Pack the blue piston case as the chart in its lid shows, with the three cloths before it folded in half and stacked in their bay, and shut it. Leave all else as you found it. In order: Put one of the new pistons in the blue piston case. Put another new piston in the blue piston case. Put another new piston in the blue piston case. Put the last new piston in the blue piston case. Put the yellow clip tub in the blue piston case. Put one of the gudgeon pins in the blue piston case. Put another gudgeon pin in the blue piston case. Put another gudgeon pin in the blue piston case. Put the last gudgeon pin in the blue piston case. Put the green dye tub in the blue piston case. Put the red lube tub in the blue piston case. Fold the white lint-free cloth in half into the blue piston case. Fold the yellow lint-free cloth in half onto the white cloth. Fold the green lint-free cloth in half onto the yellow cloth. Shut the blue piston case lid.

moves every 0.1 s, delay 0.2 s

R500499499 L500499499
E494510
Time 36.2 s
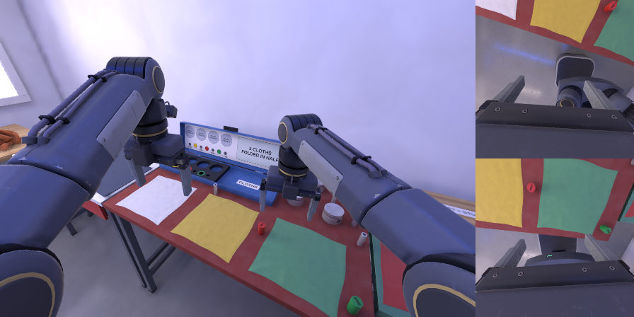C531 R530598342500600500596500473110e548545265 L456573336499600500596501473110e452539262 E516531

E478535
E460565
E447586
E446587
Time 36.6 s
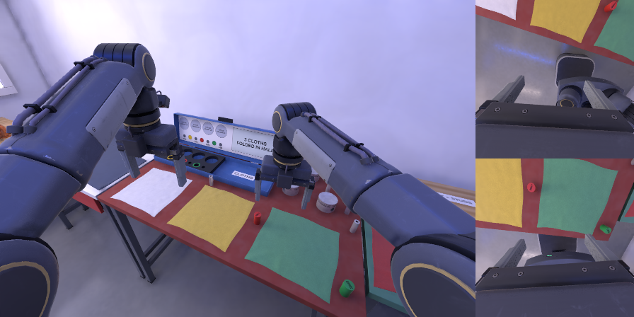C535 R524597343500600500597500477110e546543268 L451571335499600500597501478110e451537260 E513535

E460565
hold
hold
hold
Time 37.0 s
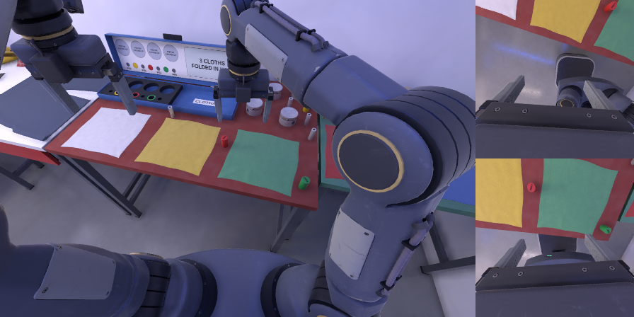C554 R500590349500600500600500498110e537536280 L430564326499600500600501498110e445530253 E501554

hold
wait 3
R501498499 L501498498
R501493499e500493500 L501493498e500493500
R501486499e500486500 L501486499e500486500
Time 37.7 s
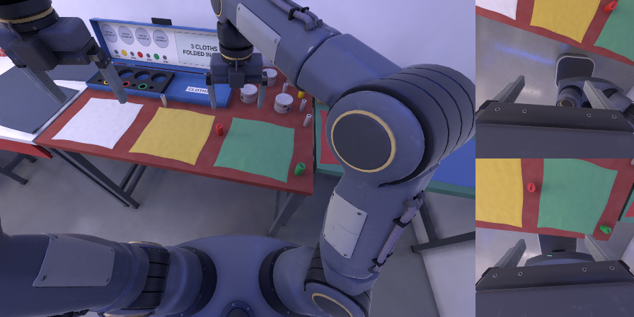C556 R498589350500600500600500500110e536536281 L428563325499600500600501500110e444530252 E500556

R500480499e500481500 L501480499e500481501
R500475499e500480500 L501475499e500480502
R501474499e500480501 L501474499e500479502
R501477499e500479500 L500477499e500479501
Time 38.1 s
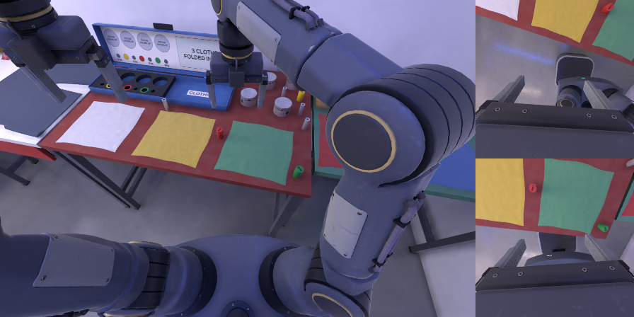C556 R498588350500600500600500500110e536537281 L428563325499600500600501500110e444531252 E500556

R501480499e500479500 L500479499e500479500
R500480498e500479500 L501480499e500479500
R501479498e500480500 L501480498e500480500
R501479499e500480500 L501479498e500480500
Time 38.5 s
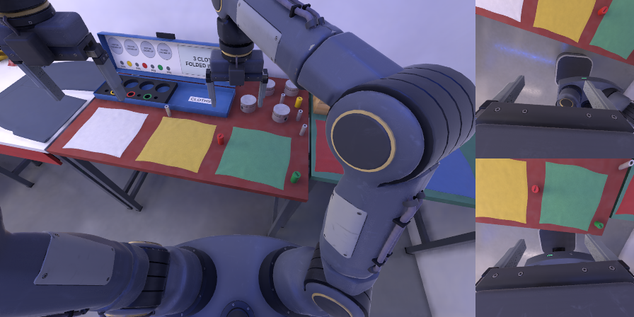C556 R498587350500600500600500500110e536537282 L428562325499600500600501500110e444531253 E500556

R501479499e500480500 L501478499e500479500
R500479499e500479500 L501478499e500479500
R500478499e500479500 L500479499e500479500
R501479499e500480500 L500479498e500479500
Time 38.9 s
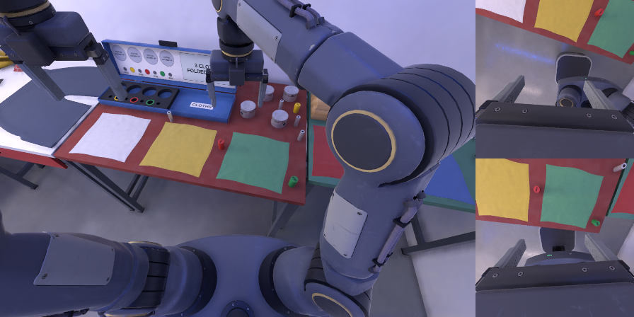C556 R498587350500600500600500500110e536537281 L428562325499600500600501500110e444531253 E500556

R501480499e500480500 L501479499e500479500
R501481499e500479500 L501481499e500479499
R501486499e500480500 L501486499e500480498
R500492499e500488500 L501492498e500488498
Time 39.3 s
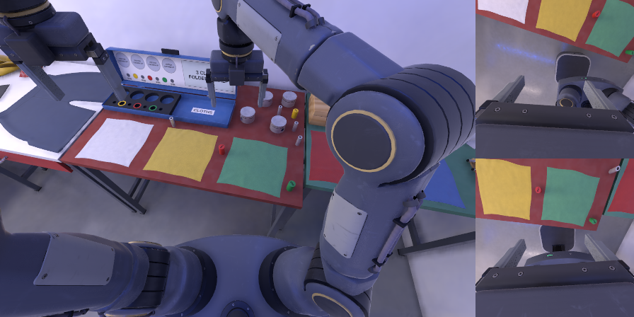C556 R498588350500600500600500500110e536537281 L428562325499600500600501500110e444531253 E500556

R500497499
hold
hold
hold
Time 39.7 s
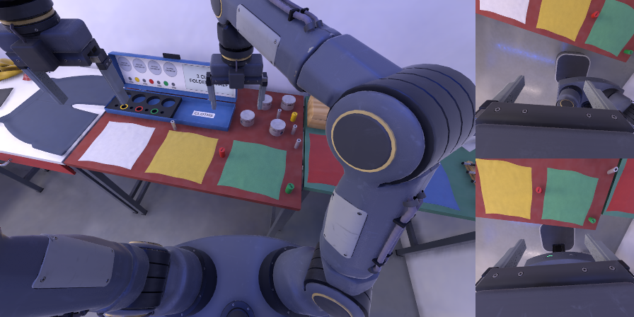C556 R498589350500600500600500500110e536535281 L428564325499600500600501500110e444530252 E500556

B501501499
L500499499 B508505494
B519512485
B532520475
B542526467
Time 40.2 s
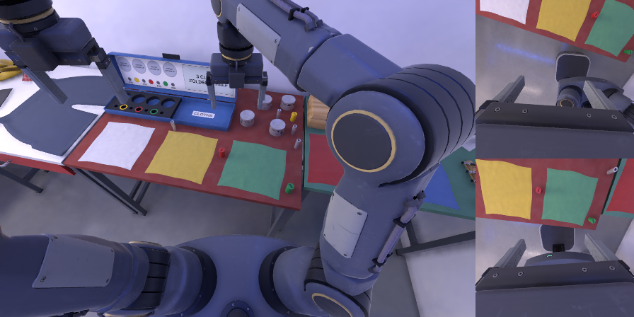C556 R498589350500600500600500500110e536536283 L428563325499600500600501500110e444530253 E500556

B548529462
B550529461
B546527464
B539524469
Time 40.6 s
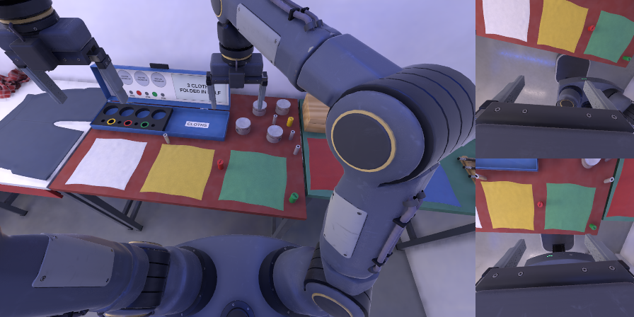C556 R498589350500600500600500500110e536536282 L428564325499600500600501500110e444530253 E500556

B529518476
B517511485
hold
hold
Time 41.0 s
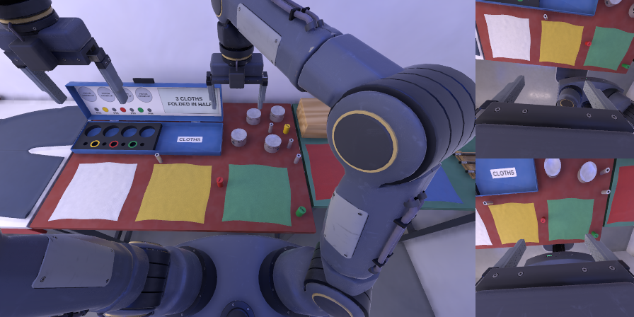C556 R498589349500600500600500500110e537535280 L428564324500600500600500500110e445530251 E500556

hold
hold
hold
hold
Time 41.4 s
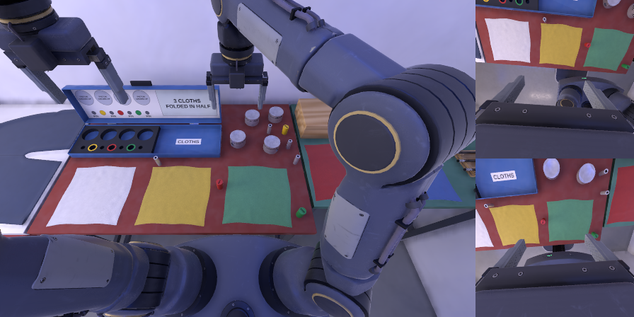C556 R498589350500600500600500500110e536535282 L428563325499600500600501500110e444530252 E500556

hold
R503502501501500500482 L504503501501500500482
R505506506 L507508504
R509512513502500500500 L512516509502501500500
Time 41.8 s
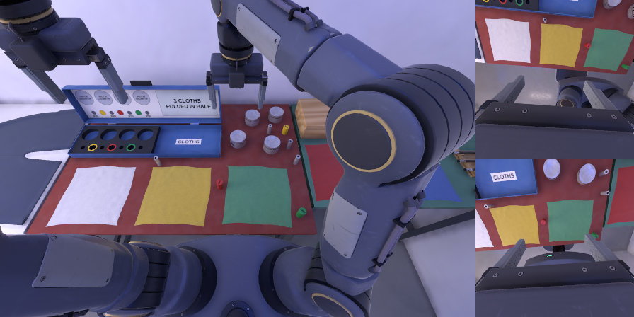C556 R498589350500600500600500500110e536536281 L428564325499600500600501500110e444530252 E500556

R513517518504500500500 L517523514503502500500
R516521522505500500500 L521528518505503499500
R518523526505500500500 L524531520505503499500
R519525528506500500500 L526533522505502499500
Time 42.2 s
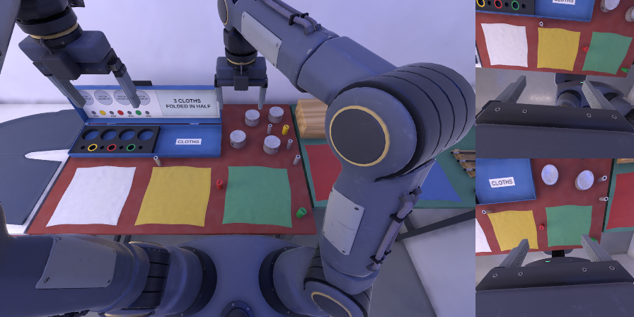C556 R501594355500600503600500500092e537536283 L433571329500600503600500498098e446530252 E500556

R519524527506500500500 L525533522506502499500
R519525527506500500500 L525534522506503499500
R519525527506500500500 L526534522506503499500
R518525528506500500500 L526534522506503499500
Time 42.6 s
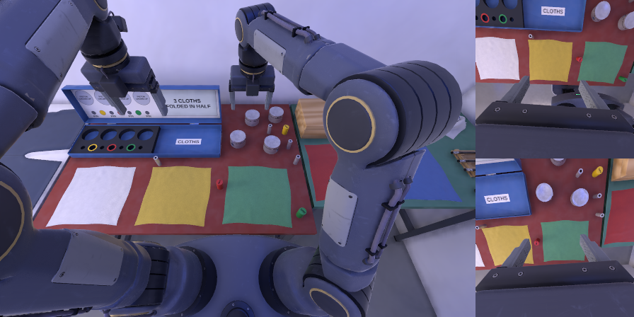C556 R509605367500599511600500500092e538538288 L443585339501600510600499495092e450530255 E500556

R518524528506500500500 L526534522506503499500
R518525528506500500500 L525533522506502499500
R518524527506500500500 L524532522505502499500
R518524526505500500500 L524533522505503499500
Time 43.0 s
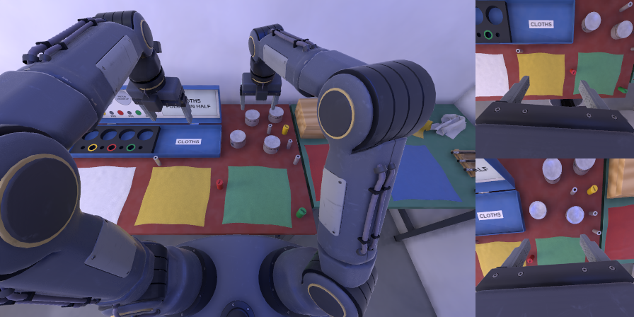C556 R517616380500598519600500500092e538541295 L454600349503598517599499490092e457530261 E500556

R518524527505500500500 L525534522506503499500
R518524528506500500500 L526534522506503499500
R518524527506500500500 L525533522506503499500
R518525527506500500500 L525533522506503499500
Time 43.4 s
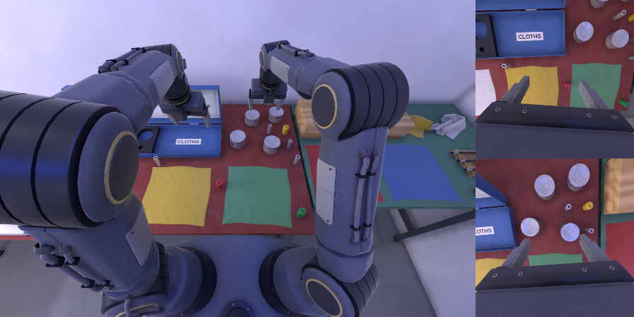C556 R525627392500596526600500500092e539547303 L464615358505597524599499486092e466533270 E500556

R517524527506500500500 L525532522505503499500
R517524527506500500500 L525533522505503499500e527519525
R518524528506500500500 L525534523506502499500e534524524
R518524527506500500500 L525533522506502499500e536527522
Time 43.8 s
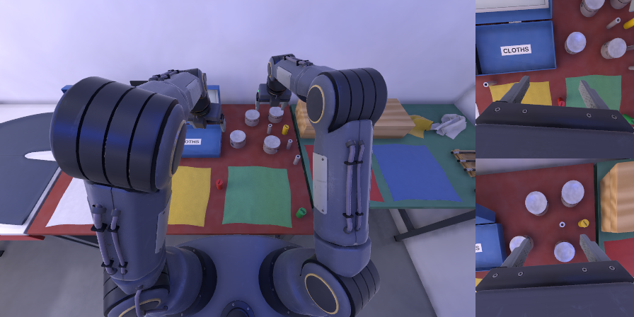C556 R532638404500594534600500500092e541554312 L475630368507595531598499482092e474538280 E500556

R518524527506500500500 L525533522506503499500e535530521
R517524527506500500500 L524532522506503499500e532532520
R517524526505500500500 L524532521505503499500
R515521524505500500500 L522529520505503500500
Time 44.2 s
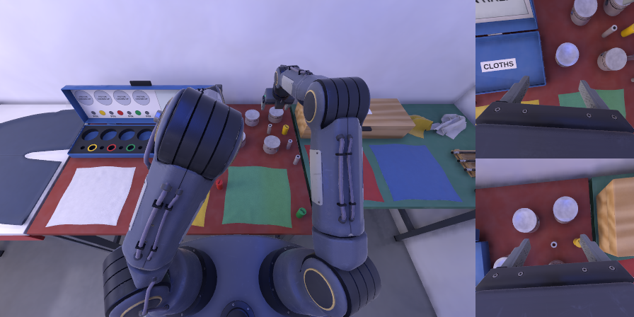C556 R540649417500591542600500500092e544563320 L486645378509592538598499478092e489550290 E500556

R513517520505500500500 L518524517504502499500e511521516
R509512514 L513517511503502499500e511519511
R505507508502500500500 L508509506e507512506
R501502503 L503503502e503506503
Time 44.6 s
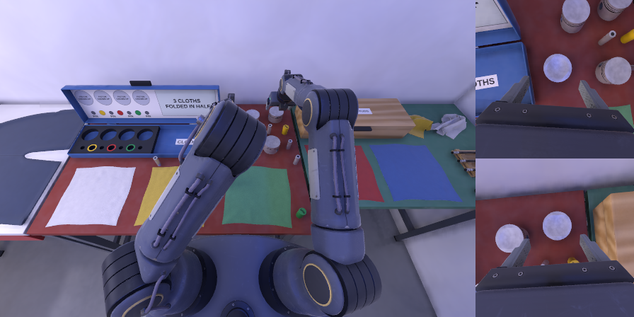C556 R547659427500587548600500500092e547574327 L495658387511589544597500475092e496561297 E500556

L501500500501500500500e501503502
L499499499e500501501
Le500501501
hold
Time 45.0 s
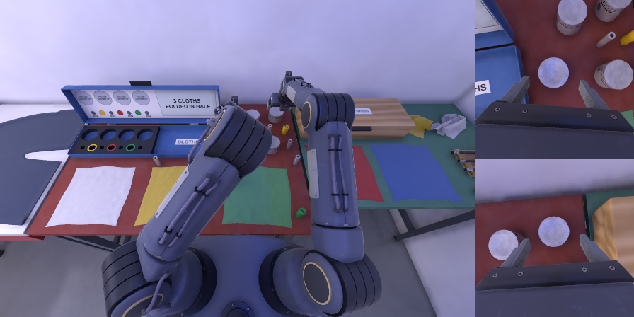C556 R548661430500587550600500500092e548577329 L498661389512588545596500474092e498564299 E500556

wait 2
R499498498
L499498498
R499498498
hold
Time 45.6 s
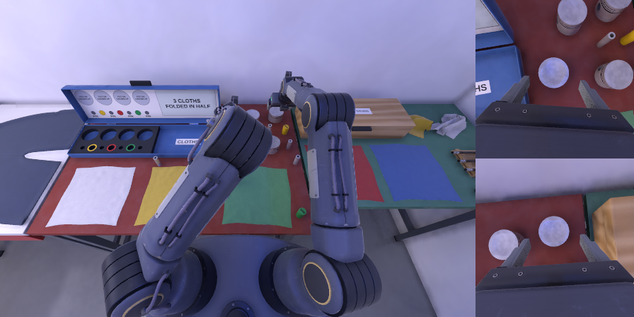C556 R548661430500587550600500500092e548577329 L498661389512588545596500473092e498564298 E500556

hold
hold
R500502500 L500502500
R500505502 L500506502
R499511505 L500511505
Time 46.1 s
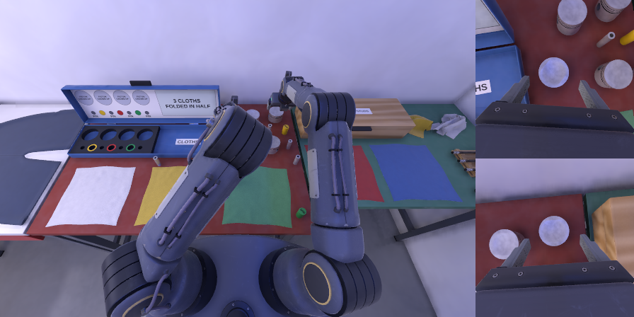C556 R548661430500587550600500500092e548577329 L497661389512588545596500473092e498563298 E500556

R499515507 L500515508
R499518508 L501518508
R499517508 L501519508500500499500e504518513
R499517508501501500500 L501518507e510523509
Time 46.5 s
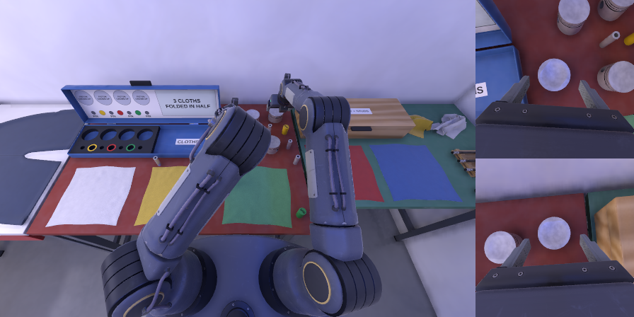C556 R548665432500587550600500500092e548582331 L498665391512588545596500473092e498567302 E500556

R499517508 L501516508e514526506
R499513505 L501512506e512522504
R499506503500500500500 L501507503e507514502
R499502500 L500503500e503508501
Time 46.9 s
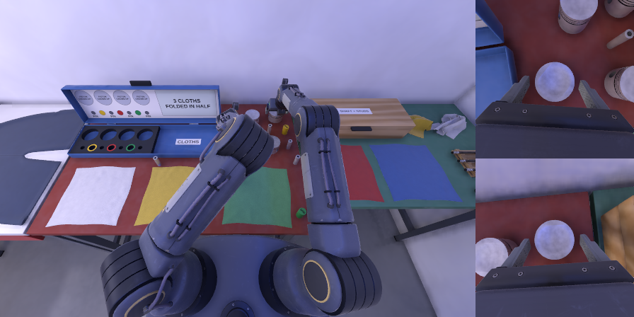C556 R548674436500587550600500499092e547591334 L498674395513589545596500474092e502576305 E500556

Le501503501
hold
hold
hold
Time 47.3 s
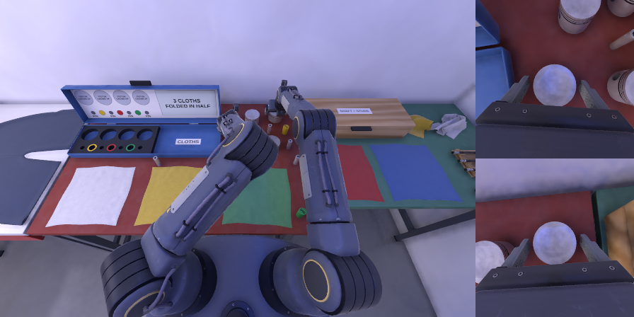C556 R548676437500587550600500499092e547594335 L499676396513588545596500473092e504579306 E500556

R500499499
R500499499500500500460 L499499499501500500460
R500499499500500500460 L499499499501500500460
R499499499500500500460 L500499499500500500460
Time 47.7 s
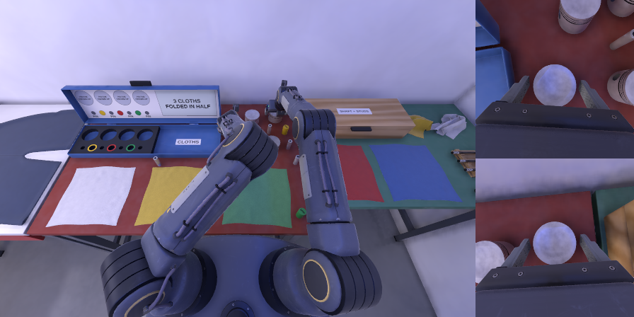C556 R548676437500587550600500499092e547594335 L499676396513588545596500474092e504579306 E500556

L499499499500500500460
R499498498500500500460 L499499499500500500460
R500498498500500500490 L499499499500500500490
R500498499500500500490 L499499499500500500490
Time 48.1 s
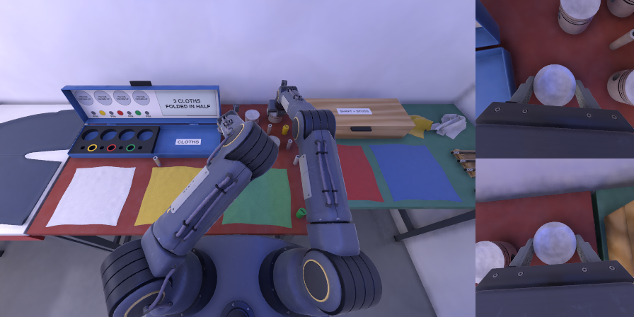C556 R548676437500587550600500499072e547595335 L499676396513588546596500473072e504579306 E500556

R499498499500500500490 L499499499500500500490
hold
hold
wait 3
R500493499 L499495499
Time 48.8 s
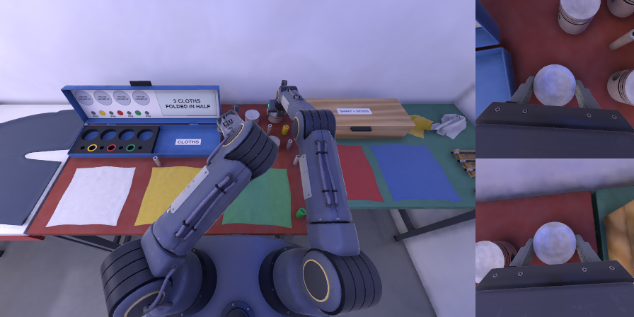C556 R548676437500587550600500499072e547595335 L499676396513588545596500473072e504579306 E500556

R500487499 L499488499
R499476498501500500500 L499476499
R499466497 L498467498
R498459495501499499500 L492461492
R495457491 L483460486
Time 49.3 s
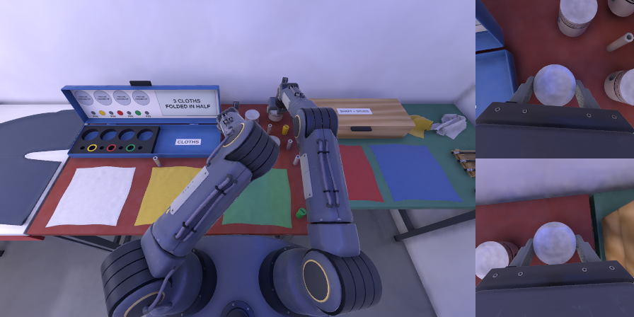C556 R548671437500587550600500499072e548591334 L498671396512588545596500474072e504577304 E500556

R489468478500497500500 L474469480
R482480466500496500500 L467478475
R479492459500495500500 L464483473
R477497459500495500500 L464484472
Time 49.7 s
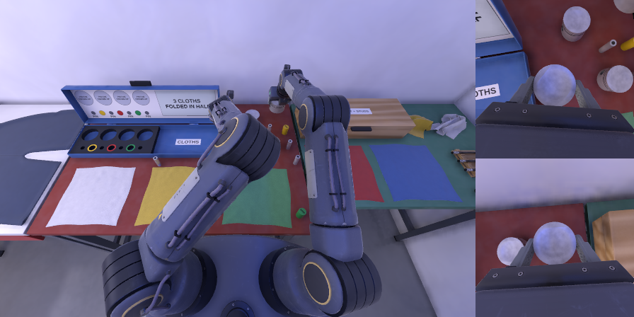C556 R546655432499586551600500501072e547577329 L492656391512588545596500473072e501566297 E500556

R474499460500494500500 L464485472
R471499462500493500500 L463485472
R466500466499493500500 L463485472
R463500471499493500500 L464485473
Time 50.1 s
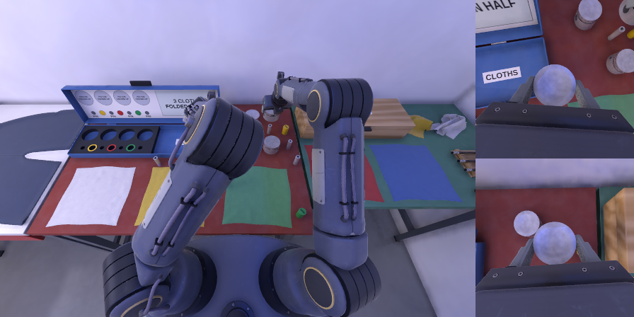C556 R536653415495586551600500509072e545562319 L477649379513588545596500473072e492553291 E500556

R460500476500492500500 L465485473
R457500479500492500500 L464484472e479484484
R454500483500492500500 L464484471
R455500485500492500500 L465484472
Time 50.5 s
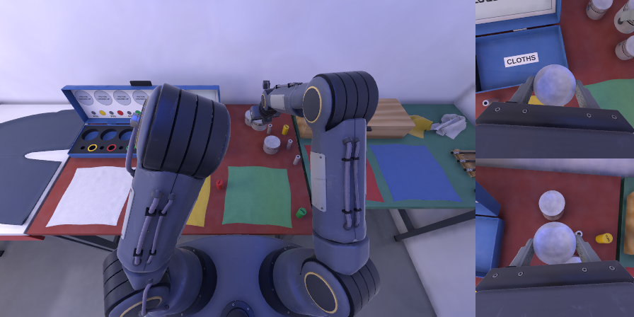C556 R520654403490586549598500520072e540555313 L461643367513588545596500473072e482543285 E500556

R455500486500492500500 L465485473
R456500486500492500500e477503496 L466485474
R460500488500493500500 L468486475
R465500489500494500500 L472487478
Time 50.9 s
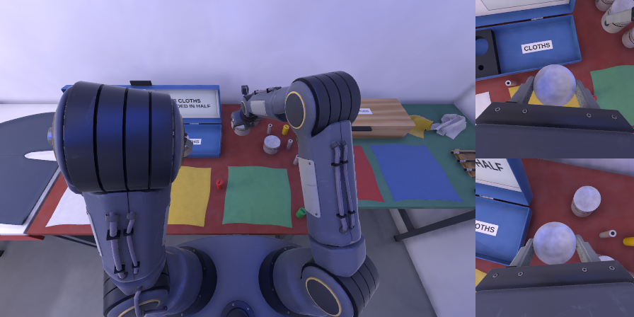C556 R501654396484586548595500532072e531555310 L446636356513588545596500473072e471536277 E500556

R476499492501495500500 L481491485e493496492
R486499495 L489494491e498499498
R495499497500499501500 L496496496
hold
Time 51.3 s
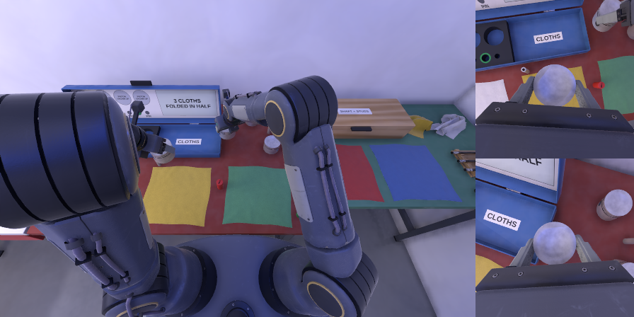C556 R486655392480586546591499541072e524556309 L434632347513588545596499473072e465533270 E500556

hold
hold
hold
hold
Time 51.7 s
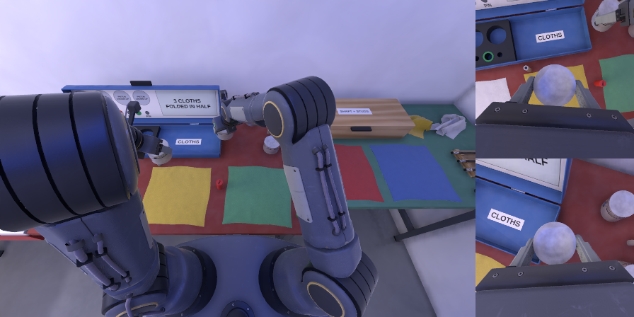C556 R484655392479586546591500542072e523556309 L433631346513588545596500473072e465533270 E500556

R501499499
R502499500
L502499499
hold
L501498498
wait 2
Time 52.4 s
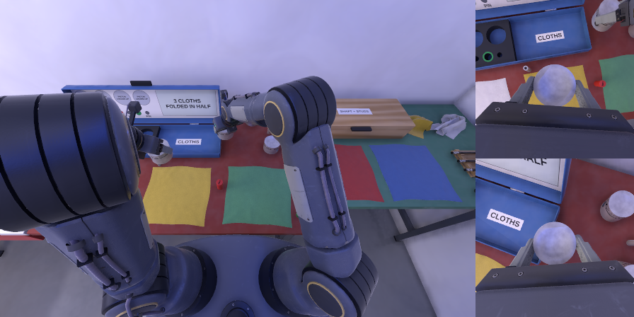C556 R484655392479586546591500542072e523556309 L433631346513588545596500473072e465533270 E500556

L500497500
L500493501
L499489501e497499495
L499485502e493497491
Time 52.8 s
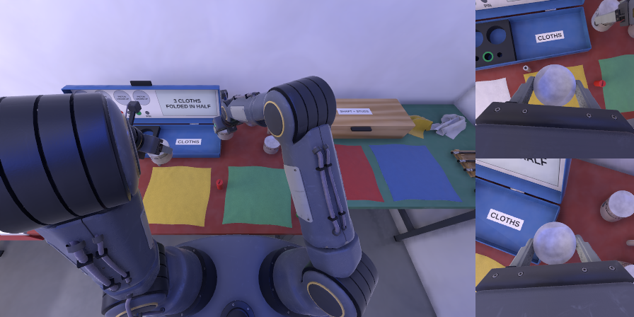C556 R484655392479586546591500542072e523556309 L433631346513588545596500473072e465533270 E500556

L498482503e492497490
L497479503e491497489
L495477504500499500500e487496488
L494476504e482496487
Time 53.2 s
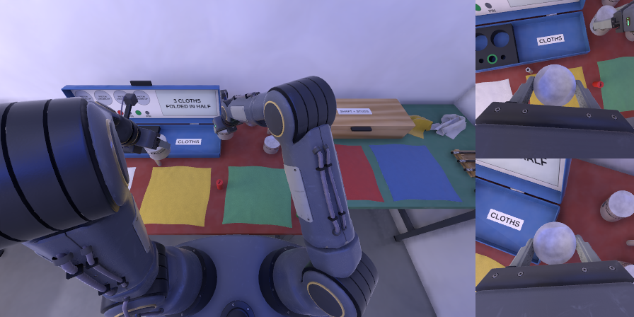C556 R484655392479586546591500542072e523556309 L432625347513588545596500474072e463532266 E500556

L492477505501498500500e476496486
L492480505e470497486
L491483504500499500500e465498488
L491486505500499500500e460500489
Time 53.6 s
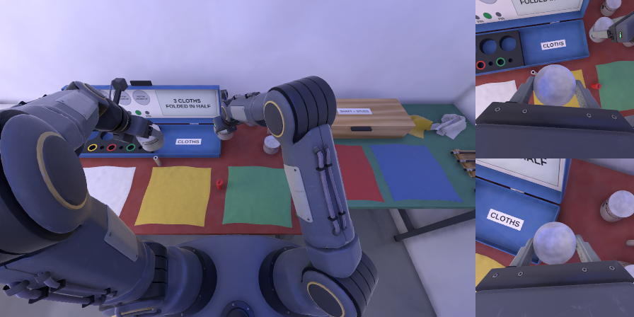C556 R484655392479586546591500542072e523556309 L429616350512588545597500475072e456530260 E500556

L492489505500498500500e457502490
L493492505e456505492
L494495504500499500500e455508494
L495496504501499500500e456511495
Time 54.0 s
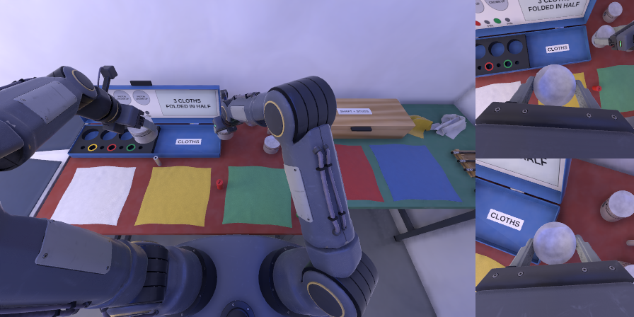C556 R484655392479586546591500542072e523556309 L425610352511588545597500477072e439530255 E500556

L495497504501499500500e461512497
L496498504500499500500e470510502
L497500504500499501500e480507505
L496500505500498501500e486506506
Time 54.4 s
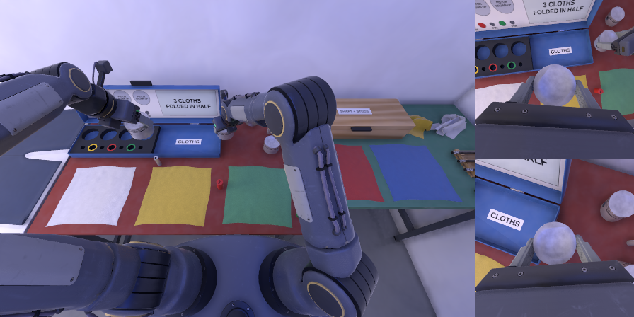C556 R484655392479586546591500542072e524556309 L422609355510588546598500479072e422534253 E500556

L496501507e489505508
L496503508500499500500e490505510
L496505509501499500500e491504512
L497507510501499500500e493504514
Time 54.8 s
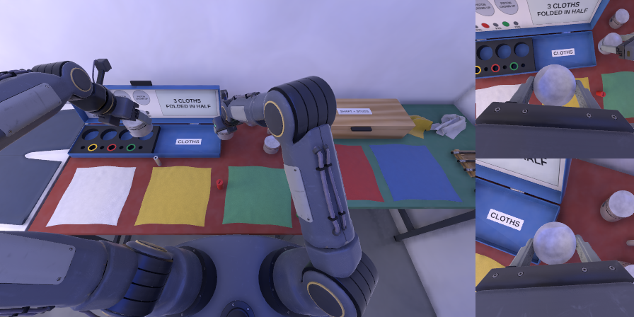C556 R484655392479586546591500542072e524556309 L420610358509588546598500481072e415537255 E500556

L498509512500499500500e494505517
L500513515500499500500e494506520
L501517518e494507524
L504522521e494508529
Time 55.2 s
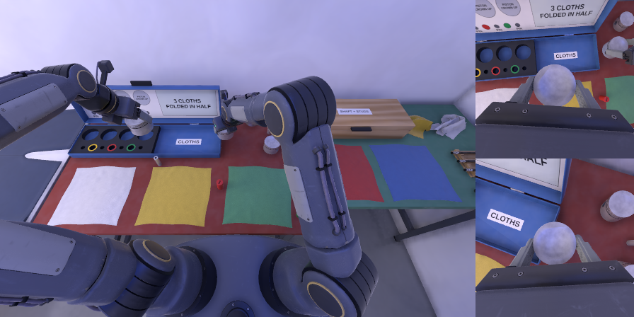C556 R484655392479586546591500542072e524556309 L418614363509588546598500482072e412539261 E500556

L509528524e495511535
L514533527e498513540
L519537527500501500500e500516543
L522536525500502500500e502517541
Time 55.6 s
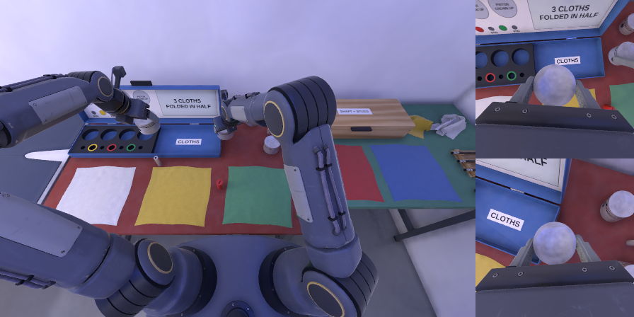C556 R484655392479586546591500542072e524556309 L420624373508588546598500483072e409542273 E500556

L523533522501502500500
L524529518501503500500
L523525515501503500500
L521522513500503500500
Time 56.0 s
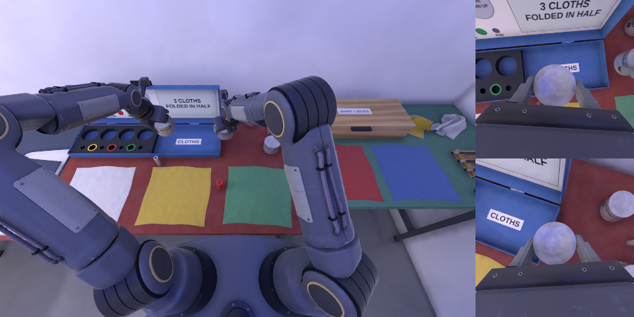C556 R484655392479586546591500542072e524556308 L428640384509588546598500480072e410549290 E500556

L519517510500503500500
L516514507
L513511505500502500500
L509507503
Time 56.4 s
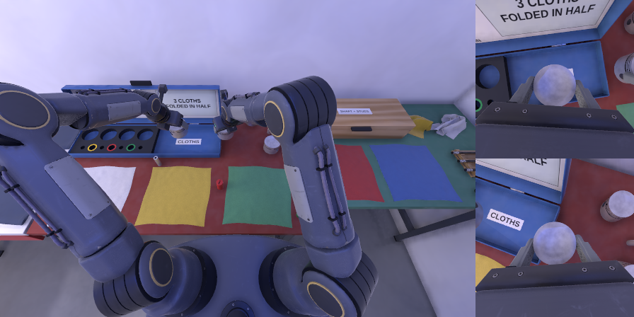C556 R484655392479586546591500542072e524556308 L437650390512588545597500476072e413555301 E500556

L505503501
hold
hold
L501498499
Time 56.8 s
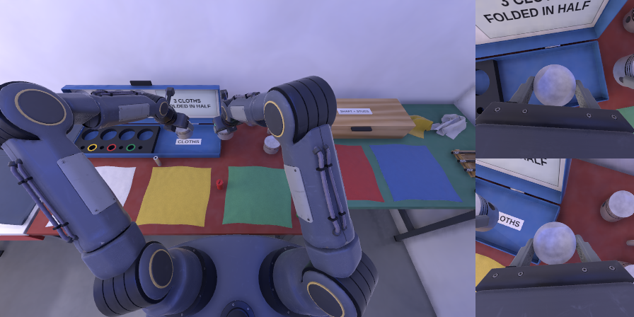C556 R484655392479586546591500542072e524556308 L441654392512588545597500474072e414557304 E500556

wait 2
B500504500
B500511500
B500520500
B500529500
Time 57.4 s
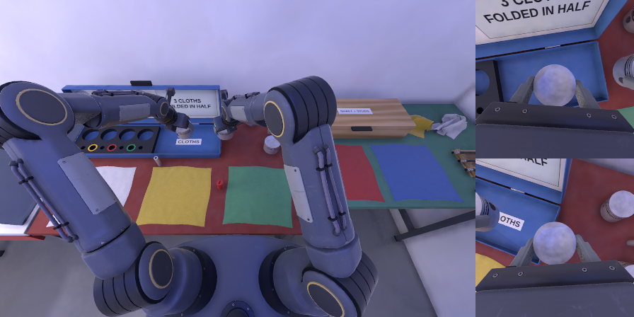C556 R484655392479586546591500542072e523556308 L441654393512588545597500474072e414557305 E500556

B501537500
B501544500
B501550500
B500556500
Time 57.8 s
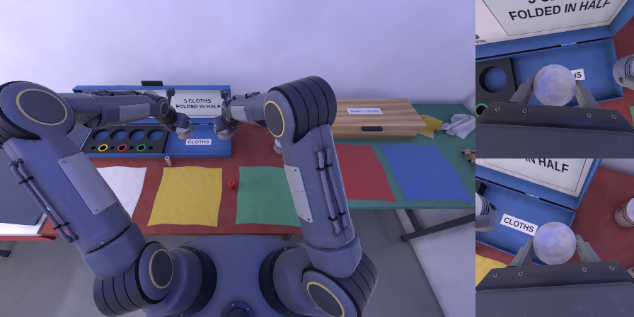C556 R484655392479586546591500542072e525556309 L441654393512588545597500474072e417557305 E500556

B500562501
B501565501
B501569500
B501570500
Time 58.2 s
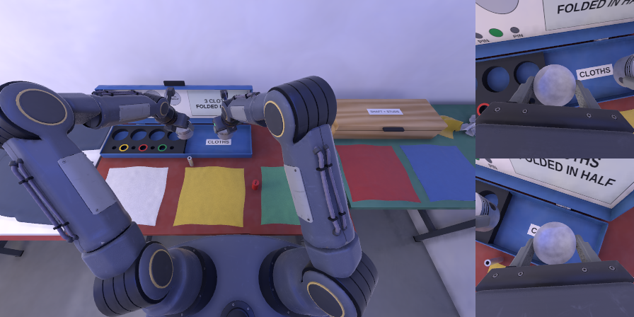C556 R484655392479586546591500542072e527556308 L441654392512588545597500474072e418557305 E500556

B501570501
B501570501
B501567500
B501564500
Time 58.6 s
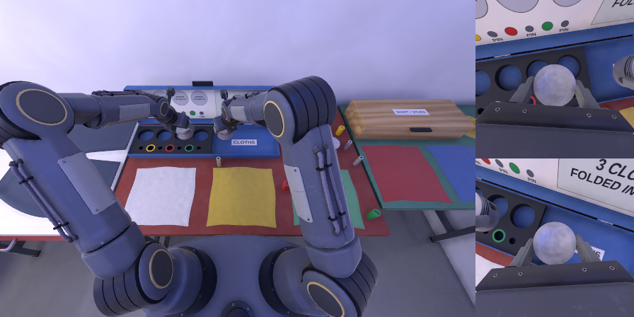C556 R484655392479586546591500542072e527556308 L441654392512588545597500474072e418557305 E500556

B501560500
B500556500
B500551500
B501543501
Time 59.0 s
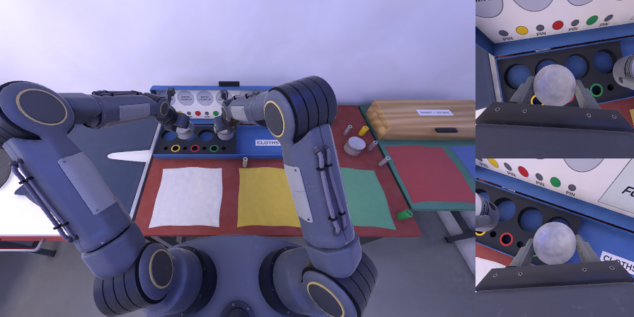C556 R485655392479586546591500542072e527556308 L441654392512588545597500474072e418557305 E500556

B501537500
B500529500
B500521500
B500511500
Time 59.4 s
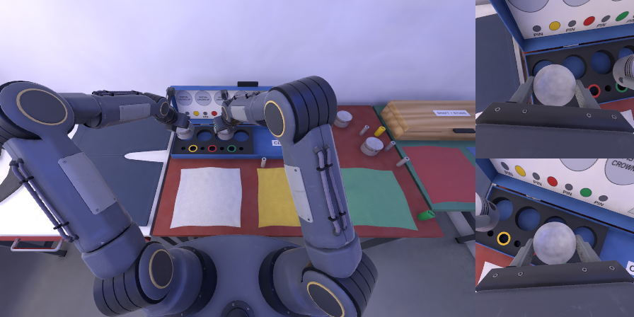C556 R485655392479586546591500542072e526556308 L442655392513588545597500474072e417557305 E500556

hold
hold
hold
hold
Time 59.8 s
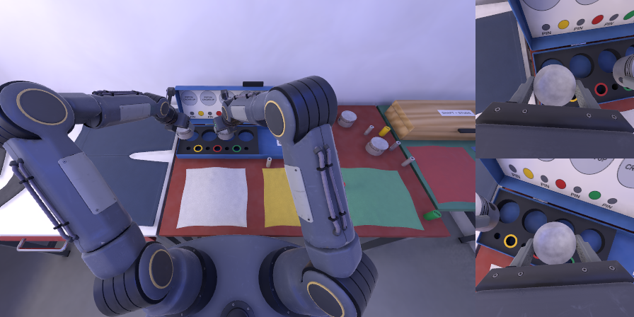C556 R485655392479586546591500542072e524556308 L442654392512588545597500474072e415557305 E500556

R500500501 L500500501
R502502505 L502502505500501500500
R503506510 L503506510500502500500
R502509515 L503509514501503500500
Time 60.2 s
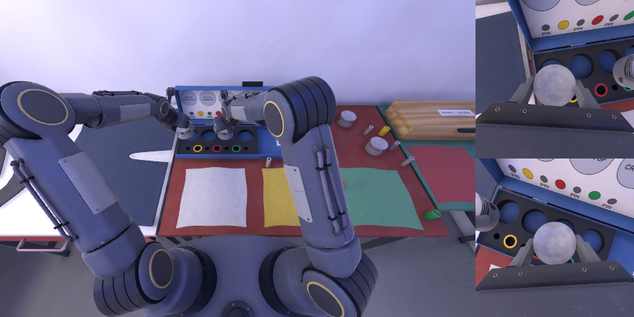C556 R485655392479586546591500542072e524556309 L441655393513588545597500474072e415557305 E500556

R502511516499500500500 L503512515501503500500
R502512514 L502513514501503500500
R502515509 L502515510
R501517505 L502517506501501500500
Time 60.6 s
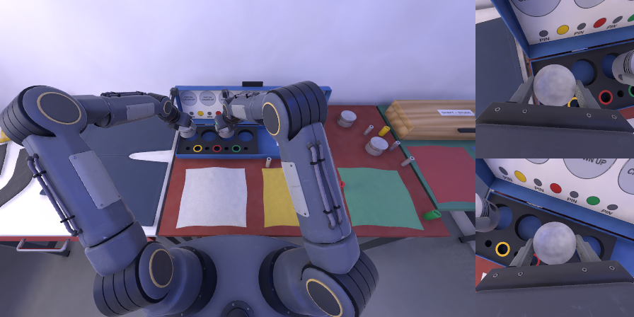C556 R485660399479587545591500541072e524562314 L442660399514588545595500470072e414563310 E500556

R501513502 L501513502500501500500
R501507500 L500507499
R501501499 L501502498
hold
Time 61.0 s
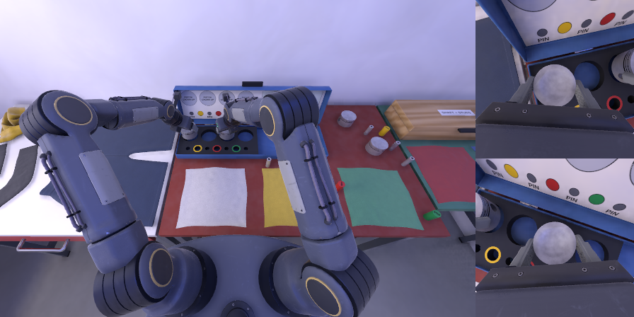C556 R485667401479587545591500542072e523567318 L442667402516588544595499468072e414569314 E500556

R501499499
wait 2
R501499499 L501499499
R501500499 L501500499
R501502499 L501502500
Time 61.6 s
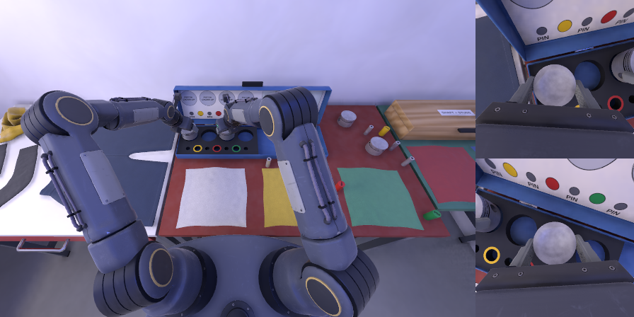C556 R485667401479587545591500542072e523568318 L442667402516588544595499468072e414569315 E500556

R501504500 L501503500
R501504500 L501503499
R502503499 L501503498
R501503498 L501503498
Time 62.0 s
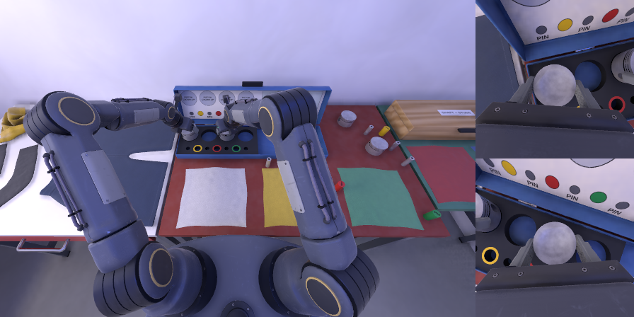C556 R485669402479587545591500542072e523569319 L443669402516588544595499468072e414570316 E500556

R501504498 L501504499
R501504499 L501504499
R501504499 L501503499
R501504499 L501503499
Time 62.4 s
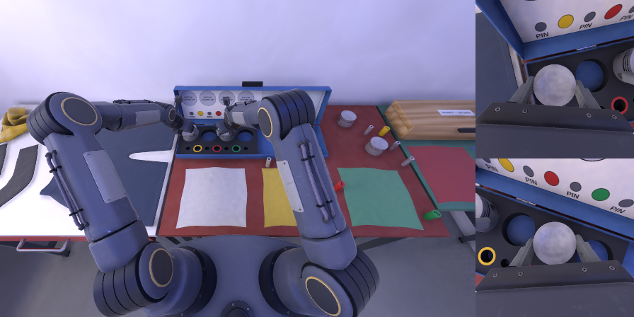C556 R485671401479587545591500542072e523570320 L443671402516588544595499468072e414571317 E500556

R501503499 L500503499
R501503499 L500502499
L500501499
hold
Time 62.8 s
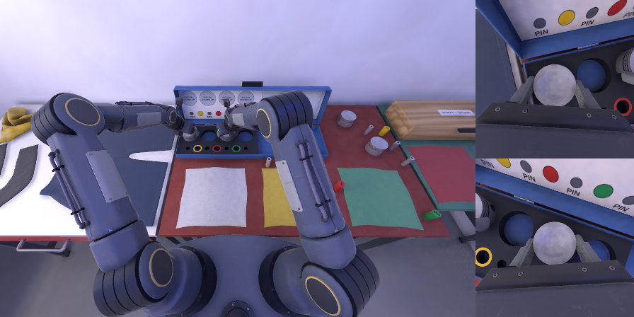C556 R486673402479587545591500542072e522571320 L443673402516588544595499468072e414572317 E500556

hold
R501501499500500500510 L501501499500500500510
R501501499500500500508 L501501499500500500508
hold
hold
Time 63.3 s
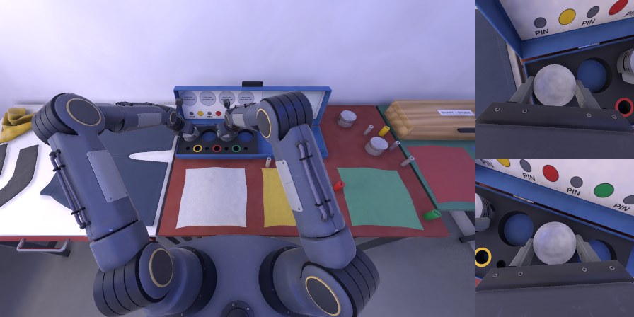C556 R485674402479587545591500541072e522572321 L443673402515588545595500468072e414572318 E500556

hold
hold
hold
hold
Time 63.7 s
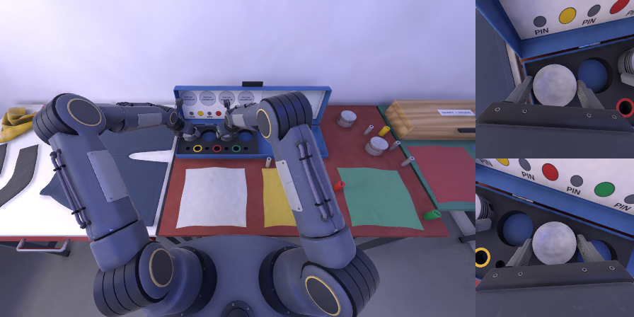C556 R486674402479587545591500541080e522572321 L443674402516588545595500468080e414573318 E500556

R501494499 L501494498
R501489498 L501488498
R501479497 L500478497
R503470496 L501470496
R508465493500501500500 L507464496
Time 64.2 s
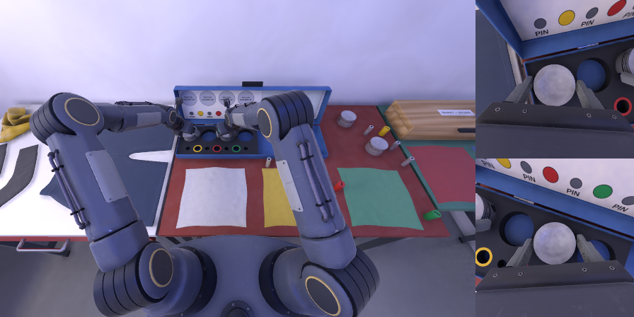C556 R486672401479587545591500542080e523570320 L443672402516588545595500468080e414571317 E500556

R515466489500503500500 L515464497
R525475485500505500500 L527473498501501500500
R535488481499507500500 L538486499502501500500
R539496480499508500500 L544494500503501499500
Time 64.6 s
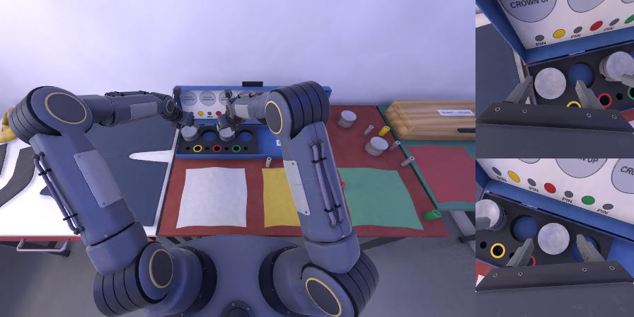C556 R489659399480587546592500540080e526561314 L445658401516588545595500468080e415563312 E500556

R540497479499508500500 L546495501503501499500
R540498479499508499500 L544495501
R540499479499508499500 L544495500502501500500
R539499479499508500500 L544496500503501499500e526500507
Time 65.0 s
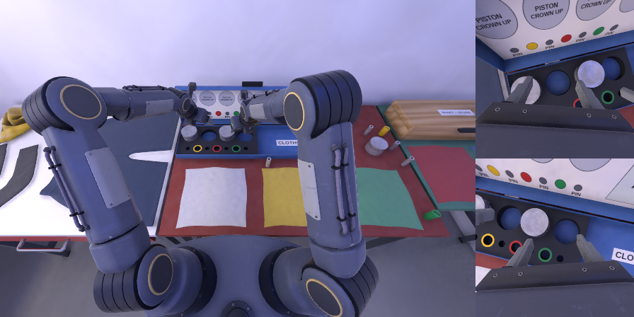C556 R504655391485587547596501529080e532552307 L463654401517586548594500466080e426560313 E500556

R540498479499509500500 L544496500503501499500
R540498479500509499500 L544496501503501499500
R539498479500508499500 L544495501503501499500
R535499481499507500500 L538496500502501499500
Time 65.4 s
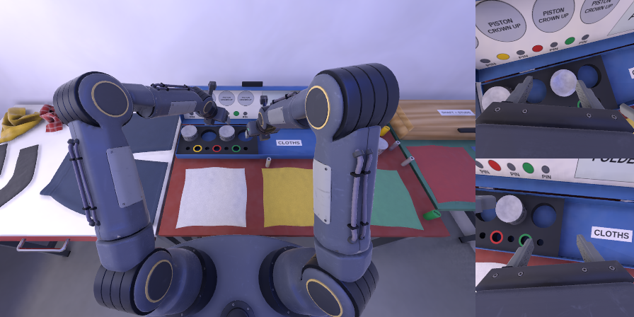C556 R521655382491588547599501517080e538546302 L481652402519584550594500465080e438559316 E500556

R530499484499506500500 L533496500502501500500
R522499488499505499500 L524497499501501500500
R512499493 L514497499
R505499496500501500500 L505499499
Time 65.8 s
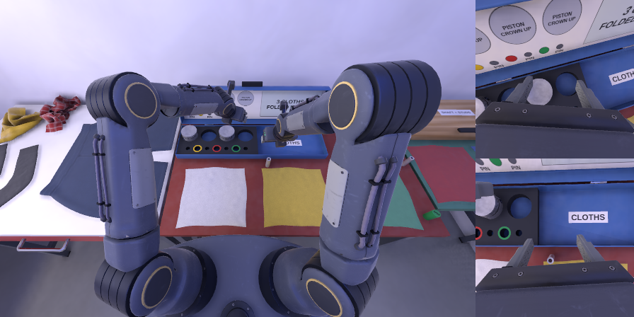C556 R536655374497588547600500506080e543542297 L498651402520583553593500464080e450559317 E500556

hold
hold
L500499499
hold
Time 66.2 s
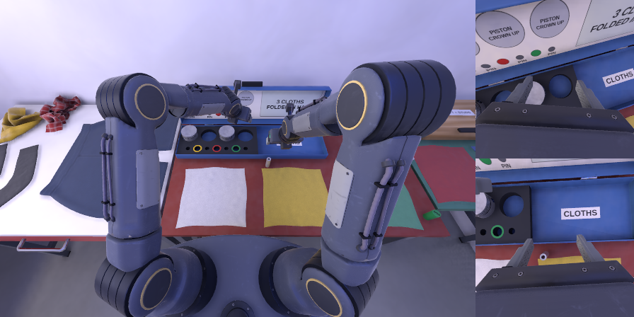C556 R540655373498588547600500504080e545541296 L502651402520582553593500463080e452559317 E500556

hold
R499499499
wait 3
B500498500
B500492500
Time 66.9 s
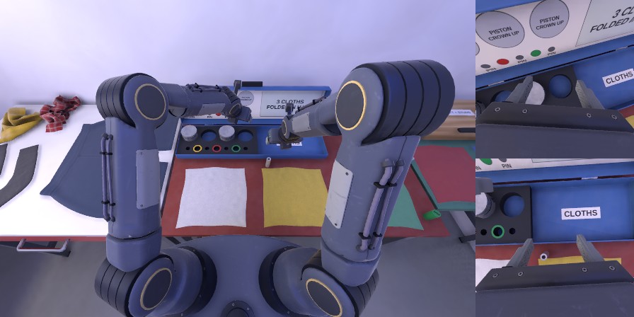C556 R540655373498588547600500504080e544541296 L502651402521582553593500463080e452559317 E500556

L500499499501500500500 B500484500
B500475500
B499467499
B499459499
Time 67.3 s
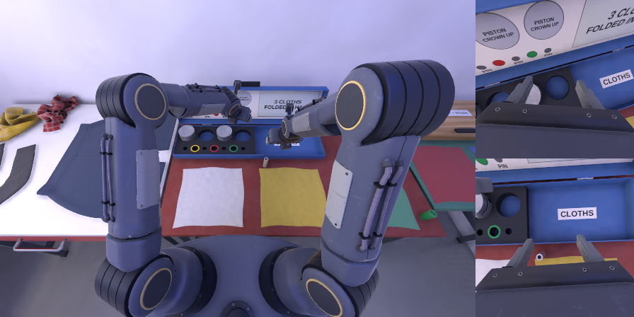C556 R540654373498588547600500504080e544541296 L502650402521582553593500463080e452559317 E500556

B499454500
B500448500
B500441499
B499437499
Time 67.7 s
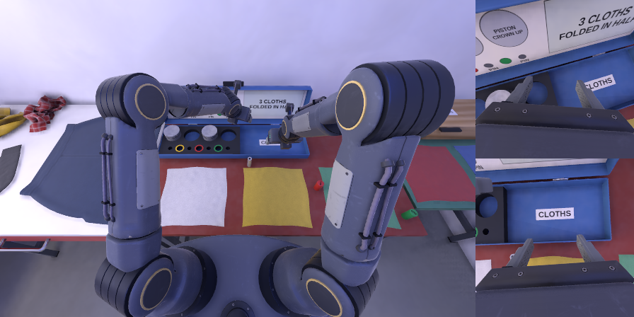C556 R540655373498588547600500504080e542541296 L502650402521582553593500463080e450559317 E500556

B499434499
B499432499
B499430499
B499429499
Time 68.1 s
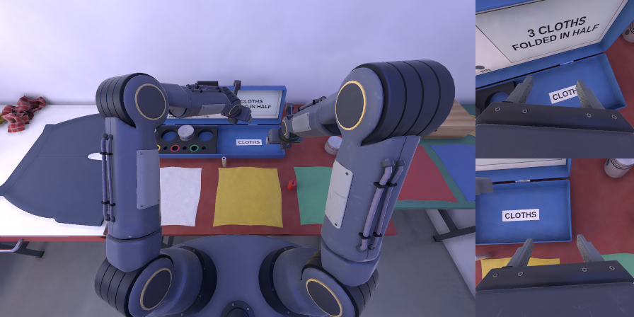C556 R540654373498588547600500504080e541541296 L502650402521582553593500463080e449559317 E500556

B499430499
B499433500
B499436500
B499439499
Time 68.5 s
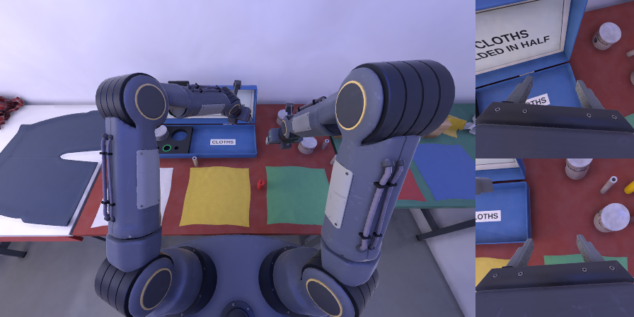C556 R539655373498588547600500504080e540541296 L502650402520582553593501463080e448559317 E500556

B500443499
B500450499
B499456499
R498499499 B499463500
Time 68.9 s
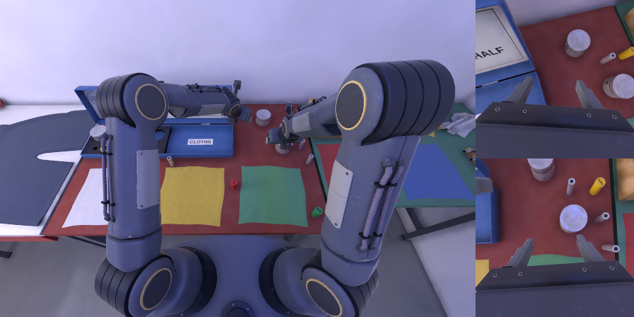C556 R539655373498588547600500504080e541541296 L502650402520582553593501463080e449559317 E500556

B500470500
B500479500
B500487500
hold
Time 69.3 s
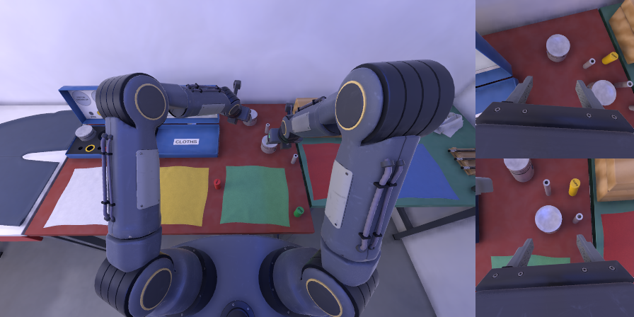C556 R539655373498588547600500504080e542541296 L502650402520582553593501463080e450559317 E500556

hold
hold
hold
hold
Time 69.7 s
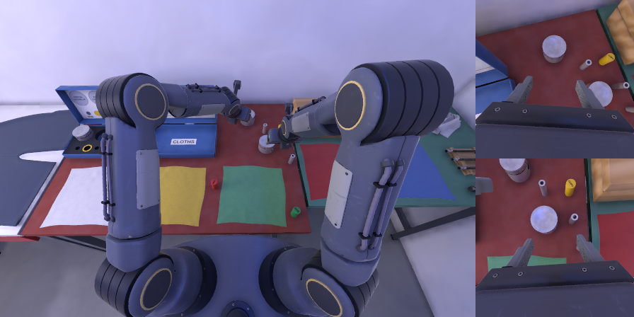C556 R539655373498588547600500504080e544541296 L502650402521582553593500463080e452559317 E500556

R499501501500500500508 L501501502500500500508
R497502503 L502503505
R496506506 L503506511
R495509508 L505509516
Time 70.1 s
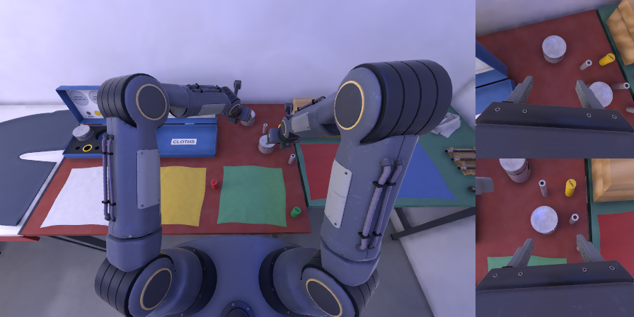C556 R539655373498588547600500504080e544542296 L502651403521582553593501463080e452560318 E500556

R493511511 L507512522
R491512513 L509514524
R491512514 L509514525
R492512513501499500500 L509514525
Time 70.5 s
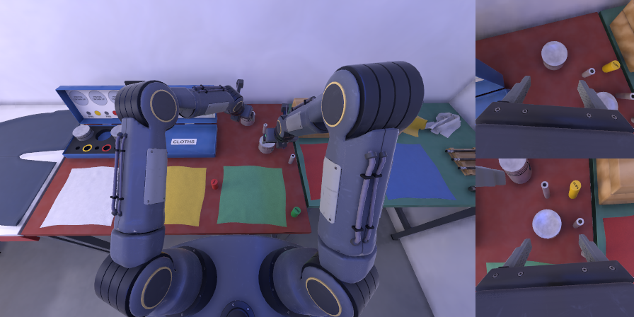C556 R537659378498588547600500504088e542545301 L505655411521582553593500463088e454567323 E500556

R493514512 L509514524
R494515511 L509515523
R496516510500500500500 L508518522
R497517508 L506521519501499499500
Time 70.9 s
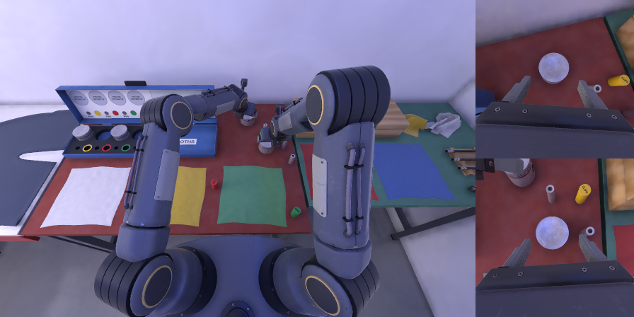C556 R533666383498588547600500505088e539550307 L509662422520582553593500463088e458580329 E500556

R498516507 L505521514
R499514505 L504519510
R500510503 L503514506
R500506501 L502508503
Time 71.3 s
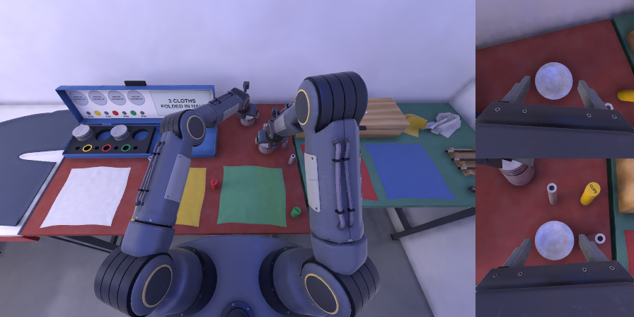C556 R532673387498588547600500505088e537556313 L512671430521582554593500464088e463595334 E500556

L500502500
L500500499
hold
hold
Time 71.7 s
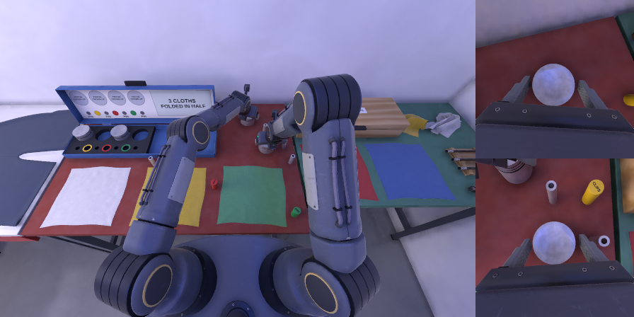C556 R532676388498588547600500505088e537559316 L512675432521582554593500464088e465601334 E500556

R500499499500500500460 L500499498500500500460
R499499499500500500460 L499499498500500500460
R499499499500500500460 L499499499500500500460
L499499499500500500460
R500499499500500500460 L500499498500500500490
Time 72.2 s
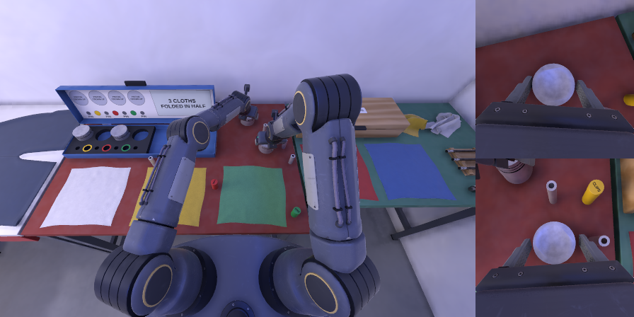C556 R532675388498588547600500505088e537559316 L512675432520582554593500464074e465601334 E500556

R500500500500500500490 L500499499500500500490
R500500500500500500490 L500499499500500500490
R500500500500500500490
hold
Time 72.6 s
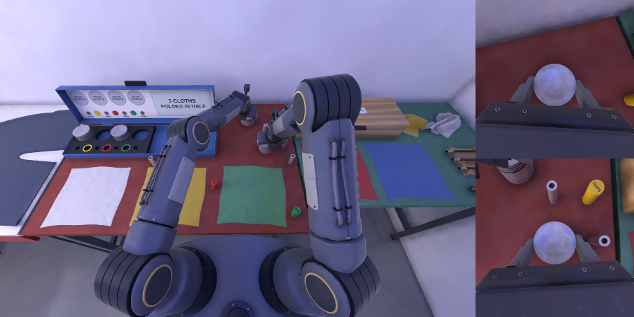C556 R532675388498588547600500505072e537559316 L512675432520582554593500464072e465601335 E500556

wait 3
R500496499 L500494498
R500491499 L500488498
R500482499 L500477498
R500475499 L499467497
R499469498 L498460495
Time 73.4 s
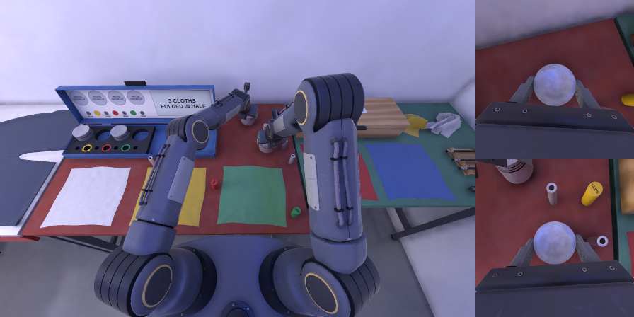C556 R532673388498588547600500505072e537558314 L512672431520582553593500464072e465600334 E500556

R499467498501498500500 L497458493500501500500
R499471495501494500500 L491464484500503500500
R498478491500491500500 L485473475500505500500
R497485489500489500500 L479485468500506500500
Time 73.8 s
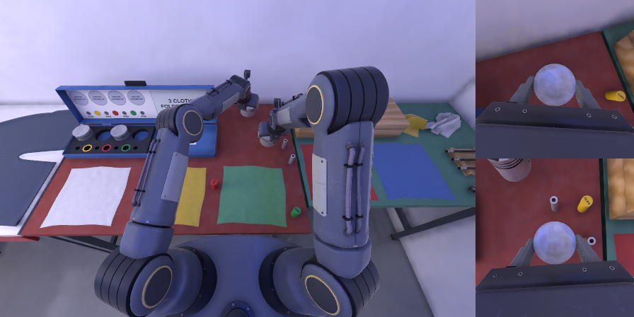C556 R532660388496588547600500507072e539551308 L512656429521582553593500463072e463589332 E500556

R496490489500488500500 L477496463500506500500e464469487
R497494488500488500500 L474501463500507500500e464476487
R497496488500487500500 L471502466500508500500
R497497488500487500500 L468502469500508500500
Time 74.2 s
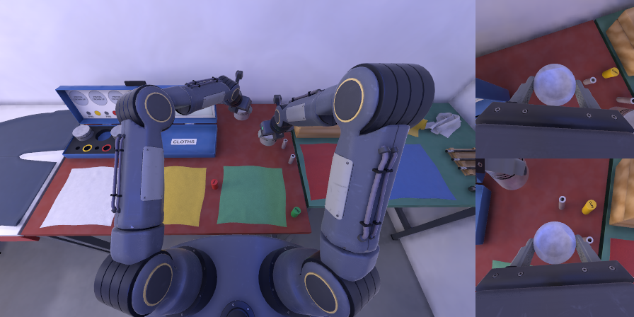C556 R531655383489588546597500524072e548547304 L503651416525582552590500455072e450573326 E500556

R497498489500488500500 L465502472500507500500
R497499489500488500500 L463502477499507500500
R498499488500488500500 L462502480499508500500
R498499488500488500500 L461502482500508500500
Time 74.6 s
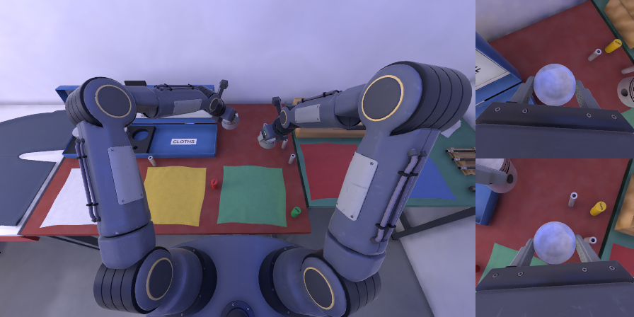C556 R530654379481588543591500542072e557546302 L488652403531582548584501445072e434564320 E500556

R497499488500488500500 L460502483500507500500
R498499489500489500500 L464501485500506499500
R499499490500491500500 L470501486500505499500
R499499493500494501500 L479500490500504500500
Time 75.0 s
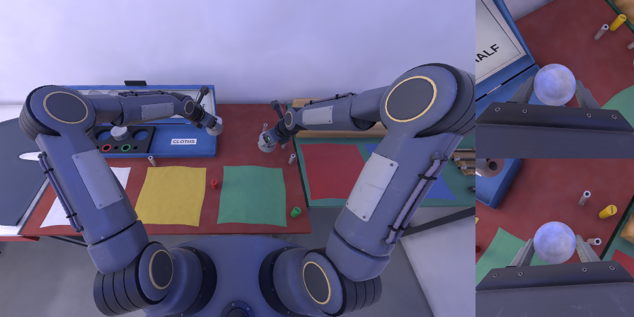C556 R529654374474588538582500557072e566547301 L472653396536582544577500436072e416565313 E500556

R499499496500496501500 L487500494
R500499498 L495500497500501500500
hold
hold
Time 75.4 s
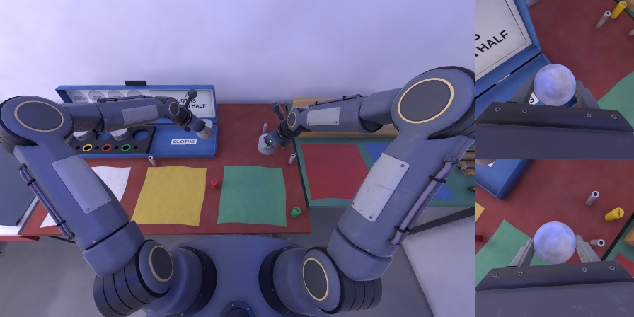C556 R528654372470588536577500564072e571548300 L464654393539582542574500433072e406567309 E500556

hold
B500502500
B500508500
B500516500
B500524500
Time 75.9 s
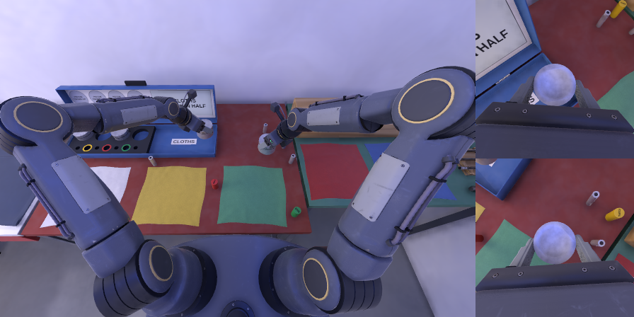C556 R528654372470588536577500564072e571548300 L463654393539582542574500433072e406567309 E500556

B500533500
B501540500
B501548500
B501553500
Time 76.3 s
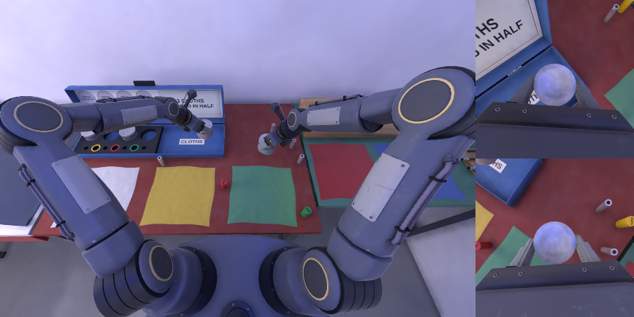C556 R528654372470588536577500564072e572548300 L463654393538582542574500433072e407567309 E500556

B500557499
B500562499
B501566500
B501570500
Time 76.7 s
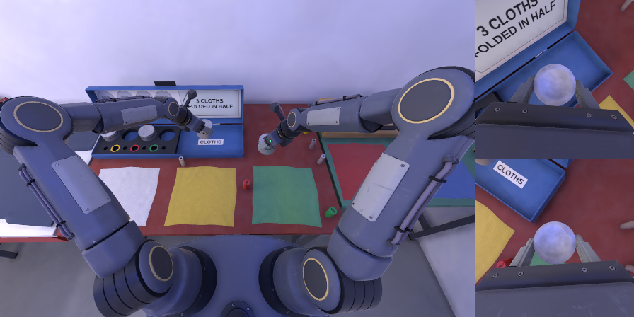C556 R528654372470588536577500564072e574548300 L463654392539582542574500433072e409567308 E500556

B501571500
B500570500
B500570500
B501569499
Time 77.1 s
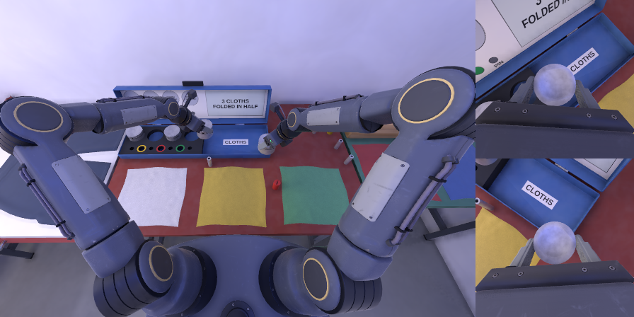C556 R529654372470588536577500564072e575548300 L464654393539582542574500433072e410567309 E500556

B501565500
B501562500
B500558500
B500553500
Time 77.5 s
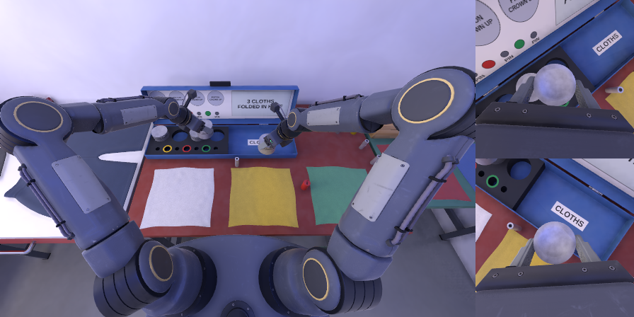C556 R529654372470588536577500564072e574548300 L464654393539582542574500433072e409567309 E500556

B500546500
B501540500
B501532500
B500524500
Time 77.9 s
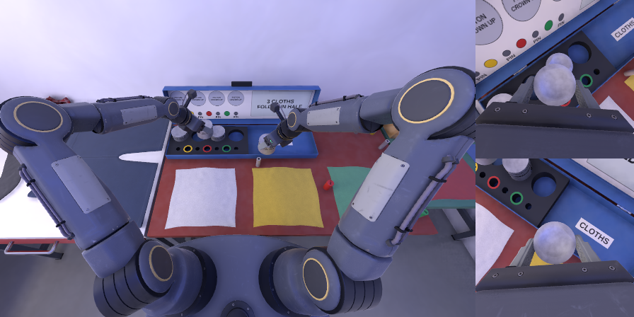C556 R529654372470588536577500564072e573548300 L464654393539582542574500433072e408567309 E500556

B500515500
B500507500
L501498499
hold
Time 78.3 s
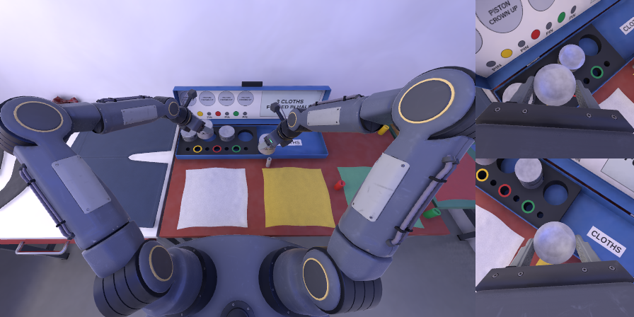C556 R529654372470588536577500564072e572548300 L464654393539582542574500433072e407567309 E500556

hold
hold
R498499501 L500499500
R496499505 L501499502
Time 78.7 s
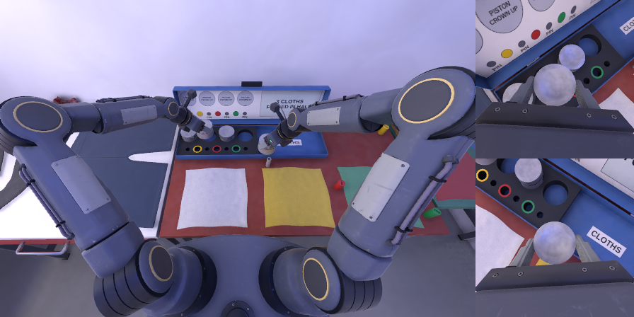C556 R528654372470588536577500564072e571548300 L463654393539582542574500433072e406567309 E500556

R492499510 L502500504
R489500515 L501501507
R486500520 L501501509
R483500522 L502502510
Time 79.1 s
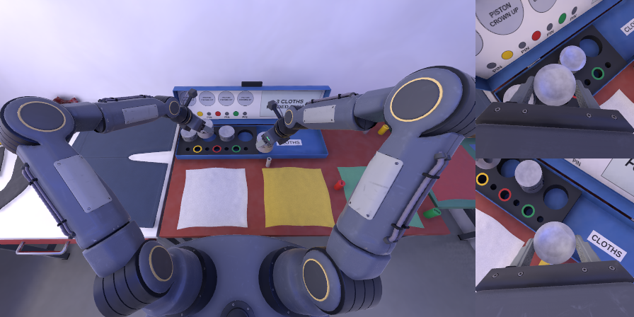C556 R526655375470588536577500564072e569548302 L464654394539582542574500433072e406568310 E500556

R482500523 L503503510
R483500523 L502504509
R483500523 L502506507
R484500522 L501508504
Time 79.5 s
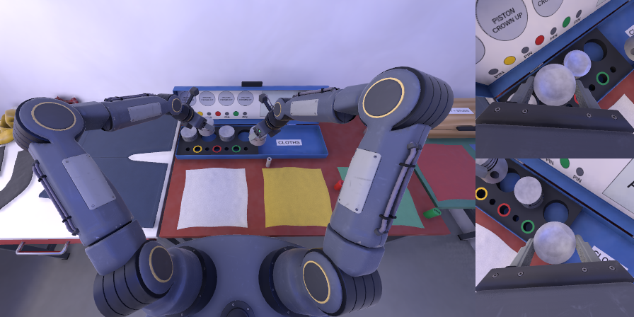C556 R519655385470588536577500564072e564553309 L465656399539582542574500433072e407571313 E500556

R483500523 L500510502
R484502522 L500510500
R485508519 L500510499
R489514514 L500510499
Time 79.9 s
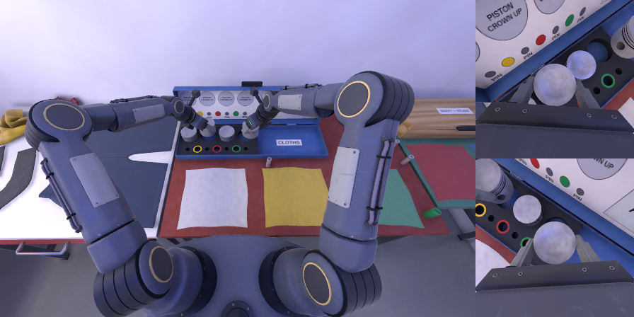C556 R511656396470588536577500564072e557558316 L465660401539582542574500433072e408574315 E500556

R495518508 L500509499
R499519502 L500508499
R501514499 L501505498
R501509498 L501502498
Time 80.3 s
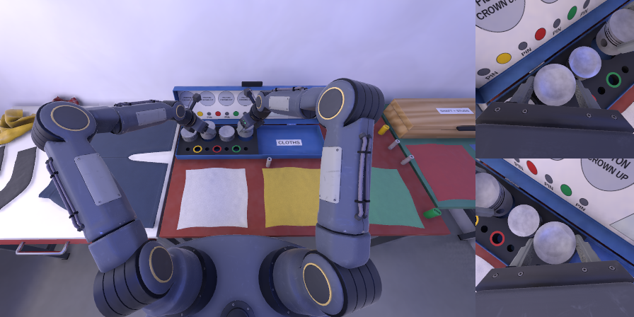C556 R507663401470588536577500564072e553565322 L465665401539582542574500433072e408577317 E500556

L500500499
hold
hold
hold
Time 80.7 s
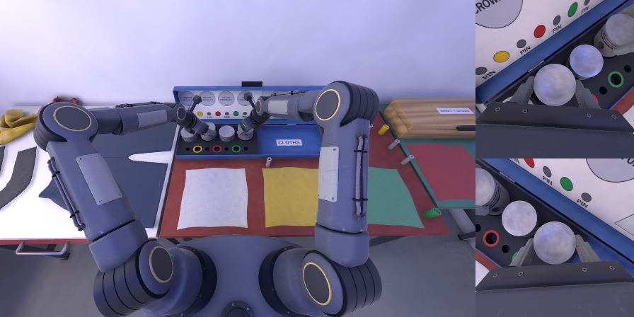C556 R507667401470588536577500564072e552568323 L465667401539582542574500433072e408578317 E500556

R500499499 L501499498
R500500498 L500500498
R500502498 L500501498
R501503498 L500502499
R501504499 L500503499
R500504499 L500503499
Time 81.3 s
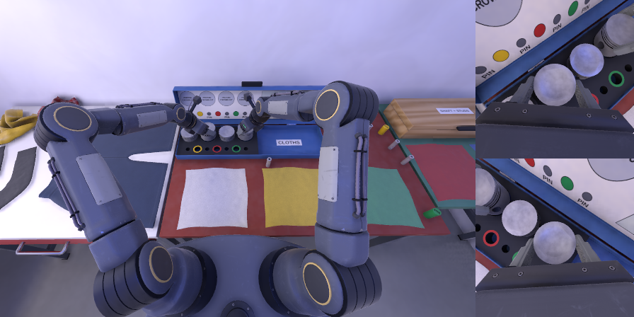C556 R507667401470588536577500564072e552568323 L465667401539582542574500433072e408578318 E500556

R500503499 L500504499
R501503499 L501504499
R501504499 L501503499
R501504499 L501503499
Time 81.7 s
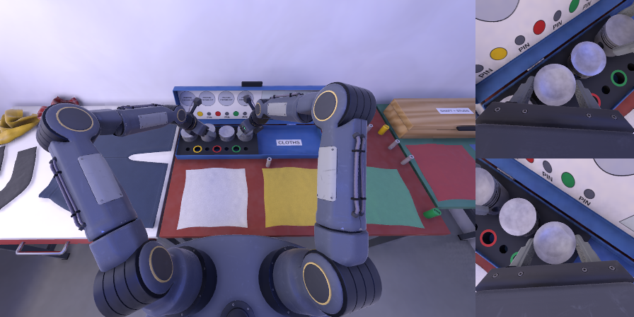C556 R507670401470588536577500564072e552569324 L465670401539582542574500433072e408579318 E500556

R501503499 L500503498
R500503499 L500503498
R500503498 L500503499
R501502498 L501502499
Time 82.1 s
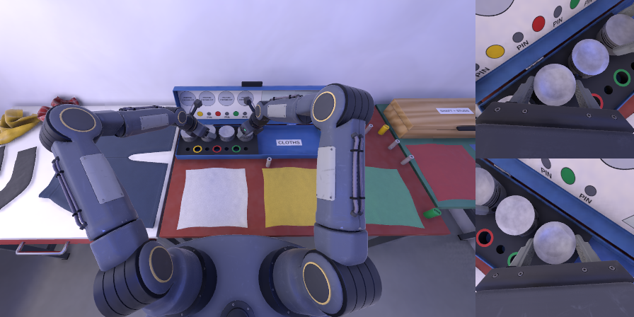C556 R507672401470588536577500564072e552570325 L465672401539582542574500433072e408580319 E500556

R501501499 L501500499
hold
hold
R501499499 L500500499
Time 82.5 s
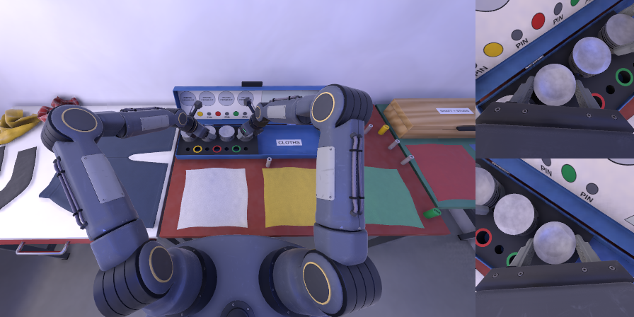C556 R507673401470588536577500564072e552571326 L465673401539582543574500433072e409581319 E500556

hold
hold
R500499499
hold
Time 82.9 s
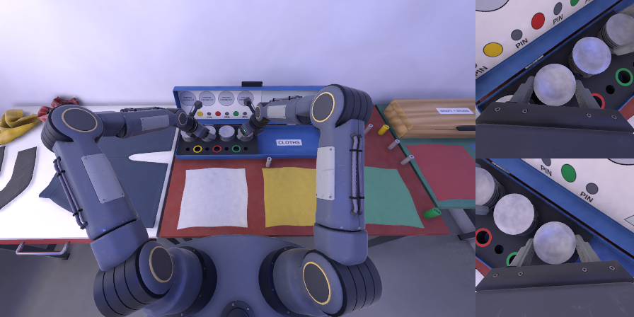C556 R507673401470588536577500564072e552571326 L465673401539582542574500433072e409581319 E500556

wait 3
R501499499500500500510 L500500499500500500510
R501499499500500500506 L500500499500500500506
hold
R500499499
hold
hold
L501499499
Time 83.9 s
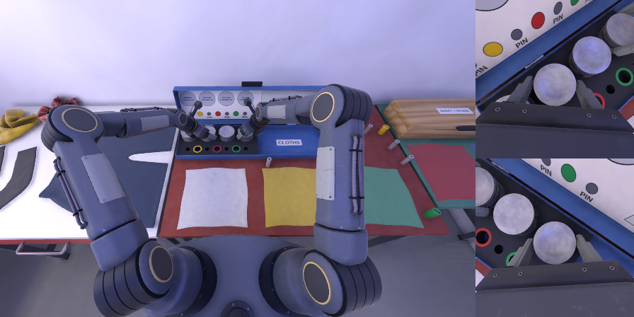C556 R507673401470588536577500564081e552571325 L465673401539582542574500433082e408581319 E500556

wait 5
R501499499
hold
hold
hold
R501496499 L501494499
R500491499 L501488499
R500480499 L501478499
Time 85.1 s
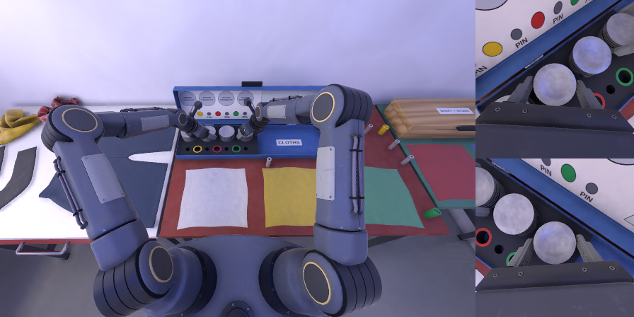C556 R507673401470588536577500564078e552571325 L465673401539582542574500433078e408581319 E500556

R503472497500501500500 L503471499
R512470490500503500500 L516470497500499500500
R522476481499505500500 L530476495500498500500
R530485476499507500500 L540484494500497500500
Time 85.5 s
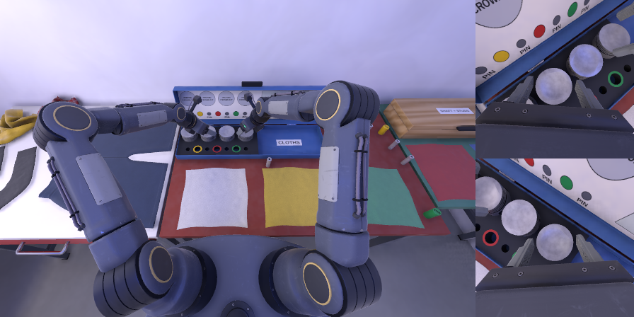C556 R508666401470588536577500563078e553566322 L465665401539582543574500433078e409576317 E500556

R534493473499509499500 L543491494500497501500
R535497472499509499500 L544494494500497501500
R535497471499509500500 L545495493500498500500
R535497471499509500500 L545495493500498500500
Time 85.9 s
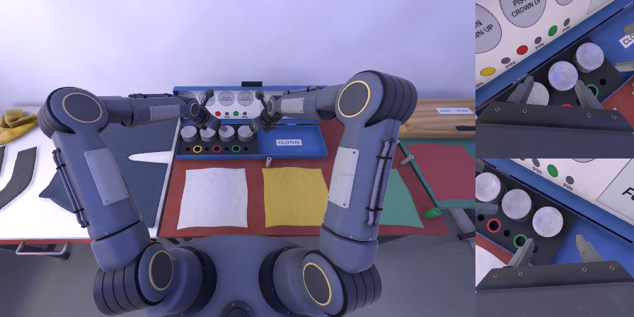C556 R519659392474589538583500555078e558556314 L480658399537582544576500435078e421568318 E500556

R534496472499509499500 L544495494500497500500
R534497472499509499500 L544494494500497500500
R534497471499509499500 L544494493501497500500
R534497471499509499500 L543495493501497500500
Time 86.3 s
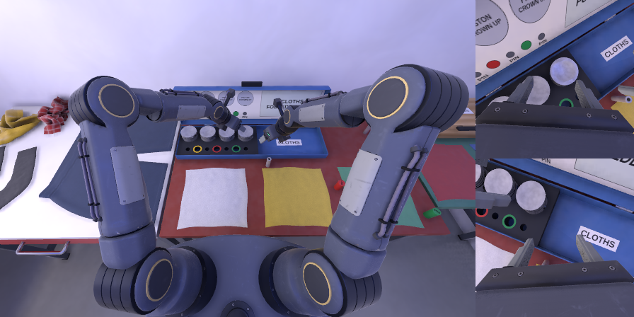C556 R534658380480589540590501544078e563548304 L499656396535582545579500438078e438563319 E500556

R534496471499509499500 L544495493500497500500
R534496472499509500500 L544494494500497500500
R533497473499508500500 L542494494500498500500
R530497475499507499500 L538495494500498500500e528506498
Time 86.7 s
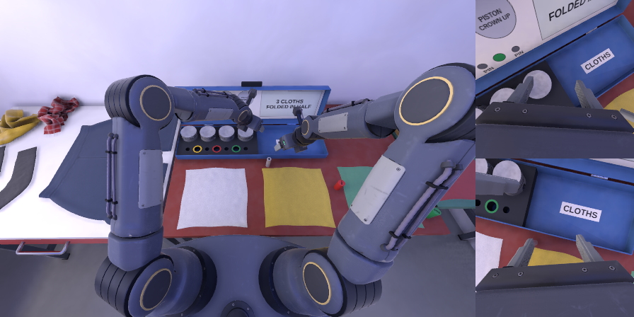C556 R549656367486590541595500531078e567543294 L519654394533582547581500442078e456561318 E500556

R526498478499507499500 L533496495
R517498484500505500500 L523497496501499500500
R511498490500503500500 L513498497500499500500
R504499495 L505498498
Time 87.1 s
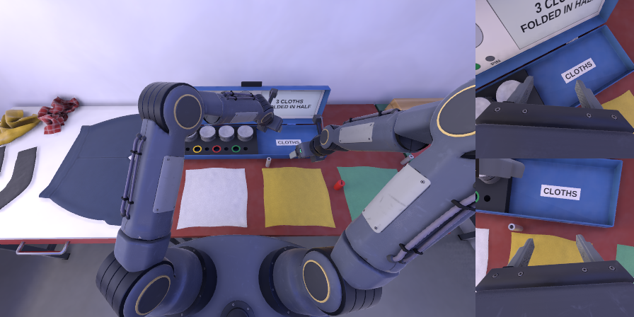C556 R562655357491590542598500520078e572540286 L536652392532582548583500444078e469563317 E500556

hold
R499499499
hold
L499499499
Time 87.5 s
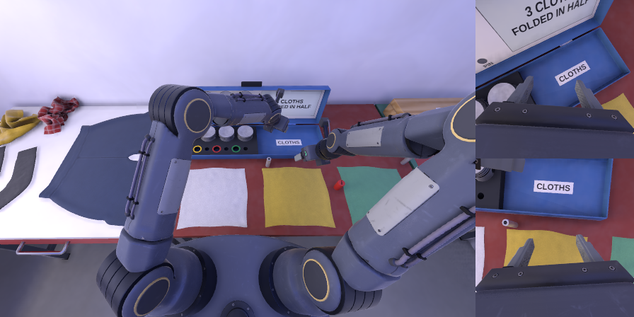C556 R565655354492591542598500517078e573539283 L540652391531582548584500445078e472564316 E500556

hold
R498499499 L498499499
R497499500
L498499499
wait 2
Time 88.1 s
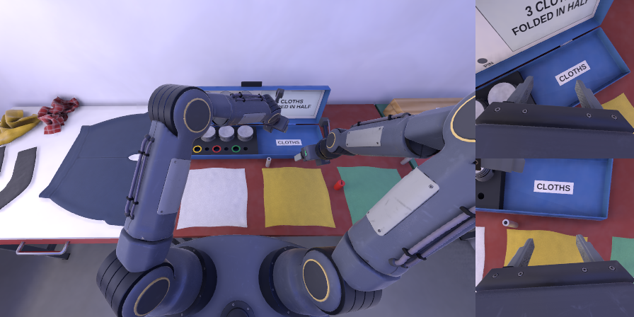C556 R565655355492591542598500517078e573539283 L539652391531582548584500445078e472564316 E500556

hold
B500496500
B500488500
B500479500
B500471500
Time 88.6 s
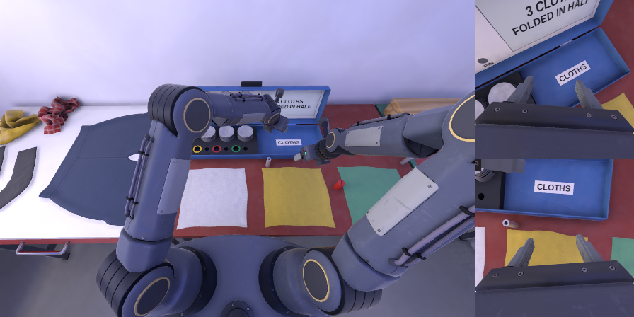C556 R565655355493591542598500517078e574539283 L539652391531582548584500445078e473564316 E500556

B500464500
B499457499
B499451499
B499444500
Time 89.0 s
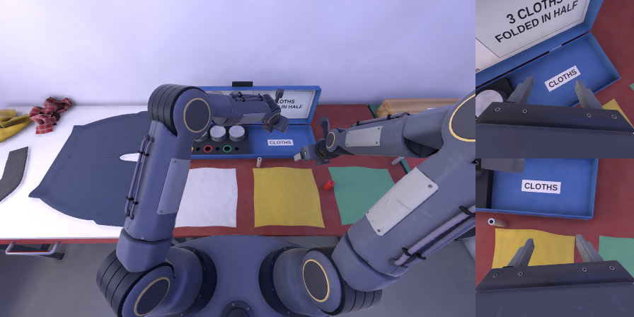C556 R565655355493591542598500517078e574539283 L539652391531582548584500445078e473564316 E500556

B500440500
B500436499
B500433499
B499430499
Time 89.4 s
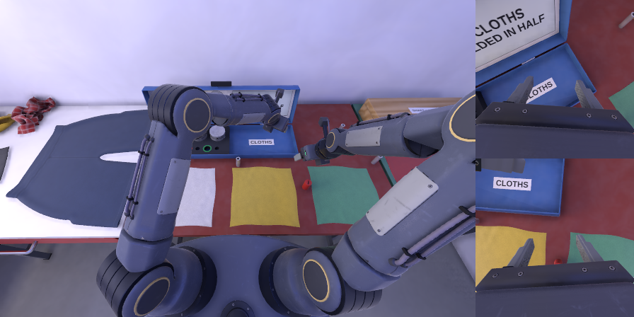C556 R565655355492591542598500517078e573539283 L539652391531582548584500445078e472564316 E500556

L499499499 B499428499
B499430499
B499432500
B500433500
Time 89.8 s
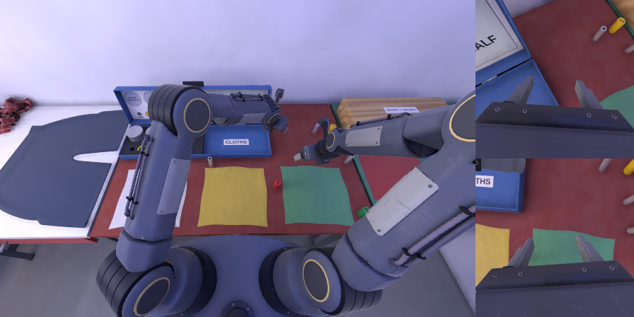C556 R565655355492591542598500517078e573539283 L539652391531582548584500445078e472564316 E500556

B500437499
B499442499
B499446500
B500451500
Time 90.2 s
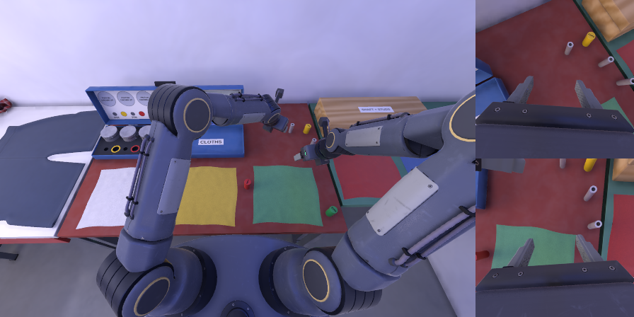C556 R565655355492591542598500517078e572539283 L539652391531582548584500445078e471564316 E500556

B500459499
B500466499
B500474500
B500482500
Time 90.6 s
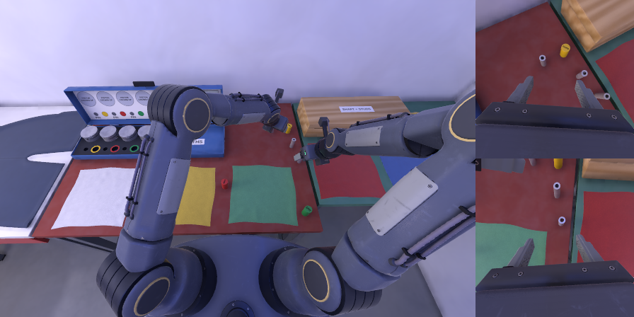C556 R564655355492591542598500517078e572539283 L539652391531582548584500445078e471563316 E500556

B500491500
hold
hold
hold
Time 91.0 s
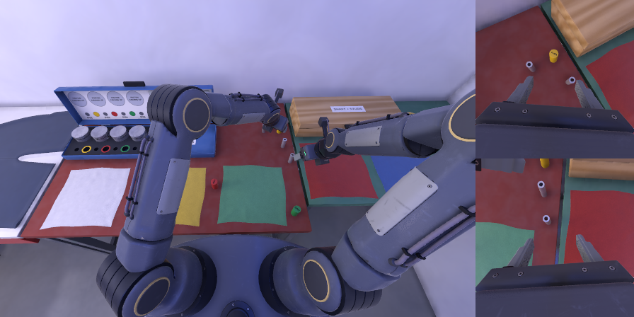C556 R564655355492591542598500517078e572539283 L539652391531582548584500445078e471563316 E500556

hold
hold
hold
hold
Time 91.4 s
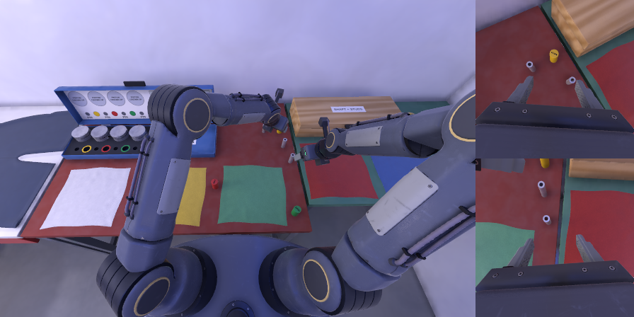C556 R565655355492591542598500517078e573539283 L539652391531582548584500445078e472564316 E500556

R498500500500500500460 L500501501500500500466
R497502502500500500460 L502503504
R495505505500500500460 L504507508
R493508508500500500464 L506510512
R492510510 L508513515
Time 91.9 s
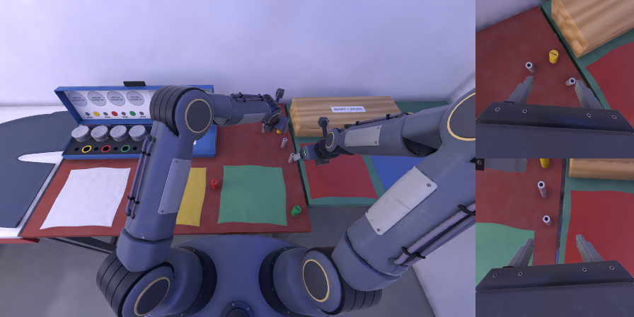C556 R565656355492591542598500517073e573539284 L540653392531582548584500445077e473565317 E500556

R492511512 L510514517
R491511511 L510514518
R491512511 L510514518501500499500
R492513510 L510515517
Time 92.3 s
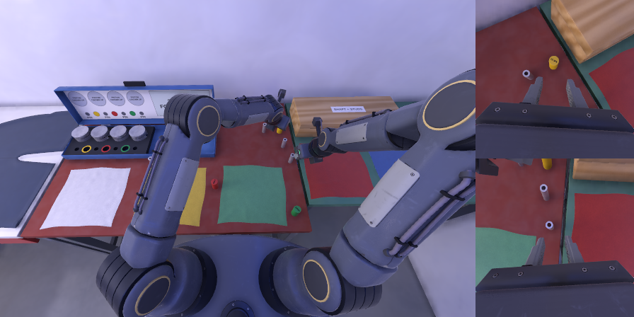C556 R562660360492591541598501517037e571542291 L544658399531582547584500445044e476574322 E500556

R494514510 L509517516
R495515508 L508519515
R496516507500500499500 L507519513
R497515506 L506519510
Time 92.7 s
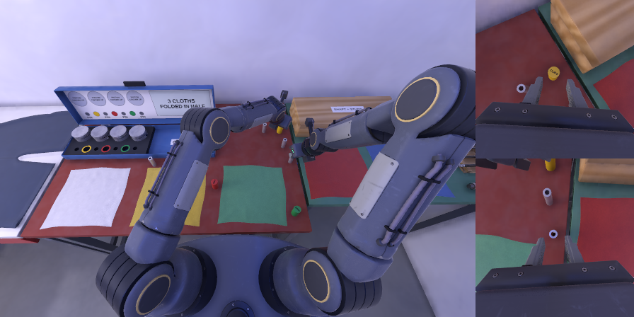C556 R559666365492591541598501517037e568546299 L548666407531582548584500445044e480586326 E500556

R498512504 L504516507
R499509502 L503512504
R499505501 L502506503
L500502501
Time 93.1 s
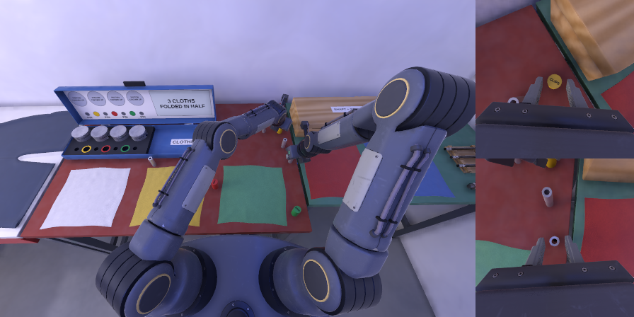C556 R558673368493591541599500517037e567551306 L551674412531582548584500445044e484599328 E500556

R499500499
hold
hold
R499499499500500500496 L499499499500500500496
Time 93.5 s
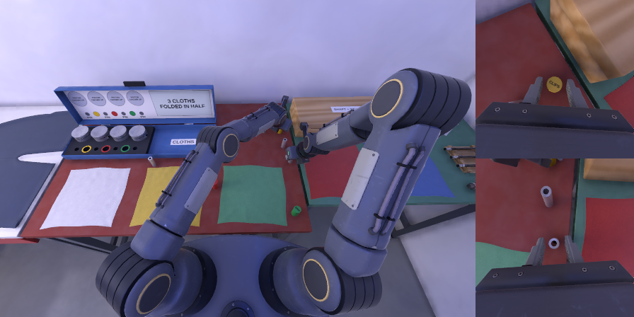C556 R558675368493591541598500517037e567552307 L552676413531582548584500445044e485602328 E500556

hold
hold
hold
L499499498500500500496
hold
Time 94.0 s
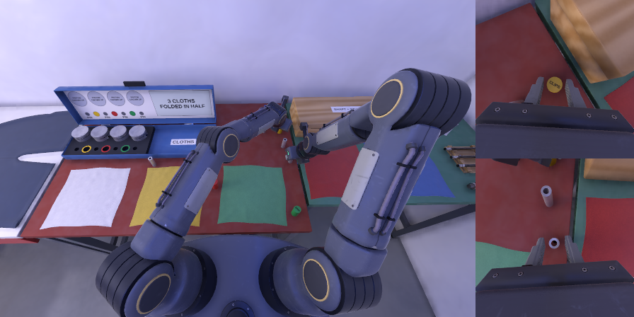C556 R557675368493591541598500517037e567552307 L552676413531582548584500445040e485603328 E500556

L499499499500500500496
hold
R499499499501500500496 L499499499500500500496
hold
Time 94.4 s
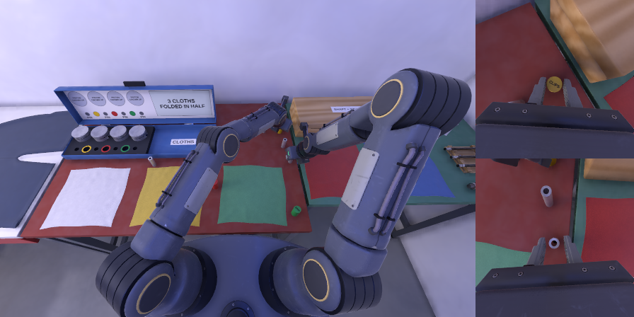C556 R557675368493591541598500517033e567552307 L552676413531582548584500445032e485603328 E500556

R499499499500500500496 L499499498500500499496
hold
R499499499500500500496
hold
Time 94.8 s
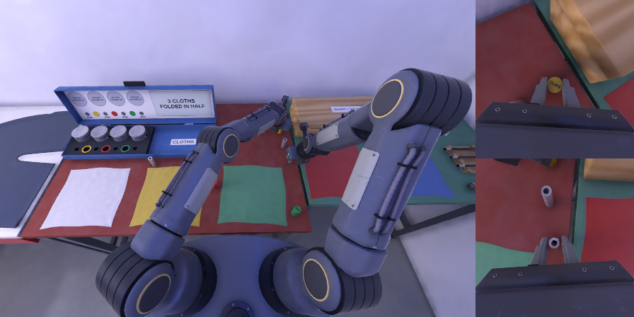C556 R557675368493591542598500517025e567552307 L552676413531582548584500445027e485602328 E500556

R499499499500500500496 L499499499501500500496
hold
R500499500500500500496
hold
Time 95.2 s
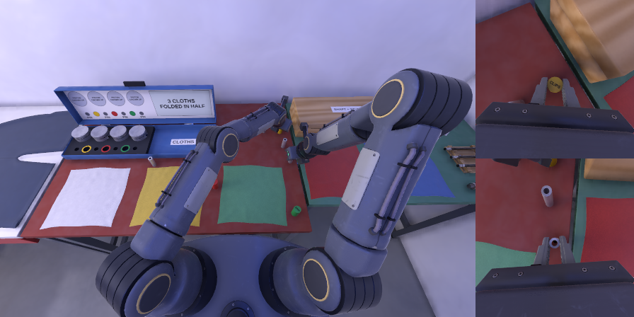C556 R557675368493591542598500517018e567552307 L552676413532582548584500445026e485602328 E500556

R499499499
hold
R499499499
hold
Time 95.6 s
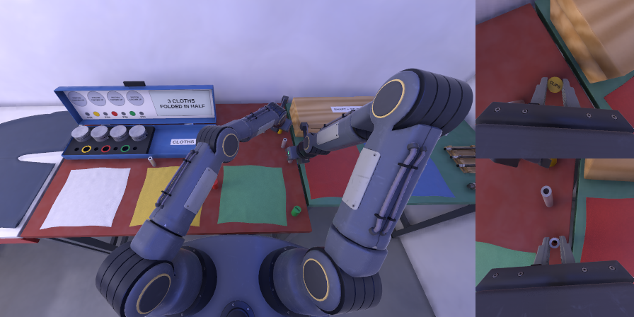C556 R557675368492591542598500517017e567552307 L552676413532582548584500445026e485602328 E500556

hold
R499496498 L499494499
R499493497 L499488499
R499488495 L499477499
R499483494 L499467498
R499479492 L498460498
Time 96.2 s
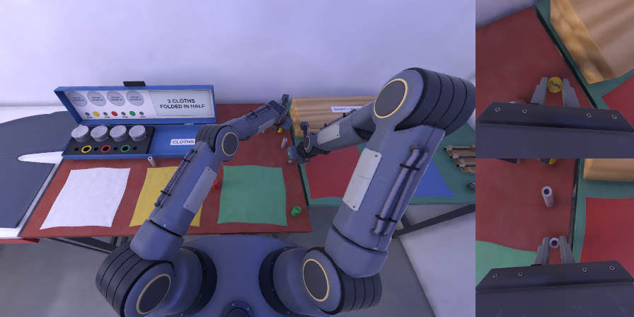C556 R557673367492591541598500517017e567551306 L552673413532582548584500445026e485601328 E500556

R499477491 L493457498499499500500
R499477491 L479469494499498500500
R498476492 L465481492500497500500
R493477493 L456491491500497500500
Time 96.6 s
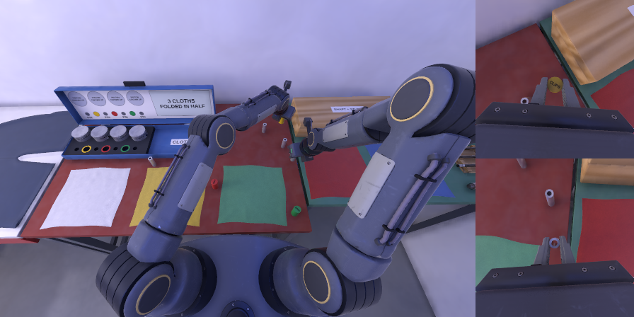C556 R557664364492591542598500517017e567546299 L550656412531582548584500446026e482591326 E500556

R489479495 L455497490500496500500
R483484498 L454500490500496500500
R478490500 L454500489500496501500
R476495503 L454500489500496501500
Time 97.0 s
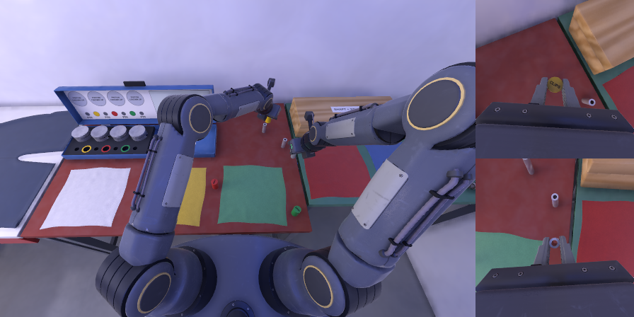C556 R554655362492591542598500517017e565540291 L532654409529582550587500451026e470575324 E500556

R476498504 L455499488500495500500
R476499504 L455499487500495500500e475482491
R476499504 L456500485500495500500
R475499505 L455500484500495500500
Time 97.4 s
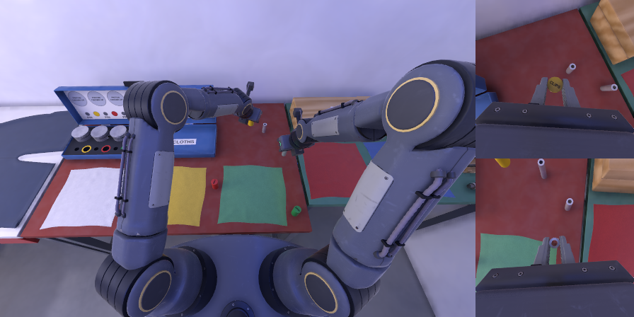C556 R544654364493591541598500517017e558539291 L512654404525582552590500457026e460564320 E500556

R476500505 L457499483500495500500
R476500504 L458500482499494500500
R476500504 L458501481499494501500
R476499504 L458500480500494501500
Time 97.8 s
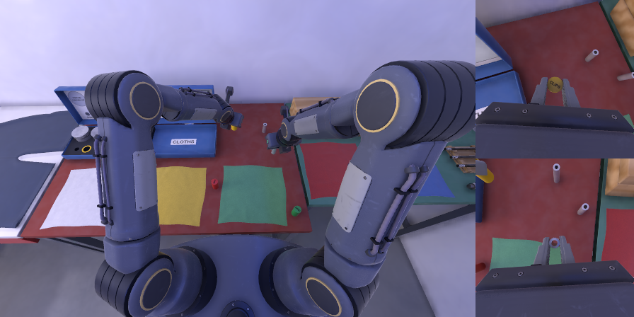C556 R534654366493591541598500517017e549540293 L493654397521582554593500463026e451556314 E500556

R477499504 L460499480500494500500
R476499504501500500500 L459500479500493500500
R476499505 L458501479500493500500
R477499505 L459500479500494500500
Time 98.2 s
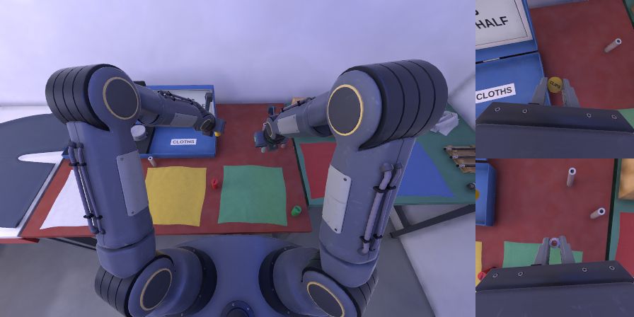C556 R523654368492591542598500517017e541541294 L475654389516582555596500473026e446550308 E500556

R477500504 L459500480500494501500
R478500504 L463500481500494501500
R482499503 L469500484500495500500
R488499502 L478499489500497500500
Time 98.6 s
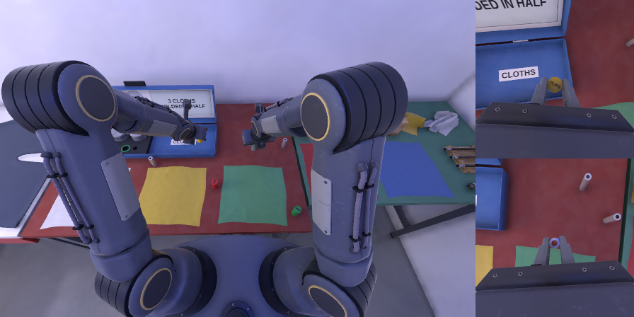C556 R513654371493591542598500517017e533543295 L457655381510582557598500482026e441545301 E500556

R492499501 L486499492500498500500
L495499496
R500499499
hold
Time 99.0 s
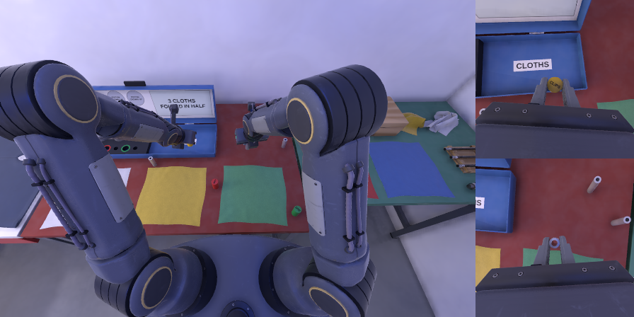C556 R508654372493590542598500517017e529544295 L449655376508582557599500486026e437543297 E500556

hold
L500499499
hold
R502500499
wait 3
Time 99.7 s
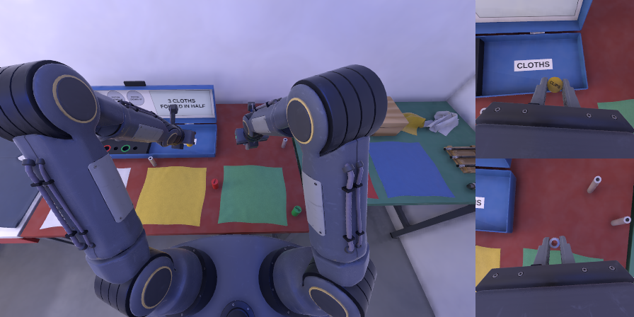C556 R509654372492590542598500517017e529544296 L448655376508582557599500486026e437543297 E500556

B500502500
B500508500
B500516500
B500525500
B500534501
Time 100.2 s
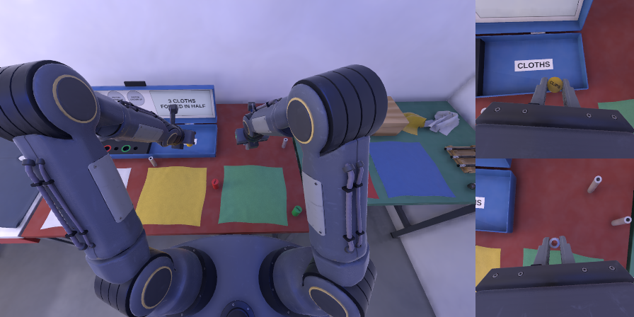C556 R508654372492590542598500517017e528544296 L448654376508582557599500486026e436543297 E500556

B501541501
B501547501
R500499499 B501554501
B500559501
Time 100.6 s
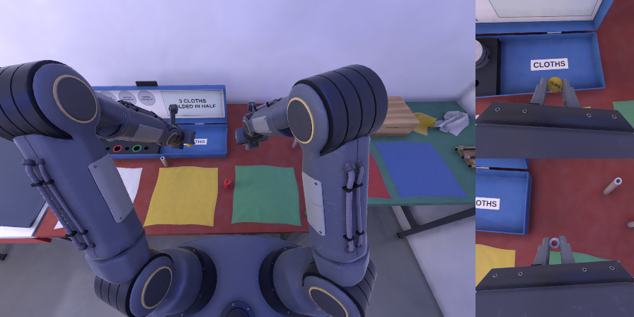C556 R509654372492590542598500518017e528544296 L448655376508582557599500486026e436543297 E500556

B500564501
B500567502
B501568502
B501571501
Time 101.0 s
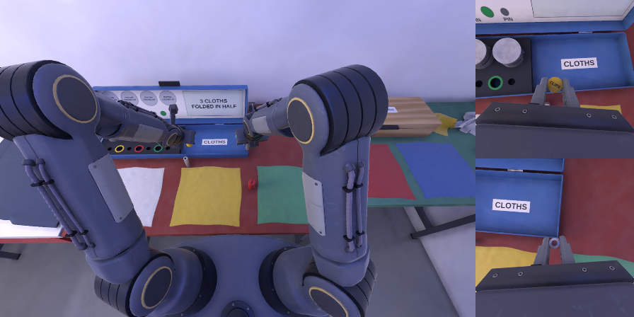C556 R509654372492590542598500518017e528544296 L448655376508582557599500486026e436543297 E500556

B501570501
B500569502
B500567502
B501564501
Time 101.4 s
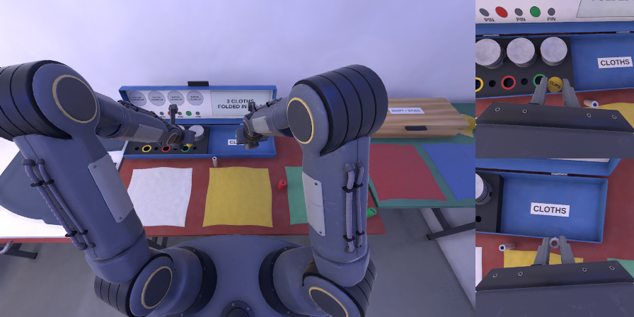C556 R509654372492591542598500517017e529544295 L449655376508582557599500486026e437543297 E500556

B501559501
B501554501
B500550501
R500499499500500500500 B500543501
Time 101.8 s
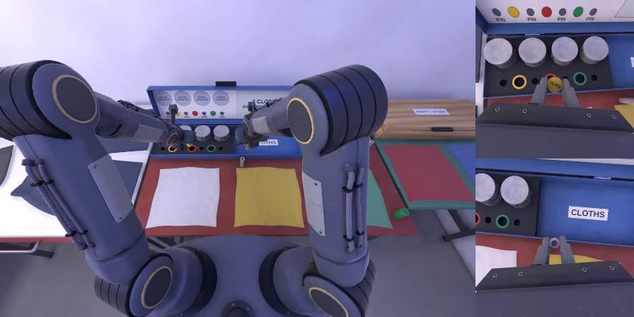C556 R509654372493591542598500517017e529544295 L449655376508582557599500486026e437543297 E500556

R501499499 B500535501
B501526500
B500518500
B500508500
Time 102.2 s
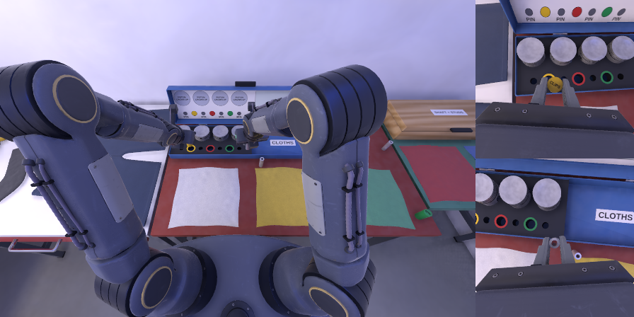C556 R509654372493591542598500517017e530544296 L449655376508582557599499486026e438543297 E500556

hold
hold
hold
hold
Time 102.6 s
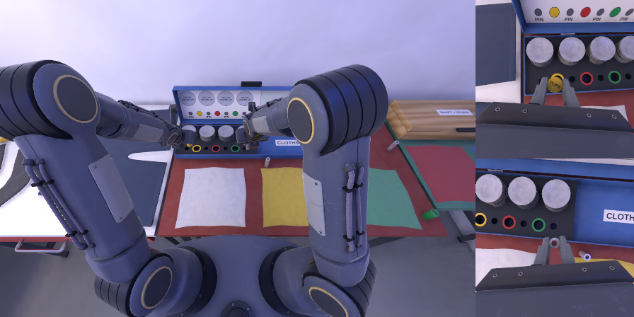C556 R509654372493591542598500517017e529544296 L449655376508582557599500486026e437543297 E500556

R500500501 L501500500
R500500504 L503501502
R498502508500501500500 L505504506
R496503512 L506507508500501500500
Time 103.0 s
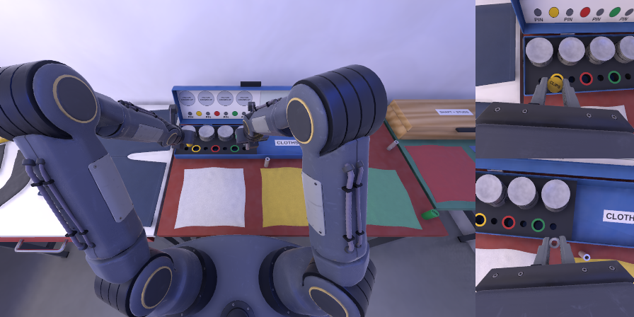C556 R509655372493591542598500517017e529544296 L449655377508582557599500486026e437543297 E500556

R495505516 L505510509
R495507516500501500500 L505512508501501500500
R496512512 L504515505
R497516507 L502515502
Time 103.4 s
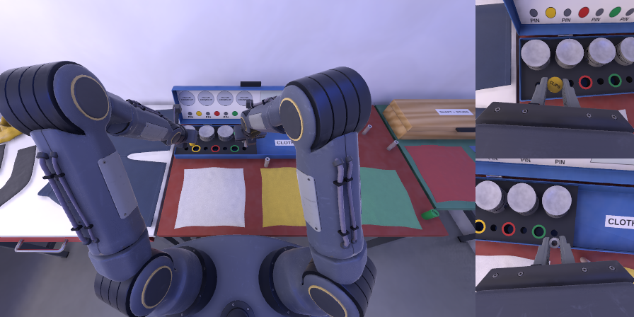C556 R507656377493591542599500517017e527547300 L451658380509582557599500485026e439546302 E500556

R499518503 L500515500
R500515500 L500513499
R501511499 L501509498
R501506498 L501505499
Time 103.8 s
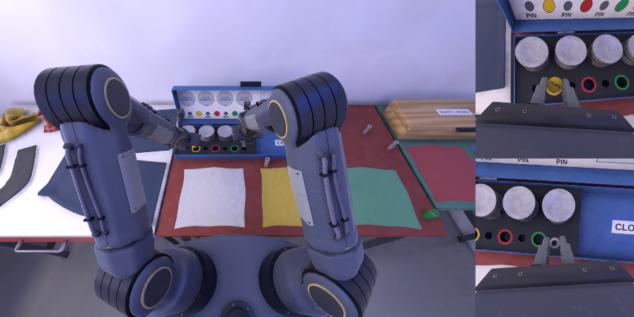C556 R506663381494591541599500516017e524553305 L451665382509581557599500485026e443550307 E500556

R501502498
L500500499
hold
hold
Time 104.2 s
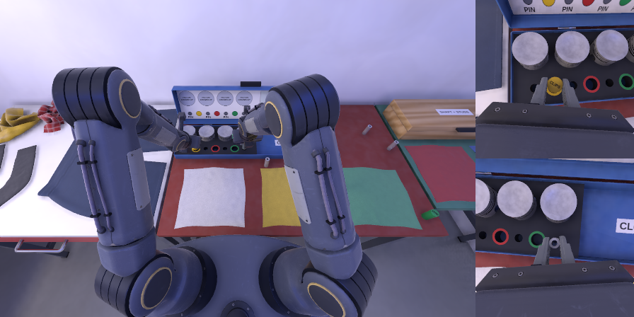C556 R506667381494591542599500516017e523554307 L452668382509581557599500485026e445552310 E500556

hold
hold
L502499499
hold
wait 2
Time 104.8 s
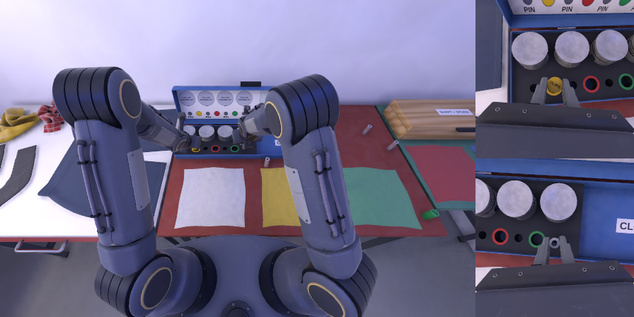C556 R506667381494591542599500516017e523554307 L452668382509581557599500485026e445552310 E500556

hold
R500500500 L500500498
R500502500 L500502498
R501503499 L500503499
R501504499 L500503499
R500504499 L500504499
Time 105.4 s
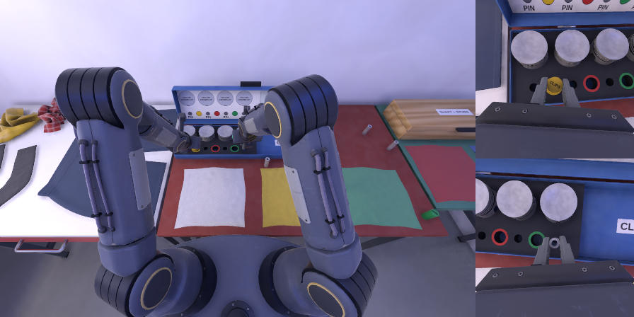C556 R506667382494591542599500516017e523555307 L452669381509581557599500485026e446552310 E500556

R500504499 L501504499
R500503499 L501504499
R500503499 L501504499
R500503499 L500504499
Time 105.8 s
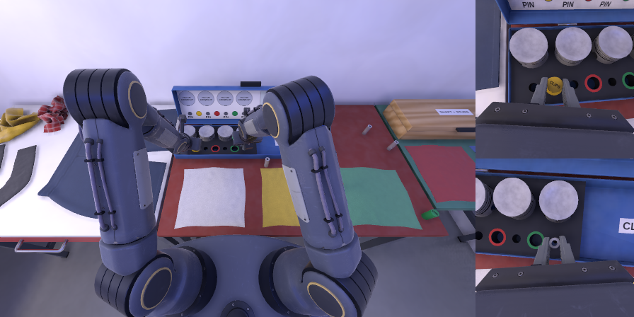C556 R506670382494591542599500516017e523556308 L452671381509581557599500485026e447553311 E500556

R501504499 L500504499
R501504499 L500504499
R501503499 L500503499
R500502499 L500502499
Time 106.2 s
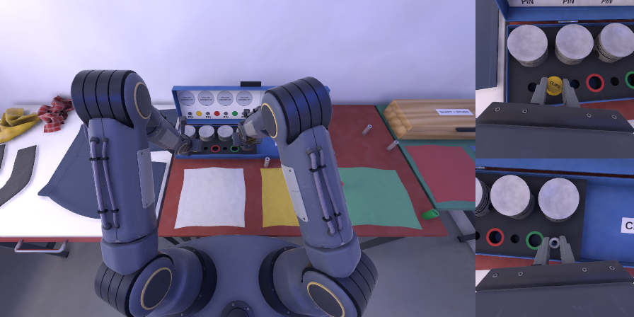C556 R506671382493591542599500516017e522557309 L452673382509581557599500485026e448554313 E500556

R500501499
hold
hold
R501499499500500501517 L501500498500500500510
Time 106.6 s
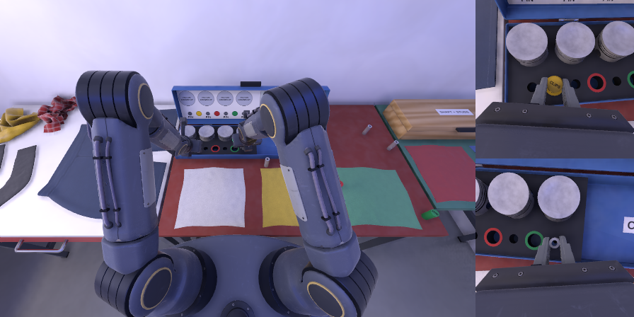C556 R506673381494591542599500516017e522558310 L452674382509581557599500485026e449555314 E500556

hold
hold
L500499499
hold
hold
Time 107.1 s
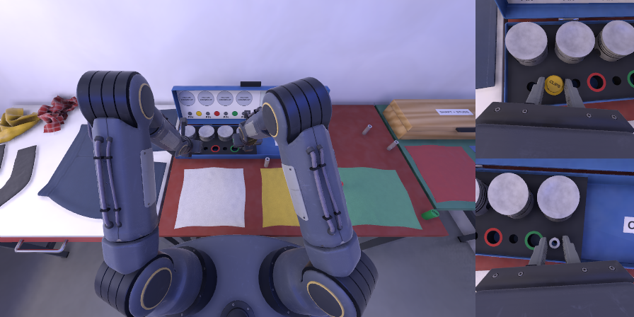C556 R506673382493591541599501516034e523558310 L452674381509581557599500485036e449556314 E500556

hold
hold
R500496498 L500494499
R500491498 L500488498
R500482498 L500478497
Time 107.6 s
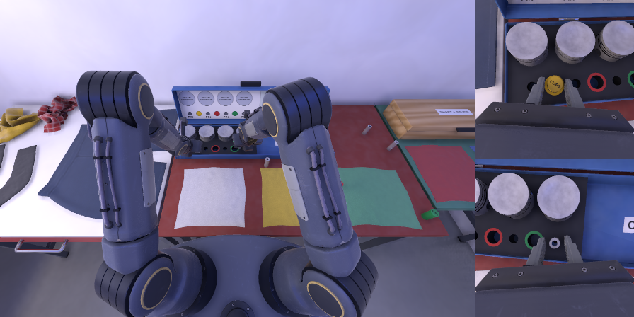C556 R506673382493591542599501516034e523558310 L452674381509581557599500485036e449556314 E500556

R502474497 L503470496500501500500
R505469497 L512467499500503500500
R511469496500498499500 L523472502499504501500
R522479496500495499500 L535482506499506501500
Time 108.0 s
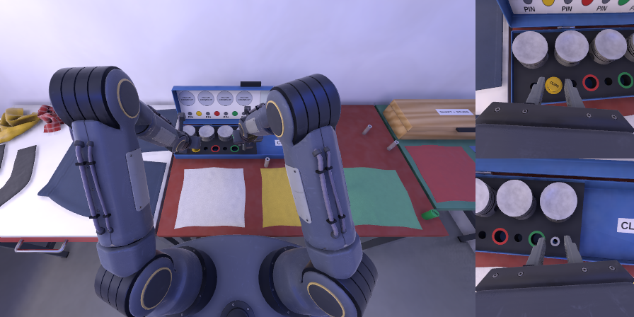C556 R506666381493591542599501516034e524553306 L452666381510581557599500484036e444550307 E500556

R532490495500494500500 L543492509499508500500
R537497496500493500500 L546497510499508500500
R537499495499493500500 L546497509499508501500
R536499495499493500500 L546497508499509501500
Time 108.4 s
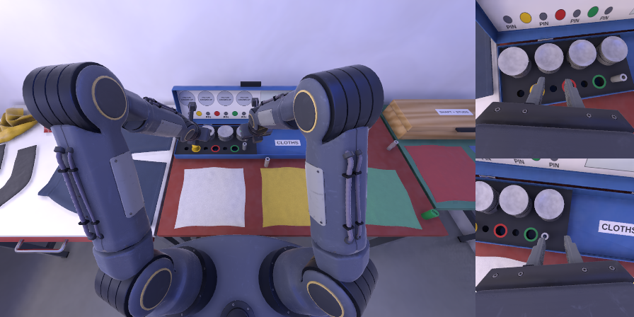C556 R515657380491591541598500522034e535547303 L465658383514582555597500476036e444547305 E500556

R536498495500493500500 L544497508499509500500
R536499495500493500500 L544497509500508500500
R536499496500493500500 L544497509500508500500
R536499495500493500500 L545497509499508500500e506516516
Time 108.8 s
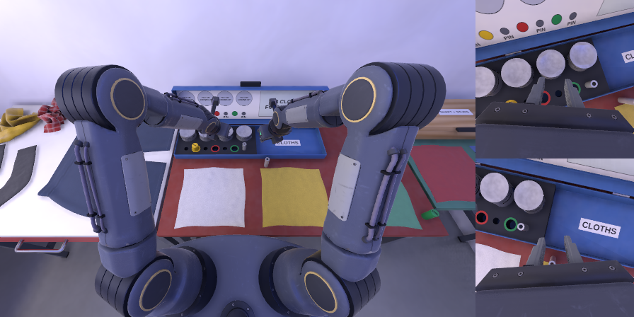C556 R530656378487591539595500532034e552546303 L485657388520583552593501463036e448551309 E500556

R536499495500492500500 L544497509499508500500
R535499495499492500500 L543497509499508500500
R535499495499493500500 L543497508499509500500
R532499496500494500500 L539497508499508500500
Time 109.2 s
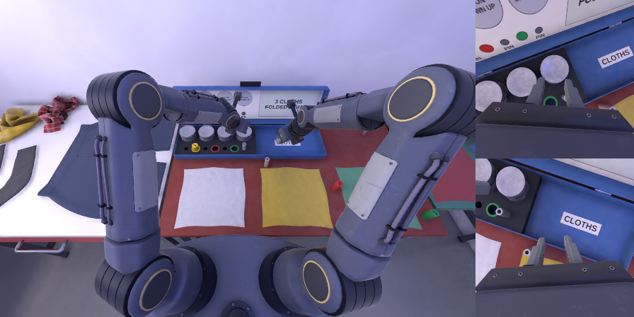C556 R546656376483591538591500542034e569547300 L504656392525584548588501453036e452557315 E500556

R527498496500495500500 L533497506500506500500
R518498497500496500500 L523498504500504500500
R511499498 L515498502500503500500
R504500498500499499500
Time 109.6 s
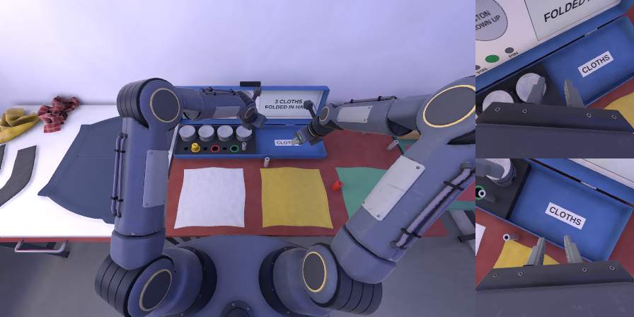C556 R560656375479591535586500551034e581549296 L521655396530585544582500443036e458564320 E500556

L501499499
R499499499
hold
hold
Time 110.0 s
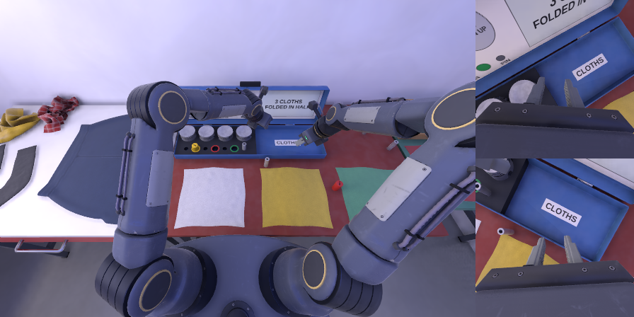C556 R563656374479591535585499553034e583550296 L525655396531585543581501441036e460566321 E500556

hold
R498499499 L498499500
hold
R498499499 L498499499
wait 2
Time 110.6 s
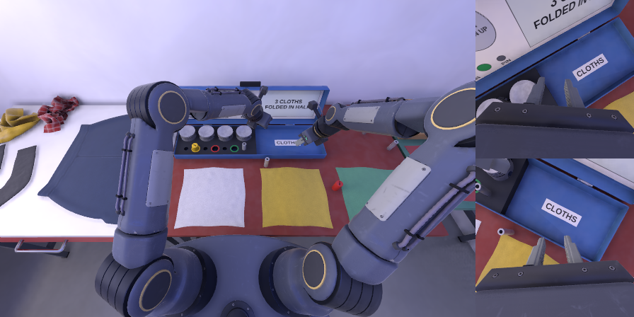C556 R563656374479591535585499553034e582550296 L525655397531585543581501441036e460566322 E500556

hold
B500498500
B500492500
B500483500
B500475500
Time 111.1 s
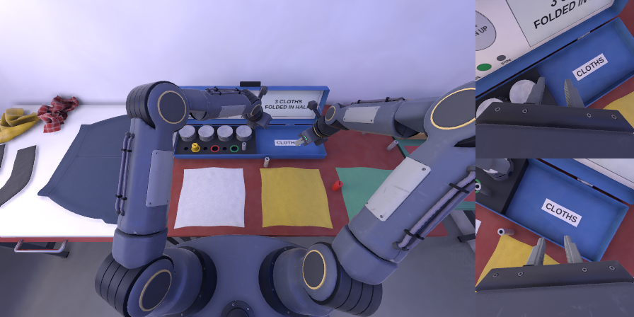C556 R563656374479591535585499553034e583550296 L525654397531585543581500441036e460566321 E500556

B499467500
B499459500
B499452500
B499447499
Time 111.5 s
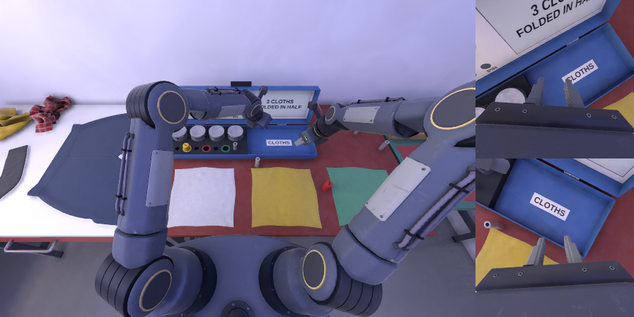C556 R563656374479592535585499553034e581550296 L525655396531585543581500441036e458566321 E500556

B499440499
B499436500
B499432500
B499430499
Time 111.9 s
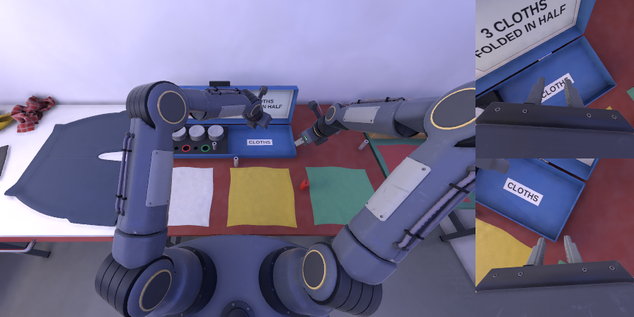C556 R563656374479591535585499553034e579550296 L525654397531585543581500441036e456566322 E500556

B499429499
B499430500
B499432500
B499434499
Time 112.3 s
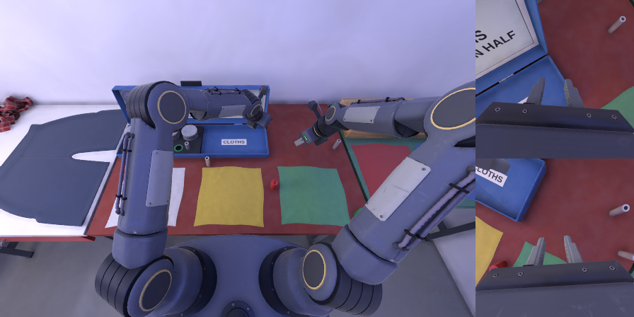C556 R563656374479591535585499553034e578550296 L525655397531585543581501441036e455566322 E500556

B499438499
B499442500
B499446500
B499453500
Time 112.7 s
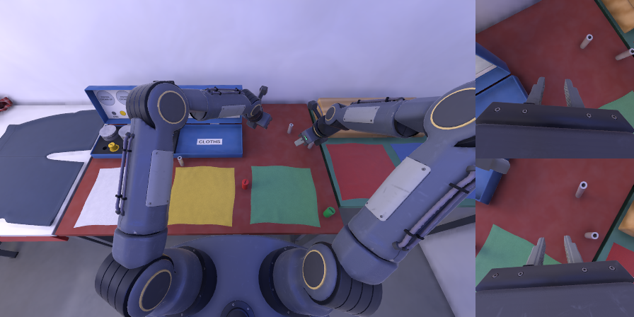C556 R563656374479591535585499553034e579550296 L525655397531585543581501441036e456566322 E500556

B500459499
B500468499
B500476500
B499484501
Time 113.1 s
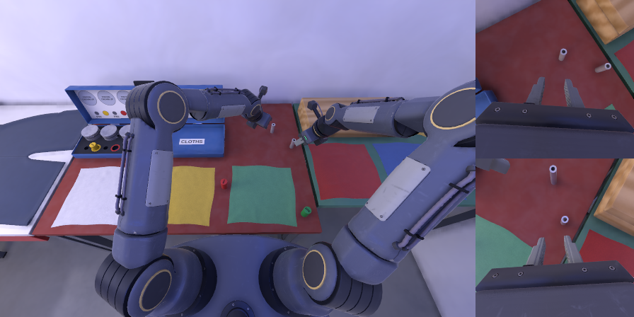C556 R562656374479591535585499553034e580550296 L524654397530585543581501441036e457566322 E500556

B500493500
hold
R499499500
hold
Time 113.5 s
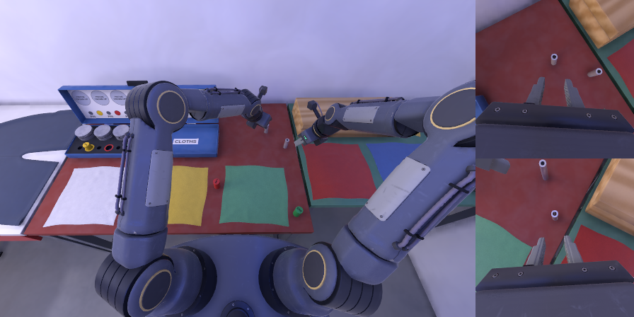C556 R562656374479591535585499553034e582549296 L524654397531585543581501441036e459566322 E500556

hold
hold
hold
R498501501 L500501501500501500500
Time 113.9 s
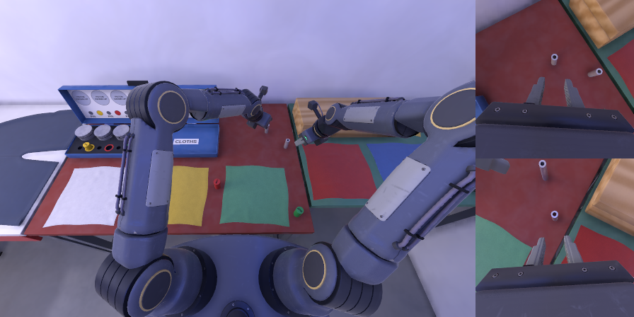C556 R563656374479591535585499553034e582550296 L525654397531585543581501441036e459566321 E500556

R497503503501499501500 L502503503500502500500
R495506507502498501500 L504506507500503500500
R494508510503497502500 L507509511499504500500
R492511513503497502500 L509512514499506500500
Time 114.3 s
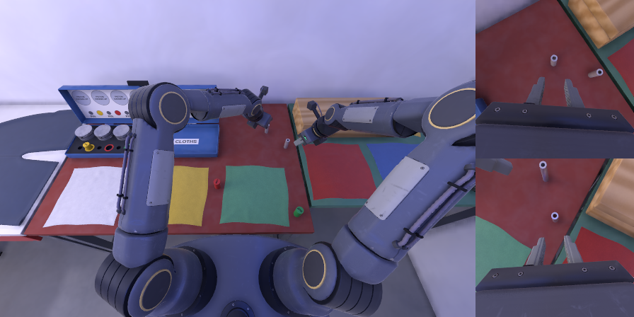C556 R562657376478591535584500554034e583550297 L526656398531585542580501439036e460568323 E500556

R492513515503497502500 L510514516499506501500
R490514515503496503500 L510515516499506501500
R491514514503497502500 L510516516500506500500
R492516512503498501500 L509517514500505500500
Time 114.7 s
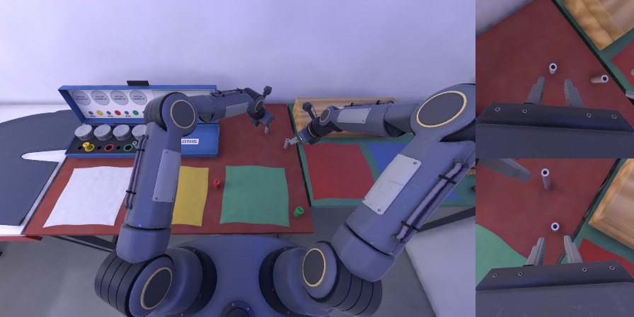C556 R559663382473589538582500558034e585556302 L530661405534586538574500433036e461578328 E500556

R492517509502498501500 L508518511500503500500
R494517507 L507519508
R495514505 L505517505
R496510503 L503512503
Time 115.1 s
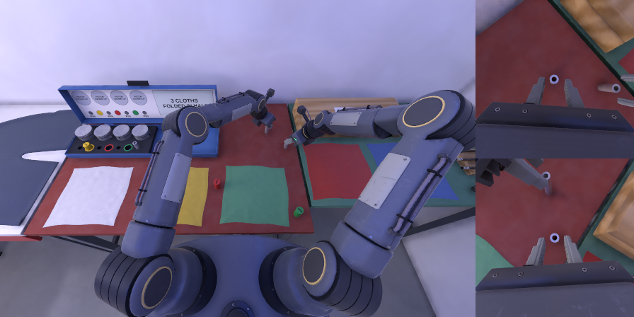C556 R556670387470587540580500560034e587564308 L534670411535587535570500429036e465591332 E500556

R497506502 L502507501
R498502500
L500500499500501500500
hold
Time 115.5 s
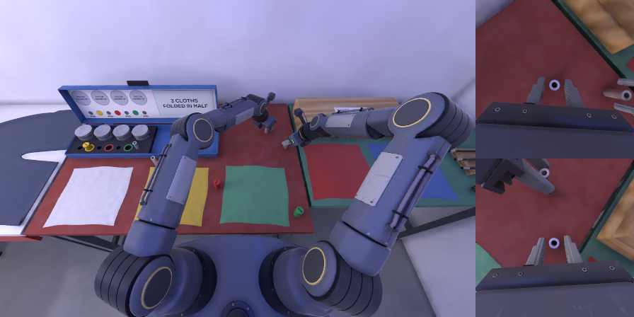C556 R555674389470587540580500560034e587567312 L536675412536587535570500429036e468598333 E500556

hold
R500499499500500500496 L498498499500500499496
hold
R499499499
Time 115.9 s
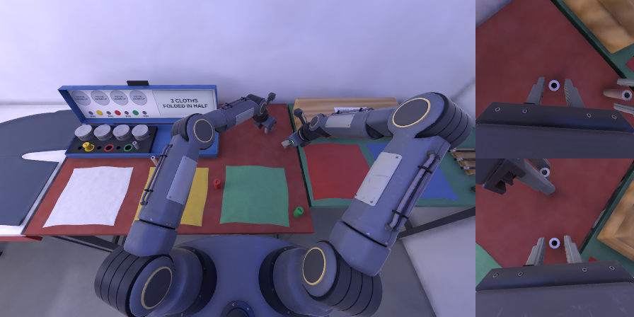C556 R555675389470587540580500560034e587567312 L536675412536587535569500428036e469598333 E500556

hold
L499499499500500500496
R499499499500500500496
L500499499500500500496
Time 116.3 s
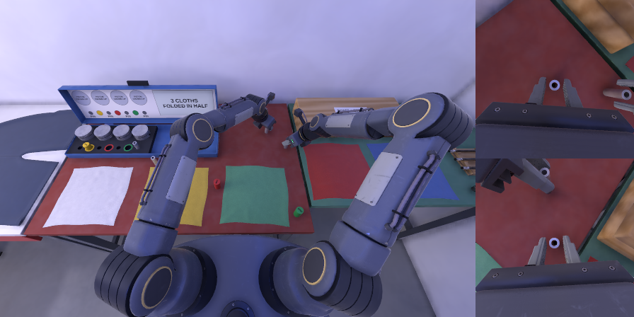C556 R555675389470587540580500560030e587568312 L536675412536587534569500428028e468598333 E500556

R499499499500500500496
L499499498501500500496
R499499499501500500496
L499499499500500500496
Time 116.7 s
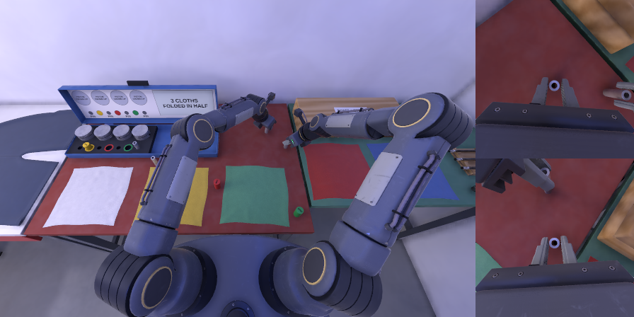C556 R555675389470587539580500560022e587568312 L536675412536587534569500428020e468599333 E500556

R500499499500500500496
L499499499500500500496
hold
hold
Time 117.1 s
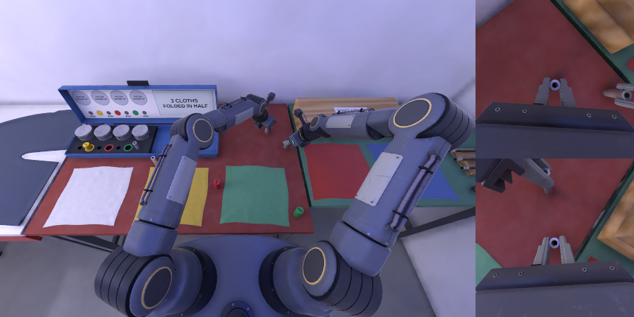C556 R555675389470587540580500560018e587568312 L536675412536587535569500428018e468598333 E500556

R499499499500500500506
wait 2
R499496499 L499494498
R499491499 L499488498
R500482498 L499477498
R500475498 L498468497
R500468497 L496458497
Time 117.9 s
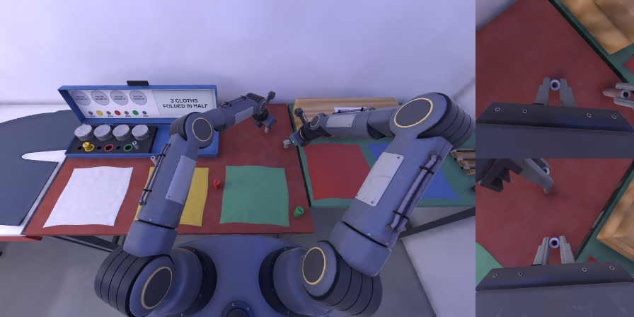C556 R555673388470587540580500560017e587567311 L535672412536587535569500428017e468597333 E500556

R500465497 L492457495500499500500
R497465496500501500500 L480466491500496500500
R492468495500502500500 L467479486500493500500
R481476494500503500500 L458490484500492500500
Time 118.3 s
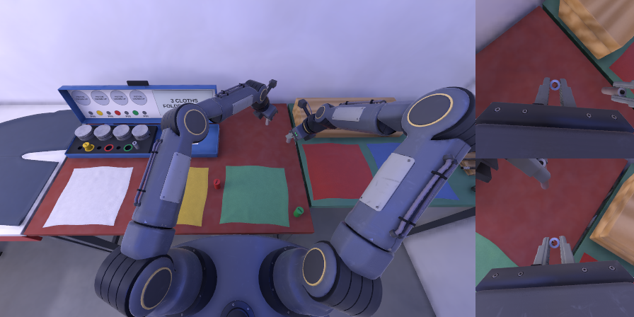C556 R555661388470587540580500560017e586559305 L534657411536587535570500428017e465587331 E500556

R473485492500505500500 L455496482500492500500
R468494492500506499500 L454500482499491500500
R466499492500506499500 L456501482499491500500e474478487
R466501491500506500500 L455501482500491500500e475480486
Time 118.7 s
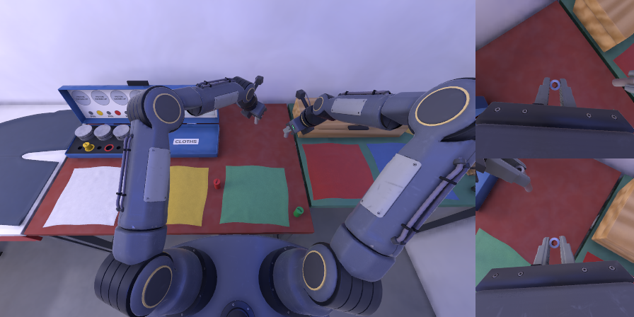C556 R548651385471587541583500556017e580552301 L518652405532586539577500437017e453571325 E500556

R466501491500506500500 L455500482500492500500
R467501491501506500500 L456499481500492500500
R467501491501506500500 L456500482500491501500
R466501491500506500500 L456501482500491501500
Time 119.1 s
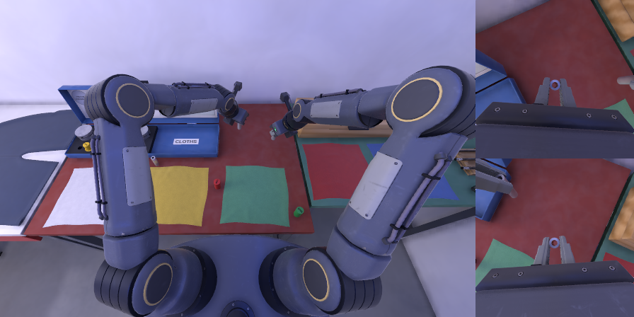C556 R534651382476587543587500549017e567547301 L499652398527586543585500447017e442561318 E500556

R467500491500506500500 L456500482500491500500
R467501491500506500500 L456500482500491500500
R467501491500506500500 L456500482500491500500
R467501492500506500500 L457500482500492500500
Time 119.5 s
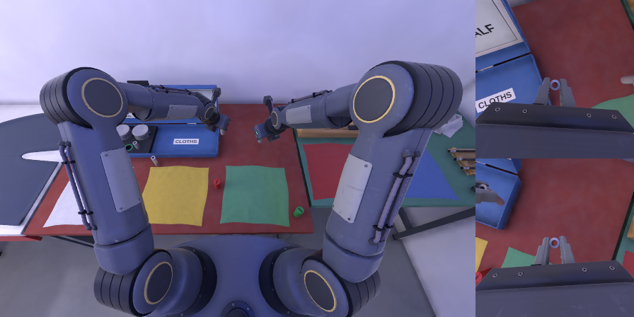C556 R520652379480587546591500541017e551545301 L480653390521586546591500459017e436553310 E500556

R468501492500506500500 L457500482500492500500
R467501491500506500500 L457501482499491501500
R468500491501505500500 L458500482499491501500
R472500492501505500500 L462500483500492500500
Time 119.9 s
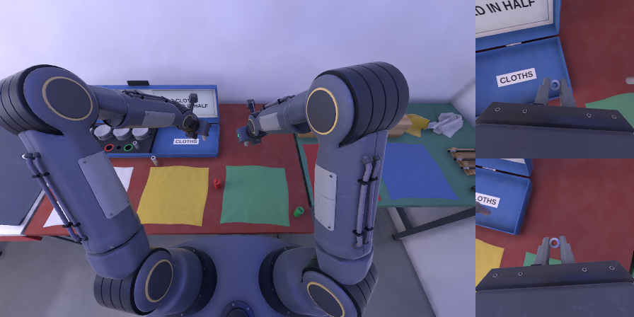C556 R505653375484587547595500532017e534544298 L461653383515586548596500471017e430548302 E500556

R476500493500504500500 L468500486500494500500
R482500495500503500500 L477500490500496500500
R490500497500502500500 L486499494500497500500
L495499497
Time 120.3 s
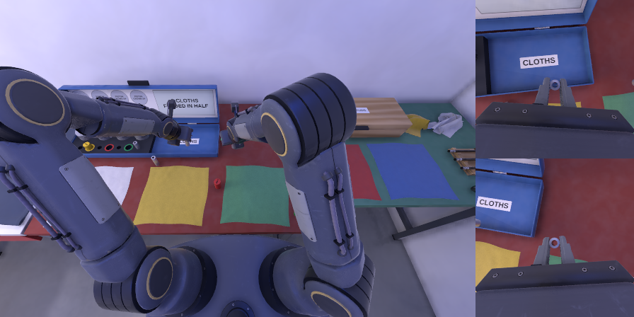C556 R493653372488587549597500525017e519546293 L445653376509587549598500482017e425545296 E500556

R500499499
hold
hold
hold
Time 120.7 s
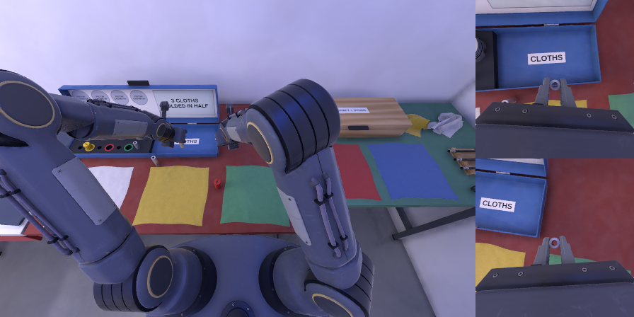C556 R490654372489587549597500523017e516547291 L441654375508587549599500485017e423545294 E500556

hold
R502499499 L502499499
R503499499 L503499499
hold
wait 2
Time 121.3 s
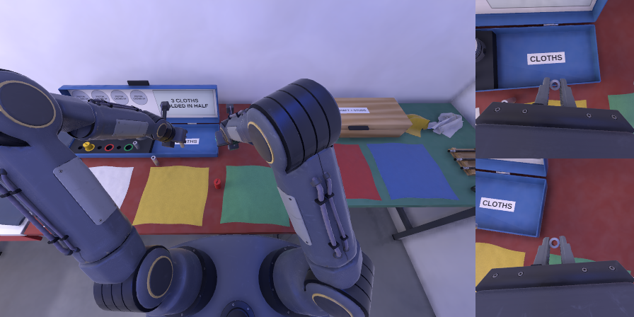C556 R490654372488587549597500523017e516547291 L441654375508587549599500485017e423545294 E500556

B500502500
B500507500
B500515500
B500524500
B501532500
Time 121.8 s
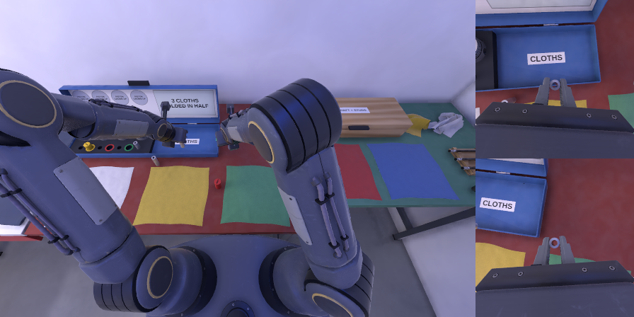C556 R490654372488587549597500523017e515547291 L441654375508587549599500485017e423545294 E500556

B501539500
L499499499 B500546500
B500552499
B501558499
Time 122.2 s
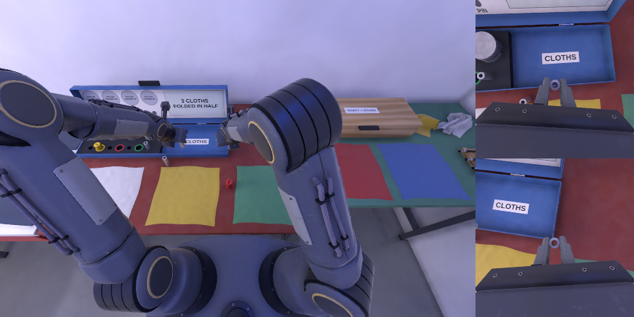C556 R490654372488587549597500523017e516547291 L441654375508587549599500485017e423545294 E500556

B501563500
B501566500
B501568500
B501569500
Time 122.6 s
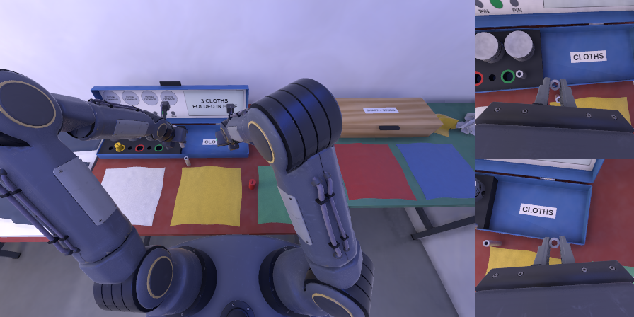C556 R490654372488587549597500523017e516547291 L441654375508587549599500485017e423545294 E500556

B500571500
B500570499
B501567499
B501565500
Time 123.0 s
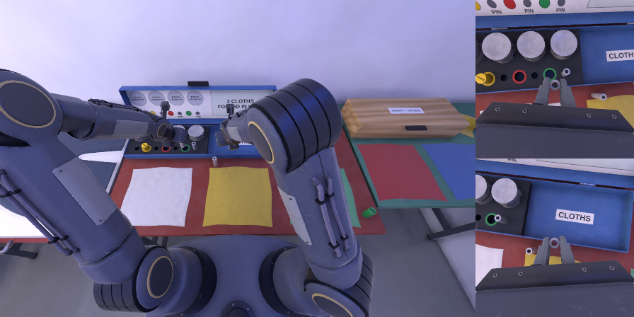C556 R490654372488587549597500523017e516547291 L441654374508587549599500485017e423545294 E500556

B501563500
B501557500
B501553500
B500546500
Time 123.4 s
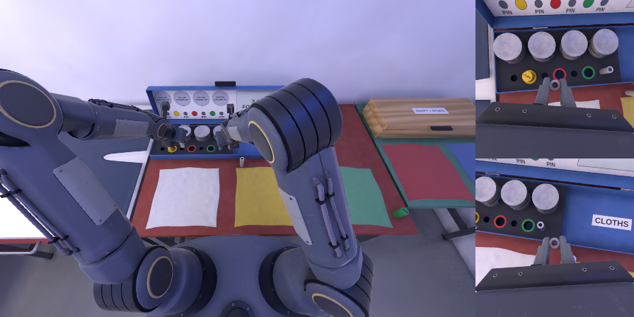C556 R491654372489587549597500523017e517547291 L441654374508587549599499485017e424545294 E500556

B500539500
B500532500
B500524500
B500515500
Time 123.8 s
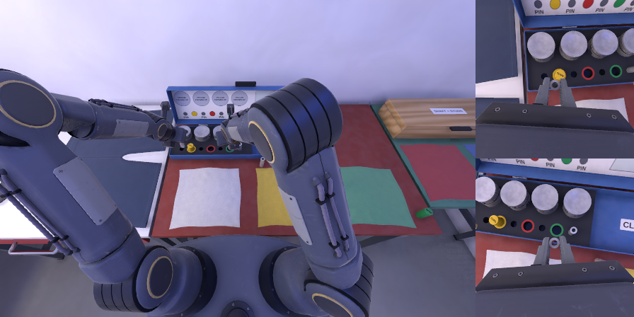C556 R491654372489587549597500523017e517547291 L442654375508587549599499485017e424545294 E500556

R501499499 B500506500
hold
hold
hold
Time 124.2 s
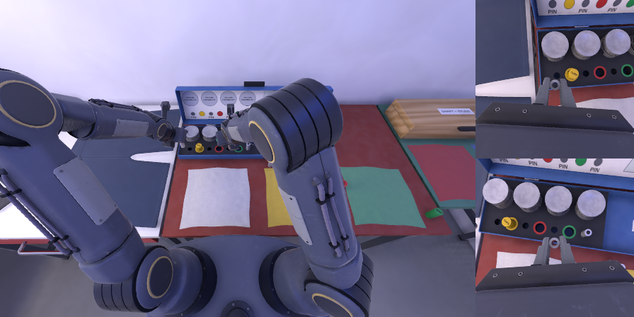C556 R491654372489587549597500523017e517547291 L442654375508587549599499485017e424545294 E500556

hold
R500500501 L501500501
R500501504 L503501503
R498502508 L505503506
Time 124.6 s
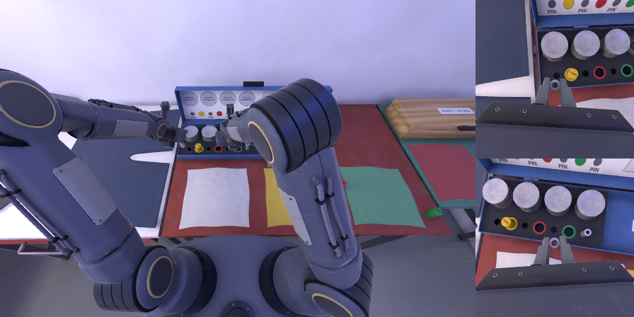C556 R490654372488587549597500523017e516547291 L441654374508587549599500485017e423545294 E500556

R496504512 L505505509
R495506515 L506508511
R495508516 L506510511501500500500
R496513512 L504514507
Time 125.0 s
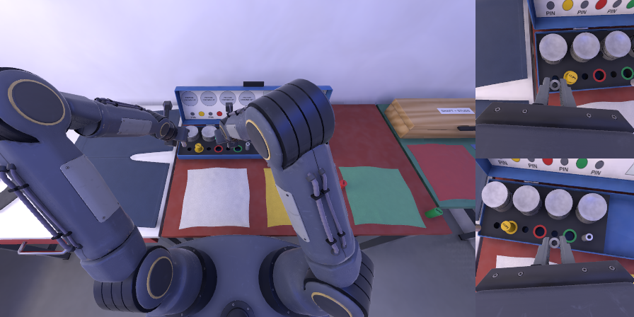C556 R489655376488587549597500523017e515549295 L442655377508587549599500485017e425546297 E500556

R498517507 L502516503
R499518502 L501516500
R501516500 L501513499
R501511499 L501509499
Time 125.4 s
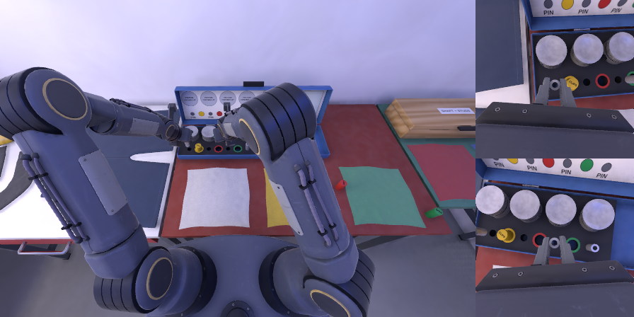C556 R487661381488587549597500523017e513554300 L444662381508586550599499485017e428550303 E500556

R501506499 L501505499
hold
R501500499
hold
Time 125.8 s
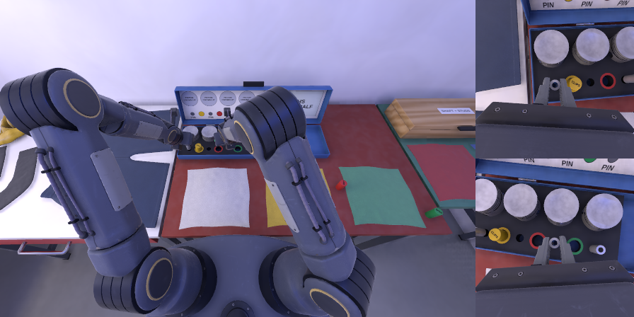C556 R487666381488587549597500523017e511557303 L444666381508586550599500485017e430552307 E500556

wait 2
R501500498 L501500499
L501501499
R501502498 L501503499
R501503499 L501503499
R501504499 L501504499
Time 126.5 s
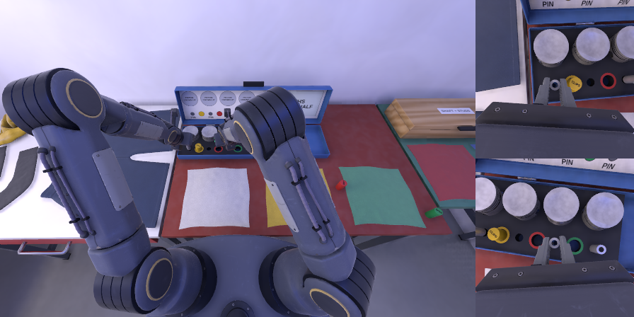C556 R487667381488587549597500523017e511558303 L444667381508586550599500485017e430552307 E500556

R501504499 L501504499
R501504499 L501504499
R501503499 L501503499
R501503499 L501503499
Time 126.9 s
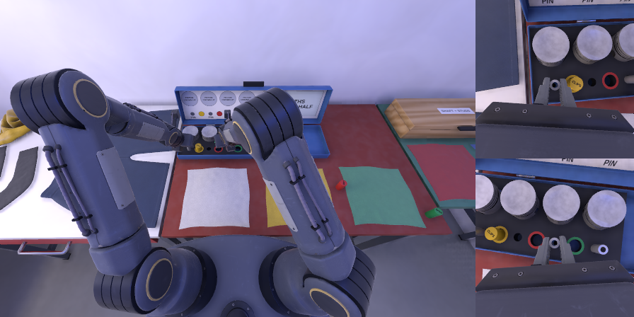C556 R487669381488587549597500523017e510559304 L444669381508586550599500485017e431553309 E500556

R501504499 L501504499
R501504499 L500504499
R500503499 L500503499
R500502499 L501502499
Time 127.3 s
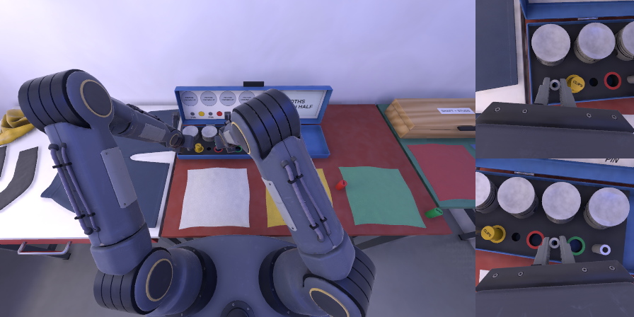C556 R487671381488587549597500523017e510560304 L444671381508586550599499485017e432554310 E500556

R501502499 L501501499
L501500499
hold
hold
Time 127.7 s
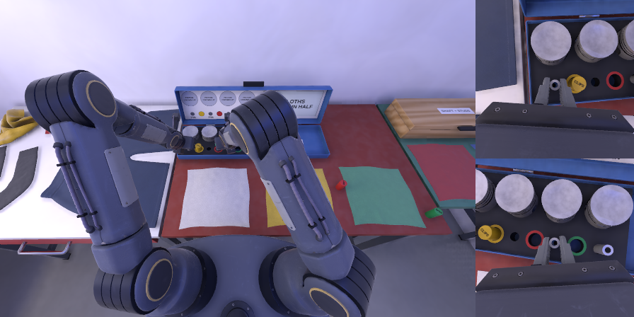C556 R487673381488587549597500523017e509561305 L444672381508586550599499485017e432555311 E500556

R500499499500500500510 L501499499500500501510
R500499499500500500508 L501499499500500501508
L501499499
hold
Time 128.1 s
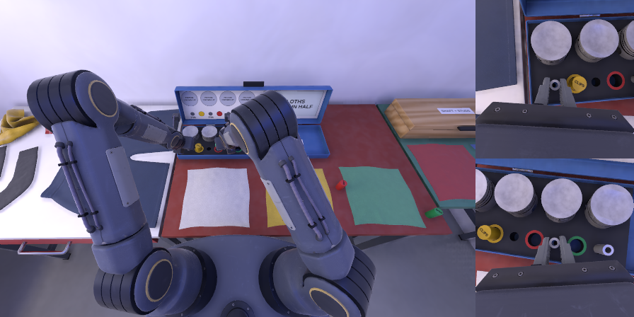C556 R487673381489587549597500523017e509561305 L444673381508586550599500485017e433555311 E500556

hold
hold
hold
hold
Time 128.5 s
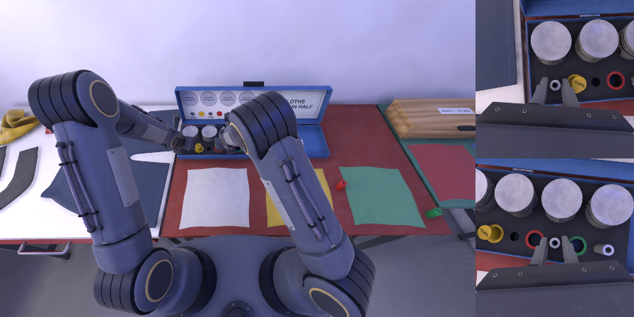C556 R487673381489587549597500523025e509561305 L444673381507586550599500485025e433555311 E500556

R501494499500500500519 L501497499
R501488498 L501494498
R501479497 L501489498
R504472495 L501485498
R513465491500502500500 L500480497
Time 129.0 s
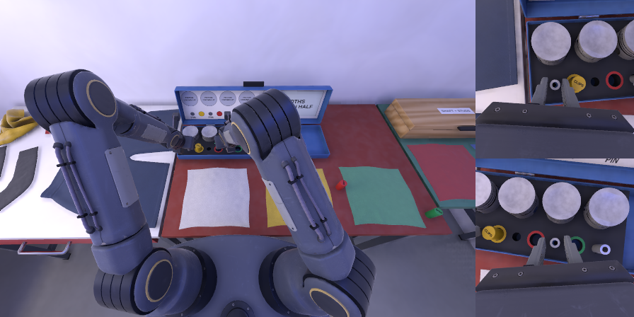C556 R487669381489587548597500523041e510559304 L444671381507587550599500485025e433554310 E500556

R524465486500504500500 L500475496
R537478482500506500500 L504473495
R547492480500508500500 L508475495500501500500
R552500479500509500500 L515481494500502500500
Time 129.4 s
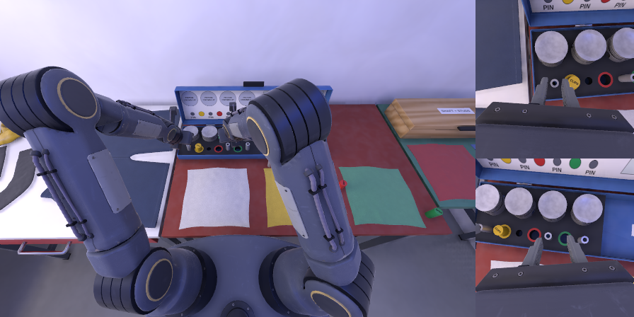C556 R494655377490587549598500520044e516550296 L444662380507586550599500485025e430550305 E500556

R551501479500508500500 L520488493500502500500
R552500478500508500500 L524494493500502500500
R551500478499508500500 L525498493499503500500
R551500479499509500500 L526500492499503500500
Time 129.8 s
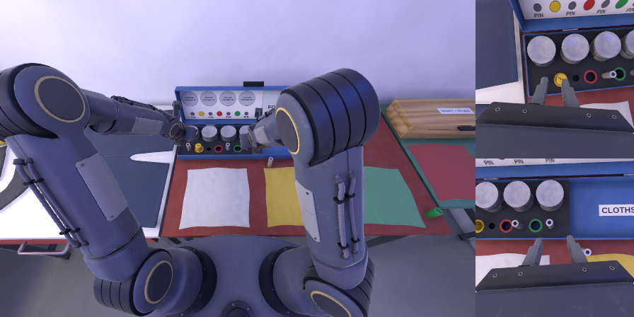C556 R516655368496587550600500507044e524543291 L451655378509586550598500482025e431546299 E500556

R551500479500509500500 L526500493500503500500
R551500478500508500500 L526500493500503500500
R550501478500508500500 L526500493500502500500
R551501478500509500500 L526500492500502500500
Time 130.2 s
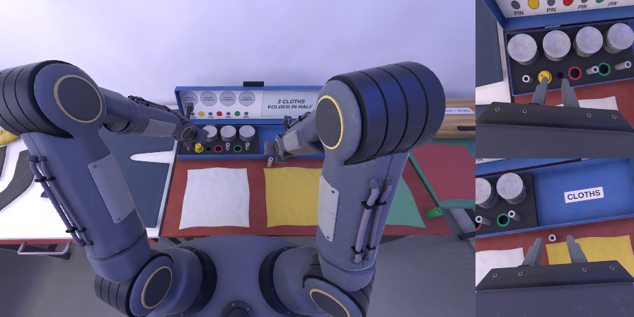C556 R538655359502587549600501494044e535539288 L462655375511587548598500478025e438544299 E500556

R551500478499509500500 L526500492500503500500
R550500478499508500500 L525500493500503500500
R550500478500508500500 L525500493499503500500
R552500478500509499500 L526500493499503500500
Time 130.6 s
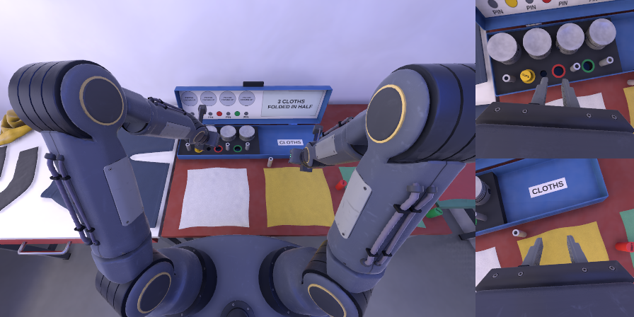C556 R560656350508587548598501482044e548536285 L473656372513587548597500474025e446543299 E500556

R550500478499509499500 L526500493500503500500
R551500478499508500500 L526500492500503500500
R549500478500508500500 L525500492500503500500
R549500479500509500500 L524500493500503500500
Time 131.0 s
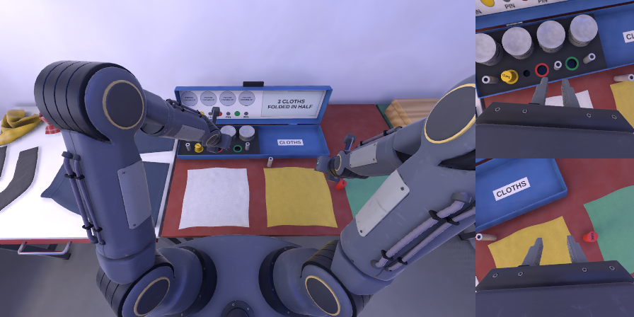C556 R582656340514588546595501470044e561535280 L484656369514587546595500470025e453543299 E500556

R546500480500508500500 L523500493
R543500481500507500500 L521500494500502500500e509502501
R538501482499507500500 L519500494500502500500e506502502
R535500484499506499500 L516500495500502500500e507502500
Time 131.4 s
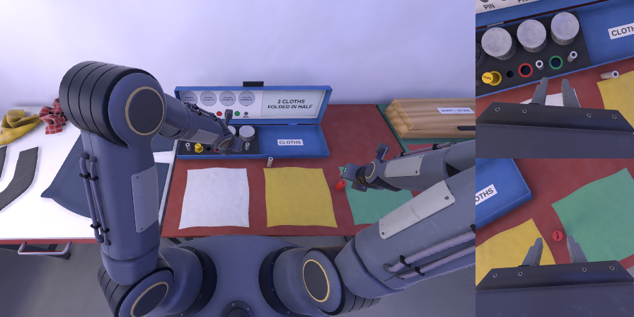C556 R603656332519588544591501459044e575536272 L495656367516588546594500467025e460543298 E500556

R534500484500506499500 L516499495499502500500e509501499
R535500484500506500500 L516499495499502499500
R534500484500506500500 L517500495500502499500
R539500481500507500500e513506492 L520500494500503500500
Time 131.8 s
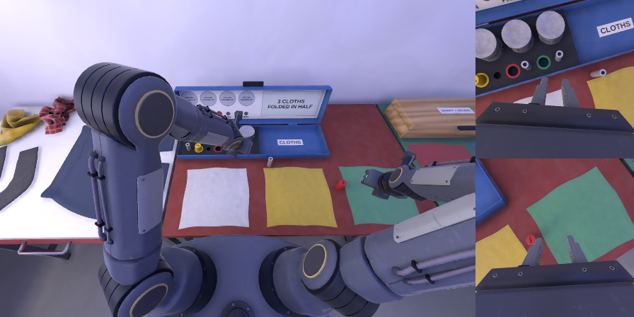C556 R618657325523588542587500451044e583538266 L502656365517588544593500464025e463544298 E500556

R547500478500508500500 L523500493500503500500
R549500478500508500500 L524500492500503500500
R550500477500508500500 L524500493500503500500
R550500477500508500500 L525501494
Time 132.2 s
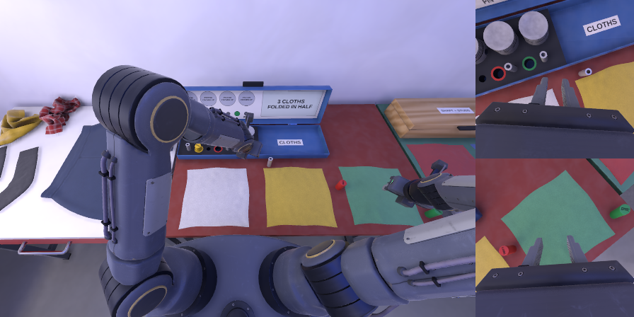C556 R637657318527588539581501442044e590541262 L512657362519588543592500460025e468545297 E500556

R550500477500509500500 L524503494500502500500
R551502478499508500500 L525504495
R548504481499507500500 L524505497
R542508487500505499500 L520505498
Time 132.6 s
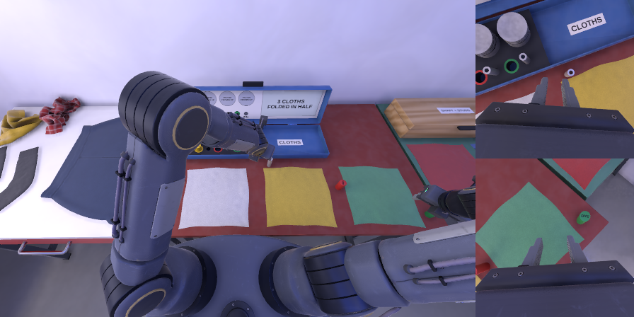C556 R659658309531588535574501432044e597545259 L522658360520588543590500457025e475547297 E500556

R533510493 L516504498
R521508497 L510503499
R512504499 L505502499
R505502499 L502500499
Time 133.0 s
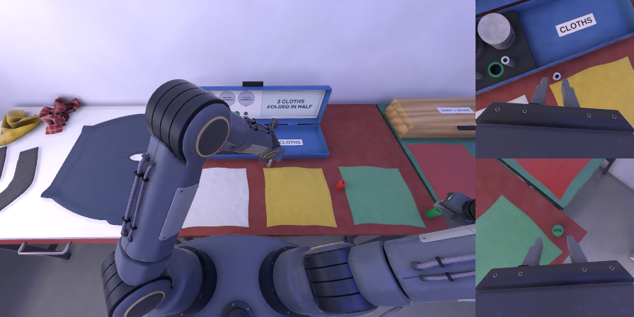C556 R676662304533588533570500428044e606553259 L531660360520588543590500457025e481550297 E500556

L500499499
hold
hold
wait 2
R498498500 L497499499
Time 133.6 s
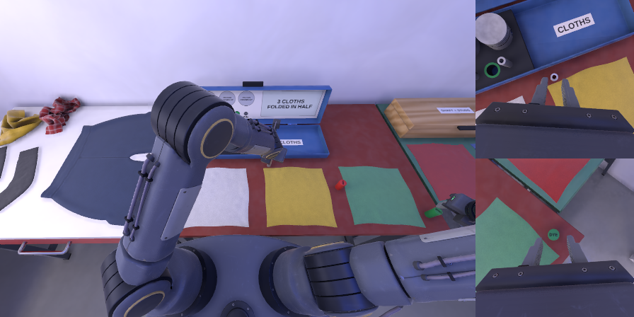C556 R678663304534588533570500428044e609555260 L532661360520588543590500457025e483551297 E500556

R497498500
R498498499
hold
hold
R499501500 L500502500500501500509
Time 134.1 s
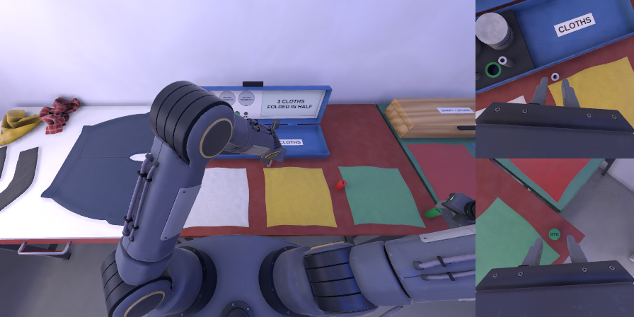C556 R678662304534588533570500428044e608555260 L531661360520588543590500457025e483551297 E500556

R500505501 L500505501
R502510502 L501511502
R503514503 L501515503
R503515503 L502517504
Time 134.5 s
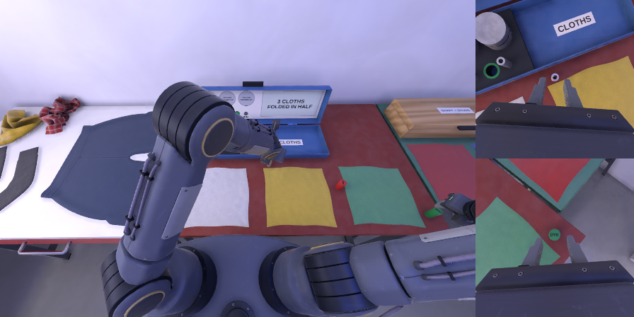C556 R678664305534588533570500428044e609556260 L532662360521588542590500456035e483551298 E500556

R503516503 L502517504
R503516504 L502517504
R503515504 L501516503
R501510502 L501512502
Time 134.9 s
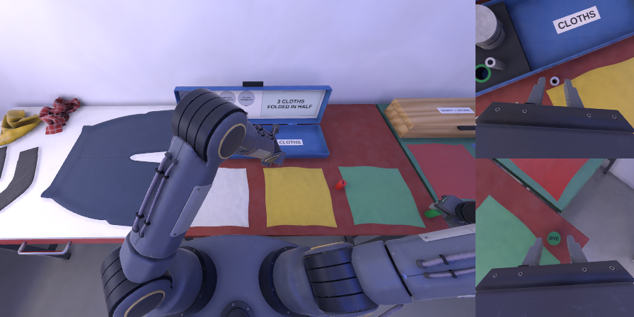C556 R680672306533588533570500428044e613561261 L533670362521588542590500456034e487556300 E500556

R501505501 L500507501
R500502500500501500500
hold
L500499499
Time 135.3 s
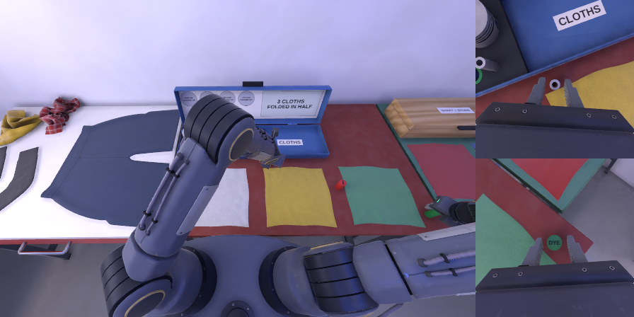C556 R681676308534588533570500428044e616565263 L534675363520588542590500456034e491560302 E500556

hold
hold
hold
R499498499500500500496 L499499499500500500496
hold
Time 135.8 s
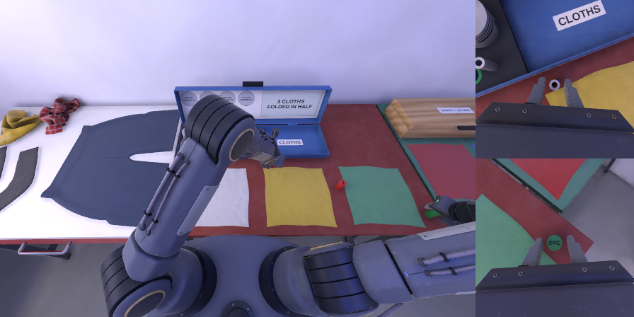C556 R681676308534588533569500428044e616565263 L534675363521588542590500456034e491561302 E500556

hold
hold
R500499499500500500496 L499499499500500500496
hold
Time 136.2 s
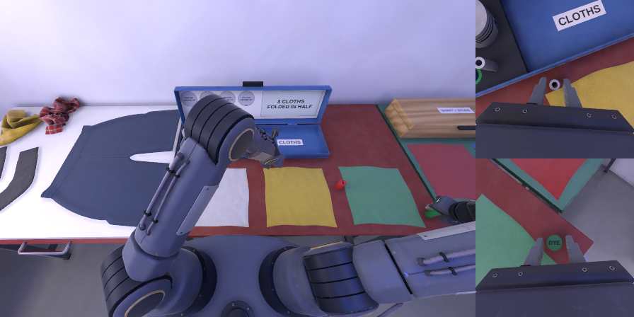C556 R681676308534588533569500428040e616565263 L534675363520588542590500456030e491561302 E500556

R499499499500499500496 L499499500500500500496
hold
R499499499500500500496 L499499499500500500496
hold
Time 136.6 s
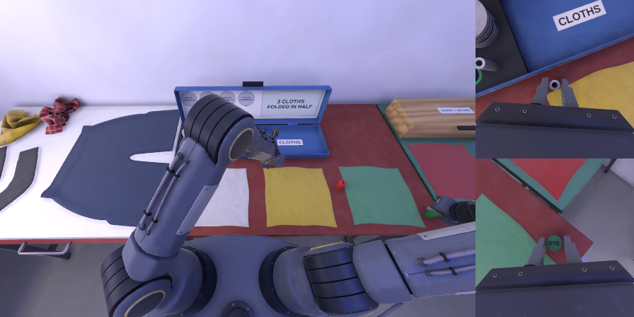C556 R681676308533588533570500428032e616565263 L534675363520588542590500456022e491561302 E500556

R499499499500500500496 L499499499500500500496
hold
R499499499500500500496
hold
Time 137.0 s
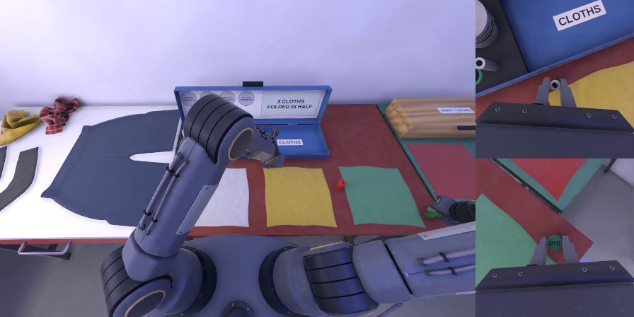C556 R681676308533589533570500428026e616565263 L534675363520588542590500456018e491561303 E500556

L499499499500500499506
hold
L499499499500500500500
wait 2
R499495499 L499497499
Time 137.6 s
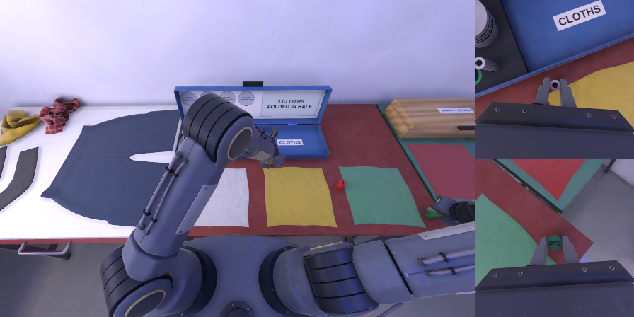C556 R681676308533589533570500428026e616565263 L534675363521588542590500456018e490561303 E500556

R499489499 L499494499
R499479499 L499489499
R498471500 L499485498
R493461502 L499479498
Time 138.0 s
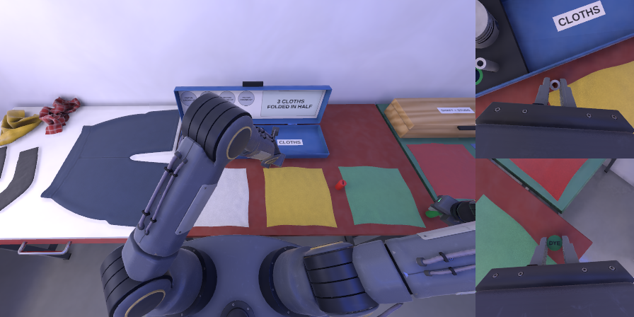C556 R681674307533589532570500428026e615564263 L534674363521588542590500456018e490560303 E500556

R487457504500498500500 L498474498
R473466509500495500500 L497472498
R460482515500494500500 L495473498
R453494519500493500500 L490477500500499500500
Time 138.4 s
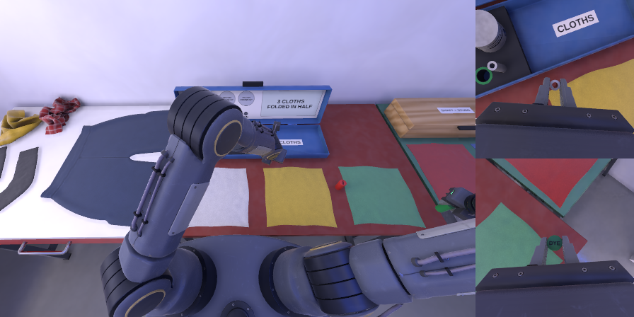C556 R678659309533589533570500429026e607554263 L534666363521588542590500456018e485555301 E500556

R452498519500492500500 L484481502500497500500
R452499519501492500500 L479487503500496500500
R452499518501492500500 L475493504500496500500
R451500519500492500500 L473497504500496500500
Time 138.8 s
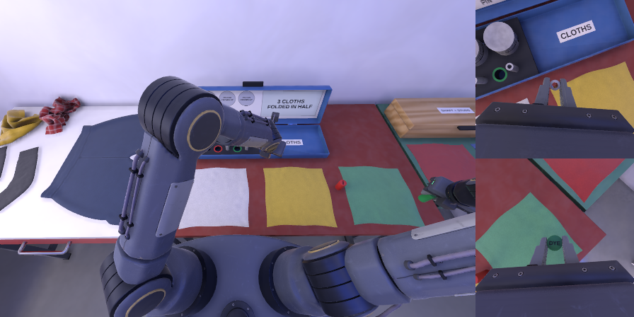C556 R660655316529589536577500437026e598546263 L530656363520588542591500458018e478549298 E500556

R451500519500492500500 L473499504500495500500
R452499518500493500500 L473499505500495500500
R451499518500492500500 L473499505500496500500e487497503
R452499518500492500500 L473499505501496500500e487497502
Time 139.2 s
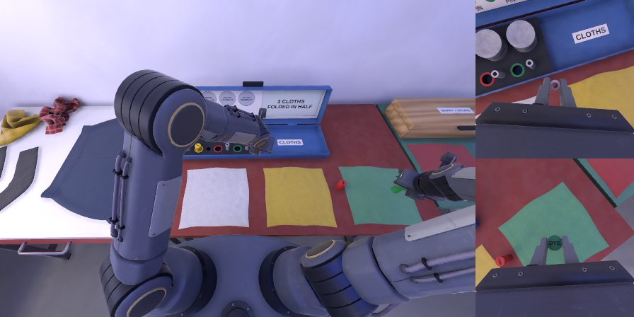C556 R639655325525588540584500446026e592542264 L519654365517589543593500464018e473547298 E500556

R452500518500492500500 L473500505501495500500
R452500518500493500500 L473500504500495500500
R450499519500492500500 L473499505500496500500
R449499520500492500500 L473499505500496500500
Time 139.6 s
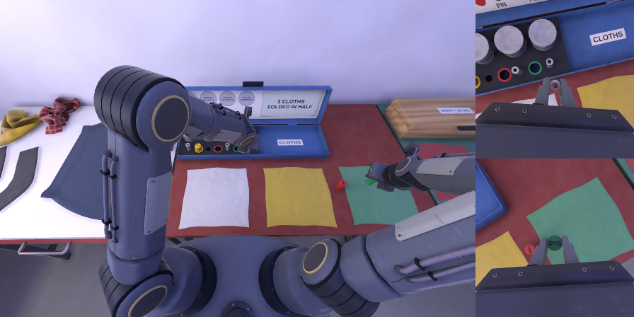C556 R619655333521588542590500456026e585539268 L508654368514588545595500470018e468545298 E500556

R450499519500492500500 L473499505500495500500
R449499519500492500500 L472499505500495500500
R451498519500492500500 L473500504500496500500
R450499519500492500500 L473499504500496500500
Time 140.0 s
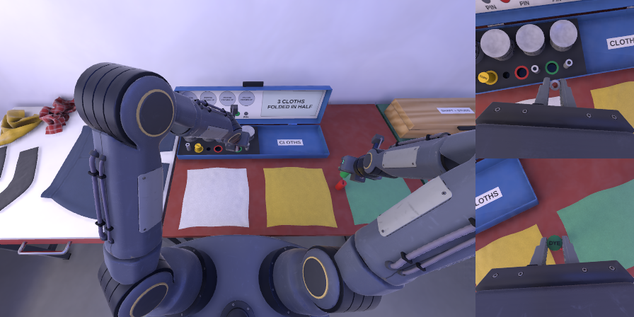C556 R597656341516588544594500467026e575537276 L496654370511588545597500477018e462544298 E500556

R451499518500492500500 L473499504500495500500
R451499518501492500500 L473500505500495500500
R451499518501492501500 L473499505501496500500
R451500518500492501500 L473499505501496500500
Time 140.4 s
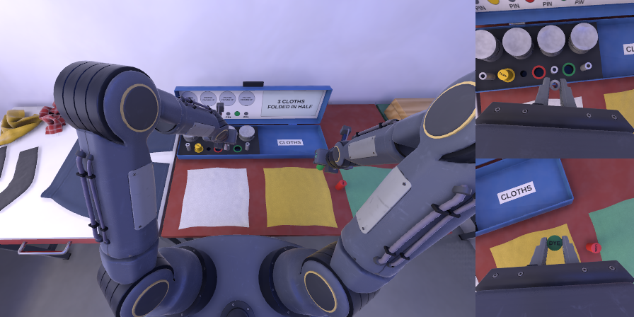C556 R577656349511589545598499478026e562536283 L485654372508589546599500483018e457544299 E500556

R451500518500492500500 L474501505500496500500
R450500519500492500500 L476505506500496500500
R450499519500492500500 L479510508500496500500
R453499518500492500500 L485516509
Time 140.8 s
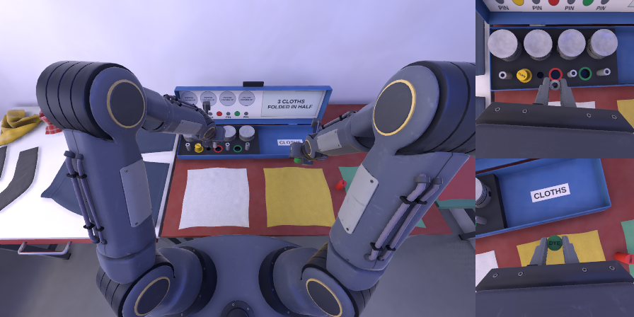C556 R556656358505589546599500489026e550538289 L473655375505588547599500489018e452544300 E500556

R453499518501492501500 L490520509
R461500514501493501500 L495518507
R470499511500495500500 L498514505
R479499507500497500500 L499509503
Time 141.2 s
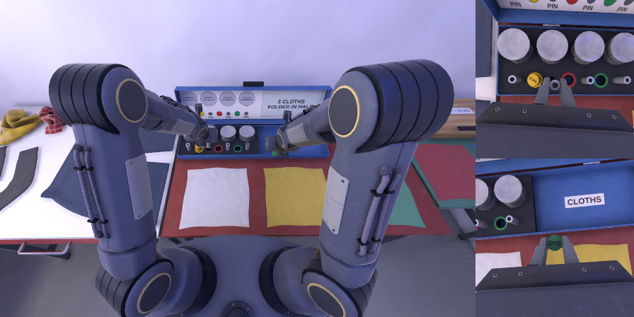C556 R535656366499589547600500501026e540540293 L467662379504588547600500493018e451548305 E500556

R487499504500498500500 L499505501
R495499501 L500502500
hold
hold
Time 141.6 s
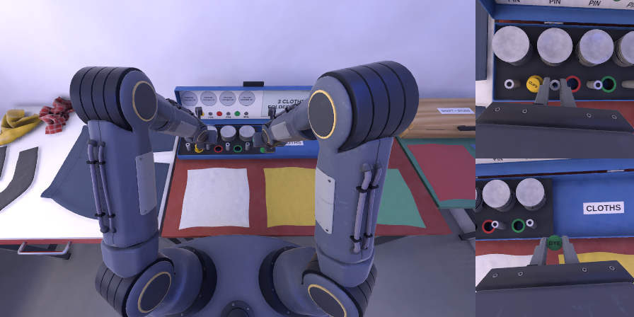C556 R525656370497589546600500507026e535542295 L466666381504588547600500493018e453551309 E500556

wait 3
R501500499 L501498499
hold
L501499499
hold
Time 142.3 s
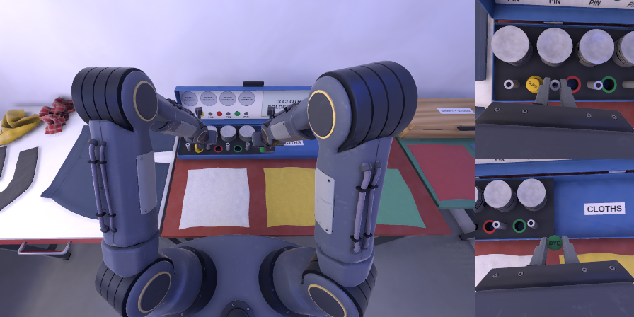C556 R525656370497589546600500507026e535542295 L466667381504588547600500493018e453551309 E500556

R501499499
hold
L500500498
L500501498
L500502499
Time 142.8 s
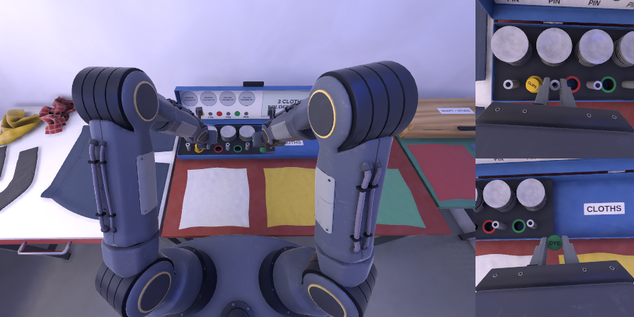C556 R525656370497589546600500507026e535542295 L466667381504588547600500493018e453551309 E500556

L500503499
L500504499
L500504499
L500504499
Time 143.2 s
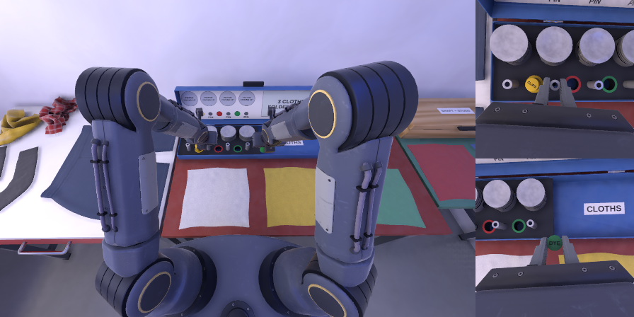C556 R525656370497589546600500507026e535542295 L466668381504588547600500493018e453552310 E500556

L500504499
L500504499
L500504499
L500504499
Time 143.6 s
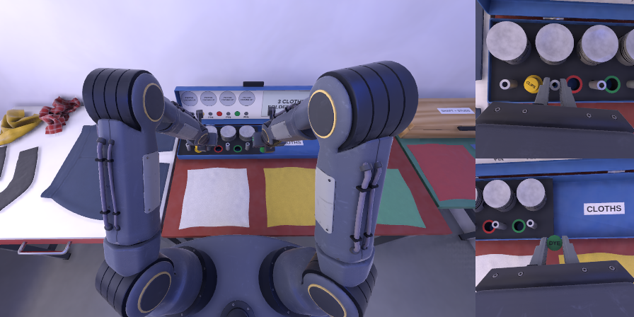C556 R525656370497589546600500507026e535542295 L466670381504588547600500493018e455553311 E500556

L500503499
L501502499
L501501499
L500500499
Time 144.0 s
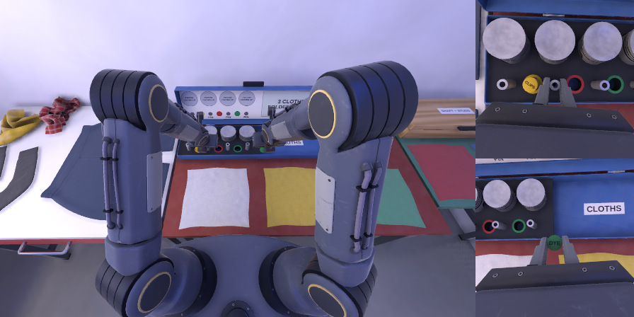C556 R525656370497589546600500507026e535542295 L466672381504588547600500493018e456554312 E500556

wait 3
L500500499500500500510
L500500499500500500508
hold
hold
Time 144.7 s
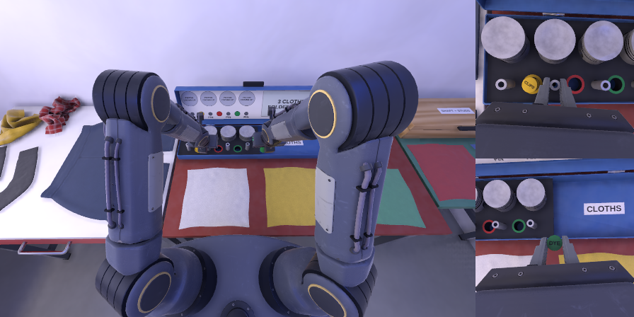C556 R525656370497589546600500507026e535542295 L466673381504588547600500493018e456555312 E500556

hold
hold
hold
hold
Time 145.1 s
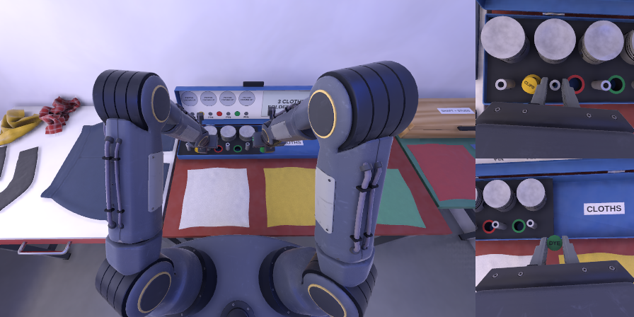C556 R525656370497589546600500507026e535542295 L466673381504588547600500493026e456555312 E500556

R499499499 L500494499
R497499500 L500488498
R494499501 L500479497
R491499502 L500471495
R489499503 L499467490499504501500
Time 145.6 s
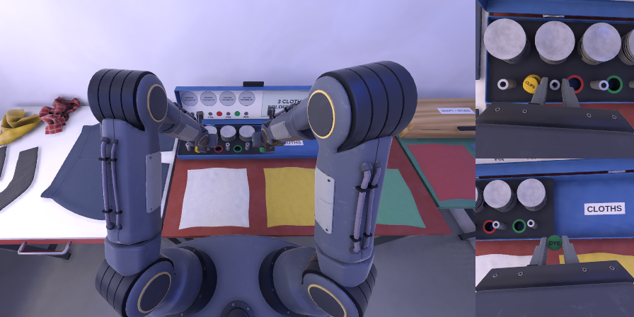C556 R524656370497589546600500507026e535542295 L466671381504588547600500493026e455553311 E500556

R488498504 L498470484498509502500
R487498504 L495480481497513504500
R488499504 L494493479496516505500
R488498504 L494500478496517504500
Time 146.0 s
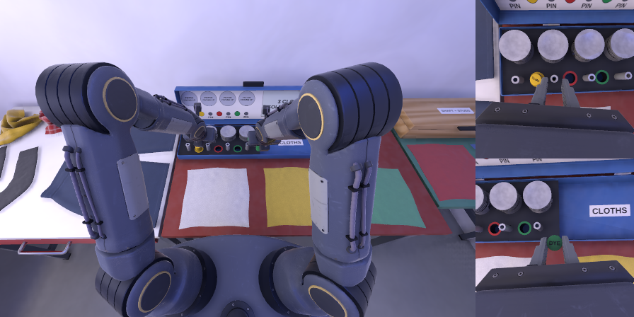C556 R520656372497589546600500507026e532543296 L466658377505589545599501487026e446546302 E500556

R487498504 L495502478496517504500
R487498504 L495503478495517504500
R489499504 L495503478495516505500
R488499504 L494503477496516505500
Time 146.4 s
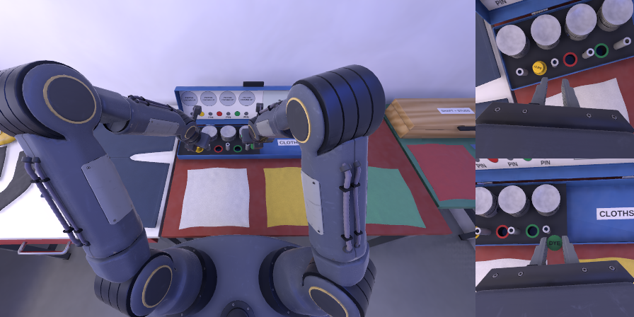C556 R514656374497589546600500507026e528545296 L463657368509592538593506463026e435544298 E500556

R488498503 L494502478496517504500
R488498503 L494502478496517504500
R488498504 L494503478496517504500
R489500504 L495503478495516504500
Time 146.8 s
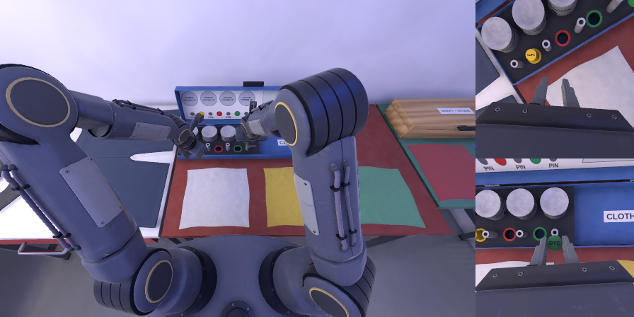C556 R509655376497589546600500507026e524546297 L460658359511595530580509441026e427544296 E500556

R488501504 L494503478495516505500
R489503504501499501500 L494502478496517505500
R490505504 L494502478496517504500
R493507504 L494503478496516504500
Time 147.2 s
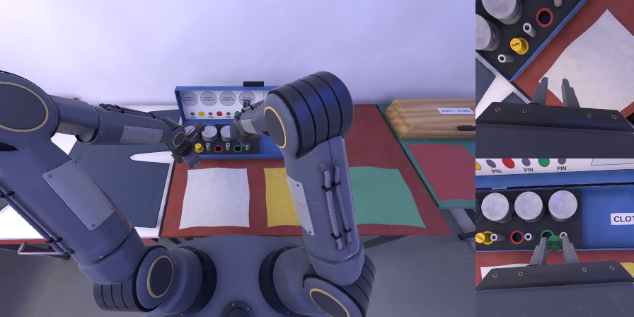C556 R504655378497589546600500507026e521548297 L458660350511597520562509422026e423545293 E500556

R495510503 L494503478496516505500
R497512502 L494502477496517505500
R498512501 L494502478496516504500
R498511501 L493502478495516504500
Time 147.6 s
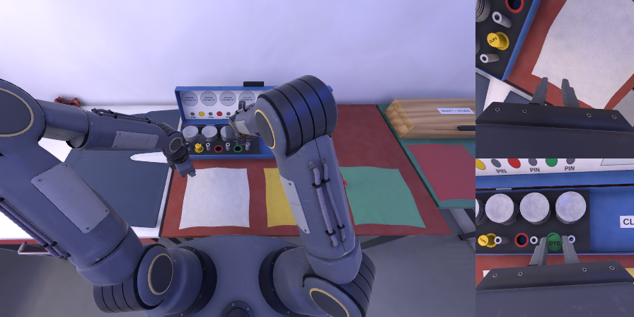C556 R500659380496588547600500508026e518551300 L455661340508599512540508409026e420544291 E500556

R498511501 L493502479496516505500
R498511501 L494502481496515504500
R499509500 L495502483497513503500
R499506500 L497501488498509503500
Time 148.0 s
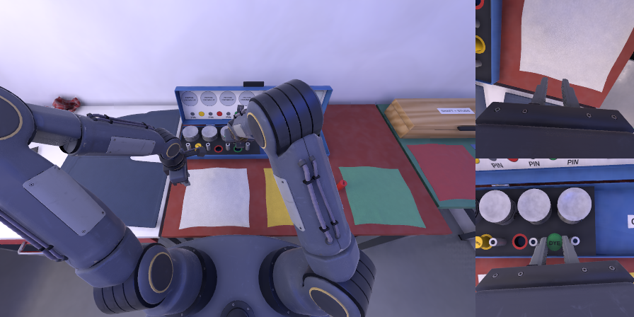C556 R499664381496588547600500508026e516554303 L451662331504600504516504401026e418544289 E500556

R500503500 L499500492499505502500
hold
hold
L500499499500500500500
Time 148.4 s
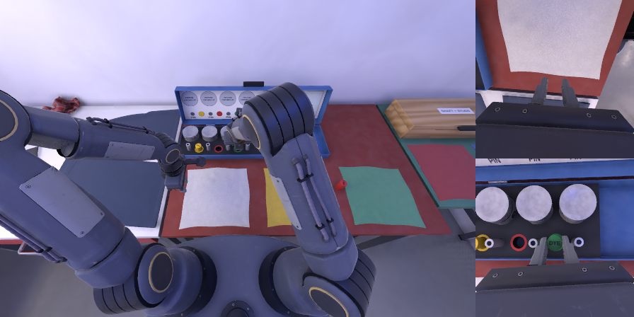C556 R498668381496588547600501508026e514557304 L450663326500600501501501400026e418544288 E500556

hold
hold
hold
R501500498
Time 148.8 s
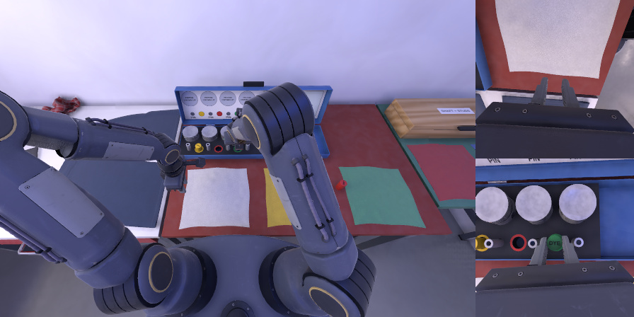C556 R498668381496588547600501508026e514557304 L449663326500600500501500400026e418543288 E500556

R501502498
R502503499
R502504499
R501504499
R500504499
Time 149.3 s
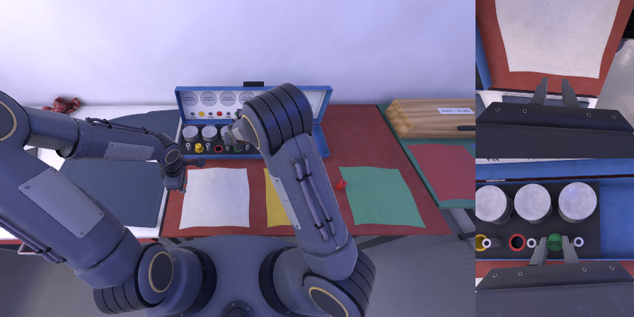C556 R499669381496588547600501508026e514557305 L449663326500600500501500400026e418543288 E500556

R501504499
R501504499
R501504499
R500504499
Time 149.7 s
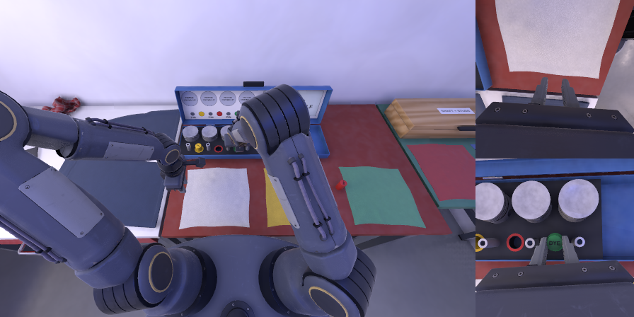C556 R499671381496588547600501508026e514558305 L449663326500600500501500400026e418543288 E500556

R501504499
R501504499
R501503499
hold
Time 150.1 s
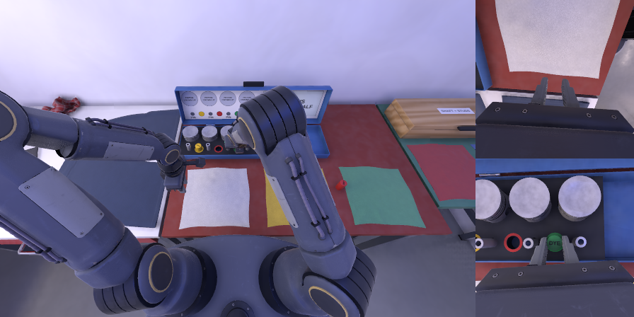C556 R499673381496588547600501508026e513560306 L449663326500600500501500400026e418543288 E500556

R501500499
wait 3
R501499499500501500510
R501499499500501500506
hold
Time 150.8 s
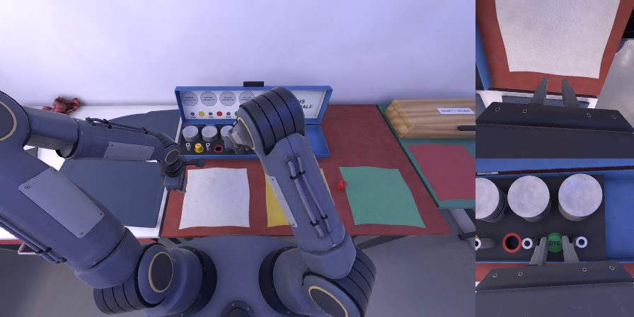C556 R499674381496588547600501508026e513560307 L449663326500600500501500400026e418543288 E500556

hold
hold
hold
hold
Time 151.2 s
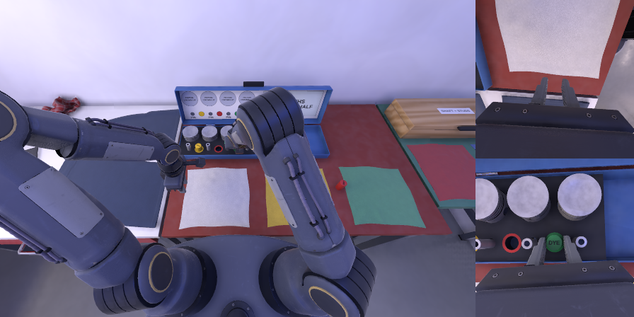C556 R499674381496588547600501507032e512560307 L449663326500600500501500400026e418543288 E500556

hold
R500495498
R500490498
R501480497
R503471496
R508464492
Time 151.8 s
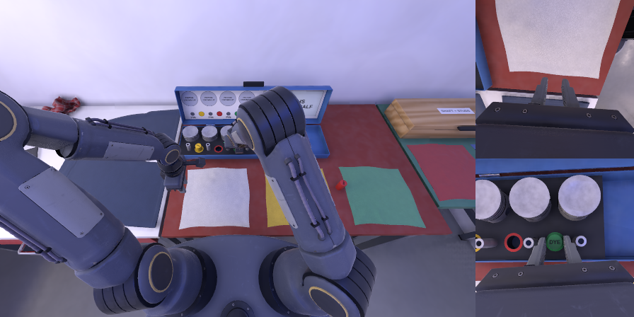C556 R498672381496588547600501507032e513559306 L449663326500600500501500400026e418543288 E500556

R516462488500501500500
R530475483500503500500
R541491478500504500500
R547499476500505500500
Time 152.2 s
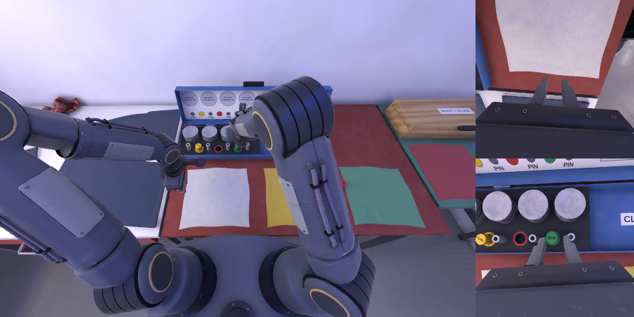C556 R502658378496588547600501506032e519549298 L449663326500600500501500400026e418543288 E500556

R549500476500505499500
R548500476500505499500
R547500476500505500500
R547500476500505500500
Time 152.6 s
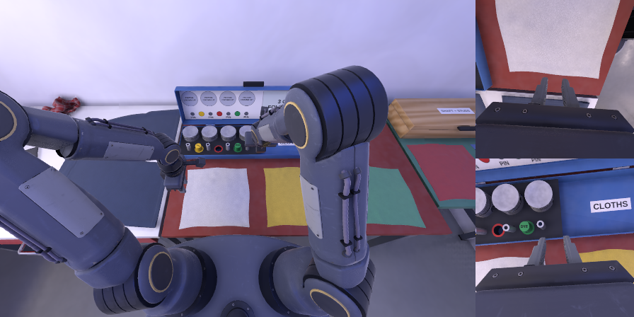C556 R521656368500588547600500500032e528542292 L449663326500600500501500400026e418544288 E500556

R548501476499505500500
R548501475499505500500
R548500475500505500500
R546500476500505499500
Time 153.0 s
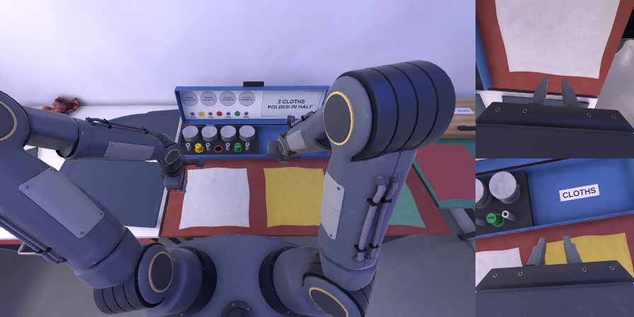C556 R541656358503588547600500493032e539538289 L449663326500600500501500400026e418544288 E500556

R546500476500505499500
R547500476500505500500
R547501476500505500500
R547501475500505500500
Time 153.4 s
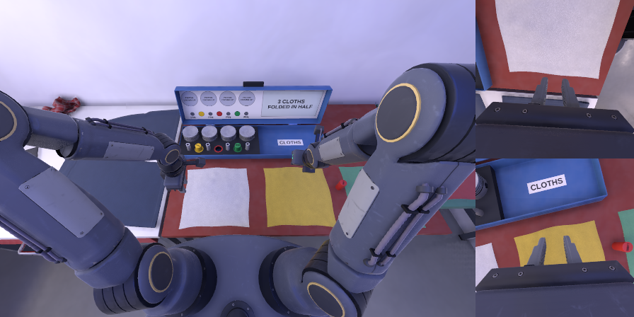C556 R562656348507588546599500485032e552535284 L449663326500600500501500400026e418544288 E500556

R546500476500504499500
R540501481500503499500
R535504485500503500500
R532505488500503500500
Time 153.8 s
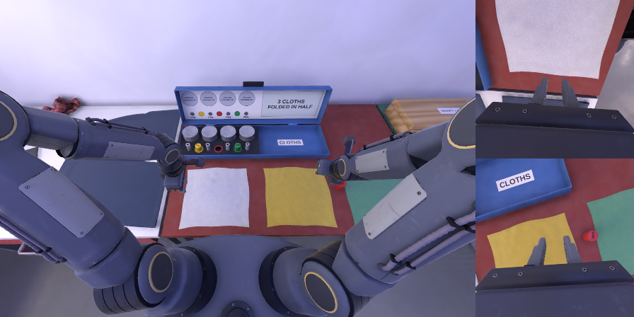C556 R582657338510588546598500479032e568535276 L449663326500600500501500400026e417544288 E500556

R531507491
R528509494
R522508497500501500500
R514505498
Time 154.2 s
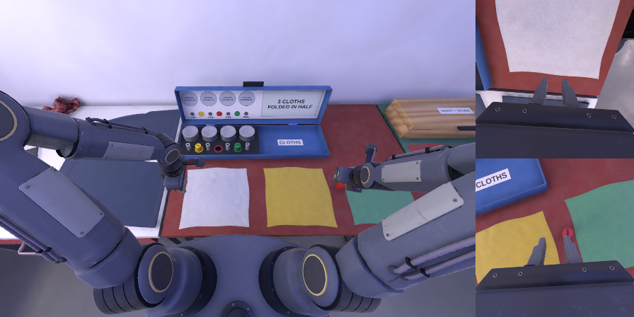C556 R596659333512588546597500476032e580538272 L449663326500600500501500400026e417544288 E500556

R507503499
hold
hold
hold
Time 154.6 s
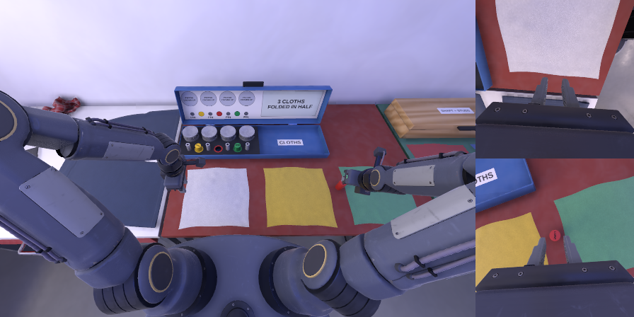C556 R603662333512588546597500475032e586540271 L449663326500600500501500400026e417544288 E500556

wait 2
R499499499
hold
R499499499
hold
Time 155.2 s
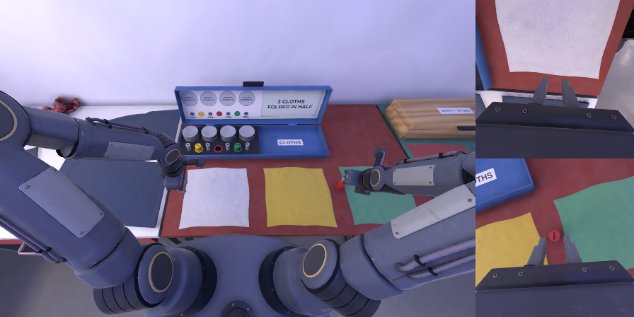C556 R603662333512588546597500475032e586540271 L449663326500600500501500400026e417544288 E500556

hold
R500502499500500500512
R500505500
R501510502
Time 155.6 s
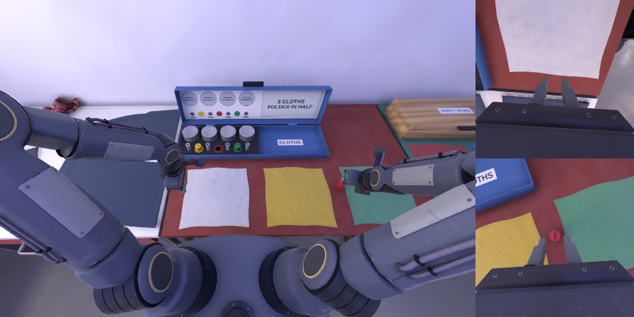C556 R602662333512588546597500475032e586540271 L449663326500600500501500400026e417544288 E500556

R501515504
R501518504
R501518504
R501517503
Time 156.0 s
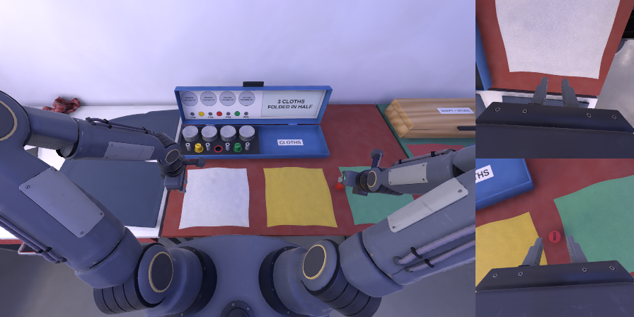C556 R603666334512588545597500475044e587543277 L449663326500600500501500400026e417544288 E500556

R501516503
R501512503
R500506502e498505511
R500503500
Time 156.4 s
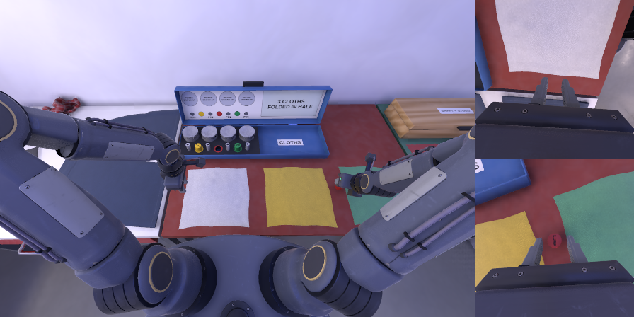C556 R603674336512588545597500475044e589548287 L449663326500600500501500400026e417544288 E500556

hold
hold
R499499499
R499499499500500500496
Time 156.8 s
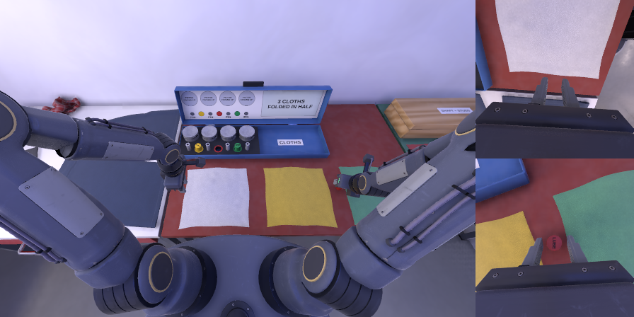C556 R604676337512588545597500475044e589549289 L449663326500600500501500400026e417543288 E500556

hold
hold
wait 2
R500499499500500500496
hold
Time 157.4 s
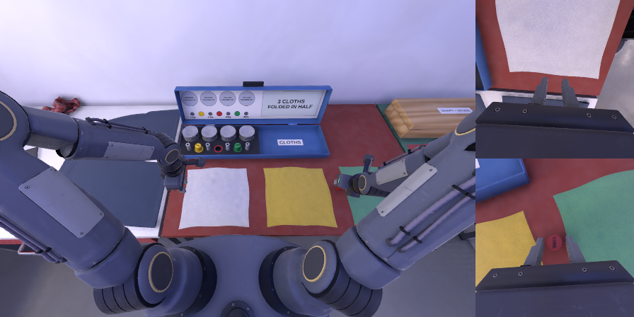C556 R603676337512588545597500475040e589549289 L449663326500600500501500400026e417544288 E500556

R500499499500500500496
hold
R500499499500501500496
hold
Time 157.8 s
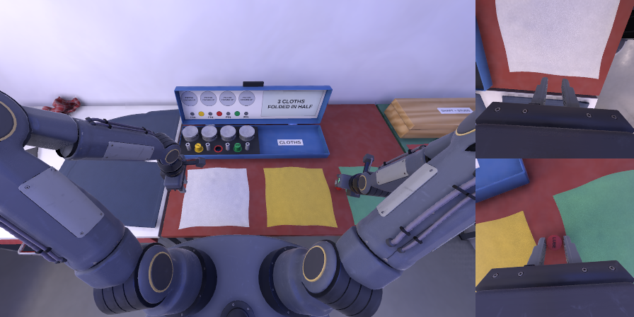C556 R603676336512588545597500475032e589549289 L449663326500600500501500400026e417544288 E500556

R499500499500500500496
hold
hold
R499500499500500500496
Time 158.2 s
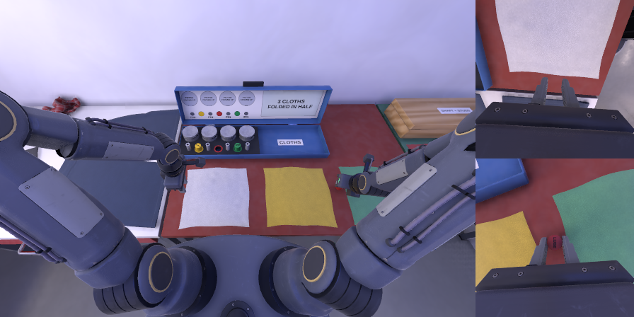C556 R604676336512588545597500474027e589549289 L449663326500600500501500400026e417543288 E500556

hold
hold
R499495499
R499490499
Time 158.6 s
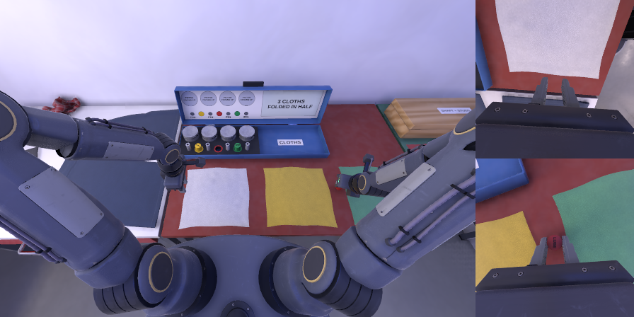C556 R604676336513588545597499474026e588549290 L449663326500600500501500400026e417544288 E500556

R500480500
R500471500
R495462501
R488458502500499500500
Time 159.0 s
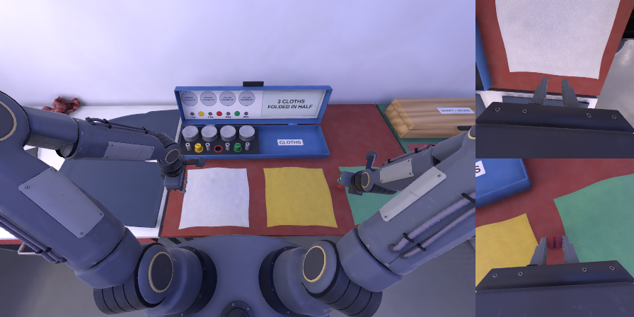C556 R603670336512588545597500474026e588546285 L449663326500600500501500400026e417544288 E500556

R478468506500498500500
R469483510500497500500
R464492513500497500500e481494507 L500500500
R462496512500497500500e478495512
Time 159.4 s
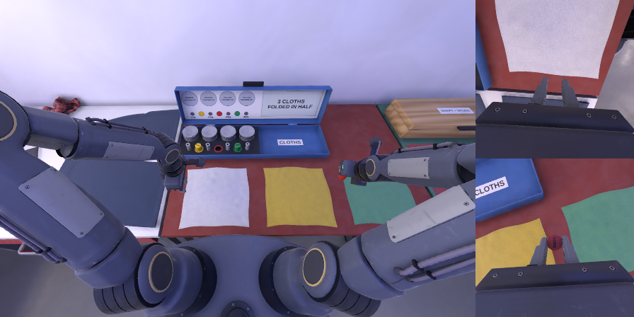C556 R597656339511588545597500476026e582538271 L449663326500600500501500400026e417544288 E500556

R461498511501497500500
R456498514501496500500
R452498515500496500500
R451498515500496500500
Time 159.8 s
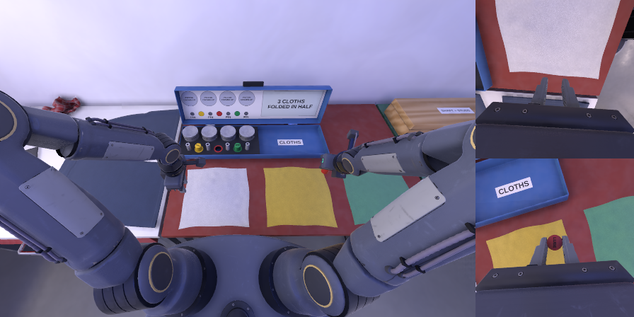C556 R580654344509588546598500481026e572536276 L449663326500600500501500400026e417544288 E500556

R452498515501496500500
R451499516501496501500
R451499515500495501500
R451499515500495500500
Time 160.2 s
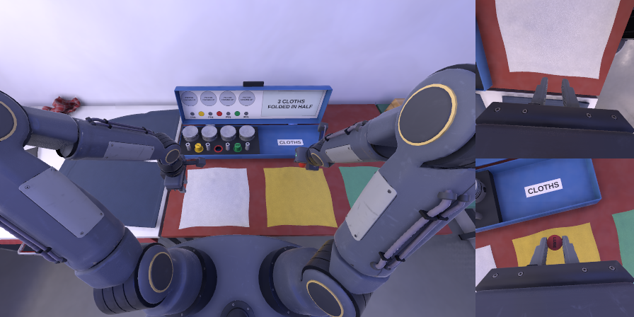C556 R559654351507588547599500486026e555535282 L449663326500600500501500400026e418544288 E500556

R451498515500496500500
R452498515500496500500
R451498515500496501500
R452499515500496501500
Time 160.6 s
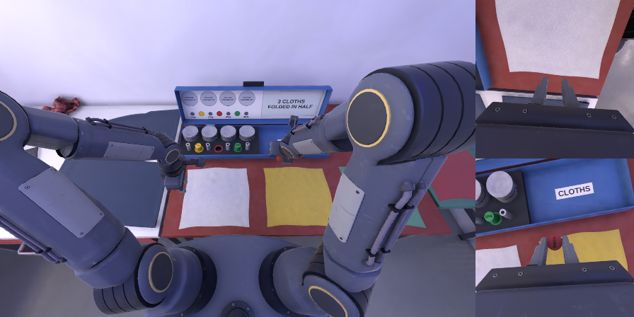C556 R538653358504588546600500492026e543537286 L449663326500600500501500400026e418543288 E500556

R452498515501496500500
R453498515501496500500
R452498514500496501500
R453499515500496501500e485512514
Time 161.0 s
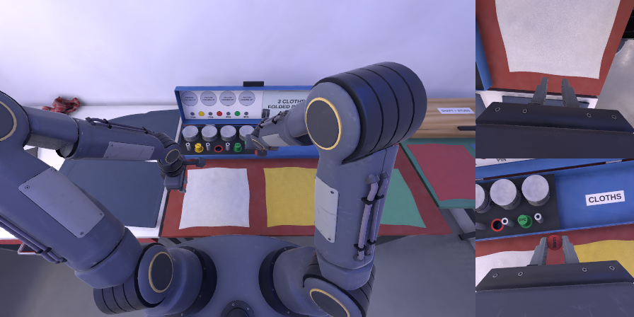C556 R517653365501588547600500498026e533540290 L449663326500600500501500400026e418543288 E500556

R453499515500495500500
R453498515501495500500
R452499515501496500500
R458509515500497500500
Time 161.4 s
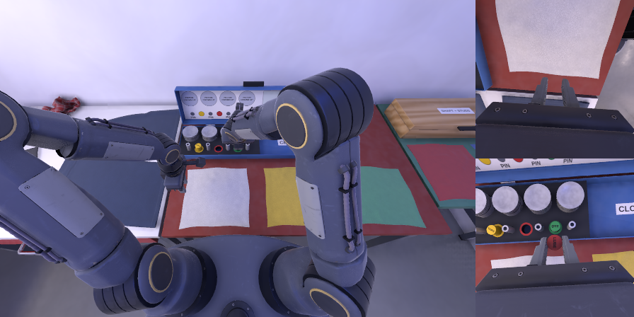C556 R496653372498589546600500505026e525545295 L449663326500600500501500400026e418543288 E500556

R465520515500497501500
R479527512
R490527508
R497520505
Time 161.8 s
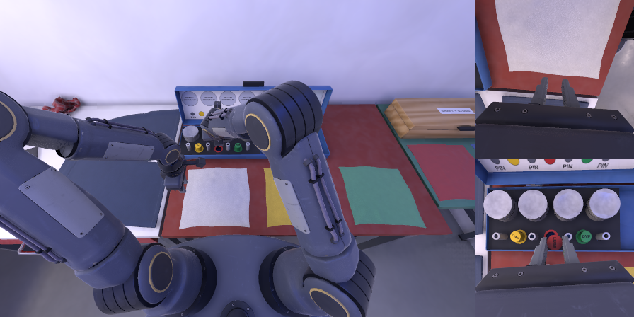C556 R479659378496589546600500509026e515554301 L450663326500600500501500400026e418543288 E500556

R499512503
R500505501
hold
hold
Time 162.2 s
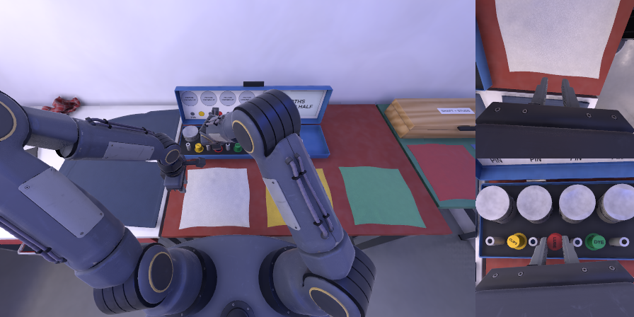C556 R476667381495588547600500509026e510560305 L450663326500600500501500400026e418543287 E500556

hold
hold
hold
R502499499
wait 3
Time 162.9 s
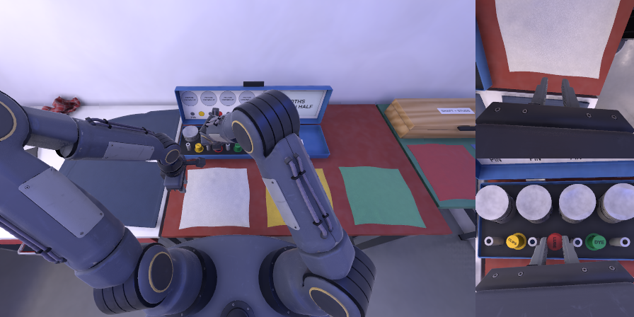C556 R477667381495588547600500509026e510561306 L450663326500600500501500400026e418543288 E500556

hold
R501500499
R501502499
R500503499
R500504500
R501503500
R501503499
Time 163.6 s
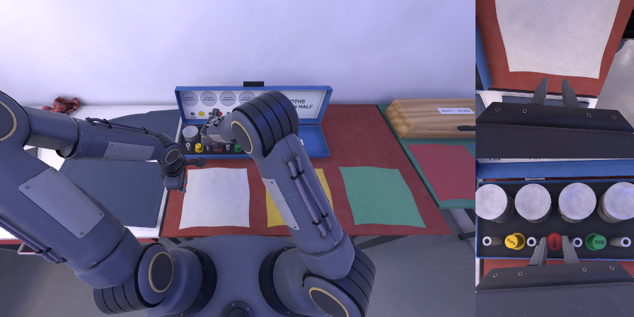C556 R477668381495588546600500509026e510561306 L450663326500600500501500400026e418543288 E500556

R501504498
R501504499
R501504499
R501504499
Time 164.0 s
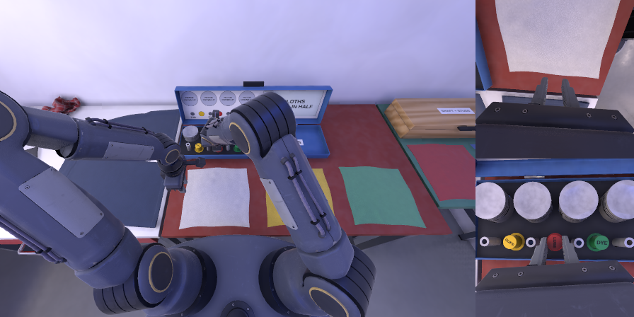C556 R477670381495588547600500509026e509563306 L450663326500600500501500400026e418543288 E500556

R501503499
R501503499
R501504499
R501504499
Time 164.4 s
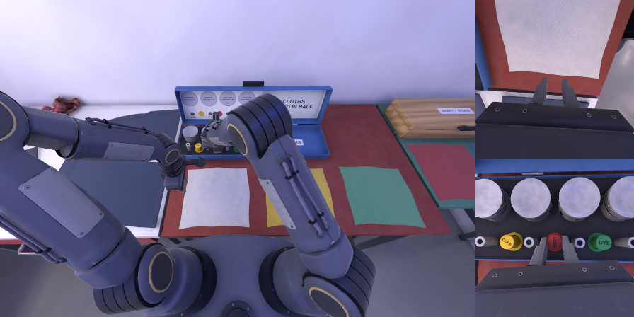C556 R477672381495588547600500509026e508564307 L450663326500600500501500400026e418543287 E500556

R501502499
R501501499
hold
hold
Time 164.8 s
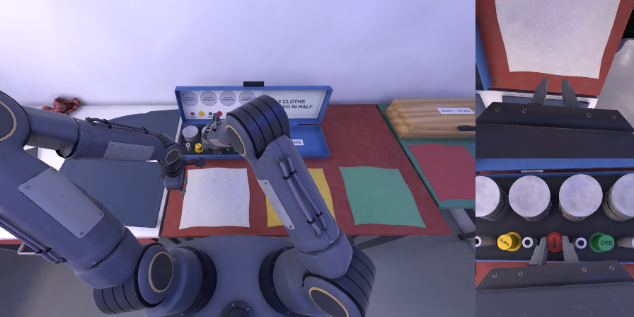C556 R477674381495588547600500509026e507565307 L450663326500600500501500400026e418543287 E500556

R501499499500500500510
R501499499500500500506
hold
hold
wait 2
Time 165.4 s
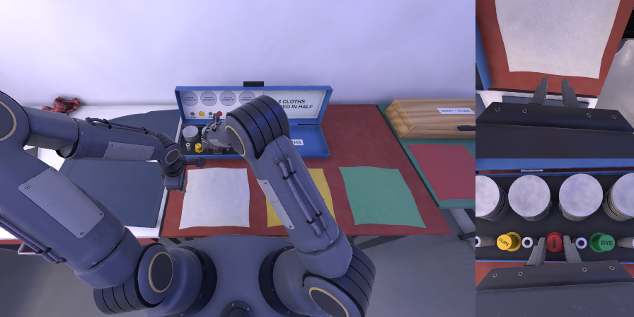C556 R477674381495588547600500509036e507565307 L450663326500600500501500400026e418543288 E500556

hold
hold
R501494499
R501488498
R501478497
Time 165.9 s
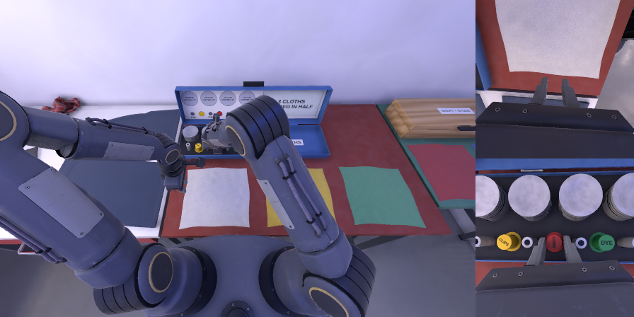C556 R477674381495588547600500509032e507565307 L450663326500600500501500400026e418543288 E500556

R501468495
R503465490499496498500
R506467485498491497500
R510479482497487497500
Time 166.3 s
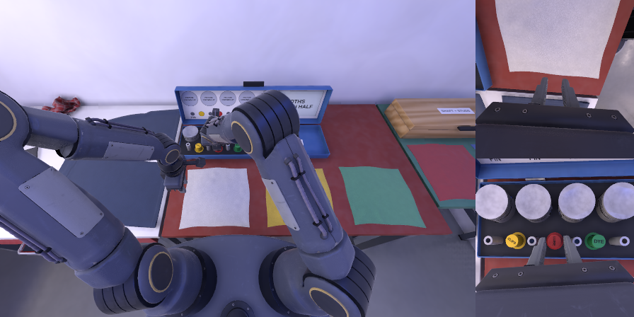C556 R477665380495588547600500509032e511559304 L450663326500600500501500400026e418543287 E500556

R511492479496484496500
R511500478495483495500
R511503479496484495500
R512503479496484496500
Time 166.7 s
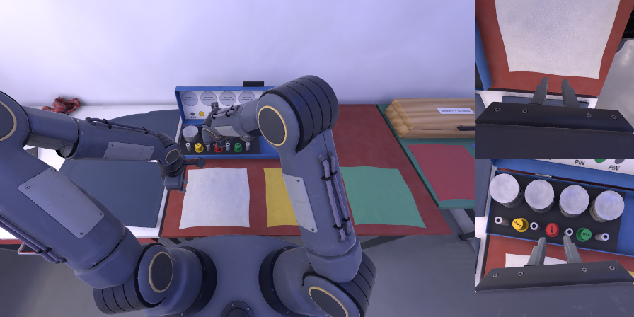C556 R480656373492590542596496528032e521551302 L450663326500600500501500400026e418543288 E500556

R511502478496484496500
R512502478495483495500
R512503478495483495500
R512503479496484496500
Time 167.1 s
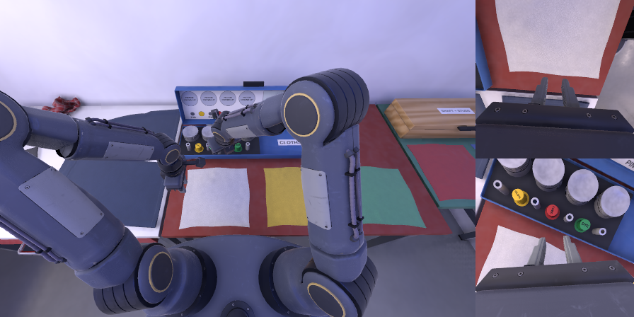C556 R485657364489593534586492550032e530548303 L450663326500600500501500400026e418543288 E500556

R512503478496484496500
R512502478496483496500
R512503478496483495500
R512503479495484495500
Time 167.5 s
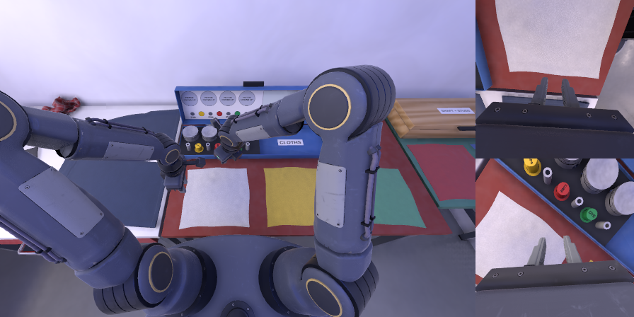C556 R490659355488596525570490571032e538547303 L450663326500600500501500400026e418543288 E500556

R512503479495484496500
R512502479496484496500
R513502478496483495500
R513502478496483495500
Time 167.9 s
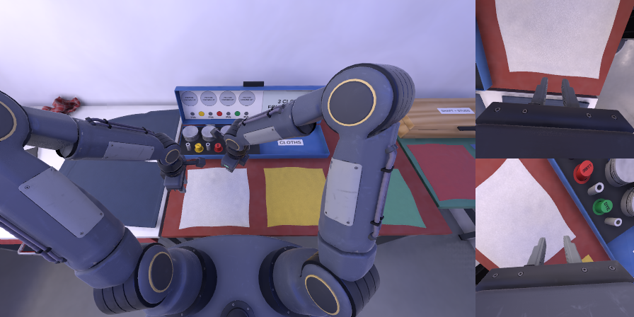C556 R494660346490598516549491587032e545547304 L450663326500600500501500400026e418543288 E500556

R512502478496483496500
R513503478495484495500
R512503479496484495500
R511502481496485496500
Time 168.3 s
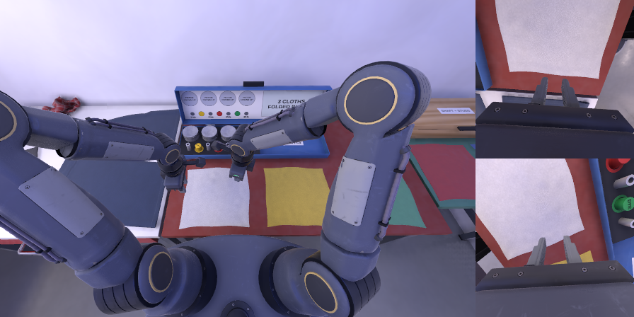C556 R500661336493599508525494597032e550546304 L449663326500600500501500400026e418543288 E500556

R510501483497488497500
R507501489498492498500e506502502
R504500493498495498500
R503500496499497499500
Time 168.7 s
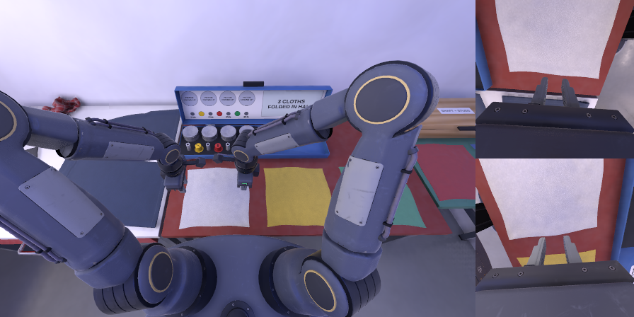C556 R505663328499600502503498600032e553546303 L449663326500600500501500400026e418543288 E500556

hold
hold
hold
R500503500500500500524 L501503499500500500531
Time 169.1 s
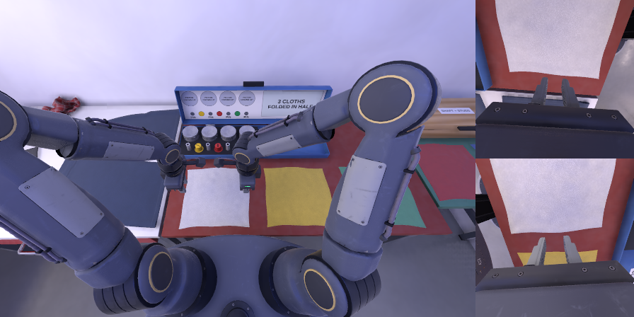C556 R506663327500600500498500600032e554547304 L449663326500600500501500400026e418543288 E500556

R500507500 L501507499
R500515499 L500514499
R500520499 L500520499
R501523499 L501523498
R501524499 L501524498500499500500
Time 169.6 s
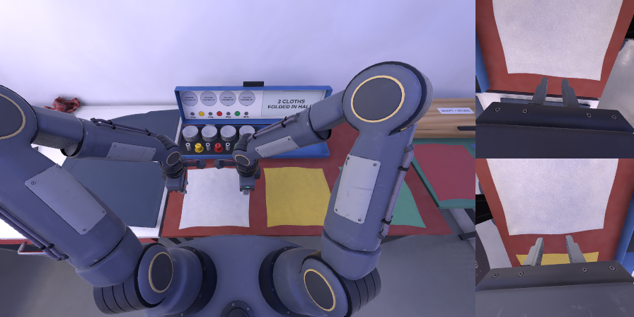C556 R506666327500600500498500600048e552548306 L449666326500600500501500400026e418545291 E500556

R500524499 L500523499e503514523
R500522499 L500522499e504514521
R500516500 L500517499e505511516
R501509500 L501509499
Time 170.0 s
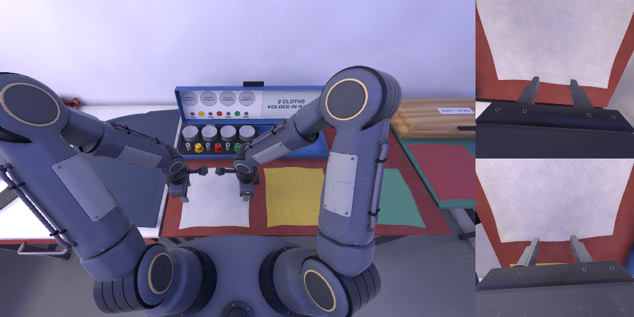C556 R506677327500600500498500600056e546553312 L450677326500600500502500400057e420550300 E500556

R501504499
hold
L500500499
hold
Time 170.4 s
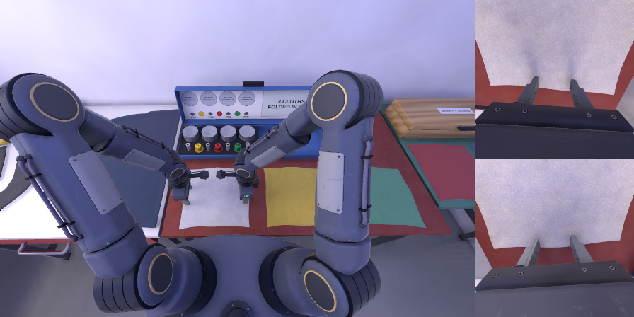C556 R506682327500600500498500600056e543556314 L450682325500600500502500400057e421553305 E500556

R500500499500501500500
hold
R500501499 L501501499
R501502500 L501502499
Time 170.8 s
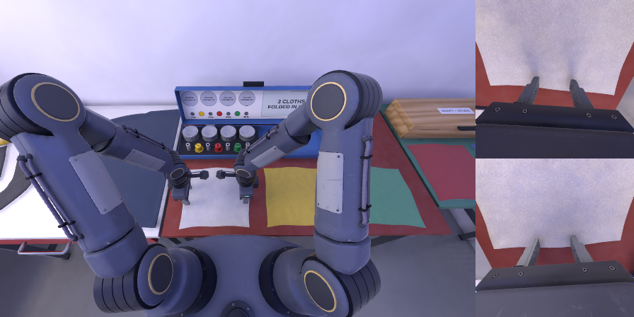C556 R506682327500600500498500600056e543556314 L450682325500600500502500400057e421553305 E500556

R501502500 L500502500
R501502499 L500502500
L500502499
R500502499
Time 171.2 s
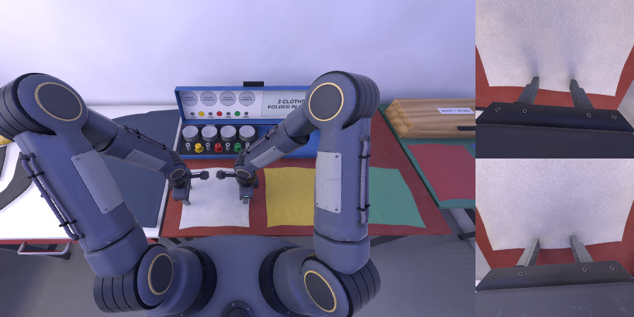C556 R506683327500600500498500600056e543557315 L450683326500600500502500400057e422554306 E500556

R500502499 L500502498
R500502499
hold
hold
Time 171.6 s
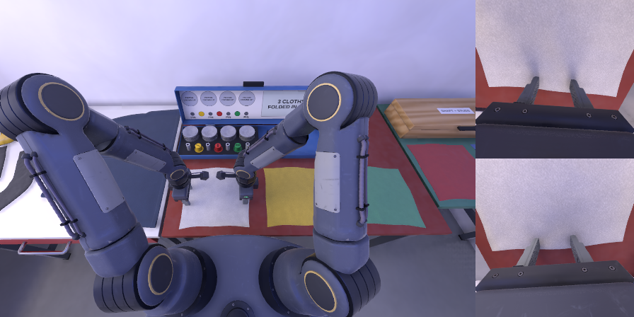C556 R506684327500600500499500600056e542557315 L450684326500600500502500400057e422554307 E500556

R500502499500500500494 L501502499499500500494
hold
L500501499
R500501499500500501494 L500501498500500500494
hold
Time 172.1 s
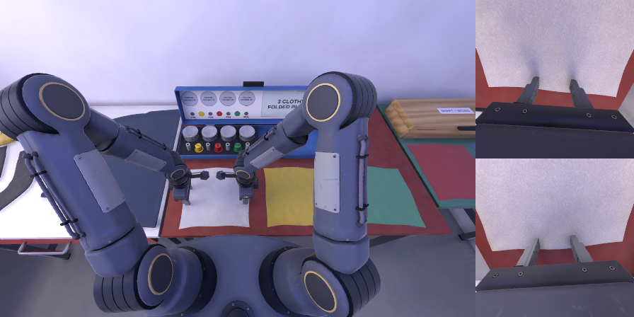C556 R506684327501600500498500600053e542557315 L450684326500600500502500400052e422554307 E500556

R501502499500500500494 L501502498499500500494
hold
R501501499500500500494 L500502498500500500494
L500501498
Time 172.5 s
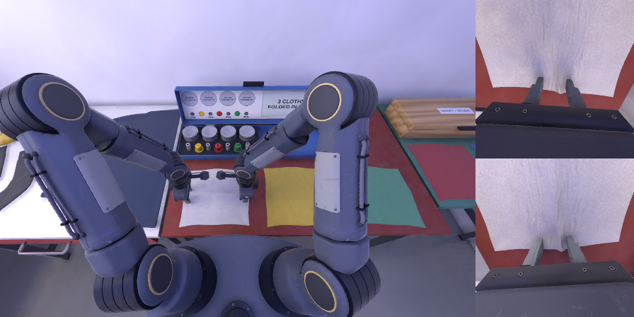C556 R506684327500600500498500600042e542557315 L450684326500600500502500400041e422554307 E500556

R500502499500500500494 L500501497499500500494
L500502498
R500501499500500500494 L500502499500500500494
hold
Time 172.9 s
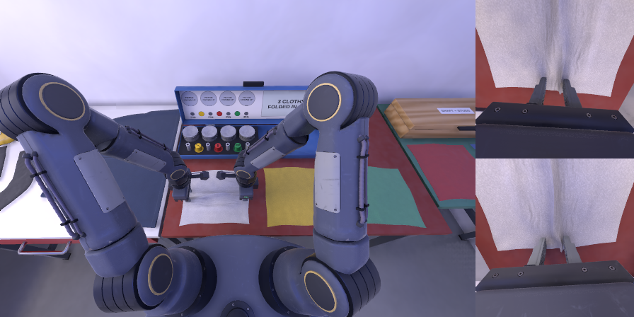C556 R506684327500600500499500600031e542557315 L450684326500600500502500400030e422554307 E500556

R501502499500500500494 L500501498500500500494
hold
R501502499500500500494 L501502498499500500494
hold
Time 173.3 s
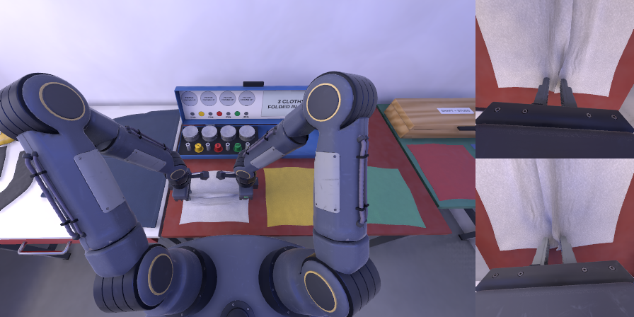C556 R506684327500600500499500600020e542557315 L450684326500600501502501400019e422554307 E500556

R501501499500500500495 L500502497499500500495
hold
R500502499500499500497 L500502496499500501497
hold
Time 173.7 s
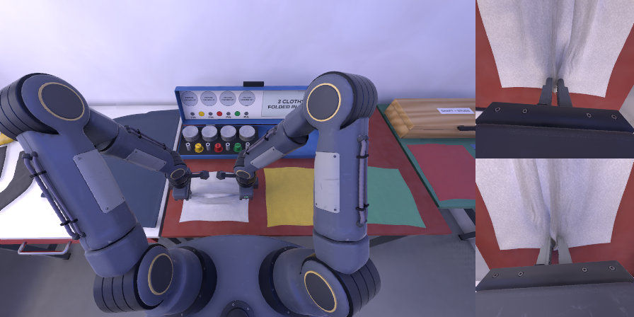C556 R506684327500600500499500600011e542557315 L450684326500600501502501400008e422554306 E500556

R501502499500500500497
hold
R501501498 L500502497499500500497
hold
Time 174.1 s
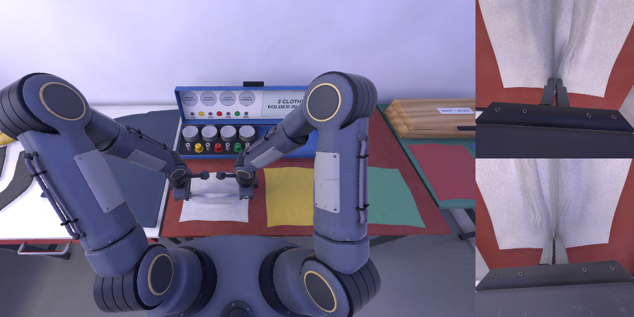C556 R506684327500600500498500600003e542557315 L450684326500600500502500400004e422554307 E500556

R501502498
R501502498500500500504 L500502497500500500504
hold
hold
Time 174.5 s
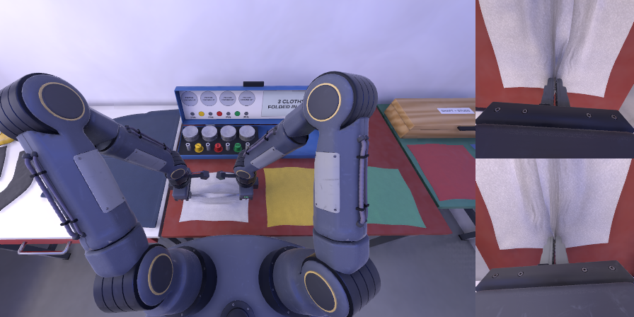C556 R506684327500600500498500600003e542557315 L450684326500600500502500400003e422554306 E500556

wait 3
L500501497
hold
L500502497
R501501498
hold
R501502498
hold
hold
R501499498 L500499497
R501495498 L500494497
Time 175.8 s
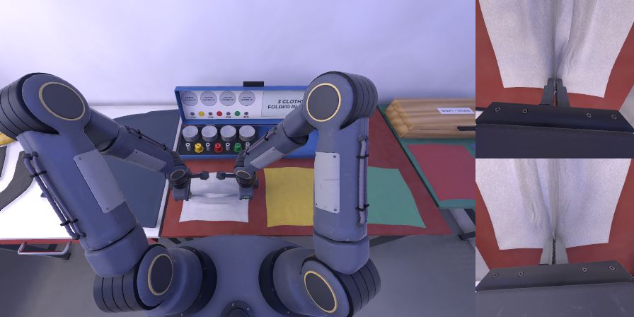C556 R506684327500600501498499600003e542557315 L450684326500600501502501400004e422554306 E500556

R500487499 L501486498
R500480499 L501480499
R500474499 L500475500
R501472499 L500471500499500500500
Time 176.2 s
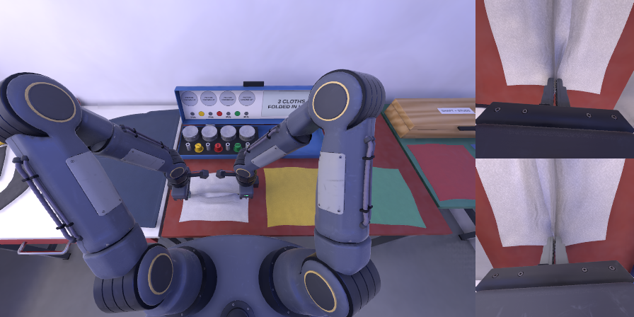C556 R506680327500600500498500600003e544555313 L450680325500600500502500400004e421552304 E500556

R501471499499500500500 L501470499
R500470499 L501470499
R500470500 L501470500
R501471500 L501471500
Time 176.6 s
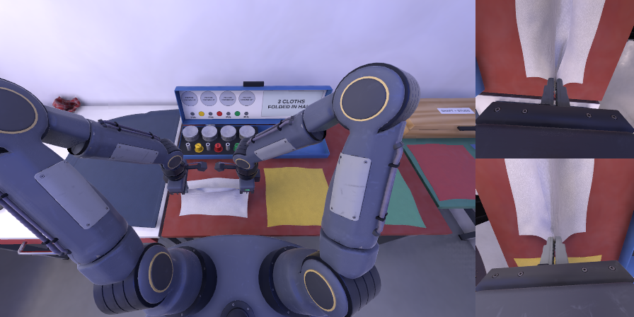C556 R506668327500600500498500600003e550550308 L450667325500600499502499400004e418547293 E500556

R503471501 L503471501
R506473502 L507472503
R513479506 L514479507
R520485510 L520486511
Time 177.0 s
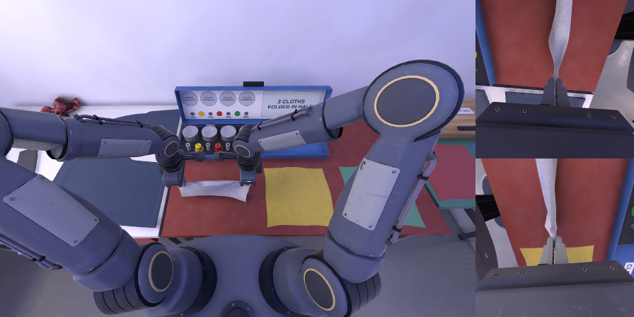C556 R506655328500600500498500600003e557544301 L451655326500600499502499400004e417542283 E500556

R524490512 L525491514499501500500
R525493512500501500500 L525494514
R523495511 L523495512
R520495509 L520495510501501500500
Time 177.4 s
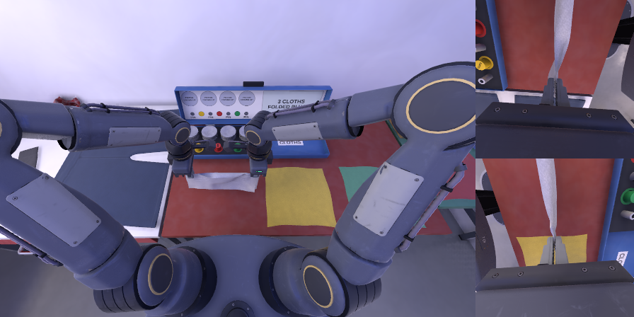C556 R515649332500600499499501600003e563542296 L459649332500600498501498400004e419541284 E500556

R514497506 L514497507
R509498504 L508498504
hold
hold
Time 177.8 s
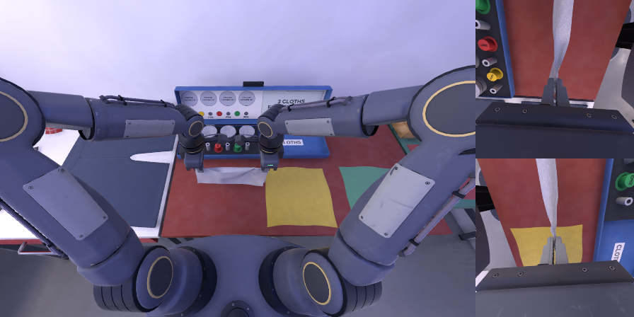C556 R522647336500600499499501600003e568542293 L467647336500600499500499400004e422543290 E500556

L500500499
hold
hold
hold
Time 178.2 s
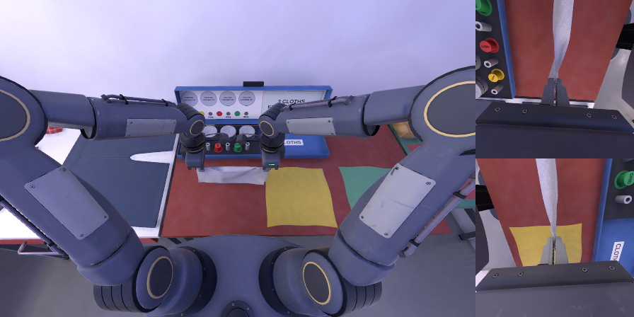C556 R523647336500600500499500600003e568542293 L467647336500600499500499400004e423543291 E500556

hold
R500500499
hold
hold
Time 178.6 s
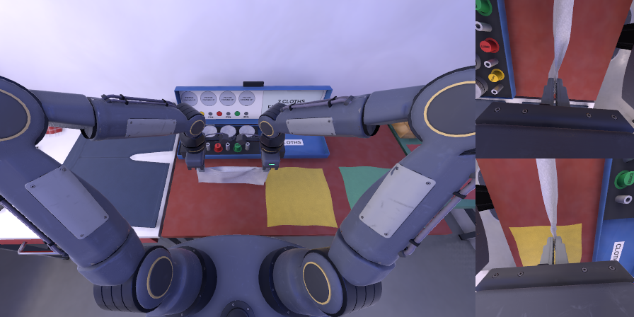C556 R523647336500600500499500600003e568542293 L467647336500600499500499400004e423543291 E500556

hold
hold
hold
hold
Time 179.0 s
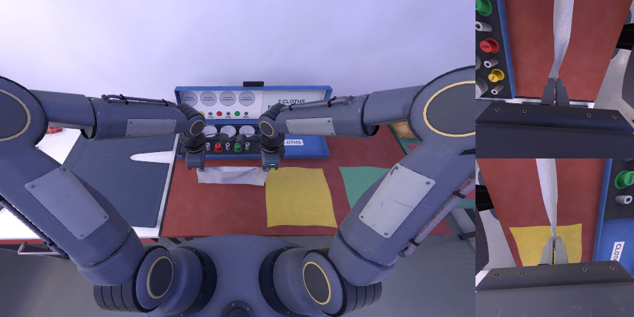C556 R523647336500600500499500600003e568542293 L467647336500600499500499400004e423543291 E500556

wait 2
B500497500
B500489500
B500477500
B500464500
B499454500
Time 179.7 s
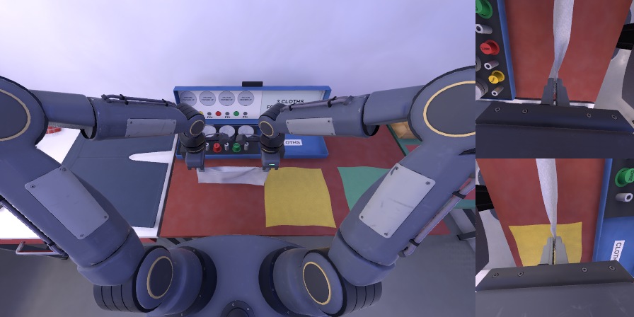C556 R523647336501600500499500600003e568542293 L468648336500600499500499400004e423543291 E500556

B499446500
B499440500
B499437500
B499438500
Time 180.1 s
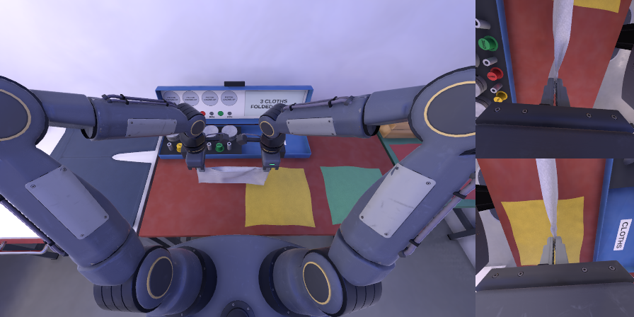C556 R523647336500600500499500600003e566542293 L468647336500600499500499400004e420543291 E500556

B500441500
B500447500
B500456500
B499466500
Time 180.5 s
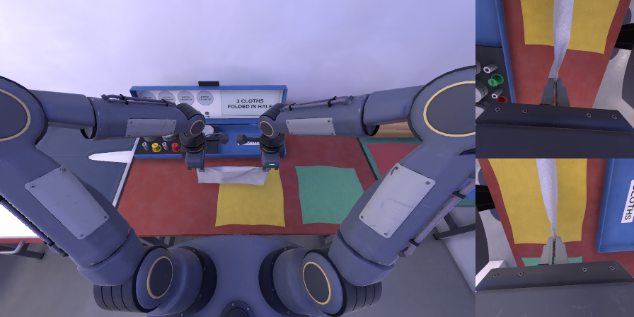C556 R522647336500600500499500600003e565542293 L467647336499600499500499400004e419543291 E500556

B499478500
B500490500
hold
hold
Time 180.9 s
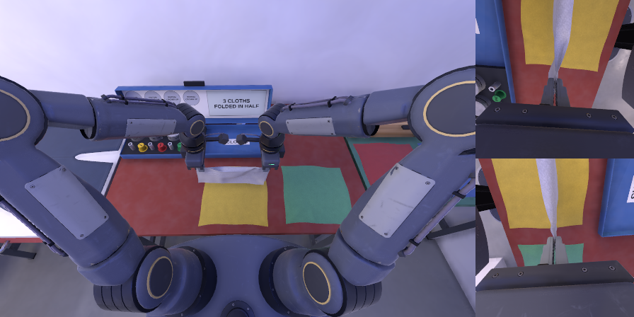C556 R522647336500600500499500600003e567542293 L467647336499600499500499400004e421543291 E500556

hold
hold
hold
hold
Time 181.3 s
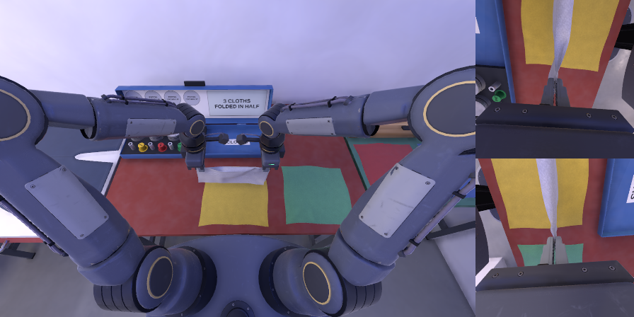C556 R523647336500600500499500600003e568542293 L467647336500600499500499400004e423543291 E500556

hold
hold
hold
hold
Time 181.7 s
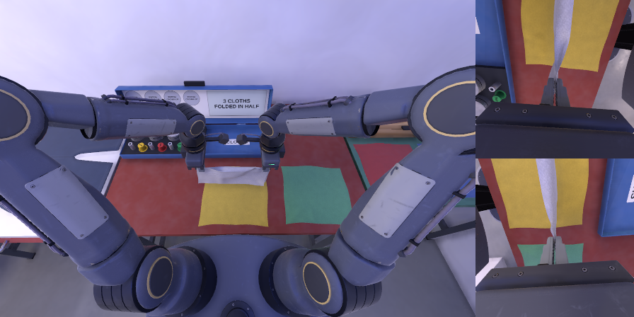C556 R523647336500600500499500600003e568542293 L467647336500600499500499400004e423543291 E500556

hold
hold
hold
hold
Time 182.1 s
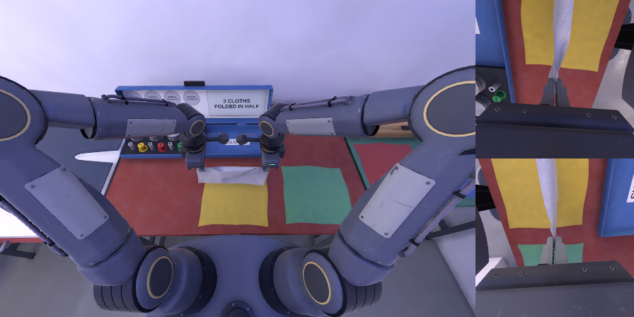C556 R523647336500600500499500600003e568542293 L467647336500600499500499400004e423543291 E500556

hold
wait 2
R500500501 L500500501
R500500503 L500500504
R501501507 L501501508
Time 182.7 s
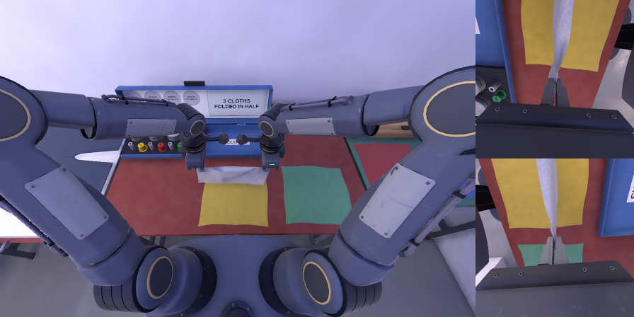C556 R523647336500600500499500600003e568542293 L467647336500600499500499400004e423543291 E500556

R502502511 L501502511
R503503515 L502503514
R503503516 L502503516
R502503517 L502503516
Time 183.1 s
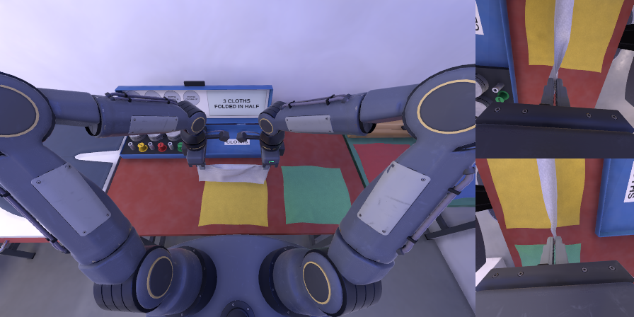C556 R523648340500600499499501600003e568543295 L468648340500600499500499400004e423544294 E500556

R502503516 L502503516501500500500
R503503516 L502503517
R503504517 L502503517
R502504517 L502504517
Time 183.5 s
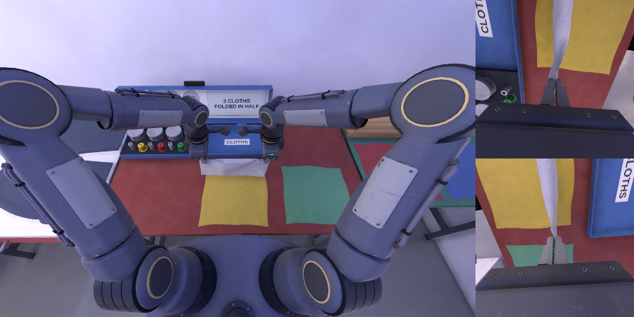C556 R524650347500600499499501600003e567546300 L468650347500600499500499400004e425547299 E500556

R502503517 L502503517
R503503517501500500500 L502503517
R503503517 L502503517501500500500
R502503516 L502503517
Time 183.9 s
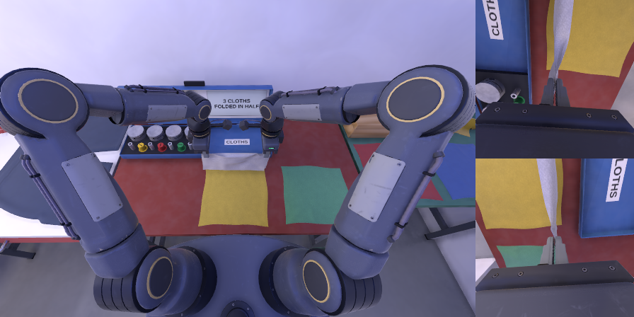C556 R525652355500600499499501600003e567550305 L469651355500600499500499400004e426551304 E500556

R502502517 L501502517
R502502517 L501502517
R501502517 L501502517
R501502516 L501502516
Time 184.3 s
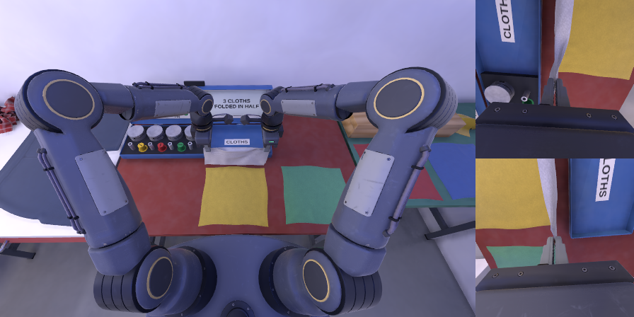C556 R526653362500600500499500600003e566553309 L470653362500600500500500400004e428554309 E500556

R501501517 L500501517
R500501517 L500501517
R500501518 L500501517
R500502517 L500502517
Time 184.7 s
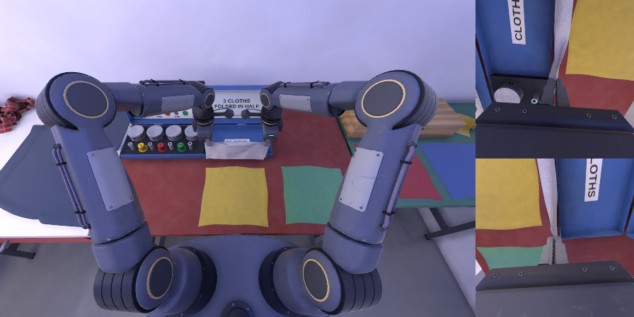C556 R526654370500600500499500600003e565557313 L470654370500600500501500400004e430558314 E500556

R500503516 L500504517
R500505516 L499505516
R500506516 L499506516
R500508515 L500507515
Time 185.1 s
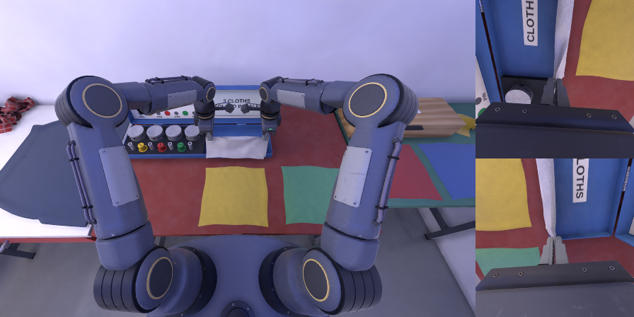C556 R526655378500600500499500600003e563562318 L470655378500600500500500400004e432563318 E500556

R500509515 L500509515
R500510514 L500510514
R501510514 L500510514
R501510513 L500510513
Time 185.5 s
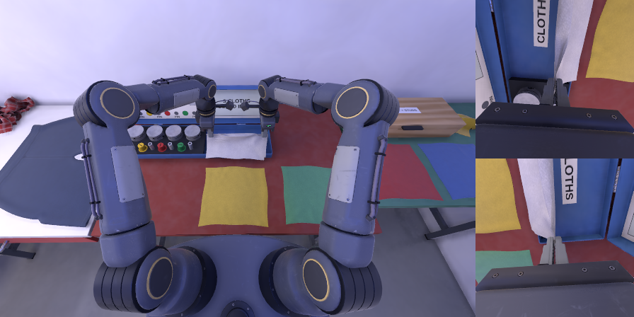C556 R526659385500600500499500600003e560567322 L470659385500600500501500400004e434569322 E500556

R500511512 L500511512
R500513511 L500513511
R500513511 L500514511
R500513510 L500513510
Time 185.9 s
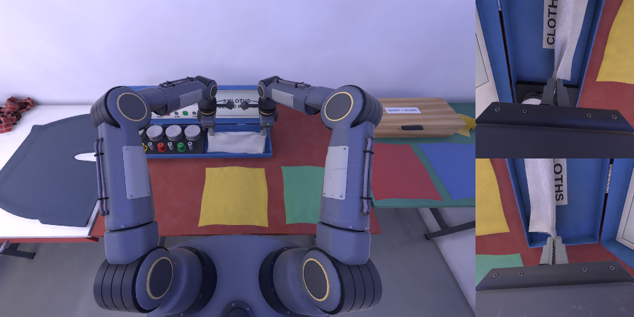C556 R526664391500600500499500600003e558574326 L470664391500600500501500400004e436575327 E500556

R500514510 L500513509
R500515510 L500514509
R500514509 L500515510
R500514509 L499514510
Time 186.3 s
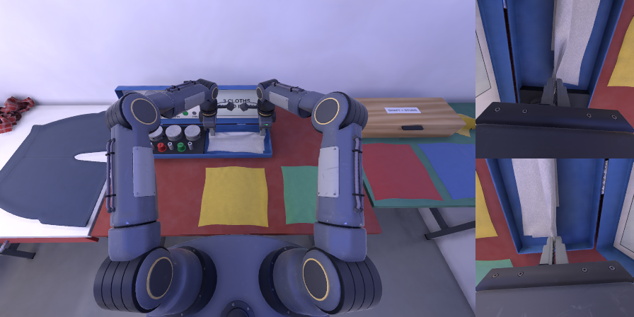C556 R526670396500600500499500600003e556581330 L470670396500600500501500400004e439582330 E500556

R500513509 L499513509
R500511509 L500511509
R500509508 L500509508
R500505506 L500505506
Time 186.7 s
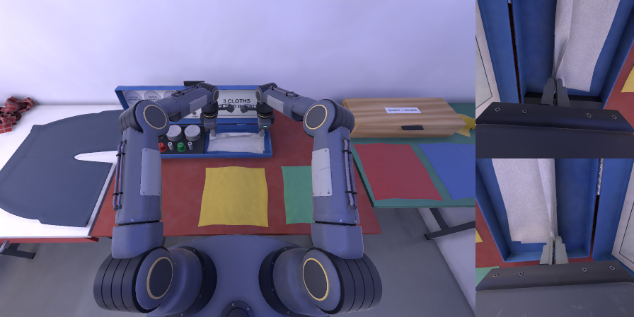C556 R526677401500600500499500600003e554588333 L470676400500600500501500400004e441589333 E500556

R500502504 L500502504
hold
hold
hold
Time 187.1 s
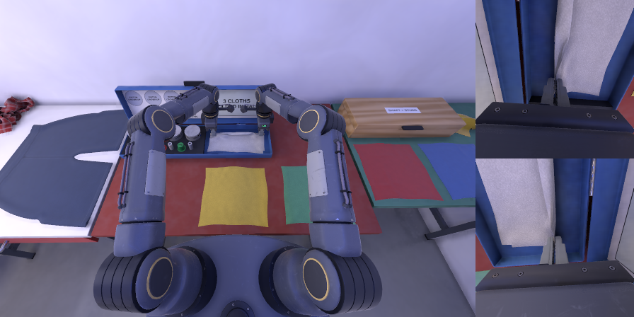C556 R526679404500600500499500600003e552593334 L470679404500600500501500400004e443594334 E500556

hold
L500499499
R500499499500501500527 L500499499500500500527
hold
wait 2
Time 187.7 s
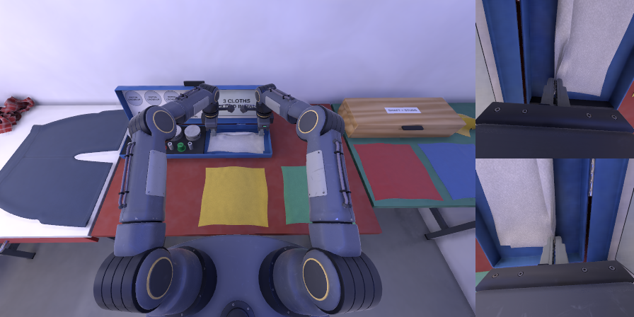C556 R526680404500600500500500600006e552593334 L470679404499600500501500400004e444594335 E500556

hold
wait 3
R500496499 L500496499
R500493499 L500493499
R500487499 L500487499
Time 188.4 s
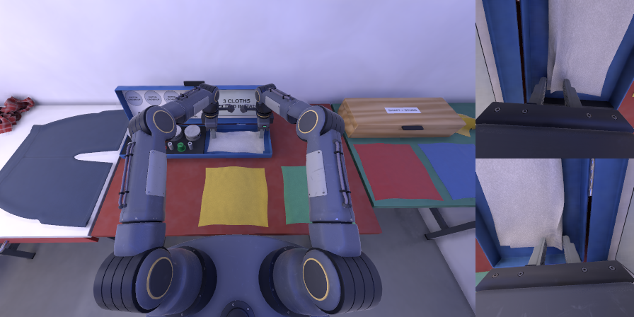C556 R526680404500600500500500600030e551593334 L470680404499600500501500400031e444594334 E500556

R500481499 L500482499
R500474498 L500475498
R500472494 L500472494
R500478482 L499477483
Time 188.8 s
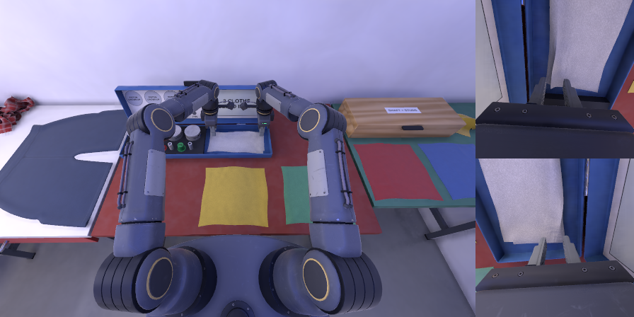C556 R526675404500600500500500600030e552591334 L470675404500600500501500400031e443591334 E500556

R500487469 L499487470500501500500
R500494462 L498494462e478471484
R500498461 L498498461
R499501461 L499500461
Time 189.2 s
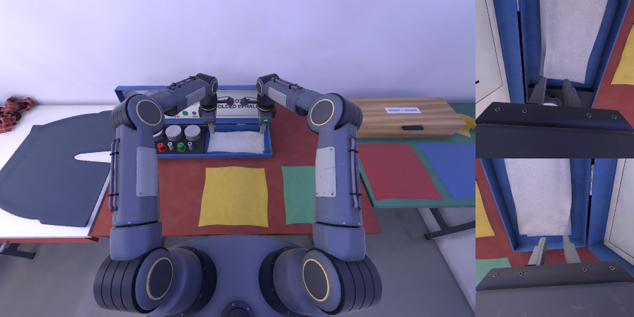C556 R526666397500600500500500600030e555579329 L470666397500600500500500400031e439580329 E500556

R499501460 L499501461
R499500460 L498501461
R499499460 L498500460
R499500461 L499500461
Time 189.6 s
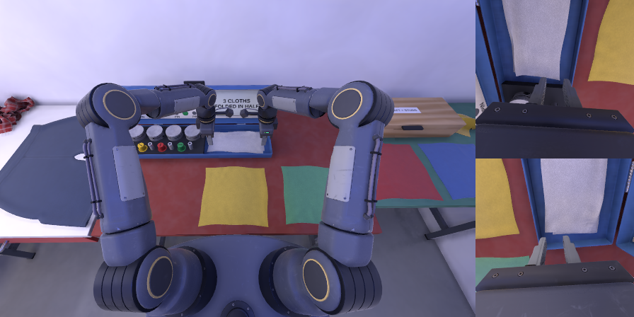C556 R526666381500600500500500600030e560567322 L469666381500600501500501400031e432569322 E500556

R499501460 L499500460
R499500461e507486486 L499500461500501500500
R499500460 L499500461
R500500462500501501500 L499500462
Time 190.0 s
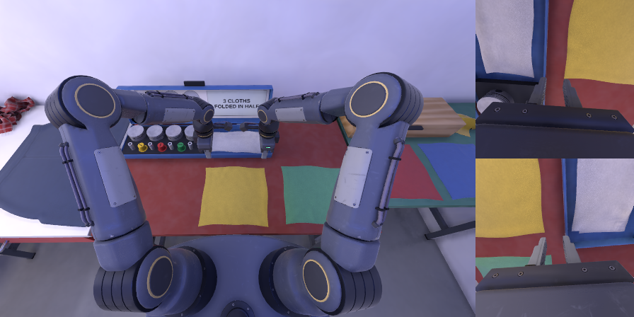C556 R525666364500600500500500600030e563558315 L469666364500600500500500400031e429560315 E500556

R499500462 L499501462
R499501461 L499502461
R499504462 L499503462
R499507465 L499507466
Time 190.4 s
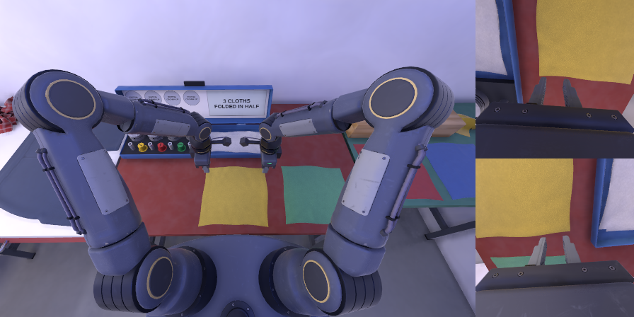C556 R525666347499600501501499600030e565552308 L468667347500600501499501400031e427553308 E500556

R500510469 L499510470
R500511475 L500511475
R500509481 L500509481
R500507487 L500507487
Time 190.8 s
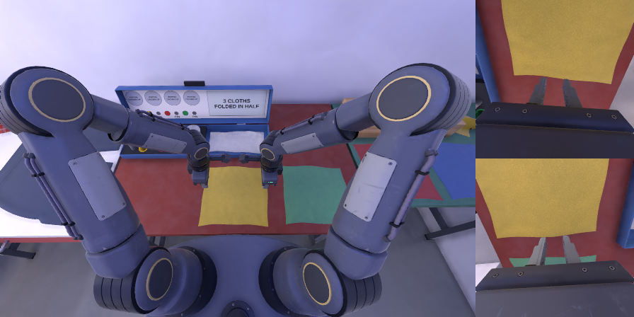C556 R525670332499600501501499600030e563548304 L468670333500600501499501400031e428550304 E500556

R500504492 L500504493
L500501496
L500500498
hold
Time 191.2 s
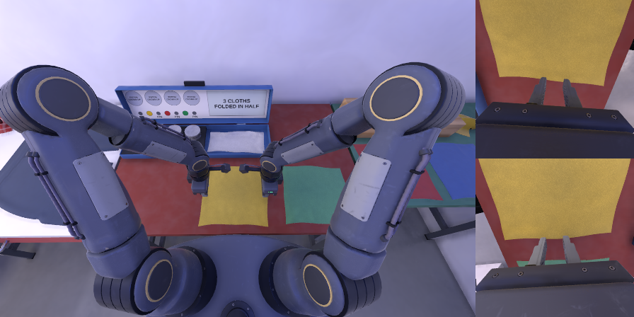C556 R525673326499600500501500600030e561548304 L468673327500600500499500400031e430549304 E500556

hold
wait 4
R500502499500500500526 L500502499500500500526
R500505499 L500505499
R500510499500500499500 L500510500
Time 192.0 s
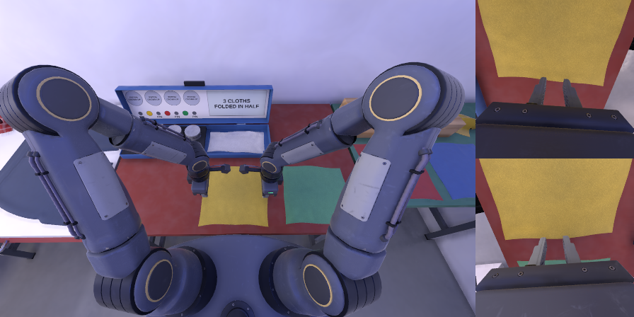C556 R525673326499600500501500600030e561548304 L468673327500600500499500400031e430549304 E500556

R499513500 L500513500
R499515500 L501515499
R500515499 L501515499
R500511499 L501511499
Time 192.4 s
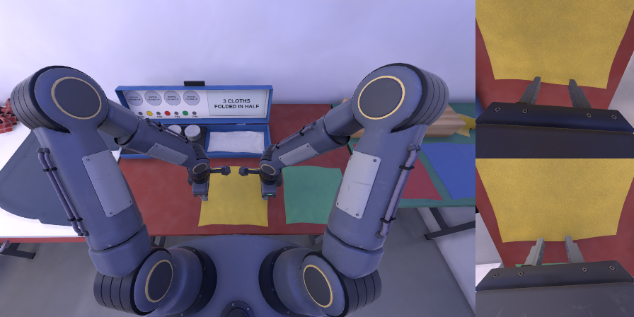C556 R524677326500600500501500600045e558550308 L468677327500600500499500400057e432551307 E500556

R500506499 L500506499
hold
R500500499
hold
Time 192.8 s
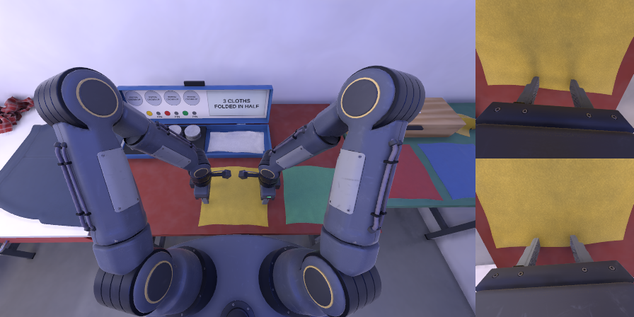C556 R524682326500600500501500600056e554553311 L468682327500600500499500400057e435554311 E500556

hold
R500500499 L500500499
R500501499 L500501499
R500502499 L500502499
R500502499 L500502499
R500502499 L500502499
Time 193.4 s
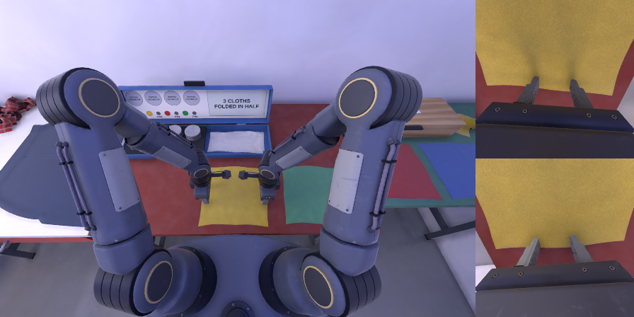C556 R524683326500600500501500600056e554553311 L468683327500600500499500400057e435554311 E500556

R500502499 L500502499
R500502500 L500502500
R500502500 L500503500
hold
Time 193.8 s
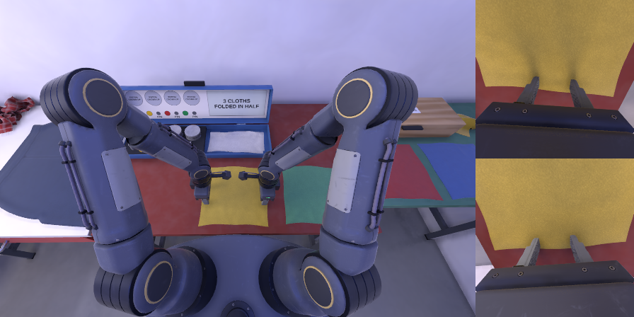C556 R524684326500600500501500600056e553554312 L468684327500600500499500400057e436555312 E500556

hold
R500502500500500500494 L500502500499500500494
hold
R500501499 L500502499500500500494
L500501499500500500504
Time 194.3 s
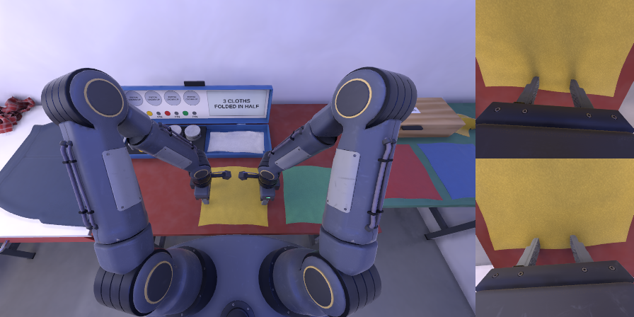C556 R524684326500600500501500600056e553554313 L468684327500600500499500400057e436555313 E500556

R500501499500500500494 L500501498499500500504
R500501499500500500494 L500502499500500500504
R500501499500500500494 L500502498500500500504
R500501499500500500494 L500501498499500500504
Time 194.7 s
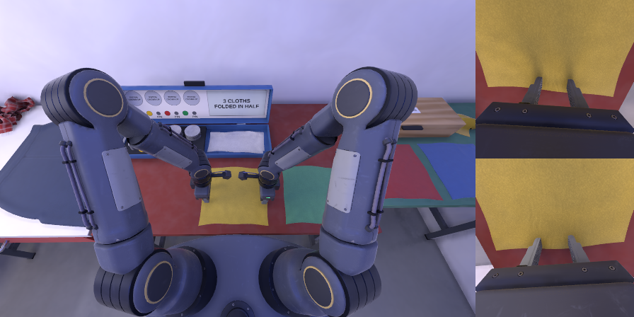C556 R524684326500600500501500600048e553554312 L468684327500600500499500400045e436555312 E500556

R500501499500500500494 L500502498499500499504
R500502499500500500494 L500502498500500499504
R500502499500500500494 L500502498500500500504
R500501499500501500494 L500502498499500500504
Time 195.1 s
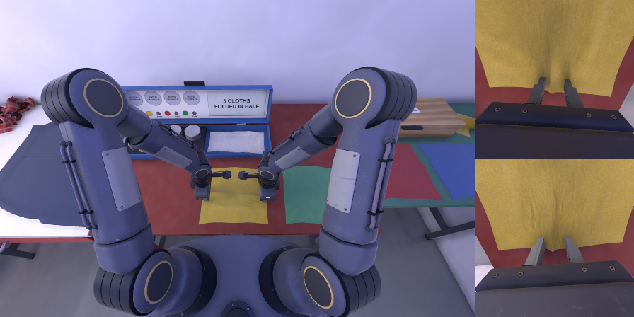C556 R524684326500600500501500600037e553554312 L468684327500600500499500400035e436555312 E500556

R500501499500501500494 L500501499500500500504
R500501499500500500494 L500502499500500500504
R501502499500500500494 L500502498500500500504
R501502499500500500494 L500502498500500500504
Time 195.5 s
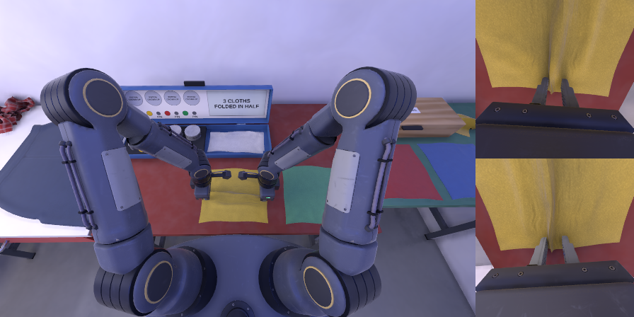C556 R524684326501600500501500600027e553554312 L468684327500600500498500400024e436555312 E500556

L499501498499500500504
R500501499500500500494 L499502499499500500504
L500502499500500500504
R501501499500500500496 L500502499500500500504
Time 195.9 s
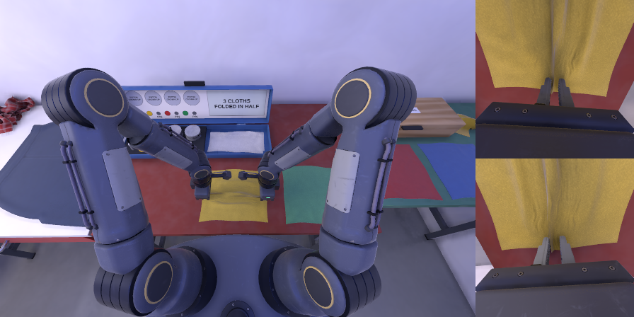C556 R524684326500600500501500600018e553554312 L468684327500600500498500400013e436555312 E500556

R501502499 L500501498500500500504
R501502499500500500497
R501501499 L499502497499500500504
R501501499500500500497
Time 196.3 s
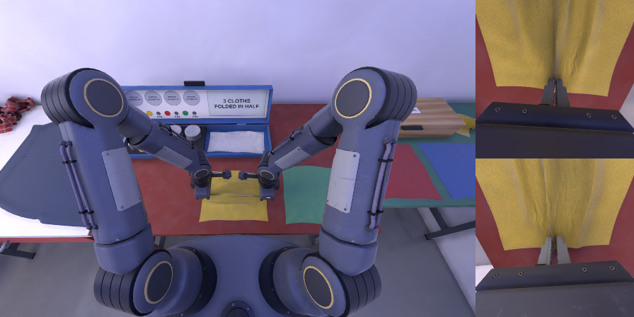C556 R524684326500600500501500600008e553554312 L469684327500600501498501400003e436555312 E500556

hold
R501502499
R501502499500501500504
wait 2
R501501499
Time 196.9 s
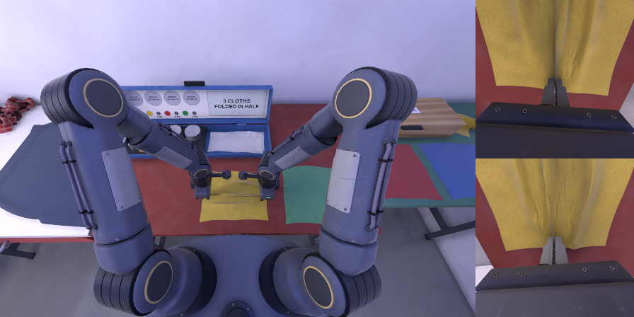C556 R524684326500600500501500600003e553554312 L469684327500600500498500400003e436555312 E500556

hold
hold
R501502499
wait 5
R501499499 L499500497
R501495498 L499496497
R501488498 L499489498
R501481499 L499481499
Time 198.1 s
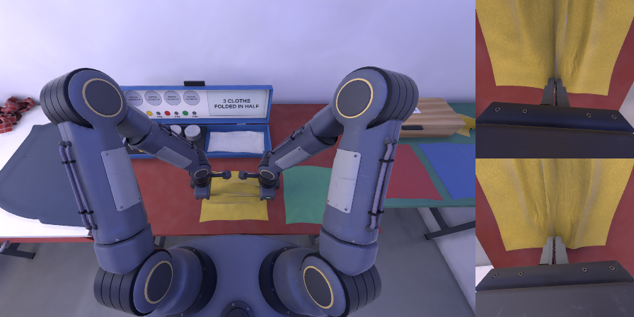C556 R524683326500600500501500600003e553553312 L468683327500600500498500400003e436555312 E500556

R501476499 L500476499
R501474499 L500474499
R500473499 L500473499
R500473499 L499473499
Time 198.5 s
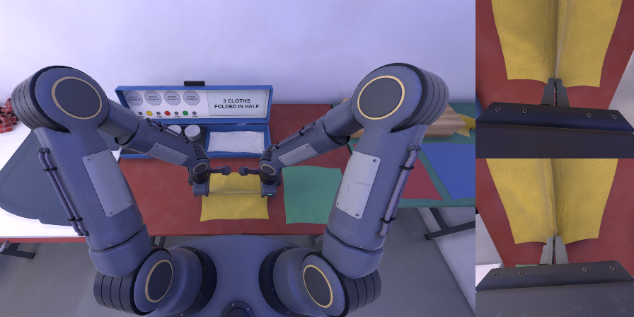C556 R524675326500600500502500600003e558549307 L468675327500600500498500400003e432551307 E500556

R501474499 L499473499
R501474500499500499500 L500473500
R501473502 L500473502
R500475505 L500475505
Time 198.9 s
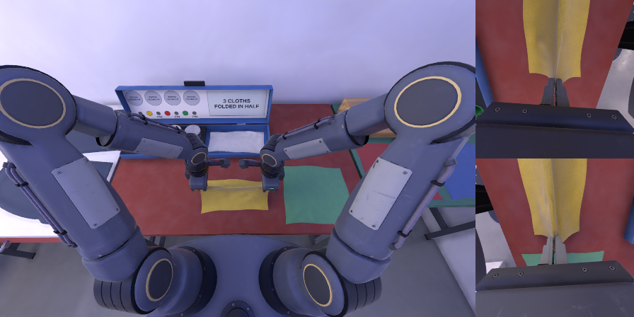C556 R524663326500600500502500600003e564544298 L468663327500600500498500400003e427546298 E500556

R501481511 L500481512
R502486519500501500500 L501487520
R503492525 L502493525
R503496525 L502496526
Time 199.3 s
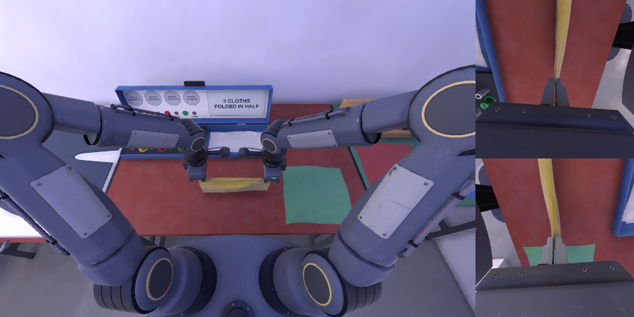C556 R525653330501600500502500600003e567542293 L468654331500600500498500400003e425543292 E500556

R503497523 L501497524
R502497519 L501497519
R501498513 L501498513
R501499507 L500499508
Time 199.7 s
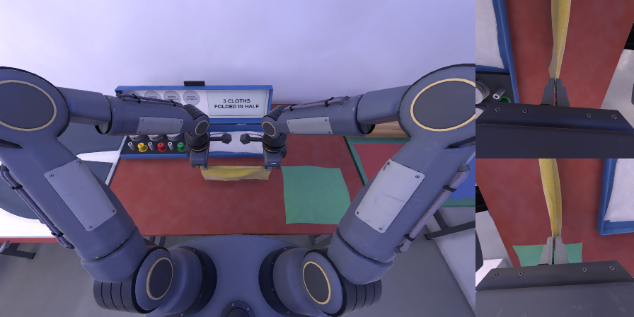C556 R525652340500600499502501600003e568544296 L469652342500600499498499400003e425545296 E500556

R501499503
hold
L500499499
hold
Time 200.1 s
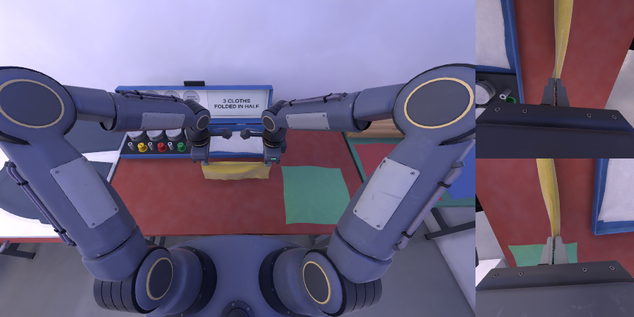C556 R526651344500600499502501600003e567545298 L469652345500600500498500400003e426547299 E500556

hold
hold
hold
hold
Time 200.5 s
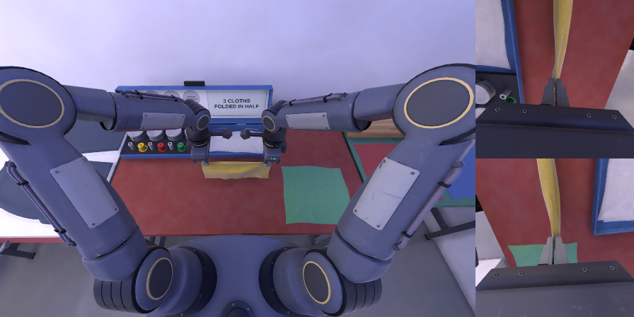C556 R526651344500600500502500600003e567545298 L470652345500600500498500400003e426547299 E500556

hold
hold
hold
hold
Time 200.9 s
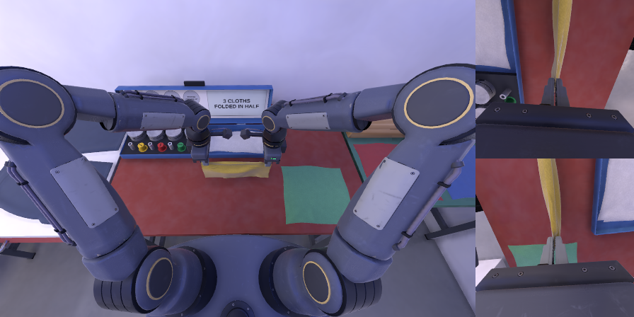C556 R526651344500600500502500600003e567545298 L470652345500600500498500400003e426547299 E500556

hold
hold
hold
hold
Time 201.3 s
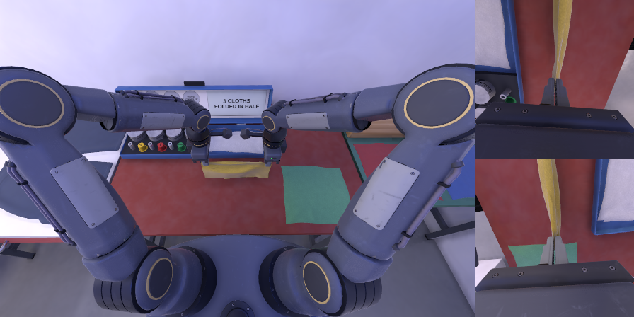C556 R526651344500600500502500600003e567545298 L470652345500600500498500400003e426547299 E500556

R501500501 L499499501
R501500504 L500500503
R501500508 L500500507
R501500511 L500500511
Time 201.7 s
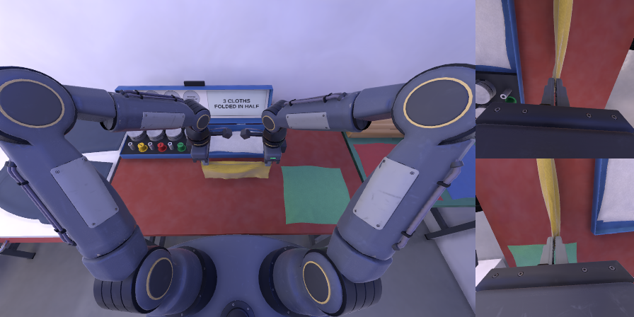C556 R526651344500600500502500600003e567545298 L469651346500600500498500400003e426547299 E500556

R501501513 L500501514
R501501516 L500501516
R501501517 L500500517
R501501517501500500500 L500500517
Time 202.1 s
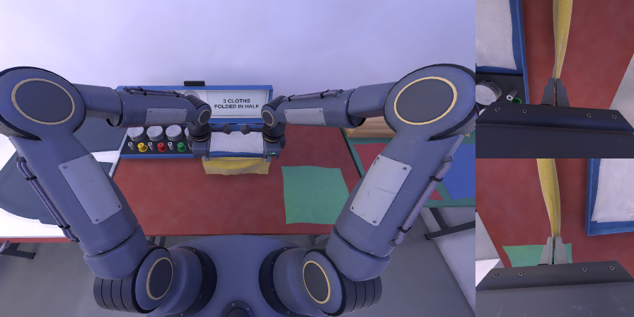C556 R526652350500600499502501600003e567547301 L470652351500600500498500400003e427549302 E500556

R501501516 L500501516
R501501516 L500501517500501501500
R500500516 L500500517
R500501517 L500500517
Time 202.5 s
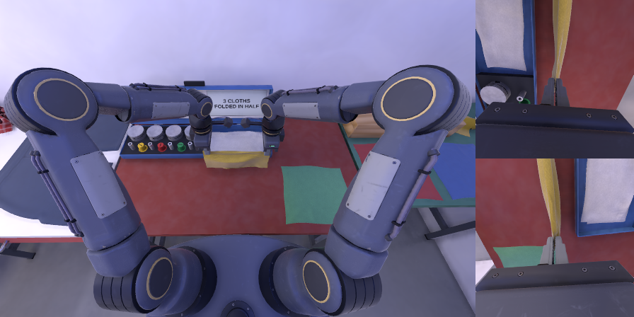C556 R526652358500600500502500600003e566550305 L470652359500600499498499400003e428552306 E500556

R501501517 L500500516
R501501517 L501501517
R501500516 L500501517
R500500516 L500500517
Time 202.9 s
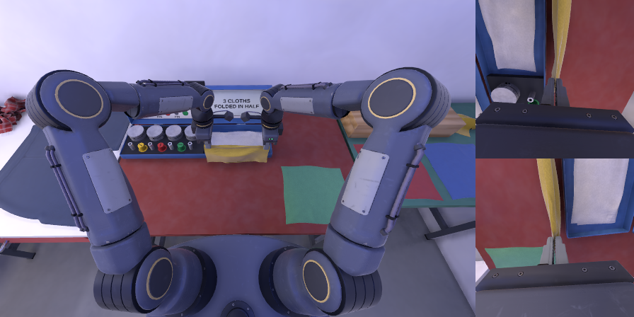C556 R526653365500600500502500600003e565553309 L470653366499600499497499400003e430555311 E500556

R500500517 L500500516
R500501517 L500501516
R500502516 L500502516
R500503516 L500503516
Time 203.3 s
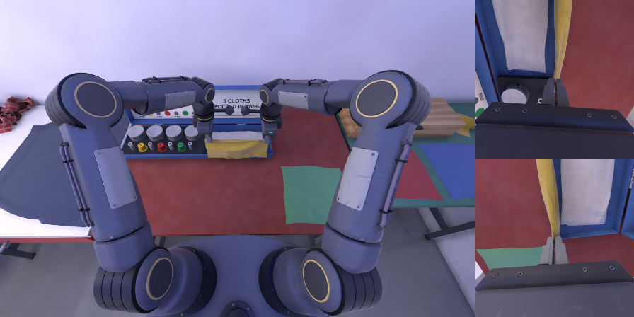C556 R526653373500600500502500600003e563557314 L470653374499600499497499400003e431559315 E500556

R501504516 L500504516
R501505515 L499505516
R500506515 L499506515
R500507515 L499507515501500500500
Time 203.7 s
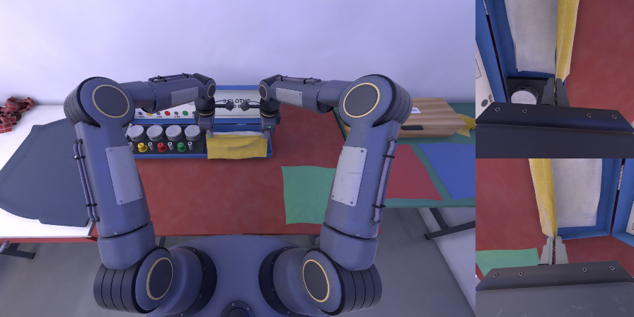C556 R526655380500600500502500600003e561562318 L470655381499600499497499400003e433564319 E500556

R500508514 L500508515
R500509513 L500509514
R500510513 L500510513
R500510513 L500510512
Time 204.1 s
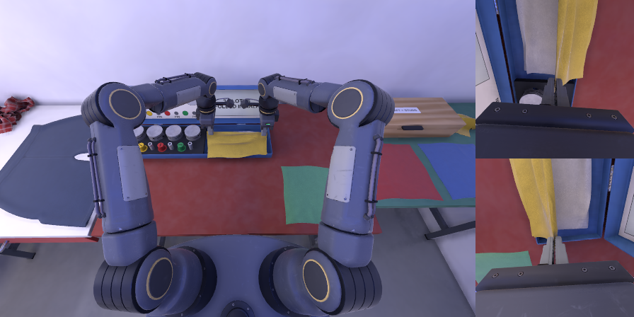C556 R526659387500600500502500600003e559567322 L470659388499600500497500400003e436570323 E500556

R500511512 L499511512
R501512511 L499512511
R501512510 L500513510
R500513509 L500513510
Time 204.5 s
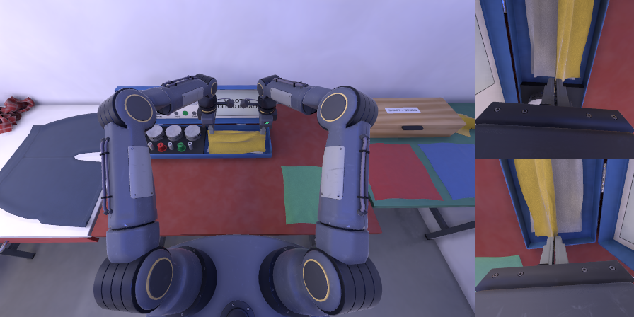C556 R526664393500600500502500600003e557574326 L470664394499600500497500400003e438576327 E500556

R500513509 L500513509
R501513510 L499513509
R501513510 L499513510
R500513510 L500513510
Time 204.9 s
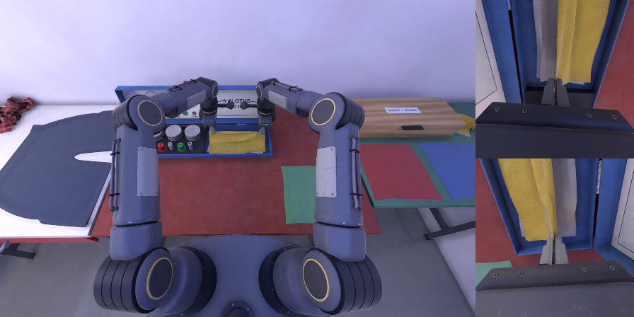C556 R526670397500600500502500600003e555580330 L470670399499600500497500400003e440583331 E500556

R500511510 L500511510
R501508509 L500508509
R501504506 L500504506
R500502503 L500502504
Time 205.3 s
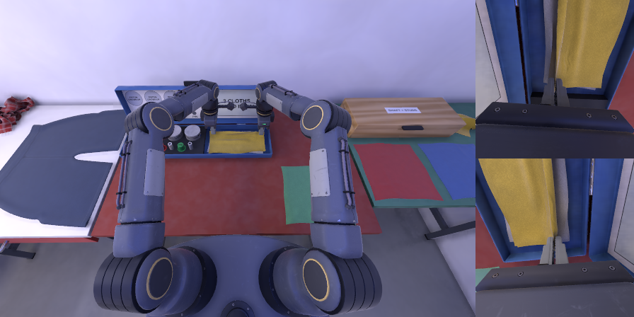C556 R526675402500600500502500600003e552588333 L470675403499600499498499400003e443590333 E500556

R500500501
hold
hold
hold
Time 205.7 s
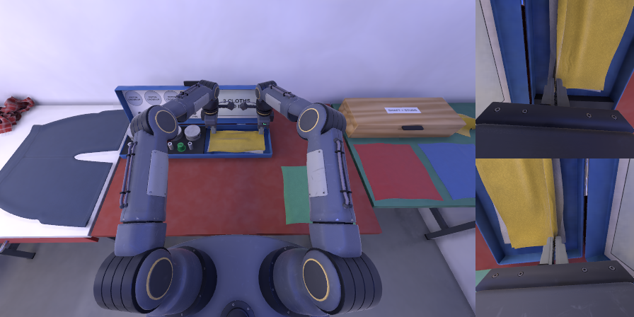C556 R526676404500600500502500600003e551591334 L470677405499600500498500400003e445594334 E500556

hold
R500499499500500500527 L499499499500500500528
hold
hold
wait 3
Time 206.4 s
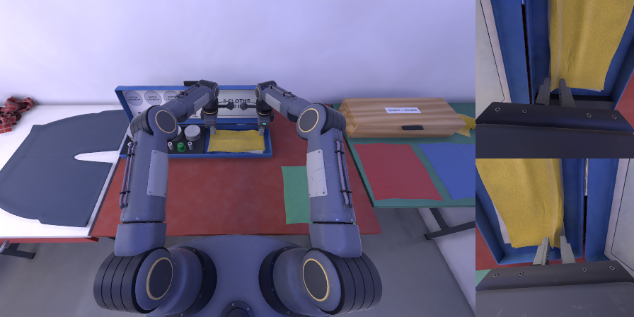C556 R526676404500600500502500600026e551591334 L470676405499600500498500400022e445594335 E500556

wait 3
R500496499 L500496499
R500492499 L500492499
R500486499 L501486499
R501480499 L501480498
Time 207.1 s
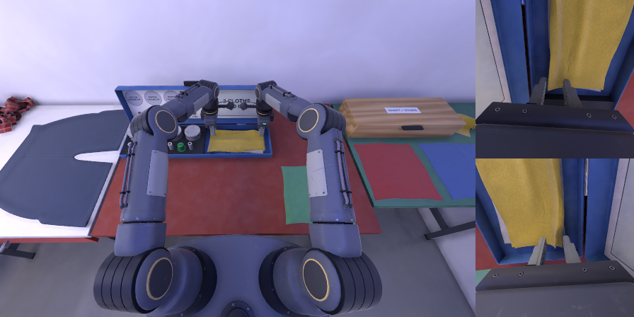C556 R526676404500600500502500600030e551591334 L470676405499600500498500400031e445594334 E500556

R503474496 L503474496
R507473491 L507473491
R515481481 L516481481
R523492472500501500500 L523491472
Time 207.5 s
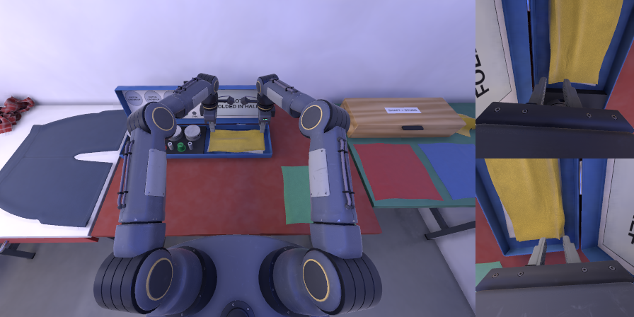C556 R527668404500600500502500600030e552586332 L470668405499600500498500400031e445589333 E500556

R528497467 L527497468500501500500
R527498467 L526498468e499483492
R527499467 L526499468e501485492
R527499467500501500500 L527499467
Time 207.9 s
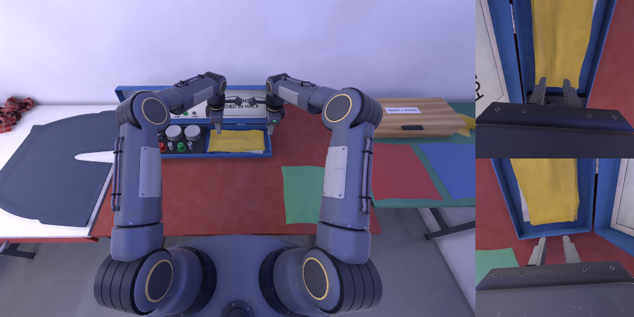C556 R535663394500600501503499600030e562573326 L479663395499600500497500400031e445578329 E500556

R526499467 L527499468500501499500
R525499468 L526498469
R525499470 L524498470
R522499472499501500500 L523499472
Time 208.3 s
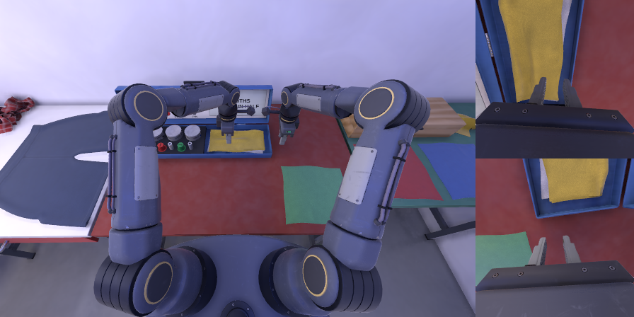C556 R547663380500600501504499600030e571563317 L491663381500600500496500400031e446571326 E500556

R518499477 L518499477
R514499482 L513499483
R509499488 L509499488
R505499493 L505499493
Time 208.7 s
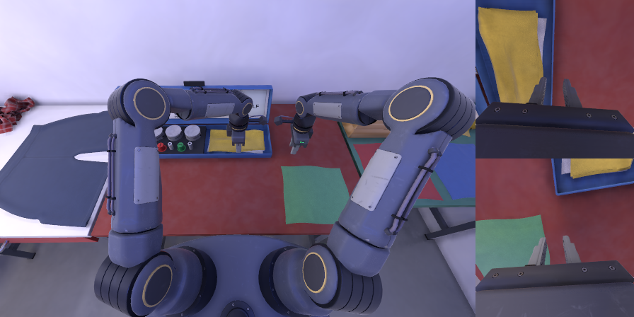C556 R556663368500600500505500600030e578558309 L501663370500600500496500400031e450566323 E500556

R502499496 L502500496
hold
hold
hold
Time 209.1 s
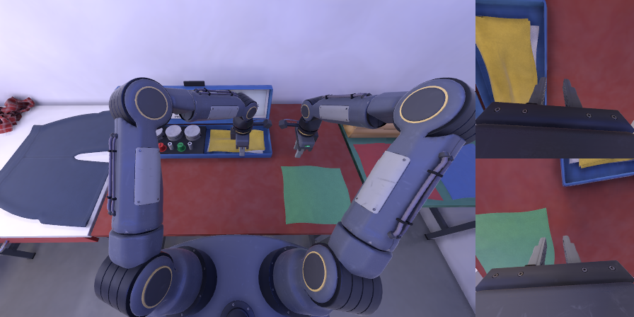C556 R559663365500600500505500600030e579556306 L503663367500600500496500400031e451565322 E500556

hold
hold
R498499499
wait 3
R501499498500500500517 L502499498500500500517
R504500496 L504500496
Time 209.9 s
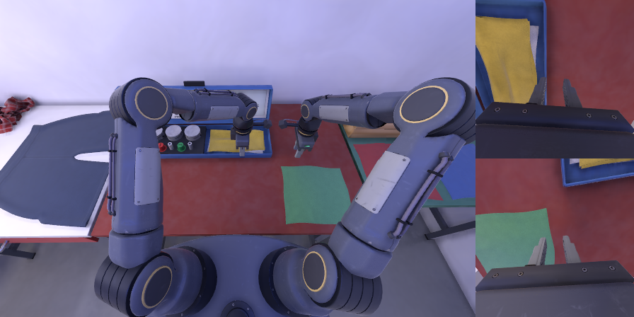C556 R559663365500600500505500600030e579556306 L503663367500600500496500400031e451565322 E500556

R508501492 L508501492
R512502489 L511502489
R516503485 L516503485
R520504482 L520504482
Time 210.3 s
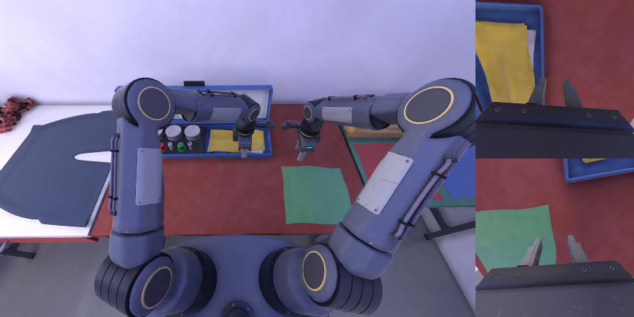C556 R562663363500600500505500600047e580555305 L506663365500600500496500400039e453565322 E500556

R524504479 L523505479
R525505478 L525505478
R525505478 L525505478
R525505478 L525505478
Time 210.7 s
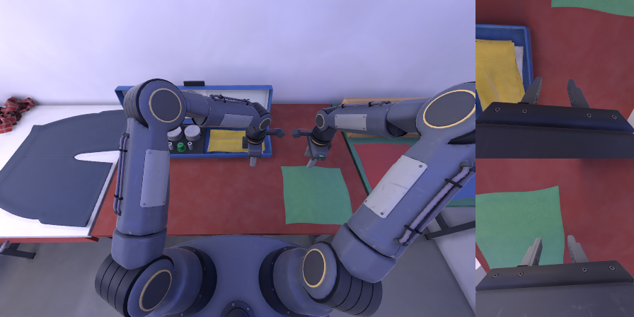C556 R571665355500600500505500600047e584554300 L516666357500600500496500400048e458565321 E500556

R526505477 L526505478500501500500
R525504477 L525505479
R525505477 L525505478500500500500
R525505478 L525505478
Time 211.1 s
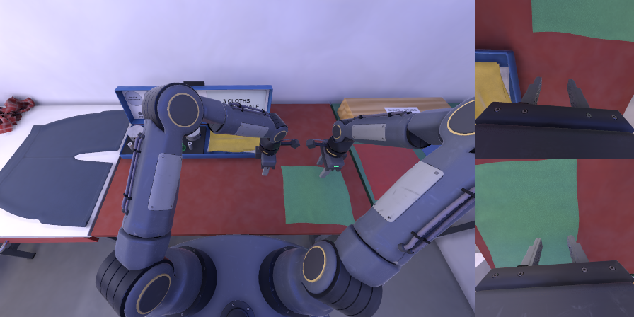C556 R583668346500600500505500600047e589552294 L527668348500600500495500400048e467565319 E500556

R526505478 L526505477
R526505478 L526505478
R525505477 L525506478
R524507478 L524508479
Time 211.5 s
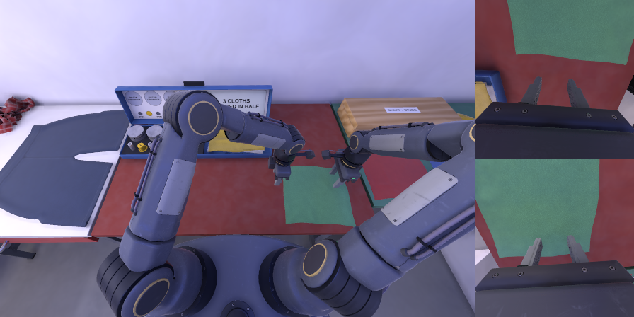C556 R594671337500600500505500600047e593551288 L538671338500600500495500400048e477567317 E500556

R519512482 L519513482
R515518486 L515517487
R509519491500500500500 L509519492
R504516496 L504516495
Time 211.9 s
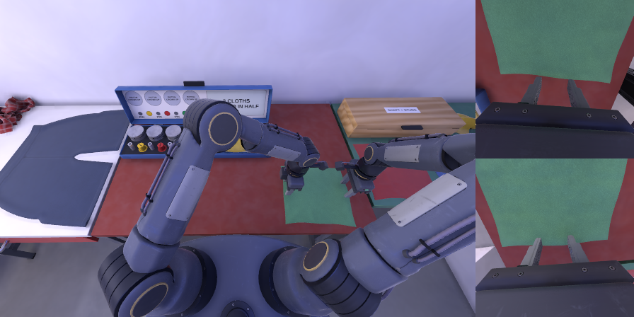C556 R604675328500600500505500600047e597552284 L548676331500600500495500400048e486570314 E500556

R501511498 L501511497
R500506498 L500506498
R500502498 L500502499
hold
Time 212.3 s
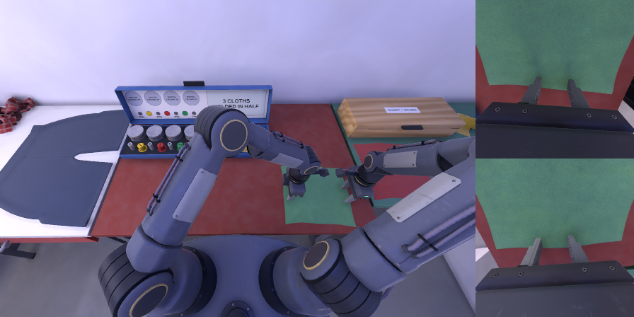C556 R606682327500600500505500600047e600556286 L550682329500600500495500400048e490574314 E500556

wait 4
L498499499
hold
hold
hold
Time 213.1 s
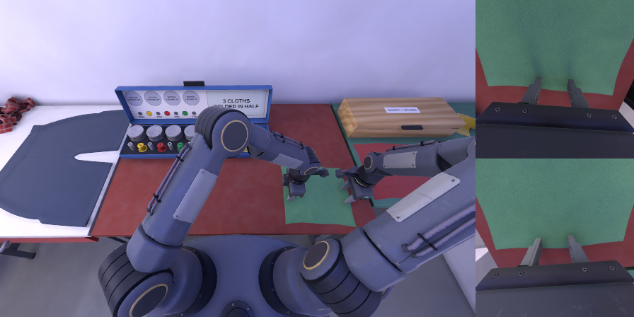C556 R606682326500600500505500600047e600556287 L550682329500600500495500400048e490574314 E500556

R499500500 L499500499
R499501500 L499502499
R499501499 L499503499
R499501499 L499502499
R499502499 L499502499
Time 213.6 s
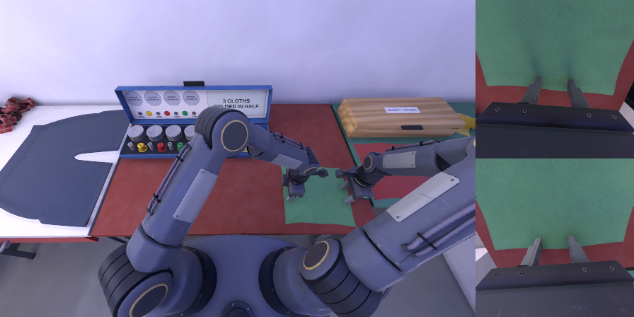C556 R606683327500600500505500600047e600557287 L550683329500600500495500400048e490575314 E500556

R499502499 L499503499
R499502499 L499503499
hold
hold
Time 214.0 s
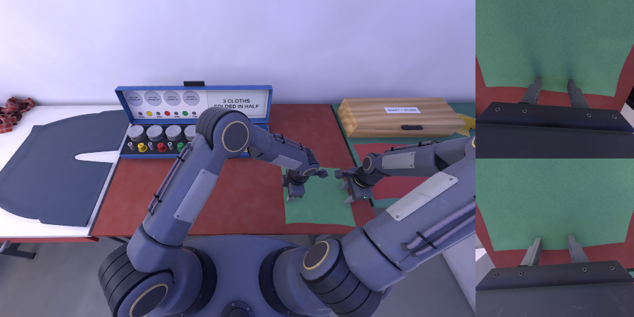C556 R606684327500600500505500600047e600557288 L550684329500600500495500400048e491575315 E500556

hold
R499501499500499500494 L499503499500500500494
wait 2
R499501499500500501494 L499502499
hold
R499501499500500500494 L499502499500500500494
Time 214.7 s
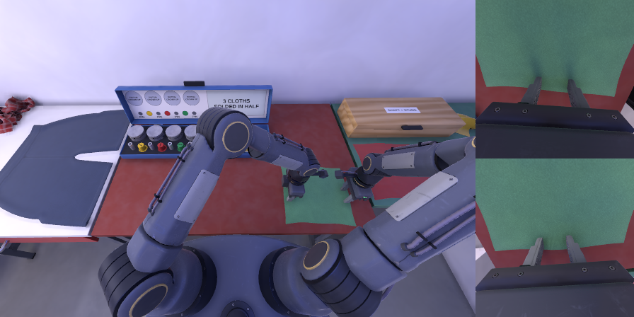C556 R606684327500600500504500600042e600557288 L550684329500600501495501400047e491575315 E500556

hold
R499502498500500500494 L499502499500500500494
hold
R499501498499500500494 L499502499500500500494
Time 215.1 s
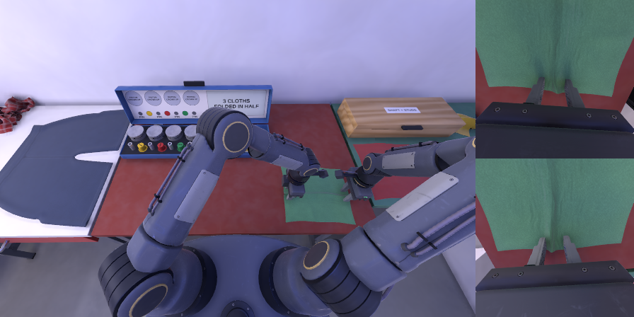C556 R606684327500600501504499600031e601557288 L550684329500600501495501400037e491575314 E500556

hold
R499501499500500500494 L498503499500500500494
hold
R499502498500500500494 L498502499500500500494
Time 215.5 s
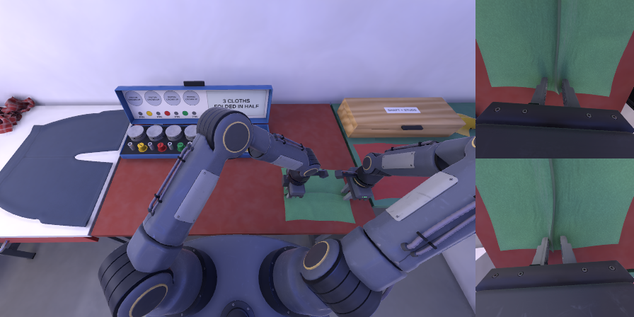C556 R606684327500600500504500600021e601557288 L550684329500600501495501400026e491575314 E500556

hold
R500501499500501500497 L498503499500500500494
hold
R500501498500500500497 L498502499500500500497
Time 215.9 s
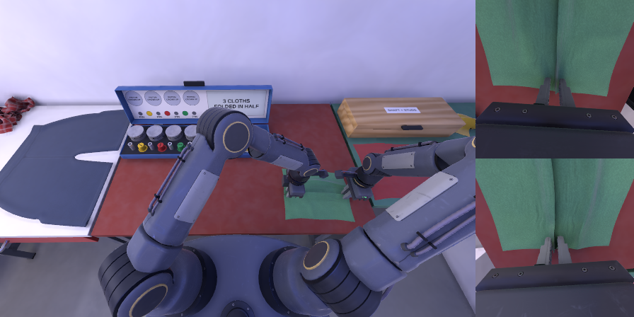C556 R606684327500600500504500600010e600557288 L550684329500600501495501400016e491575314 E500556

hold
R500502498 L498503501500500500497
hold
L498502501
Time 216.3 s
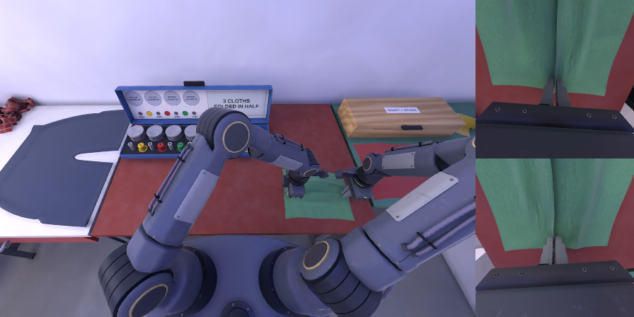C556 R606684327500600501504499600003e601557288 L550684329500600501495501400005e491575314 E500556

R500501498499500500504
hold
L498503501500500500504
R500502498
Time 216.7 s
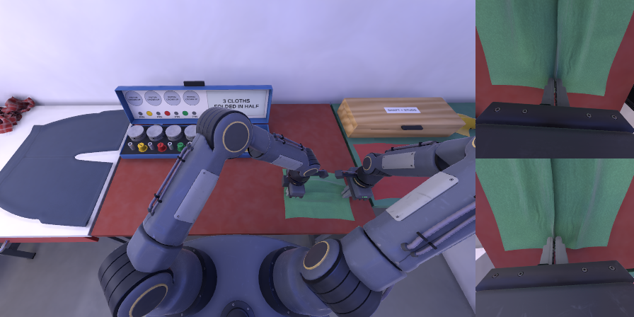C556 R606684327500600500504500600003e601557288 L550684329500600500495500400003e491575315 E500556

L498502501
hold
hold
R500501498
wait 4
R500499498 L498500501
R500496498 L498497501
R500490499 L499491500
R499484499 L499485499
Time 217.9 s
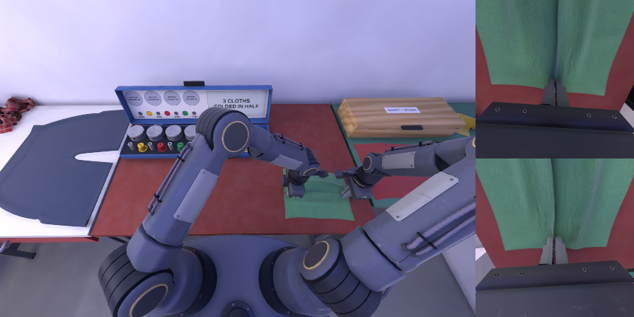C556 R606683327500600500504500600003e600557288 L550683329500600500495500400003e491575315 E500556

R499478499 L499478498
R499473499 L499473498
R499470499 L499470498
R500468499 L499468499500500501500
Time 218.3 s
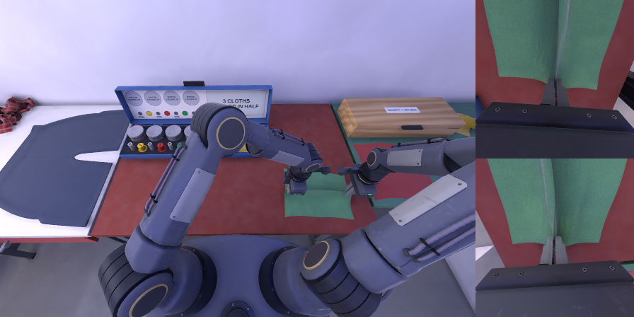C556 R606676327500600500504500600003e598553284 L550676329500600500495500400003e489572313 E500556

R500467500 L499467500
R499467500 L499467499500499500500
R497467500500499500500 L497467499
R494470500 L493470500
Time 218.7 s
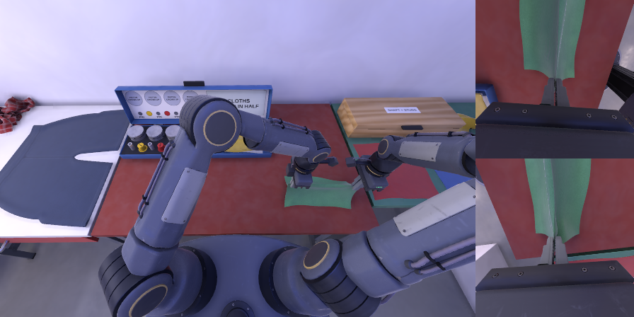C556 R606662327500600500504500600003e594547276 L550662329500600500496500400003e485565311 E500556

R485478502 L485477502
R475486505 L475486505
R469493507 L468493506
R468497506 L467497506
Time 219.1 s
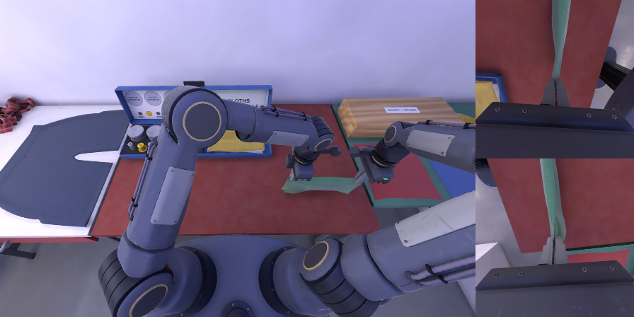C556 R602651328500600500504500600003e589542270 L546651330500600501496501400003e480559308 E500556

R467499506 L467499506
R467499506 L467499506
R467499506 L467499506
R468499506 L467499506
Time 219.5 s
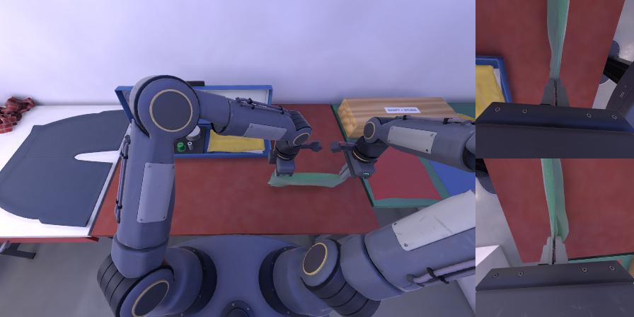C556 R588650331500600500504500600003e587541270 L532650333500600500496500400003e469554308 E500556

R467499506 L467499506500499501500
R467499506 L467499506
R467499506 L467499506
R468499506 L467499505
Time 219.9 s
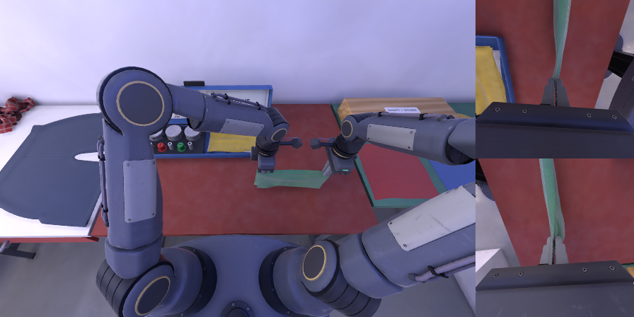C556 R574650334500600500504500600003e585541274 L518650336499600500497500400003e459550308 E500556

R468499506 L467499505
R468499506 L468499506
R468499506500499500500 L467499506500500500500
R467498506 L467499506
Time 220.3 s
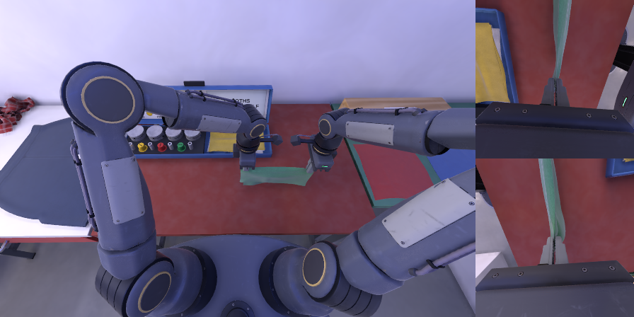C556 R560650337500600500504500600003e584542279 L504650338499600500497500400003e449548306 E500556

R468498506 L467499506
R469499506 L468498506
R467500506 L467499506
R468499506 L468499506
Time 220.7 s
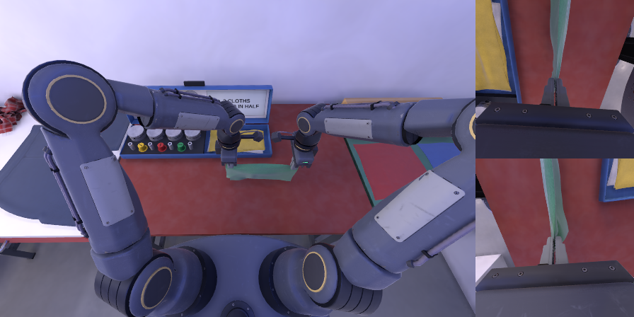C556 R546649340500600500503500600003e580543286 L490649342499600500497500400003e440546303 E500556

R471499506 L470499505
R474499505 L473499504
R478499504 L478499504
R482499503 L482499503
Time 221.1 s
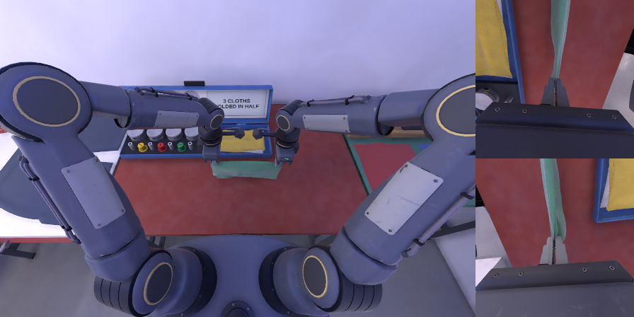C556 R533649343500600500503500600003e575545293 L477649344499600500497500400003e432545299 E500556

R489499502 L489499502
R494499500 L493499501
hold
L499499499
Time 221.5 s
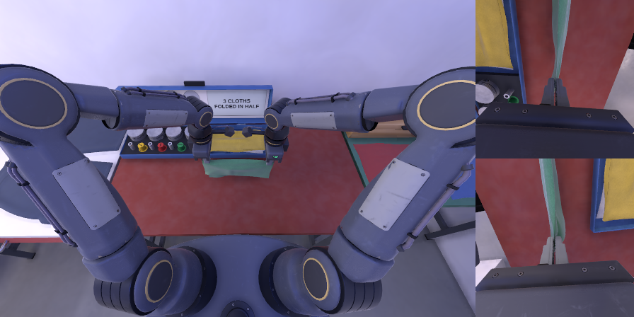C556 R527649344500600500503500600003e572546297 L471649346499600500497500400003e429545297 E500556

hold
hold
hold
hold
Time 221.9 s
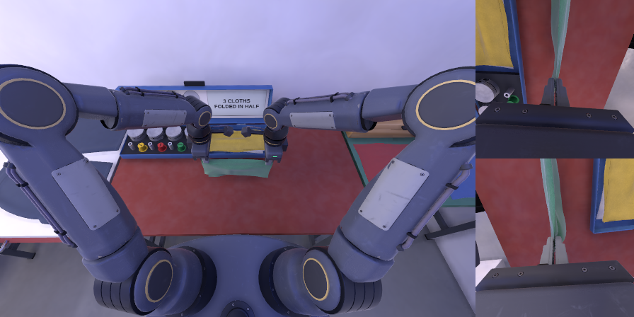C556 R526649344499600500503500600003e571546298 L470649346499600500497500400003e428545297 E500556

R501500499
hold
hold
hold
hold
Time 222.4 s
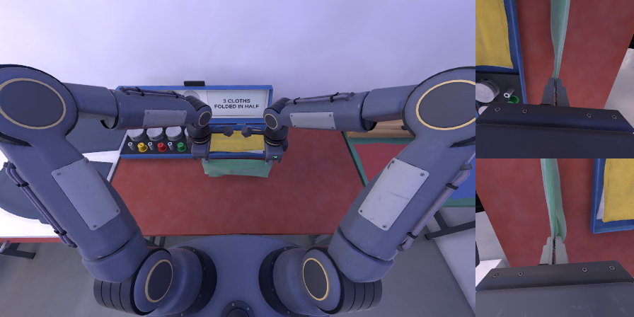C556 R526649344499600500503500600003e571546298 L470649346499600500497500400003e428545297 E500556

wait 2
R500500501 L500500501
R500500504 L500501503
R501501508 L499501507
R501502511 L499502511
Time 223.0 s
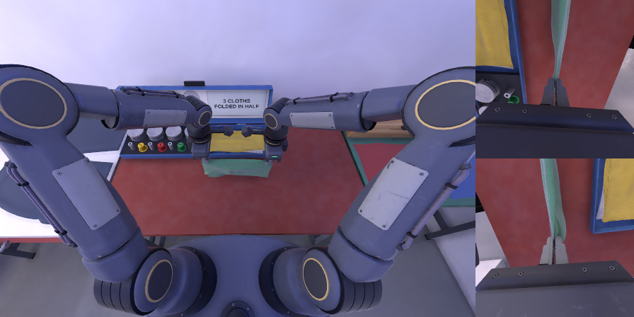C556 R526649345499600500503500600003e571546298 L470649346499600500497500400003e428545298 E500556

R500503514 L500503514
R500503515 L500503516500499500500
R500503517 L499503517
R500503517 L499503516500500499500
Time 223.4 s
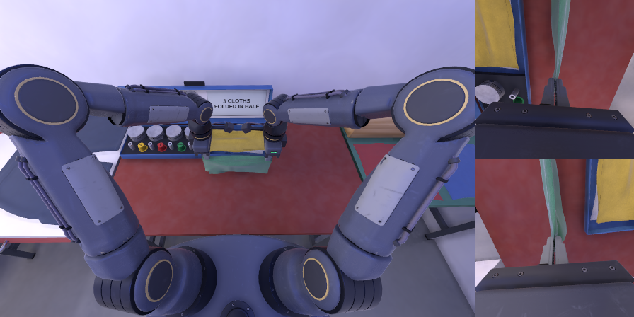C556 R526651350500600500503500600003e571548301 L470650352499600500497500400003e429547301 E500556

R500503517500500499500 L500503516
R500503516 L500503516
R500503516 L500503516
R500502517 L500502517
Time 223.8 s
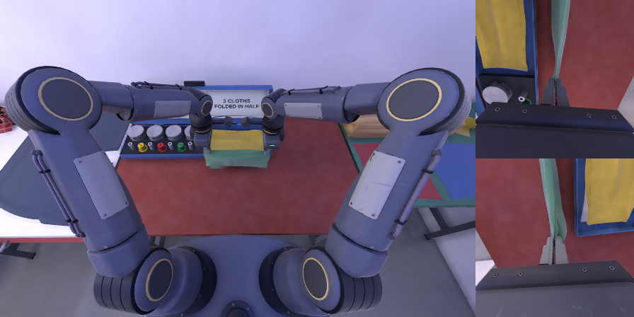C556 R526652358500600499503501600003e569552306 L470652359500600500498500400003e430551306 E500556

R500502517 L500502517
R500502516e500511511 L500502517
R501501516 L500502516
R501501517 L500501517
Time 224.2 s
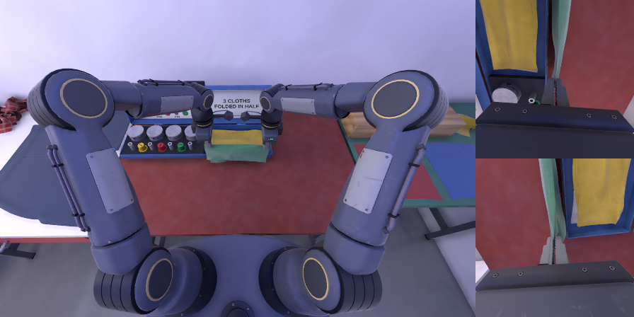C556 R526653366500600499503501600003e567556311 L470653367500600500498500400003e431555310 E500556

R499501517 L499500517
R499501517 L499501517
R500501517 L500502517
R501502517 L500503516
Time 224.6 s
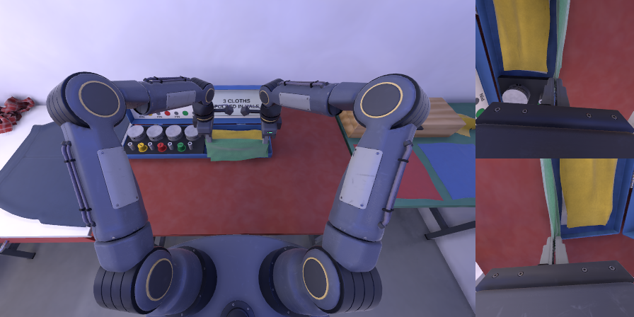C556 R526654373500600499503501600003e567560315 L470654375500600500498500400003e433559315 E500556

R500504517 L500504516
R500505516 L500505516
R500507515 L500506516
R500507515 L500507516
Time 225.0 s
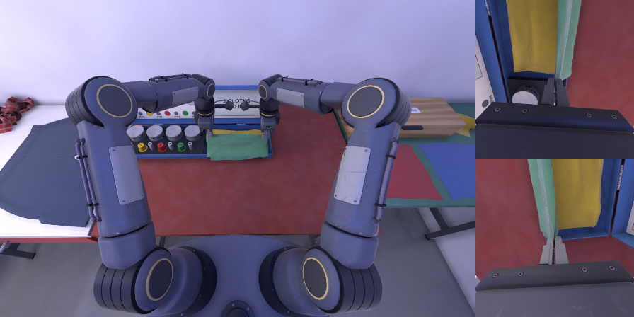C556 R526656381500600499503501600003e564565320 L470656382500600500498500400003e435564319 E500556

R500508515 L499508514
R500508514 L499508514
R500509514 L500509514
R501510514 L500510513
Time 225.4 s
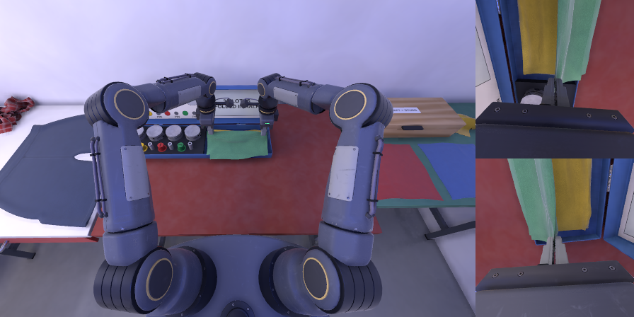C556 R526659388500600499503501600003e562571324 L470659389500600500498500400003e437570324 E500556

R501511513 L500511513
R500512512 L500511512
R500512511 L500512511
R500512511 L500512511
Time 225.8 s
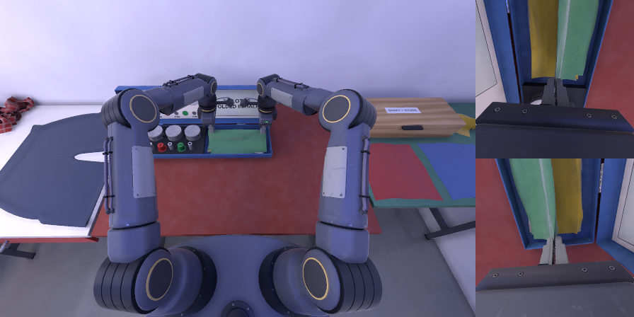C556 R526664394500600499503501600003e559577328 L470664395500600500498500400003e440576328 E500556

R500512511 L500512511
R500512511 L499512511
R500510510 L500510511
R500508509 L500508510
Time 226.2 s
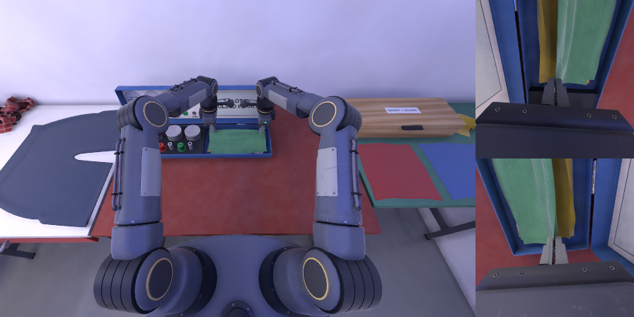C556 R526670399500600499503501600003e556584331 L470670401500600500498500400003e442584331 E500556

R500505507 L500505506
R500502504 L500502503
hold
hold
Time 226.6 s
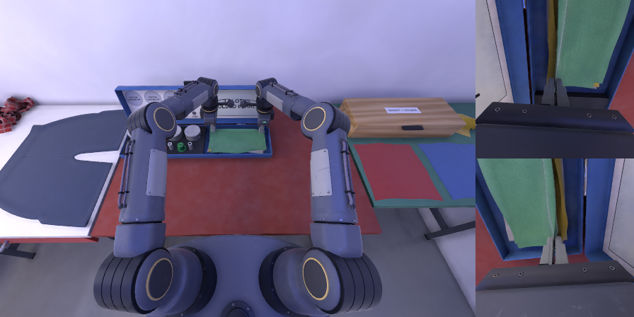C556 R526673403500600499503501600003e554590334 L470673405500600500498500400003e445590333 E500556

hold
R500499499500499500527 L500499499500500499528
hold
hold
hold
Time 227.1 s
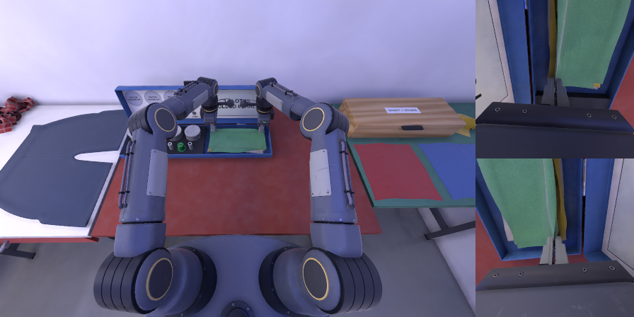C556 R526673404500600500502500600003e553591334 L470673405501600500498500400003e445591334 E500556

hold
R500499499 L500499499
hold
hold
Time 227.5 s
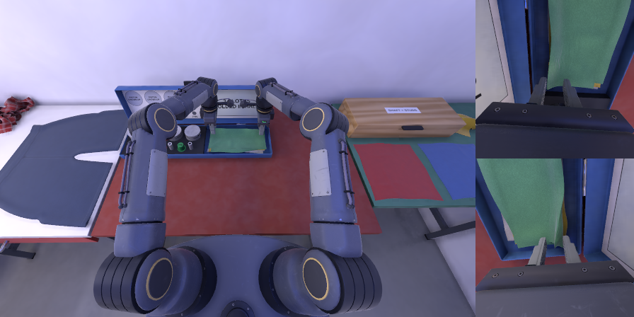C556 R526673404500600500502500600030e553591334 L470673405501600500498500400031e445591334 E500556

hold
hold
hold
L501499498
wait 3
R500496499 L500497499
R500493499 L500494499
R500487498 L500488499
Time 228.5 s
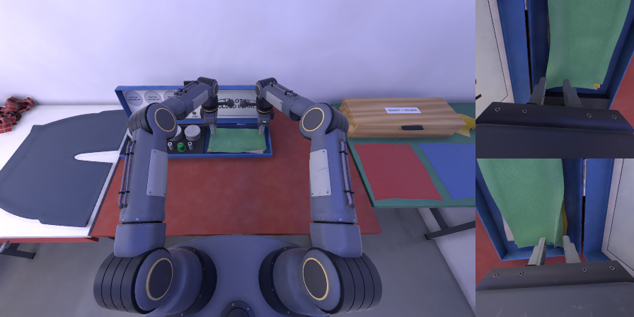C556 R526673404500600499502501600030e553591334 L470673405501600500498500400031e445591334 E500556

R501482496501501500500 L499483498
R503481488501502500500 L498478497502500500500
R505482479500503500500 L497474496503500500500
R508486470500504500500 L494470494505499501500
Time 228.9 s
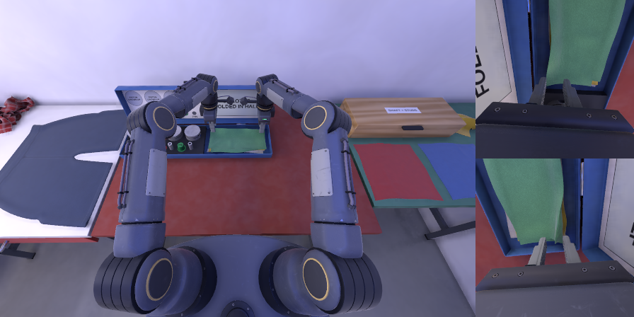C556 R526669403500600500502500600030e554588333 L470669405501600500498500400031e445589333 E500556

R510490465500505500500 L491469493506499501500
R511491463500505500500 L490468493507499500500e483473485
R510491463500505500500 L490469493507499500500
R509491463500505500500e517477480 L490468493507499500500
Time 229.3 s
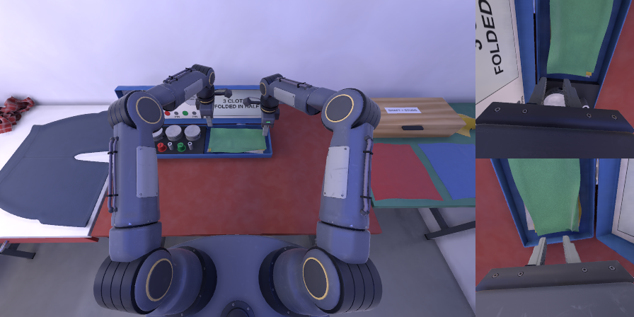C556 R529663392500600501508499600030e561574326 L468657403500600507499507400031e441577328 E500556

R510491462499506500500 L491467495508499500500
R510491463499506500500 L490468499508499500500
R510491463500505500500 L489468505508499500500
R510491463500505500500 L488470511509500500500
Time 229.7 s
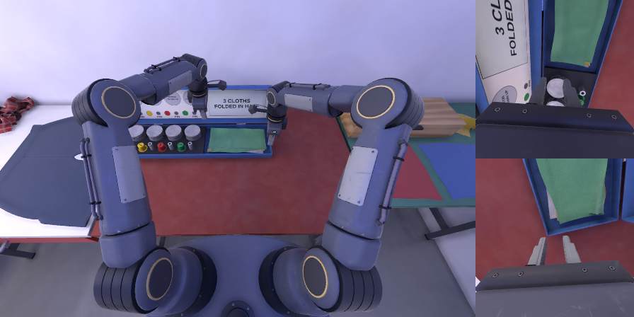C556 R534659376500600501516499599030e569562317 L464643401500598518500518402031e434565320 E500556

R510491463500505500500 L488473516509500500500
R509491462499505500500 L488475522509500500500
R509491463499505500500 L489477525509500500500
R509492466500505500500 L490481524509500500500
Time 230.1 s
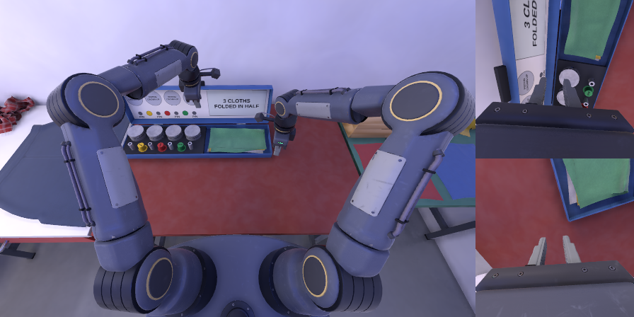C556 R538655361500600501524499597030e573553306 L459630406500595531501531405031e432560315 E500556

R508492468500505500500 L491483522508500500500
R506494474500504500500 L492485518506500500500
R505495480 L493488514505499500500
R504497486499502500500 L496492509504500501500
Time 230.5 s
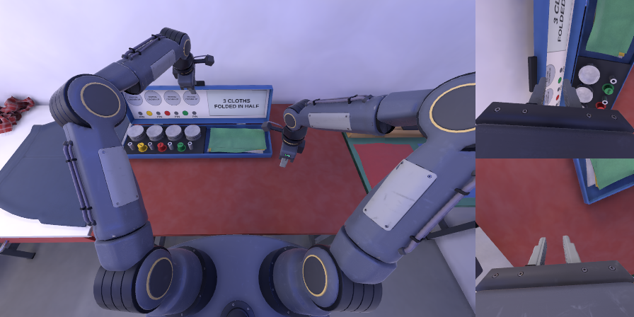C556 R542652346500600501531499595030e576545294 L454622416500591542500542409031e432561317 E500556

R502498491 L498495505
L499498502501500500500
R500499498
hold
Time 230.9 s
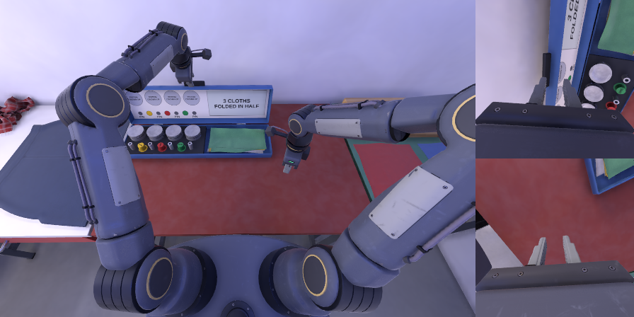C556 R543651340500600500534500594030e577543289 L452618421499588547500547412031e432562318 E500556

hold
R500499499 L500500500500500500525
L500502501
L500505502
L499507504
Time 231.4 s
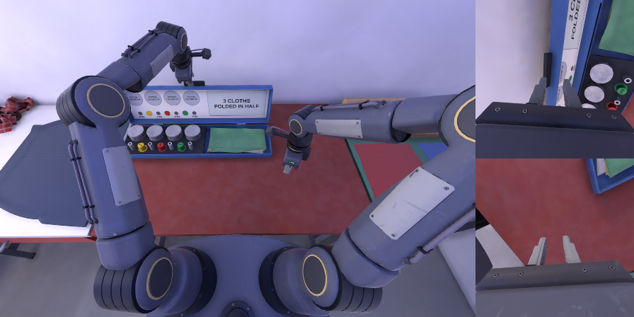C556 R543651339500600500534500594030e577543288 L452618422499588547501547412031e432563318 E500556

L499509506
L500511507
L500511507
L500512506
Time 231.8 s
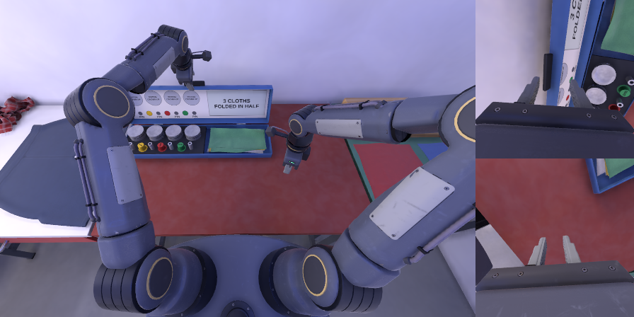C556 R543650339500600500534500594030e577543288 L452621424499588547501547412056e433565320 E500556

L500512506
L500512506
L500510505
L500509504
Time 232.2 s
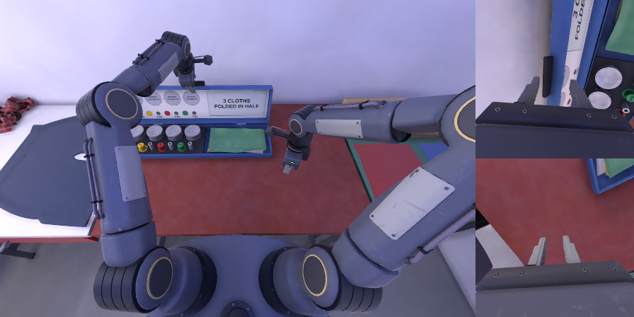C556 R543650339500600500534500594030e577543288 L452627427499588547501547412056e434570323 E500556

L500506503
L500504501
hold
hold
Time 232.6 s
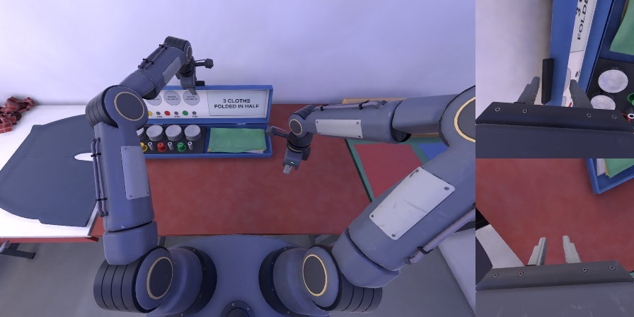C556 R543651339500600500534500594030e577543288 L452631430499588547501547412056e435573325 E500556

hold
L500499498
L500501496500500499500
L500501494
L500499493499500500500
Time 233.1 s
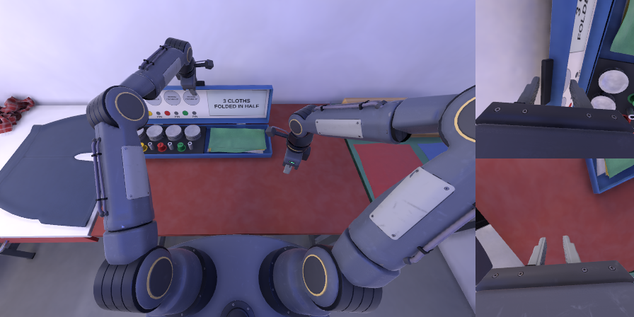C556 R543651339500600500534500594030e577543288 L452632430499588547501547412056e435573326 E500556

L500498492497500500500
L500498492497500500500
L500498492497500500500
L500498492497500500500
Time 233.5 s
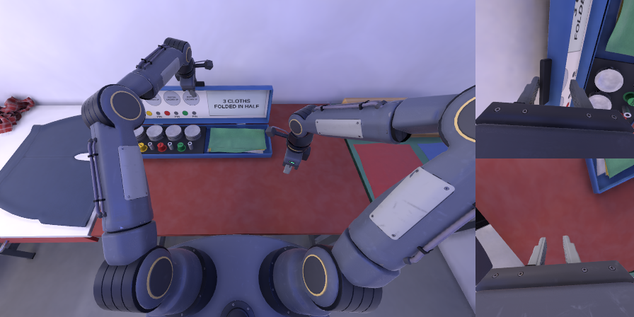C556 R543651339500600500534500594030e577543288 L452631427500589545501545411056e434572325 E500556

L500498492497500500500
L500498492497500500500
L500498492497500500500
L500498493497500500500
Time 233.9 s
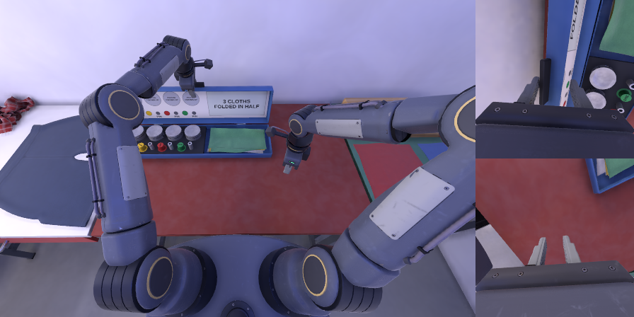C556 R543651339500600500534500594030e577543288 L452630425500591542501542409056e434571324 E500556

L500498493497500499500
L500498493497500499500
L500498492497500500500
L500498492497500500500
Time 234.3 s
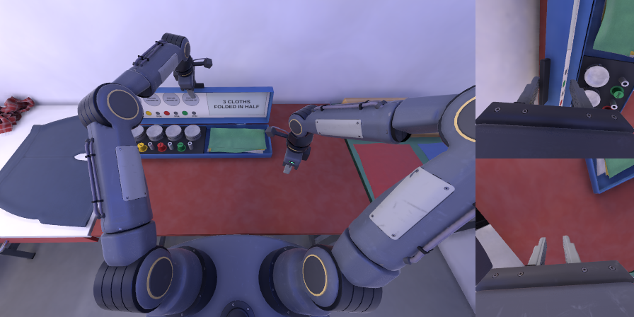C556 R543651339500600500534500594030e577543288 L452630422501593538501538407056e434570323 E500556

L500498492497500500500
L500498493497500500500
L500498493498500500500
L500498492498500500500
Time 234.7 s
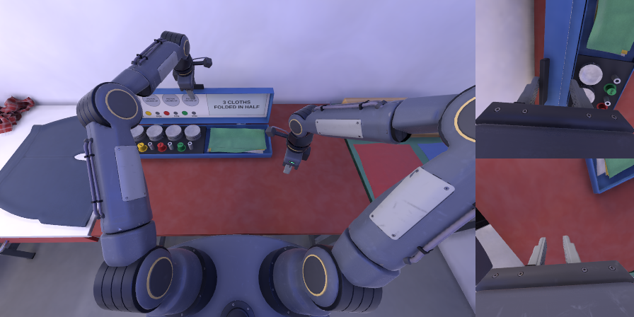C556 R543651339500600500534500594030e577543288 L452629419500594533501533406056e434569323 E500556

L500497492497500500500
L500497493497500500500
L500498493497500500500
L500498492497500500500
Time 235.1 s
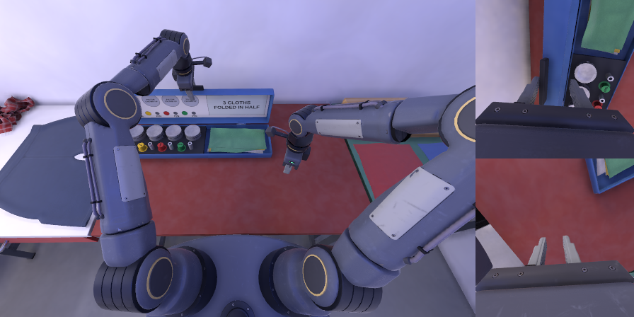C556 R543650339500600500534500594030e577543288 L452629417500595530501530405056e434569323 E500556

L500498492497500500500
L500498492497500500500
L500498492
L500498492498500500500
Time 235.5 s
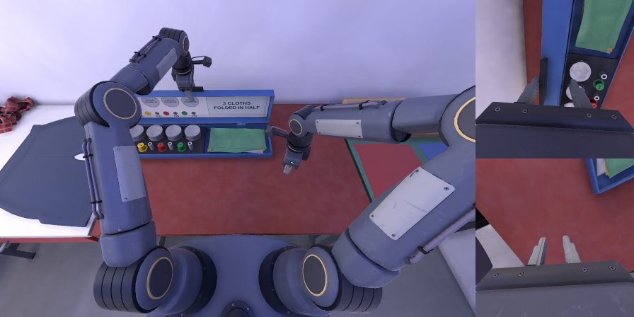C556 R543650339500600500534500594030e577543288 L452628414500597525501525403056e434568322 E500556

L500499492497499500500
L500499493497500500500
L500499493497500500500
L500499494
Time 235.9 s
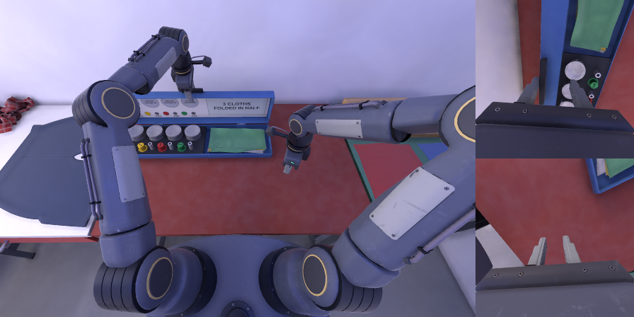C556 R543650339500600500534500594030e577543288 L452628411500598522501522402056e434568322 E500556

L500499497499500500500
hold
L500499499
L500499498500500500494
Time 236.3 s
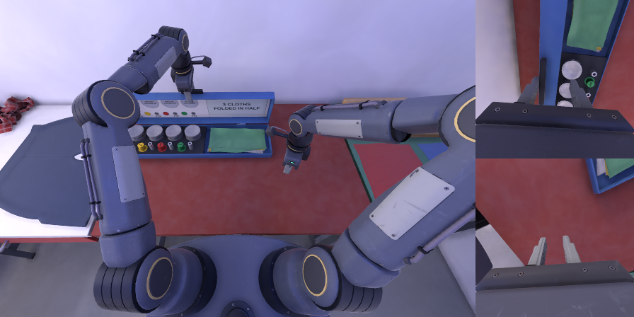C556 R543650339500600500534500594030e577543288 L452628410500598519501519402056e434567322 E500556

hold
hold
L500500499500500500494
L500500499500500500494
L500499499500500500494
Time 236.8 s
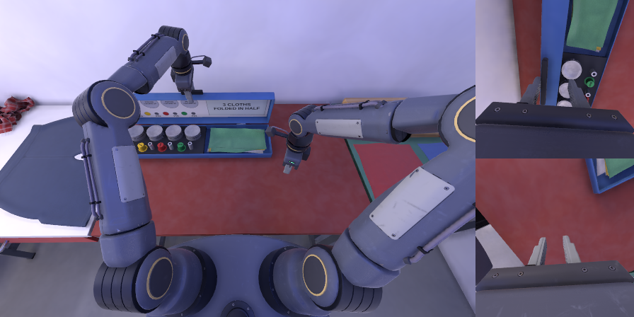C556 R543651339500600500534500594030e577543288 L452628410500598519501519402050e434567322 E500556

L500499499500500500494
L500499499500500500494
L500499499500500500494
L500500498501500500494
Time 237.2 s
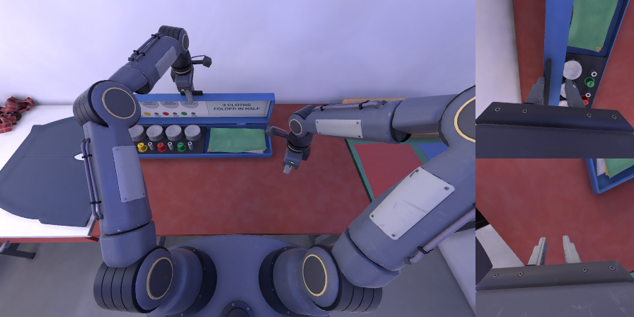C556 R543651339500600500534500594030e577543288 L452628410500598519501519402038e434568322 E500556

L500500498501500500494
L499499498500500500494
L499499499500500500494
L500499499500500500494
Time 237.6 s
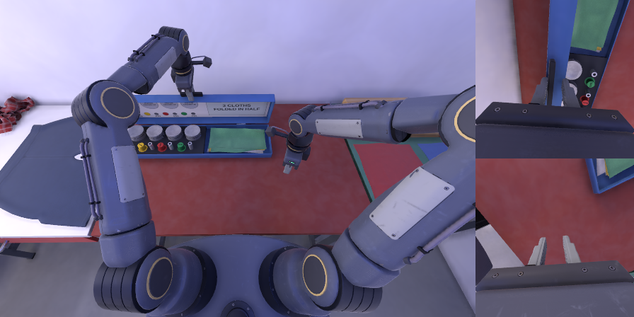C556 R543651339500600500534500594030e577543288 L452628410500598520501520402026e434567322 E500556

hold
hold
hold
Le504500501
Le509497500
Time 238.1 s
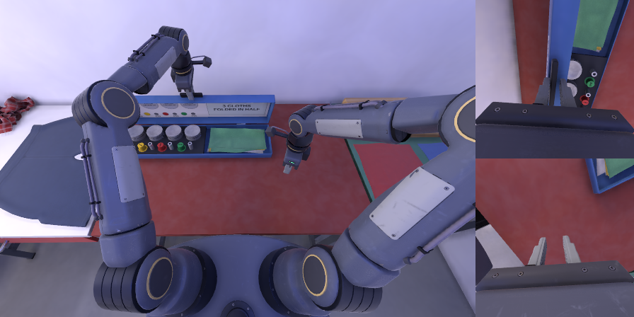C556 R543651339500600500534500594030e577543288 L452628410500598519501519402018e434567322 E500556

Le511496500
L500499499e511496500
L500499499501500500500e509496498
L500498498503500500500e503492494
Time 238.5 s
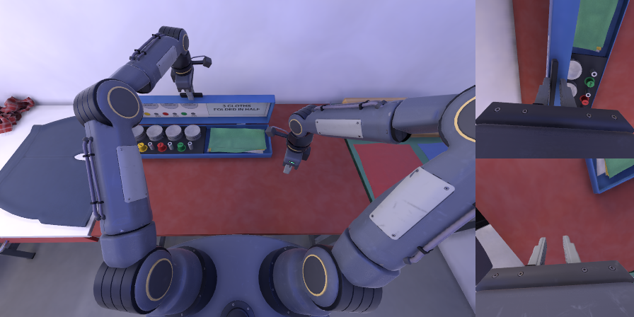C556 R543651339500600500534500594030e577543288 L452628410500598519501519402018e437566321 E500556

L499498495505500500500
L499499492506500500500
L499501489507500500500
L500502487508499500500
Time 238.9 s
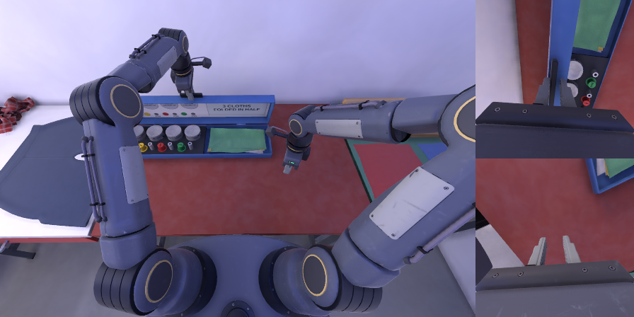C556 R543651339500600500534500594030e577543288 L452628409500597523501523403018e438562318 E500556

L500503485509499500500
L500503485510500500500
L499503485510500501500
L500504485509500501500
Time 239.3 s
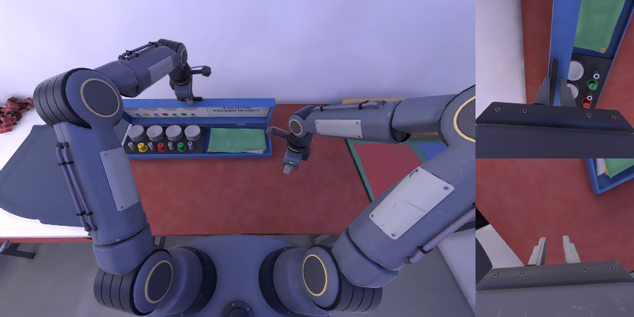C556 R543651339500600500534500594030e577543288 L452629404500594535501535406018e434553310 E500556

L500504485509500500500
L500505486510500500500
L499505486510500500500
L499505486508500500500
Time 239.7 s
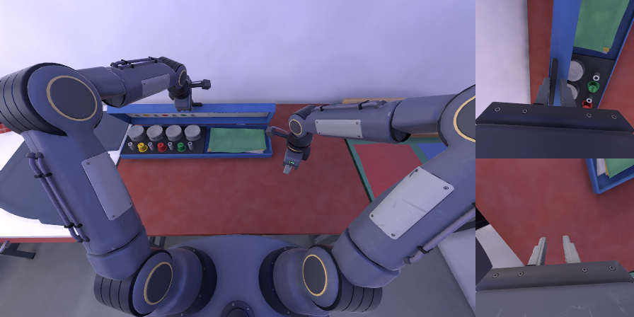C556 R543651339500600500534500594030e577543289 L452631398500588548501548412018e433546301 E500556

L500506487508500500500
L500507487508500500500
L500507487508500500500
L500508487508499501500
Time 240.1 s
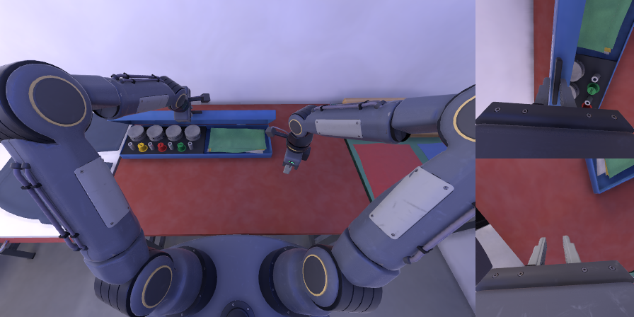C556 R543651339500600500534500594030e577543289 L452633393500580560501560420018e436542295 E500556

L501509487508499500500
L501509488508500500500
L499507489508500500500
L498506489509500501500
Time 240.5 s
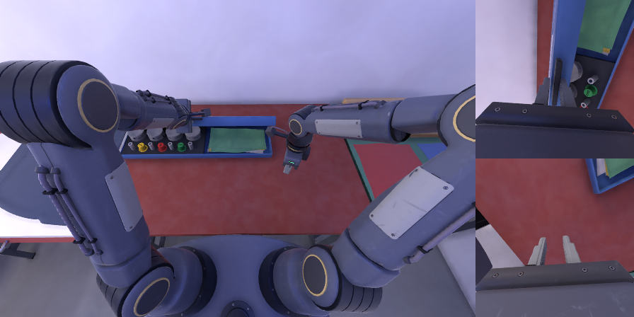C556 R543651340500600500534500594030e577543289 L453638387500573569501569427018e451539292 E500556

L498507489509499501500
L499508490508499500500
L499509491507500500500
L499510490506500500500
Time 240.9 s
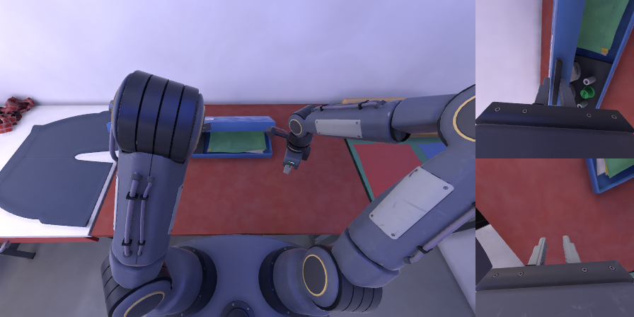C556 R543651340500600500534500594030e577543289 L452641383499564577501577436018e478545292 E500556

L499511490506500501500
L499511491505500501500
L499511491505500500500
L499511491506500500500
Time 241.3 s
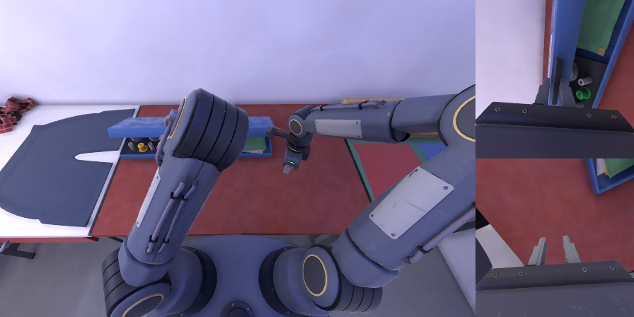C556 R543651340500600500534500594030e577543289 L452646379499556583501583444018e490554295 E500556

L499511492506500500500
L499512492504500500500
L499513492503500500500
L500512493504500500500
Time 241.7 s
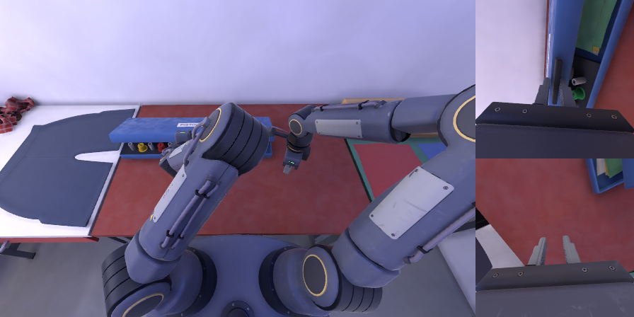C556 R543651340500600500534500594030e577543289 L452651375499549587500587451018e497563299 E500556

L500512494503500500500
L499511494503500500500
L499510495
L499508496502500500500
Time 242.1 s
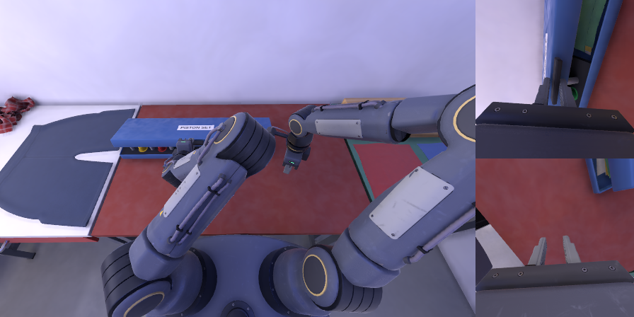C556 R543651340500600500534500594030e577543289 L452656373499545590500590455018e501572303 E500556

L500507496
L500507497501500500500
L500505498
L500504498
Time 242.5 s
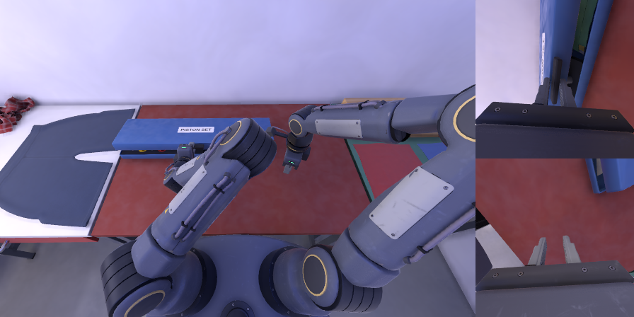C556 R543651340500600500534500594030e577543289 L452661371499542591500591458018e503578306 E500556

L500502499501500500500
hold
hold
L499499499
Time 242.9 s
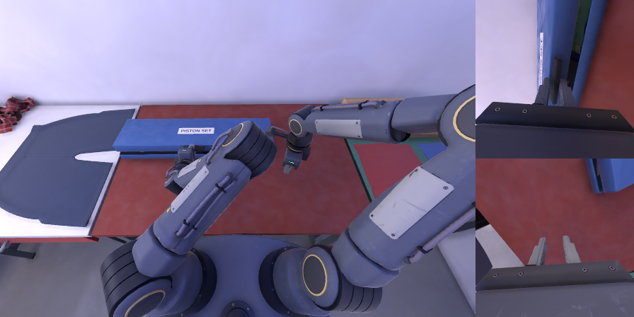C556 R543651340500600500534500594030e577543289 L452663370499541591500591459018e504580307 E500556

L499501499
L498503498
L498504498501500499500
L498504498
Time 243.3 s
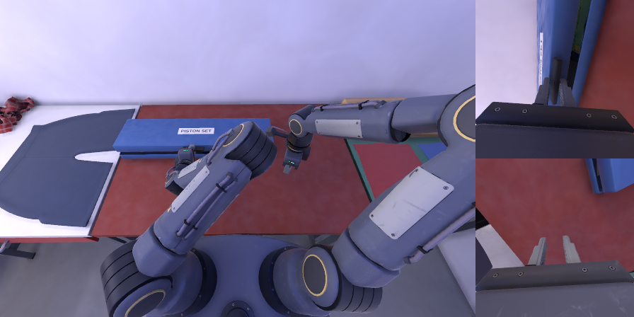C556 R543651340500600500534500594030e577543289 L452663370499541591500591459018e504581307 E500556

L499505498501500500500
L499505498
L500505498
L500505498501500500500
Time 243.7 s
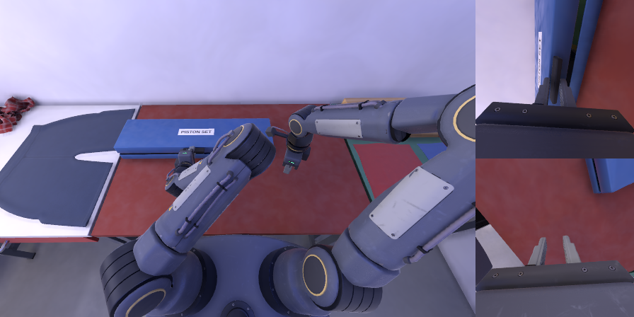C556 R543651340500600500534500594030e577543289 L452666370499540592501592460018e504584309 E500556

L500505498
L499504498
L499505498
L499506499
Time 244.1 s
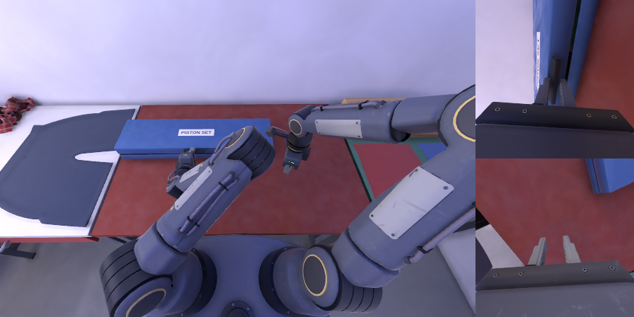C556 R543651340500600500534500594030e577543289 L452667370499539592501592461018e504587310 E500556

L499506499
L499507499
L499508499
L499508499
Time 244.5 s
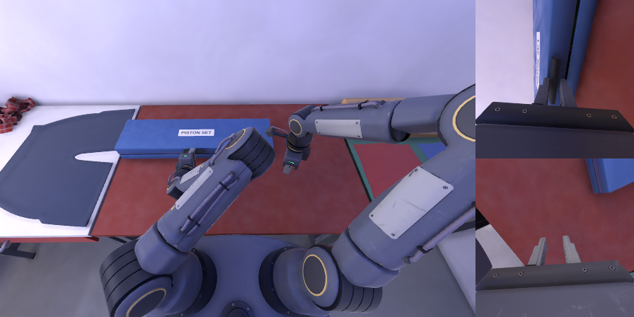C556 R543651340500600500534500594030e577543289 L452668370499537593501593463019e504588311 E500556

L499507499
hold
hold
R499499499500500500540 L499503499497500500540
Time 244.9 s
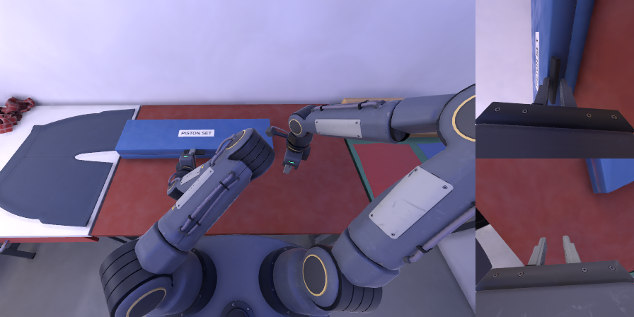C556 R543651340500600500534500594030e577543289 L452669370499537593501593463019e505590311 E500556

R499499499500500500540 L499500496496500500540
R499499499501500500540 L499496487496500500540
R499499499501500500540 L498490479498500500540
R500499498500500500540 L495483477496500500540
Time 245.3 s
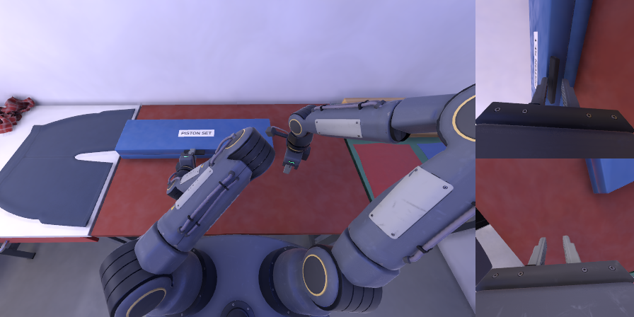C556 R543651340500600500534500594030e577543289 L452669368499540592500592460033e505588310 E500556

R500499499500500500540 L490479479493500500540
R499499499500500500540 L484476486490500500540
R499499499500500500540 L480475492488500499540e474450486
L478474495486500499500e468446480
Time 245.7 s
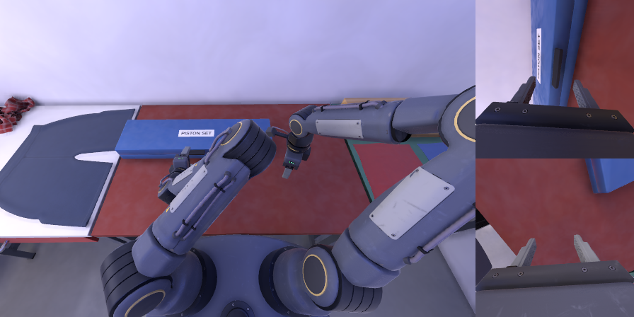C556 R543651340500600501534499594072e577543289 L449662359499547588500588453077e503579307 E500556

L478475495486500500500e463446474
L478475494486500500500e457447468
L480476494486500499500e454452465
L482477495488500500500
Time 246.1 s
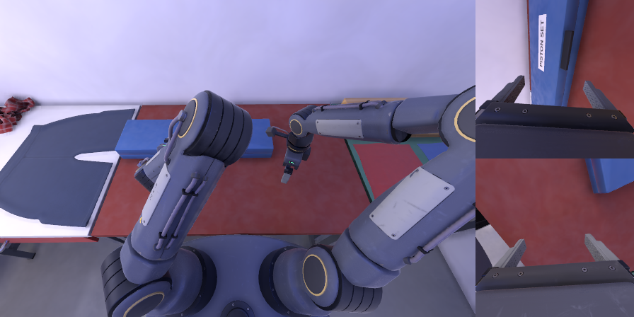C556 R543651339500600500534500594110e577543288 L440651357499564577501577436110e490556298 E500556

L483480496489500500500
L488486496492500500500
L492491497496500501500
L497496498
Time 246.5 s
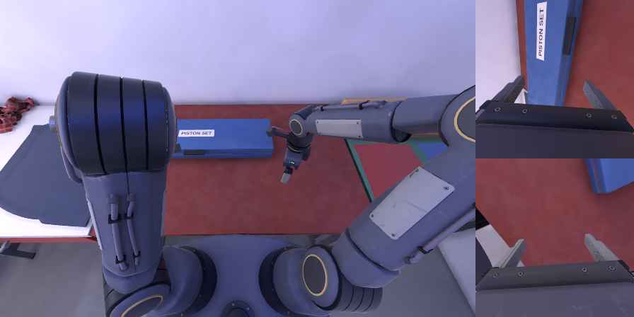C556 R543651340500600500534500594110e577543289 L432642356500576565502565424110e469538283 E500556

hold
hold
hold
L500499499
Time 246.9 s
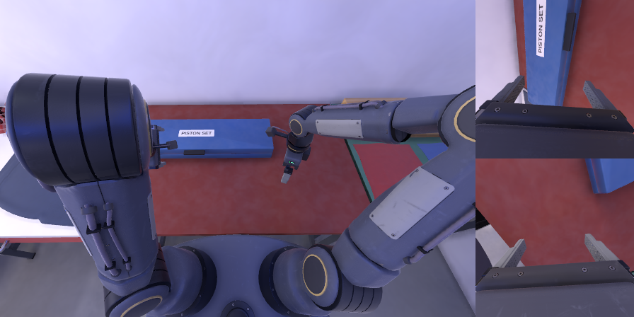C556 R543651340500600500534500594110e577543289 L431640355499578563501563422110e465536279 E500556

hold
hold
hold
hold
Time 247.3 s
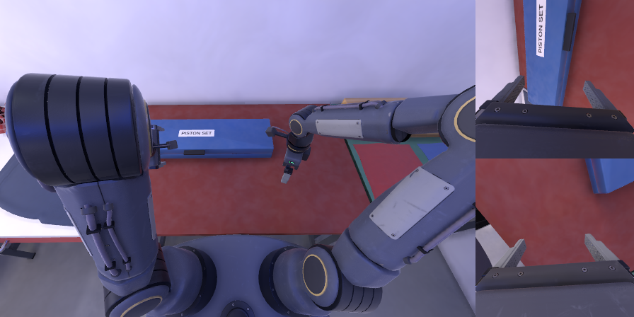C556 R543651340500600500534500594110e577543289 L431640355499578563501563422110e465535279 E500556

hold
hold
hold
hold
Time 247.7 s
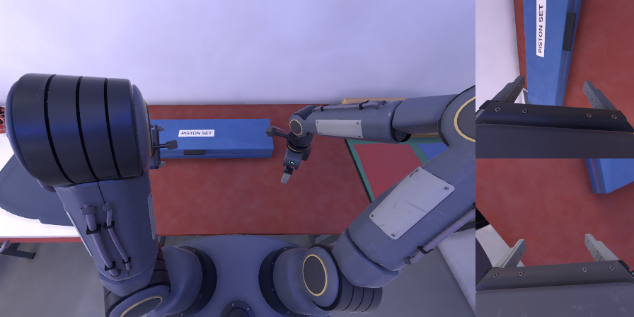C556 R543651340500600500534500594110e577543289 L431640355499578563501563422110e465535279 E500556

done
